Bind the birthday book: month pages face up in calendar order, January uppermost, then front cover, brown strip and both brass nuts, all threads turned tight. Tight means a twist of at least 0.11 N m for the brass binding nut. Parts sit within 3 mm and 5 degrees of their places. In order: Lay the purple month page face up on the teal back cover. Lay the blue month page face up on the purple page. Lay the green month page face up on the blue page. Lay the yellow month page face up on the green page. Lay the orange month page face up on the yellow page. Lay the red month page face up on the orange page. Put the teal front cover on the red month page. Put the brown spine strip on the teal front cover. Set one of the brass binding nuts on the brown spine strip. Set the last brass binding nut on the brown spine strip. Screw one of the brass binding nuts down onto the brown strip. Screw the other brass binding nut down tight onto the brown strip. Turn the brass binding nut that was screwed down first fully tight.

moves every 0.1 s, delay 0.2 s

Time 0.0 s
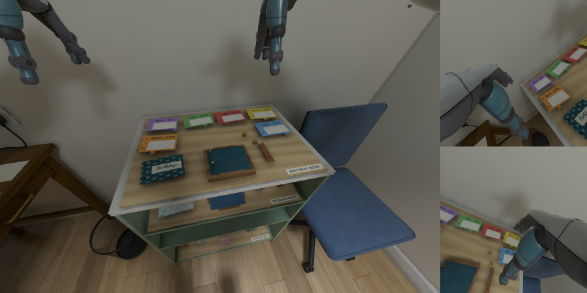C543 R530524357500600500499500600119t521486652i530630654m506630655e634509295 L412522340500600500502500400119t522514652i530370654m506370654e336529253

hold
R499501501t500503501i500497501m500496500
R496502501t500507501i500493501m500493500
R489506503t500510501i500490501m500495500
R481510506500499500500t500504500i500496500m500495500
R471516509t500503500i500498500m500495500
R462522512500499500500t500508501i500496500e474502522
R455526513500498500500t500501500i500499500m500499500
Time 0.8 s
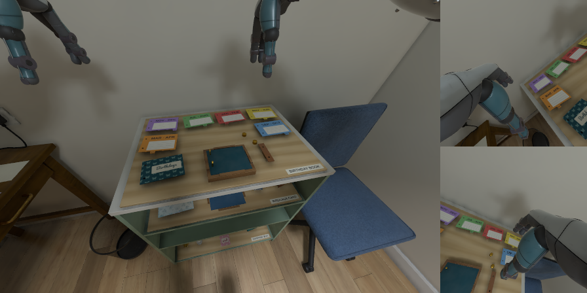C543 R525527358500600500498500600106t521495653i530620655m506622654e629510300 L412522340500600500502500400119t522514652i530370654m506370654e336529253

R452527514m500499500
R451527515501498500500
R451527515e460506525
R451527514501498500500e460507523
R450527514500498501500e460507522
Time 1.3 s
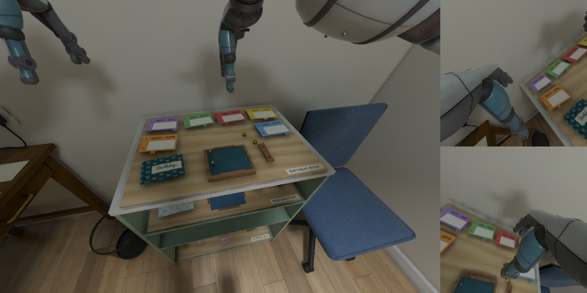C544 R502540365500600499495501600102t521497653i530619655m506619654e610513313 L412522340500600499502499400119t522514652i530370654m506370654e336528253

R450528514500498501500e458509520
R451527515
R451528515501498501500
R451527515
R451527515501498500500e455512513
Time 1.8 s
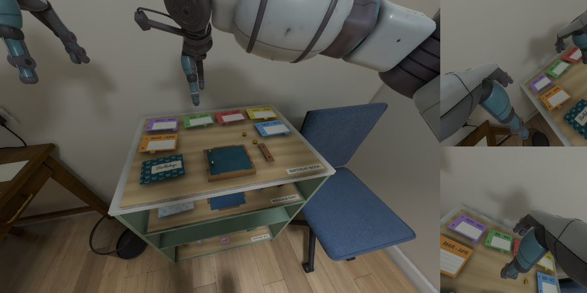C543 R476554373500600499492501600102t521497653i530619655m506619654e588518324 L412522340500600499502499400119t522514652i530370654m506370654e336528253

R451527515e454511511
R451527514501498501500e455512509
R452528514501498501500e456514507
R458527513501498501500e460514505
R465528511e467514503
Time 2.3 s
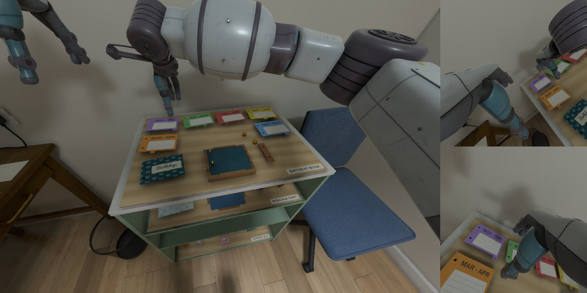C543 R451568380501600499489501599102t521497653i530619655m506619654e565524330 L412522340500600499502499400119t522514652i530370654m506370654e336528253

R475527508
R485523506
R493518503
R498511501
R500505500
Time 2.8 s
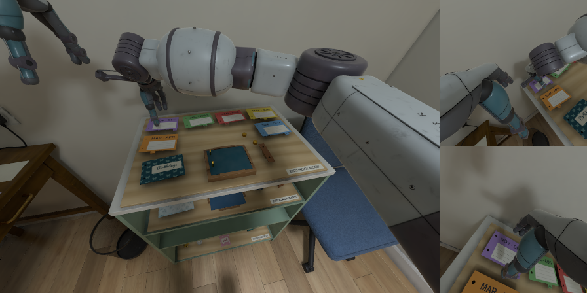C543 R437582385500600499488501599102t521497653i530619655m506619654e553531331 L412523340500600499502499400119t522514652i530370654m506370654e336529253

hold
R500501500
hold
hold
hold
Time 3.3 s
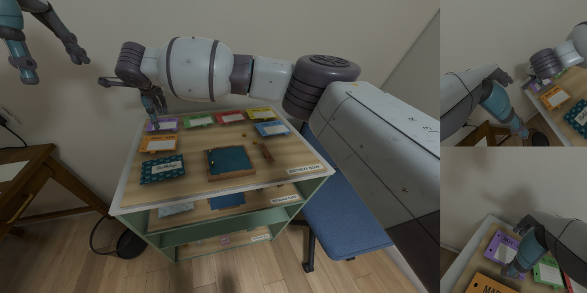C543 R436584385500600500488500599102t521497653i530619655m506619654e553532331 L412523340500600500502500400119t522514652i530370654m506370654e336529253

R501508501
R502516501
R501520501e502508500
R500516501
R500510500
R500505500
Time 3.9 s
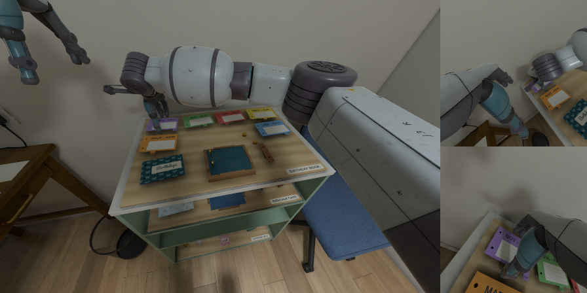C544 R437591386500600500487500599102t521497653i530619655m506619654e553535331 L412523340500600499502499400119t522514652i530370654m506370654e336529253

hold
hold
Rt500502500m500498500
Rt500506500i500496500m500495500
Rt500509500i500493500m500492500
Rt500510500i500490500m500490500
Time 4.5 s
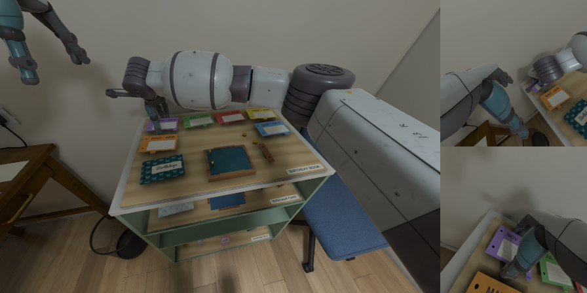C543 R437592386500600500488500599098t522499653i530618655m506617654e553536331 L412523340500600500502500400119t522514652i530370654m506370654e336529253

Rt500505500i500490500m500495500
Rt500501500i500502500m500501500
Rt500506501i500502500m500501500
Rt500507501i500501500m500499500
R500498500i500497500m500497500
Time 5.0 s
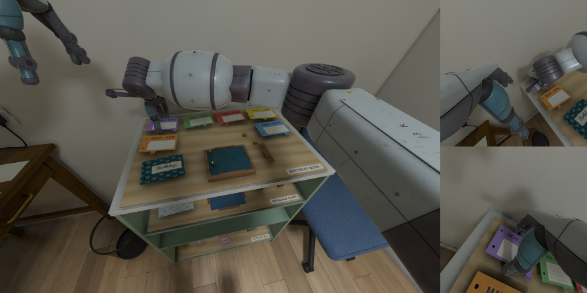C543 R437592386500600500488500599088t522505653i530613655m506613655e553536331 L412523340500600500502500400119t522514652i530370654m506370654e336529253

R500490499m500496500
R502479498
R509467493e511480499
R518461487
R531469478500499500500
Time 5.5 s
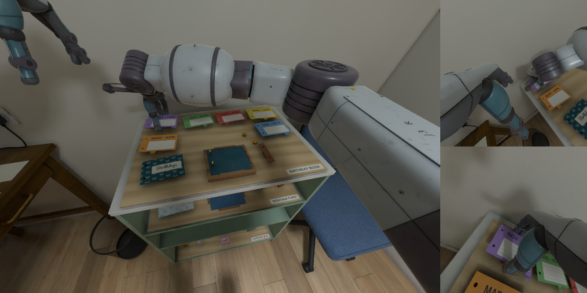C544 R438585384500600500488500599086t522506654i530612655m506612655e555532330 L412523340500600499502499400119t522514652i530370654m506370654e336529253

R540484471
R545495468499498499500e550495494
R546499467499498499500e549496492
R546501466e550498490
R546501466499499500500e548501488
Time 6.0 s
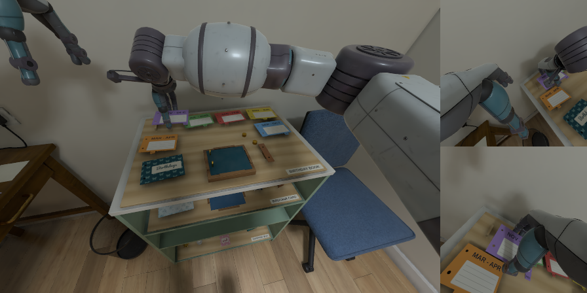C544 R457576370500600501485499599086t522506654i530612655m506612655e577527328 L412523340500600500502500400119t522514652i530370654m506370654e336529253

R546501466e547501486
R546501466499499499500e548501484
R546501466499498499500e545502482
R545501466e545502480
R546501466e546500477
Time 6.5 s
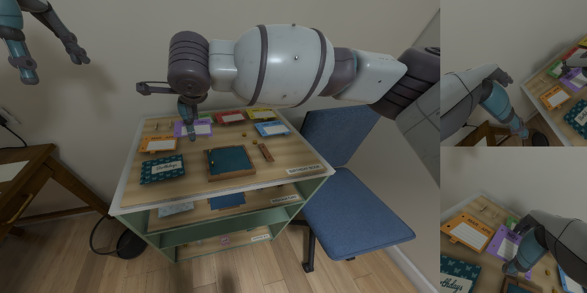C543 R478576354499600501484499599086t522506654i530612655m506612655e597528322 L412523340500600500502500400119t522514652i530370654m506370654e336529253

R545501466499499499500e546499475
R544501468499498499500e544501473
R540503471e541502473
R527510480
R513516490
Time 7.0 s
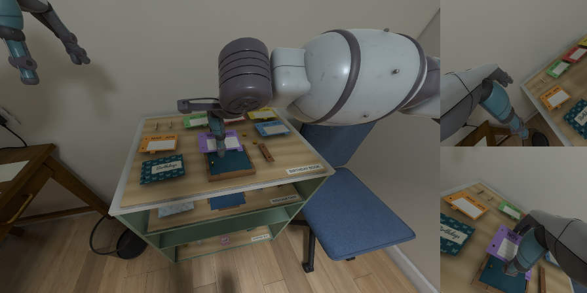C543 R503576336499600501481499598086t522506654i530612655m506612655e624528307 L412522340500600500502500400119t522514652i530370654m506370654e336529253

R503513497
R500506500
hold
hold
R499502499499499497500
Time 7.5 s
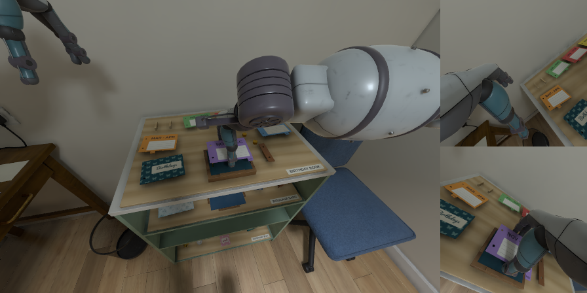C544 R506581333500600500481500598086t522506654i530612655m506612655e628531304 L412523340500600499502499400119t522514652i530370654m506370654e336528253

R498505499499498494500
R497505499
R499503500
R500502500
hold
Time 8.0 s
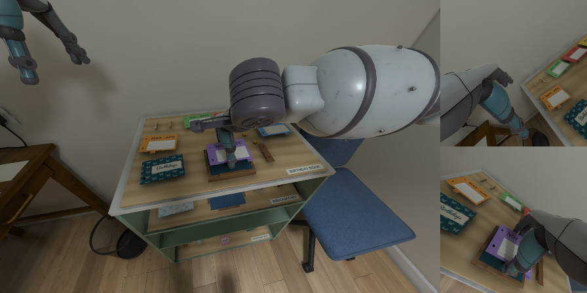C544 R506582332505600499479502598086t522506654i530612655m506612655e625530307 L412523340500600499502499400119t522514652i530370654m506370654e336528253

hold
hold
hold
hold
R501501500501500499500
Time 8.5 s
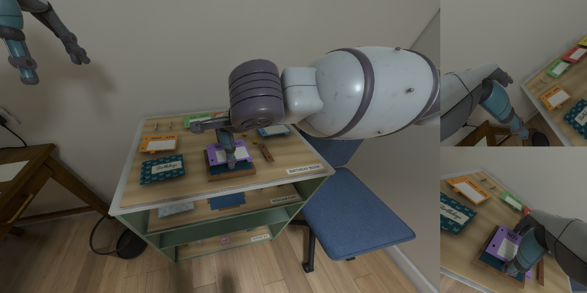C544 R506583333505600499479502598086t522506654i530612655m506612655e625531307 L412523340500600500502500400119t522514652i530370654m506370654e336529253

R500502500
R500504500
R500505500
R500506500t499505500
R500505500
R500505500
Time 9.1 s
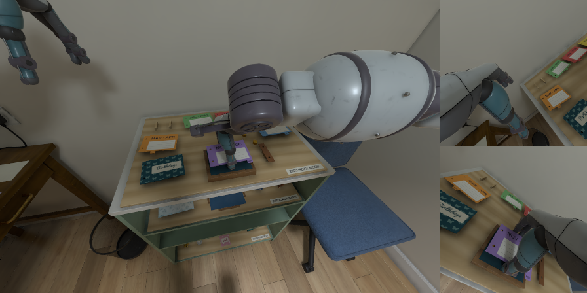C543 R506584333506600500479501598086t522506654i530612655m506612655e624532307 L412523340500600500502500400119t522514652i530370654m506370654e336529253

R500504500
hold
hold
Rt500504500m500498500
Rt500501500i500499500m500499500
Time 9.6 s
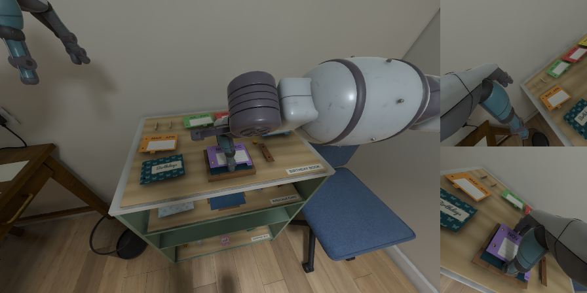C543 R506586333506600500479501598087t521505653i530612655m506612655e624533307 L412522340500600500502500400119t522514652i530370654m506370654e336529253

Rt500499500i500501500m500501500
hold
Rt500499500i500502500m500501500
Rm500502500
Rt500497500i500503500m500504500
Ri500502500m500504500
Rm500504500
Rm500503500
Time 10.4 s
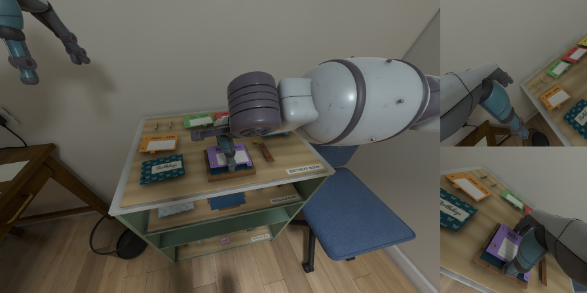C543 R506586333506600500479501598092t521502653i530615655m506614654e624533307 L412522340500600500502500400119t522514652i530370654m506370654e336529253

Rm500501500
Rm500499500
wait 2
R500498500t500497500i500504500m500503500
R500494500t500496500
R503487503e504489497
R506481506
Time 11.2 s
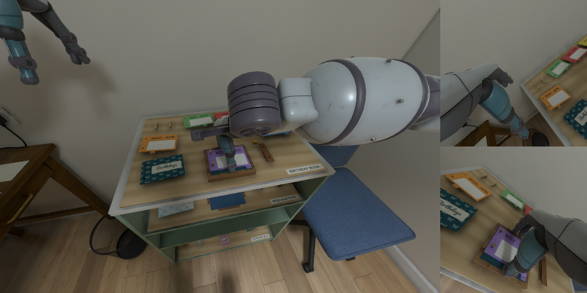C544 R506586333506600500479501598099t521499653i530618655m506618654e624532307 L412522340500600500502500400119t522514652i530370654m506370654e336529253

R514478514
R522480522500500501500
R531487530
R537493536500499502500e532503472
R540498539500499502500e529504472
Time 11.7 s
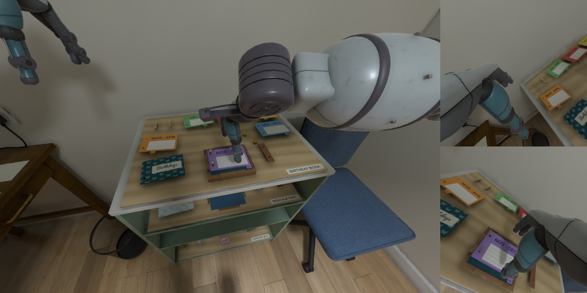C543 R511577338506600500479501598102t521497653i530619655m506619654e630528303 L412522340500600500502500400119t522514652i530370654m506370654e336529253

R540499540500499502500e527504473
R540500539500499502500
R540500539
R539502538500500502500
R536504536500500502500
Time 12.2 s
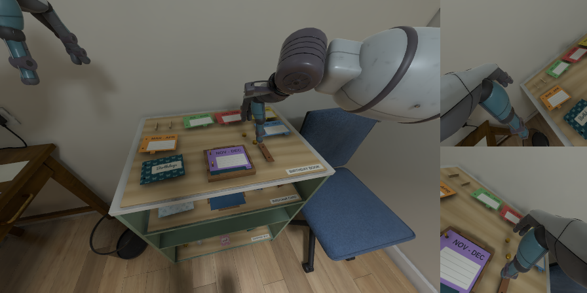C543 R533576359502600500477501597102t521497653i530619655m506619654e645531288 L412523340500600500502500400119t522514652i530370654m506370654e336529253

R530510531501500502500
R523515523e506505492
R515519515
R508517509
R503515503
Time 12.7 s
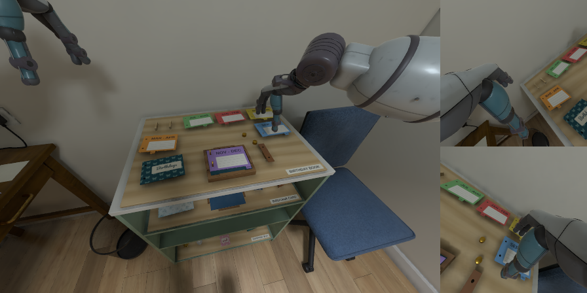C544 R548580375500600500477500597102t521497653i530619655m506619654e649535282 L412523340500600500502500400119t522514652i530370654m506370654e336529253

R501509501
hold
hold
R500500500
hold
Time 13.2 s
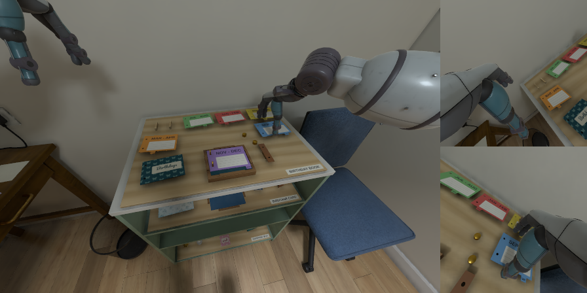C543 R550586376500600500477500597102t521497653i530619655m506619654e650537282 L412523340500600500502500400119t522514652i530370654m506370654e336529253

hold
R498506499
R497512498
R497516499
R499514500
R500509500
R500504500
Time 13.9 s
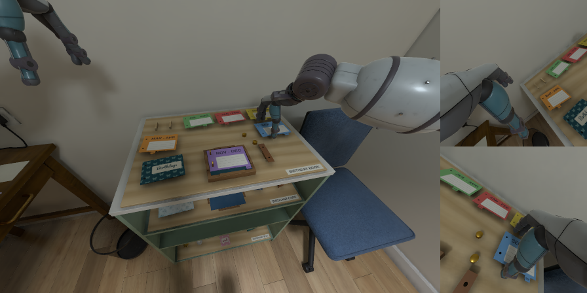C543 R549590376500600500477500597102t521497653i530619655m506619654e649539282 L412523340500600500502500400119t522514652i530370654m506370654e336529253

hold
hold
Rt500501500i500499500m500498500
Rt500505500i500495500m500495500
Rt500508500i500492500m500491500
Rt500510500i500490500m500490500
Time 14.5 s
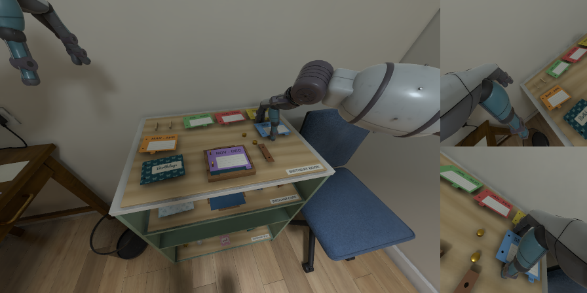C544 R549592376500600500477500597098t521499653i530617655m506617654e649540282 L412523340500600500502500400119t522514652i530370654m506370654e336529253

Rt500510500i500490500m500495500
Rt499500500i500501500m501500500
Rt500504500i500499500m500499500
Rt501505500
R500499500t501506500i500496500m500497500
R500490499t500506501m500496500
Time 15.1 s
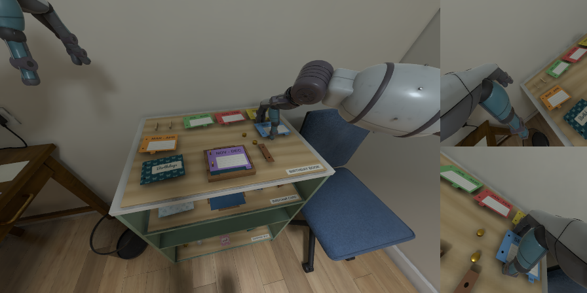C543 R549592376500600500477500597087t521504653i530611655m506611654e649540282 L412523340500600500502500400119t522514652i530370654m506370654e336529253

R498478498t500507501e500488501
R491465492
R481460483
R470469473500501500500
R461485465e487490515
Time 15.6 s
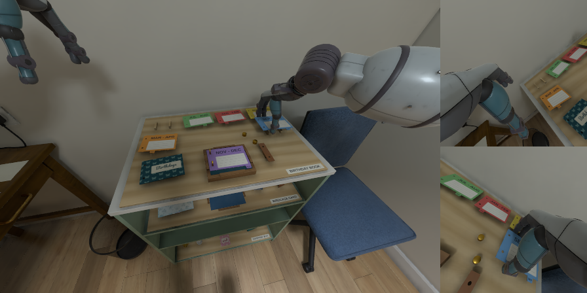C544 R545579372500600500477499597086t522504654i530611654m506611655e649534283 L412522340500600500502500400119t522514652i530370654m506370654e336528253

R457496461499501499500e484493519
R456499461499501499500e482492521
R456500461499501500500
R456500461500501500500
R457501461
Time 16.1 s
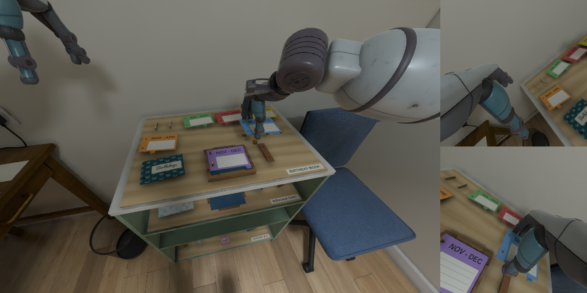C544 R524575354500600500479500598086t522504654i530611654m506611655e640530293 L412523340500600499502499400119t522514652i530370654m506370654e336529253

R457501462e469493528
R458501463499501500500e465491529
R462503466e465492527
R474510476e475501519
R487516489
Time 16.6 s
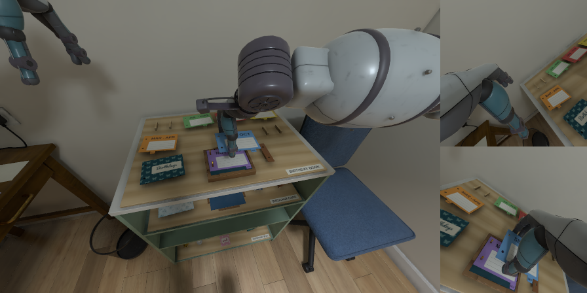C543 R503576334500600500481500598086t522504654i530611654m506611655e624528307 L412523340500600499502499400119t522514652i530370654m506370654e336529253

R497514497
hold
hold
hold
R499502499500500497500
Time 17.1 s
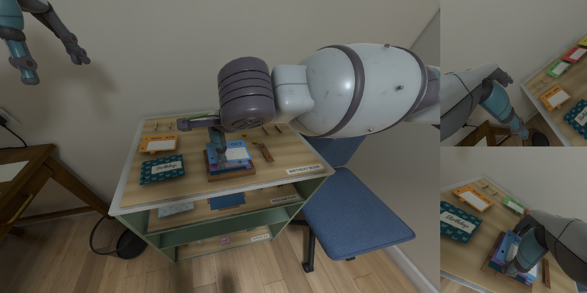C544 R499581331500600500481500598086t522504654i530611654m506611655e620530310 L412523340500600499502499400119t522514652i530370654m506370654e336529253

R499505499499500494500
R498505500
R499503500
hold
hold
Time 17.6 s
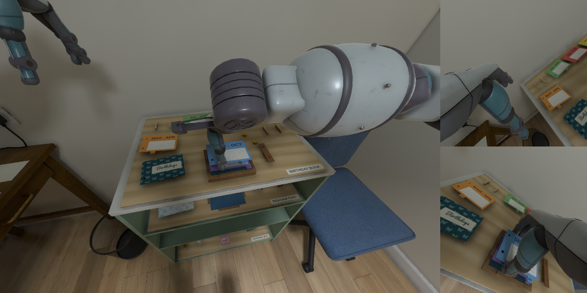C544 R499582331505600499481502598086t522504654i530611654m506611655e617529312 L412523340500600499502499400119t522514652i530370654m506370654e336529253

hold
hold
hold
R500502501500500499500
R500503501
R500504501
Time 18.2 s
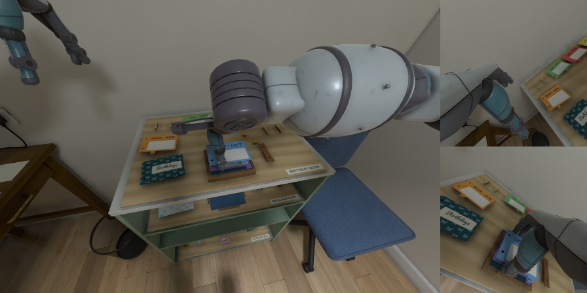C543 R499583331506600499481502598086t522504654i530611654m506611655e617529312 L412523340500600500502500400119t522514652i530370654m506370654e336529253

R500504500
R500505500
R500505500
R500505500
R500504500t500505500m500498500
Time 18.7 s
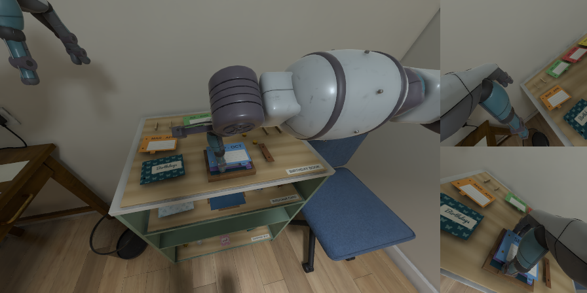C543 R499585331506600499481502598086t522504654i530611654m506611655e617531312 L412523340500600500502500400119t522514652i530370654m506370654e336529253

R500503500t500502500i500499500m500499500
Rt500499500i500501500m500501500
hold
Rt500499500i500501500m500501500
Ri500502500m500502500
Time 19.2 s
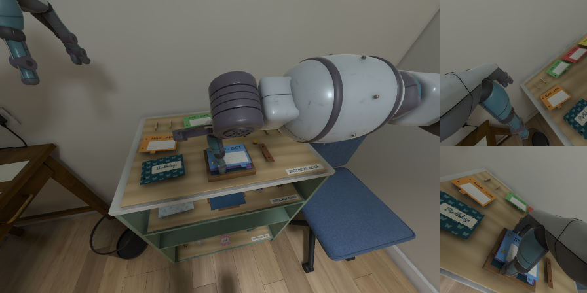C543 R499586331506600499481502598089t522502653i530612654m506611654e617532312 L412523340500600500502500400119t522514652i530370654m506370654e336529253

Rt500497500i500503500m500504500
Ri500503500m500505500
Rt500499500m500505500
Rt500501500
hold
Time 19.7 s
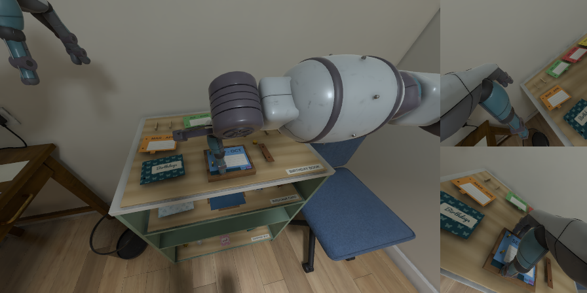C543 R499586331506600499481502598095t521499653i530615655m506615654e617532312 L412523340500600500502500400119t522514652i530370654m506370654e336529253

Ri500501500
hold
Ri500501500m500499500
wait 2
R500498500t500497500i500503500m500503500
R500494501t500496500
R499486504e499490500
R496480509e499485501
R492478520500499500500
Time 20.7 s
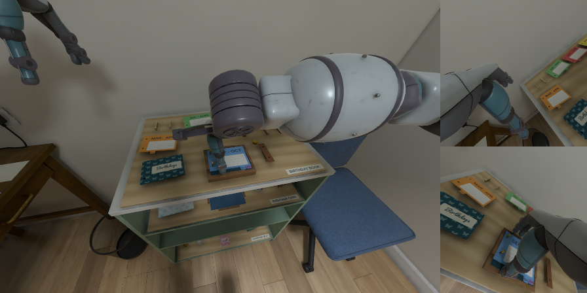C544 R499585332506600499481502598101t521497653i530619655m506619654e617530312 L412523340500600500502500400119t522514652i530370654m506370654e336529253

R487481531500498501500
R483488542500497502500
R481494549500497502500e486500508
R480498553501497502500e484501509
R479499554501498502500e479503511
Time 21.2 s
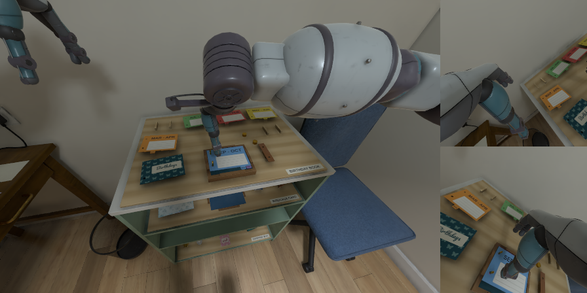C543 R493576346505600499478502597102t521496653i530619655m506619654e612527315 L412522340500600500502500400119t522514652i530370654m506370654e336528253

R479501554501498502500e479505511
R479501554501497502500e478506511
R480501552502497503500e478505510
R481504549502497503500
R483509542
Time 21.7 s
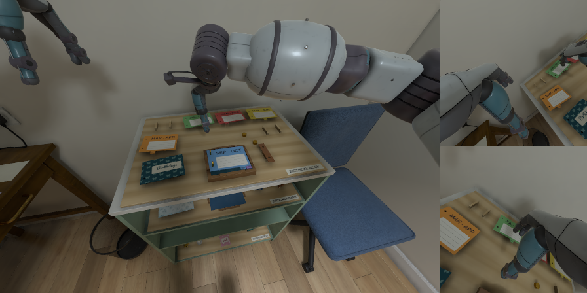C543 R483576374503600498473502596102t521497653i530619655m506619654e600528321 L412523340500600500502500400119t522514652i530370654m506370654e336529253

R487516534501499501500
R491519522501499501500
R495519513e495509502
R498515505
R500509502
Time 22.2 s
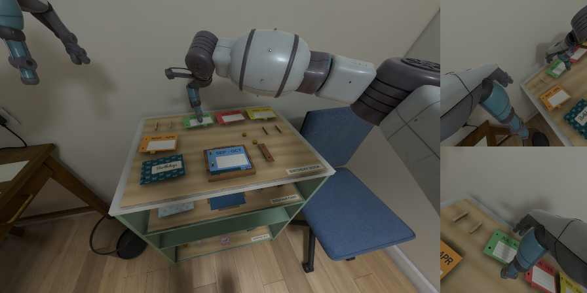C544 R476582391500600499470501595102t521497653i530619655m506619654e592534324 L412523340500600499502499400119t522514652i530370654m506370654e336529253

hold
hold
hold
hold
hold
R499507501
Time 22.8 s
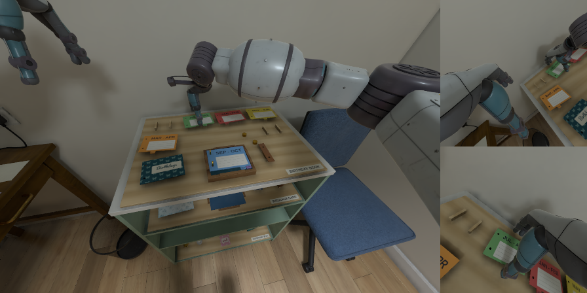C543 R476585392500600500470500595102t521497653i530619655m506619654e592535324 L412523340500600500502500400119t522514652i530370654m506370654e336529253

R498514502500501500500
R498517502
R499514501
R500508500
R500504500
hold
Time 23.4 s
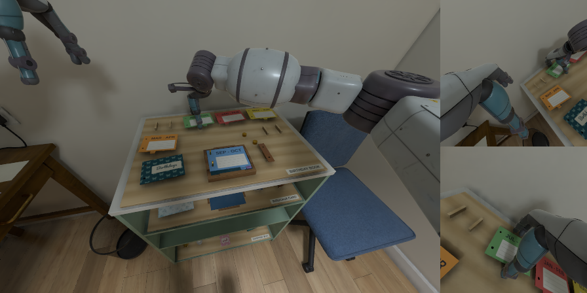C544 R475591393500600500471500596102t521497653i530619655m506619654e591539325 L412523340500600499502499400119t522514652i530370654m506370654e336529253

R500501500
Rt500502500i500498500m500498500
Rt500505500i500495500m500495500
Rt500508500i500492500m500491500
Rt500510500i500490500m500490500
Rt500510500i500495500m500495500
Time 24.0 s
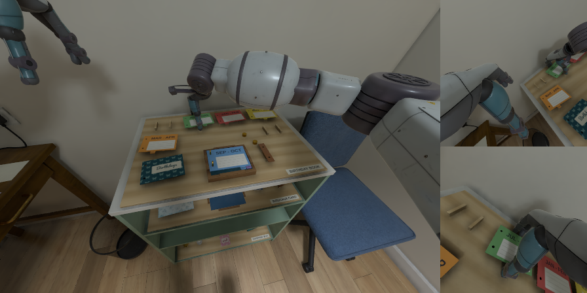C543 R475592393500600500471500596095t522500653i530615655m506615654e591539325 L412523340500600500502500400119t522514652i530370654m506370654e336529253

Rt500501500i500499500m500501500
Rt500504500i500498500m500499500
Rt500505501i500496501
R500498500t500507501i500495501m500496500
R500489499i500495500
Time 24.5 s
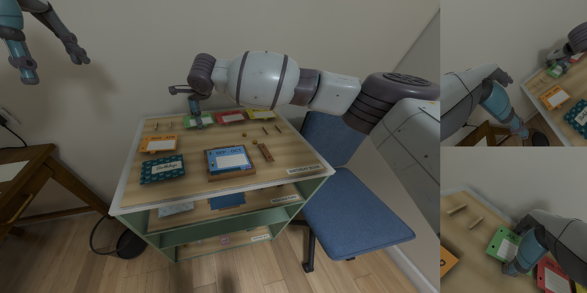C543 R475592393500600500471500596087t522504653i530611655m506611654e591539325 L412523340500600500502500400119t522514652i530370654m506370654e336529253

R501477497e503485499
R506465489e509479497
R512460477e516479494
R520470463500501500500e525485490
R525484454500503500500e533488486
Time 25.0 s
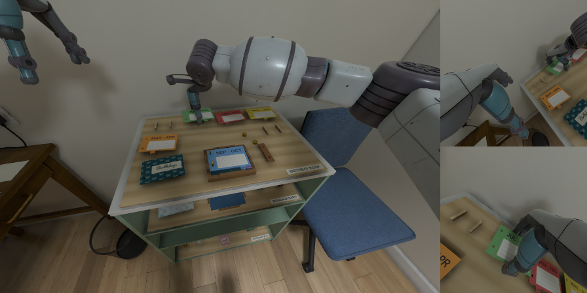C544 R477579388500600500471500596086t522504654i530610654m506611655e595532323 L412522340500600499502499400119t522514652i530370654m506370654e336528253

R528496449499503500500
R528499447499503500500
R528502447499503499500e531500484
R528501447499503499500e530496483
R528501447499503499500e530495482
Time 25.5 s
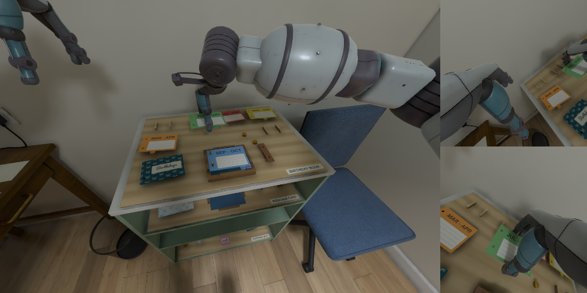C544 R490575363499600501476499597086t522504654i530610654m506611655e611529315 L412523340500600499502499400119t522514652i530370654m506370654e336529253

R528501447e527498482
R527502449499502499500e524499483
R524504454498503499500e522499485
R516511469e514502490
R508518484
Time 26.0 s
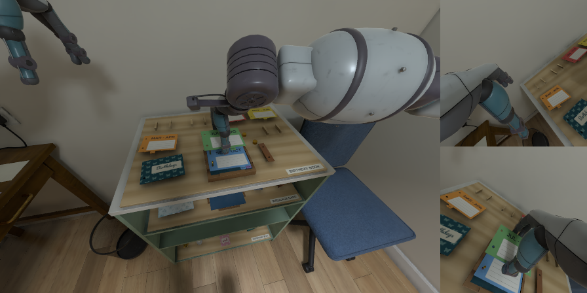C543 R504576337499600501480499598086t522504654i530610654m506611655e625528306 L412522340500600500502500400119t522514652i530370654m506370654e336529253

R502515495
hold
hold
hold
R499503500500500497500
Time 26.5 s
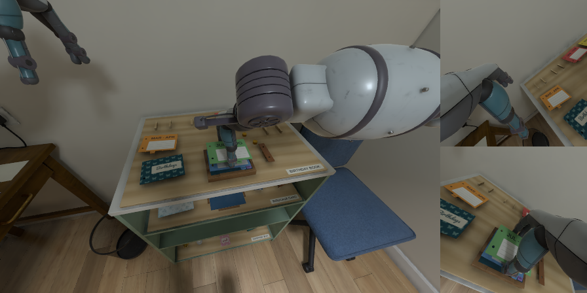C544 R506581332500600500481500598086t522504654i530610654m506610655e627531305 L412522340500600499502499400119t522514652i530370654m506370654e336528253

R498506501501499494500
R498506502
R499504501500500498500
hold
hold
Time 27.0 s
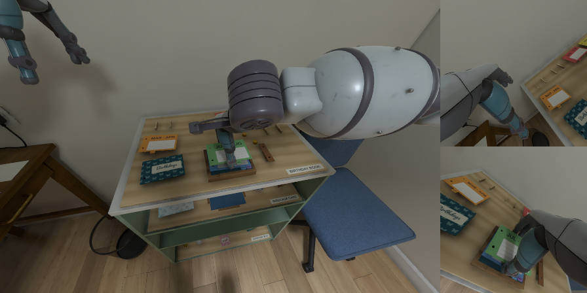C544 R506582333506600501480501598086t522504654i530610654m506611655e625530307 L412523340500600499502499400119t522514652i530370654m506370654e336528253

hold
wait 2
R501501500
hold
R501504500
R500506501
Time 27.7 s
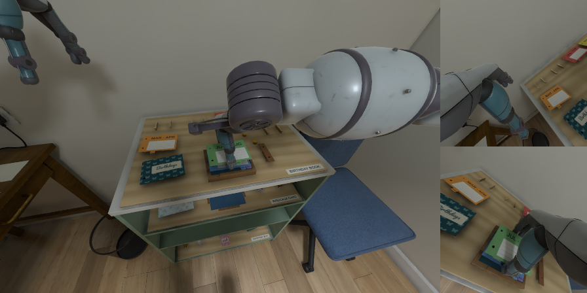C543 R506583333506600500480501598086t522504654i530610654m506610655e624530307 L412522340500600500502500400119t522514652i530370654m506370654e336529253

R500508501
R500506500t500505500i500497500m500498500
R500504499t500502500i500499500m500499500
Rt500499500i500501500m500501500
hold
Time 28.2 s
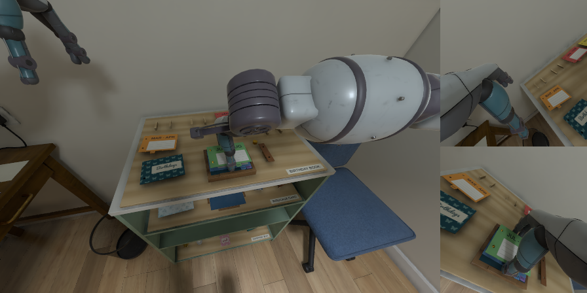C544 R506586333506600500480501598086t522504654i530610654m506611655e624532307 L412522340500600499502499400119t522514652i530370654m506370654e336528253

Rt500499500i500501500m500501500
Ri500501500m500502500
Rt500497500i500503500m500504500
Ri500503500m500504500
Rt500499500m500504500
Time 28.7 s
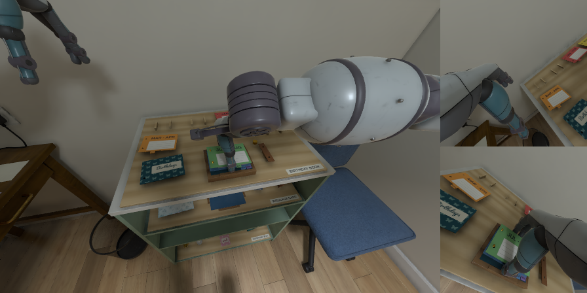C543 R506586333506600500480501598090t522502653i530612654m506612654e624532307 L412522340500600500502500400119t522514652i530370654m506370654e336529253

Rt500501500i500502500
Ri500503500m500501500
Ri500502500
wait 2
R500498501t500497500i500503500m500503500
R500494501
R501487503
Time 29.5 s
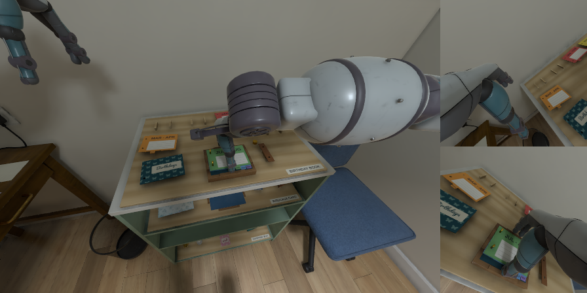C543 R506586333506600500480501598098t521499653i530617654m506617655e624532307 L412522340500600500502500400119t522514652i530370654m506370654e336529253

R504481507t500499500e504487496
R510479517e509486492
R515480527500501500500e513491490
R521487537500501501500e516499487
R524492545500501502500e516502486
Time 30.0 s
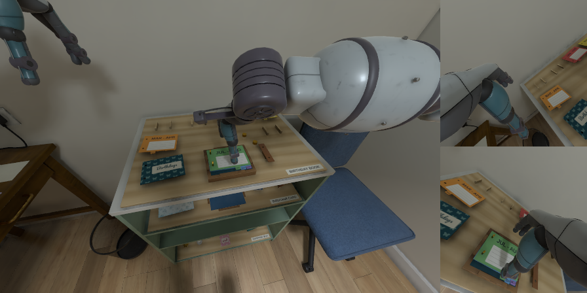C543 R509577340506600500481501598102t521497653i530619654m506619654e627528305 L412523340500600500502500400119t522514652i530370654m506370654e336529253

R527498549e517504486
R527500549500501501500e513504489
R527500549501501501500e510504491
R526499549501501502500
R527500549
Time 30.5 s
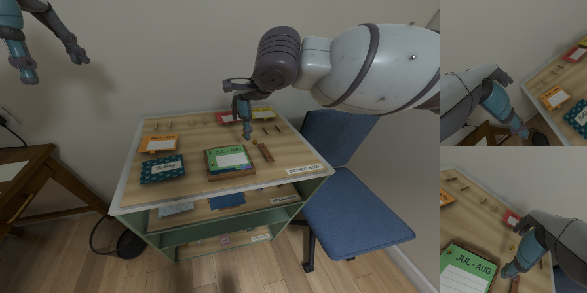C543 R521575361504600499482502598102t521497653i530619654m506619654e634529299 L412522340500600500502500400119t522514652i530370654m506370654e336529253

R527501549501501501500
R526501549501501501500e499503501
R526501549501501501500e498501502
R525501547501502502500e497502503
R523504544e497504503
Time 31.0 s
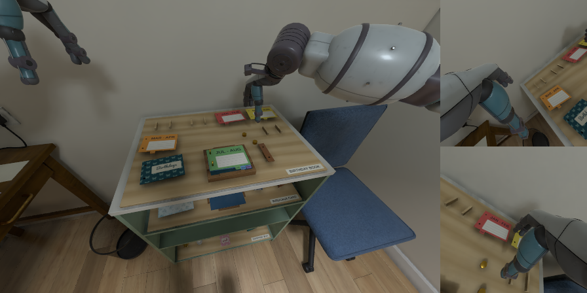C543 R536575389502600499484501599102t521497653i530619654m506619654e635531298 L412522340500600500502500400119t522514652i530370654m506370654e336528253

R519510537501501501500e496507504
R515516529e496508504
R510520518e498509502
R505519510
R502513504
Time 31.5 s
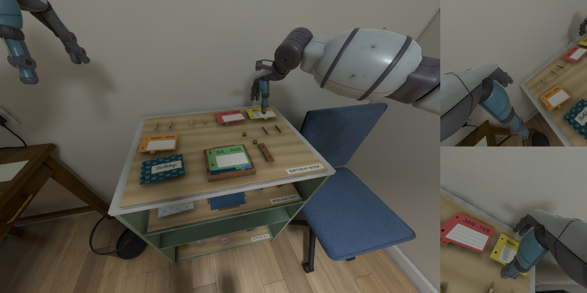C544 R546581406500600499485501599102t521497653i530619654m506619654e633534300 L412522340500600500502500400119t522514652i530370654m506370654e336528253

R500508501
R500504500
hold
hold
hold
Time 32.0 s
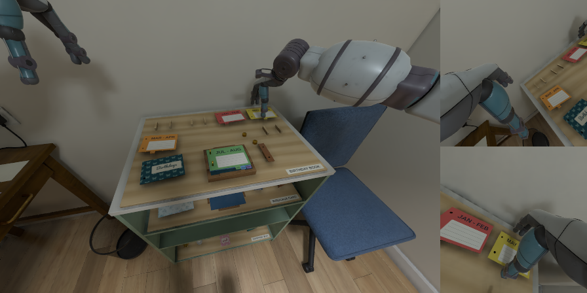C543 R546585407500600500485500599102t521497653i530619654m506619654e633536300 L412522340500600500502500400119t522514652i530370654m506370654e336529253

hold
R500507500
R500513500
R501517500
R501514501500501500500
R500510500
R499504500
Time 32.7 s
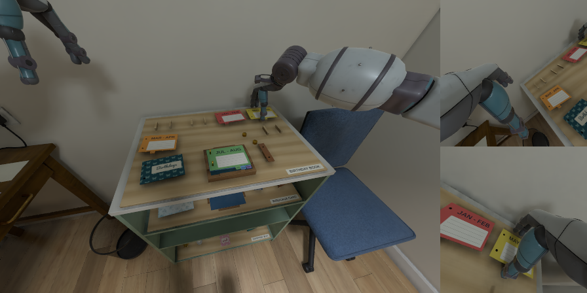C544 R547591407500600500486500599102t521497653i530619654m506619654e633539300 L412522340500600500502500400119t522514652i530370654m506370654e336529253

hold
R500500500t500501500i500498500m500498500
Rt500505500i500494500m500495500
Rt500508500i500491500m500492500
Rt500510500i500490500m500490500
Rt500510500i500494500m500495500
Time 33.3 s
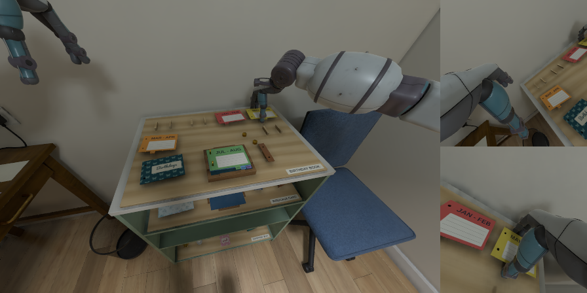C543 R547592407500600500486500599095t522500653i530615654m506616654e633540300 L412522340500600500502500400119t522514652i530370654m506370654e336529253

Rt500501500i500499500m500501500
Rt500504501i499497501m501500500
Rt500505501i499495501m500498500
R500498500
R500490500t500506500e500493500
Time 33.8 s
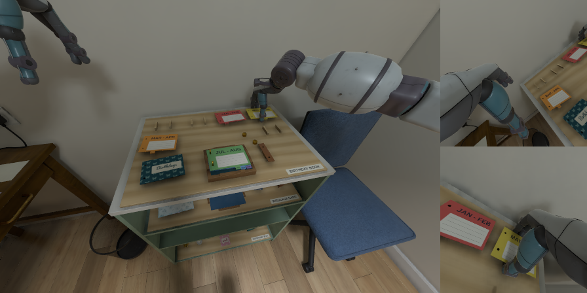C543 R547592407500600500486500599087t522504654i530610655m506612655e633540300 L412522340500600500502500400119t522514652i530370654m506370654e336529253

R499479498i500496500e500488500
R494466490e501484499
R489461480e502483498
R481468468500499500500e504486496
R476483457e505491495
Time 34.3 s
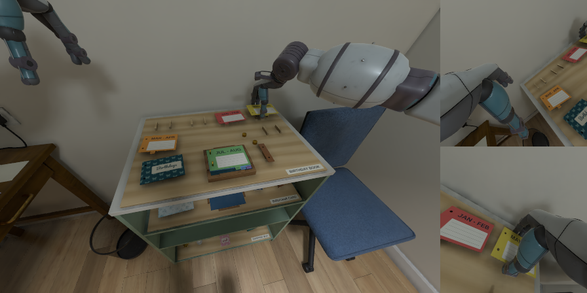C544 R545582405500600500486500599086t521504653i530610655m506611655e634534299 L412523340500600499502499400119t522514652i530370654m506370654e336529253

R473495452e507496494
R472499451499499500500e503497497
R471501451499498500500e501498499
R471500451e500497500
R471501450e497498503
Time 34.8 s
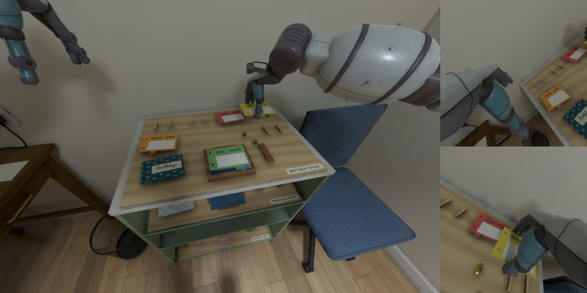C544 R532575382500600500485500599086t521504653i530610655m506611655e636531297 L412522340500600499502499400119t522514652i530370654m506370654e336529253

R471500450499499500500e494495505
R471501450
R471501451499499500500
R471501451499499500500
R472501451499498500500e483493513
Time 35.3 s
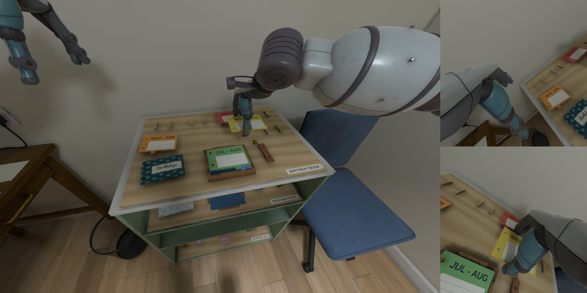C543 R519575359500600501483499599086t521504653i530610655m506611655e634530299 L412523340500600499502499400119t522514652i530370654m506370654e336529253

R473501453
R476503459
R483511473
R492517487
R498514496
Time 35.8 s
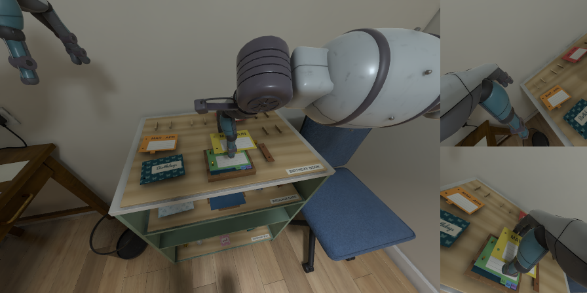C543 R504576334500600501481499598086t521504653i530610655m506611655e625529307 L412523340500600499502499400119t522514652i530370654m506370654e336529253

hold
hold
hold
R499503501499500497500
R498506501499500495500
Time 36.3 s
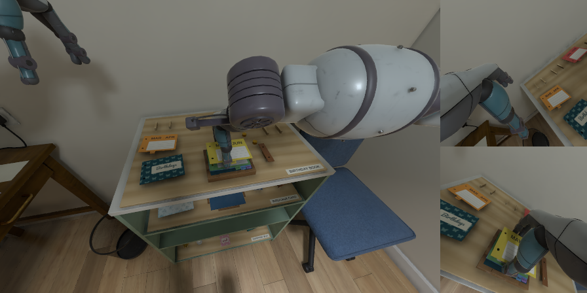C544 R502581332500600500481500598086t521504653i530610655m506611655e624531307 L412522340500600499502500400119t522514652i530370654m506370654e336529253

R498506501
R499504501
hold
hold
hold
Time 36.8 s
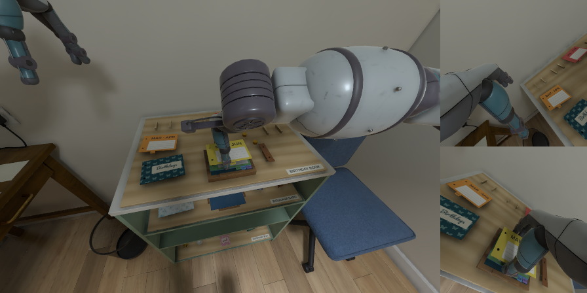C544 R502583332504600499481502598086t521504653i530610655m506611655e621531309 L412523340500600499502499400119t522514652i530370654m506370654e336529253

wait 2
R500501499e499497500
R501502499
R501504499
R500506500
R500507500
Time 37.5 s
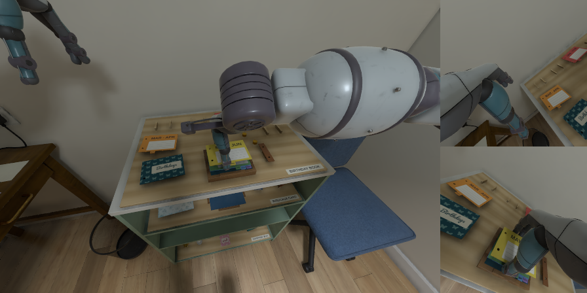C543 R502583332504600499481502598086t521504653i530610655m506611655e622530309 L412522340500600500502500400119t522514652i530370654m506370654e336529253

R500506501t500504500i501497500m500499500
R500504500t500501500i500499500
Rt500499500i500501500m500501500
hold
Rt500499500i500502500m500501500
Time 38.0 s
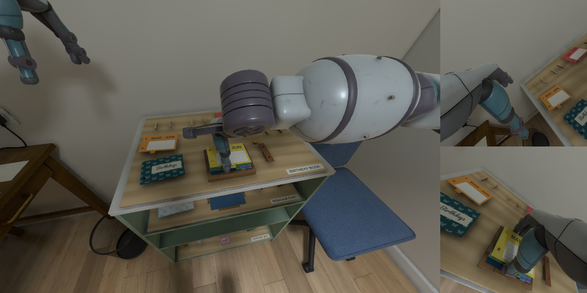C543 R502586332504600499481502598087t521503653i530610655m506611655e621532309 L412522340500600500502500400119t522514652i530370654m506370654e336528253

Rm500502500
Rt500497500i500504500m500504500
Ri500505500m500503500
Rt500499500
R500500501500501500500i500501500
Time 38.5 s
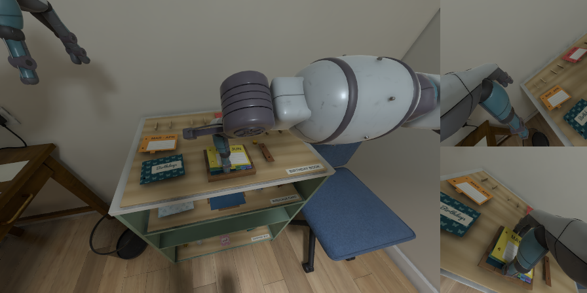C543 R502586332504600499481501598093t521500653i530613655m506614655e622532309 L412522340500600500502500400119t522514652i530370654m506370654e336529253

Rm500502500
Ri500499500
Ri500501500m500501500
hold
hold
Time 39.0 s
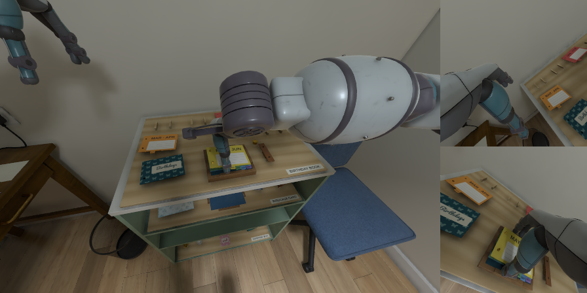C543 R502586332504600499482501598096t521500653i530616655m506616655e621532309 L412522340500600500502500400119t522514652i530370654m506370654e336529253

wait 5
Rt500504500i500498500m500497500
Rt500507500i500494500m500493500
Rt500510500i500491500m500491500
Rt500505500i500496500m501500500
Rt501500500i500501500m501500500
Rt500502500i500498500m500499500
Rt500504500
Rt500505500i500497500m500497500
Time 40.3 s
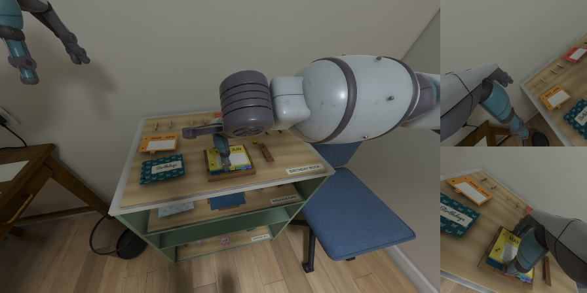C543 R502586332504600499482501598083t521507653i530610655m506610655e621532309 L412522340500600500502500400119t522514652i530370654m506370654e336529253

Ri500496500
R500501500t500505500m500497499
Ri500496500m500497500
Rt500505500i500496500
Rm500497500
Rt500503500i500497500m500498500
Rt500497500i500502500m500503500
Rt500490500i500507500m500508500
Rt500488500i500509500m500509500
Rt501488500
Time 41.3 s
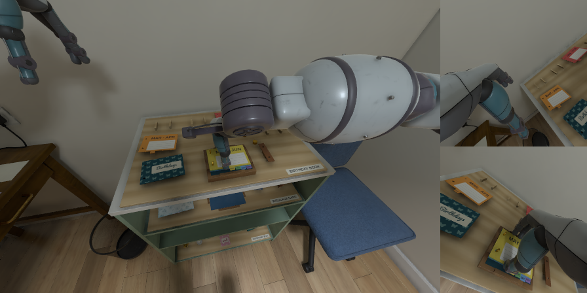C543 R502586332504600499482501598080t521510653i530610655m506610655e621532309 L412522340500600500502500400119t522514652i530370654m506370654e336529253

Rm500503500
Rt500498500m500503500
Rt500501500
R500500500
hold
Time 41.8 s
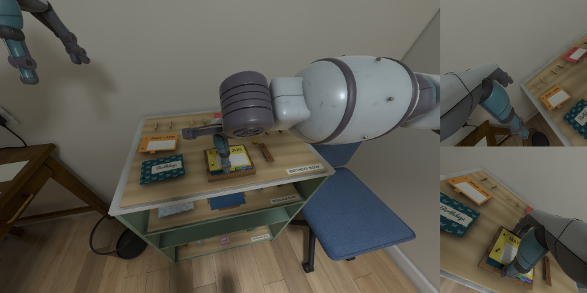C543 R502586332504600499482501598097t522499653i530616655m506616654e621532309 L412522340500600500502500400119t522514652i530370654m506370654e336529253

Rm500499500
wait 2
R500498500t500498500i500503500m500503500
R499494500
R496487501t500498500
R492481503e490487505
R482479507e481485511
R472481511e471486516
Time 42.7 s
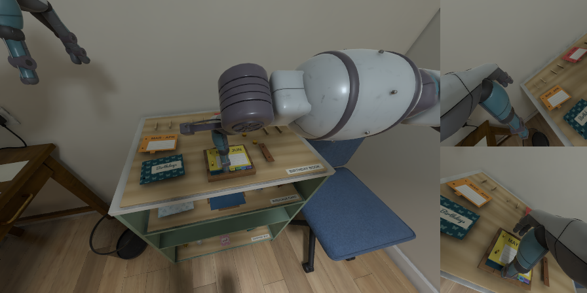C543 R501582332504600499482501598102t521497653i530619655m506619654e621531310 L412522340500600500502500400119t522514652i530370654m506370654e336528253

R460487516500501501500e460490521
R453493519500502501500e454493523
R449498520500502501500e450497523
R449499520501502501500e448501521
R449500520501502502500e449502518
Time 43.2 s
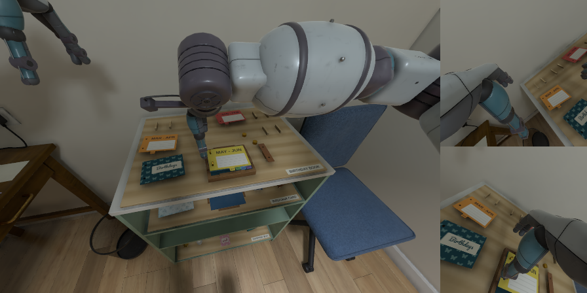C543 R481576341503600498484502599102t521497653i530619655m506619654e599525321 L412523340500600499502499400119t522514652i530370654m506370654e336529253

R449501520501502502500e450502515
R450501520501502502500e452501512
R454504518501503502500e455502509
R462511515e464507507
R470516512e472510505
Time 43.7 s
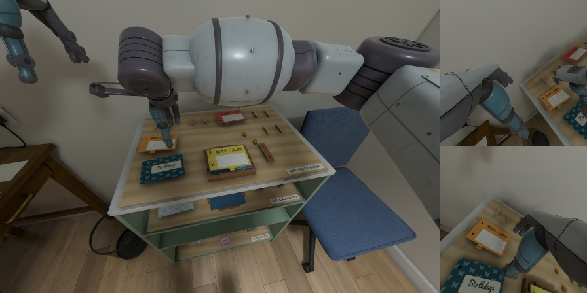C544 R457575350501600499488501599102t521497653i530619655m506619654e578525327 L412522340500600499502499400119t522514652i530370654m506370654e336528253

R481520508501500501500e483511503
R489518505
R496514502
R499509500
R500503500
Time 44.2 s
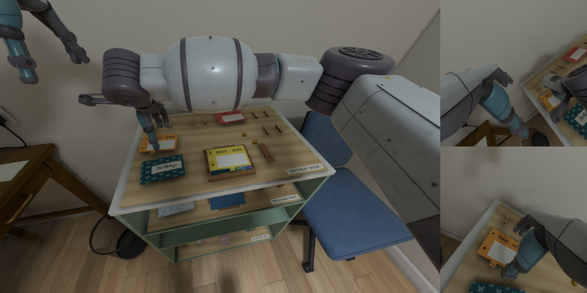C543 R446584355500600499489501599102t521497653i530619655m506619654e565530330 L412522340500600499502499400119t522514652i530370654m506370654e336528253

hold
hold
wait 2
R500507500
R499514500
R499517500
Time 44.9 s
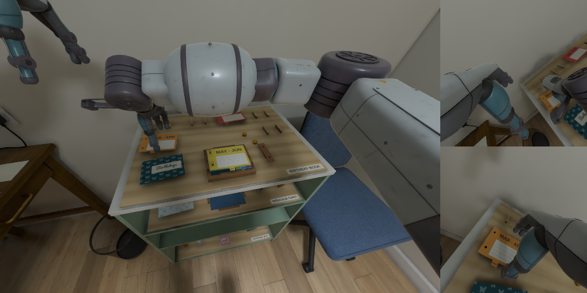C543 R446586355500600500489500599102t521497653i530619655m506619654e565531330 L412522340500600500502500400119t522514652i530370654m506370654e336528253

R500513501
R500509500
R500505500
hold
hold
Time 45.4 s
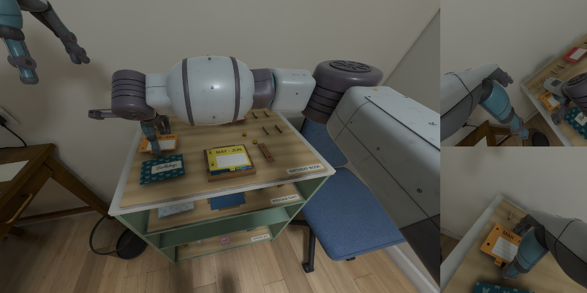C543 R445592355500600500489500599102t521497653i530619655m506619654e564535330 L412522340500600500502500400119t522514652i530370654m506370654e336528253

Rt500503500i500498500m500498500
Rt500506500i500495500m500495500
Rt500509500i500492500m500491500
Rt500510500i500490500m500490500
Rt500506500i500495500m500495500
Rt500503500i500499500m500501500
Rt500507501i500498501m499500500
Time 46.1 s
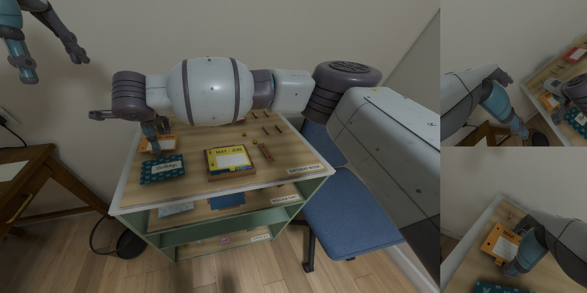C543 R445592355500600500489500599086t522504653i530611654m506611654e565535330 L412522340500600500502500400119t522514652i530370654m506370654e336528253

Rm500499500
R500498500t500507500i500495500m500497500e500495500
R501489500e500491500
R503478499e502486499
R512466496e511482498
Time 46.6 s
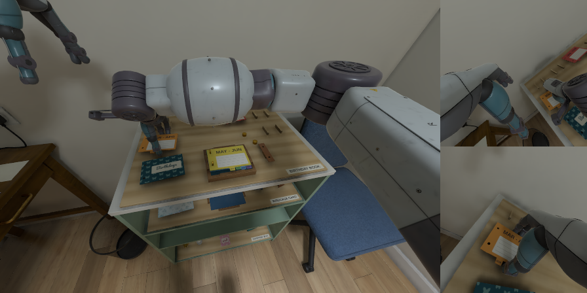C544 R445592355500600500489500599086t522505653i530611655m506612655e565534330 L412522340500600499502499400119t522514652i530370654m506370654e336528253

R523460492e522479496
R538470487500499499500e536485494
R549483484500498499500e547489490
R555495482500497498500e554495487
R556499482e553499485
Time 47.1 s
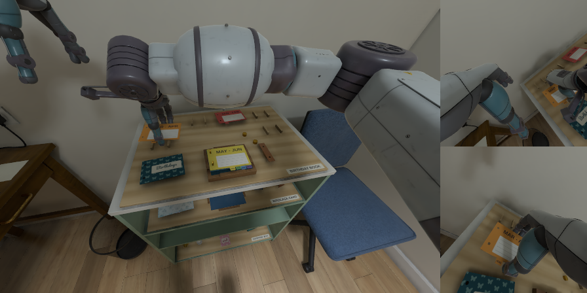C543 R457575351500600500488500599086t522505653i530611654m506612655e579525327 L412522340500600500502500400119t522514652i530370654m506370654e336528253

R556502481499498498500e554501482
R555502482499498498500e556501479
R555499482500497498500e556499475
R556502480e554505473
R555500482499498498500e554502469
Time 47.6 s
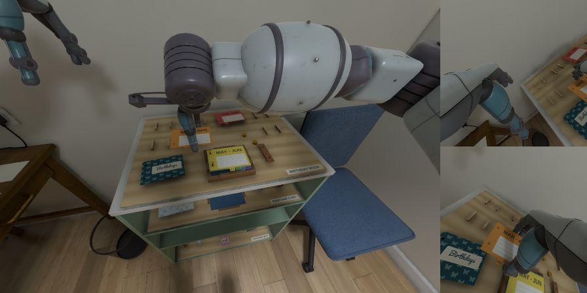C544 R482575343502600501484499599086t522505653i530611654m506612655e601525320 L412523340500600500502500400119t522514652i530370654m506370654e336529253

R550502484499498498500e550502468
R534508489
R518517493
R505513499
R501505501
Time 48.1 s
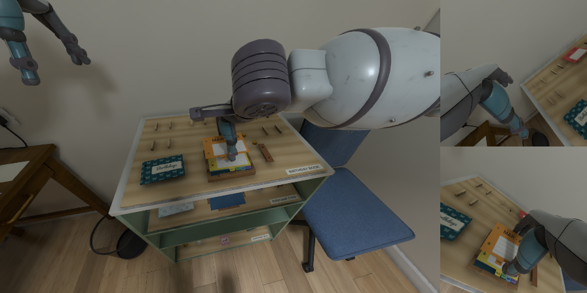C543 R508578334504600501481499598086t522505653i530611654m506611655e627529305 L412523340500600500502500400119t522514652i530370654m506370654e335529253

hold
hold
hold
hold
R499503500500499496500
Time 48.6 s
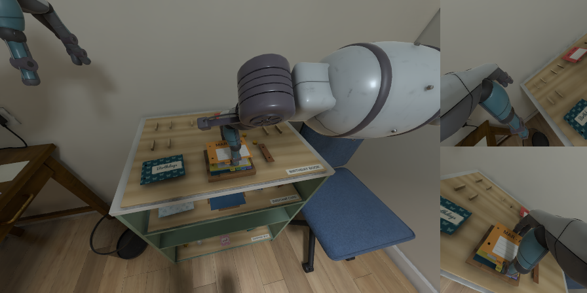C543 R509580333505600501481500598086t522505653i530611654m506612655e628529304 L412523340500600500502500400119t522514652i530370654m506370654e336529253

R498506499501499493500
R498506499501499494500
R499503500
hold
hold
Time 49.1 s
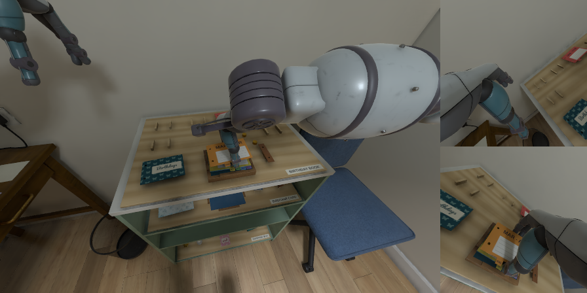C544 R509582333511599502480501598086t522505653i530611654m506612655e625529307 L412523340500600499502499400119t522514652i530370654m506370654e336529253

hold
hold
hold
R500501500500501500500
R500502501
R500504501
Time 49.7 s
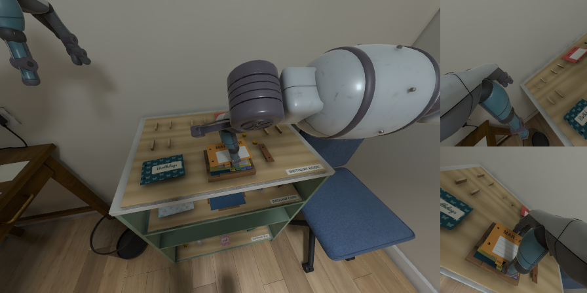C543 R509582333512599502480501598086t522505653i530611654m506612655e624529307 L412523340500600500502500400119t522514652i530370654m506370654e336529253

R500506500
R500507500
R500507500t500505501i500497501
R500505500t500502500i500499500m500499500
Rt500499500i500501500m500501500
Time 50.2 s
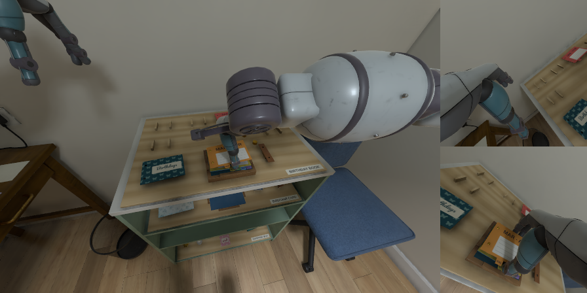C543 R509585333512599502480501598086t521505653i530611655m506612655e624531307 L412523340500600500502500400119t522514652i530370654m506370654e336529253

hold
Rt500499500i500501500m500501500
Rt500499500i500501500m500501500
Rt500497500i500503500m500503500
Rt500494500i500504500m500505500
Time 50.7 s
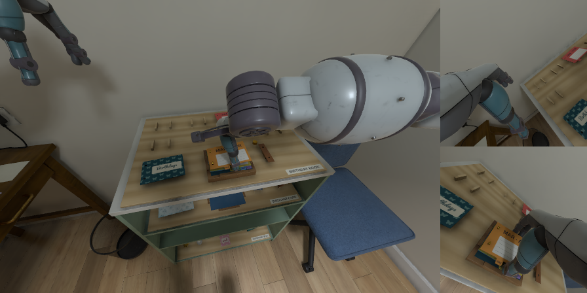C543 R509586333512599502480501598090t521503653i530613655m506613655e624531307 L412523340500600500502500400119t522514652i530370654m506370654e336529253

Rt500496500m500503500
Rt500499500
hold
hold
Rt500501500
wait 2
R500497500t500498500i500503500m500503500
R500494501
R500487505m500502500e502489499
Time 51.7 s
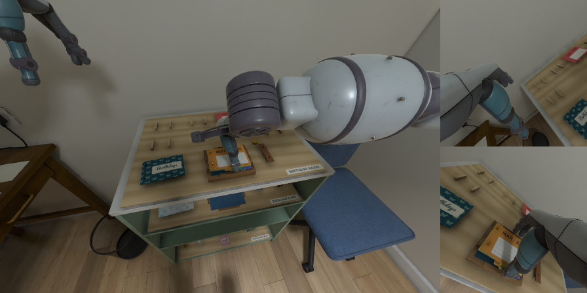C543 R509585333512599502480501598098t521499653i530617655m506617655e624531307 L412523340500600500502500400119t522514652i530370654m506370654e336529253

R501482511500500501500
R501479524
R502482536500499502500
R503489548500498503500e505500496
R504496555499498503500e503503498
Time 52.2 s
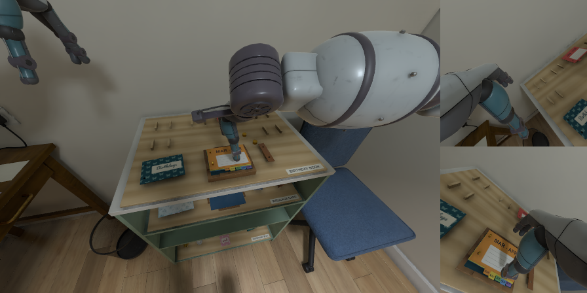C543 R509576342510599502480500598102t521497653i530619655m506619655e625526306 L412522340500600500502500400119t522514652i530370654m506370654e336529253

R504499558499498503500e499505501
R503501559500498503500e497506503
R503500559501498504500e495506504
R504500559501499504500e492506506
R504501557500498504500
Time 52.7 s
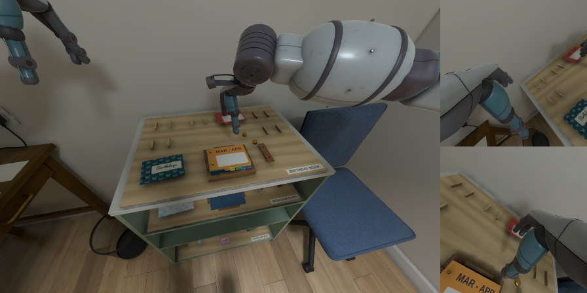C544 R511575371505600500476501597102t521497653i530619655m506619655e624528307 L412522340500600500502500400119t522514652i530370654m506370654e336528253

R503504554500498503500
R502510547501499503500
R501515538501499502500e490510507
R502519525e493509505
R501520514e496509503
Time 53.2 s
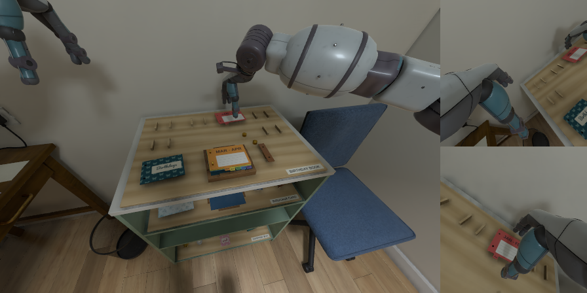C544 R512579397500600499474501596102t521497653i530619655m506619655e618533312 L412523340500600499502500400119t522514652i530370654m506370654e336529253

R500517506e499508501
R500510502
hold
hold
hold
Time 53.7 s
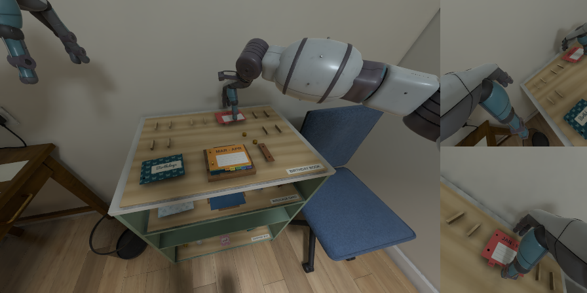C544 R513585401500600500473500596102t521497653i530619655m506619655e617535312 L412522340500600500502500400119t522514652i530370654m506370654e336528253

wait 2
R501507499
R503513499500501500500
R503517499
R501514500
R500509500
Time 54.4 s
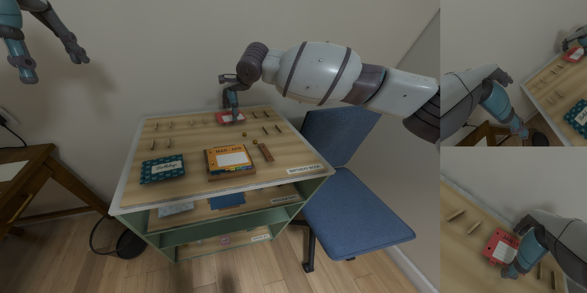C543 R513588400500600500474500597102t521497653i530619655m506619655e618538312 L412522340500600500502500400119t522514652i530370654m506370654e336528253

R499504500
hold
Rt500504500i500498500m500498500
Rt500507500i500495500m500495500
Rt500510500i500492500m500492500
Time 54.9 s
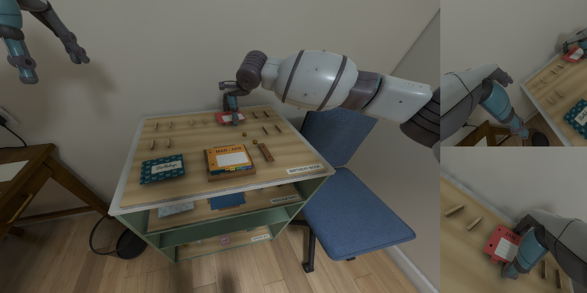C543 R513592400500600500474500597102t521497653i530619655m506619655e618539312 L412522340500600500502500400119t522514652i530370654m506370654e336528253

Rt500506500i500490500m500490500
Rt500506500i500495500m500490500
Rt500504501i500499500m500501500
Rt500509501i500499501m500502500
Rt500510501
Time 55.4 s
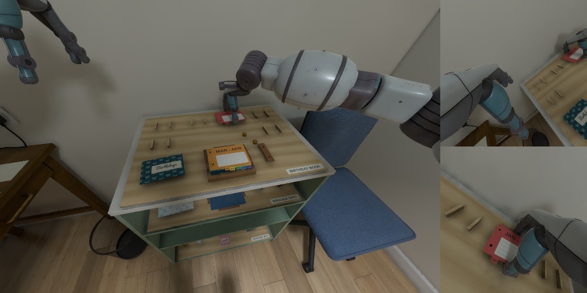C543 R513592400500600500474500597087t521504653i530611654m506610655e618539312 L412522340500600500502500400119t522514652i530370654m506370654e336528253

R500498500t500507500i500496500m500498499
R500489499m500497500
R500478497e500487500
R499466488e504481497
R498460475e508479494
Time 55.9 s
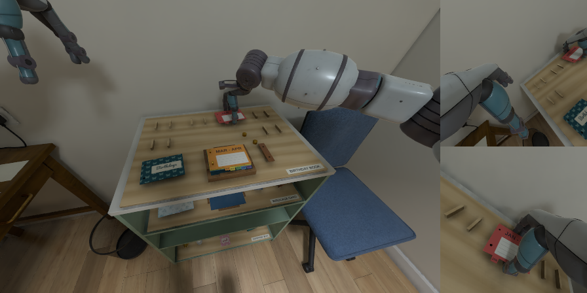C544 R513589400500600500474500597086t521506653i530612654m506613654e618537312 L412522340500600499502499400119t522514652i530370654m506370654e336528253

R497470459500501499500e513485491
R496484448500502498500e513489491
R496496443500502498500e514493490
R495498442500502498500e512493491
R495500441e508495493
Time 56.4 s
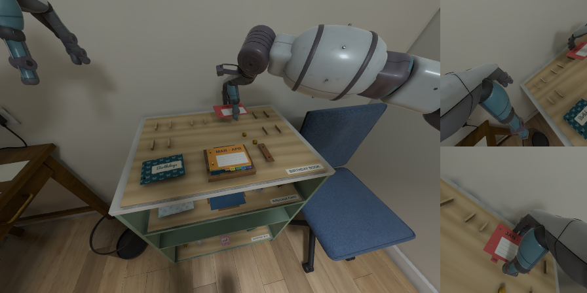C543 R512576385501600501476500597086t521506653i530612654m506613655e622531309 L412522340500600500502500400119t522514652i530370654m506370654e336529253

R494501441499501498500e507496495
R495501441499502498500e504496497
R495501442e502494498
R495501443499502498500e499493501
R495502447e495493503
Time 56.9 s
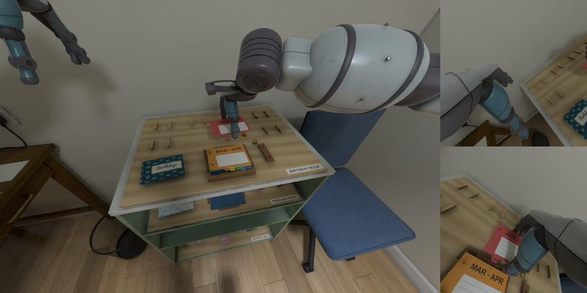C543 R509575352504600502479499598086t521506653i530612654m506613655e627528305 L412522340500600499502499400119t522514652i530370654m506370654e336529253

R496509463e493501504
R497515480499500499500e495507504
R499513493e498505502
Re498502501
hold
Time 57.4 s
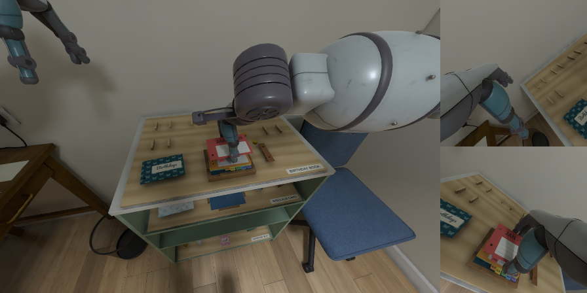C543 R507579333506600502480499598086t521506653i530612654m506613655e626528306 L412522340500600500502500400119t522514652i530370654m506370654e336528253

hold
R500503500500501499500
R500506499500501497500
R500506499
R499504500
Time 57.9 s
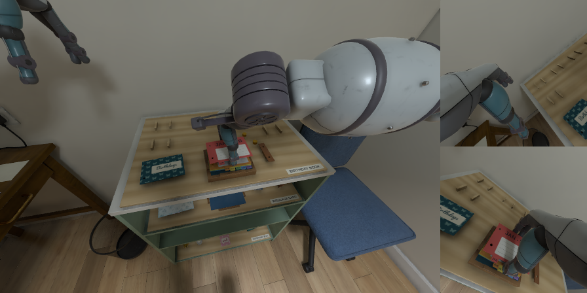C543 R507580333507600501481500598086t521506653i530612654m506613655e625528307 L412522340500600500502500400119t522514652i530370654m506370654e336528253

hold
hold
hold
hold
hold
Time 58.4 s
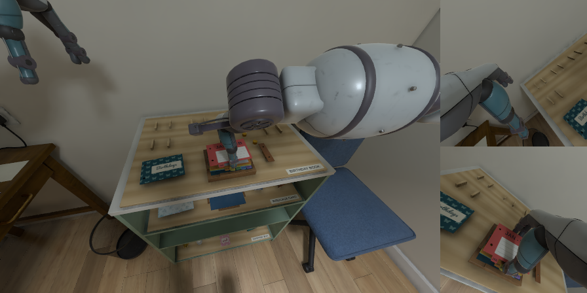C543 R507582332509600501481501598086t521506653i530612654m506613655e624529307 L412522340500600500502500400119t522514652i530370654m506370654e336528253

hold
R500501500
R500504500
R500506500
R500507500
R500507500t500505501i500497501m500498500
Rt500502500i500499500m500499500
Rt500499500i500500499m500501500
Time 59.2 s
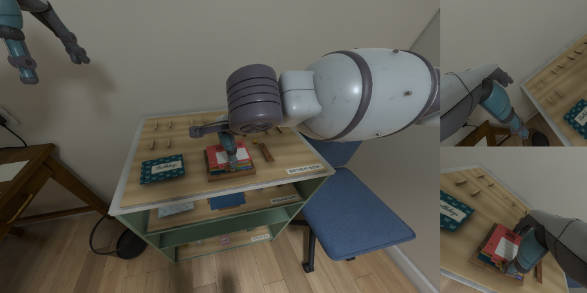C543 R507584332509600501481500598086t521506653i530612654m506613655e624530307 L412522340500600500502500400119t522514652i530370654m506370654e336528253

Ri500501500
Rt500499500i500501500m500501500
Ri500501500m500502500
Rt500497500i500503500m500503500
Rt500497500i500504500m500503500
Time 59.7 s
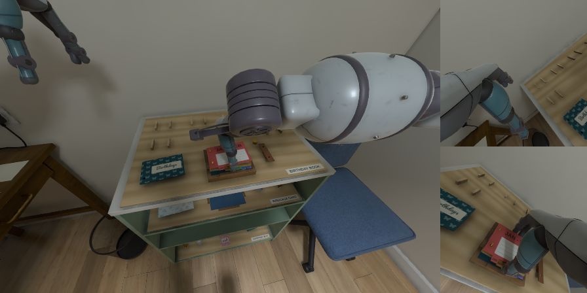C543 R507585332509600501481501598090t521504653i530614654m506614655e624531307 L412522340500600500502500400119t522514652i530370654m506370654e336528253

Rt500496500i500502500
Rm500499500
Ri500499500m500499500
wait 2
R500498500t500498500i500503500m500503500
R500494500
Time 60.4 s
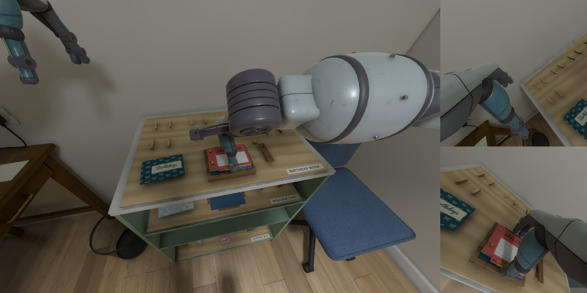C543 R507585332509600501481501598097t521499653i530616654m505616655e624531307 L412522340500600500502500400119t522514652i530370654m506370654e336528253

R496488499e497490502
R490482498e490486506
R478480496500499501500e479485512
R467482495500498501500
R456489493499497502500
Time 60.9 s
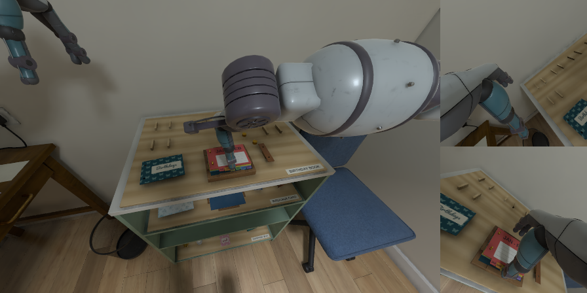C543 R503579332508600501481500598102t521497653i530619654m505619655e620526310 L412523340500600499502499400119t522514652i530370654m506370654e336529253

R449496491499497503500e453497525
R445499491500497503500e450498525
R445500490500497503500e448497522
R447500490500497503500
R450503491499497504500
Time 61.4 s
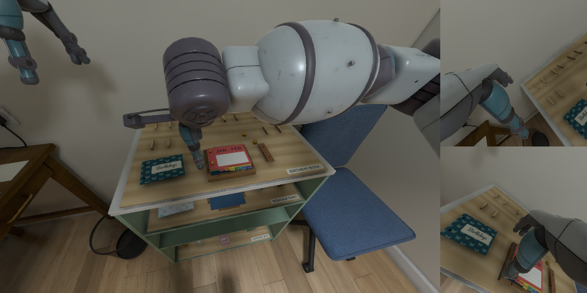C544 R480575328504600501476500597102t521497653i530619654m505619655e601524320 L412522340500600499502499400119t522514652i530370654m506370654e336528253

R458509492
R467516494500498502500e467509508
R478519496e480509506
R488518498e488510503
R495515499e496510502
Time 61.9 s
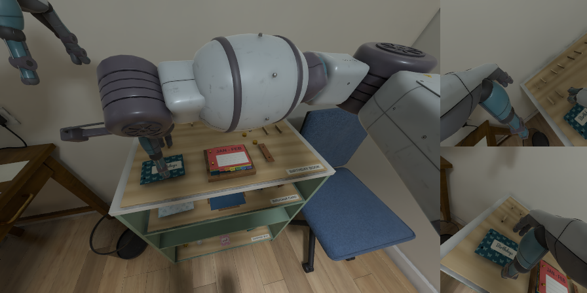C544 R457581324501600500472500596102t521497653i530619654m505619655e577527328 L412523340500600500502500400119t522514652i530370654m506370654e336529253

R498507500
R500504500
hold
hold
hold
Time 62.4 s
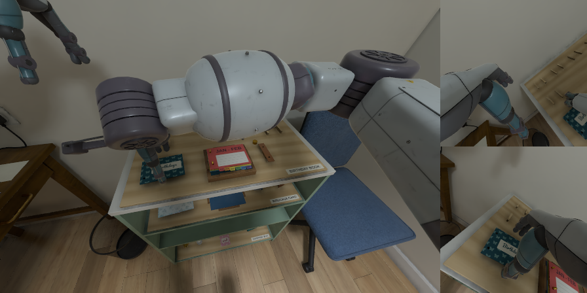C543 R456585324500600500472500596102t521497653i530619654m505619655e575530328 L412522340500600500502500400119t522514652i530370654m506370654e336528253

hold
R500507501
R499513501
R499516501
R499513500
R500509500
R500505500
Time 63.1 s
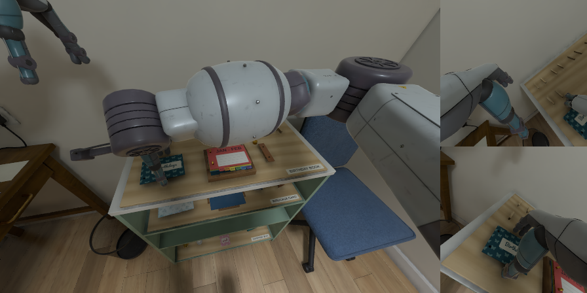C544 R455590324500600500472500596102t521497653i530619654m505619655e575533329 L412522340500600499502499400119t522514652i530370654m506370654e336528253

hold
hold
Rt501502500i500497500m500499500
Rt501506500i500493500m500495500
Rt500509500i500491500m500492500
Rt500510500m500490500
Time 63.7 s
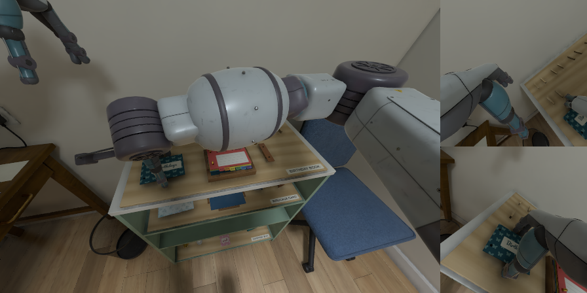C543 R455592324500600500472500596099t521499653i530617654m505618655e575534329 L412522340500600500502500400119t522514652i530370654m506370654e336528253

Rt500501500i500498500m500490500
Rt500503501i500496501m500501500
R500498500t500507501i500495501
R501490500e500491499
R503479500m500499500e504486499
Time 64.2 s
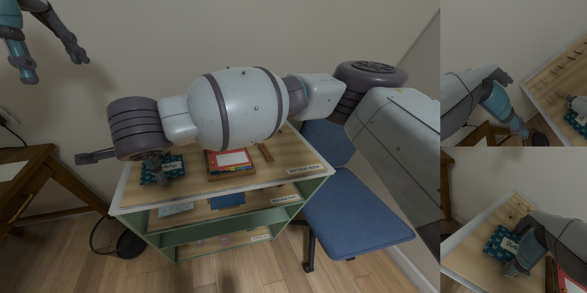C543 R455591324500600500472500596087t521504654i530611655m505612655e575534329 L412522340500600500502500400119t522514652i530370654m506370654e336528253

R511467502e511479496
R522462503500501500500i499495500e524479494
R536469506500502499500e535481490
R548484508500503498500e547491487
R554493510500503498500e552495482
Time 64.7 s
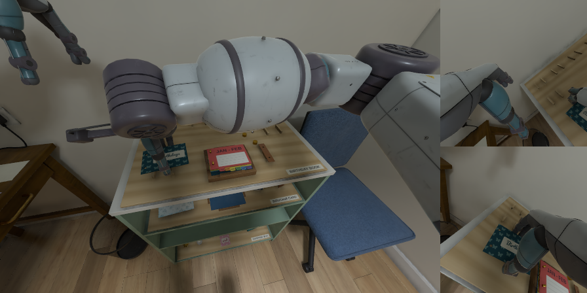C543 R462578325500600501473499596087t521504654i530611655m505612655e580527327 L412523340500600500502500400119t522514652i530370654m506370654e336528253

R555498510500503498500e554501480
R555499510500503498500e553499476
R555502509500503497500
R553499510501503498500
R549503508500502498500
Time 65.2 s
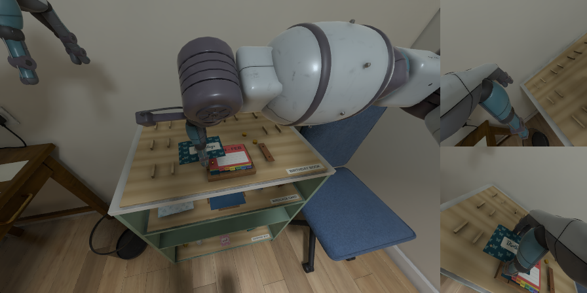C544 R489575330503600501478500598087t521504654i530611655m505612655e606525318 L412522340500600500502500400119t522514652i530370654m506370654e336529253

R534508506500501498500e530506480
R517514503e514505490
R505512501500501499500e505503497
R500505501
hold
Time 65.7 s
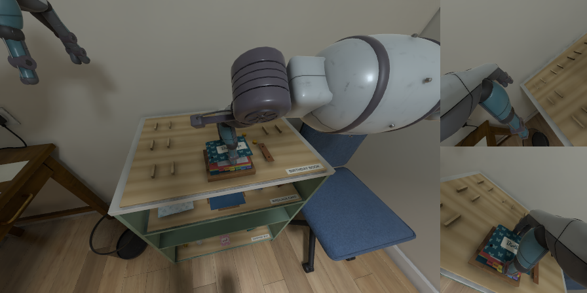C544 R507579333506600501480500598087t521504654i530611655m505612655e626528306 L412522340500600500502500400119t522514652i530370654m506370654e336528253

hold
R500503500500500499500
R499505500
R499506500
hold
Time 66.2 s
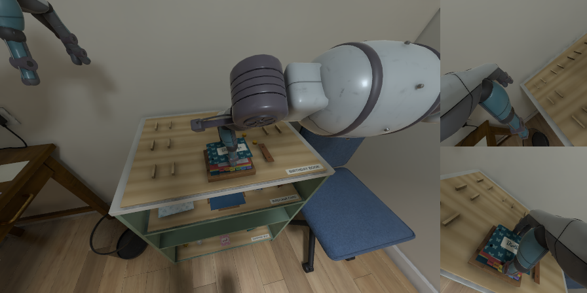C543 R507581333507600501481500598087t521504654i530611655m505612655e625529307 L412523340500600500502500400119t522514652i530370654m506370654e336529253

R500502500
hold
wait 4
R500501500
R500503500
R500506500
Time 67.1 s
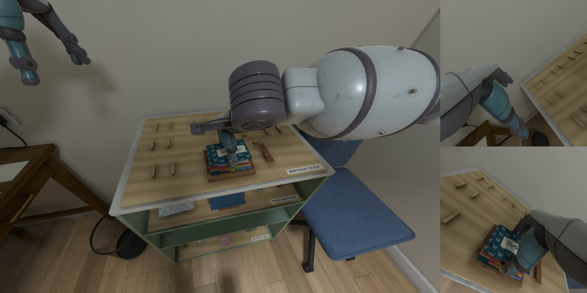C543 R507582333507600501481500598087t521504654i530611655m505612655e625530307 L412523340500600500502500400119t522514652i530370654m506370654e336529253

R500507500
R500507500t500505500i500496500
R500504500t500502500i500499500m500499500
Rt500499500i500501500m500501500
R500500500
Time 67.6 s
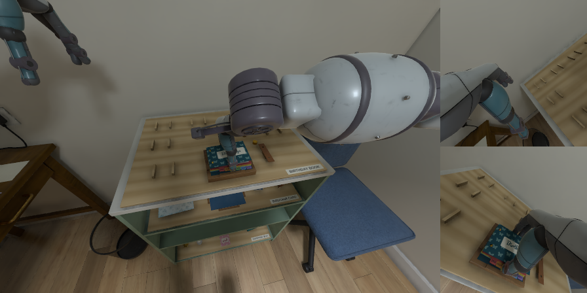C544 R507585333507600501481500598087t521504653i530611655m505612655e625532307 L412523340500600500502500400119t522514652i530370654m506370654e336529253

Rt500499500i500501500m500502500
Rt500499500i500501500
Rt500498500i500502500m500503500
Rt500498500i500502500
hold
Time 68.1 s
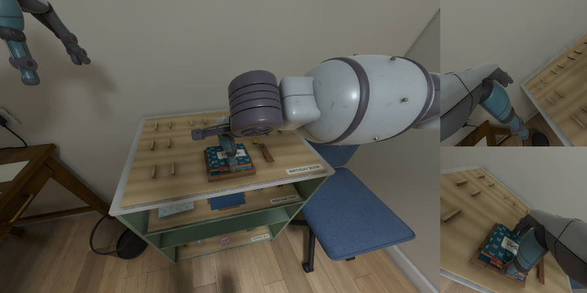C543 R507585333507600501481500598090t521503653i530613655m505614655e625532307 L412523340500600500502500400119t522514652i530370654m506370654e336529253

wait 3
R500491500
R500483500
R500478500i500502500e500484499
R500480500499500500500
R500486500
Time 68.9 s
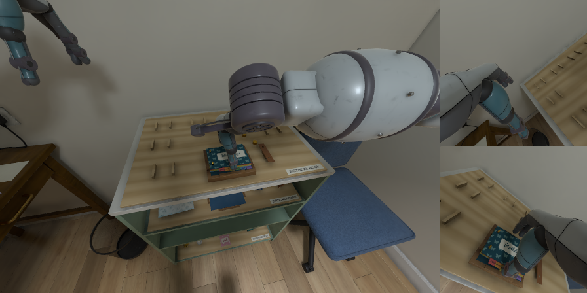C544 R507581333507600501481500598094t521501653i530614655m505616655e625528307 L412523340500600499502499400119t522514652i530370654m506370654e336529253

Rt500499500
hold
hold
Ri500501500m500499499
Rt501497500i498504500m500484497
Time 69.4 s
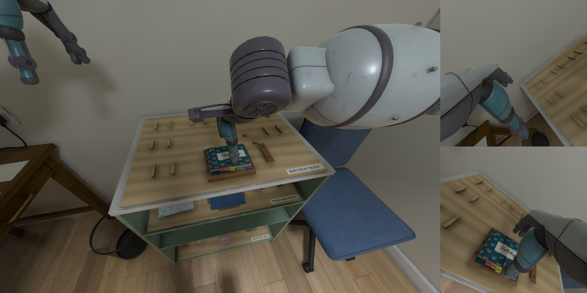C544 R507576333507600500481501598096t521500653i530616655m505616655e625526306 L412522340500600500502500400119t522514652i530370654m506370654e336529253

Rt500492500i495509500m501456479
Rt500489499i493511499m502448456
Rt500491498i494507498m503461451
Rm502484467
hold
Rm500499492
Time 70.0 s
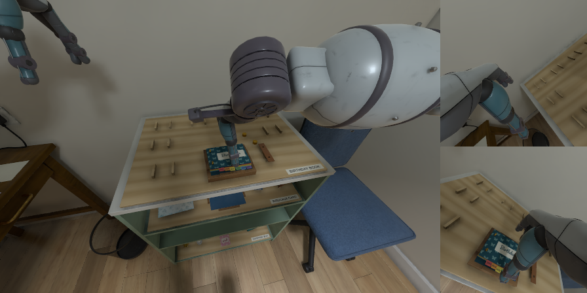C543 R507576333507600500481501598084t521488652i522628653m508556605e625526306 L412522340500600500502500400119t522514652i530370654m506370654e336529253

hold
hold
R502500500500498500500t500510502i500497501
R504500501500495500500t500513502i500493502
R508501502500491500500t500514501i500491501
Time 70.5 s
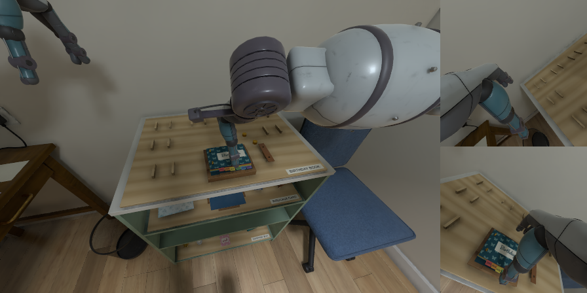C543 R507576333507600500481501598084t521487652i521629653m508554593e625526306 L412522340500600500502500400119t522514652i530370654m506370654e336529253

R512502503500488501500t500512500i500490501
R515502503499485502500t500511500i500491500
R516502504499482502500t500509499i500490500
R517502505499481502500t501509494i500490500
R517503505499481502500t502511486i500490495e528506471
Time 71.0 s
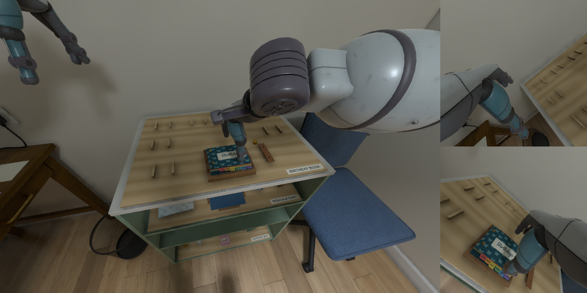C543 R512577334505600501461501592056t521508653i521614655m508554593e637530297 L412522340500600500502500400119t522514652i530370654m506370654e336529253

R517503504499482502500t502510483i501490489
R517503504499482502500i502490485
R517503504499482502500t501505493i503491486
R517503504499482502500t500507497i502492491
R516504504499482501500t500504499i501492497
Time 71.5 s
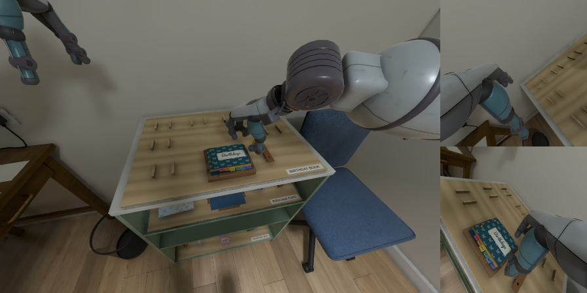C543 R521578336502600501433501574031t524523635i523595641m508554593e649533283 L412523340500600500502500400119t522514652i530370654m506370654e336529253

R516503505499482501500t500501500i500497500
R516503505499482502500i500496500
R517503505499482502500t500501500e509503487
R517504505500481501500t500504500i500498500
R516503505500481500500t500502499i500498499m500500499
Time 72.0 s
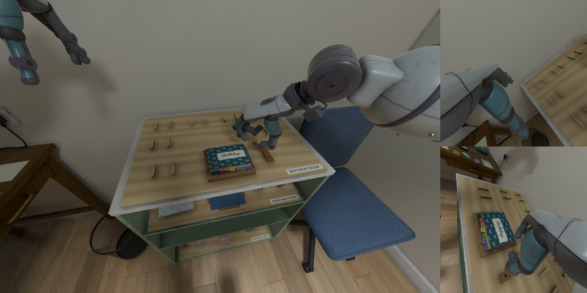C543 R528579338500600501415500552023t524527634i525586635m508554593e654536276 L412523340500600500502500400119t522514652i530370654m506370654e336529253

R515504504500482500500t500501500i500500499
R516505504500482500500
R517505504500482500500t500502500i500498500m500500499
R517504504499482501500t500503499i500497500m500499496
R516504504499482501500t500501500i500501501m500500501e498503503
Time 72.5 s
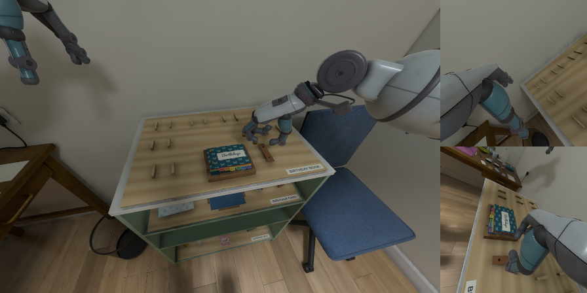C543 R537582341498600501402498518019t524530633i526584634m508554592e656539273 L412523340500600500502500400119t522514652i530370654m506370654e336529253

R515505505500483500500
R514504505500484500500
R512504503500486500500
R509502502500490500500
R506502502500494499500
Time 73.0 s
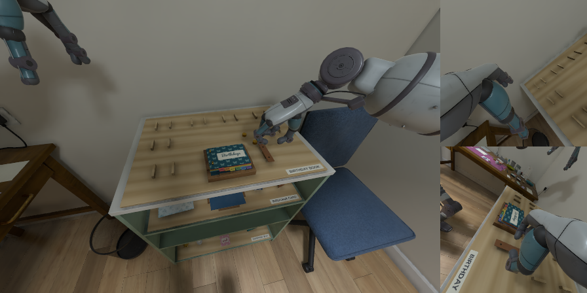C543 R545584343496600500401496488017t524532633i526585635m508554593e654542275 L412523340500600500502500400119t522514652i530370654m506370654e336529253

R503501501500497499500
hold
hold
hold
hold
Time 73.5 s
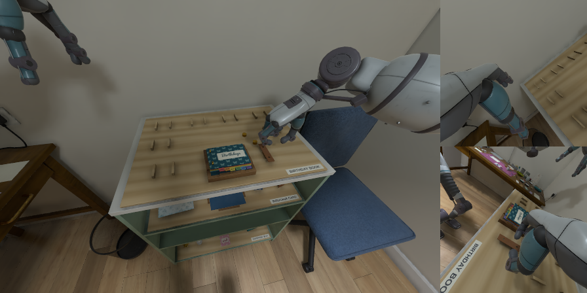C543 R547584343497600500402497480017t524532633i526585635m508554593e654542276 L412523340500600500502500400119t522514652i530370654m506370654e336529253

R490503499
R481506497500501500500
R482514498e495502508
R490520499500501500500
R497522500
R499519500
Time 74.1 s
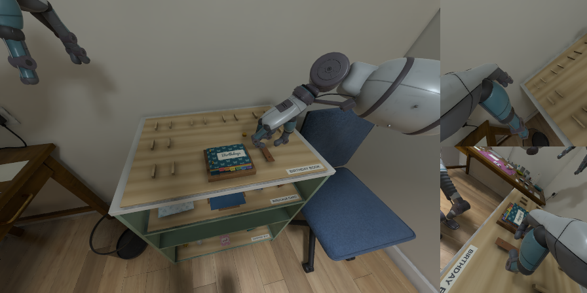C543 R542589342497600500402497481018t524532633i526585635m508554593e652543278 L412522340500600499502499400119t522514652i530370654m506370654e336528253

R500513500
hold
R500501500
Rt500501500i500498500
Rt500505500i501495500
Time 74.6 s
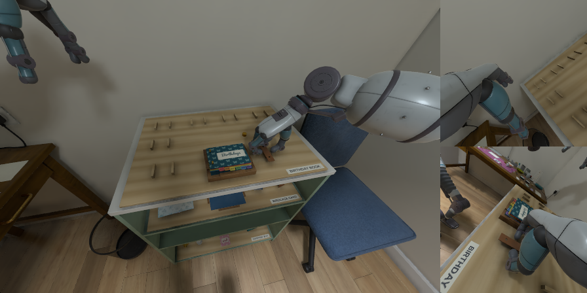C543 R541595342497600500402497481018t524532633i526585635m508554593e652545278 L412522340500600500502500400119t522514652i530370654m506370654e336528253

hold
Ri501495500
Ri500495500
Rt500501500i500495500
Rt500502500i500495500
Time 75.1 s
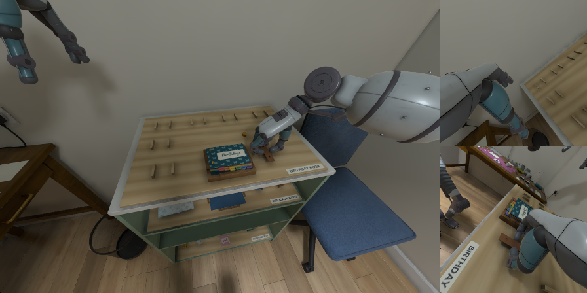C543 R541595342497600500402497481009t524537633i527578635m508554593e652545278 L412522340500600500502500400119t522514652i530370654m506370654e336528253

Rt499500500i500499500
Rt500500499i500499499m500500499
Rt501502498i501497498m500499496
R500500500
R500497500t500503499i500496499m500500496
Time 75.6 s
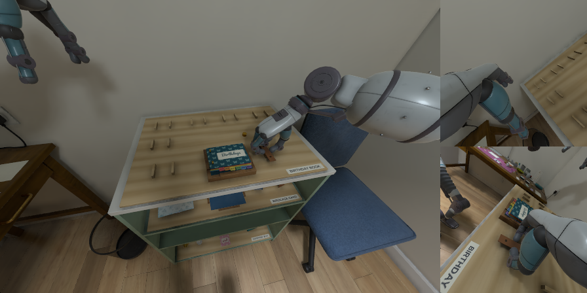C543 R541595342497600500402497481007t524537633i527575635m508554592e652545278 L412522340500600500502500400119t522514652i530370654m506370654e336528253

R500493500m500500496
R498484499t500503499m501500496
R494475498t500504499m501500496
R483471496m500500496e492488511
R471474493e489487516
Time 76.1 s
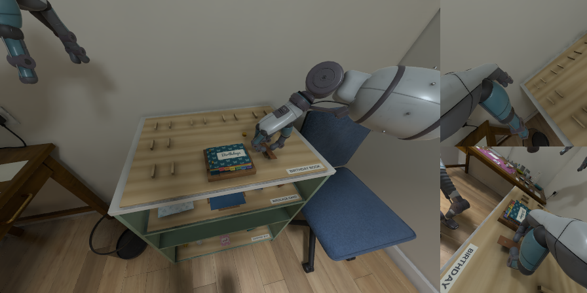C544 R540589342497600500402497481006t524538633i527573635m509554585e651544279 L412522340500600499502499400119t522514652i530370654m506370654e336528253

R457483490i501497499m500501498e482491524
R449493487e476497529
R445498487500499500500e473498531
R445499486e471498531
R446500486e470498530
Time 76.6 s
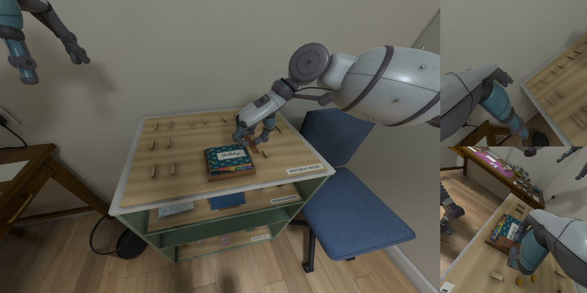C544 R519581337498600500402498481006t524538633i527573635m509555581e642540291 L412523340500600499502499400119t522514652i530370654m506370654e336529253

R448501487e470498528
R457503490e474499523
R468506492e479501517
R482506496
R492505498
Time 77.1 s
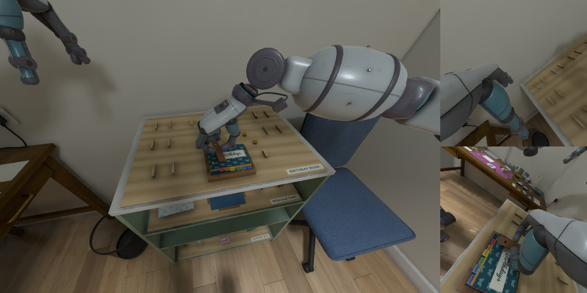C544 R495582331498600500402498481006t524538633i527573635m509555581e628539305 L412523340500600499502499400119t522514652i530370654m506370654e336529253

R498503499500500501500
Rt501505498m500501499
hold
hold
hold
R500503501500505498500
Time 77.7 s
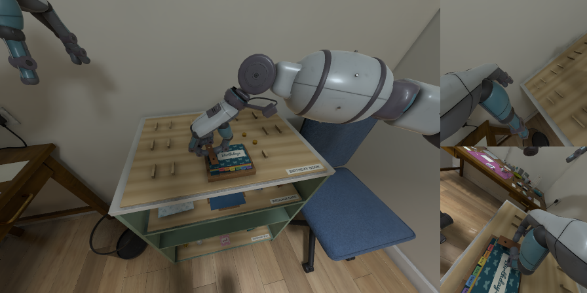C543 R493584331497600500402497480006t524538633i527573635m509556581e626540306 L412523340500600500502500400119t522514652i530370654m506370654e336529253

R500505502500510496500
R499505501500508496500
R500503500
R500502500500501500500
hold
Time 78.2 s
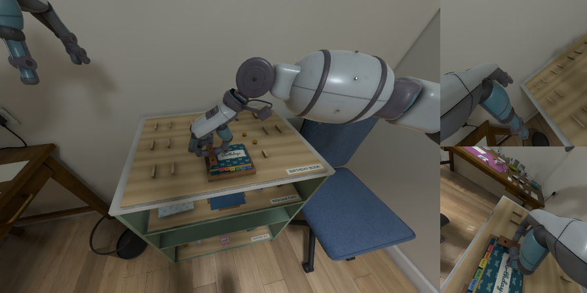C543 R493586331501600499401501490006t524538633i527573635m509556581e626538306 L412523340500600500502500400119t522514652i530370654m506370654e336529253

hold
hold
hold
R500501500500500499500
R499502500500499497500
R499503500500499496500
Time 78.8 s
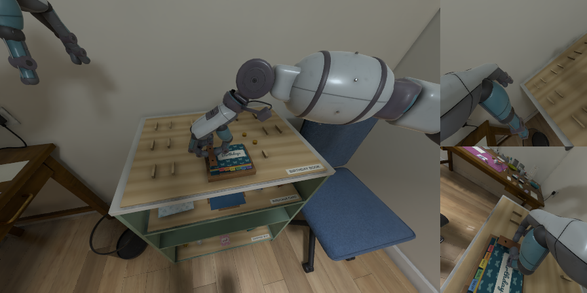C543 R493586331501600499400501490006t524538633i527573635m509556581e626538306 L412523340500600500502500400119t522514652i530370654m506370654e336529253

R499504500
R500505500
R500505500
R500504500
R500504500e500498500
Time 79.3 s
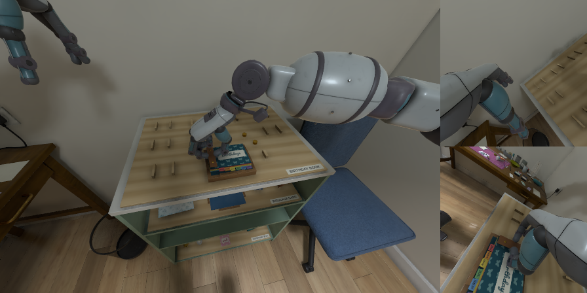C543 R493588331505600500401505490006t524538633i527573635m509556581e624538308 L412523340500600500502500400119t522514652i530370654m506370654e336529253

R500504500
R500499500
R500499500
hold
hold
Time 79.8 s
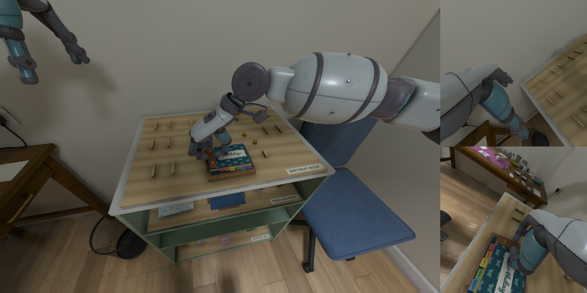C543 R493588331505600499401505490006t524538633i527573635m509556581e624537308 L412522340500600500502500400119t522514652i530370654m506370654e336528253

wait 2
Rt501503499i500498500
Rt500501500i500499500
Rt500499500i500500499
Ri500501500
Rt500499500
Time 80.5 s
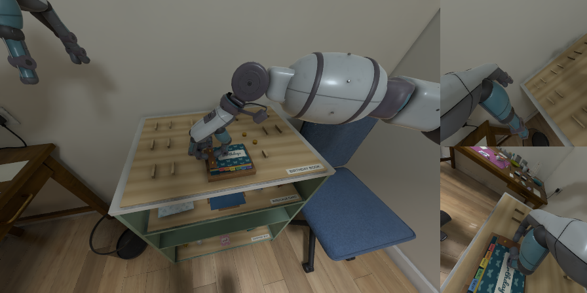C543 R493588331505600499401505490007t524537634i527574635m509556581e624537308 L412522340500600500502500400119t522514652i530370654m506370654e336528253

Rt500499500i500502500
Rt500497500i499505500m500499502
Rt500494500i499508500m500499506
Rt500496500m500499509
Rt500499500i499504500
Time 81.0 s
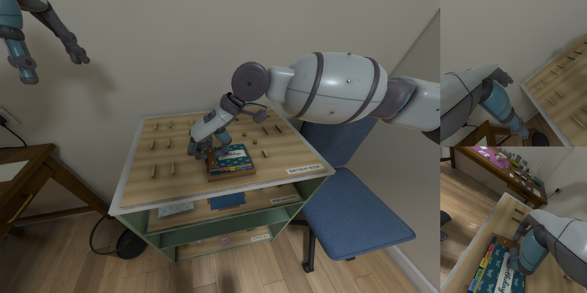C543 R493588331505600499401505490013t524534633i526579635m509555583e624537308 L412522340500600500502500400119t522514652i530370654m506370654e336528253

Rm499500505
R500498500t500501500m499500503
R501495500
R505490503m500500501
R510486506
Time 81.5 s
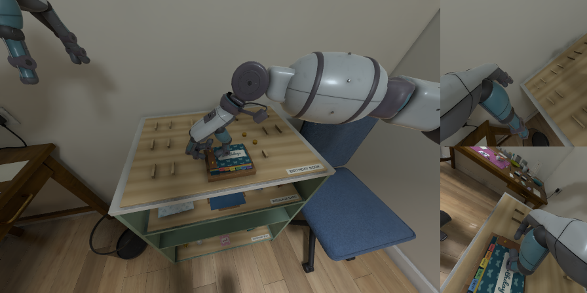C544 R493587331505600499401505490016t524533633i526583635m508554592e624537307 L412522340500600499502499400119t522514652i530370654m506370654e336528253

R519484513m500500501
R529486518500500501500
R538491524500500502500
R543497527500500502500
R545500529e521504481
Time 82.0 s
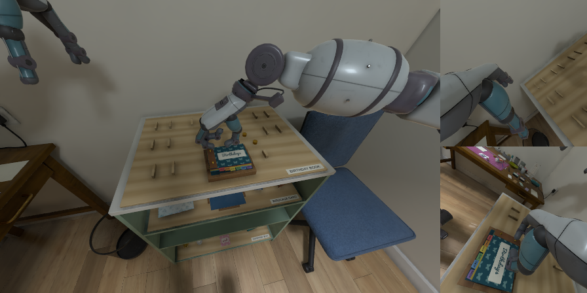C543 R504581338503600500401503489015t524533633i526583635m508554593e631537302 L412522340500600500502500400119t522514652i530370654m506370654e336529253

R545501530500500501500e519502482
R543502529501500501500e517503483
R540505526500500501500e515506485
R533511521500500501500e510506489
R525516516
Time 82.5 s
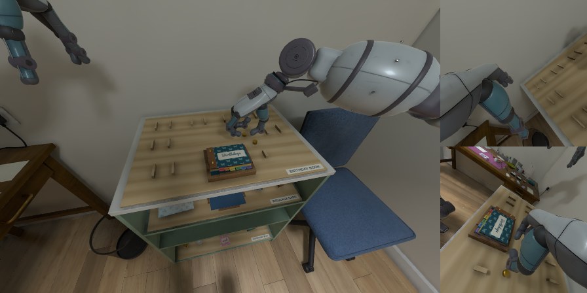C543 R527582353500600500401500490015t524533633i526583635m508554593e641540293 L412522340500600500502500400119t522514652i530370654m506370654e336529253

R516518510
R509518506
R503514503
R501508501
R500503500
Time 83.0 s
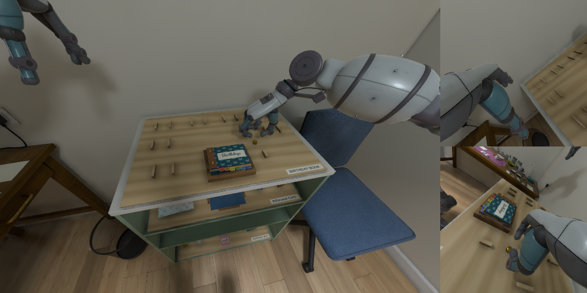C543 R535590358499600500401499489015t524533633i526583635m508554593e643544290 L412523340500600500502500400119t522514652i530370654m506370654e336529253

hold
hold
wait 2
R500506501
R500513501
R500516501
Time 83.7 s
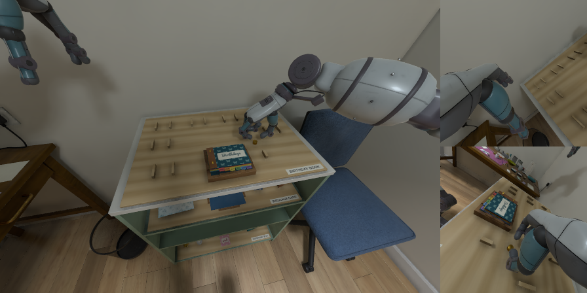C543 R535592358500600500401500490015t524533633i526583635m508554593e643544290 L412523340500600500502500400119t522514652i530370654m506370654e336529253

R500515501
R500510500e500501500
R500507500
hold
hold
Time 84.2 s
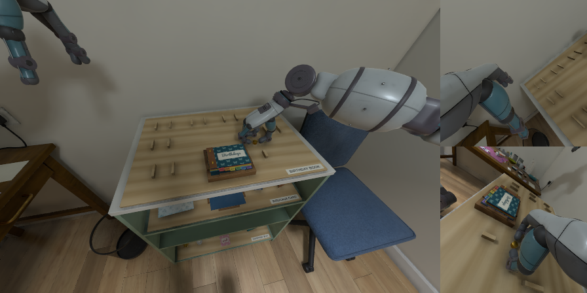C543 R535598358500600500401500490015t524533633i526583635m508554593e643546290 L412522340500600500502500400119t522514652i530370654m506370654e336529253

Rt500502500i500499501
Rt500505500i500496501
hold
Ri501495501
Ri501495500
Rt500501500i501495500
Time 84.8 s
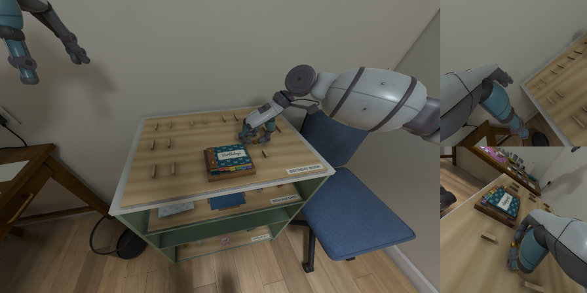C543 R534597358500600500401500490009t524538633i526580635m508554593e643546290 L412522340500600500502500400119t522514652i530370654m506370654e336529253

Rt500502500i500495500
Rt500502500i500495501
Rt500503500
Rt500500499i500499499
Rt501503498i501497498m500500497
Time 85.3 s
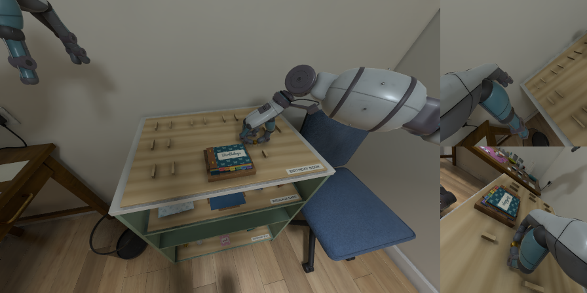C543 R534597358500600500401500490005t524539634i527575636m508554593e643546290 L412522340500600500502500400119t522514652i530370654m506370654e336529253

Rt501505497i501495497m501499496
Rm501500496
R501499500t501506498i501494498m500500496
R500495500m500500496
R499486499m500500496
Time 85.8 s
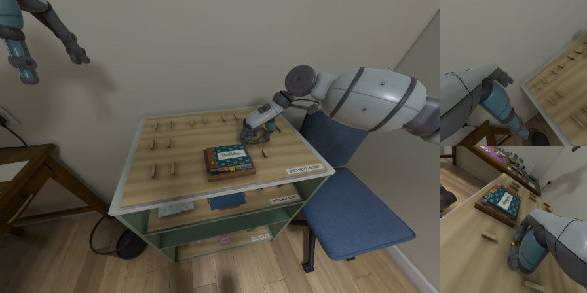C543 R535598358500600500401500490003t524540632i527574634m509554588e643546290 L412522340500600500502500400119t522514652i530370654m506370654e336529253

R497477497500499500500t501507498i501494498m500500496
R492470492m500500496
R484468486e496485505
R475474479500499500500m500501497e494486507
R467483473500498500500e492490509
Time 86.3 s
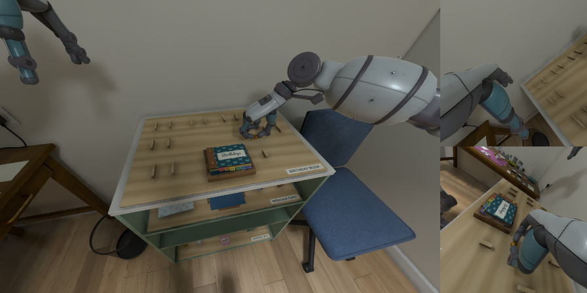C544 R531586355500600500401500489003t525541633i527574635m509554581e642542291 L412523340500600499502499400119t522514652i530370654m506370654e336529253

R462493468500497500500e490496511
R460497467500497500500m500501499e489497512
R460500466499497500500e486498514
R460500466500497501500e484498515
R461501467500497501500e482499516
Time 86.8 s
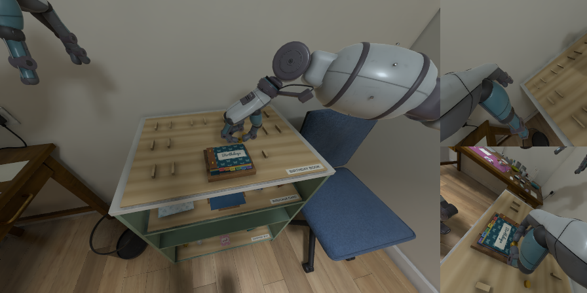C544 R512582340500600501401500484004t525541633i527574635m509556579e637539297 L412523340500600499502499400119t522514652i530370654m506370654e336529253

R464502469500497501500e481500516
R472503476e486500512
R480506483
R489506490
R495505495
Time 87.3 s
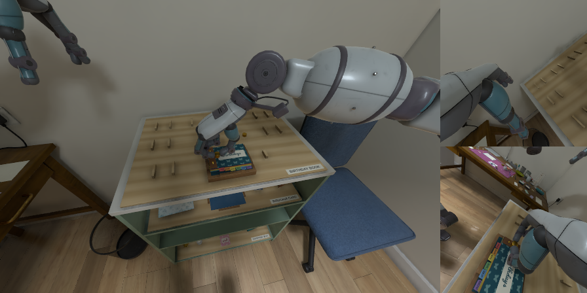C543 R496583326500600501402500481004t525541633i527574635m509556579e629538304 L412523340500600499502499400119t522514652i530370654m506370654e336529253

R499503499
hold
hold
hold
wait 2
R499502501499500499500
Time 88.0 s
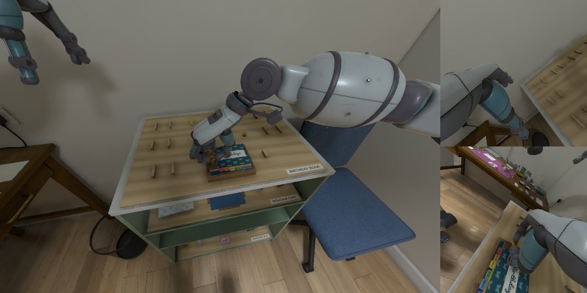C543 R494584325499600501402499481004t525541633i527574635m509556579e628539304 L412523340500600500502500400119t522514652i530370654m506370654e336529253

R499504501
R499506500
R500506499
R500506499
R500504500
hold
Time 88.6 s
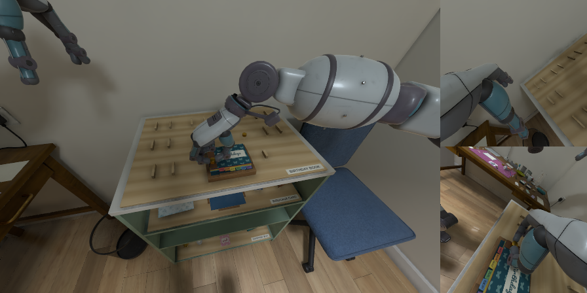C544 R494587325500600500402500481004t525541633i527574635m509556579e628541305 L412523340500600499502499400119t522514652i530370654m506370654e336529253

hold
Rt500503499i500497499
Rt500501500i500499500
Rt500499500i500501500
hold
Rt500499500i500501500
Rt500499500i500501500
Rt500495501i499505500m500500501
Rt500492500i499509500m500499506
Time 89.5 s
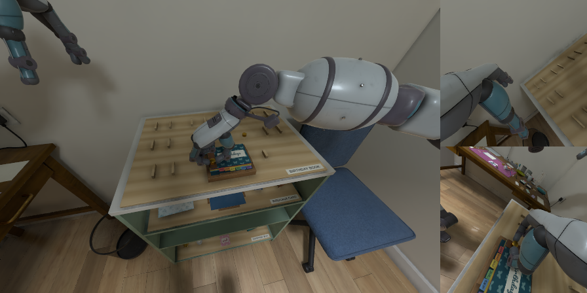C543 R494588325500600500402500481007t524539633i527575635m509556579e628541305 L412523340500600499502500400119t522514652i530370654m506370654e336529253

Rt500495500i499507500m500498509
Rt500499500i500503500m500499509
R500499500t500501500m500500507
R500497500
R502492503m500500503
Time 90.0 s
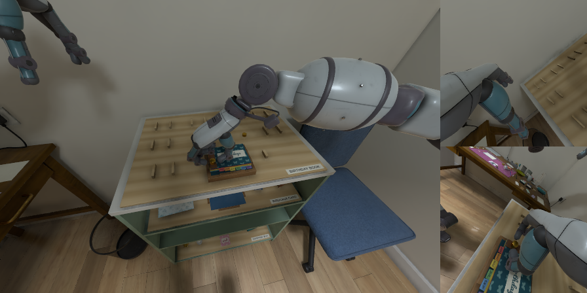C543 R494588325500600500402500481016t524533634i526583635m509554589e628541305 L412523340500600500502500400119t522514652i530370654m506370654e336529253

R506488508
R512486517e506493496
R519488527500501500500e508493494
R525491537500503500500e510497492
R530496543500503500500e508501493
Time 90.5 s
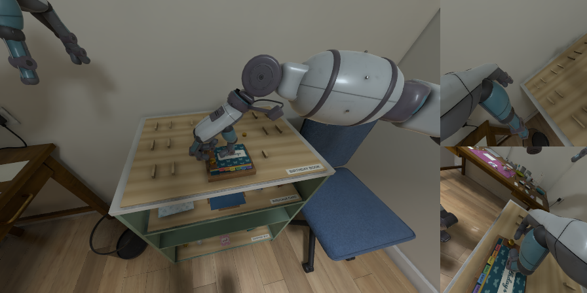C543 R498583330500600500402500481015t524533633i526583635m509554593e629538303 L412522340500600500502500400119t522514652i530370654m506370654e336529253

R532499546500503500500e507503494
R532500547e506502495
R531501546501503500500e503501497
R530502544501503500500e502502498
R527507538501503499500e500504500
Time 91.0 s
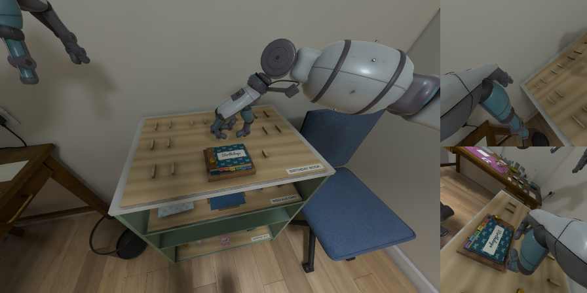C544 R513581352499600500401499485015t524533633i526583635m509554593e633539300 L412522340500600500502500400119t522514652i530370654m506370654e336528253

R522512532e500506500
R515517523e498508501
R508519514e498509501
R504517507e499507500
R502513502500501500500e501504499
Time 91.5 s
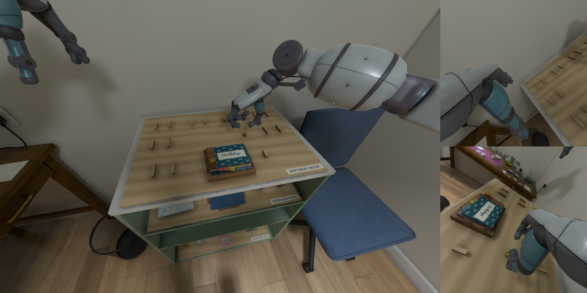C544 R525587368500600500401500489015t524533633i526583635m509554593e632543300 L412523340500600500502500400119t522514652i530370654m506370654e336529253

R501505501
R500502500
hold
hold
hold
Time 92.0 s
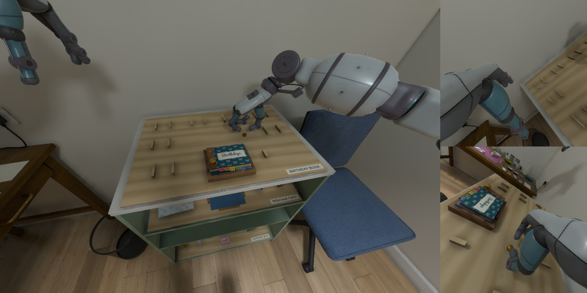C543 R526591370500600500401500489015t524533633i526583635m509554593e633544300 L412523340500600500502500400119t522514652i530370654m506370654e336529253

hold
R500506501
R501512501
R501516501500500499500
R500515501
R499511500
R500507500
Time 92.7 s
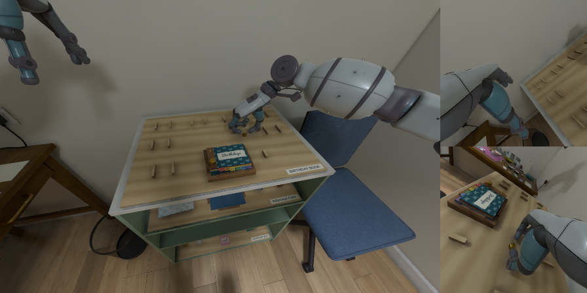C544 R526596370500600500401500489015t524533633i526583635m509554593e632547300 L412523340500600500502500400119t522514652i530370654m506370654e336529253

R500503500
Ri499500501
Rt500501500i499499501
Rt500505500i500496501
hold
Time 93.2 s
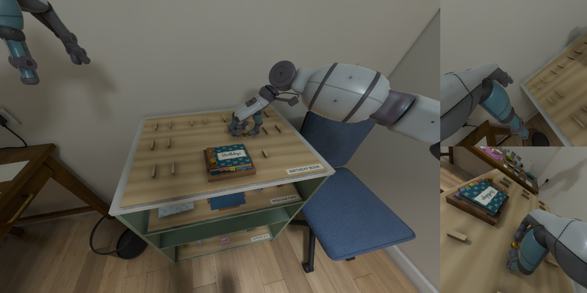C543 R526598370500600500401500489015t524533633i526583634m509554593e632548300 L412523340500600500502500400119t522514652i530370654m506370654e336529253

Ri500496501
Ri501495501
Rt500501500
Rt500502500i501495500
Rt500503500i500495500
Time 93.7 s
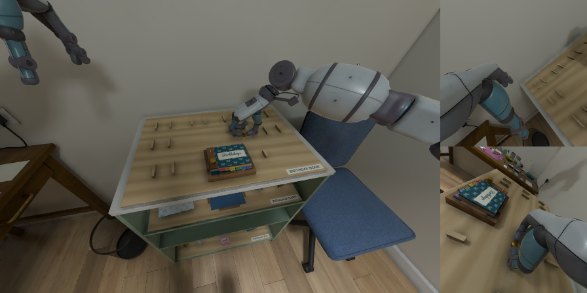C543 R525598370500600500401500489007t524538634i527577635m509554593e632548301 L412523340500600500502500400119t522514652i530370654m506370654e336529253

Rt500503500i500495500
Rt500500499i500499500
Rt501503498i501497499m500500497
Rt501505496i501495497m500499496
R502502500t501506497m500500496
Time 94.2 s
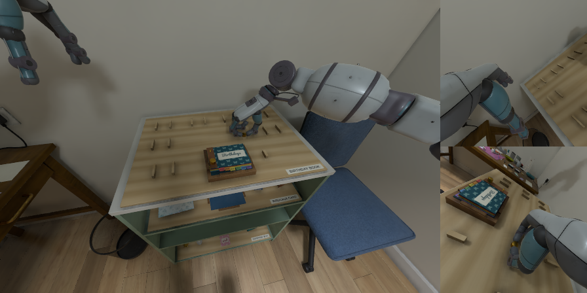C543 R525598370500600500401500489005t524539633i527575635m509554592e632548301 L412523340500600500502500400119t522514652i530370654m506370654e336529253

R501499500t501506498i501494498m500500496
R501494500m500500496
R499484499i501494498m500500496e500491501
R496474496m500500496e500487501
R489468489m500500496e499484502
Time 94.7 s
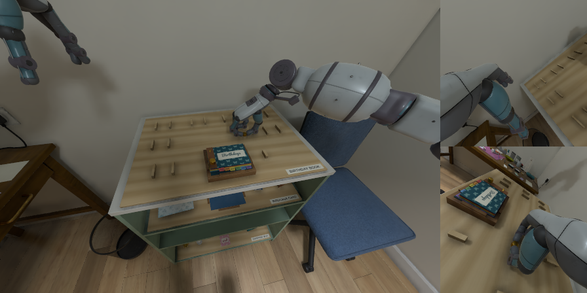C544 R526597370500600500401500489003t524541632i527574635m509554586e632547300 L412523340500600499502499400119t522514652i530370654m506370654e336529253

R481468482500499500500e498485503
R472476473500497500500m500501497e495489505
R466486467500496500500e492494507
R461495462500497500500e492497507
R460499461499497501500m500501499e489498509
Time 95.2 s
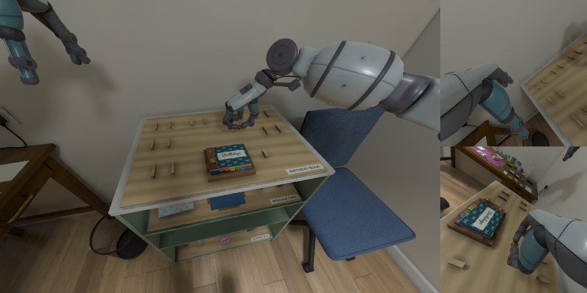C543 R515582359501600501401501486003t524541632i527574635m509555580e630540302 L412523340500600500502500400119t522514652i530370654m506370654e336529253

R460500462499496501500e488498510
R463501464500496501500
R469504470
R478506478
R488506488
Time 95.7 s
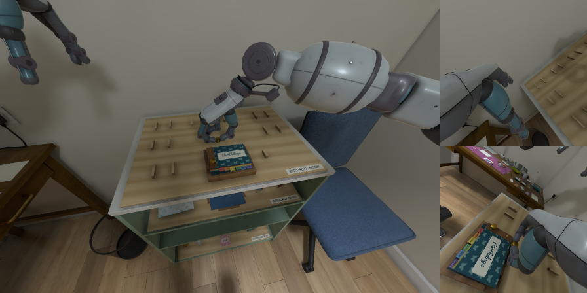C543 R495582341500600501402500481004t524541632i527574635m509556579e624539308 L412522340500600499502499400119t522514652i530370654m506370654e336529253

R495505495
R499503499
hold
hold
hold
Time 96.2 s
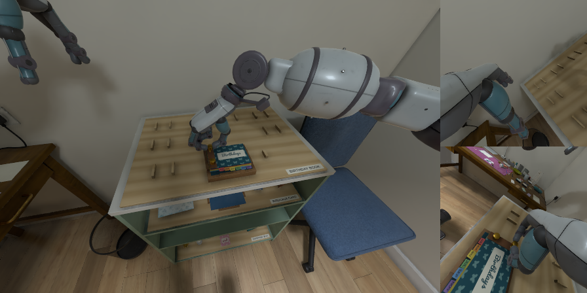C543 R492584337500600501402500481004t524541632i527574635m509556579e622540309 L412522340500600500502500400119t522514652i530370654m506370654e336529253

hold
R500501500
R499502499499500500500
R499504499
R500505499
R500506500
R500506500
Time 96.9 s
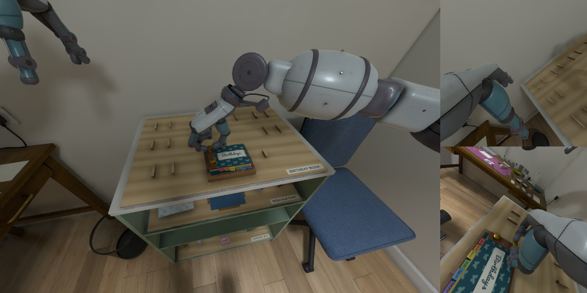C543 R492586337500600500402500481004t524541632i527574635m509556579e622541309 L412522340500600500502500400119t522514652i530370654m506370654e336529253

R500505500500500499500
hold
hold
Rt500503499i500497499
Rt500501500i500499500
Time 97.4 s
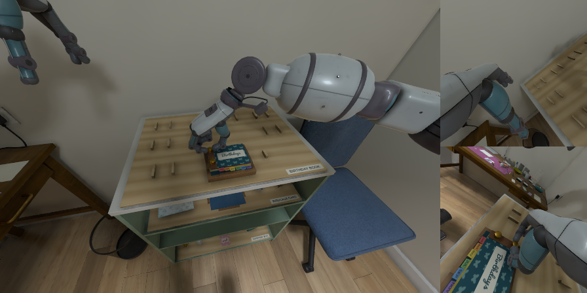C543 R492587337500600500402500481005t524540633i527574635m509556579e622542309 L412522340500600500502500400119t522514652i530370654m506370654e336529253

Rt500499500i500501500
hold
Rt500499500i500501500
Rt500499500i500501500
Rt500495500i499505500m500500501
Rt500494500i499507500m500499506
Rt500496500i499505500m500498509
Rm500499509
R500496500m500500507e500495500
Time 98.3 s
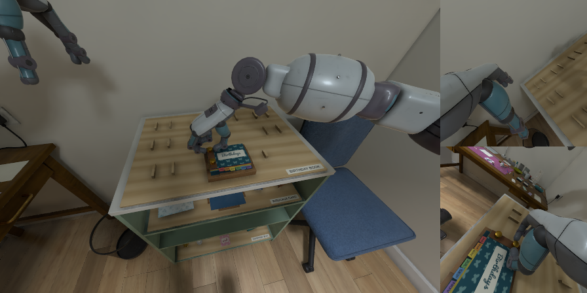C543 R492588337500600500402500481014t524534633i526581635m509555583e622542309 L412522340500600500502500400119t522514652i530370654m506370654e336529253

R500489500t500501500e501492500
R500483500m500500503e501490500
R500482500e499491501
R500485500
R500493500
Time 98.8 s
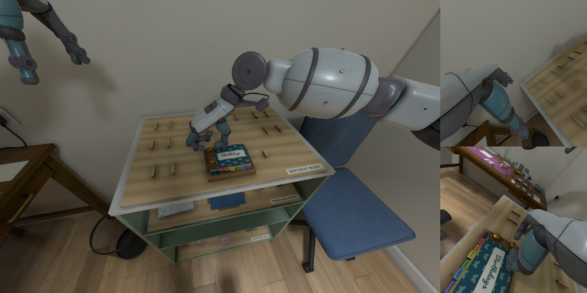C543 R492583337500600500402500481013t524534633i526582635m509554592e622538309 L412522340500600499502499400119t522514652i530370654m506370654e336528253

hold
hold
hold
Rt501499502i500502503
Rt501492510i498511512
Rt501478519i496528519
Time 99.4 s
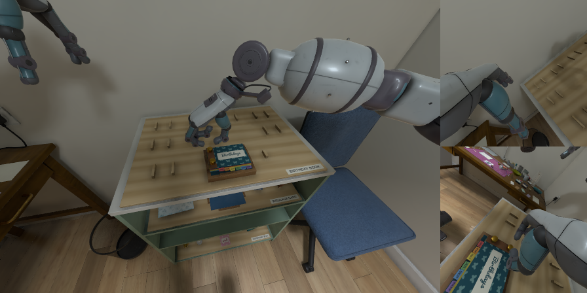C543 R492580337500600500402500481013t524534633i526582635m509554593e622537309 L412522340500600500502500400119t522514652i530370654m506370654e336529253

Rt501465517i497538513
Rt498465508i498531503
Rt498476500i500514499
Rt497489499i500506499
Rt498495499
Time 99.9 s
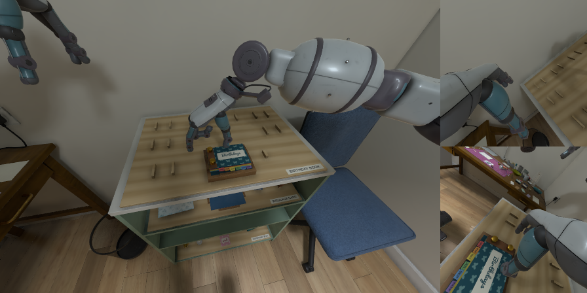C543 R492580337500600500402500481075t524494653i521626653m509554593e622537309 L412522340500600500502500400119t522514652i530370654m506370654e336529253

hold
hold
Rt500503501i500497501
Rt500507501i500494502
Rt500510501i500491501
Rt500511500i500490501
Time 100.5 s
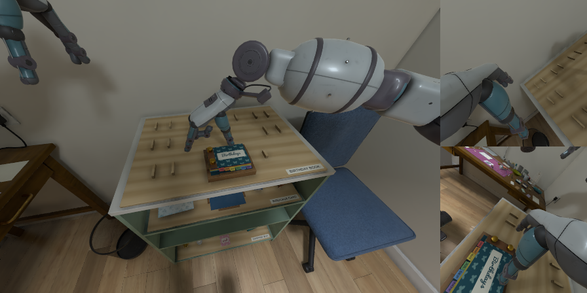C543 R492580337500600500402500481080t521490653i521626654m509554593e622537309 L412522340500600500502500400119t522514652i530370654m506370654e336529253

Rt500510500i500490500
R500501500t500510500i500491500
Rt500510500i500490500
Rt500511500i500490500
Rt500511500i500490500
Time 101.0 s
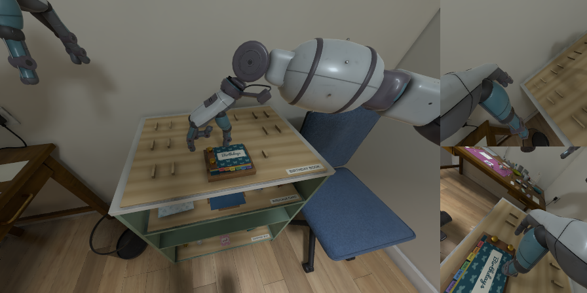C543 R492580337500600500402500481057t522505653i521611655m509554593e622537309 L412522340500600500502500400119t522514652i530370654m506370654e336529253

Rt500510500i500490500
Rt500510500i500489500
R501500499t500509500i501489500
Rt500509500i501489500
R500501500t500509500
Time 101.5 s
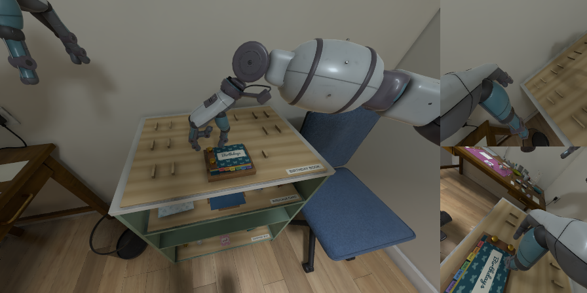C543 R492580337500600500402500481029t521523653i522592655m509554593e622537309 L412522340500600500502500400119t522514652i530370654m506370654e336529253

Rt500509500i501494500
Rt500503500i500496500
Ri500499500
Rt500503499i500495499m500500499
R501500499t500501500i500499500m499500500
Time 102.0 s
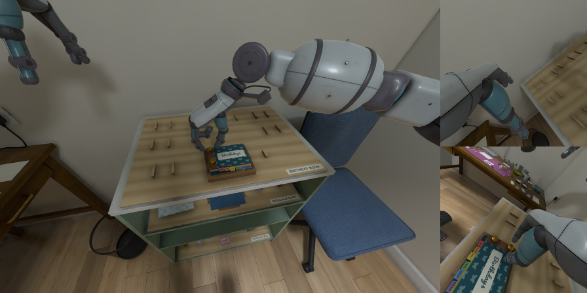C544 R492581337500600500402500481016t521532653i523583655m509554593e622538309 L412522340500600500502500400119t522514652i530370654m506370654e336529253

Rt500501500i500498500
Rt500505499i501495499m500500498
Rt500501500i500499500m500501500
R500501500i500502500
Rm500500502
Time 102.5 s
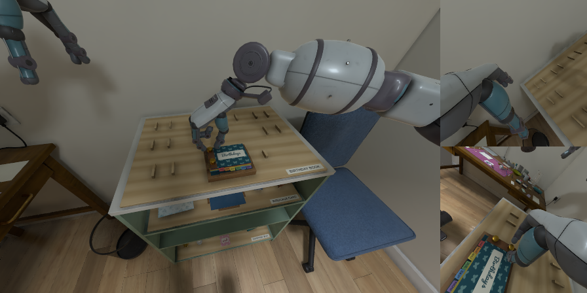C543 R492581337500600500402500481009t522536653i524578654m508554591e622538309 L412522340500600500502500400119t522514652i530370654m506370654e336529253

hold
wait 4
R500501500
R500502500
R500503500
R500503500
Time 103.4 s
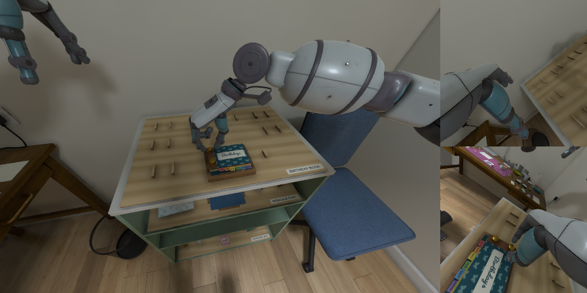C543 R492581337500600500402500481012t521535653i523581654m508554593e622538309 L412522340500600500502500400119t522514652i530370654m506370654e336529253

hold
R500501500
R500501500
hold
hold
hold
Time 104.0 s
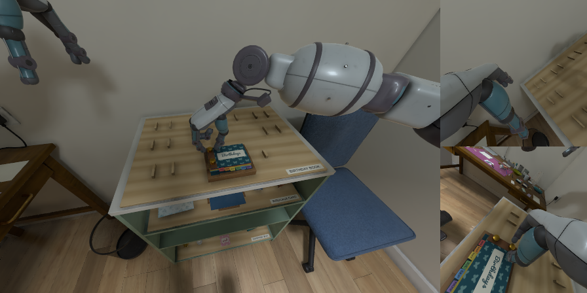C543 R492582337500600500402500481012t521535653i523581654m508554593e622539309 L412522340500600500502500400119t522514652i530370654m506370654e336529253

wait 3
R500501500
R500502500
hold
R500502500
hold
R500502500
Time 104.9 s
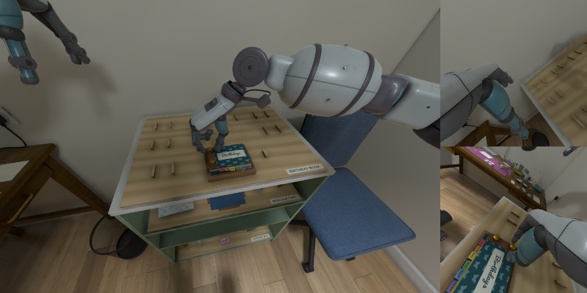C543 R492583337500600500402500481012t521535653i523581654m508554593e622539309 L412522340500600500502500400119t522514652i530370654m506370654e336529253

R500500500
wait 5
R500500500500500501500
hold
hold
R500499500t500502500
Rt500505500i500497500
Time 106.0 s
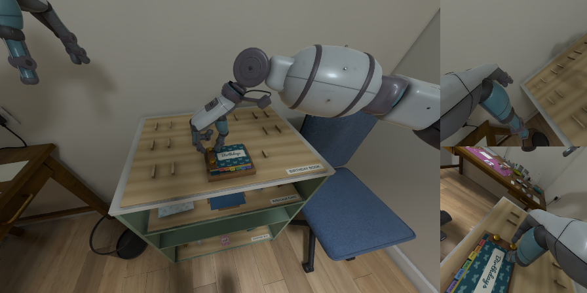C543 R492583337500600500402500481012t521535653i523581654m508554593e623539308 L412522340500600500502500400119t522514652i530370654m506370654e336529253

Rt500505500
Rt500504500i500496500
Rt500504500i500496500
Rt500504500
Rt500499500i500499500
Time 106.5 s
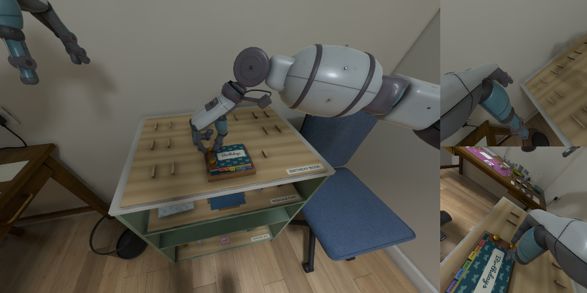C543 R492583337500600500402500481005t522541653i524577655m508554593e623539308 L412522340500600500502500400119t522514652i530370654m506370654e336529253

Rt500503499i500497499m500500499
Rt500508498i501493498m500500496
Rt501512497i502490497
Rm500500496
Rt501511497i502489497m500500496
Rm500500496
R500500499m500500496
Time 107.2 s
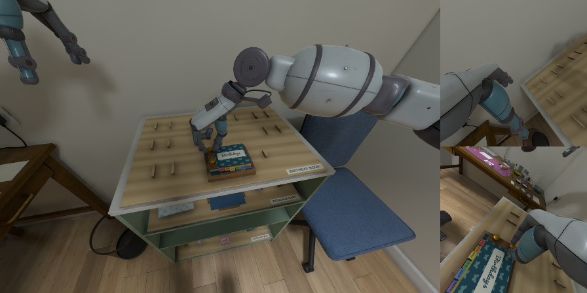C544 R492583337500600500402500481002t522543653i524575654m508554589e623539308 L412522340500600500502500400119t522514652i530370654m506370654e336529253

Rm500500496
hold
R500500500i501490497m500500496
hold
hold
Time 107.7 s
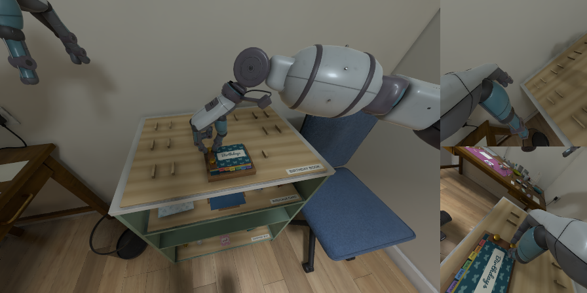C544 R492583337500600500402500481002t521542653i524575655m509555582e623539308 L412522340500600499502499400119t522514652i530370654m506370654e336529253

Rm500501498
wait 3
Rt501506498i501494498m500500502
Rt500496500i501504500m500500503
Rt498496500i502504500m500500504
Rt493498500i506502500
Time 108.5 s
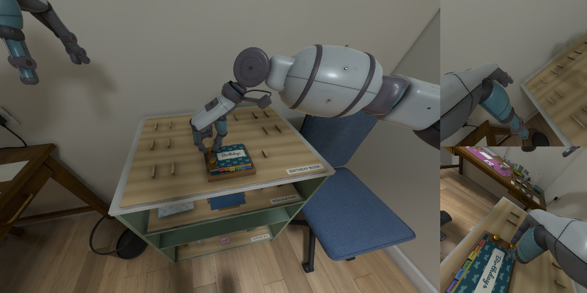C543 R492583337500600500402500481003t521542653i524575654m509556580e623539308 L412522340500600500502500400119t522514652i530370654m506370654e336529253

Rt488503500i510497500m500500503
Rt487507500i512494500
Rt492508500i508493500
Rt500509500i501492499m500500501
Rt508511499i496489497m500500502
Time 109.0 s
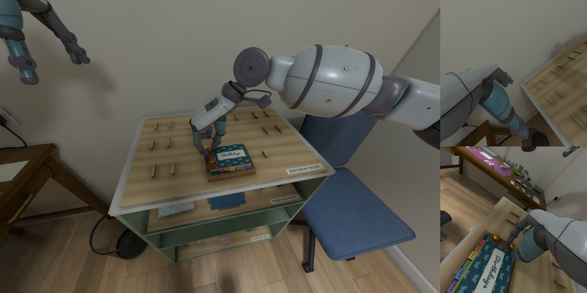C543 R492583337500600500402500481000t506545653i538573655m509555584e623539308 L412522340500600500502500400119t522514652i530370654m506370654e336529253

Rt511511498i494488496
Rt511506500i495492498
Rt511506499
Ri496493497
Rt512508497i495493496
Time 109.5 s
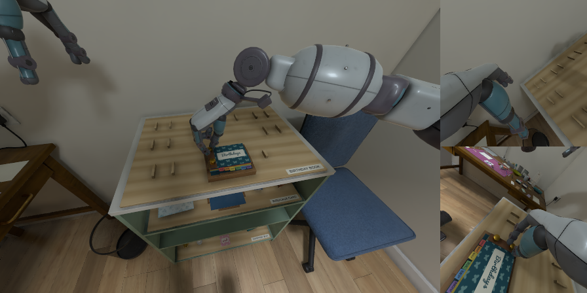C543 R492583337499600500402499481000t510548654i534569655m509555586e623539308 L412522340500600500502500400119t522514652i530370654m506370654e336529253

Rt512509497i494493496
Rt513509496i495492496m500500501
Rt512511496i496490496
Rt512512496
Ri499489497
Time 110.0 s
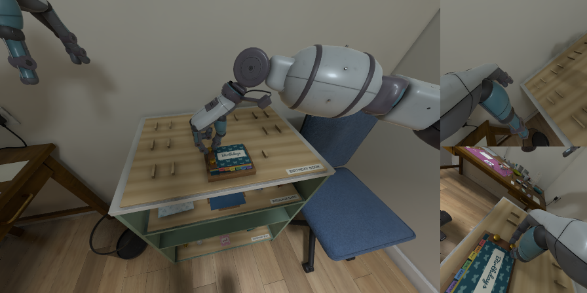C543 R492583337500600500402500481001t516543653i527573654m509555587e623539308 L412522340500600500502500400119t522514652i530370654m506370654e336529253

Rt505499500i499502500
Rt503496500i499505500
Rt502496500i499505500
Rt496498500i503503500
Rt490502500i509499500
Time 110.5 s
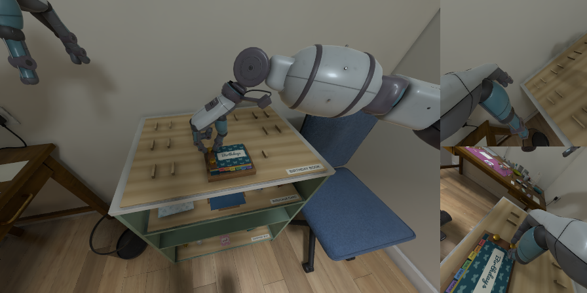C543 R492583337500600500402500481008t522539653i524578655m509556587e623539308 L412522340500600500502500400119t522514652i530370654m506370654e336529253

Rt486506500i513494500
Rt488508500i511492500
Rt495509499i504492499
Rt505511499i498490498
Rt510512499i494488497
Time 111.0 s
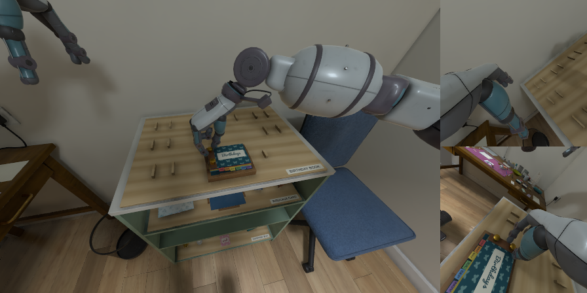C543 R492583337500600500402500481000t506546654i538571655m509556587e623539308 L412522340500600500502500400119t522514652i530370654m506370654e336529253

Rt512507500i495491498
Ri496493497
Rt512507499i496493497
Rt512508497i495493496
Rt513508497i495492496
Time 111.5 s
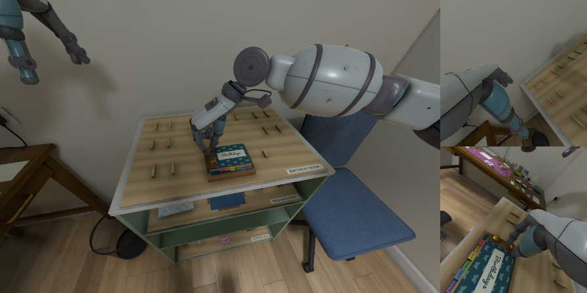C543 R492583337500600500402499481000t510547654i534569655m509556587e623539308 L412522340500600500502500400119t522514652i530370654m506370654e336529253

Ri495491496
Rt512511496i495490496
Rt511512496
Rt511513495
Rt506500500i499502500
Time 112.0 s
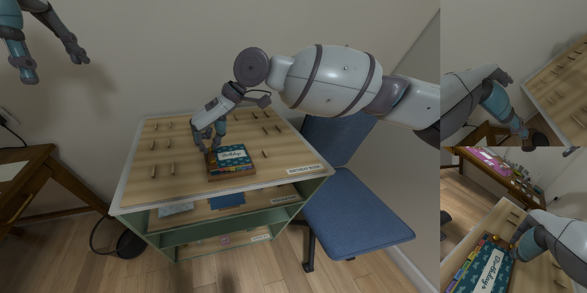C544 R492583337500600500402500481001t516543654i526573655m509556587e623539308 L412522340500600499502499400119t522514652i530370654m506370654e336529253

Rt504497500i499504500
Rt503496500i499505500
Rt500497500i501503500
Rt493500500i507501500
Rt487504500i512496500
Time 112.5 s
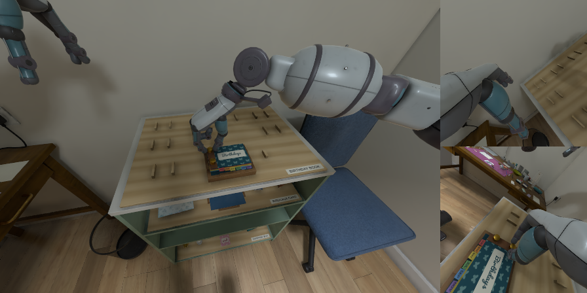C543 R492583337500600500402500481008t522539653i524579655m509556587e623539309 L412522340500600500502500400119t522514652i530370654m506370654e336529253

Rt486508500i513493500
Rt492509500i507492500
Rt501510499i500491498
Rt509511499i495489497
Rt511511498i494489496
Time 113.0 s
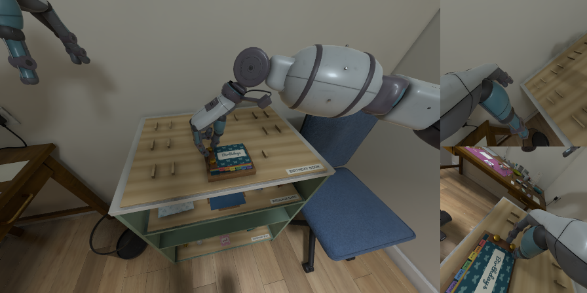C543 R492583337500600500402500481000t507548654i538570654m509556587e623539308 L412522340500600500502500400119t522514652i530370654m506370654e336529253

Rt511507499i495492497
Ri496492497
Rt511506498i496492497
Rt512507498i495492497
Rt513508497i495492496
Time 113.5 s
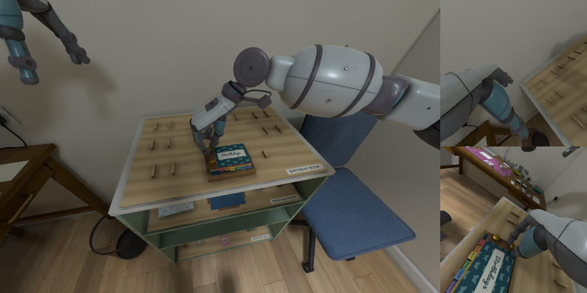C543 R492583337500600500402500481000t510548653i534570655m509556587e623539308 L412522340500600500502500400119t522514652i530370654m506370654e336529253

Rt514510497i495492496
Ri496491496
Rt513512496
hold
Rt507509497i500491497
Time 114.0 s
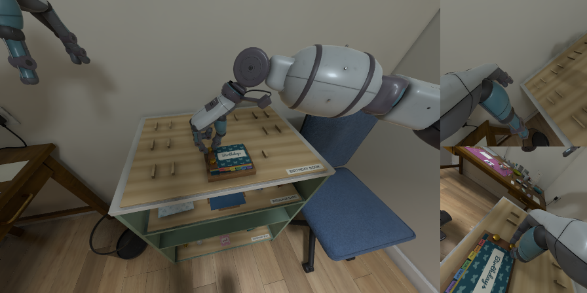C544 R492583337500600500402500481001t516544653i525574655m509556587e623539308 L412522340500600499502499400119t522514652i530370654m506370654e336529253

Rt505501499i499499499
Rt504495500i498505500
Ri499505500
hold
Rt500499500
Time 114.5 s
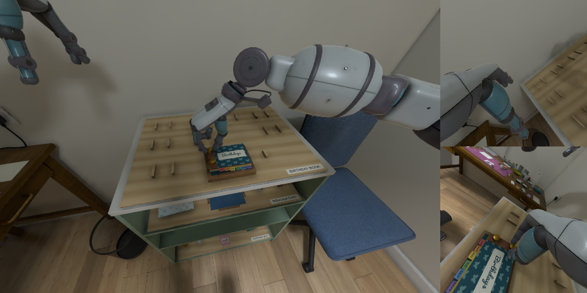C544 R492583337500600500402500481007t521539653i524577654m509556587e623539308 L412522340500600500502500400119t522514652i530370654m506370654e336529253

Rt499499500i501501500
Rt501500500i500499500
Rt500499500i499500500m500500502
Ri499500500m500500503
hold
Rt499502500i500498500m500499504
Rt499504500i500496500
Rt500504500
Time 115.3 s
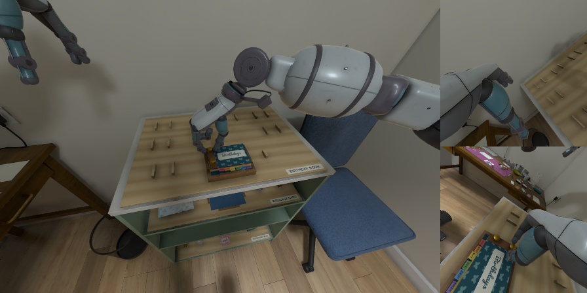C543 R492583337500600500402500481010t522537653i523579655m509555590e623539308 L412522340500600500502500400119t522514652i530370654m506370654e336529253

Rt500504500i500496500
Rt500499500i500498500
Rt500503499i500497499m500500499
Rt501508498i501493498m500500496
Rt501512497i501490497
Ri502490497m500500496
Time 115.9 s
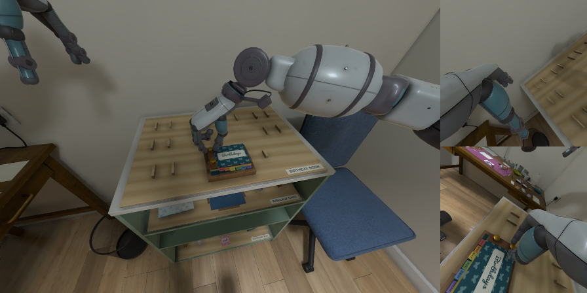C543 R492583337500600500402500481004t521540653i524575655m509554592e623539308 L412522340500600500502500400119t522514652i530370654m506370654e336529253

Rt501511497i502489497m500500496
Rm500500496
Rm500500496
Rt501511497m500500496
hold
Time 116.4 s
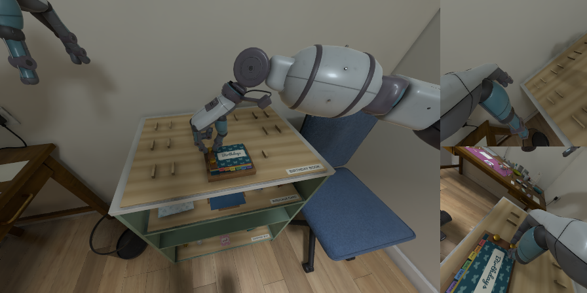C543 R492583337500600500402500481003t521542653i524574655m509555585e623539308 L412522340500600500502500400119t522514652i530370654m506370654e336529253

Rm500500496
hold
hold
Ri501490497m500501499
hold
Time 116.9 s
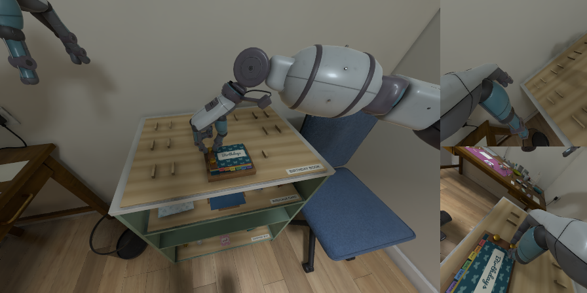C543 R492583337500600500402500481003t521542653i524574655m509555579e623539308 L412522340500600500502500400119t522514652i530370654m506370654e336529253

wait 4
Rt501508498i501492498m500500501
Rt500497500i501503500m500500503
Rt498495500i501505500m500500503
Rt494497500i505503500m500500503
Rt489502500i510498500m500500503
Rt487507500i512494500
Rt491508500i509492500m500500502
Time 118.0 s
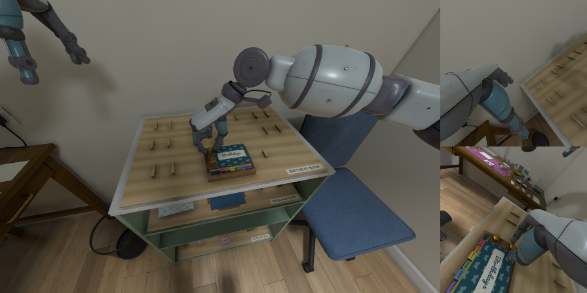C543 R492583337500600500402500481008t515538653i530577655m509555583e623539308 L412522340500600500502500400119t522514652i530370654m506370654e336529253

Rt498509500i502492499
Rt506510499i496490498m500500502
Rt511512498i494488496
Rt511506499i495491497
Rt511506499i496492497
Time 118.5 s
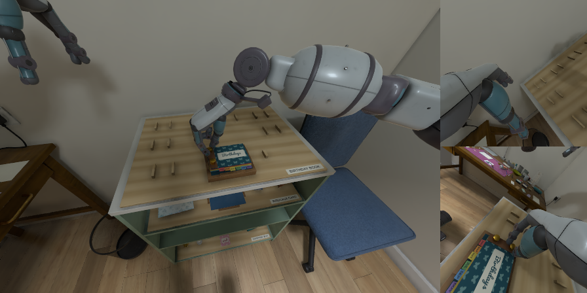C544 R492583337500600500402500481000t509549653i536568655m509555586e623539308 L412522340500600500502500400119t522514652i530370654m506370654e336529253

Rt511506499i496492497
Rt511507498i495492496m500500501
Rt512508497i495492496
Rt513509497i495491496
Rt513510497i496490496
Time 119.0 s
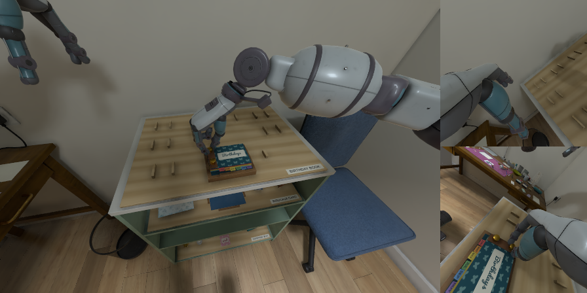C544 R492583337500600500402500481000t512545653i531571655m509555587e623539308 L412522340500600499502499400119t522514652i530370654m506370654e336529253

Rt513511496i497489496
hold
Rt507511496i501489496
Rt504505498i500495498
Rt504497500i499503500
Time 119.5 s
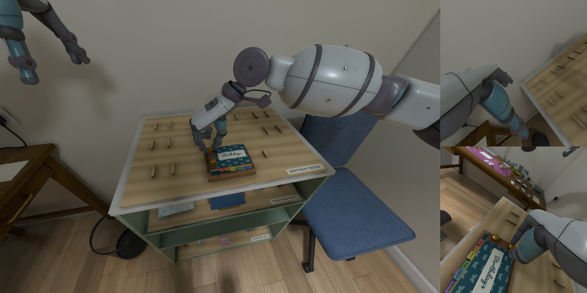C544 R492583337500600500402500481002t519542653i524573655m509555587e623539308 L412523340500600499502499400119t522514652i530370654m506370654e336528253

Rt504494501i499505500
hold
Rt500498500
Ri501501500
Rt499500500
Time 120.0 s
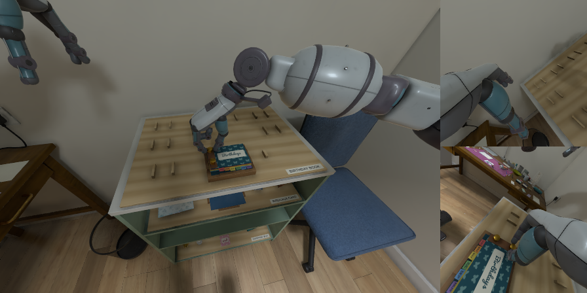C544 R492583337500600500402500481010t522537653i524579655m509556587e623539308 L412522340500600500502500400119t522514652i530370654m506370654e336529253

Rt500500501i499500500m500500501
Rt499500500i499501500m500500503
hold
Rt500502500i500499500m500499505
Rt500505500i500496500
hold
Rt500505500i500495500
Rt500501500i500499500
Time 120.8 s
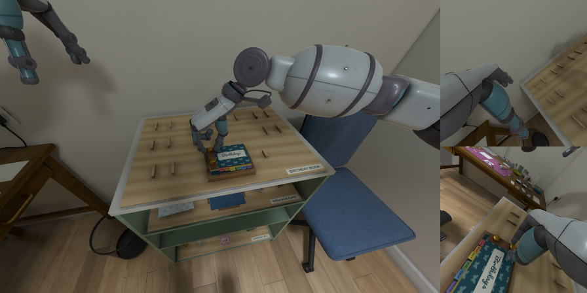C543 R492583337500600500402500481007t521539653i523578655m509554593e623539308 L412522340500600500502500400119t522514652i530370654m506370654e336529253

Rt501505499i501496499m500500499
Rt501509497i501492497m500499496
Rt501512496i502489496
Rm500500496
Rt501512497i502489497m500500496
Rm500500496
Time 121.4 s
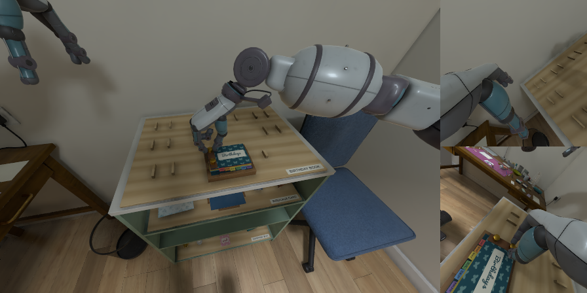C544 R492583337500600500402500481002t521542653i524574654m509554590e623539308 L412522340500600499502499400119t522514652i530370654m506370654e336529253

Rm500500496
hold
Rm500500496
hold
Rm500500496
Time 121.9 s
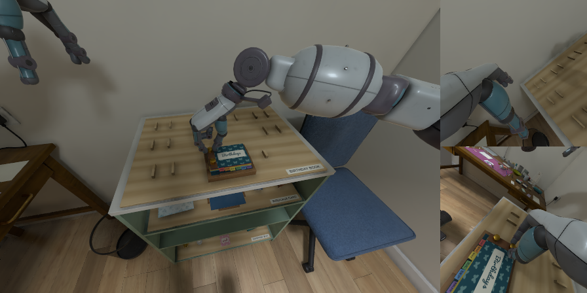C543 R492583337500600500402500481002t521542653i524574655m509554584e623539308 L412522340500600500502500400119t522514652i530370654m506370654e336529253

hold
Rt502512497m500501498
hold
hold
hold
hold
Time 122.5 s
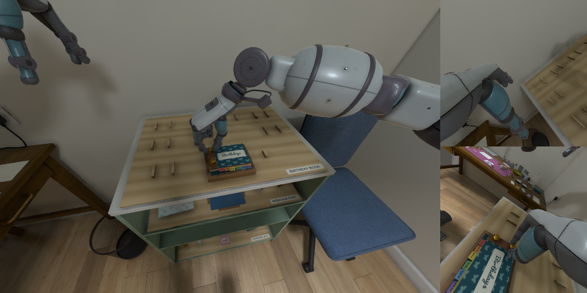C543 R492583337500600500402500481003t521542653i524575655m509555579e623539308 L412522340500600500502500400119t522514652i530370654m506370654e336529253

hold
Rt501507498i501493498m500500501
Rt500496500i501504500m500500503
Rt498496500m500500504
Rt494498500i506502500
Rt489503500i510498500m500500503
Rt487507500i512494500
Rt491508500i508492500m500500502
Rt499509500i502492499
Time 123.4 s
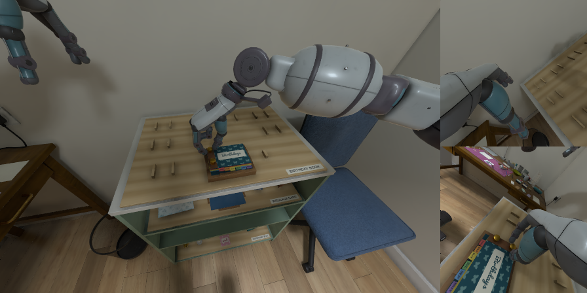C543 R492583337500600500402500481003t510542654i535575655m509555584e623539308 L412522340500600500502500400119t522514652i530370654m506370654e336529253

Rt507511499i496490498m500500501
Rt511512498i494488496m500500501
Rt512507499i495491497
Ri495492497m500500501
Rt511506499i495492497
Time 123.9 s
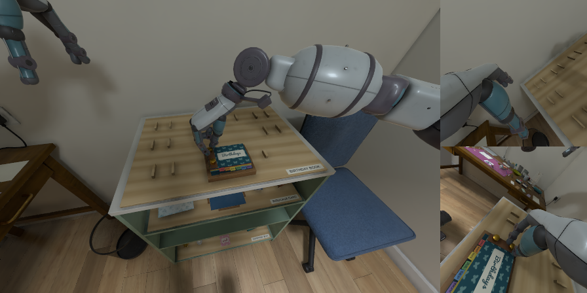C544 R492583337500600500402499481000t510549653i536569655m509555586e623539308 L412522340500600499502499400119t522514652i530370654m506370654e336529253

Rt512507498i495492496
Rt513508497i495492496m500500501
Rt513509497i495491496
Rt513510497i495490496
Rt513511497
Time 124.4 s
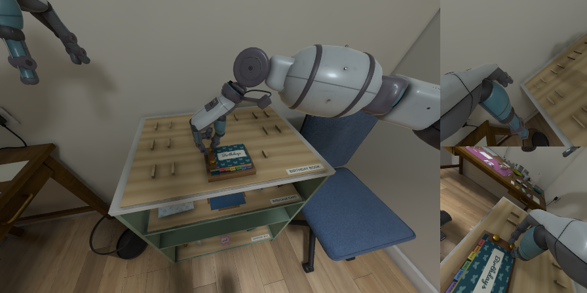C544 R492583337500600500402500481000t513545653i529573655m509555587e623539308 L412522340500600499502499400119t522514652i530370654m506370654e336528253

hold
Rt508511497i500489497
Rt506503498i500496498
Rt505495500i499504500
Rt505494500i499505500
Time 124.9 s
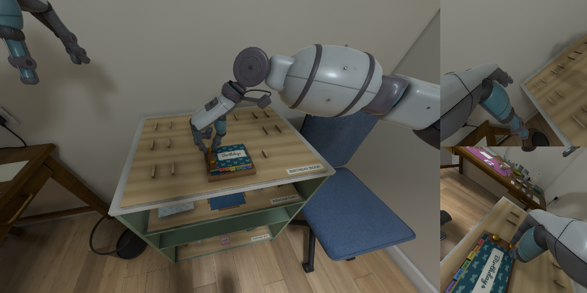C544 R492583337500600500402500481001t517543653i524574655m509555587e623539308 L412522340500600499502499400119t522514652i530370654m506370654e336528253

Ri500504500
Rt500498500
Ri501501500
Rt499500500i501500500
Rt501500500i499500500m500500501
Rt500499500m500499505
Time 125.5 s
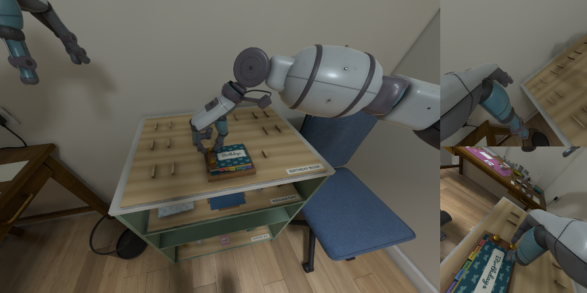C543 R492583337500600500402500481010t521537653i524579655m509555587e623539308 L412522340500600500502500400119t522514652i530370654m506370654e336529253

Rm500500503
Rt500502500i500499500m499500504
Rt500505500i501495500
Rm500500502
Rt500505500i501495500
Rt500501499i500498499
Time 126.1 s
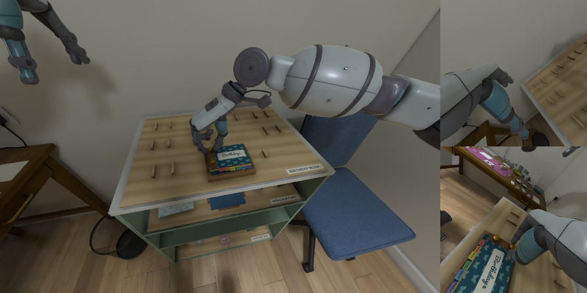C543 R492583337500600500402500481005t521540653i524576655m508554593e623539308 L412522340500600500502500400119t522514652i530370654m506370654e336529253

Rt500505498i500494498m500500498
Rt501510497i501490497m500499496
Rt501511497i502489497
Rt501511497m500500496
Rm500500496
Rm500500496
Rm500500496
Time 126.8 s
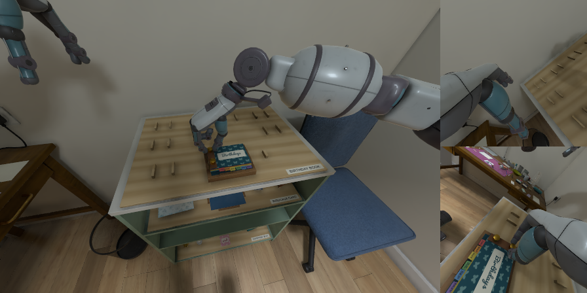C543 R492583337500600500402500481003t521541653i524575655m509554588e623539308 L412522340500600500502500400119t522514652i530370654m506370654e336529253

hold
Rm500500496
hold
Rm500500497
Rm500501498
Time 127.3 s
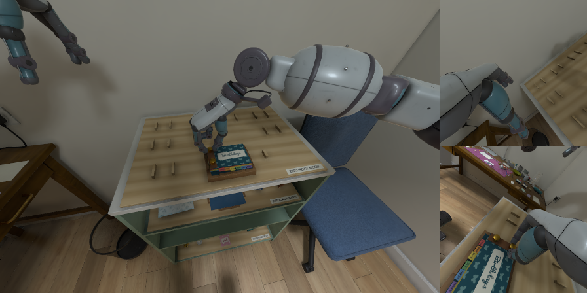C544 R492583337500600500402499481003t521542653i524575655m509554582e623539308 L412522340500600500502500400119t522514652i530370654m506370654e336529253

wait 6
Rt501506498i501494498m500500502
Rt500496500i501504500m500500503
Rt498496500i502504500m500500503
Rt493498500i506502500m500500503
Rt488503500i511497500m500500503
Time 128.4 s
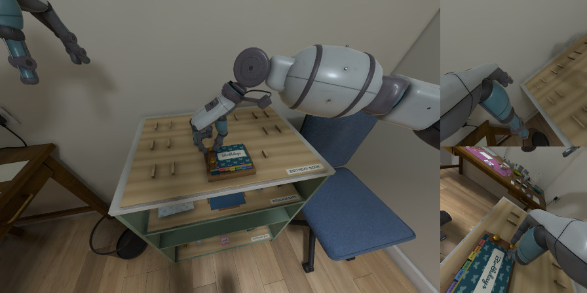C543 R492583337500600500402500481007t521539653i525578654m509555582e623539308 L412522340500600500502500400119t522514652i530370654m506370654e336529253

Rt487507500i512493500
Rt492508500i508493500m500500502
Rt500509500i501492499
Rt507511499i495489497
Rt510511498i493488496m500500501
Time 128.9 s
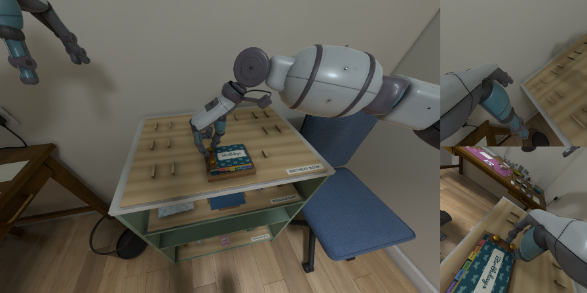C543 R492583337500600500402500481000t507547653i539570654m509555586e623539308 L412522340500600500502500400119t522514652i530370654m506370654e336529253

Rt511506499i495491497
Ri496492497m500500501
Rt511506499i496492497m500500501
Rt512507498i495492497
Rt512508497i494492496
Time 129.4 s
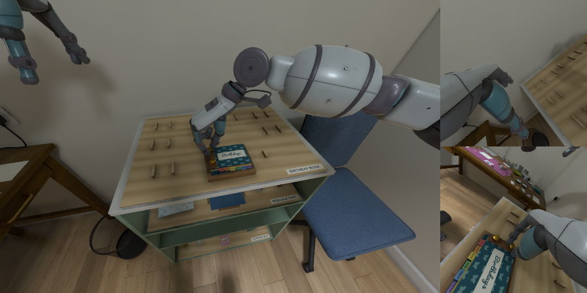C544 R492583337499600500402499481000t511547653i534569655m509555587e623539308 L412522340500600499502499400119t522514652i530370654m506370654e336529253

Rt513509497i495492496
Rt513510497i495490496
Rt513511496i497489496
hold
Rt506510497i501490497m500500501
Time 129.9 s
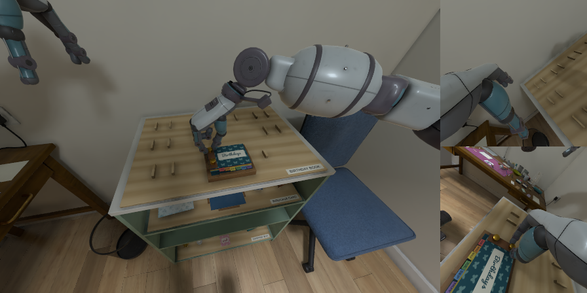C544 R492583337500600500402500481001t518543653i525574655m509555587e623539308 L412522340500600499502499400119t522514652i530370654m506370654e336528253

Rt504503499i500497499
Rt504495500i499504500
Rt504494500i499505500
Rt502496500
Rt499498500i500502500
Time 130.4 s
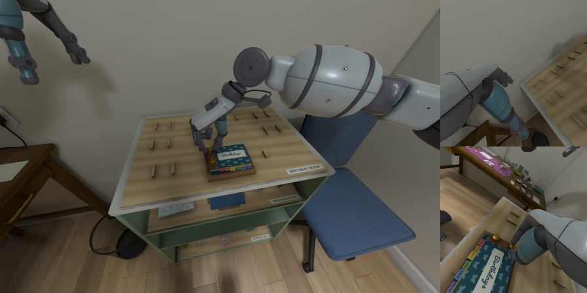C544 R492583337500600500402500481006t522539653i524577655m509555588e623539308 L412522340500600499502499400119t522514652i530370654m506370654e336529253

Ri501501500
Rt499500500i500501500
Ri499500500m500500501
Ri499500500m500499504
Rm500499504
Ri500498500
Rt500503501i501495500
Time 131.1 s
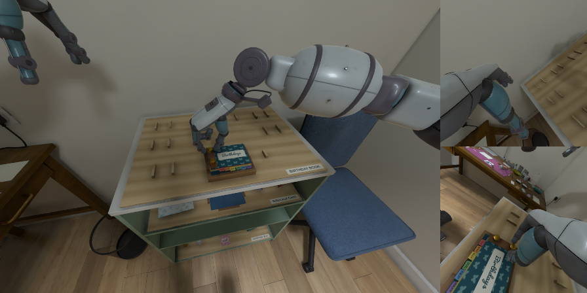C543 R492583337500600500402500481010t521537653i523580655m509554591e623539308 L412522340500600500502500400119t522514652i530370654m506370654e336529253

Ri501495500
Rt500504500i501495500
Rt500506500i500499500
Rt500501500i500498500
Rt500505498i501494498m500500499
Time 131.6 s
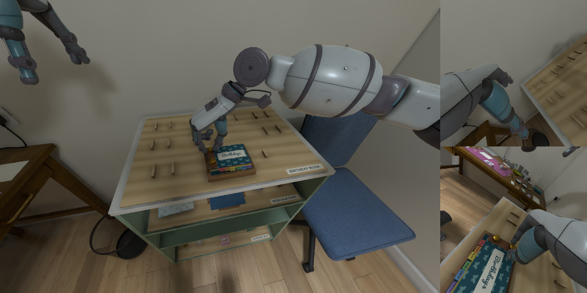C543 R492583337500600500402500481004t522540654i524576656m509554593e623539308 L412522340500600500502500400119t522514652i530370654m506370654e336529253

Rt501509497i502489497m500500496
Rt501512496i502486495
Ri502487496m500500496
Rm500500496
Rm500500496
Rm500500496
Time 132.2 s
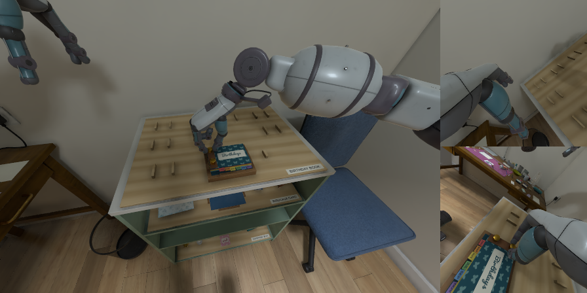C543 R492583337500600500402500481002t521541653i524574655m509554587e623539308 L412522340500600500502500400119t522514652i530370654m506370654e336529253

hold
Rt502511497m500500496
hold
hold
Rm500501498
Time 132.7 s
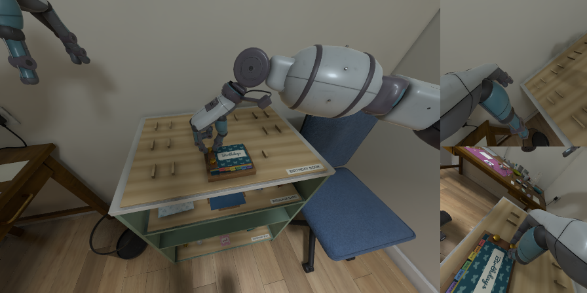C544 R492583337500600500402499481002t521541653i524574655m509554581e623539308 L412522340500600500502500400119t522514652i530370654m506370654e336529253

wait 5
Ri501490497m500500501
Rt500499500i501501500m500500502
Rt499495500i501505500m500500503
Rt495497500i504503500m500500503
Rt490501500i509499500m500500503
Rt487506500i512494500m500500503
Rt489508500i510492500
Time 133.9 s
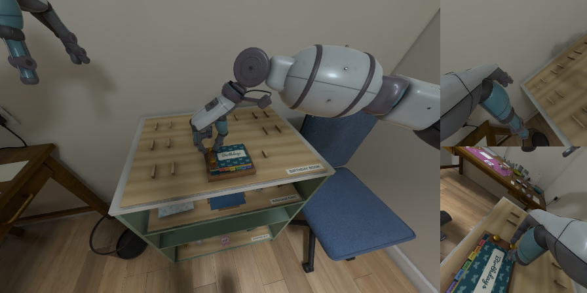C543 R492583337500600500402500481008t518538653i528578655m509555582e623539308 L412522340500600500502500400119t522514652i530370654m506370654e336529253

Rt497508499i504492499m500500502
Rt505510499i497491498
Rt510511499i493488497
Rt511507500i494491497m500500501
hold
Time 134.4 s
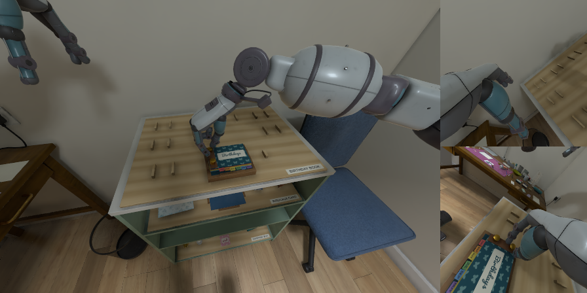C543 R492583337500600500402500481000t508548653i537569655m509555586e623539308 L412522340500600500502500400119t522514652i530370654m506370654e336529253

Rt511506499i496492497
Rt511506498i495492496m500500501
Rt512507497i495492496
Rt513508497i495491496
Rt513510497i495490496
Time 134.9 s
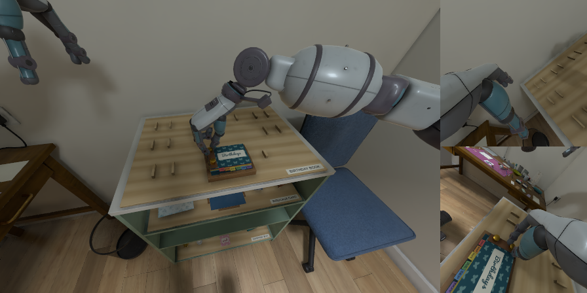C543 R492583337500600500402500481000t511546653i532570655m509555587e623539308 L412522340500600500502500400119t522514652i530370654m506370654e336529253

Rt513511496i496489496
hold
Rt504500500i498501500
Rt502497500i499503500
Rt501495500i499505500
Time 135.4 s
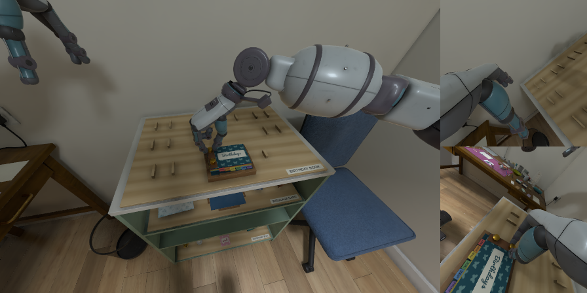C544 R492583337500600500402500481003t521542653i524574655m509555587e623539308 L412522340500600499502499400119t522514652i530370654m506370654e336528253

Rt499497499i502503499
Rt492500500i508500500
Rt487505500i513496500
Rt486508500i512492500
Rt493509500i507492500
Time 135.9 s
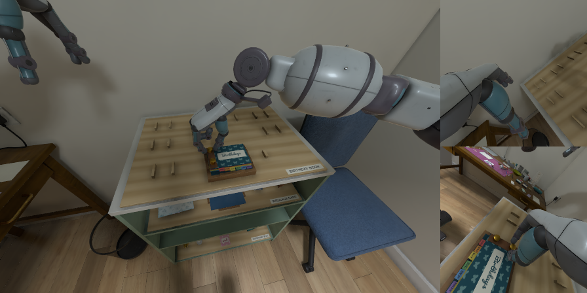C543 R492583337500600500402500481009t519537653i527578655m509555587e623539308 L412522340500600500502500400119t522514652i530370654m506370654e336529253

Rt501509499i499491498
Rt509511499i495489497
Rt511511498i494488496
Rt511506499i495491497
Ri495492497
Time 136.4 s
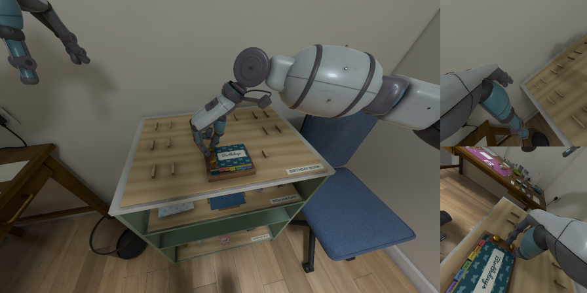C543 R492583337500600500402499481000t509548653i537568655m509555587e623539308 L412522340500600500502500400119t522514652i530370654m506370654e336529253

Rt511506499
Rt511507498i495492496
Rt512508497i495492496
Rt513509497i495491496
Rt513511496i496490496
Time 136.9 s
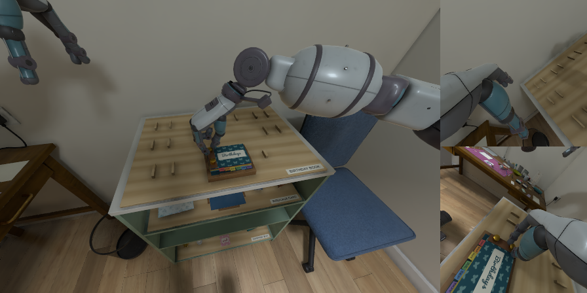C543 R492583337500600500402499481000t512545653i533570655m509555587e623539308 L412522340500600500502500400119t522514652i530370654m506370654e336529253

Rt512512496i497489496
hold
Rt504498500i498502500
Rt502495500i499505500
Rt500496500
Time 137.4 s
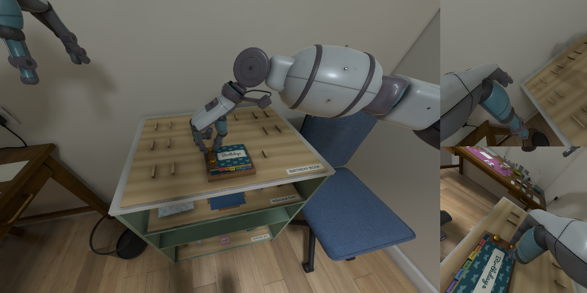C544 R492583337500600500402500481003t521541653i525574655m509555587e623539308 L412522340500600500502500400119t522514652i530370654m506370654e336529253

Rt494498500i505502500
Rt488503500i511498500
Rt485507500i513493500
Rt490509499i510492499
Rt498509499i503492499
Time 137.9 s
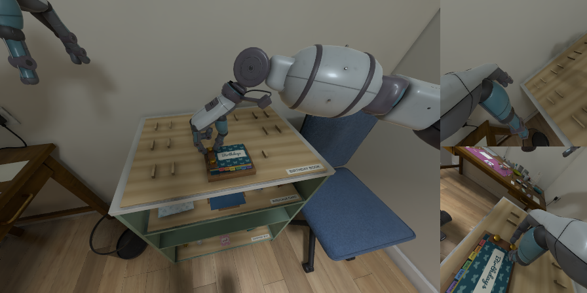C543 R492583337500600500402500481007t513539653i533576655m509555587e623539308 L412522340500600500502500400119t522514652i530370654m506370654e336529253

Rt506510499i496490498
Rt510511499i493488497
Rt511507500i494491497
Rt511506499i496492497
Ri496493497
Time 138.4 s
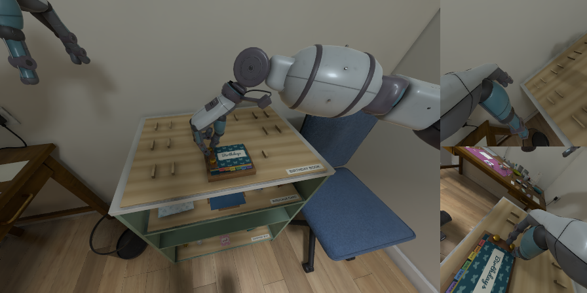C544 R492583337499600500402499481000t509548653i536568655m509555587e623539308 L412522340500600500502500400119t522514652i530370654m506370654e336529253

Rt511507498i495492496
Rt512508497i495492496
Rt512509497i495491496
Rt512510497i496490496
Rt512511496i497489496
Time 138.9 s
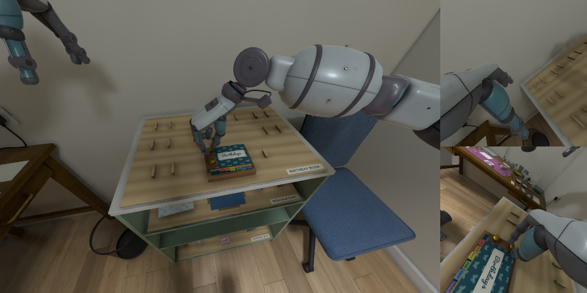C544 R492583337500600500402500481000t514544653i530572655m509555587e623539308 L412522340500600500502500400119t522514652i530370654m506370654e336529253

hold
Rt506499500i498501500
Rt504496500i498504500
Rt503495500i499505500
Rt498497500i503503500
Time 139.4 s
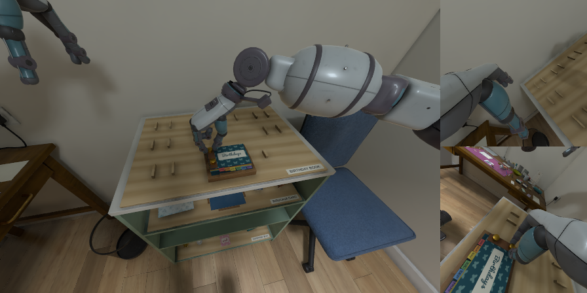C544 R492583337500600500402500481004t520541653i524575656m509555587e623539308 L412522340500600499502499400119t522514652i530370654m506370654e336528253

Rt491501500i509499500
Rt486506500i513495500
Rt487509499i512492499
Rt493509500i505492499
Rt503509499i498491498
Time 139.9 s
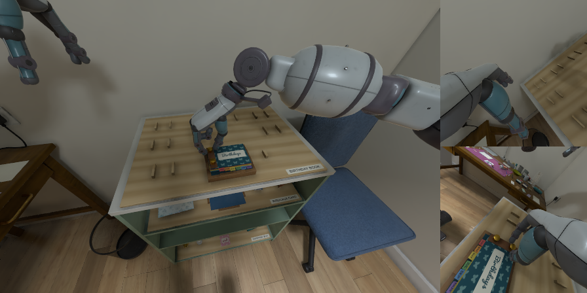C544 R492583337500600500402500481004t510541653i536575656m509555587e623539308 L412522340500600500502500400119t522514652i530370654m506370654e336529253

Rt510511499i494488497
Rt511510498i494488496
Rt511506499i495491497
Rt511506499
Rt511506499i495492497
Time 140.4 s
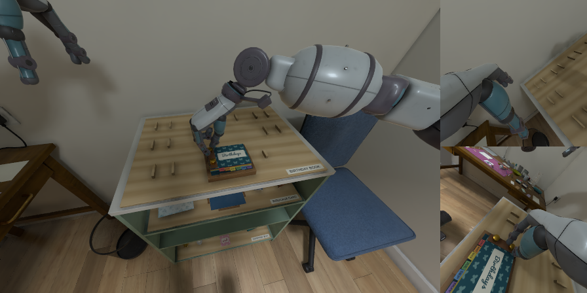C544 R492583337499600500402499481000t509548653i536568655m509555587e623539308 L412522340500600499502499400119t522514652i530370654m506370654e336529253

Rt512507498i495492496
Rt513508497i494492496
Rt513509497
Rt512511496i496489496
Rt511512496
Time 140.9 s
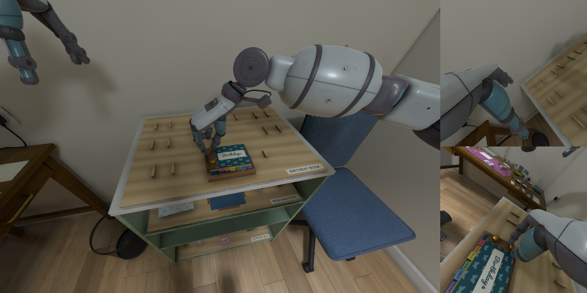C544 R492583337500600500402500481000t514543653i529572655m509555587e623539308 L412522340500600499502500400119t522514652i530370654m506370654e336529253

Ri499488496
Rt504497500i499503500
Rt503495500i499505500
Rt500496500i501504500
Rt493499500i506501500
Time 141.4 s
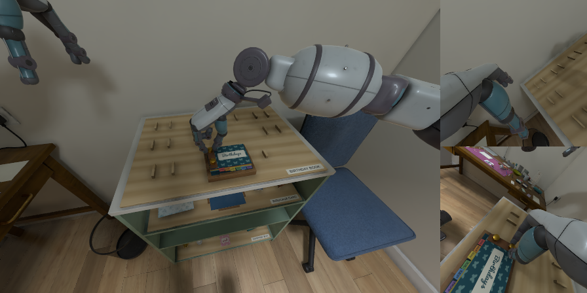C544 R492583337500600500402500481005t521540653i524575655m509555587e623539308 L412522340500600499502499400119t522514652i530370654m506370654e336529253

Rt487504500i511497500
Rt486508500i513493500
Rt491509499i508492499
Rt499509499i501491498
Rt507510499i495489497
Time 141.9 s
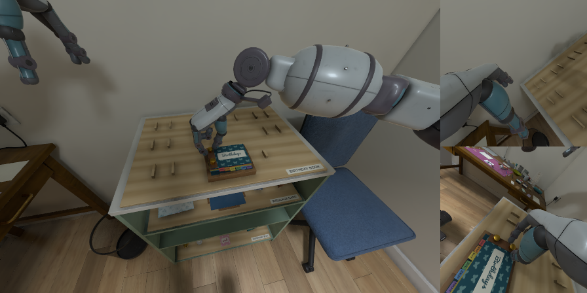C543 R492583337500600500402500481001t508543653i537573656m509555587e623539308 L412522340500600500502500400119t522514652i530370654m506370654e336529253

Rt511511499i494488497
Rt511506500i495491498
Rt511506499i496492497
Rt512506498i496493496
Rt512507498i495492496
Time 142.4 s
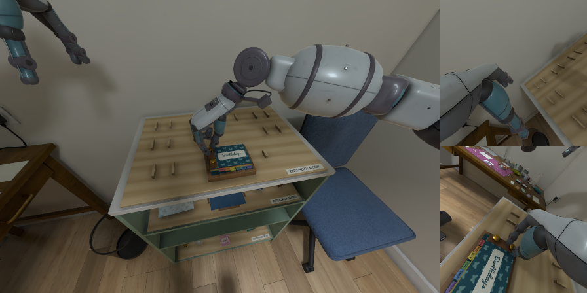C544 R492583337499600500402499481000t509548653i535568656m509555587e623539308 L412522340500600500502500400119t522514652i530370654m506370654e336529253

Rt512508497i495492496
Rt513509497i495491496
Ri495490496
Rt511512496
Rt510513496
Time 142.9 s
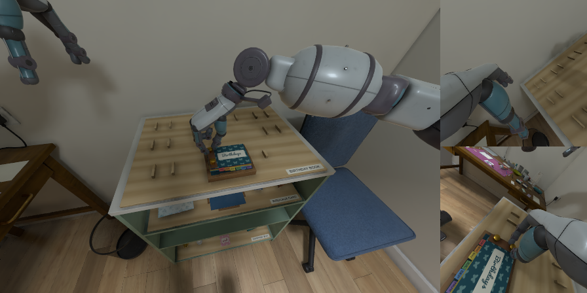C543 R492583337500600500402500481000t516543653i528572655m509555587e623539308 L412522340500600500502500400119t522514652i530370654m506370654e336529253

Rt504499500i498502500
Rt503496500i499505500
Rt501496500i499505500
Rt496498500i504503500
Rt490502500i510499500
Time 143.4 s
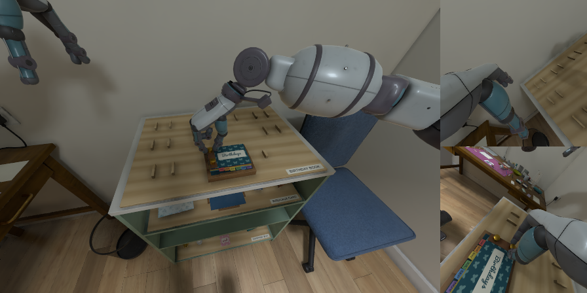C543 R492583337500600500402500481006t521539653i524576655m509555587e623539308 L412522340500600500502500400119t522514652i530370654m506370654e336529253

Rt486506500i513494500
Rt488508500i511492500
Rt495509499i504492499
Rt504510499i497490498
Rt511512498i494488496
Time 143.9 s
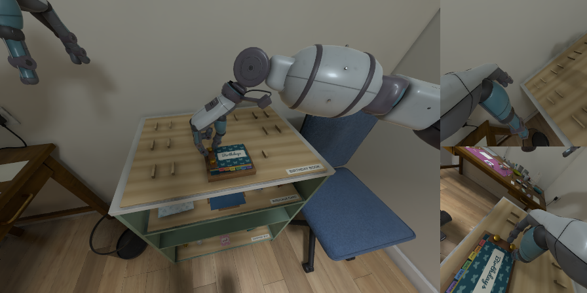C543 R492583337500600500402500481000t506544653i539572655m509555587e623539308 L412522340500600500502500400119t522514652i530370654m506370654e336529253

Rt512507499i495491497
hold
Rt510506499i495492497
Rt511507498
Rt512507497i495492496
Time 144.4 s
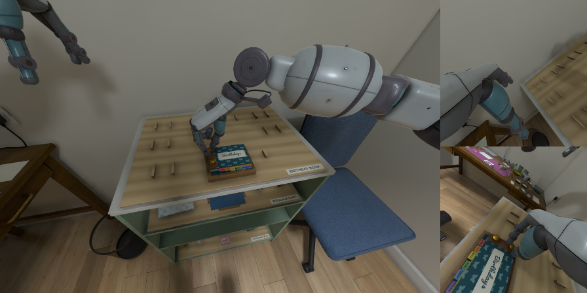C544 R492583337499600500402499481000t511547653i535568655m509555587e623539308 L412522340500600499502499400119t522514652i530370654m506370654e336529253

Rt513509497i495491496
Rt513510497i495491496
Ri495490496
Rt511512496
Rt506499500i498501500
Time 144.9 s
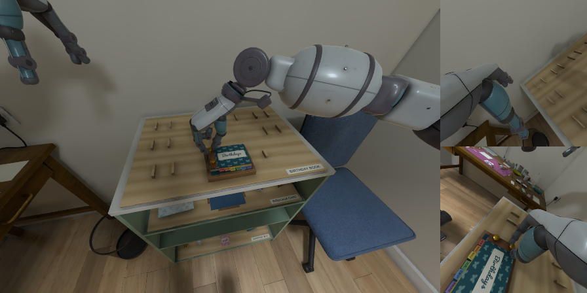C544 R492583337500600500402500481001t516543653i527573655m509555587e623539308 L412522340500600499502499400119t522514652i530370654m506370654e336529253

Rt505496500i500503500
Rt503495500i499505500
Rt500497500i502503500
Rt492500500i507500500
Rt487505500i513496500
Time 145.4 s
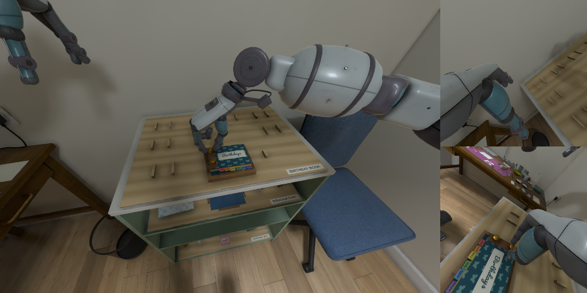C543 R492583337500600500402500481008t522538653i524577655m509555587e623539308 L412522340500600500502500400119t522514652i530370654m506370654e336529253

Rt486508500i512492500
Rt492509499i507492499
Rt501510499i500491498
Rt509511499i495489497
Rt511511499i494488497
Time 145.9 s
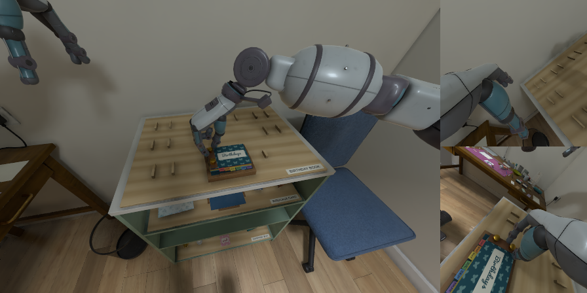C543 R492583337500600500402500481000t506546653i539570655m509555587e623539308 L412522340500600500502500400119t522514652i530370654m506370654e336529253

Rt511506499i495491497
Rt511506499i495492497
Rt511506498
Rt512507498i495492496
Rt513508497i495492496
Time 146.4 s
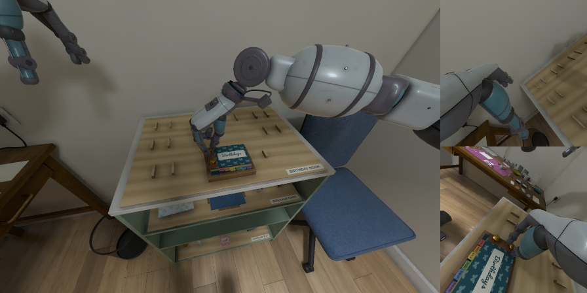C543 R492583337499600500402499481000t510547653i534569655m509555587e623539308 L412522340500600500502500400119t522514652i530370654m506370654e336529253

Rt513509497i494491496
Rt513510497
Rt512512496i497489496
hold
Rt504498500i498502500
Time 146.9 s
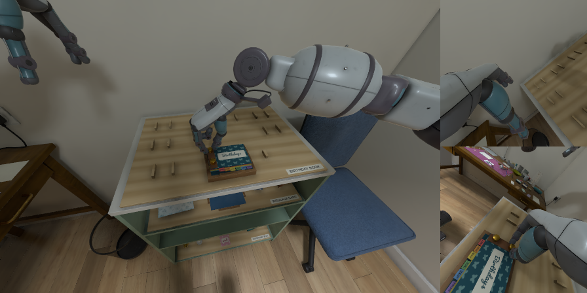C544 R492583337500600500402500481002t518542653i526573656m509555587e623539308 L412522340500600499502499400119t522514652i530370654m506370654e336529253

Rt502495500i499505500
Ri501504500
Rt495498500i505502500
Rt489503500i511498500
Rt486507500i513493500
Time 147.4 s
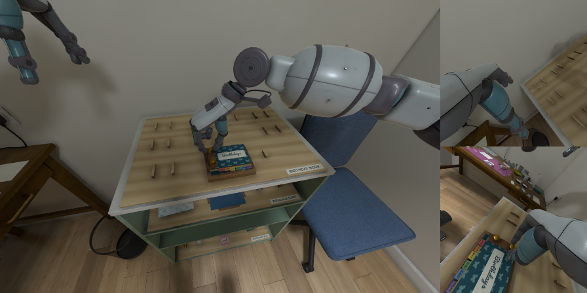C543 R492583337500600500402500481009t521538653i524578655m509555587e623539308 L412522340500600500502500400119t522514652i530370654m506370654e336529253

Rt490509499i510492499
Rt497509499i502491498
Rt506510499i496490497
Rt510511499i493488497
Rt512507500i495491498
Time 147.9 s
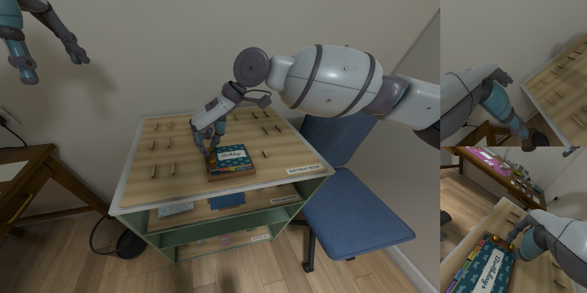C543 R492583337500600500402500481000t507546653i539569655m509555587e623539308 L412522340500600500502500400119t522514652i530370654m506370654e336529253

Ri496492497
Rt511507499i496493497
Rt511507498i495492496
Rt512508497i495492496
Rt513509497i495491496
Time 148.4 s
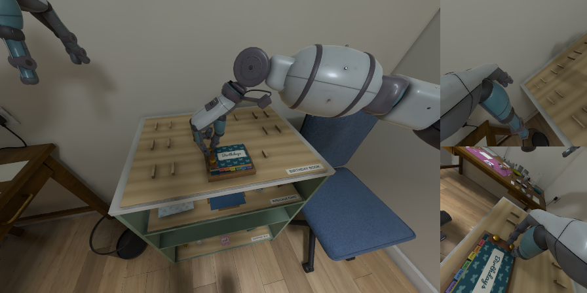C543 R492583337500600500402500481000t511546654i533569655m509555587e623539308 L412522340500600500502500400119t522514652i530370654m506370654e336529253

Rt513510496i495490496
Rt512511496
Rt511512496
Rt505499500i498501500
Rt504496500i498504500
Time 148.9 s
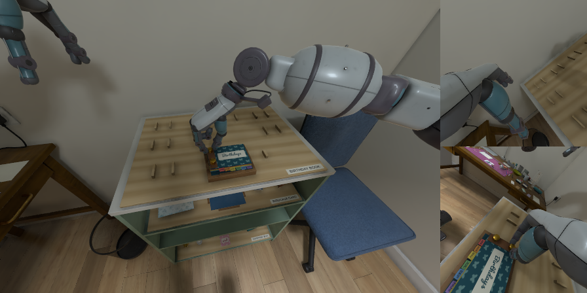C544 R492583337500600500402500481002t517542653i525573655m509555587e623539308 L412522340500600499502499400119t522514652i530370654m506370654e336528253

Rt503495500i499505500
Rt499497500i503503500
Rt491501500i509500500
Rt486506500i513495500
Rt487509500i512492500
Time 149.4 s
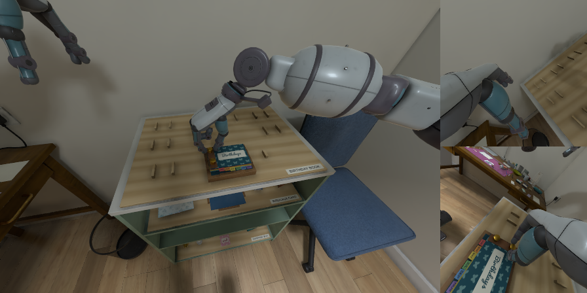C543 R492583337500600500402500481009t521537653i524578655m509555587e623539309 L412522340500600500502500400119t522514652i530370654m506370654e336529253

Rt494509500i505492499
Rt503510499i498490498
Rt510511499i494488497
Rt511510498i494488496
Rt511506499i496492497
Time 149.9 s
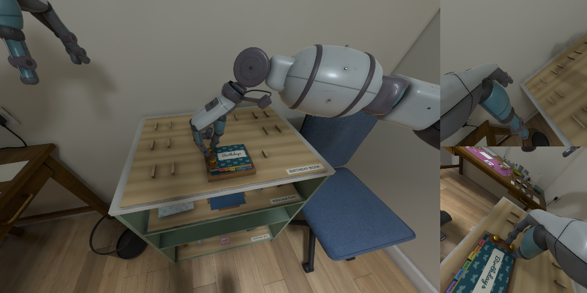C543 R492583337500600500402500481000t507548653i538569655m509555587e623539308 L412522340500600500502500400119t522514652i530370654m506370654e336529253

hold
Ri496493497
Rt510507499
hold
Ri497492497
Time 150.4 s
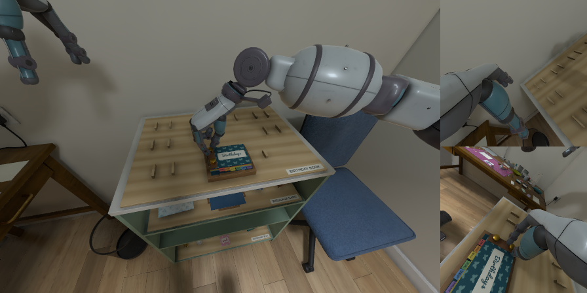C544 R492583337500600500402499481000t510547653i534569655m509555587e623539308 L412522340500600499502499400119t522514652i530370654m506370654e336529253

Rt510508498
hold
Rt511508498
Rt500498500i502502500
Rt497496500i503504499
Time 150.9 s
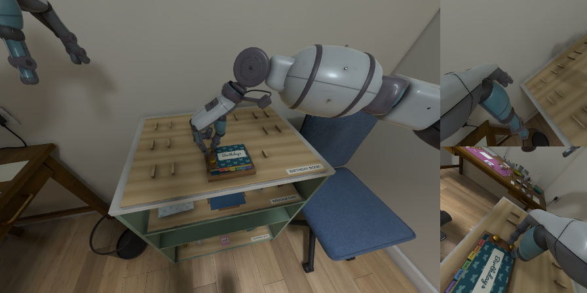C544 R492583337500600500402500481000t512545653i532570656m509555587e623539308 L412522340500600499502499400119t522514652i530370654m506370654e336529253

Rt497497500
Rt497500500i503501500
Rt497502500i504498500
Rt496504500i504496500
Rt498504500i502496500
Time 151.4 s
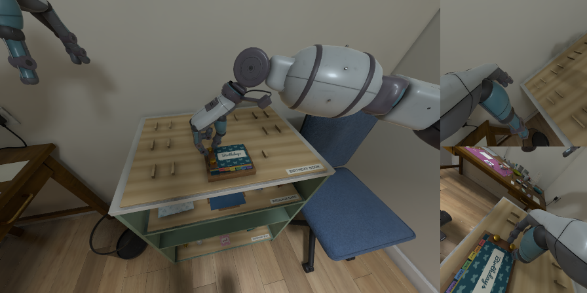C543 R492583337500600500402500481002t508542653i536573655m509555587e623539308 L412522340500600500502500400119t522514652i530370654m506370654e336529253

Rt503506499i498494499
Rt508509499i494490498
Rt511511499i493488497
Rt511506500i495491497
Ri497493497
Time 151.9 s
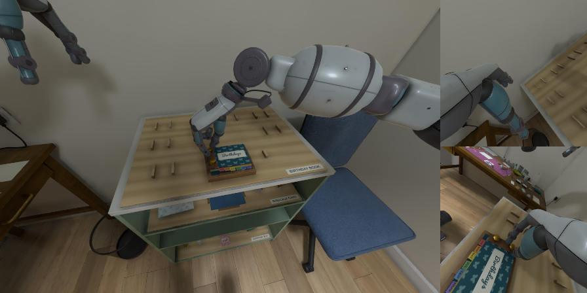C543 R492583337500600500402499481000t508548653i537568655m509555587e623539308 L412522340500600500502500400119t522514652i530370654m506370654e336529253

Ri497493497
Rt510507499
hold
hold
hold
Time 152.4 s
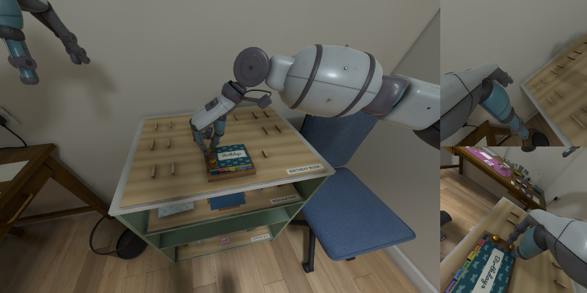C544 R492583337500600500402499481000t511547653i535569655m509555587e623539308 L412522340500600499502500400119t522514652i530370654m506370654e336529253

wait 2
Rt506510498i498491496
Rt501505499i501496498
Rt496500499i504501499
Rt496498500i503503500
Rt500495500i499505500
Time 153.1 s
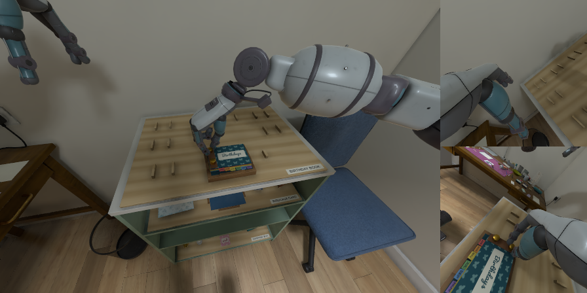C544 R492583337500600500402500481000t510547653i536568655m509555587e623539308 L412522340500600499502499400119t522514652i530370654m506370654e336529253

Rt507492500i493507500
Rt512492500i489507500
Rt501500500i499500500
Rt500501500i499500500m500500502
Rt506498500i494502500m500499505
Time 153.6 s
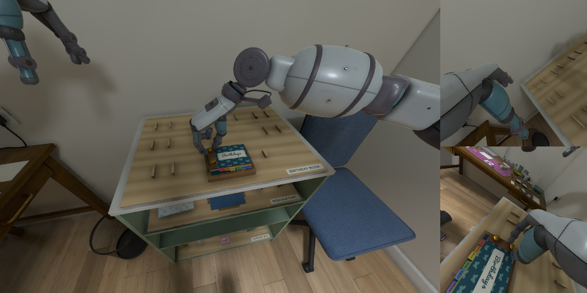C543 R492583337500600500402500481006t514539653i531576655m509555587e623539308 L412522340500600500502500400119t522514652i530370654m506370654e336529253

Ri492504500m500499505
hold
Rt501505500i498499500
Ri499496500
Rt500505500i500496500
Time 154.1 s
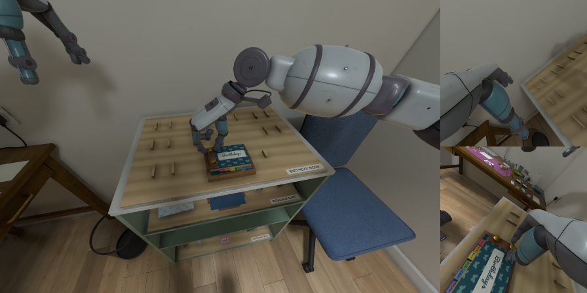C543 R492583337500600500402500481009t521537653i524579655m509554593e623539308 L412522340500600500502500400119t522514652i530370654m506370654e336529253

Rt500499500i500495500
Rt500503499i500498499
Rt501508498i501495498m500500498
Rt501513497i501491497m500499496
Rt502513496i502490497
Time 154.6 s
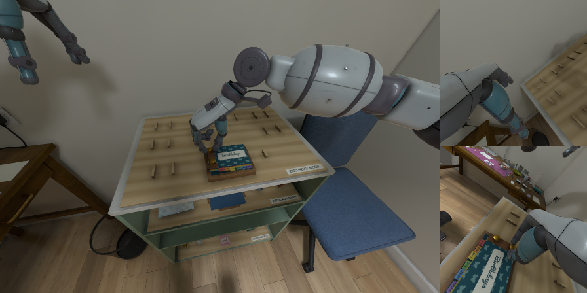C543 R492583337500600500402500481004t521541653i524575655m509554592e623539308 L412522340500600500502500400119t522514652i530370654m506370654e336529253

Rt501512496m500500496
Rm500500496
Rt501511497i501489497m500500496
Rm500500496
hold
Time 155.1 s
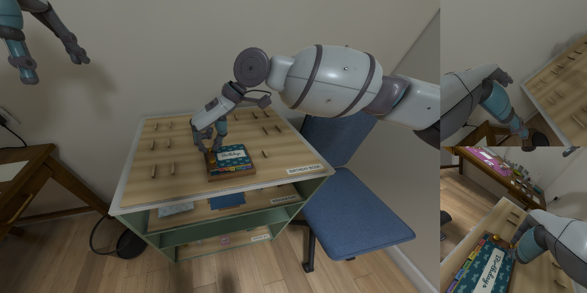C544 R492583337500600500402500481002t521542653i524575655m509554586e623539308 L412522340500600499502499400119t522514652i530370654m506370654e336529253

Rm500500496
hold
hold
Rm500501498
hold
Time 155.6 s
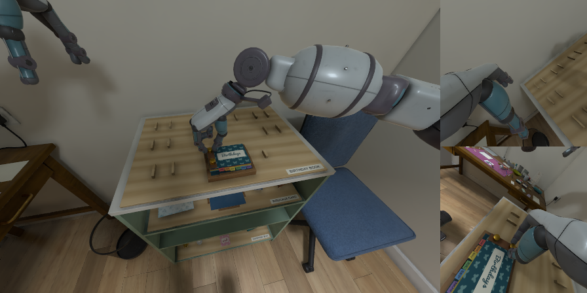C543 R492583337500600500402500481002t521542653i524575655m509554580e623539308 L412522340500600500502500400119t522514652i530370654m506370654e336529253

hold
Rm500501499
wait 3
Rt501509497i501491497m500500501
Rt500498500i501502500m500500502
Rt499495500i501505500m500500503
Rt495497500i505503500m500500503
Rt489501500i509499500m500500503
Rt487506500i512494500m500500503
Rt489508500i510493500
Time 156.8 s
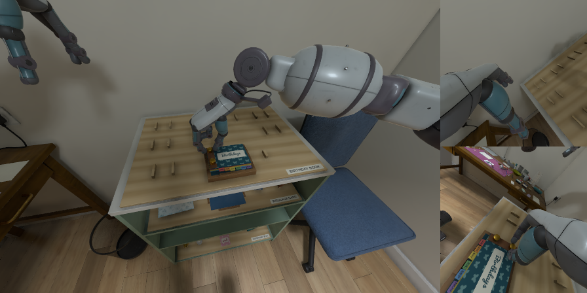C543 R492583337500600500402500481009t518538653i528579655m509555582e623539308 L412522340500600500502500400119t522514652i530370654m506370654e336529253

Rt497509500i503492500m500500502
Rt506511499i497490498
Rt511512498i494488496
Rt511506499i495492497m500500501
hold
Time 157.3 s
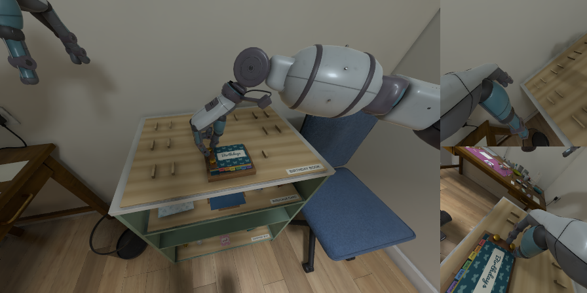C543 R492583337500600500402500481000t508549653i537569655m509555585e623539308 L412522340500600500502500400119t522514652i530370654m506370654e336529253

Rt511506499i496492497
Ri495492497
Rt512507497i495492496m500500501
Rt513508497i495492496
Rt513510496i495491496
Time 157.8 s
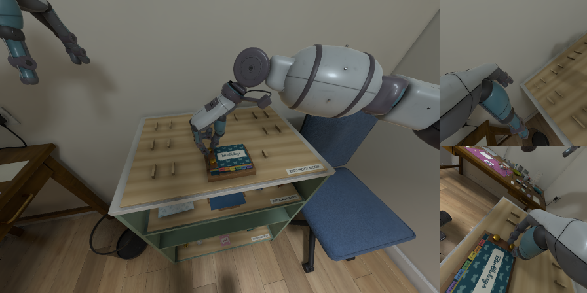C543 R492583337500600500402500481000t511547653i532571655m509555586e623539308 L412522340500600500502500400119t522514652i530370654m506370654e336529253

Rt513511496
hold
Rt506499500i498502500
Rt505496500i499504500
Rt504495500i499505500
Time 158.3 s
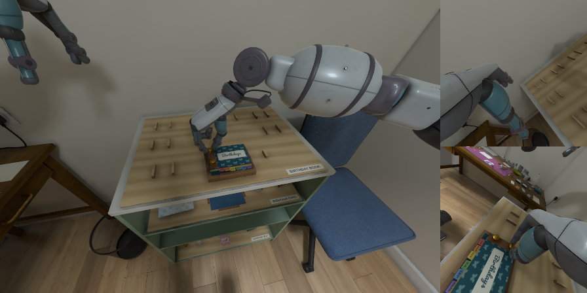C544 R492583337500600500402500481002t518543653i525574655m509555587e623539308 L412522340500600499502499400119t522514652i530370654m506370654e336528253

Rt499497500i502503500
Rt491500500i508500500
Rt485505500i512496500
Rt486508500i512493500
Rt493509500i506492500
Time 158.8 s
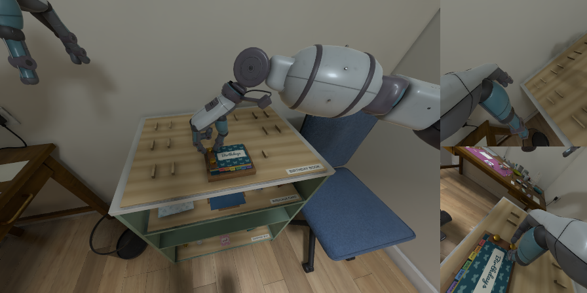C543 R492583337500600500402500481008t516539653i529579655m509555587e623539308 L412522340500600500502500400119t522514652i530370654m506370654e336529253

Rt502510500i499491499
Rt509512499i495488497
Rt511511498i495489496
Rt511506499i496492497
Ri496493497
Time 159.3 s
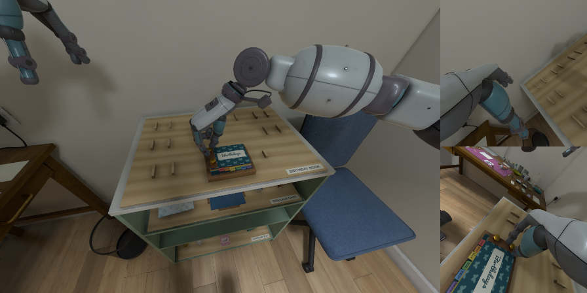C543 R492583337500600500402500481000t509550653i536569655m509555587e623539308 L412522340500600500502500400119t522514652i530370654m506370654e336529253

Rt511506499i495493497
Rt512507497i495492496
Rt513508497i495492496
Rt513509497i495491496
Rt513511496i496490496
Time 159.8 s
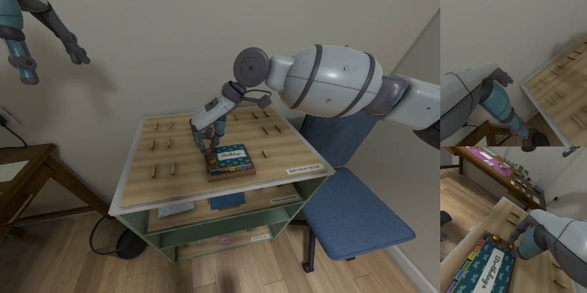C543 R492583337500600500402500481000t512546653i531572655m509555587e623539308 L412522340500600500502500400119t522514652i530370654m506370654e336529253

Ri497489496
Rt510512496
Rt505497500i499503500
Rt504495500i499506500
Rt502495500i500505500
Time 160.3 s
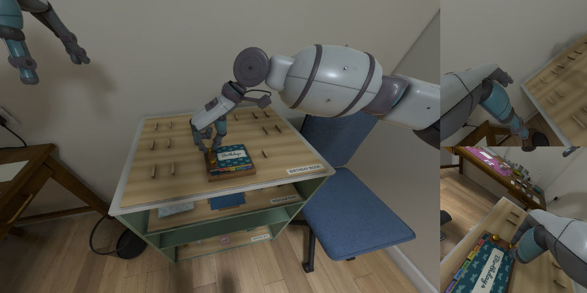C544 R492583337500600500402500481002t519543653i524574655m509555587e623539308 L412522340500600499502499400119t522514652i530370654m506370654e336528253

Rt494498500i505502500
Rt488503500i511497500
Rt485507500i513493500
Rt490509500i509492500
Rt498509500i502492499
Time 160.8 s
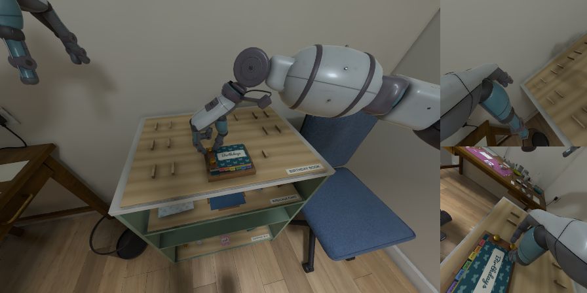C543 R492583337500600500402500481007t512540653i532577655m509555587e623539308 L412522340500600500502500400119t522514652i530370654m506370654e336529253

Rt507511499i496490498
Rt511512499i494488497
Rt511506500i495492498
Rt511506499
Rt511506498
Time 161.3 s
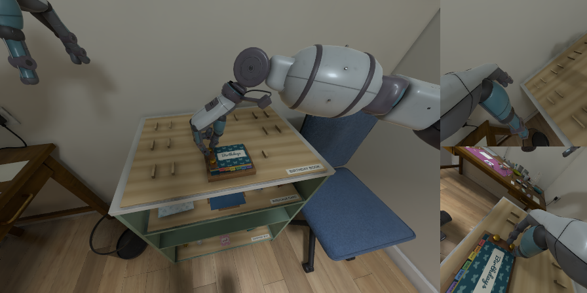C543 R492583337500600500402499481000t509549653i535569655m509555587e623539308 L412522340500600500502500400119t522514652i530370654m506370654e336529253

Rt512507498i496492496
Rt512508497i495492495
Rt513509497i495492496
Rt513510496i495490496
Rt513511496
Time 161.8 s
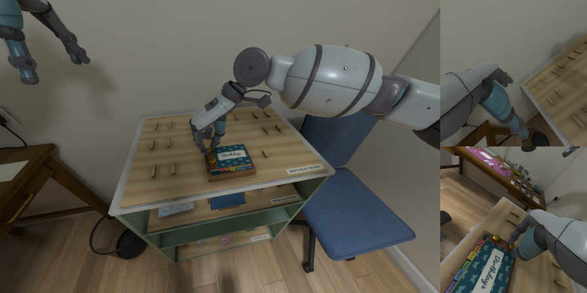C544 R492583337500600500402500481000t513545653i530572655m509555587e623539308 L412522340500600499502499400119t522514652i530370654m506370654e336528253

hold
Rt505499500i499502500
Rt504496500i499505500
Rt503495500i499505500
Rt498497500i503503500
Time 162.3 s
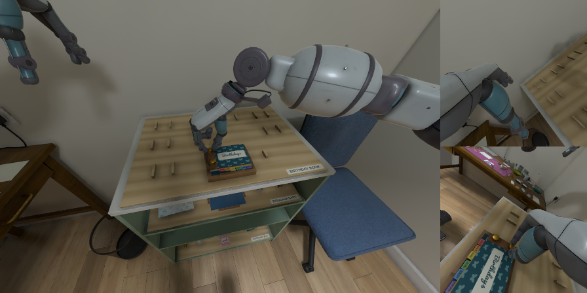C544 R492583337500600500402500481004t520541653i524576655m509555587e623539308 L412522340500600499502499400119t522514652i530370654m506370654e336528253

Rt490501500i509499500
Rt485506500i513495500
Rt487509500i512492500
Rt494509499i505492499
Rt504510499i498490498
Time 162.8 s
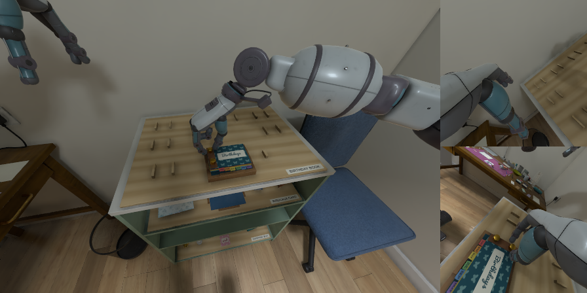C543 R492583337500600500402500481006t512540653i533577655m509555587e623539308 L412522340500600500502500400119t522514652i530370654m506370654e336529253

Rt510511499i494488497
Rt512507500i495491498
Ri496492497
Rt511506499i496493497
Rt511507498i495493496
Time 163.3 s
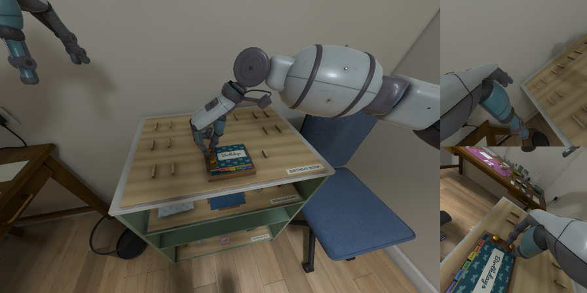C544 R492583337499600500402499481000t510548653i535569655m509555587e623539308 L412522340500600500502500400119t522514652i530370654m506370654e336529253

Rt512507497i495493496
Rt513509497i495492496
Rt513510496i495491496
Rt512511496i495490496
Rt511512496
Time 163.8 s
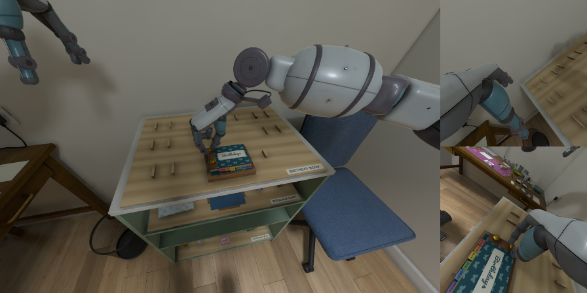C544 R492583337500600500402500481000t514544653i529573655m509555587e623539308 L412522340500600500502500400119t522514652i530370654m506370654e336529253

Rt505499500i498501500
Rt504497500i500504500
Rt503496500i499505500
Rt500497500i501504500
Rt493500500i507501500
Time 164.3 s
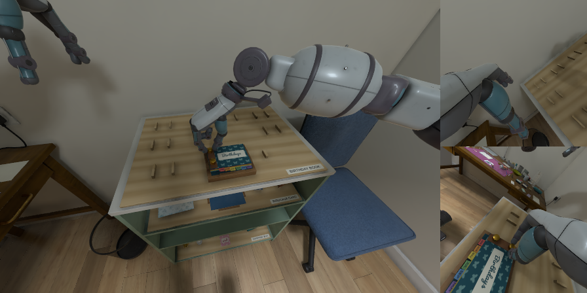C544 R492583337500600500402500481006t521540653i524577655m509555587e623539308 L412522340500600500502500400119t522514652i530370654m506370654e336529253

Rt487504500i512496500
Rt486508500i513493500
Rt491508500i508492500
Rt500509499i501491499
Rt508511499i495489498
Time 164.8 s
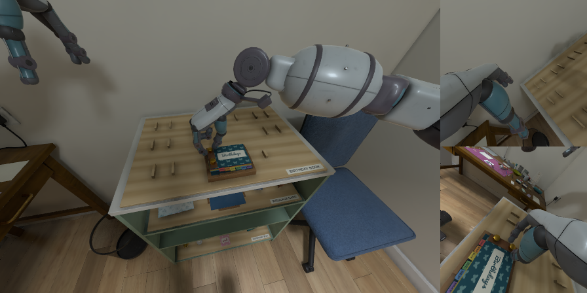C543 R492583337500600500402500481004t509542653i536576655m509555587e623539308 L412522340500600500502500400119t522514652i530370654m506370654e336529253

Rt510512498i493488496
Rt511507499i495492497
Ri496493497
Rt511506499i496493497
Rt512507498i496493497
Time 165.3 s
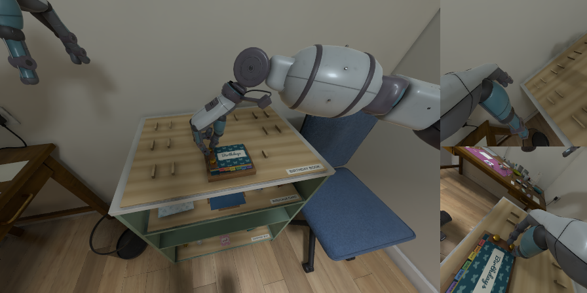C543 R492583337500600500402499481000t510548653i534569655m509555587e623539308 L412522340500600500502500400119t522514652i530370654m506370654e336529253

Rt512508497i495492496
Rt513509497i495491496
Rt513511496i495490496
Rt512512496
hold
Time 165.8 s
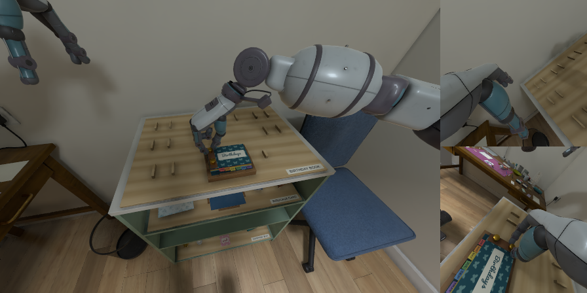C544 R492583337500600500402500481000t515544653i527573655m509555587e623539308 L412522340500600499502499400119t522514652i530370654m506370654e336529253

Rt505498500i499503500
Rt504495500i499506500
Rt503495500
Rt496498500i504502500
Rt489502500i510498500
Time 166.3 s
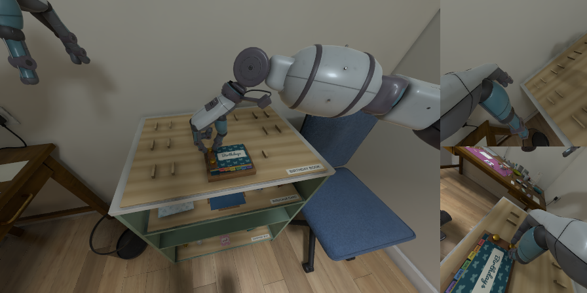C544 R492583337500600500402500481007t521539653i523578655m509555587e623539308 L412522340500600500502500400119t522514652i530370654m506370654e336529253

Rt485507500i513494500
Rt488508500i511493500
Rt497509499i504492499
Rt506511499i497490498
Rt511512499i494488497
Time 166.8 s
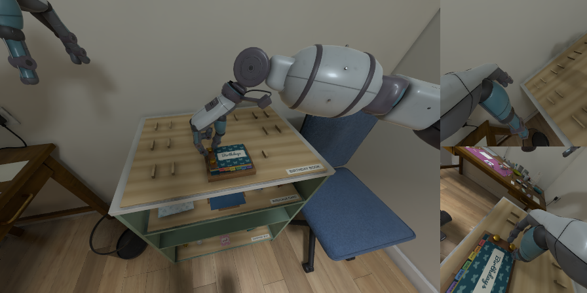C543 R492583337500600500402500481000t506544653i538573655m509555587e623539308 L412522340500600500502500400119t522514652i530370654m506370654e336529253

Rt511507500i495492498
hold
Rt511506499i496493497
Rt511507498i495492496
Rt512507497i494492496
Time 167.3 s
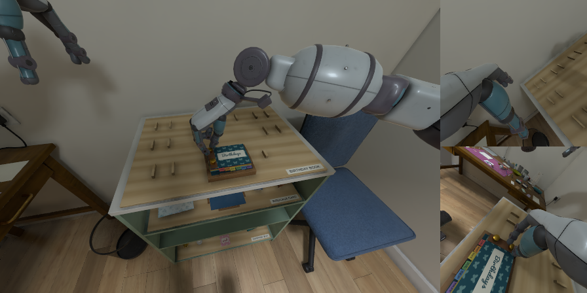C543 R492583337500600500402499481000t510548654i535570655m509555587e623539308 L412522340500600500502500400119t522514652i530370654m506370654e336529253

Rt513509496i495491496
Rt513511496i496491496
Rt512512496i497489496
hold
Rt505499500i498502500
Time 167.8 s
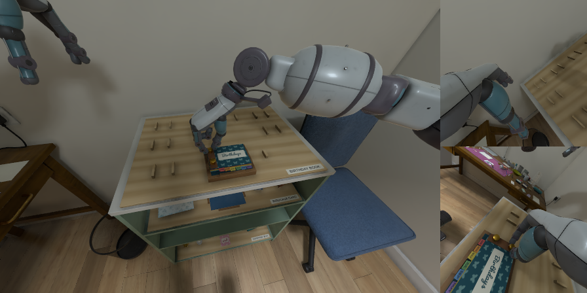C544 R492583337500600500402500481000t516544653i527573655m509555587e623539308 L412522340500600499502499400119t522514652i530370654m506370654e336528253

Rt504496500i499504500
Rt503495500i499505500
Rt499497500i502503500
Rt492500500i508500500
Rt486505500i512496500
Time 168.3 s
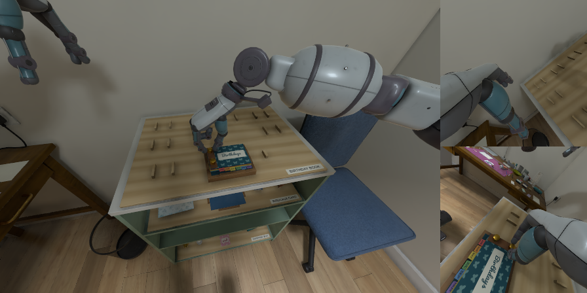C543 R492583337500600500402500481007t522539653i523578655m509555587e623539308 L412522340500600500502500400119t522514652i530370654m506370654e336529253

Rt486508500i512493500
Rt493509499i507492499
Rt502510499i500491498
Rt509511499i495489497
Rt510511499i494489497
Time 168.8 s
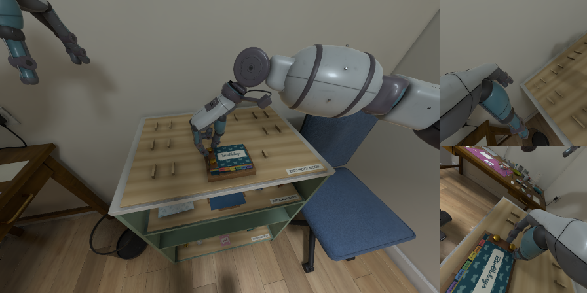C543 R492583337500600500402500481000t506547653i538571654m509555587e623539308 L412522340500600500502500400119t522514652i530370654m506370654e336529253

Rt510506500i495492498
Rt511506499
Ri496493497
Rt512507497i495492496
Rt513509497i495492496
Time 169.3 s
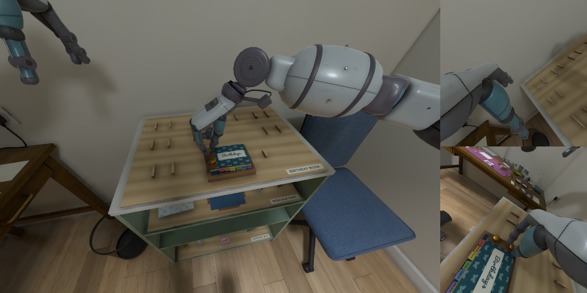C543 R492583337500600500402499481000t510547654i534570655m509555587e623539308 L412522340500600500502500400119t522514652i530370654m506370654e336529253

Rt513510496i495491496
Rt513511496i496490496
hold
Rt510513496
Rt504498500i499503500
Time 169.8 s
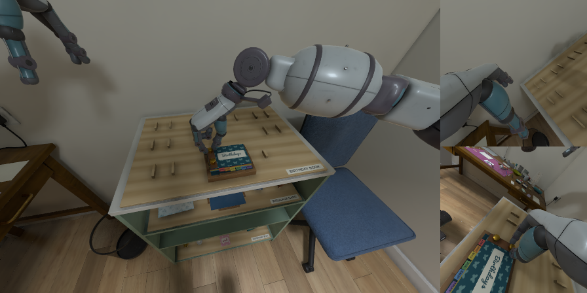C544 R492583337500600500402500481002t518543653i525574655m509555587e623539308 L412522340500600499502499400119t522514652i530370654m506370654e336528253

Rt504495500i499506500
Rt501496500
Rt495499500i505502500
Rt488503500i511498500
Rt485507500i513493500
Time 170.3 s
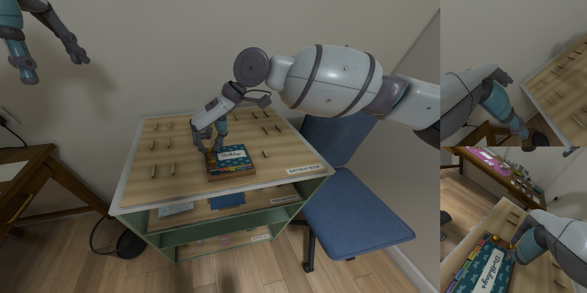C543 R492583337500600500402500481009t521538653i524579655m509555587e623539308 L412522340500600500502500400119t522514652i530370654m506370654e336529253

Rt489509500i509492500
Rt498509499i502492499
Rt507511499i496490498
Rt511512498i494488496
Rt511506500i495492498
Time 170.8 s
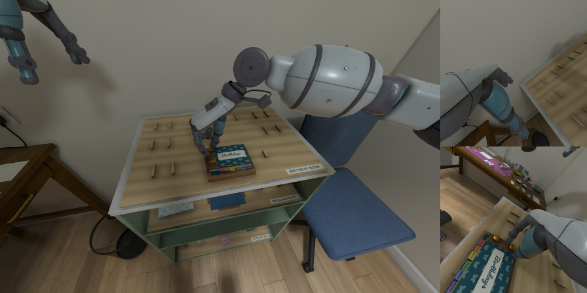C543 R492583337500600500402500481000t506547653i538571655m509555587e623539308 L412522340500600500502500400119t522514652i530370654m506370654e336529253

Rt511506499
Rt511506499i496493497
Rt512507498i496493496
Rt512508497i495492496
Rt513509496i495492496
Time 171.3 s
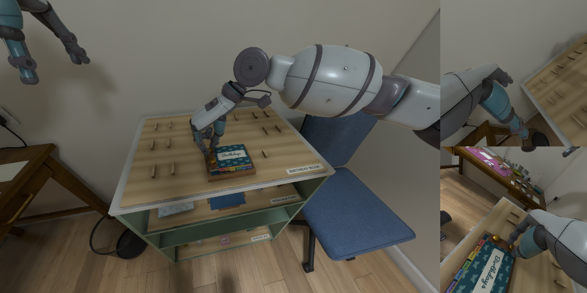C543 R492583337500600500402499481000t511547654i533570655m509555587e623539308 L412522340500600500502500400119t522514652i530370654m506370654e336529253

Rt513510496i495491496
Rt512512496
Rt511513497
Rt506498500i499502500
Rt505495500i499505500
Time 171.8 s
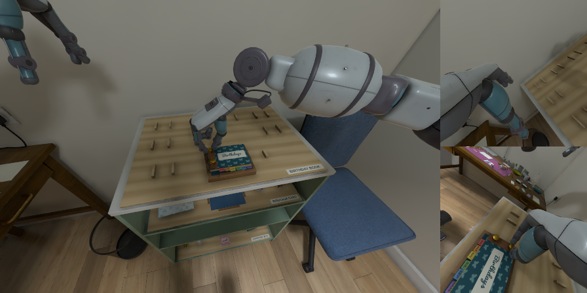C544 R492583337500600500402500481001t517543653i524574654m509555587e623539308 L412522340500600499502499400119t522514652i530370654m506370654e336528253

Rt504495500i500505500
Rt498498500i503503500
Rt490501500i509500500
Rt486506500i513495500
Rt487508500i512492500
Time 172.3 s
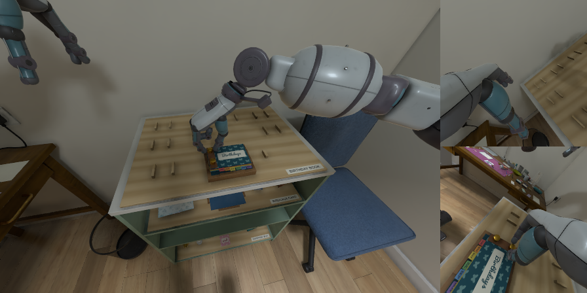C543 R492583337500600500402500481009t520538653i526579655m509555587e623539308 L412522340500600500502500400119t522514652i530370654m506370654e336529253

Rt494509500i505492500
Rt504510499i498490498
Rt510512499i494488497
Rt512507499i495492497
Ri495492497
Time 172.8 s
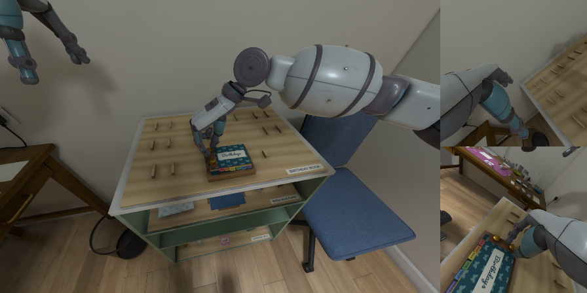C543 R492583337500600500402500481000t508549653i537569654m509555587e623539308 L412522340500600500502500400119t522514652i530370654m506370654e336529253

Rt511506499i496493497
Rt511507498i495493497
Rt512508498i495493497
Rt513509497i495492496
Rt513510496i495491496
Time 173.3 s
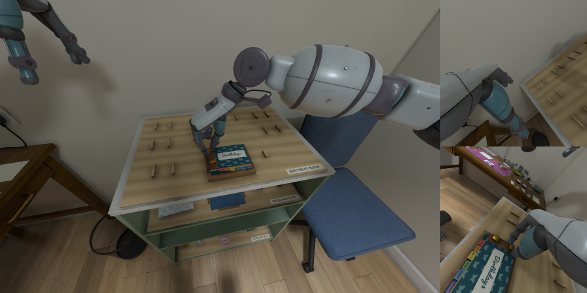C544 R492583337500600500402499481000t511546653i532571655m509555587e623539308 L412522340500600499502499400119t522514652i530370654m506370654e336529253

Rt513512496
Rt511513496
Rt506500500i499502500
Rt505498499i499504500
Rt504496500i499506500
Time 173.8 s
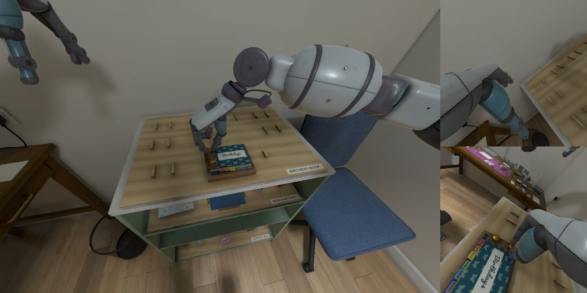C544 R492583337500600500402500481002t518542653i525574655m509555587e623539308 L412522340500600499502499400119t522514652i530370654m506370654e336528253

Rt500497500i500504500
Rt493500500i506501500
Rt487504500i512496500
Rt486508500i513493500
Rt491508500i508492500
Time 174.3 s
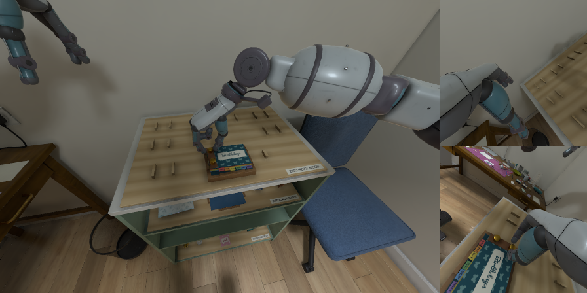C543 R492583337500600500402500481008t517539653i528579655m509555587e623539308 L412522340500600500502500400119t522514652i530370654m506370654e336529253

Rt500509499i501491499
Rt508511498i495489497
Rt511512498i494488496
Rt511506500i495492498
Rt511506499i496493497
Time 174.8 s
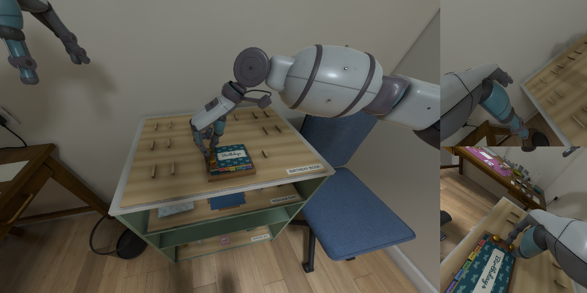C544 R492583337500600500402500481000t509549653i536569654m509555587e623539308 L412522340500600500502500400119t522514652i530370654m506370654e336529253

Ri496493497
Rt512507498i496493497
Rt513508497i495492496
Rt513509497i495492496
Rt513511496i495491496
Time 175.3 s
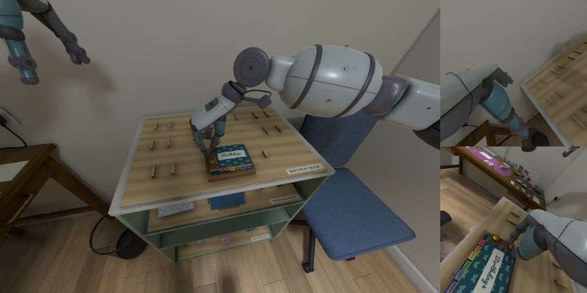C544 R492583337500600500402500481000t512546653i532571655m509555587e623539308 L412522340500600499502499400119t522514652i530370654m506370654e336529253

hold
Rt511513496
Rt505499500i499503501
Rt503496499i499506500
Rt501496500
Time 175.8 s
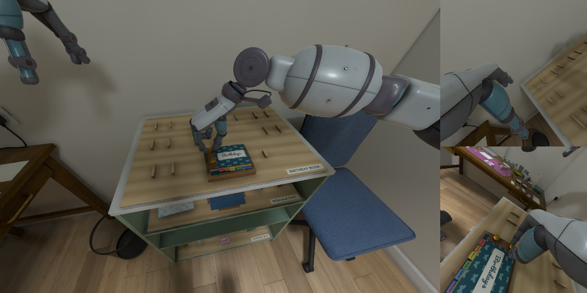C544 R492583337500600500402500481003t520542653i524574655m509555587e623539308 L412522340500600500502500400119t522514652i530370654m506370654e336529253

Rt496498500i504503500
Rt489502500i510499500
Rt486507500i513494500
Rt488509500i511492500
Rt496509499i503492499
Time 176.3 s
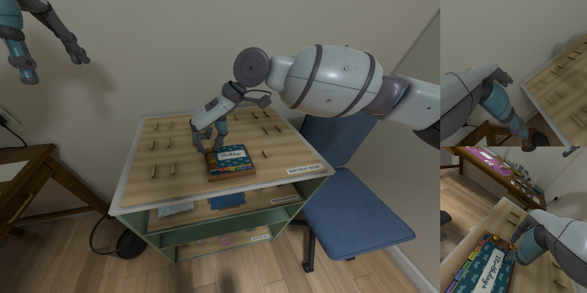C543 R492583337500600500402500481008t514539653i532578655m509555587e623539308 L412522340500600500502500400119t522514652i530370654m506370654e336529253

Rt505511499i497490498
Rt511512499i494488497
Rt512507500i495492498
hold
Rt512506499i496493497
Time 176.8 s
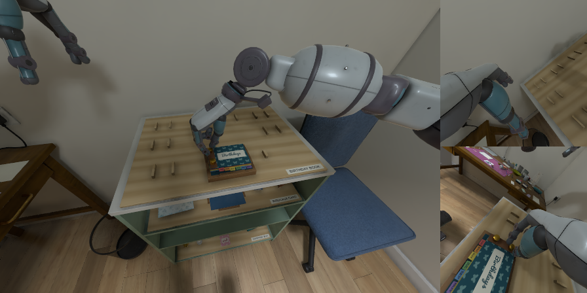C543 R492583337499600500402499481000t508549653i536568654m509555587e623539308 L412522340500600500502500400119t522514652i530370654m506370654e336529253

Rt512507498i495493497
Rt513507497i495493496
Rt514508497i495492496
Rt514510496i496491496
Ri496490496
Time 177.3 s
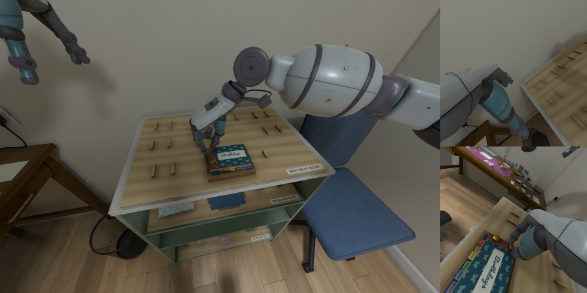C543 R492583337500600500402500481000t512545653i530571655m509555587e623539308 L412522340500600500502500400119t522514652i530370654m506370654e336529253

Rt512512496
Rt507499500i498502500
Rt506497500i499505500
Rt504496500i499506500
Rt499498500i502504500
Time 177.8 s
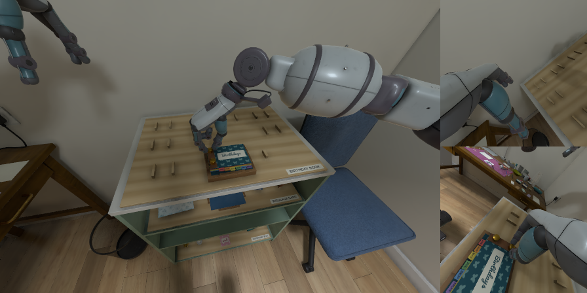C544 R492583337500600500402500481004t519541653i524575655m509555587e623539308 L412522340500600499502499400119t522514652i530370654m506370654e336529253

Rt492500500i508500500
Rt486505500i512495500
Rt486508500i512492500
Rt493509500i506492500
Rt502510500i499491499
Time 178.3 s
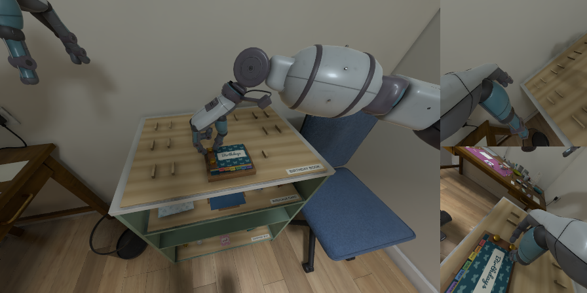C543 R492583337500600500402500481005t510541653i534576655m509555587e623539308 L412522340500600500502500400119t522514652i530370654m506370654e336529253

Rt510512499i495489497
Rt511511498i495489496
Rt511506499i496492497
hold
Rt510506499i496493497
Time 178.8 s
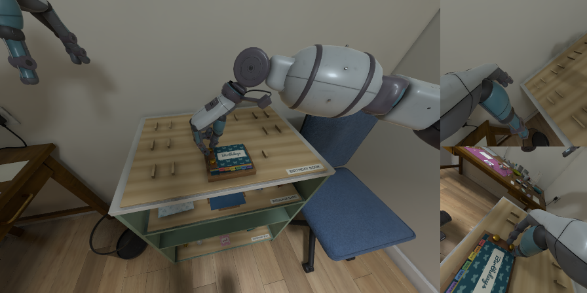C544 R492583337499600500402499481000t509549653i536569655m509555587e623539308 L412522340500600499502499400119t522514652i530370654m506370654e336529253

hold
Rt511507498i496493497
Rt512508498
Ri497493497
hold
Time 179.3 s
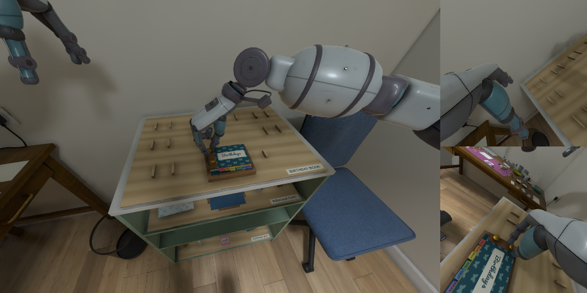C544 R492583337500600500402500481000t510547653i532570655m509555587e623539308 L412522340500600499502499400119t522514652i530370654m506370654e336529253

Rt511510498i498492497
Rt501498500i501503500
Rt499495500i502505500
Ri503504500
Rt497499500i504501500
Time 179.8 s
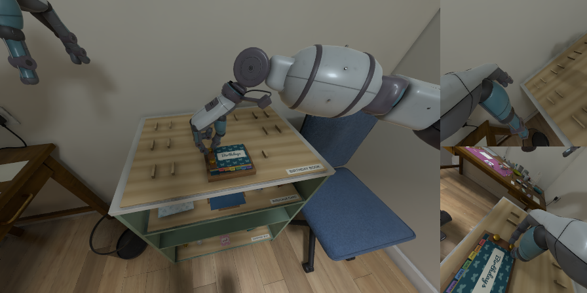C544 R492583337500600500402500481000t512544653i530573655m509555587e623539308 L412522340500600499502499400119t522514652i530370654m506370654e336529253

Rt495503500i505498500
Rt494505500i505496500
Rt496506500i503495500
Rt502507499i500493499
Rt508510499i495490498
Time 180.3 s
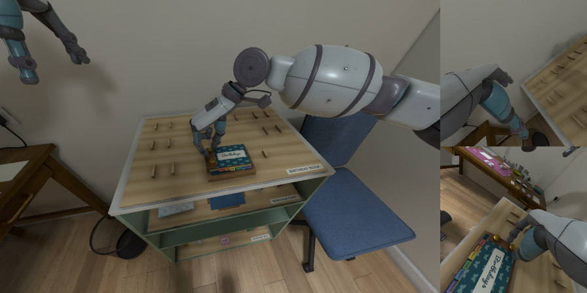C543 R492583337500600500402500481000t506544653i538573655m509555587e623539308 L412522340500600500502500400119t522514652i530370654m506370654e336529253

Rt511511498i494488496
Rt512506500i495491497
Ri496492497
hold
Ri497493497
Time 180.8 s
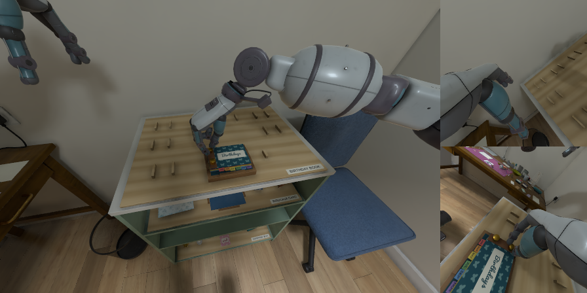C544 R492583337499600500402499481000t510549653i535570655m509555587e623539308 L412522340500600499502499400119t522514652i530370654m506370654e336529253

hold
Rt510507499
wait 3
Rt507509498i498491497
Rt503503499i501496498
Rt498497500i504502500
Rt498495500i504504500
Rt501494500i499506500
Rt507493500i494507500
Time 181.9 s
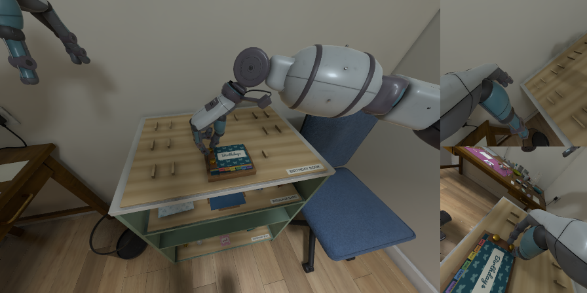C544 R492583337500600500402500481000t508547653i536571655m509555587e623539308 L412522340500600499502499400119t522514652i530370654m506370654e336529253

Rt511493500i490506500
Rt510495500i490504500
Rt499500500i500499500m500500501
Rt503499500i497500500m500499505
Ri497500500m499499506
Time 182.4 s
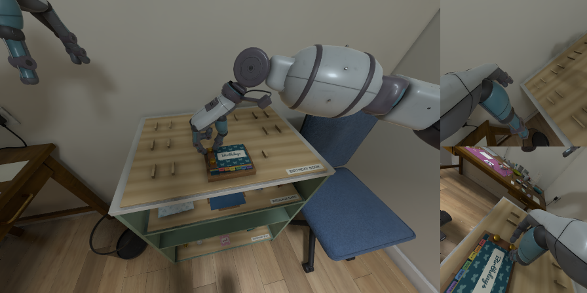C544 R492583337500600500402500481009t519538653i526580655m509555587e623539308 L412522340500600500502500400119t522514652i530370654m506370654e336529253

Rt504497500i496502500
Rt502496500i498503500
Ri499502500
R501500497
R502499493
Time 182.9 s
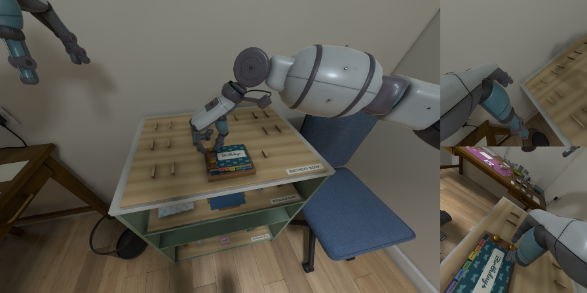C543 R492583337500600500402500481012t521536653i523581655m508554593e623539308 L412522340500600500502500400119t522514652i530370654m506370654e336529253

R503498486
R504497480
R505499476
R505501478e509497493
R504502484
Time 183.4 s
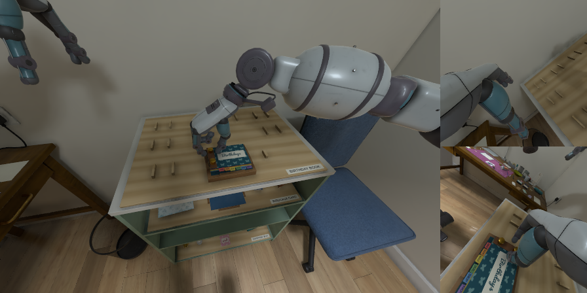C544 R493582331500600500402500481014t521534653i523581655m508554593e625539307 L412522340500600499502499400119t522514652i530370654m506370654e336529253

R502501490
hold
R500501499
hold
hold
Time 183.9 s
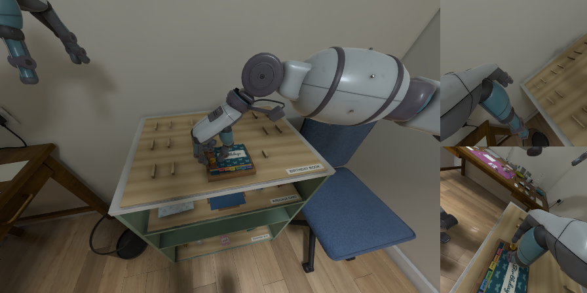C543 R495582324500600500402500481014t522534653i523581655m508554593e628539304 L412522340500600500502500400119t522514652i530370654m506370654e336528253

hold
hold
hold
R500500500500500499500
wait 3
Rt500503500i500497500
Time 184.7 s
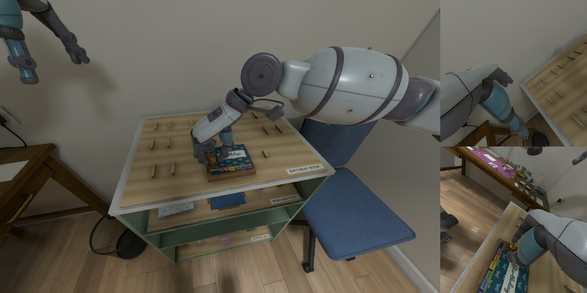C543 R495583324500600500402500481014t522534653i523581655m508554593e628538305 L412522340500600500502500400119t522514652i530370654m506370654e336528253

Rt500505500i500496500
hold
Rt500503500i501496500
Rt500503500i501496500
Rt500503500i501496500
Rt500503500i500501500
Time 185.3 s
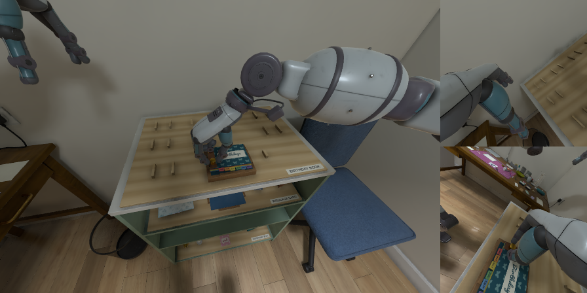C543 R495583324500600500402500481006t522539653i524576655m508554593e628538305 L412522340500600500502500400119t522514652i530370654m506370654e336528253

Rt500502499i500497499m500500499
Rt500506498i501492497m501500496
Rt501510497i502488496
Rm500500496
Ri501490497m500500496
Rm500500496
Rm500500496
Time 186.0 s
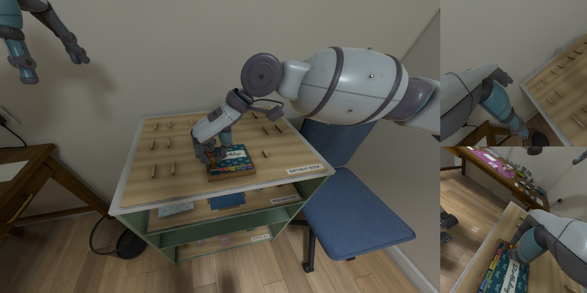C544 R495583324500600500402500481003t522541653i525574654m509555588e628538305 L412522340500600499502499400119t522514652i530370654m506370654e336528253

Rm500500496
hold
Rm500500496
hold
hold
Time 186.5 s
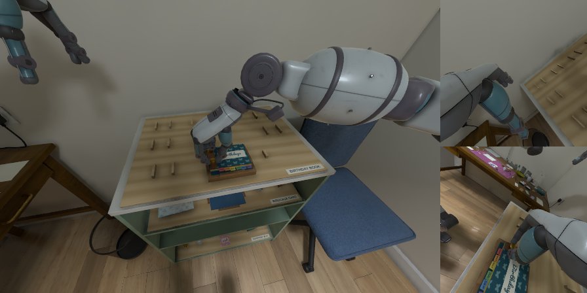C544 R495583324500600500402500481003t522541653i524574654m509555582e628538305 L412522340500600500502500400119t522514652i530370654m506370654e336528253

Rm500501498
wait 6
Rt501506498i501494498m500500501
Rt500496500i501504500m500500503
Rt498495500i502505500m500500504
Rt493498500i506502500
Rt488503500i511497500m500500503
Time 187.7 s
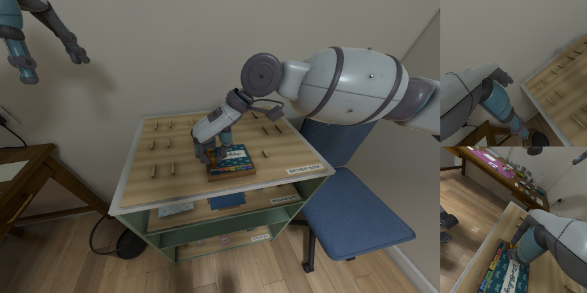C544 R495583324500600500402500481007t522539652i525576654m509556580e628538305 L412522340500600500502500400119t522514652i530370654m506370654e336528253

Rt487507500i512493500
Rt492508500i508493500
Rt500509500i501492499m500500501
Rt507511499i495489497m500500501
Rt510511498i493488496m500500502
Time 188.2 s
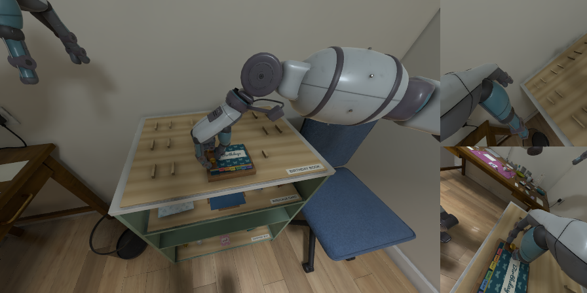C543 R495583324500600500402500481000t507544653i539571654m509556584e628538305 L412522340500600500502500400119t522514652i530370654m506370654e336528253

Rt510506499i495492497
R500501500t511506499i496493497
Ri496493497
Rt512508498i496493497
Rt512508497i495492496
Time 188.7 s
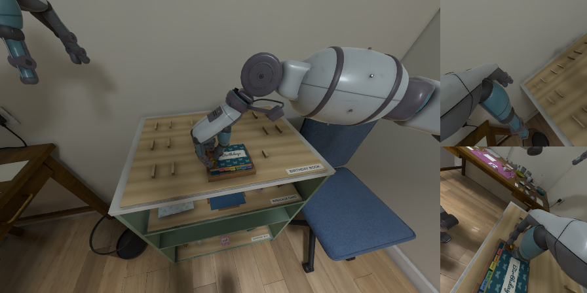C543 R495583324500600500402500481000t511546653i534568654m509556586e628538305 L412522340500600500502500400119t522514652i530370654m506370654e336528253

Rt513509496i495492496
Rt512510496i495490496
Rt511512496
Rt509513496i499489496
Rt503499500i499502500m500500501
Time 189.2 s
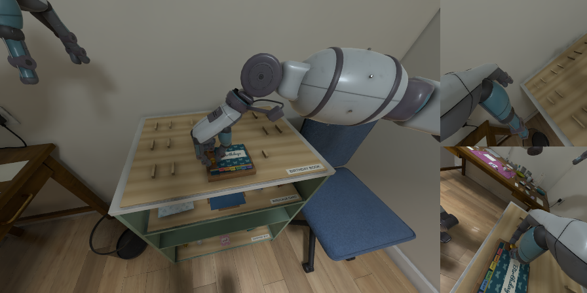C544 R495583324500600500402500481002t519542653i526573654m509556586e628538305 L412522340500600499502499400119t522514652i530370654m506370654e336528253

Rt502496500i499505500
Rt500495500i499505500
Rt496497500i503503500
Rt489501500i509499500
Rt485506500i513494500
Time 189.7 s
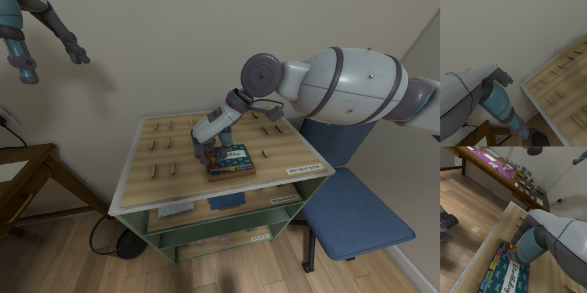C543 R495583324500600500402500481008t523538653i524577654m509556587e628538305 L412522340500600500502500400119t522514652i530370654m506370654e336528253

Rt488508500i512492500
Rt496509499i505492499
Rt505510499i498490498
Rt510512498i494488496
Rt511507499i494490497
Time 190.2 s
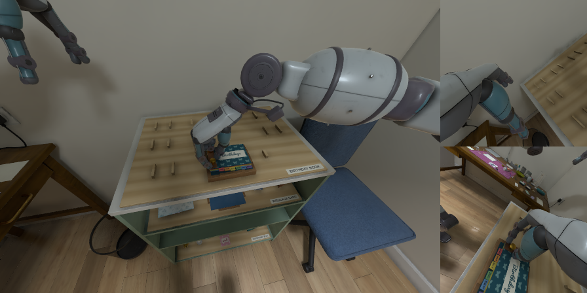C543 R495583324500600500402500481000t507546653i539570654m509556587e628538305 L412522340500600500502500400119t522514652i530370654m506370654e336528253

hold
Rt510506499i495491497
Rt511507498i495491496
Ri494491496
Rt512508497i495491496
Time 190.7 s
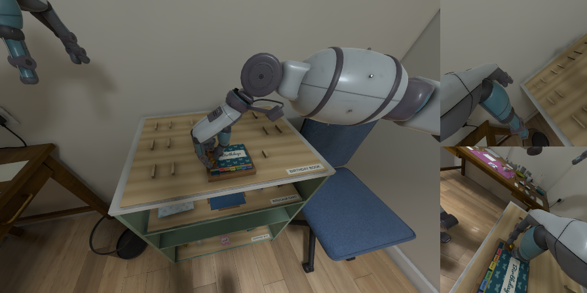C544 R495583324500600500402500481000t512546653i534570655m509556587e628538304 L412522340500600499502499400119t522514652i530370654m506370654e336528253

Rt512509496i495490495
Rt512511496
Rt511512496i498489496
Rt505499500i498501500
Rt504496500i499503500
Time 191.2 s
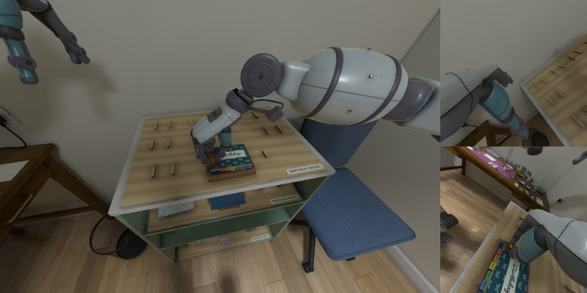C544 R495583324500600500402500481002t518542652i525573654m509556587e628538304 L412522340500600499502499400119t522514652i530370654m506370654e336528253

Rt503495500i499505500
Rt499497500i501503500
Rt492499500i507500500
Rt486504500i512496500
Rt486508500i513493500
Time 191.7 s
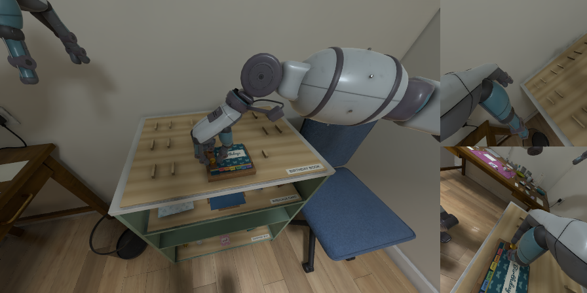C543 R495583324500600500402500481010t521537653i524578655m509556587e628538305 L412522340500600500502500400119t522514652i530370654m506370654e336528253

Rt492509500i507492499
Rt501510499i500491498
Rt508511499i495489497
Rt511511498i494488496
Rt511506499i495491497
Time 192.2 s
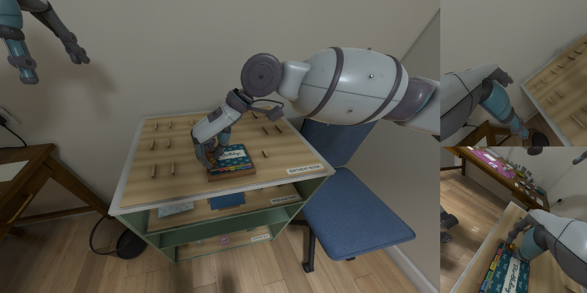C543 R495583324500600500402500481000t508548652i538569654m509556587e628538305 L412522340500600500502500400119t522514652i530370654m506370654e336528253

Rt511506499
Ri495491496
R501500499t512507498i495491496
Rt512507497i494491496
Rt512509496
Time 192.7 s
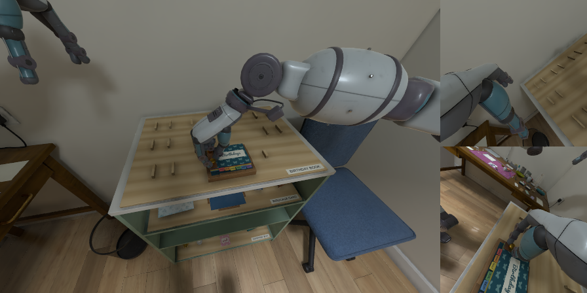C544 R495583324500600500402500481000t511547653i534570655m509556587e628538305 L412522340500600499502499400119t522514652i530370654m506370654e336528253

Rt511511496i496489496
Rt510512496
hold
Rt503498500i499502500
Rt502495500i499505500
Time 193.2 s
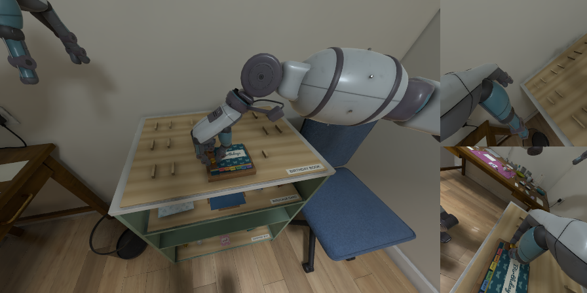C544 R495583324500600500402500481003t521542653i525574655m509556587e628538304 L412522340500600499502499400119t522514652i530370654m506370654e336528253

Rt500495499
Rt494497499i504502499
Rt488502500i511498499
Rt485507501i513494500
Rt489509500i510492500
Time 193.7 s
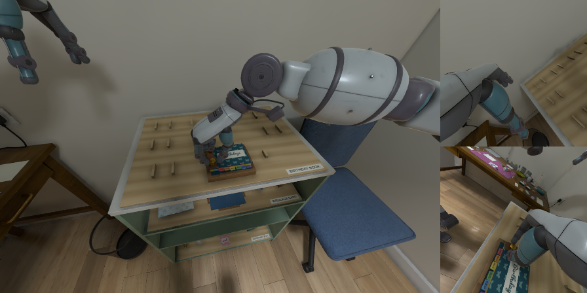C543 R495583324500600500402500481010t519537652i527578654m509556587e628538304 L412522340500600500502500400119t522514652i530370654m506370654e336528253

Rt498509499i503492499
Rt506510499i497490498
Rt510511499i494488497
Rt511507500i494490497
Ri495491496
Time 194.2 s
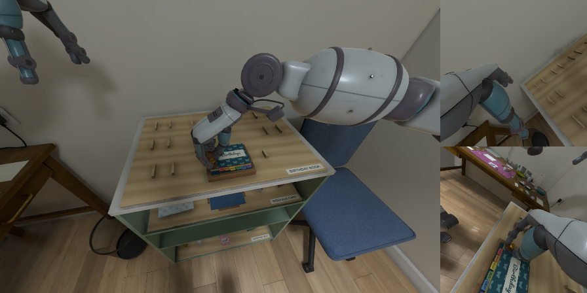C543 R495583324500600500402500481000t509548653i538569654m509556587e628538304 L412522340500600500502500400119t522514652i530370654m506370654e336528253

Rt510506498i495491496
Rt510507498i495491496
Rt511507497i495491496
Rt512508497i495491496
Rt512510496i495490495
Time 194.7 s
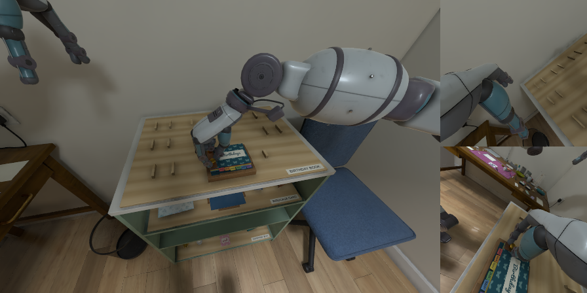C543 R495583324500600500402500481000t513545653i532571655m509556587e628538304 L412522340500600499502499400119t522514652i530370654m506370654e336528253

Rt511511496
Rt510512496i499488496
Rt505498500i499501500
Rt503495500i499504500
Rt501495500i499504500
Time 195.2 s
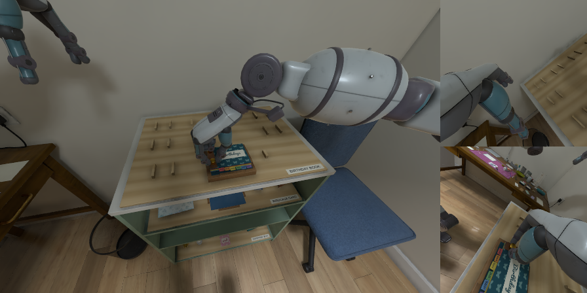C544 R495583324500600500402500481003t521542653i524574655m509556587e628538304 L412522340500600499502499400119t522514652i530370654m506370654e336528253

Rt497497500i502503500
Rt490500500i508500500
Rt486505500i513495500
Rt486508500i512492500
Rt494509500i506492499
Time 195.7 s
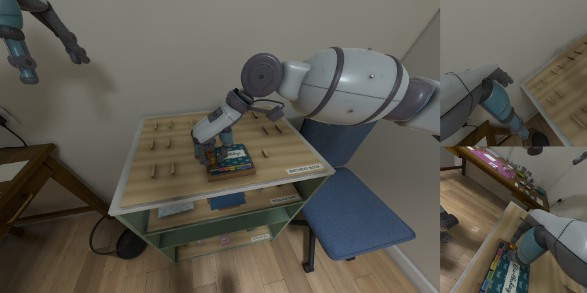C543 R495583324500600500402500481009t516537653i530578655m509556587e628538304 L412522340500600500502500400119t522514652i530370654m506370654e336528253

Rt503510499i499491498
Rt509512499i494489497
Rt510511498i493488496
Rt511506499i495491497
hold
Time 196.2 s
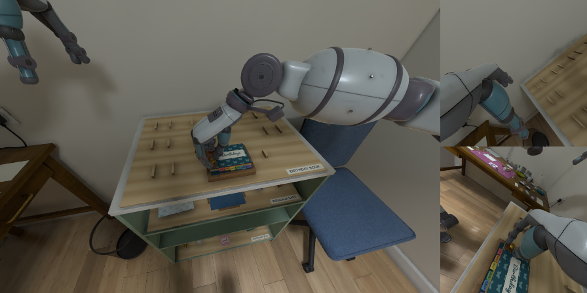C543 R495583324500600500402500481000t509548653i536569655m509556587e628538304 L412522340500600500502500400119t522514652i530370654m506370654e336528253

Rt511506498i496492496
Rt512507498i495491496
Rt512508497i494491496
Rt513509497i495490496
Rt512510496i496489495
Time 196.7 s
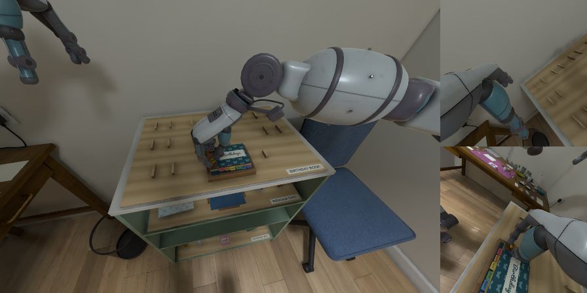C544 R495583324500600500402500481000t513545653i532571655m509556587e628538304 L412522340500600499502499400119t522514652i530370654m506370654e336528253

Ri498489496
Rt508513496
Rt503497500i499502500
Rt502495500i499505500
Rt499495500
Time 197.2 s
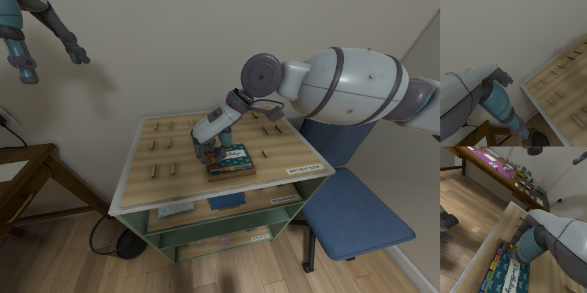C544 R495583324500600500402500481003t522542653i525574655m509556587e628538304 L412522340500600500502500400119t522514652i530370654m506370654e336528253

Rt493498500i505501500
Rt487503500i511497500
Rt485508500i513493500
Rt490509499i509492499
Rt499509499i502491498
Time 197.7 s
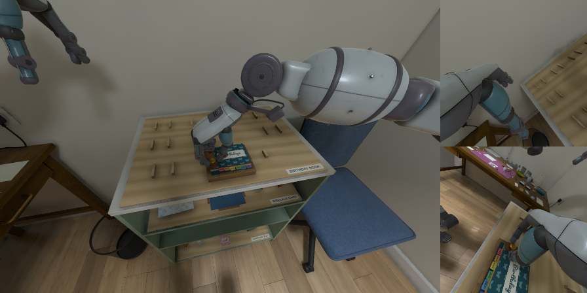C543 R495583324500600500402500481007t513539653i533576655m509556587e628538304 L412522340500600500502500400119t522514652i530370654m506370654e336528253

Rt507511499i496489497
Rt511511499i494488497
Rt511506499i494491497
hold
Rt510506498i495492496
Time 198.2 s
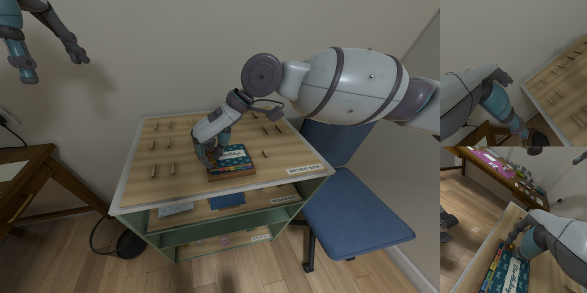C543 R495583324500600500402500481000t509548653i537569655m509556587e628538304 L412522340500600500502500400119t522514652i530370654m506370654e336528253

Rt511507498i495492496
Rt512508498i495492496
Rt512509497i495491496
Rt512510496i496490496
Rt511511496i497489496
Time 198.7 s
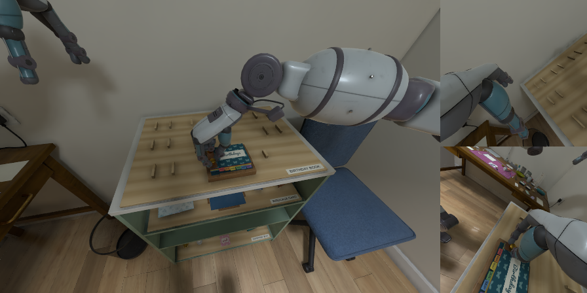C543 R495583324500600500402500481000t514544653i531572655m509556587e628538304 L412522340500600500502500400119t522514652i530370654m506370654e336528253

Rt510512496
Rt504498500i498501500
Rt502495500i499504500
Rt500495500i499505500
Rt495497500i503503500
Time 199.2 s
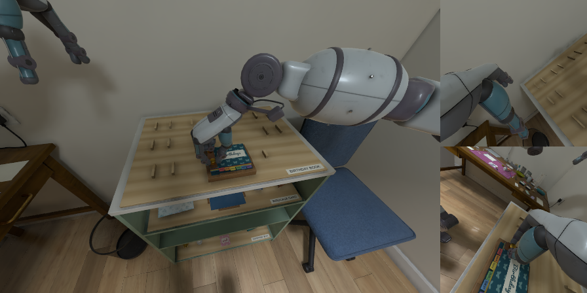C544 R495583324500600500402500481005t523540653i524575655m509556587e628538304 L412522340500600500502500400119t522514652i530370654m506370654e336528253

Rt489501500i509499500
Rt486506500i514494500
Rt488508500i512492500
Rt496509500i505492499
Rt504511499i497490497
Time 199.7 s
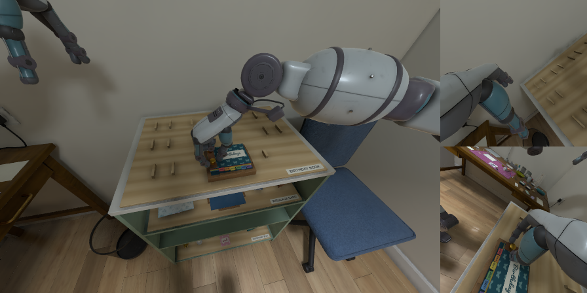C543 R495583324500600500402500481005t510540653i536575655m509556587e628538304 L412522340500600500502500400119t522514652i530370654m506370654e336528253

Rt510512498i494488496
Rt511507499i494491497
hold
Rt510506499i495491497
Rt510507498i495491496
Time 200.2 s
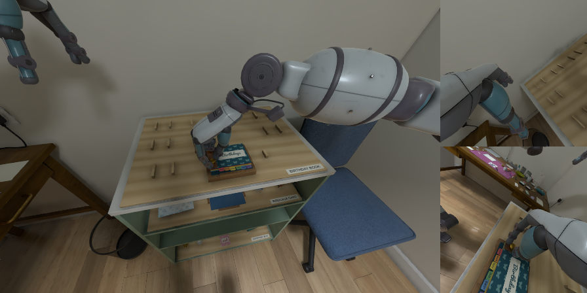C544 R495583324500600500402500481000t511548653i536569655m509556587e628538304 L412522340500600499502499400119t522514652i530370654m506370654e336528253

Rt512507497i495491496
Rt512508497i495491496
Rt513509496i495490495
Rt512511496i496489495
Rt511512496i498488496
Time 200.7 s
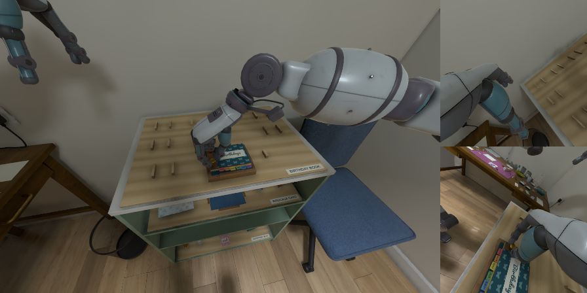C544 R495583324500600500402500481000t514544653i530572655m509556587e628538304 L412522340500600499502499400119t522514652i530370654m506370654e336528253

Rt504499500i498501500
Rt502497500i499503500
Rt501495500i499504500
Rt498496500i501503500
Rt492499500i507500500
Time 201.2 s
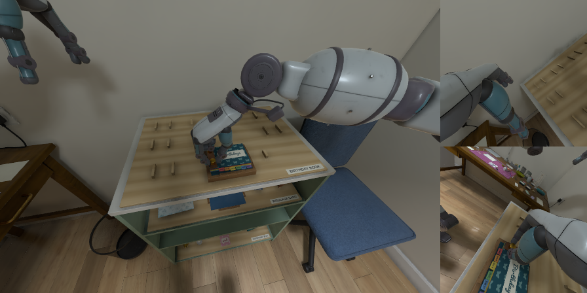C544 R495583324500600500402500481007t523539653i524577655m509556587e628538304 L412522340500600499502500400119t522514652i530370654m506370654e336528253

Rt486504500i512496500
Rt486508500i513493500
Rt492509499i508492499
Rt501510499i500491498
Rt508511499i495489497
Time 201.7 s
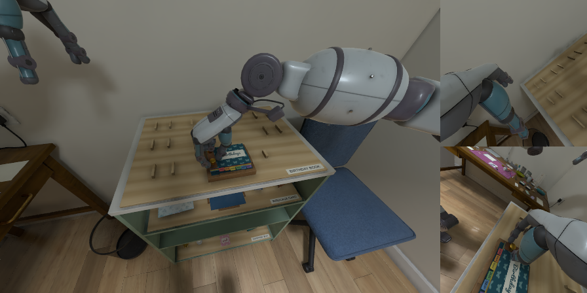C543 R495583324500600500402500481002t507542653i538573655m509556587e628538304 L412522340500600500502500400119t522514652i530370654m506370654e336528253

Rt510511498i493488496
Rt511506499i495491497
hold
Rt511506499i496492497
Rt511507498i495492496
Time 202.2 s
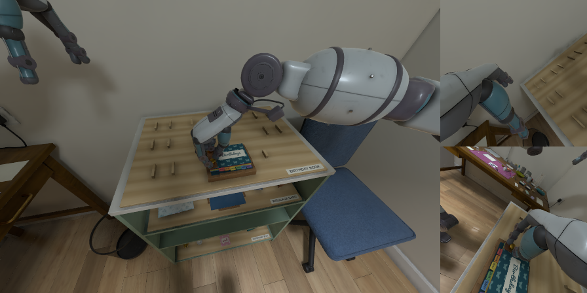C544 R495583324500600500402500481000t510548652i535569655m509556587e628538304 L412522340500600500502500400119t522514652i530370654m506370654e336528253

Rt512508497i494491496
Rt513509497i495491496
Rt512510496i496490495
Rt510512496i497489496
Rt508512496i499488496
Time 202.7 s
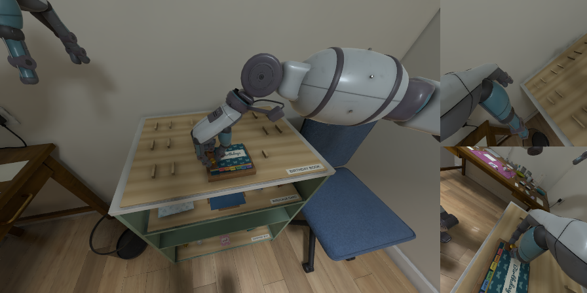C543 R495583324500600500402500481001t517543653i528573655m509556587e628538304 L412522340500600500502500400119t522514652i530370654m506370654e336528253

Rt503498500i499502500
Rt501495500i499504500
Rt500495500i500504500
Rt495497500i505502500
Rt488502500i510498500
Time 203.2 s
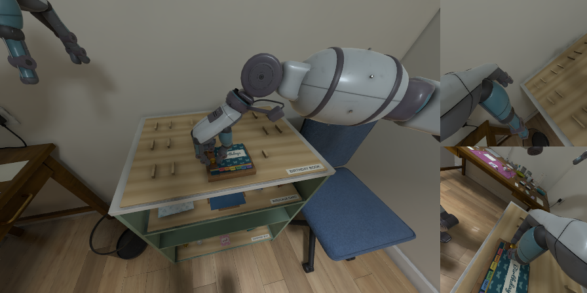C543 R495583324500600500402500481007t523539653i524577654m509556587e628538304 L412522340500600500502500400119t522514652i530370654m506370654e336528253

Rt485507500i513494500
Rt489509499i510492499
Rt497509500i503492499
Rt506510499i497490498
Rt510511499i494488497
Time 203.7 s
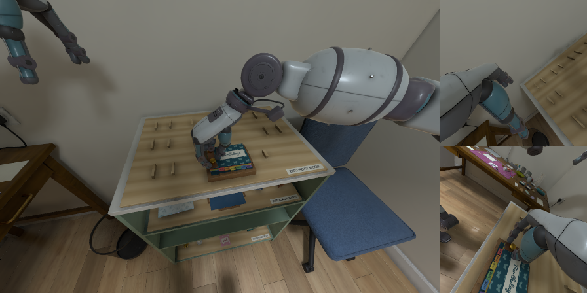C543 R495583324500600500402500481000t507544653i538571654m509556587e628538304 L412522340500600500502500400119t522514652i530370654m506370654e336528253

Rt511506499i494491497
hold
Rt511506498i496492496
Ri496492496
Rt511508497i495492496
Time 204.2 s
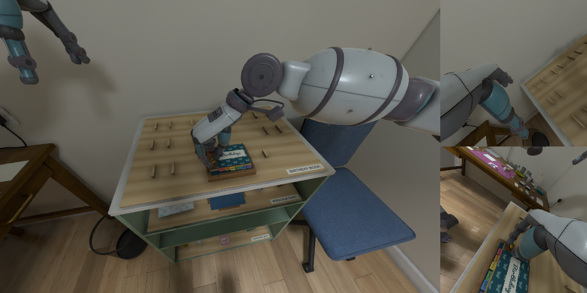C544 R495583324500600500402500481000t511546653i534569655m509556587e628538304 L412522340500600499502499400119t522514652i530370654m506370654e336528253

Rt512509497i495491496
Rt512510497i495490496
Rt512511496
hold
Rt504498500i498501500
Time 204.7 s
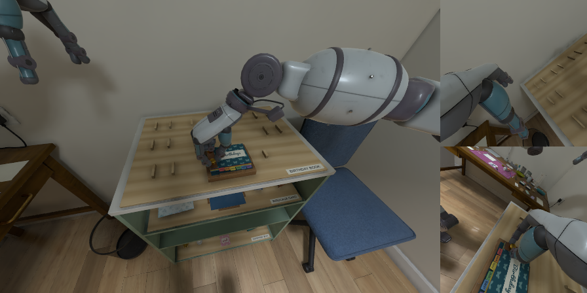C544 R495583324500600500402500481001t517543653i527573655m509556587e628538304 L412522340500600500502500400119t522514652i530370654m506370654e336528253

Rt502496500i498504500
Rt501495500i499505500
Rt497497499i502503499
Rt491500500i509499500
Rt486505500i513495500
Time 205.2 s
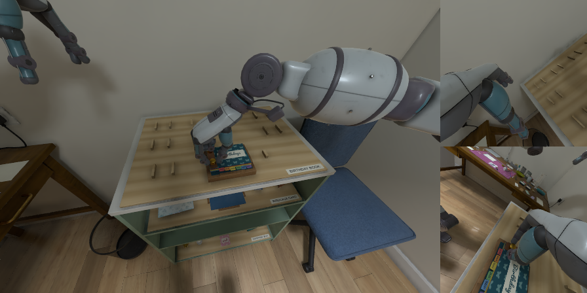C543 R495583324500600500402500481009t522538653i524578655m509556587e628538304 L412522340500600500502500400119t522514652i530370654m506370654e336528253

Rt486508500i512492500
Rt494509500i506492499
Rt503510499i499491498
Rt509511499i494489497
Rt510511498i493488496
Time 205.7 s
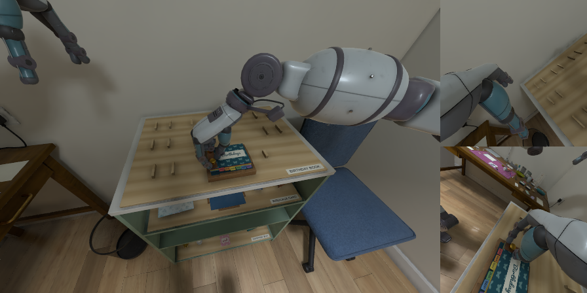C543 R495583324500600500402500481000t506544653i539571654m509556587e628538304 L412522340500600500502500400119t522514652i530370654m506370654e336528253

Rt511506499i495491497
Ri496492497
Rt511506498i495492496
Rt512507498
Rt512508497i495491496
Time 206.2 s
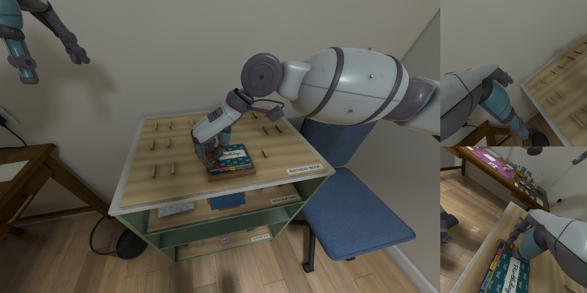C544 R495583324500600500402500481000t511546653i534570655m509556587e628538304 L412522340500600499502499400119t522514652i530370654m506370654e336528253

Rt512509497i495490496
Rt512511496i496489496
Rt511512496i498488496
hold
Rt502497500i499502500
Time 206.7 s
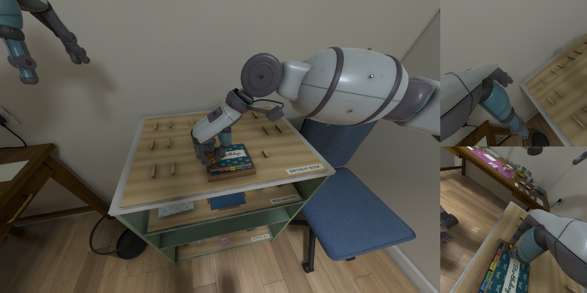C544 R495583324500600500402500481003t519542653i526573655m509556587e628538304 L412522340500600499502499400119t522514652i530370654m506370654e336528253

Rt501494500i499505500
Rt499495499i500504499
Rt493498499i506501499
Rt487503500i511497500
Rt485508500i513493500
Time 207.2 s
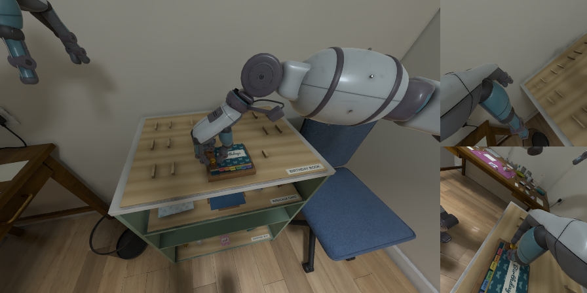C543 R495583324500600500402500481010t522537652i524578654m509556587e628538304 L412522340500600500502500400119t522514652i530370654m506370654e336528253

Rt491509500i509492500
Rt500509500i502492499
Rt508511499i496490497
Rt510511498i493488496
Rt511506499i495491497
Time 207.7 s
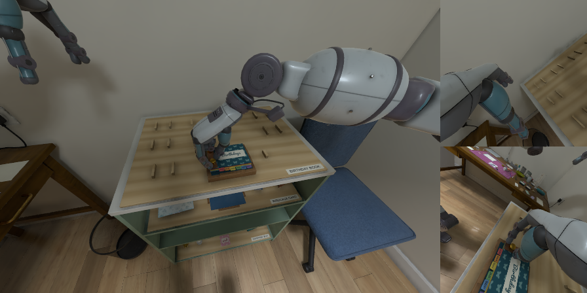C543 R495583324500600500402500481000t508547653i538569654m509556587e628538304 L412522340500600500502500400119t522514652i530370654m506370654e336528253

Ri495491497
Rt510506499i496492497
Rt510507498i495492496
Rt512508497i495491496
Rt512509497i495491496
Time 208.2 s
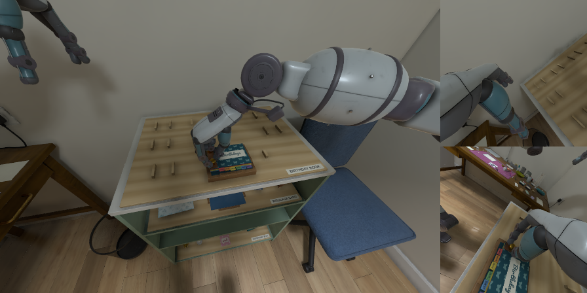C543 R495583324500600500402500481000t512546653i533570655m509556587e628538304 L412522340500600500502500400119t522514652i530370654m506370654e336528253

Rt512510497i496490496
Rt511512496i497489496
hold
Rt504498500i499501500
Rt502495500i499504500
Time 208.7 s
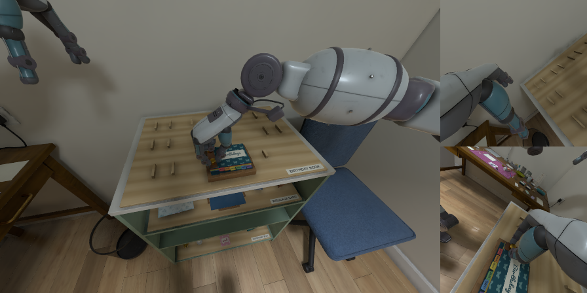C544 R495583324500600500402500481002t519542653i525574655m509556587e628538304 L412522340500600500502500400119t522514652i530370654m506370654e336528253

Ri500504499
Rt495497499i503502499
Rt489501500i509499500
Rt485506500i513495500
Rt488508500i512493500
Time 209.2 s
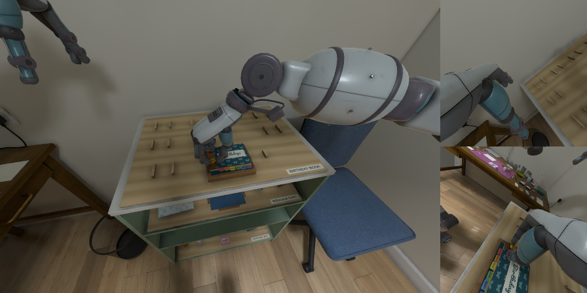C543 R495583324500600500402500481009t520537653i526578654m509556587e628538304 L412522340500600500502500400119t522514652i530370654m506370654e336528253

Rt496509499i505492499
Rt504510499i497490498
Rt510512499i494488497
Rt511507500i494491498
Rt511506499
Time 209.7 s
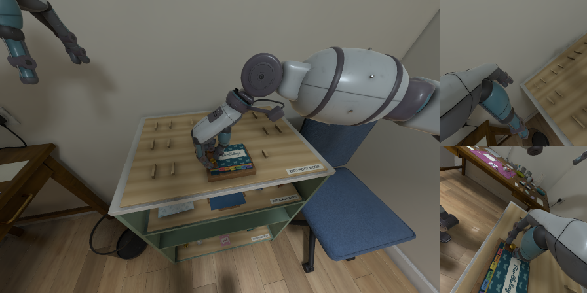C543 R495583324500600500402500481000t508547652i537568654m509556587e628538304 L412522340500600500502500400119t522514652i530370654m506370654e336528253

Ri496494497
Rt511507498i496493496
Rt512508497i495492496
Rt512509497i495492496
Rt512510496i495490496
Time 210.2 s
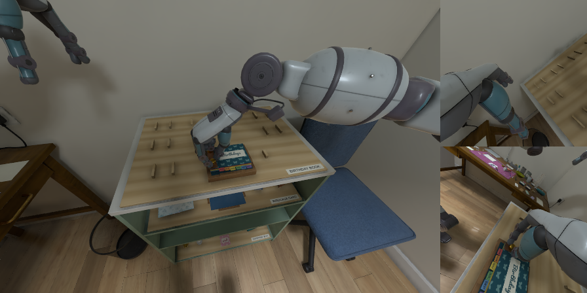C543 R495583324500600500402500481000t513545653i533570654m509556587e628538304 L412522340500600500502500400119t522514652i530370654m506370654e336528253

Rt511511496i496489496
Rt510512496i498489496
Rt504499500i498501500
Rt502497500i499503500
Rt501495500i499505500
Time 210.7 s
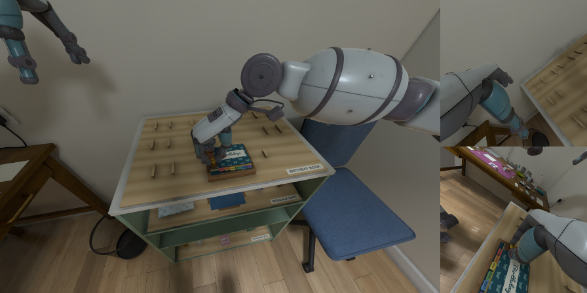C543 R495583324500600500402500481003t522541653i525574655m509556587e628538304 L412522340500600500502500400119t522514652i530370654m506370654e336528253

Rt498496499i501503499
Rt492499500i507500500
Rt486504500i512496500
Rt486508500i513493500
Rt492509499i507492499
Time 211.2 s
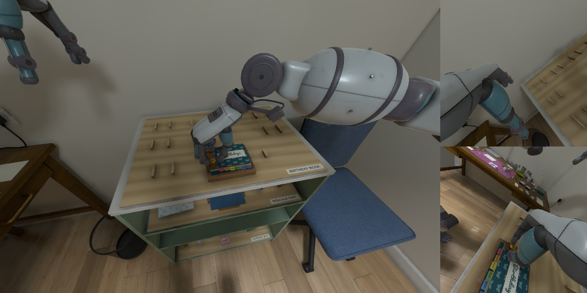C543 R495583324500600500402500481010t517537653i529578654m509556587e628538304 L412522340500600500502500400119t522514652i530370654m506370654e336528253

Rt501510499i500491498
Rt509511499i495489497
Rt511511499i494488497
Rt510506500i495492498
Rt511506499i496493497
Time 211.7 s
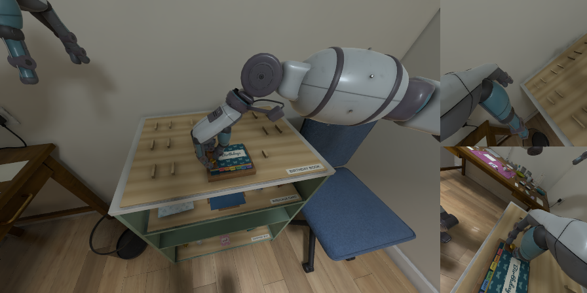C543 R495583324500600500402500481000t509548652i536567654m509556587e628538304 L412522340500600500502500400119t522514652i530370654m506370654e336528253

Ri496493496
Rt512508497i495493496
Rt512508497i494492496
Rt513509497i495491496
Rt513510497i496490496
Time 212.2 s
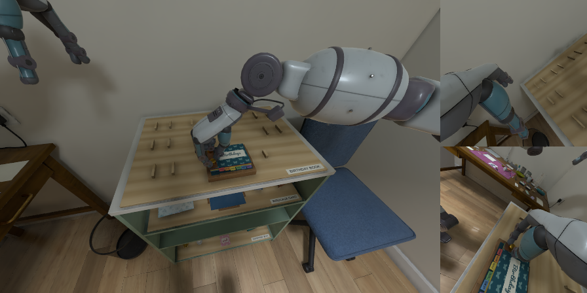C543 R495583324500600500402500481000t512545653i532571654m509556587e628538304 L412522340500600500502500400119t522514652i530370654m506370654e336528253

Rt512512496
Ri499488496
Rt503498500i499502500
Rt502495500i499504500
Rt500495500i500504500
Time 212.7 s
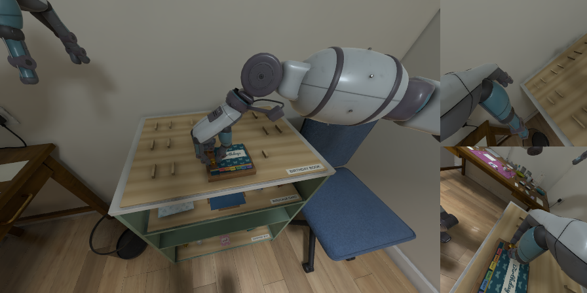C544 R495583324500600500402500481003t522542653i524574654m509556587e628538304 L412522340500600499502499400119t522514652i530370654m506370654e336528253

Rt494497500i504502500
Rt488502500i510498500
Rt485507500i513494500
Rt489509499i510492499
Rt497509499i503492499
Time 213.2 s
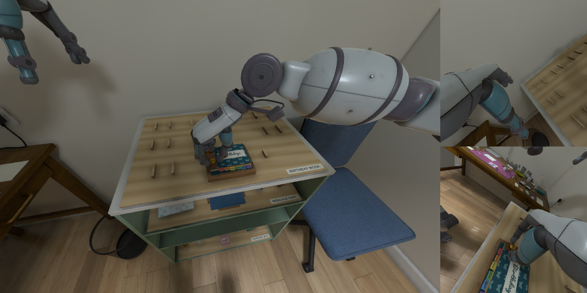C543 R495583324500600500402500481008t514538653i532577655m509556587e628538304 L412522340500600500502500400119t522514652i530370654m506370654e336528253

Rt506510499i497490498
Rt510511499i494488497
Rt511506500i495491497
Rt510506499
Rt510506498i495492496
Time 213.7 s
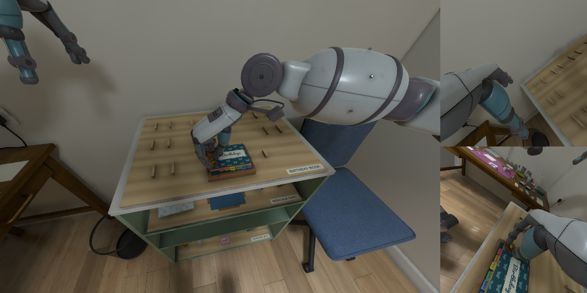C543 R495583324500600500402500481000t510548653i536569655m509556587e628538304 L412522340500600500502500400119t522514652i530370654m506370654e336528253

Rt511507498i495492496
Rt512507497i495492496
Rt512509497i495491496
Rt512510497i495490496
Rt511511496i496489496
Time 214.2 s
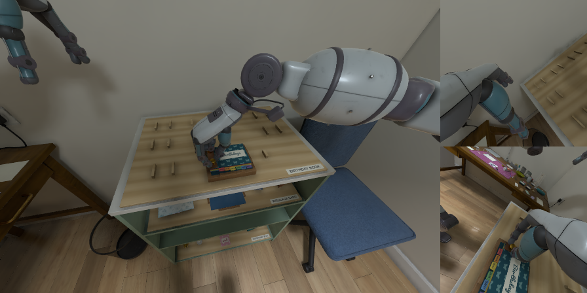C543 R495583324500600500402500481000t514544653i531572655m509556587e628538304 L412522340500600500502500400119t522514652i530370654m506370654e336528253

Rt510512496
Rt504499500i498501500
Rt502496500i499504500
Rt501495500i499504500
Rt497497499i502503499
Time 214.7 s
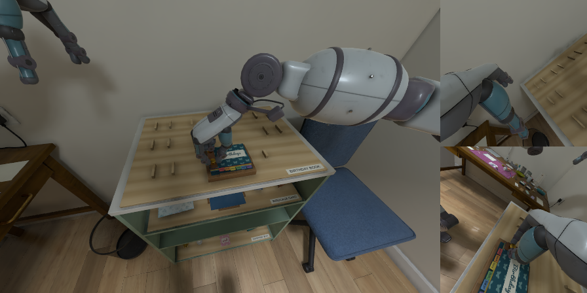C544 R495583324500600500402500481005t522541653i524575655m509556587e628538304 L412522340500600500502500400119t522514652i530370654m506370654e336528253

Rt491500500i509500500
Rt486505500i513495500
Rt487508500i513492500
Rt494509500i506492499
Rt503510499i499491498
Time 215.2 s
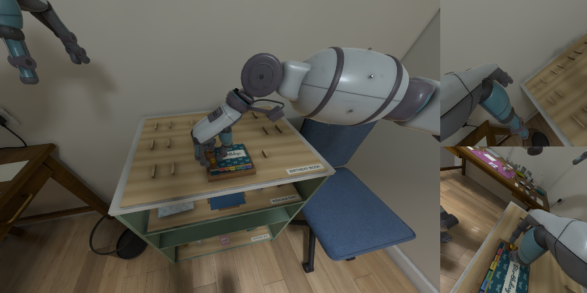C543 R495583324500600500402500481008t513539653i533577655m509556587e628538304 L412522340500600500502500400119t522514652i530370654m506370654e336528253

Rt509511499i494489497
Rt510510498i494488496
Rt511506499i495491497
Ri495492497
Rt511506498i495492496
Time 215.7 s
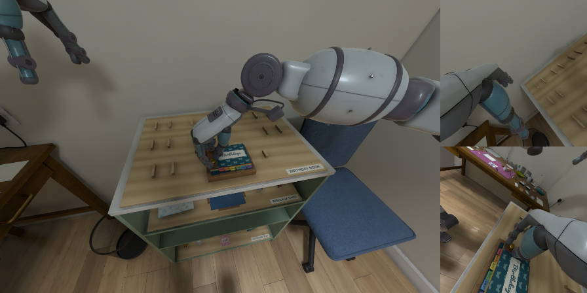C544 R495583324500600500402500481000t510548653i536569654m509556587e628538304 L412522340500600500502500400119t522514652i530370654m506370654e336528253

Rt511507498i495492496
Rt512508497i495491496
Rt512509497i494490496
Rt512511496
hold
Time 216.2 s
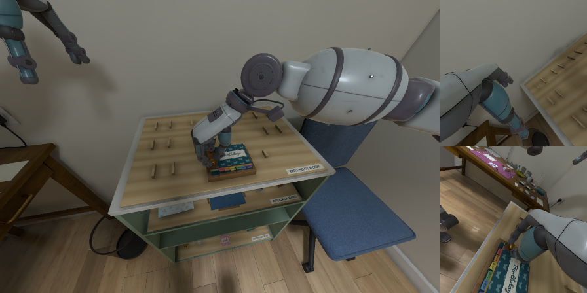C544 R495583324500600500402500481000t514544653i531572655m509556587e628538304 L412522340500600499502499400119t522514652i530370654m506370654e336528253

Ri500488496
Rt502497500i498503500
Rt502495500i499505500
Rt500495500
Rt494498500i506501500
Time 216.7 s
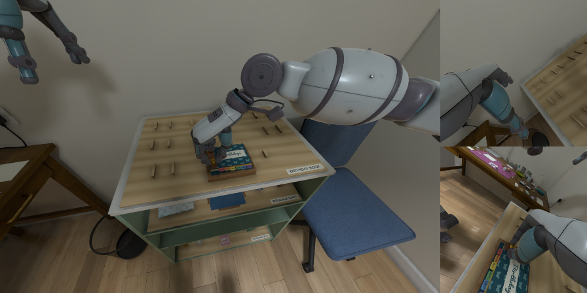C544 R495583324500600500402500481005t522540653i524576655m509556587e628538304 L412522340500600500502500400119t522514652i530370654m506370654e336528253

Rt487503500i511497500
Rt485508500i513493500
Rt490509499i509492499
Rt499509499i501492498
Rt507511499i495490497
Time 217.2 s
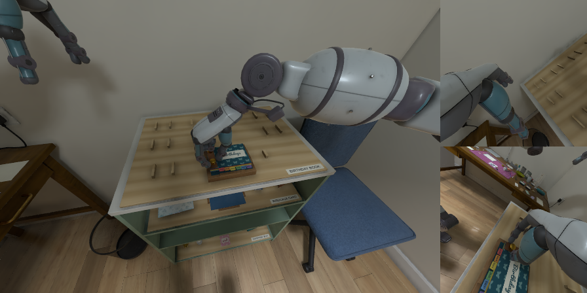C543 R495583324500600500402500481002t508542653i537573655m509556587e628538304 L412522340500600500502500400119t522514652i530370654m506370654e336528253

Rt511511499i494488497
Rt511506500i496492498
Rt511506499i496493497
Rt511506498
Rt512507497i495493496
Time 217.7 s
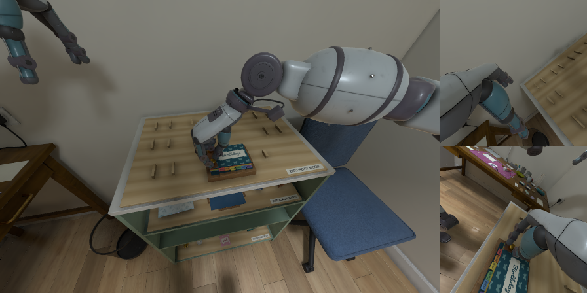C543 R495582324500600500402500481000t510547653i535568654m509556587e628538305 L412522340500600500502500400119t522514652i530370654m506370654e336528253

Rt512508497i495492496
Rt512509497i495491496
Rt511510497i495490496
Rt511511496
Rt510512496
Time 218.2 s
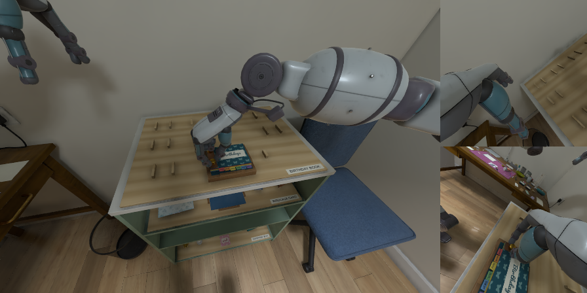C543 R495583324500600500402500481001t516543653i529573655m509556587e628538304 L412522340500600500502500400119t522514652i530370654m506370654e336528253

Rt505498500i499501500
Rt503495500i499504500
Rt501495500i499504500
Rt496497500i503502500
Rt489501500i509499500
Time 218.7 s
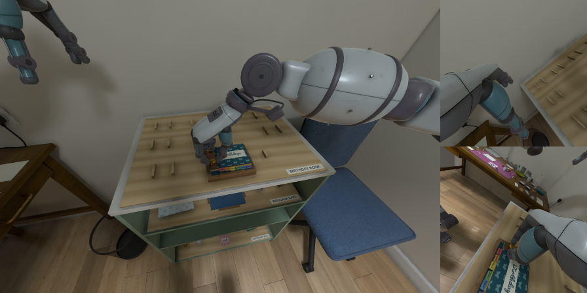C544 R495583324500600500402500481008t523539653i524577655m509556587e628538304 L412522340500600500502500400119t522514652i530370654m506370654e336528253

Rt485506500i513495500
Rt487508500i511493500
Rt496509500i505492499
Rt505511499i498490498
Rt510512498i494488496
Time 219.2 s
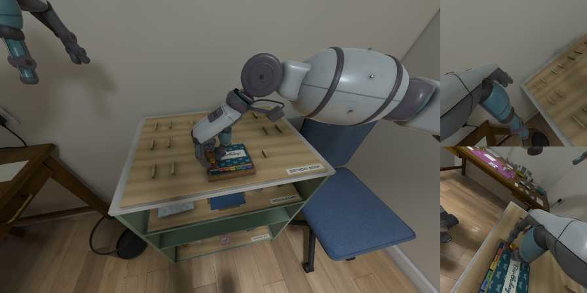C544 R495583324500600500402500481003t507542653i537574655m509556587e628538304 L412522340500600500502500400119t522514652i530370654m506370654e336528253

Rt511507499i494491497
hold
Rt511506499i496492497
Rt511507498i496492496
Rt511508497i495492496
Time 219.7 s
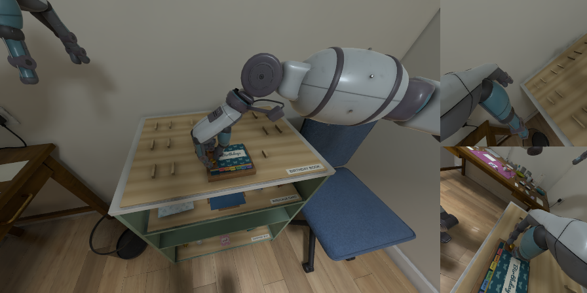C544 R495583324500600500402500481000t511546653i534569655m509556587e628538304 L412522340500600500502500400119t522514652i530370654m506370654e336528253

Rt512509497i495491496
Rt511510496i495490496
Rt511511496i496489496
Rt510512496
Rt504499500i498501500
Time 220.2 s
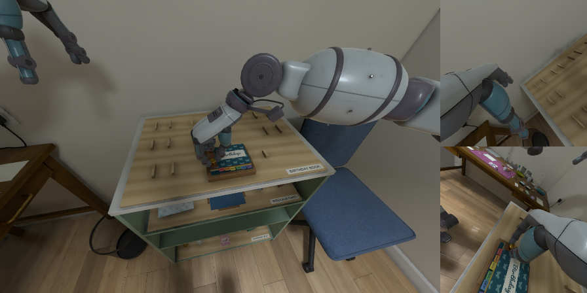C544 R495583324500600500402500481001t517543653i528573655m509556587e628538304 L412522340500600499502499400119t522514652i530370654m506370654e336528253

Rt502497500i499503500
Rt501495500i499505500
Rt498496499i501503499
Rt492499500i507500500
Rt486504500i512496500
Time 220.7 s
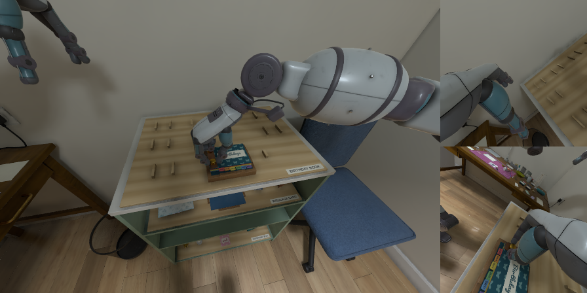C543 R495583324500600500402500481009t523538653i523578655m509556587e628538304 L412522340500600500502500400119t522514652i530370654m506370654e336528253

Rt486508500i513493500
Rt492509499i508492499
Rt501510499i500491498
Rt508511499i495489497
Rt510511499i494488497
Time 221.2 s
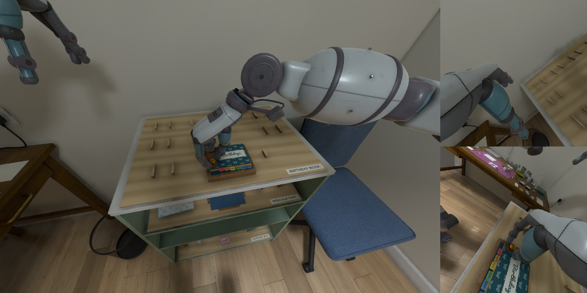C543 R495583324500600500402500481000t507545652i539570654m509556587e628538304 L412522340500600500502500400119t522514652i530370654m506370654e336528253

Rt511506500i496493498
Rt511506499i496494497
Rt512506498i496494496
Rt512507497i495493496
Rt512508497i495492496
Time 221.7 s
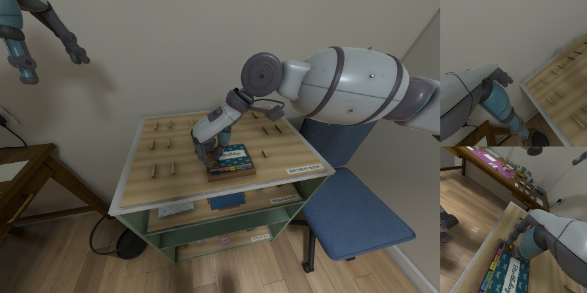C543 R495583324500600500402500481000t511546653i534569654m509556587e628538304 L412522340500600500502500400119t522514652i530370654m506370654e336528253

Rt512509497i495491497
Rt511511496i495490496
Rt511512496
Ri499488496
Rt503498500i499502500
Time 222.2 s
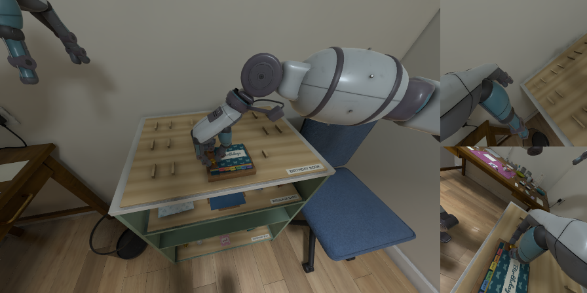C543 R495583324500600500402500481003t519542653i526573654m509556587e628538305 L412522340500600500502500400119t522514652i530370654m506370654e336528253

Rt501495500i499505500
Rt499495500
Rt494498500i505502500
Rt488502500i511498500
Rt485507500i513494500
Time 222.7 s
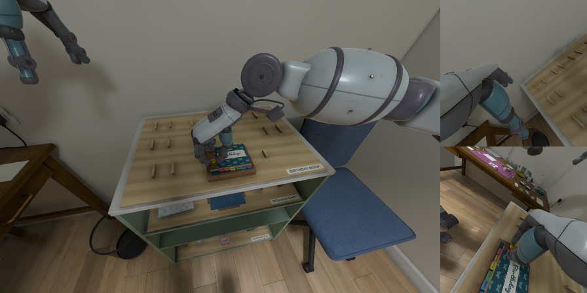C543 R495583324500600500402500481010t523537653i524578654m509556587e628538304 L412522340500600500502500400119t522514652i530370654m506370654e336528253

Rt489509500i509492500
Rt497509499i503492499
Rt506510499i497489498
Rt510511498i494488496
Rt511506499i495491497
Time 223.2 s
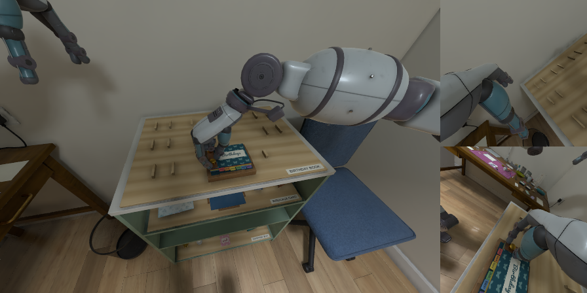C543 R495583324500600500402500481000t507547653i538569654m509556587e628538304 L412522340500600500502500400119t522514652i530370654m506370654e336528253

Ri495492497
Rt511506499
Rt511507498i495492496
Rt512508497i495492495
Rt512509497i494491496
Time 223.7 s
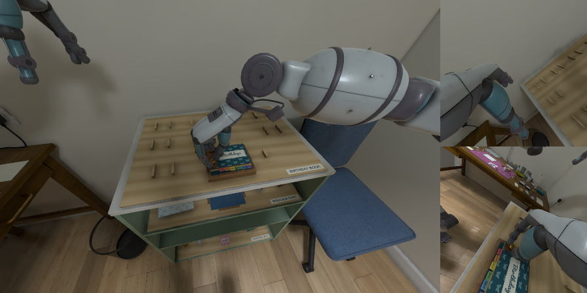C543 R495583324500600500402500481000t511546653i534570655m509556587e628538304 L412522340500600500502500400119t522514652i530370654m506370654e336528253

Rt512510497i495490496
Rt512511496
Ri499488496
Rt505498500i498501500
Rt504495500i499504500
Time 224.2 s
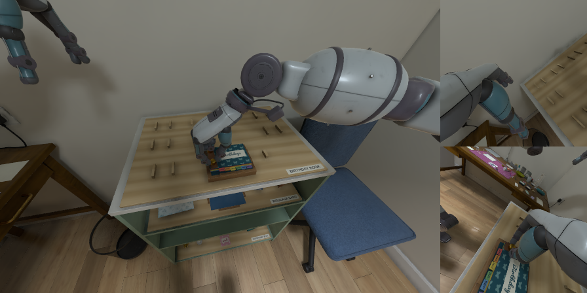C544 R495583324500600500402500481002t519542653i525574654m509556587e628538304 L412522340500600499502499400119t522514652i530370654m506370654e336528253

Rt502495500i499504500
Rt497497500i502502500
Rt490500500i508499500
Rt486505500i513495500
Rt487508500i513493500
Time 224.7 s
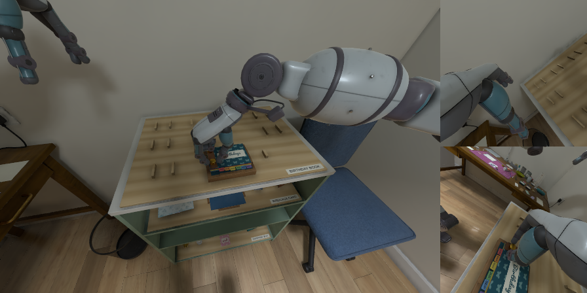C543 R495583324500600500402500481010t520537653i525578655m509556587e628538304 L412522340500600500502500400119t522514652i530370654m506370654e336528253

Rt494509500i506493499
Rt503510499i499491498
Rt509512498i494488496
Rt510511498i494488496
Rt511506499i495491497
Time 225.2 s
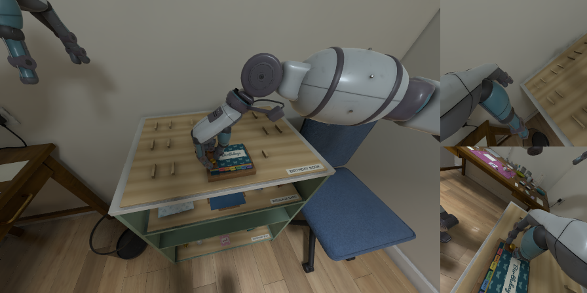C543 R495583324500600500402500481000t509548653i538569654m509556587e628538304 L412522340500600500502500400119t522514652i530370654m506370654e336528253

Ri496492497
Rt511507498i495492496
Rt511508498i495492496
Rt512508497i495491496
Rt512510496i495490496
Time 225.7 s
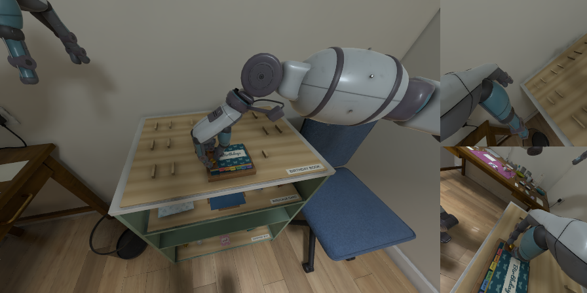C544 R495583324500600500402500481000t512545653i533570654m509556587e628538304 L412522340500600499502500400119t522514652i530370654m506370654e336528253

Rt511511496i495489496
Rt510512496
Rt509513496i500488496
Rt503497500i500503500
Rt501495500i499505500
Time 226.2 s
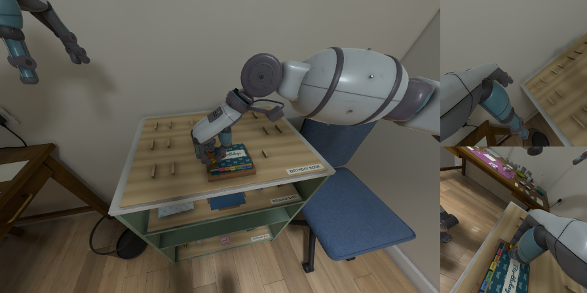C543 R495583324500600500402500481003t521542653i524574655m509556587e628538304 L412522340500600500502500400119t522514652i530370654m506370654e336528253

Rt498495499i500504499
R500500500t493498500i506501500
Rt487503500i512497500
Rt485508500i513493500
Rt490509500i508492500
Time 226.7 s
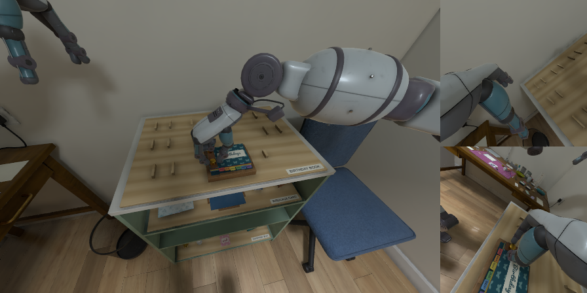C543 R495583324500600500402500481010t518537653i528578654m509556587e628538304 L412522340500600500502500400119t522514652i530370654m506370654e336528253

Rt499509500i501492499
Rt508511499i496489497
Rt511511498i494488496
Rt511506499i495492497
hold
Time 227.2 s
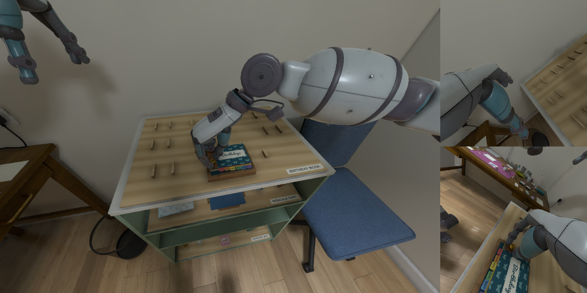C543 R495583324500600500402500481000t509548653i537568654m509556587e628538304 L412522340500600500502500400119t522514652i530370654m506370654e336528253

Rt511506498i496492496
Rt511507498i495492496
Rt512508497i495492496
Rt512509497i495491496
Rt512510496i495490496
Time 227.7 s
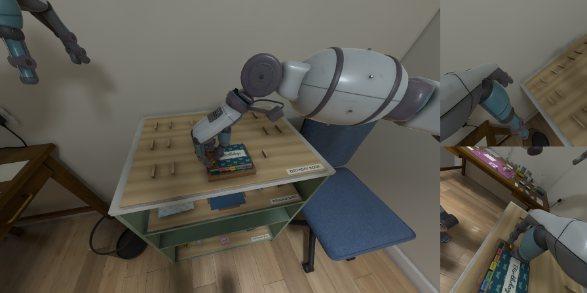C544 R495583324500600500402500481000t513545653i532571654m509556587e628538304 L412522340500600499502499400119t522514652i530370654m506370654e336528253

Rt511511496
Rt510512496
Rt504499500i499501500
Rt502496500i499504500
Rt500495500i499505500
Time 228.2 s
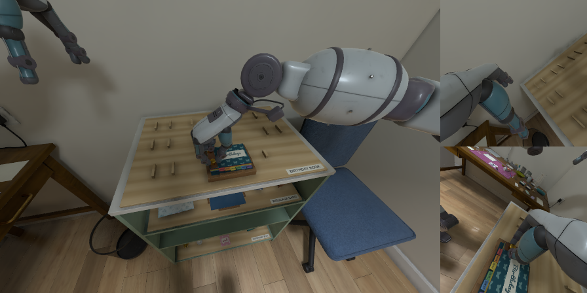C544 R495583324500600500402500481003t522541653i524574654m509556587e628538304 L412522340500600500502500400119t522514652i530370654m506370654e336528253

Rt495497500i503503500
Rt489501500i509499500
Rt485506500i513494500
Rt488508500i512492500
Rt496509499i505492499
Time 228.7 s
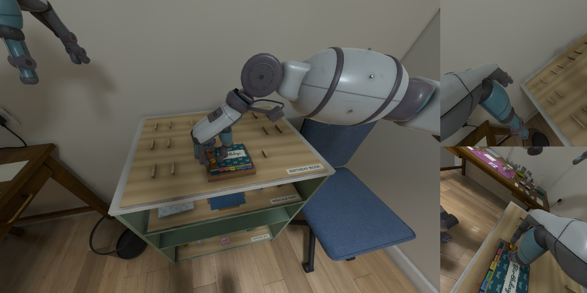C543 R495583324500600500402500481010t517537653i528578655m509556587e628538304 L412522340500600500502500400119t522514652i530370654m506370654e336528253

Rt505510499i498490498
Rt510512498i494488496
Rt511507500i494491497
hold
Rt510506499i495492497
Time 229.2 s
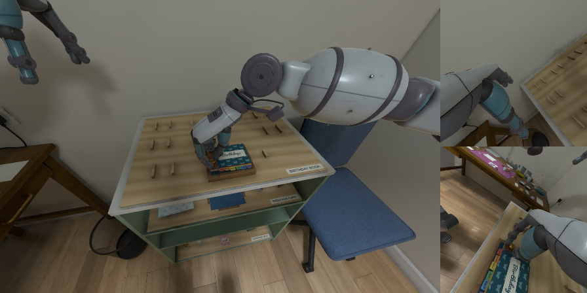C543 R495583324500600500402500481000t510548653i537568654m509556587e628538304 L412522340500600500502500400119t522514652i530370654m506370654e336528253

Rt511507497i495492496
Rt512508497i495492496
Rt512509497i495491496
Rt512510497i495490496
Rt512511496
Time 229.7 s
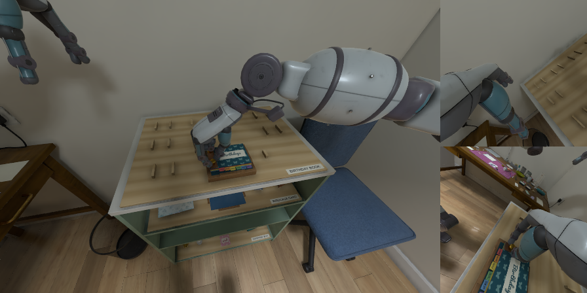C543 R495583324500600500402500481000t513545653i531571655m509556587e628538305 L412522340500600500502500400119t522514652i530370654m506370654e336528253

Rt511512496
Rt505499500i498501500
Rt504496500i499503500
Rt503495500i499505500
Rt499496499i501503499
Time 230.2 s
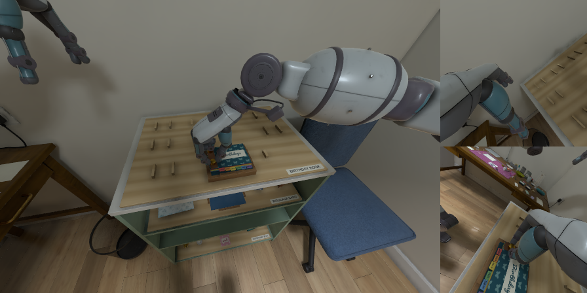C544 R495583324500600500402500481005t521541653i524575655m509556587e628538304 L412522340500600499502499400119t522514652i530370654m506370654e336528253

Rt492499500i507500500
Rt486504500i512496500
Rt486508500i513493500
Rt492509499i507492499
Rt501510499i500491498
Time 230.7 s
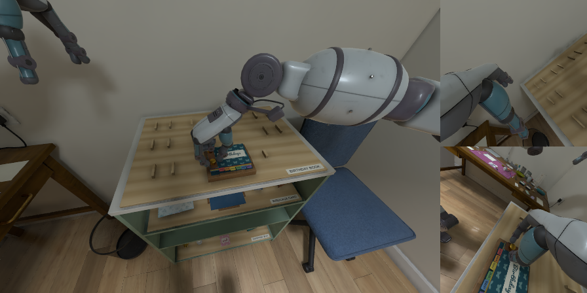C544 R495583324500600500402500481007t512539653i534576655m509556587e628538304 L412522340500600500502500400119t522514652i530370654m506370654e336528253

Rt508511499i495489497
Rt510511499i494488497
Rt511506500i495491498
Rt511506499i496492497
Rt511507498i495492496
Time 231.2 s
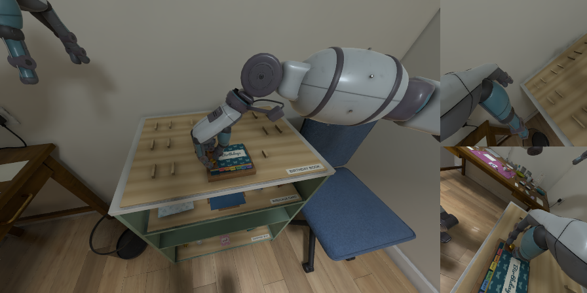C543 R495583324500600500402500481000t509548653i536568655m509556587e628538304 L412522340500600500502500400119t522514652i530370654m506370654e336528253

Rt511507497
Rt512508497i495491496
Rt512510496i495491495
Rt511511496i495490495
Rt510512496i497489496
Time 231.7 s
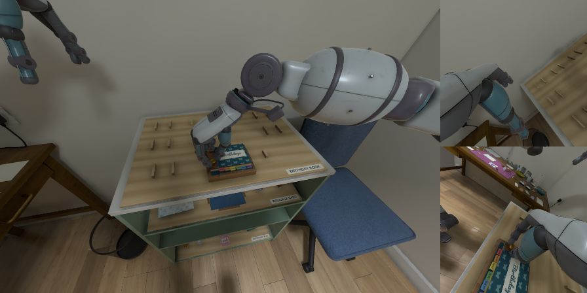C543 R495583324500600500402500481000t515543653i530572655m509556587e628538304 L412522340500600500502500400119t522514652i530370654m506370654e336528253

Rt509513496
Rt503498500i499502500
Rt501495500i499504500
Rt500495500i500504500
Rt495498500i505502500
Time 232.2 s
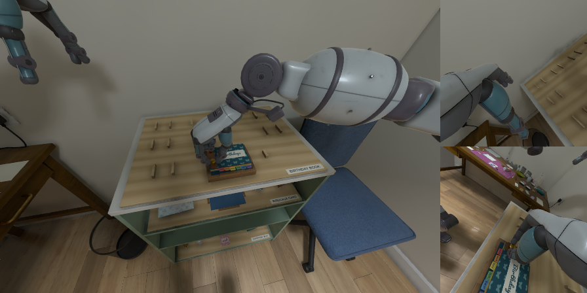C543 R495583324500600500402500481005t523540653i524576655m509556587e628538304 L412522340500600500502500400119t522514652i530370654m506370654e336528253

Rt488502500i511498500
Rt485507500i513494500
Rt489508500i510492500
Rt498509500i503492499
Rt506511499i497490497
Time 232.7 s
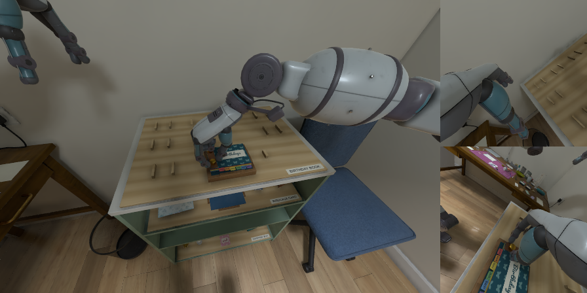C543 R495583324500600500402500481004t509541653i537574655m509556587e628538304 L412522340500600500502500400119t522514652i530370654m506370654e336528253

Rt510512498i494488496
Rt511507499i495491497
Ri495492497
Rt511506498i495492496
Ri495492496
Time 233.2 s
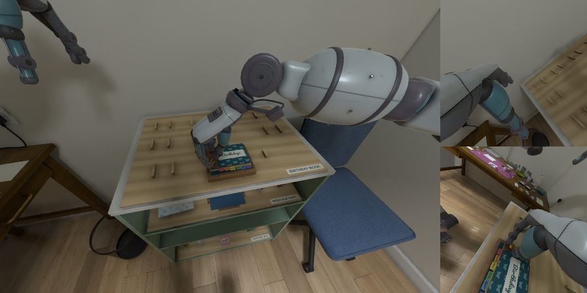C544 R495583324500600500402500481000t511547653i536569654m509556587e628538304 L412522340500600499502499400119t522514652i530370654m506370654e336528253

Rt511508497i494492496
Rt512509497
Rt512510496i495490496
Rt512511496
hold
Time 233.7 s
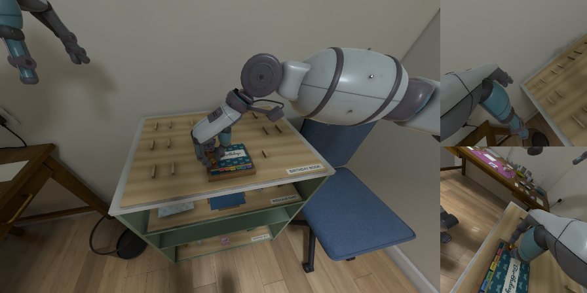C543 R495583324500600500402500481001t516543653i529573654m509556587e628538304 L412522340500600500502500400119t522514652i530370654m506370654e336528253

Rt504499500i498501500
Rt501496500i498504500
Rt501495500i499505500
Rt497497500i502503500
Rt490500500i508500500
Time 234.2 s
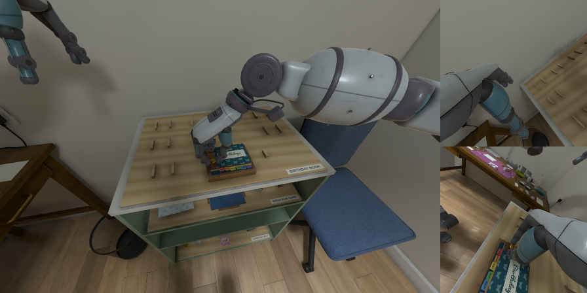C543 R495583324500600500402500481007t523539653i524577655m509556587e628538304 L412522340500600500502500400119t522514652i530370654m506370654e336528253

Rt486505500i513495500
Rt486508500i512492500
Rt494509499i506492499
Rt503510499i499491498
Rt509512499i494489497
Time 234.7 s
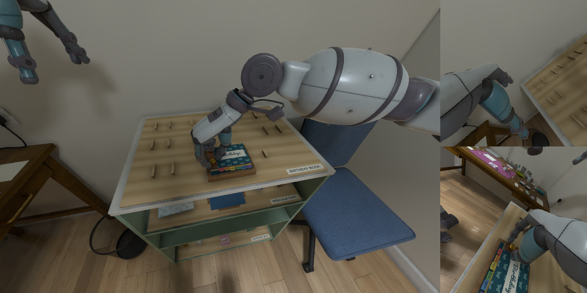C543 R495583324500600500402500481001t507542653i538572655m509556587e628538304 L412522340500600500502500400119t522514652i530370654m506370654e336528253

Rt510511498i494489496
Rt510506499i495492497
Rt510506499
Rt510506499
Rt510507499i497492497
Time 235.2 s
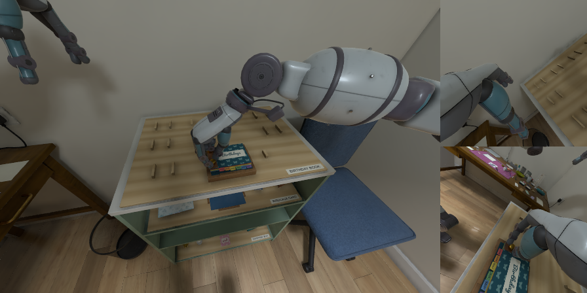C543 R495583324500600500402500481000t510547653i534569654m509556587e628538304 L412522340500600500502500400119t522514652i530370654m506370654e336528253

hold
Rt510508498i497492496
Rt510508498
Ri497491496
hold
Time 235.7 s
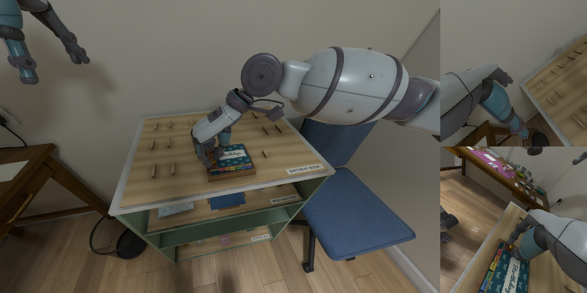C543 R495583324500600500402500481000t512545653i533571654m509556587e628538305 L412522340500600500502500400119t522514652i530370654m506370654e336528253

Rt499497500i501502500
Rt497495500i503504500
Rt497497500i503503500
Rt497499500i504500500
Rt496502500i505497500
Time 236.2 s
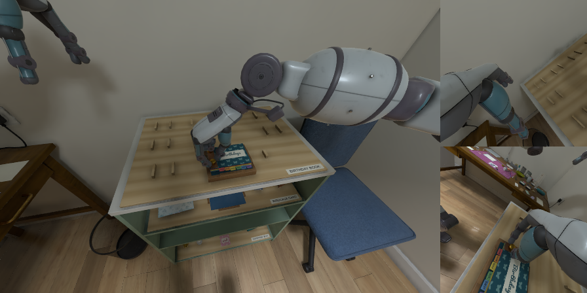C543 R495583324500600500402500481003t511541653i533574654m509556587e628538304 L412522340500600500502500400119t522514652i530370654m506370654e336528253

Rt495504500i504496500
Rt497505500i502496500
Rt502507499i498494499
Rt509510498i495490497
Rt511511498i494488496
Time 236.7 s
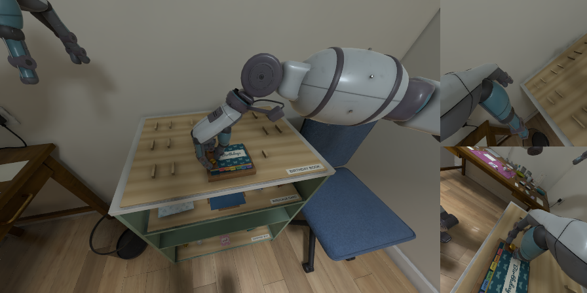C543 R495583324500600500402500481000t506544653i539571654m509556587e628538304 L412522340500600500502500400119t522514652i530370654m506370654e336528253

Rt511506500i495491497
hold
Ri496492497
hold
Rt509507499i497492497
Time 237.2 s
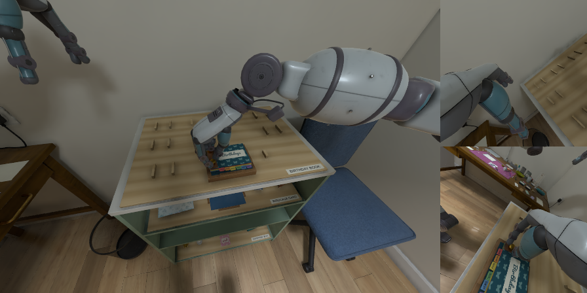C544 R495583324500600500402500481000t510547653i535569654m509556587e628538304 L412522340500600500502500400119t522514652i530370654m506370654e336528253

hold
hold
Ri498492497
hold
Rt506509498i498490496
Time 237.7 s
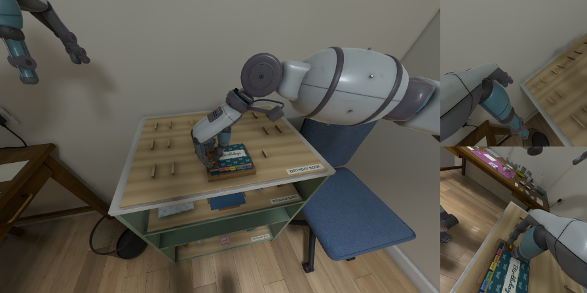C544 R495583324500600500402500481000t511546653i534569655m509556587e628538304 L412522340500600500502500400119t522514652i530370654m506370654e336528253

Rt501504499i501496498
Rt496498499i504501499
Rt496497500i503503500
Rt500494500i499506500
Rt507493500i493507500
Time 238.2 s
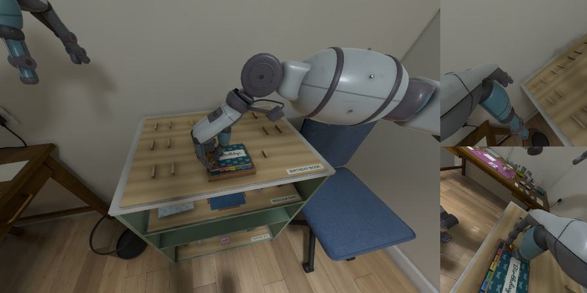C543 R495583324500600500402500481000t508545653i538570654m509556587e628538304 L412522340500600500502500400119t522514652i530370654m506370654e336528253

Rt512493500i489506500
Rt501500500i499500500
Rt499500501i499500501m500500502
Rt505498500i494502501m500499506
Rt507497500
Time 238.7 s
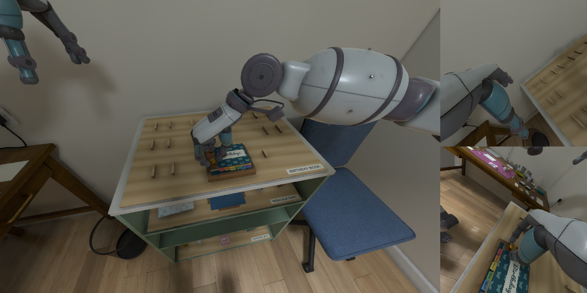C543 R495583324500600500402500481006t514539653i532576654m509556587e628538304 L412522340500600500502500400119t522514652i530370654m506370654e336528253

Rt507497500i495502500
Rt502505500i498497500
Ri500495500
Rt500506500i501494500
Rt500501500i500498500
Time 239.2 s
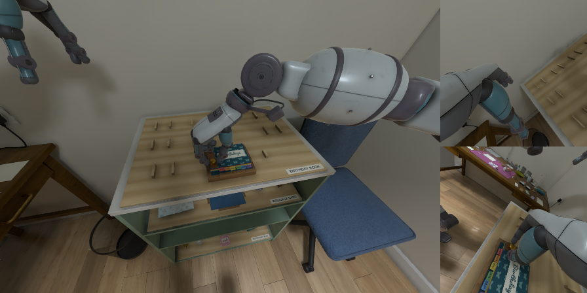C543 R495583324500600500402500481005t521540653i523577655m509555593e628538304 L412522340500600500502500400119t522514652i530370654m506370654e336528253

Rt501505498i501494498m500500499
Rt501510497i502490497m500499496
Rt501512496i502488496
Rm500500496
Rt501512497m500500496
Rm500500496
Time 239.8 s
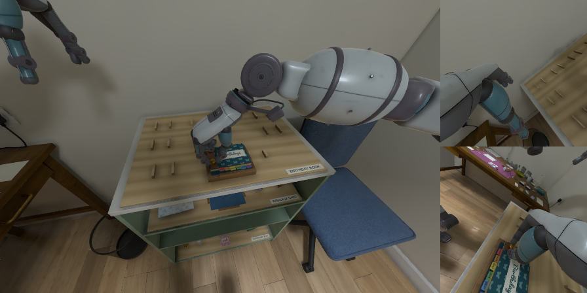C544 R495583324500600500402500481003t522541653i524575655m509554589e628538304 L412522340500600500502500400119t522514652i530370654m506370654e336528253

Rm500500496
hold
Rm500500496
hold
Rm500500497
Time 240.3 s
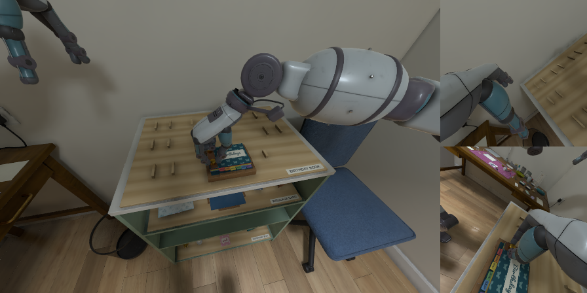C543 R495583324500600500402500481003t522542653i524575655m509554583e628538304 L412522340500600500502500400119t522514652i530370654m506370654e336528253

Rm500501498
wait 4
Rt501508498i501492498m500500501
Rt500497500i501503500m500500503
Rt498495500i501505500
Rt494497500i505503500m500500503
Rt489502500i510498500m500500503
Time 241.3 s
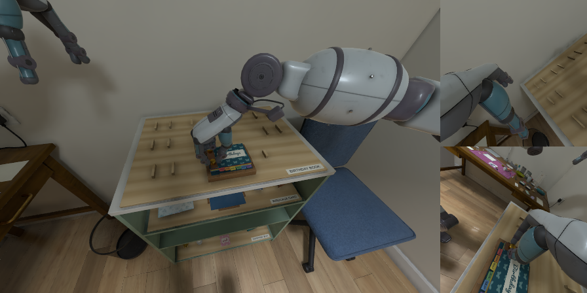C543 R495583324500600500402500481006t521540653i524576655m509555581e628538304 L412522340500600500502500400119t522514652i530370654m506370654e336528253

Rt487507500i512494500m500500503
Rt490508500i509492500
Rt498509499i503492499m500500502
Rt506510499i496490498
Rt511511499i494488497
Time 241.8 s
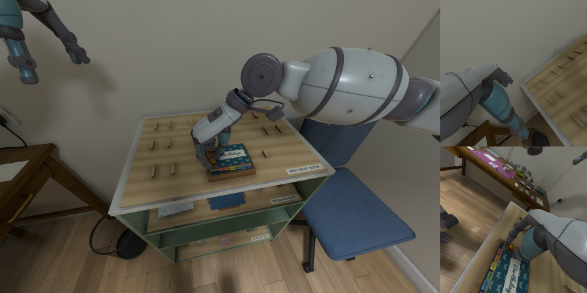C543 R495583324500600500402500481000t506545653i539572655m509555585e628538304 L412522340500600500502500400119t522514652i530370654m506370654e336528253

Rt511506500i495492498m500500501
hold
Rt511506499i496493497
Rt512507498i495493496
Rt513508497i495492496
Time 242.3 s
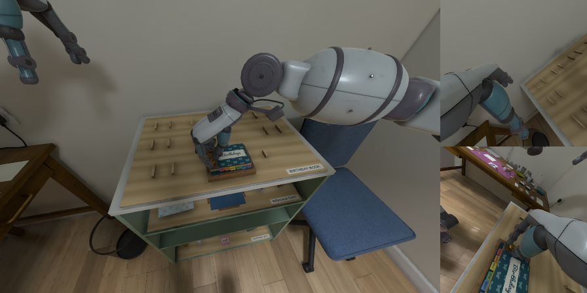C543 R495583324500600500402500481000t510547654i534569655m509555587e628538305 L412522340500600500502500400119t522514652i530370654m506370654e336528253

Rt513509497i495492496
Rt513510497i495490496m500500501
Rt513511496i496489496
hold
Rt506512496i500489496
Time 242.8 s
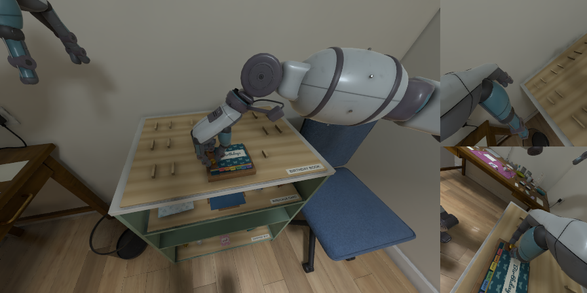C543 R495583324500600500402500481001t516543653i527573655m509555588e628538304 L412522340500600500502500400119t522514652i530370654m506370654e336528253

Rt504505498i500496498
Rt503497500i499504500
Rt503495500i499505500
hold
Rt500498500
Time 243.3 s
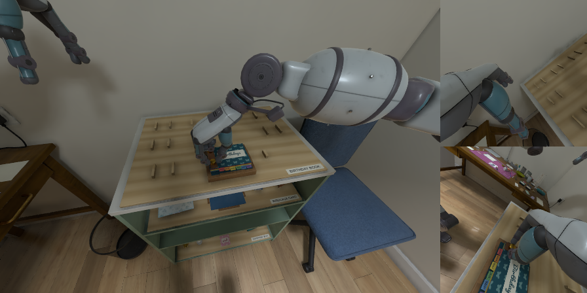C543 R495583324500600500402500481007t522539653i524577655m509555588e628538304 L412522340500600500502500400119t522514652i530370654m506370654e336528253

Rt499499500i501501500
hold
Ri499500500m500500501
Ri499500500m500499504
Rm500499504
Rt500499500i500502500m500500503
Rt499497500
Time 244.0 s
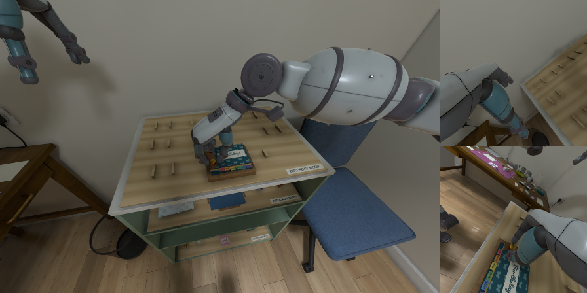C543 R495583324500600500402500481010t522537653i523579655m509554591e628538304 L412522340500600500502500400119t522514652i530370654m506370654e336528253

hold
hold
Ri500501500
R500495500
R500491500
R500491500
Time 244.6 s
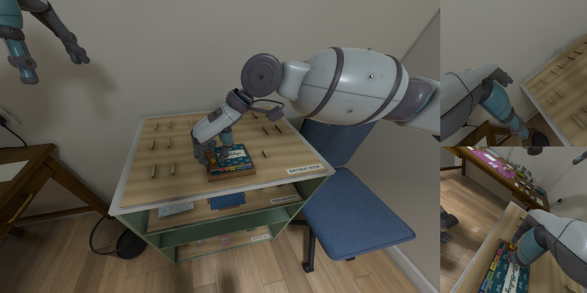C543 R495583324500600500402500481014t521534653i523581655m509555593e628538304 L412522340500600500502500400119t522514652i530370654m506370654e336528253

hold
hold
hold
Ri499502500
Rt500490502i499513502
Rt499474503i498526502
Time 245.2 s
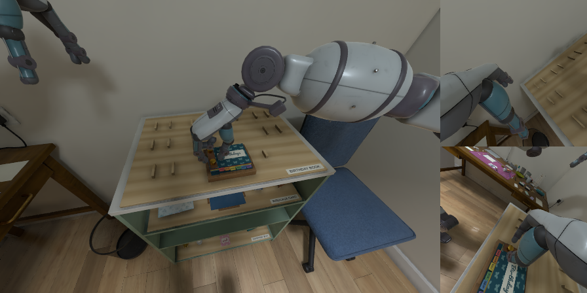C544 R495580324500600500402500481014t521534653i523582655m509555593e628537305 L412522340500600500502500400119t522514652i530370654m506370654e336528253

Rt500461500i499538499
Rt501467498i500533496
Rt501478496
Ri500507498
hold
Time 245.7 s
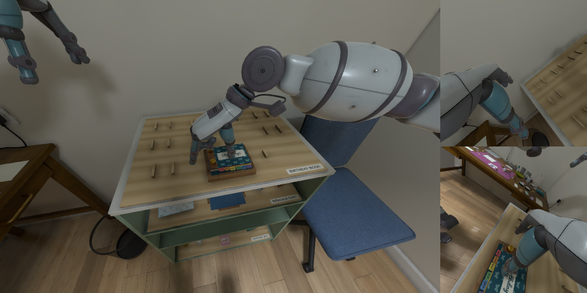C543 R495580324500600500402500481077t521493654i522625654m509555593e628537305 L412522340500600500502500400119t522514652i530370654m506370654e336528253

hold
R500500500500499500500t500504501i500496501
R500500500500498500500t500507501i500493502
R500500500500497500500t500510501i500491501
R500501500500497500500t500510500i500490500
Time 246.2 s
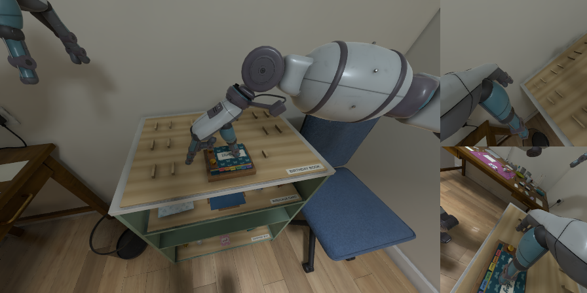C543 R495580324500600500402500480081t522489653i522626654m509555593e628538305 L412522340500600500502500400119t522514652i530370654m506370654e336528253

R500501500500497500500t500510500i500490500
R500501500500497500500t500510500i500490500
R499500500500497500500t500510500i500490500
R499500500500497500500t500509498i500490495
R500500500500496500500t501510491i501490489
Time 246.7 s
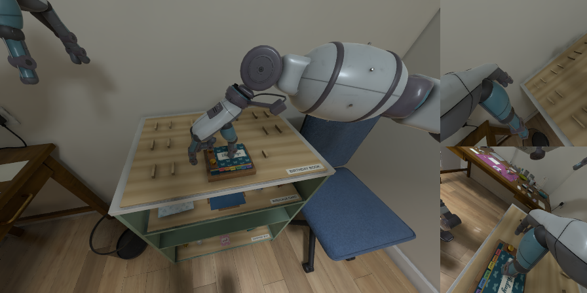C543 R495580324500600500403500475056t522506653i522610655m509555593e627539305 L412522340500600500502500400119t522514652i530370654m506370654e336528253

R500500501500495501500t502511484i502491485
R500500501500495501500t502509483i502492486
R500500500500495500500t501507489i502492492
R500500500499495500500t500507495i501491497e498498502
R500500500499495500500t500509499i501494500
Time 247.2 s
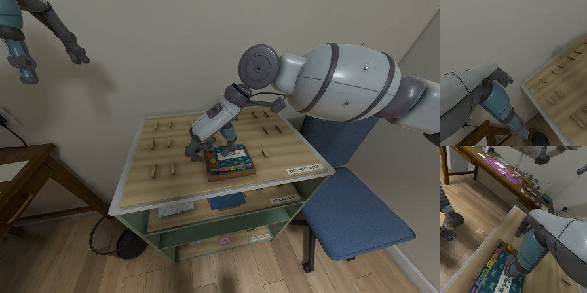C543 R495580324499600500406499467030t524523636i524592636m509555593e625540306 L412522340500600500502500400119t522514652i530370654m506370654e336528253

R500500500500496500500t500508500i501495500
R499501500500495500500t500506500i500496500
R499501501500495500500t500501500i500497500
R500500501500495500500t500500499i500498500
R500500500500495500500t500501500
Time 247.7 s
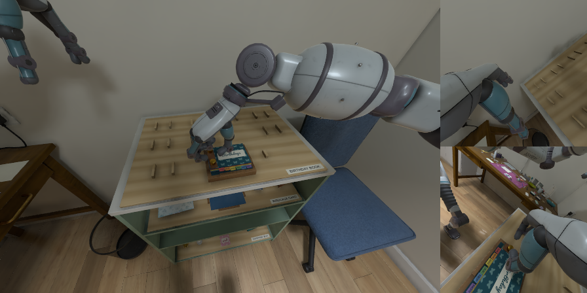C543 R494580324499600499409499459015t524534633i526583635m509555593e623540308 L412522340500600500502500400119t522514652i530370654m506370654e336529253

R500500499500495500500t500500499i500498499
R500501500500495500500t500500501i500499500
R500501501500496500500t500501500i500501500
R500501500500495500500i500501500
R500500500499495500500
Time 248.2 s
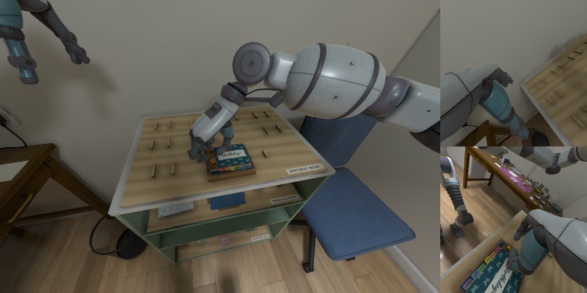C543 R494581324499600499413499451013t524534633i526580635m509555593e622541309 L412522340500600500502500400119t522514652i530370654m506370654e336528253

R499500500499495500500
R499500500500495500500
R500500500500495500500
R500500500500495500500
R500500501500496501500
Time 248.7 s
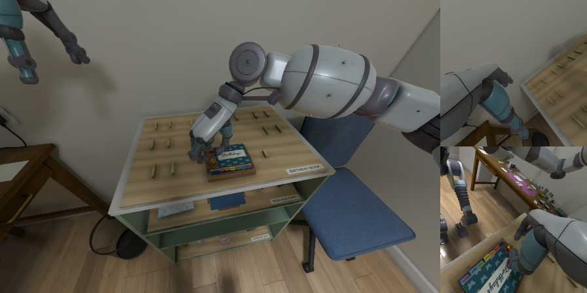C544 R494581324499600499417498444013t524535633i526581635m509555593e620543310 L412522340500600500502500400119t522514652i530370654m506370654e336528253

R500501500500496501500
R500501500500496500500
R500501500500496500500
R499500500500496500500
R500500500500497500500e497497502
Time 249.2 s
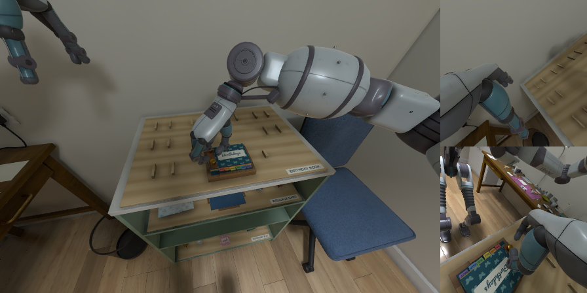C543 R494581324498600498422497438013t524535633i526581635m509555593e618544311 L412522340500600500502500400119t522514652i530370654m506370654e336528253

R500500500500497500500
R500500500500498500500
R500500500500497500500
R500501501
R500506501500498500500
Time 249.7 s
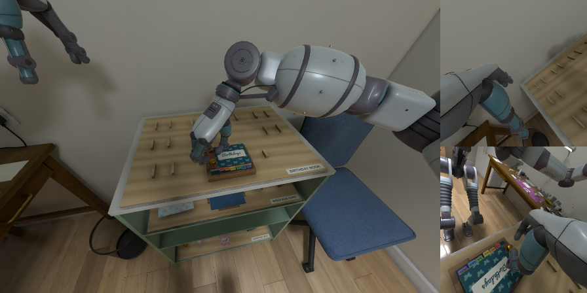C543 R494581324498600498425497433013t524535633i526581635m509555593e617543312 L412522340500600500502500400119t522514652i530370654m506370654e336528253

R500512500
R500516500
R500515500
R500509500
hold
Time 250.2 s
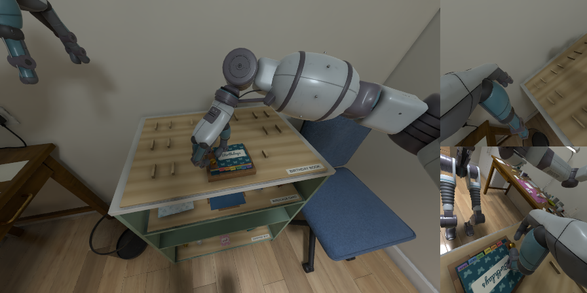C543 R494586324498600498427497432013t524535633i526581635m509555593e616547312 L412522340500600500502500400119t522514652i530370654m506370654e336528253

hold
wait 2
R500500499500501500500
R500501499t500501500i500499500
Rt500504500i500495500
hold
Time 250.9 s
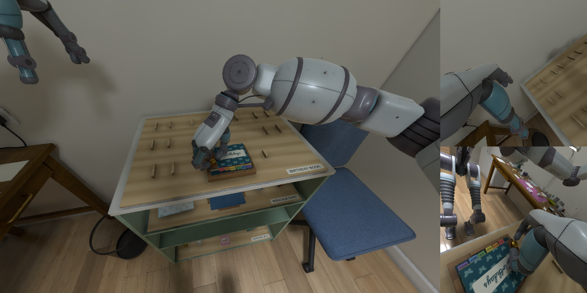C544 R494587324498600498427497432013t524535633i526581635m509555593e617547312 L412522340500600500502500400119t522514652i530370654m506370654e336528253

Rt500503500i501495500
Rt500502500i501495500
Ri501495500
Rt500498500i499500500
Rt501506497i501494497m500500498
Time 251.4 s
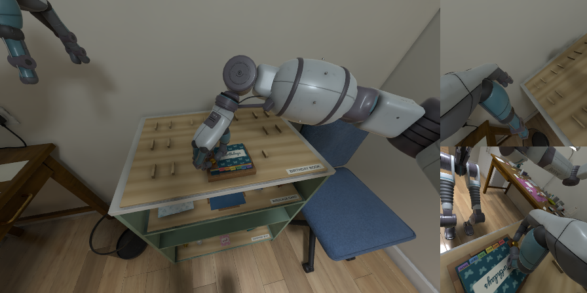C543 R494587324498600498427497432005t524539633i527574636m509555593e617547312 L412522340500600500502500400119t522514652i530370654m506370654e336528253

Rt502514493i503487492m500499496
Rt502519490i504481489
Rt502517492m500500496
Rt502519491i503480489m500500496
Rm500500496
Rm500500496
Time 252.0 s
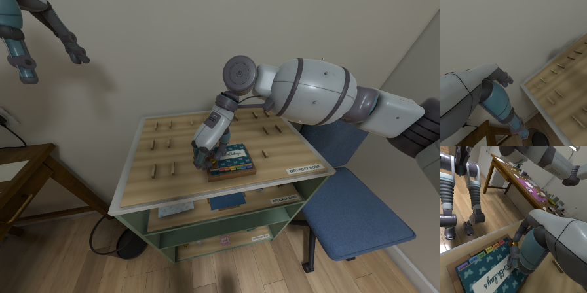C543 R494588324498600498427497432002t524541632i527573635m509554587e617548312 L412522340500600500502500400119t522514652i530370654m506370654e336528253

Ri502480488m500500496
R501501499500501499500
R500501500500508500500m500501497e506496496
R500501501500515500500
R501501501500519500500
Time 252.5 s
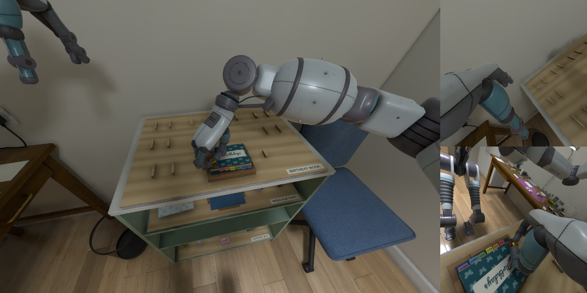C543 R494587324498600498426497433002t523541632i527573635m509554581e617547312 L412522340500600500502500400119t522514652i530370654m506370654e336528253

R501502500500519500500
R501502500500519500500t504519491m500501499e517494489
R501502500500520500500
R501502500500520500500
R501501500500519501500
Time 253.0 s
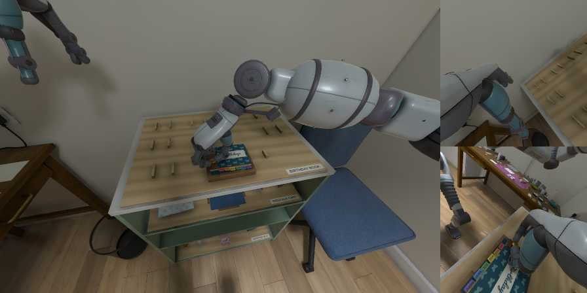C543 R494588324498600498407497464003t523541632i527573635m509556579e625544306 L412522340500600500502500400119t522514652i530370654m506370654e336528253

R501501500501519501500e514491489
R500502500501520500500
R500502500500520500500
R501501500500520501500
R501502500500520500500
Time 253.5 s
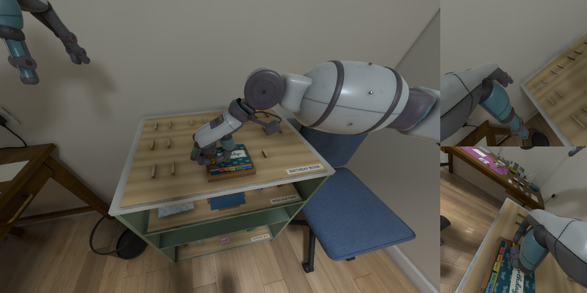C543 R494588325497600500400497497003t523541632i527573635m509556579e631541302 L412522340500600500502500400119t522514652i530370654m506370654e336529253

R501502500500520500500e505491495
R501502500500520500500
R501502500501520500500
R501502500500520500500
R501502500500518500500
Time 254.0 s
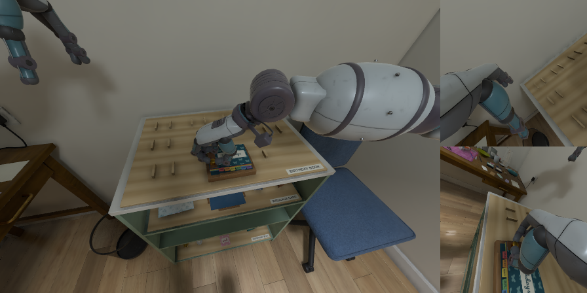C543 R495588325497600501405497531003t522542632i527573635m509556579e634537299 L412522340500600500502500400119t522514652i530370654m506370654e336529253

R501502500500512500500
hold
hold
hold
R500500500500500500500
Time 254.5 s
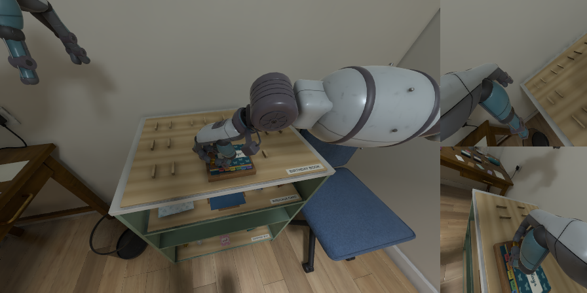C543 R495588324497600501412497547003t522542632i527573636m509556579e634537299 L412522340500600500502500400119t522514652i530370654m506370654e336529253

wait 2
Rt506519491
Rt504512495i502487493
Rt501502499i501498499
Rt500499500i500501500
hold
Rt500499500i500501500
Rt500499500
Rt500496500i499504500
Rt502493501i499507499m500499506
Rt502495500m500500507
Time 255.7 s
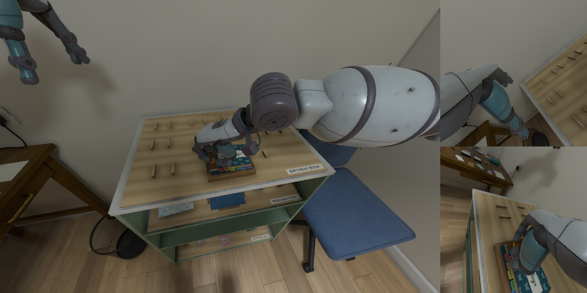C543 R495588324497600501412497547008t521538633i527576636m509556579e634537299 L412522340500600500502500400119t522514652i530370654m506370654e336529253

Rt502499500i500503499m500500507
Rm500500507
Ri500499500m500499506
Rm500499505
hold
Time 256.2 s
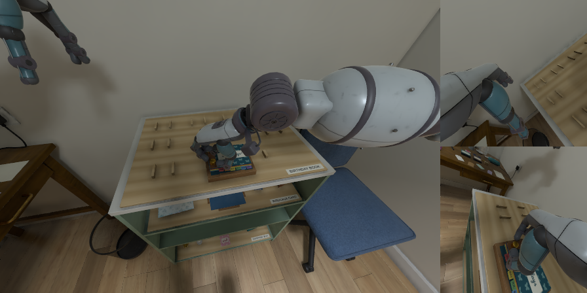C543 R495588324497600501412497547014t524535633i526582635m509555590e634537299 L412522340500600500502500400119t522514652i530370654m506370654e336529253

hold
R500500501500493499500
R501499501501485499500
R501499502500481499500
R500500501500481500500
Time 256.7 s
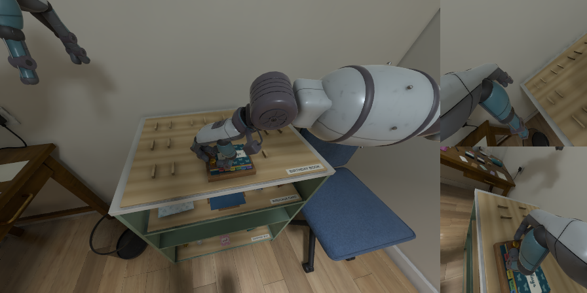C543 R495587325498600502408497538013t524535633i526581635m509554593e634537299 L412522340500600500502500400119t522514652i530370654m506370654e336529253

R499500500500481500500
R499500500499481500500e496502504
R499500500499481500500
R499500500499481500500
R499501500500481500500
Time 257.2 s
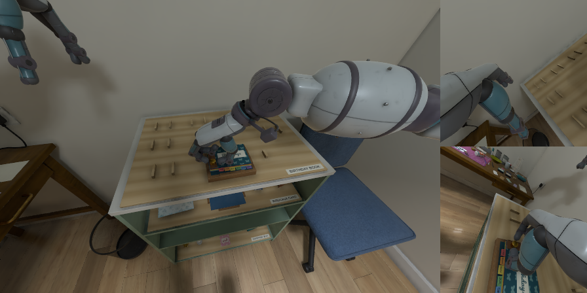C543 R495587325497600501400497505013t524535633i526581635m509554593e633539301 L412522340500600500502500400119t522514652i530370654m506370654e336529253

R500500500500481500500
R500500500500481499500e487504510
R499500500499482499500
R499500500499488500500
hold
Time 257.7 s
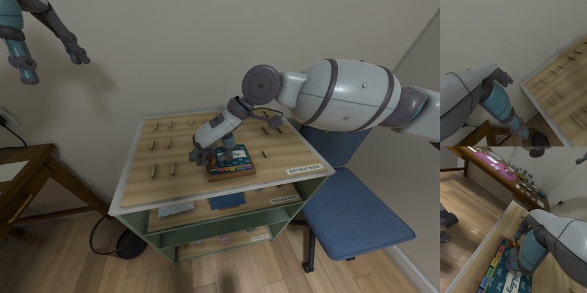C543 R495587325497600500404497472013t524535633i526581635m509554593e627542305 L412522340500600500502500400119t522514652i530370654m506370654e336528253

hold
hold
hold
hold
hold
hold
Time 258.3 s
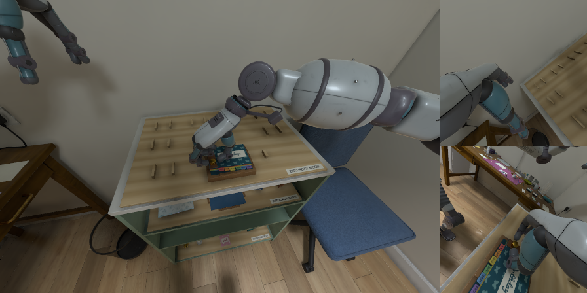C544 R495587324497600499405497468013t524535633i526581635m509554593e627543305 L412522340500600500502500400119t522514652i530370654m506370654e336528253

R500501500
R499501501501501500500t500501500i500499500
Rt500504500i500496500
hold
Rt500504500i500496500
Ri500496500
Ri500496500
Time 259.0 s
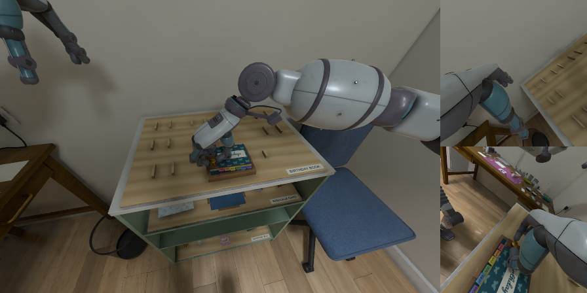C543 R494588325497600500405497468008t524538633i526578635m509554593e627543305 L412522340500600500502500400119t522514652i530370654m506370654e336529253

Rt500502500i500501500
Rt501502499i501497499m500500499
Rt501509496i502489495m500500496
Rt502516492i503482491
Rt502518491i503482490m500500496
Rt503520491i504481490m500500496
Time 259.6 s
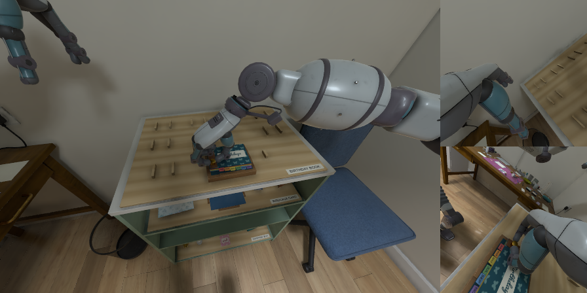C543 R494588325497600500405497468003t524541632i527574635m509555591e627543305 L412522340500600500502500400119t522514652i530370654m506370654e336529253

Rt502520490m500500496
Ri499481489m500500496
Rm500500496
R500501500500501499500
R501501500500506499500t505520490m500500496
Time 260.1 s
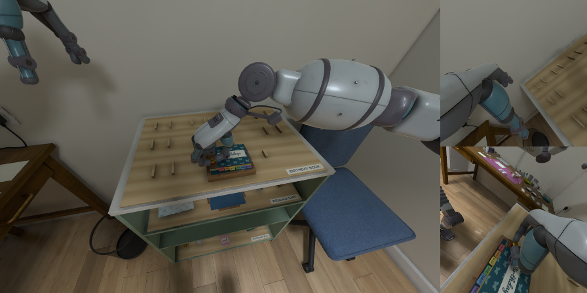C543 R494588325497600500405497468002t523542633i527573635m509555584e627543305 L412522340500600500502500400119t522514652i530370654m506370654e336529253

R501501500500513500500e507493494
R501502501500517500500
R501502500500518500500m500501499
R501502500500517500500
R501502501500517500500e509492493
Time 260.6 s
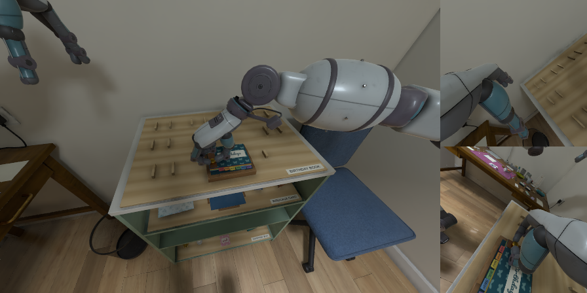C543 R494588325498600500402498483002t522542633i527573635m509555579e629541304 L412522340500600500502500400119t522514652i530370654m506370654e336529253

R501502501500518500500
R501502500500518500500
R501502500500518500500
R501502500501517500500
R501502500501517500500
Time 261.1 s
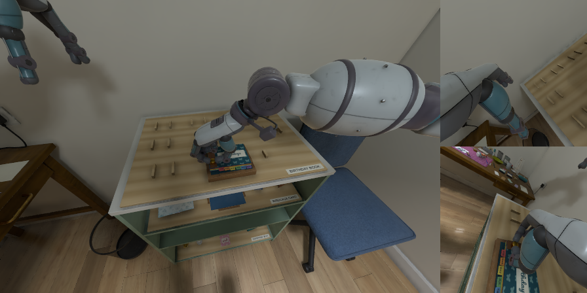C543 R495587325498600500401498516002t521542633i527573635m509556579e633537300 L412522340500600500502500400119t522514652i530370654m506370654e336529253

R501502500500518500500e503495498
R502502500500518500500
R501502500500517500500
R501502500500511500500
Rt508520490
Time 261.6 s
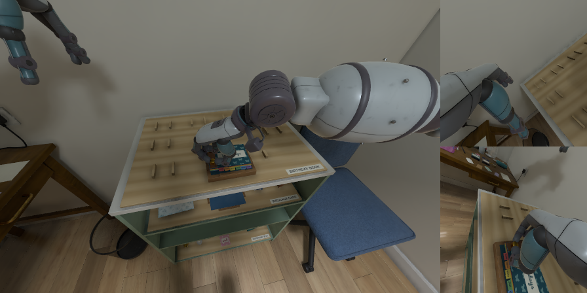C543 R495588325498600501410498544002t521542633i527573635m509556579e634535300 L412523340500600500502500400119t522514652i530370654m506370654e336529253

hold
hold
R500500500
hold
hold
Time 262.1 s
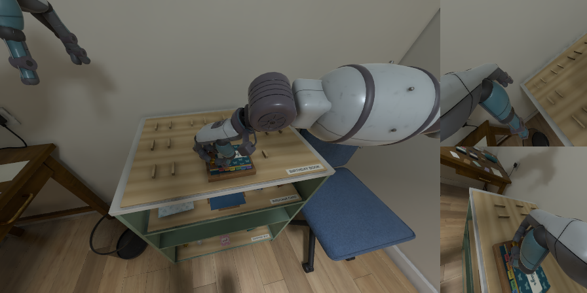C543 R495588325498600501414498550002t522542633i527573635m509556579e634535300 L412523340500600500502500400119t522514652i530370654m506370654e336529253

hold
Rt504512494i502488494
Rt501502499i501498499
Rt500499500i500501500
hold
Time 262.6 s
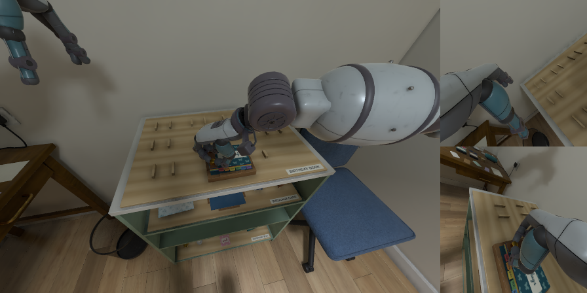C543 R495588325498600501414498550004t522541633i527573635m509556579e634535300 L412523340500600500502500400119t522514652i530370654m506370654e336529253

Rt500499500
Ri500501500
Rt500496500i499504500
Rt502493500i499508499m500499506
Rt502495500m500498509
Rt502499500i500503500m500498509
Rm500500507
Rm499501505
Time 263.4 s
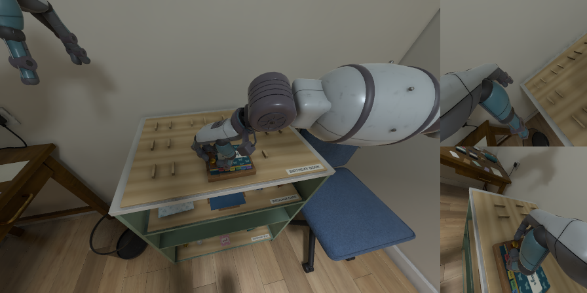C543 R495588325498600501414498550014t523534633i526582635m509553587e633535300 L412523340500600500502500400119t522514652i530370654m506370654e336529253

Ri500499500
hold
Rm500500501
R500499500t500499500i499501500
R500497500
R500493501500499500500i500501500
R500489503500496500500
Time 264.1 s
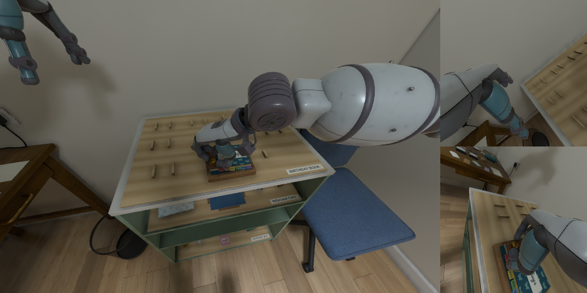C543 R495588325498600501414498550013t524535633i526582635m508554593e634535300 L412523340500600500502500400119t522514652i530370654m506370654e336529253

R499488504500491500500
R499492505500485500500
R499497505500481500500
R499500506500480500500
R498500506500480500500e494503505
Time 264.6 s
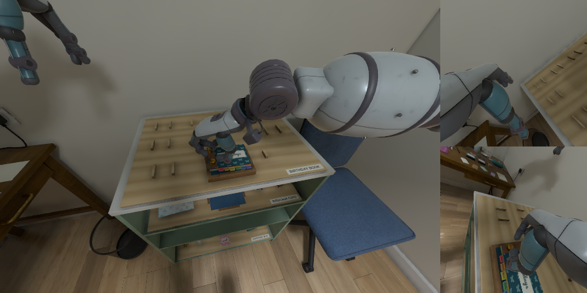C543 R495583327498600501407498536014t524534633i526582635m508554593e633534300 L412523340500600500502500400119t522514652i530370654m506370654e336529253

R498500507499481500500e494504506
R498500507499481500500e490506508
R498501507500480500500e489508509
R498500507500480500500
R498500507500480500500
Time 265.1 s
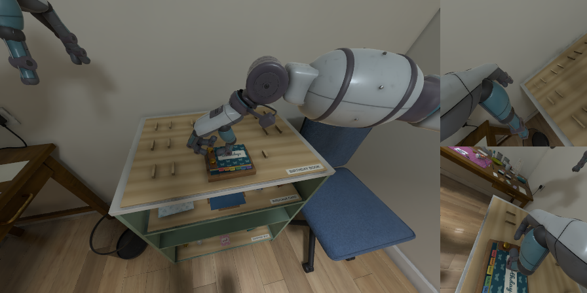C543 R494583330498600500400498502014t524534633i526582635m508554593e630537303 L412523340500600500502500400119t522514652i530370654m506370654e336529253

R498500507500480500500
R497501506500480500500
R498500507500481500500e483505512
R498500506499481499500e481503513
R498500506500481499500e480503513
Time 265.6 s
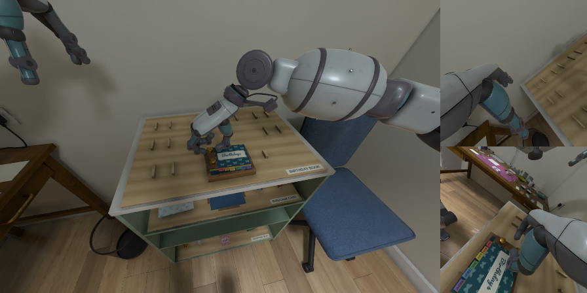C543 R493583333497600500406497466014t524534633i526582635m508554593e622542309 L412523340500600500502500400119t522514652i530370654m506370654e336529253

R497501506500480499500e479504513
R498502506500481500500e479505512
R498506505500485500500e484504509
R499510504500490499500e489505506
R500511502500495499500
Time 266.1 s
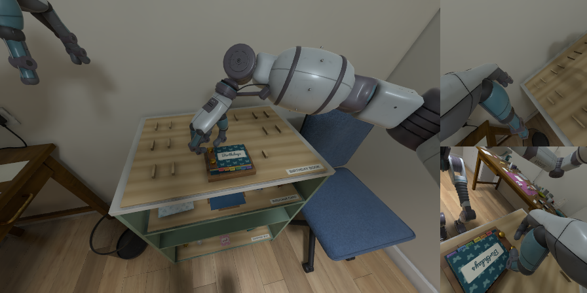C544 R492584336497600499422496437014t524534633i526582635m508554593e612544315 L412523340500600500502500400119t522514652i530370654m506370654e336529253

R500508501
hold
R500501500
hold
hold
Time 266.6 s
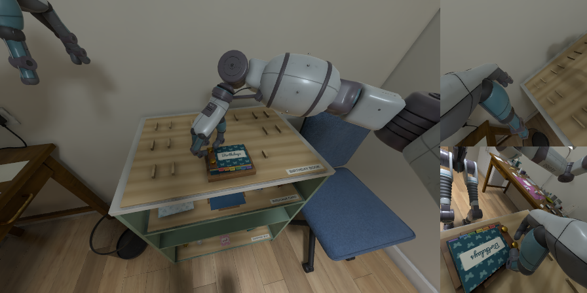C544 R492588337498600498427497432014t524534633i526582635m508554593e611546316 L412523340500600500502500400119t522514652i530370654m506370654e336529253

hold
R500500501
R500501502t500501500i500498500
Rt500504500i500495500
hold
Rt500503500i500495500
Rt500502500i500495500
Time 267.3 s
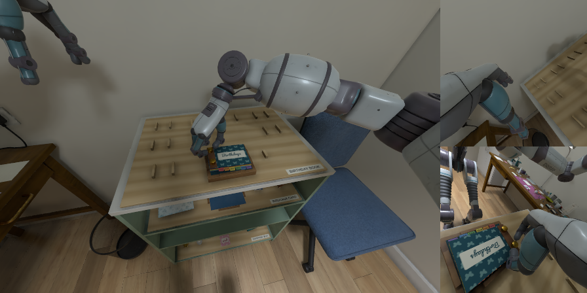C543 R492588337498600498427497432010t524536633i526579635m508554593e610546316 L412523340500600500502500400119t522514652i530370654m506370654e336529253

Ri500495500
Rt500502500i500495500
Rt500503500i500501500
Rt501502499i501496498
Rt501510495i502489494m500500497
Rt502517492i503482490m500499496
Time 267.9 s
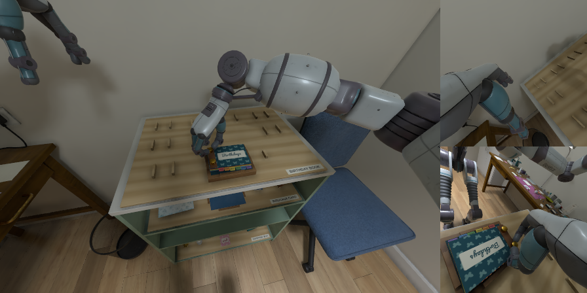C543 R492588337498600498427497432004t524540633i527574635m508554593e610546316 L412523340500600500502500400119t522514652i530370654m506370654e336529253

Rt502518491i504481489m500500496
Rt503519491i504480489m500500496
Rm500500496
Ri504480488m500500496
Rm500500496
hold
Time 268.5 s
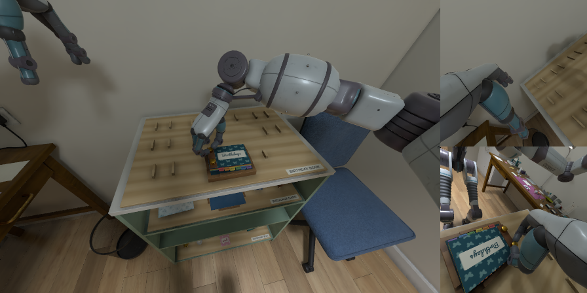C543 R491588337497600498427497432002t524541632i528573636m508554586e610546316 L412523340500600500502500400119t522514652i530370654m506370654e336529253

R501500500500501500500m501500496
R501501500500508500500
R501501501500515500500
R501501500500518500500m500502498e516496491
R501502500500519500500
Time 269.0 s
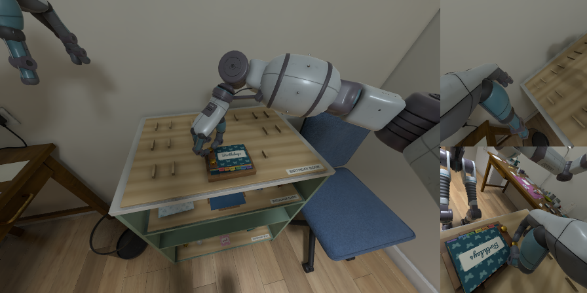C544 R492588337497600498422497438002t524541632i528573636m509554580e613546314 L412523340500600500502500400119t522514652i530370654m506370654e336529253

R501502501500520500500
R501502500500520500500
R501502500500519500500e516492490
R501502500500519500500
R501502500500520500500
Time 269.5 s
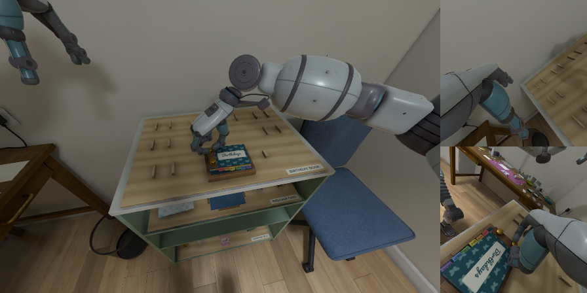C543 R492588338497600499406497467003t524541632i528573636m509556579e621543310 L412523340500600500502500400119t522514652i530370654m506370654e336529253

R501502500500520500500
R501502500500520500500
R501502500501519500500e511489492
R501502500501519500500
R501502500500520500500
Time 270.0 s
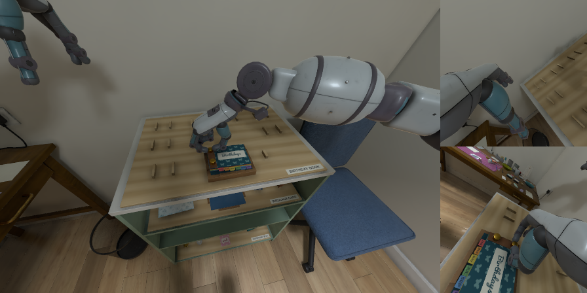C543 R492588338497600499400497501003t523541632i528573636m509556579e627539305 L412523340500600500502500400119t522514652i530370654m506370654e336529253

R501502500500520500500
R501502500500520500500
R501502500500520500500e504492497
R501502500500518500500
R501502501501512500500
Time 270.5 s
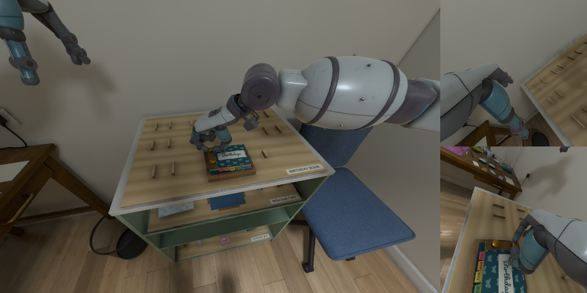C543 R492588338497600501406497534003t523541632i528573636m509556579e630535303 L412523340500600500502500400119t522514652i530370654m506370654e336529253

hold
R500502501
hold
Rt506519491
hold
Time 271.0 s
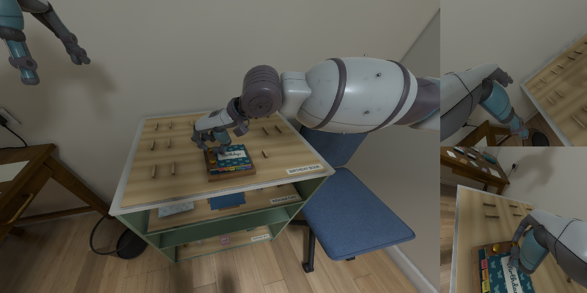C543 R492588338497600502412496547003t522542632i528573636m509556579e630534303 L412523340500600500502500400119t522514652i530370654m506370654e336529253

hold
R500500500
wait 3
Rt504512495i502487493
Rt501502499i500497499
Rt500499500i499500500
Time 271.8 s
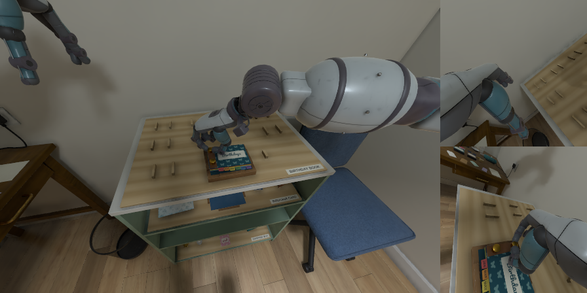C543 R493588338497600502412496547003t523541633i529573636m509556579e630534303 L412523340500600500502500400119t522514652i530370654m506370654e336529253

Ri499501500
Rt500499500i500501500
Rt500499500i500501500
Rt500496500i500504500
Rt501493501i499508499m500499506
Rt501495500i498507499m500499507
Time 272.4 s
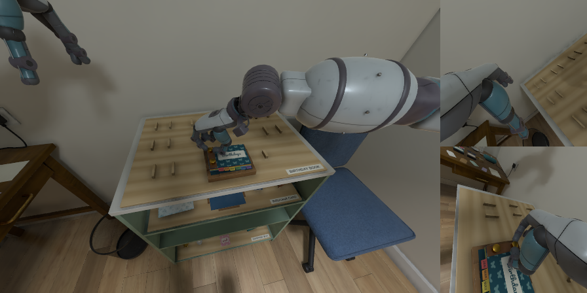C543 R493588338497600502412496547007t522539633i528575636m509556579e630534303 L412523340500600500502500400119t522514652i530370654m506370654e336529253

Rt501499500i498503499m499500507
Ri499500500m499500507
Ri500499500m500499506
Rt501501500m500499505
hold
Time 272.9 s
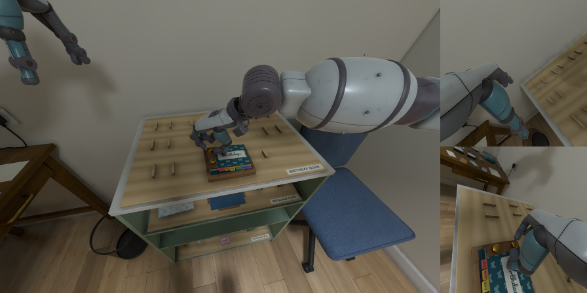C543 R493588338497600502412496547014t523534633i526582635m508555590e630534303 L412523340500600500502500400119t522514652i530370654m506370654e336529253

hold
R500500500499493499500
R501500500499485499500
R501499500499481500500
R500500500500481500500
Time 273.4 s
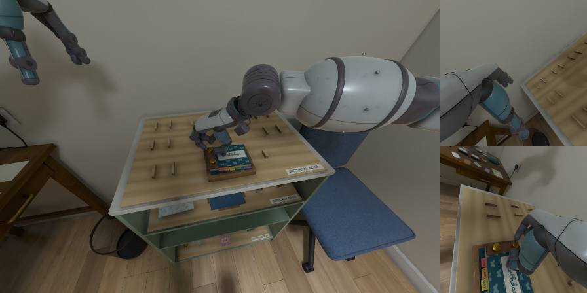C543 R493588338498600501408498538012t524535633i526581635m508554592e630534303 L412523340500600500502500400119t522514652i530370654m506370654e336529253

R499500500500481500500e495504504
R499501500499481500500
R500500500499481500500
R500500500499481500500
R499500500500481500500e489506508
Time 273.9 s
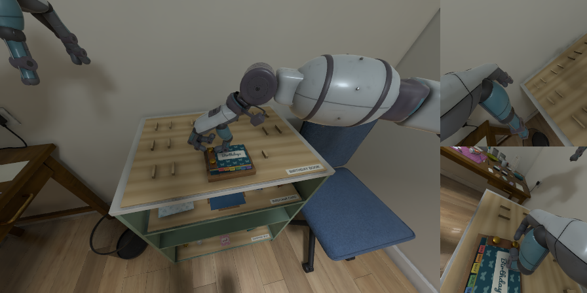C543 R493588338497600500400497508012t524535633i526581635m508554592e628537304 L412523340500600500502500400119t522514652i530370654m506370654e336529253

R499500500500480500500
R499500500500481500500
R499500500499482500500
R499500500499489500500
hold
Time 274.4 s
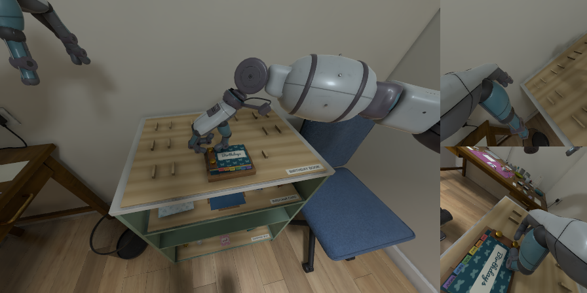C543 R492588338497600499404497471012t524535633i526581635m508554592e622542309 L412523340500600500502500400119t522514652i530370654m506370654e336529253

hold
hold
hold
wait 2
R500501501501499500500
Ri500498500
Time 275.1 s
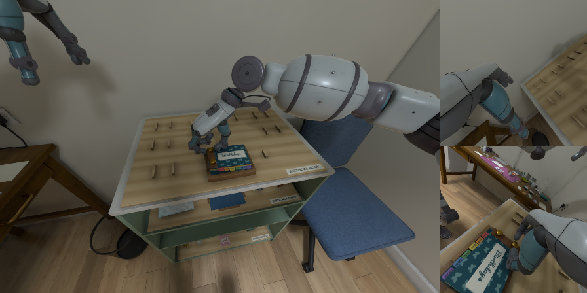C543 R492588338497600498405497468012t524535633i526581635m508554592e621543310 L412523340500600500502500400119t522514652i530370654m506370654e336529253

R500501501501500499500t500504500i501495500
hold
Ri501495500
Rt500502500i500495500
Ri499500500
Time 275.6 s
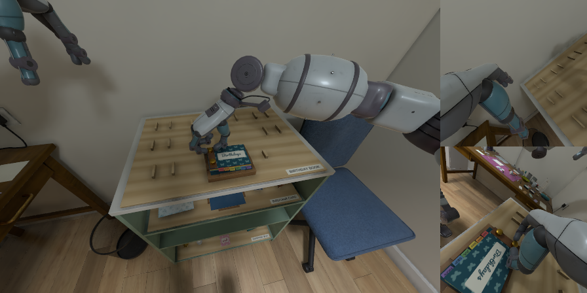C543 R492588338498600499405498468007t524538633i527577635m508554592e621542310 L412523340500600500502500400119t522514652i530370654m506370654e336529253

Rt500503500
Rt500502499i501495498
Rt501509495i502487494m500500497
Rt502516492i504481490m500499496
Rt502518491i504480489m500500496
R501500500t502519491i503480489m500500496
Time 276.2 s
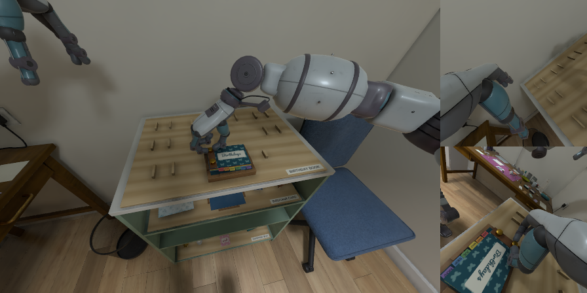C543 R492588338498600500405498468002t525542632i528574635m508554590e621542310 L412523340500600500502500400119t522514652i530370654m506370654e336529253

Rm500500496
Rm500500496
Ri504479488m500500496
R501501500500501500500
R501501500500507500500m500500496e507495496
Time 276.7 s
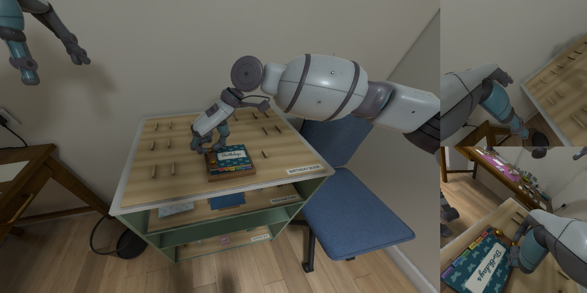C543 R492588338498600500405498468002t524542633i527574636m508554583e621542310 L412523340500600500502500400119t522514652i530370654m506370654e336529253

R501501500500514500500
R501502500500519500500
R502502500500520500500m500502499
R502502500500520500500e512489491
R501502501500519501500
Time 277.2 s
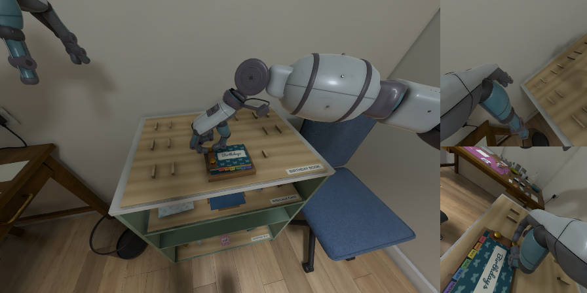C543 R492588338498600500400498491002t522542633i529573636m508555579e625539307 L412522340500600500502500400119t522514652i530370654m506370654e336529253

R501502501500512501500
hold
Rt508518491
hold
hold
hold
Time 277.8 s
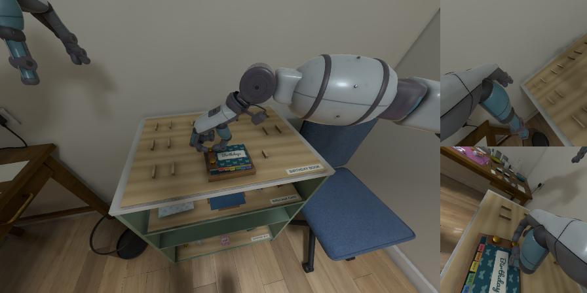C543 R492588338497600500400497508002t521542632i529573636m508556579e628537305 L412523340500600500502500400119t522514652i530370654m506370654e336529253

R501502500500504500500
R501502500500510499500
R501502500500514499500
R501502500500515500500e505492496
R501502500500516500500t509519490
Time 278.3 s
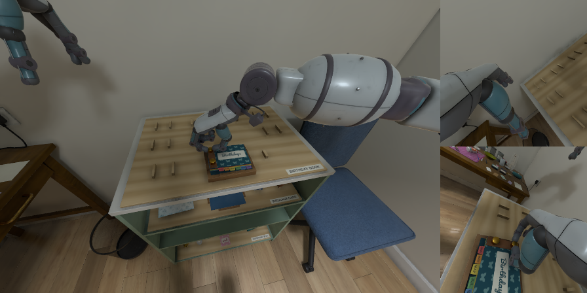C543 R492588338498600500401498516002t521542633i529573636m508556579e628536304 L412523340500600500502500400119t522514652i530370654m506370654e336529253

R501502500501516500500
R501502500501516500500
R501502500500516500500
R501502500500513500500
hold
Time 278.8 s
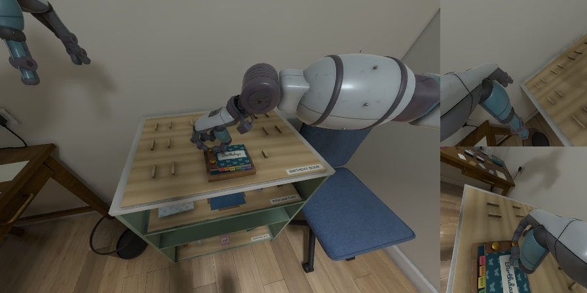C543 R493588338498600501410498544002t522542633i529573636m508556579e630532303 L412523340500600500502500400119t522514652i530370654m506370654e336529253

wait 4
R500500500500500500500
hold
hold
Rt510519490i502481488
Rt506512494i501488493
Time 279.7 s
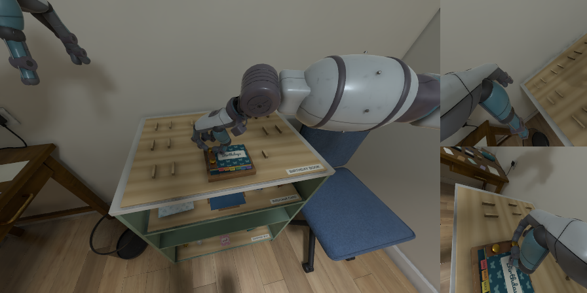C544 R493588338498600502413498549002t522542633i529573636m508556579e630532303 L412523340500600499502500400119t522514652i530370654m506370654e336529253

Rt500502499i501497499
Rt497500500i501500501
Rt497499500i500501500
Rt499499500i500501500
Rt500499500
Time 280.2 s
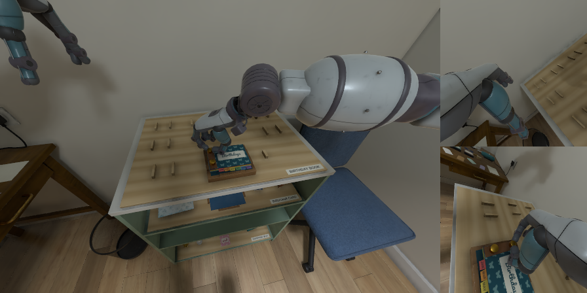C544 R493588338498600502413498549003t523541633i529573636m508556579e630532303 L412523340500600499502499400119t522514652i530370654m506370654e336529253

Rt500496500i501504500
Rt501492501i499508499m500499506
Rt501494500i497507499m500498509
Rt501498500i497503499m500498509
Rt501501500i498500500m500500507
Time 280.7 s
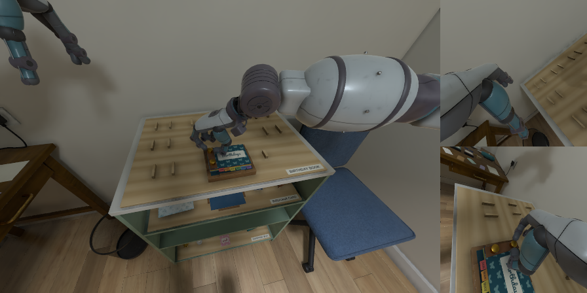C543 R493588338498600502413498549013t523535633i528580635m508555583e630532303 L412523340500600500502500400119t522514652i530370654m506370654e336529253

Rm500501505
Rt501501500
hold
hold
R500500498500494501500
R499500496499486501500
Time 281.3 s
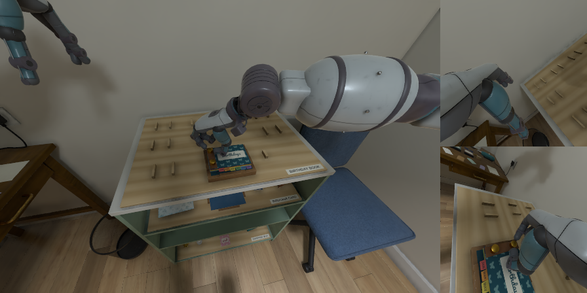C543 R493588338498600502413498549013t524535633i526582635m508555592e630532303 L412523340500600500502500400119t522514652i530370654m506370654e336529253

R500500497499481501500
R500500499500480500500
R499500501500480500500
R499500501500480500500e494504505
R499500500499481500500
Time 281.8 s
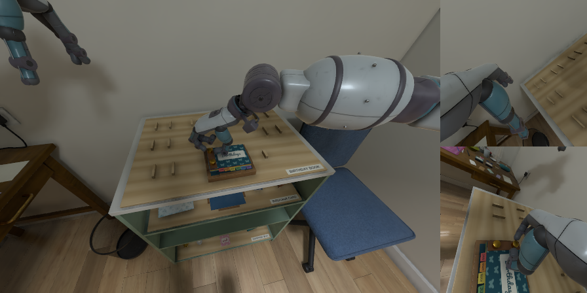C543 R493588337497600501403497524013t524535633i526582635m508555592e629535303 L412523340500600500502500400119t522514652i530370654m506370654e336529253

R500500500499481500500
R500500500500480500500
R499500500500480500500
R499500500500480500500
R499500500500481500500e487505509
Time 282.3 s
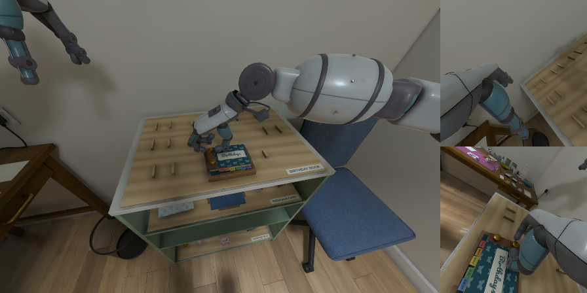C543 R492587337496600500401496489013t524535633i526582635m508555592e625539307 L412522340500600500502500400119t522514652i530370654m506370654e336529253

R499501500500488500500
hold
hold
hold
hold
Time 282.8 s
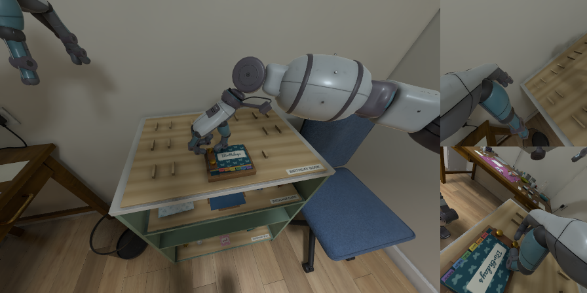C543 R492588337496600499405496468013t524535633i526582635m508555592e622541309 L412523340500600499502499400119t522514652i530370654m506370654e336529253

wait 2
R500500500500500499500
R500500501t500501500i500498500
R500500501500500499500t500504500i501495500
hold
Rt500503500i501495500
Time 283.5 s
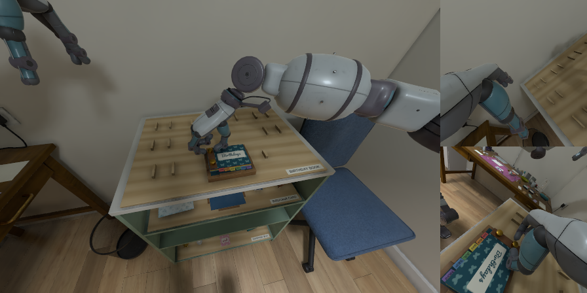C543 R492588337497600499405497469011t524536633i526579635m508555592e621541309 L412523340500600500502500400119t522514652i530370654m506370654e336529253

Rt500502500i500495500
Ri499500500
Rt500503500i500501500
R500501500t500502498i501495498
Rt501510495i502487494m500500497
Rt502517491i504481490m500499496
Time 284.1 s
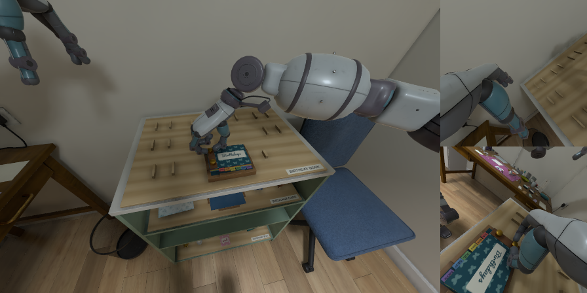C543 R492588337498600499405498469005t524540633i527576636m508555592e621541309 L412523340500600500502500400119t522514652i530370654m506370654e336529253

Rt503518491i504482490m500500496
Rt503519491i502481489m500500496
Rt503520491m500500496
Rm500500496
Rm500500496
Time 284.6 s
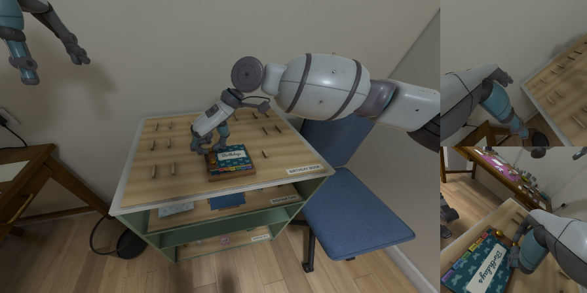C543 R492588337498600499405497469002t523541632i527573635m509555587e621541310 L412523340500600500502500400119t522514652i530370654m506370654e336529253

R500500500500501500500
R500500500500508500500m500500496
R500501501500515500500
R501501501500519500500
R501502501500520500500m500501499e513490491
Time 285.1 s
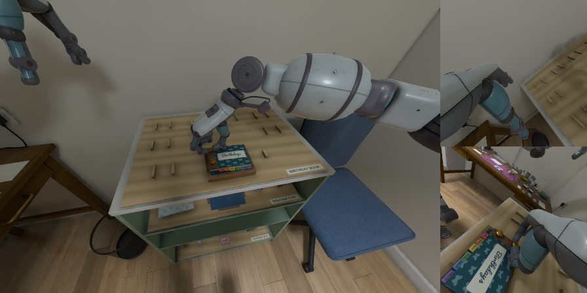C544 R492588337498600499404497472002t523541633i527573635m509555581e622540309 L412523340500600499502499400119t522514652i530370654m506370654e336529253

R500502501500520500500
R501502501500520500500
R501502501500520500500
R501502502500520500500e507488494
R501502502500521500500
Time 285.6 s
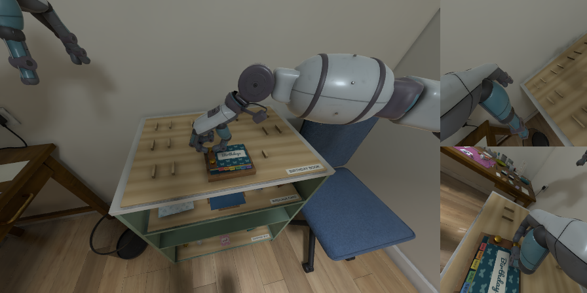C543 R492588337497600499400497506003t521541633i527573636m509556579e627536305 L412523340500600500502500400119t522514652i530370654m506370654e336529253

R502502502501521500500
R502502502500520500500t508520490i504480488
R502502503500519499500
R502502503500513499500
hold
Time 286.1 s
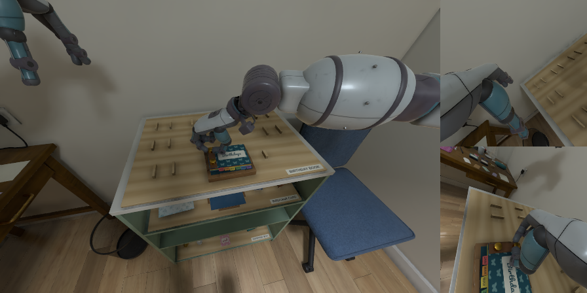C543 R492588337497600500409497542002t520542633i528573636m509556579e630532303 L412523340500600500502500400119t522514652i530370654m506370654e336529253

hold
hold
R500501501500500500500
hold
hold
Rt508520490
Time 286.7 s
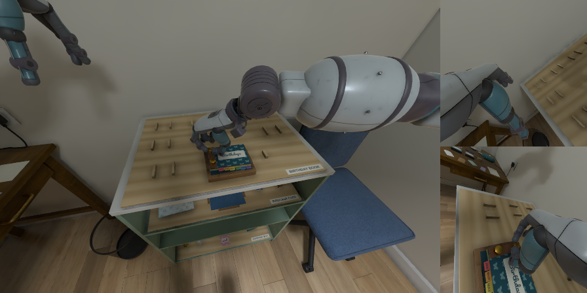C543 R492588337497600501413497549002t522541633i529572636m509556579e630532303 L412523340500600500502500400119t522514652i530370654m506370654e336529253

R500500500500500500500
hold
hold
Rt504521489i503480487
hold
hold
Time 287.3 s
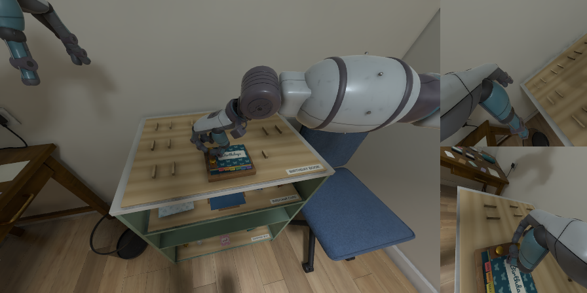C543 R492588336497600501413496549000t526542633i528570635m509556579e630532303 L412523340500600500502500400119t522514652i530370654m506370654e336529253

Rt505521489i504481489
hold
Rt502511495i502490495
Rt500500499i500500499
Rt500499500i500501500
hold
Rt499499500i499501500
Rt499498500i499501500
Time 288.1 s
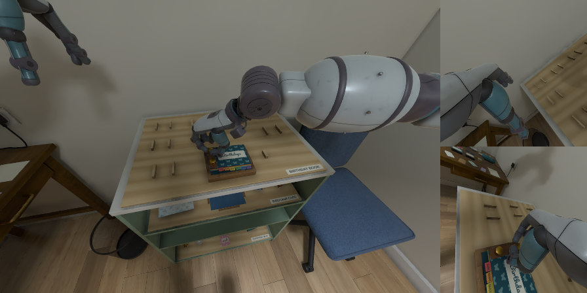C543 R492588337497600501413497549002t526541634i527572636m509556579e630532303 L412523340500600500502500400119t522514652i530370654m506370654e336529253

Rt499494500i499505499m500500501
Rt499491500i499510499m500499506
Rt499494500i499509499m500500507
Rt499499500i499504500m500500507
Rt499502500m500500507
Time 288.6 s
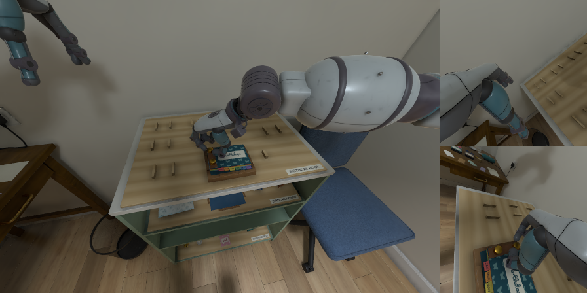C544 R492588337497600501413497549015t525533633i526582635m509555584e630532303 L412523340500600500502500400119t522514652i530370654m506370654e336529253

Rm500499506
Ri500499500
Rm500500502
hold
R500499501
R502498502
R502492502500501499500
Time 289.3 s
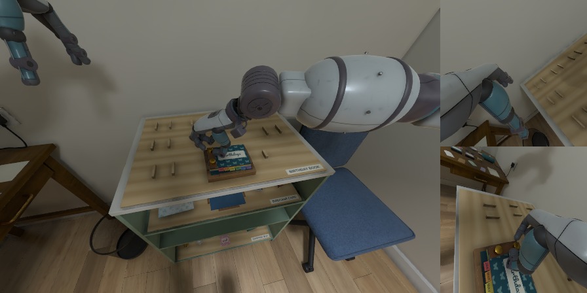C543 R492588337497600501413497549013t524535633i526581635m509554593e630532303 L412523340500600500502500400119t522514652i530370654m506370654e336529253

R502482501
R501473499
R503468499e504483496
R507468498t500496500i499504500e505483494
R510470498t500492501i499507500e509484491
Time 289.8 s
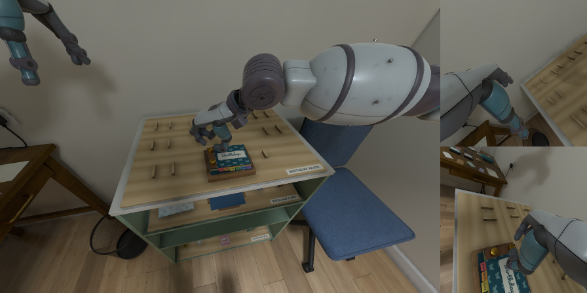C544 R493580337498600501413497550013t524535633i526581635m509554593e630527302 L412523340500600499502499400119t522514652i530370654m506370654e336529253

R513475497t500490500i499510500
R515478497t498490505i498510505
R517481496t496490511i497509510
R518482497t497490515i497510515
R518482497t500492513i499507513
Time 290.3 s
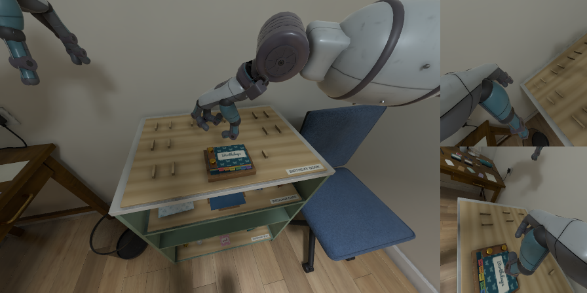C543 R499566336498600502413497550031t523523637i524594639m509554593e636521297 L412523340500600500502500400119t522514652i530370654m506370654e336529253

R518481496t503491508i500510508
R517483496t502491503i500509503e511492486
R516485497
R512487498t500495500
R508492498t499498500
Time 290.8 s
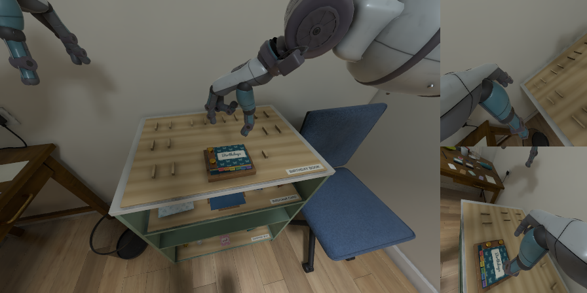C544 R508557334498600502413497550055t523507653i521610655m509554593e642518289 L412523340500600500502500400119t522514652i530370654m506370654e336529253

R504496500
Rt499500500
R500500500
hold
hold
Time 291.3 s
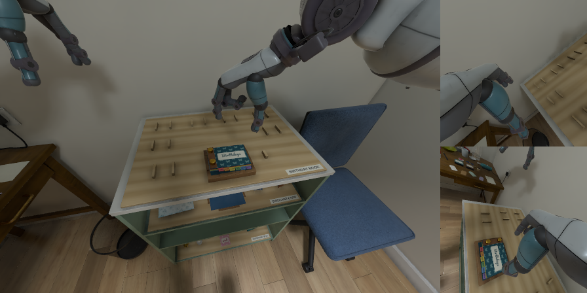C544 R511554333498600501413497550058t522505653i521612655m509554593e643518288 L412523340500600499502499400119t522514652i530370654m506370654e336529253

hold
hold
hold
hold
hold
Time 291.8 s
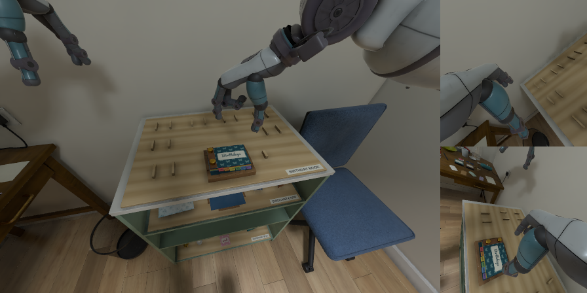C543 R511554333498600501413497550058t522504653i521612655m509554593e643518288 L412523340500600500502500400119t522514652i530370654m506370654e336529253

hold
hold
hold
hold
hold
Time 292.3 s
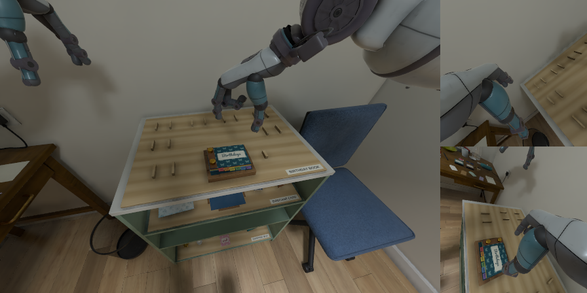C543 R511554333498600501413497550058t522504653i521612655m509554593e643518288 L412523340500600500502500400119t522514652i530370654m506370654e336529253

done
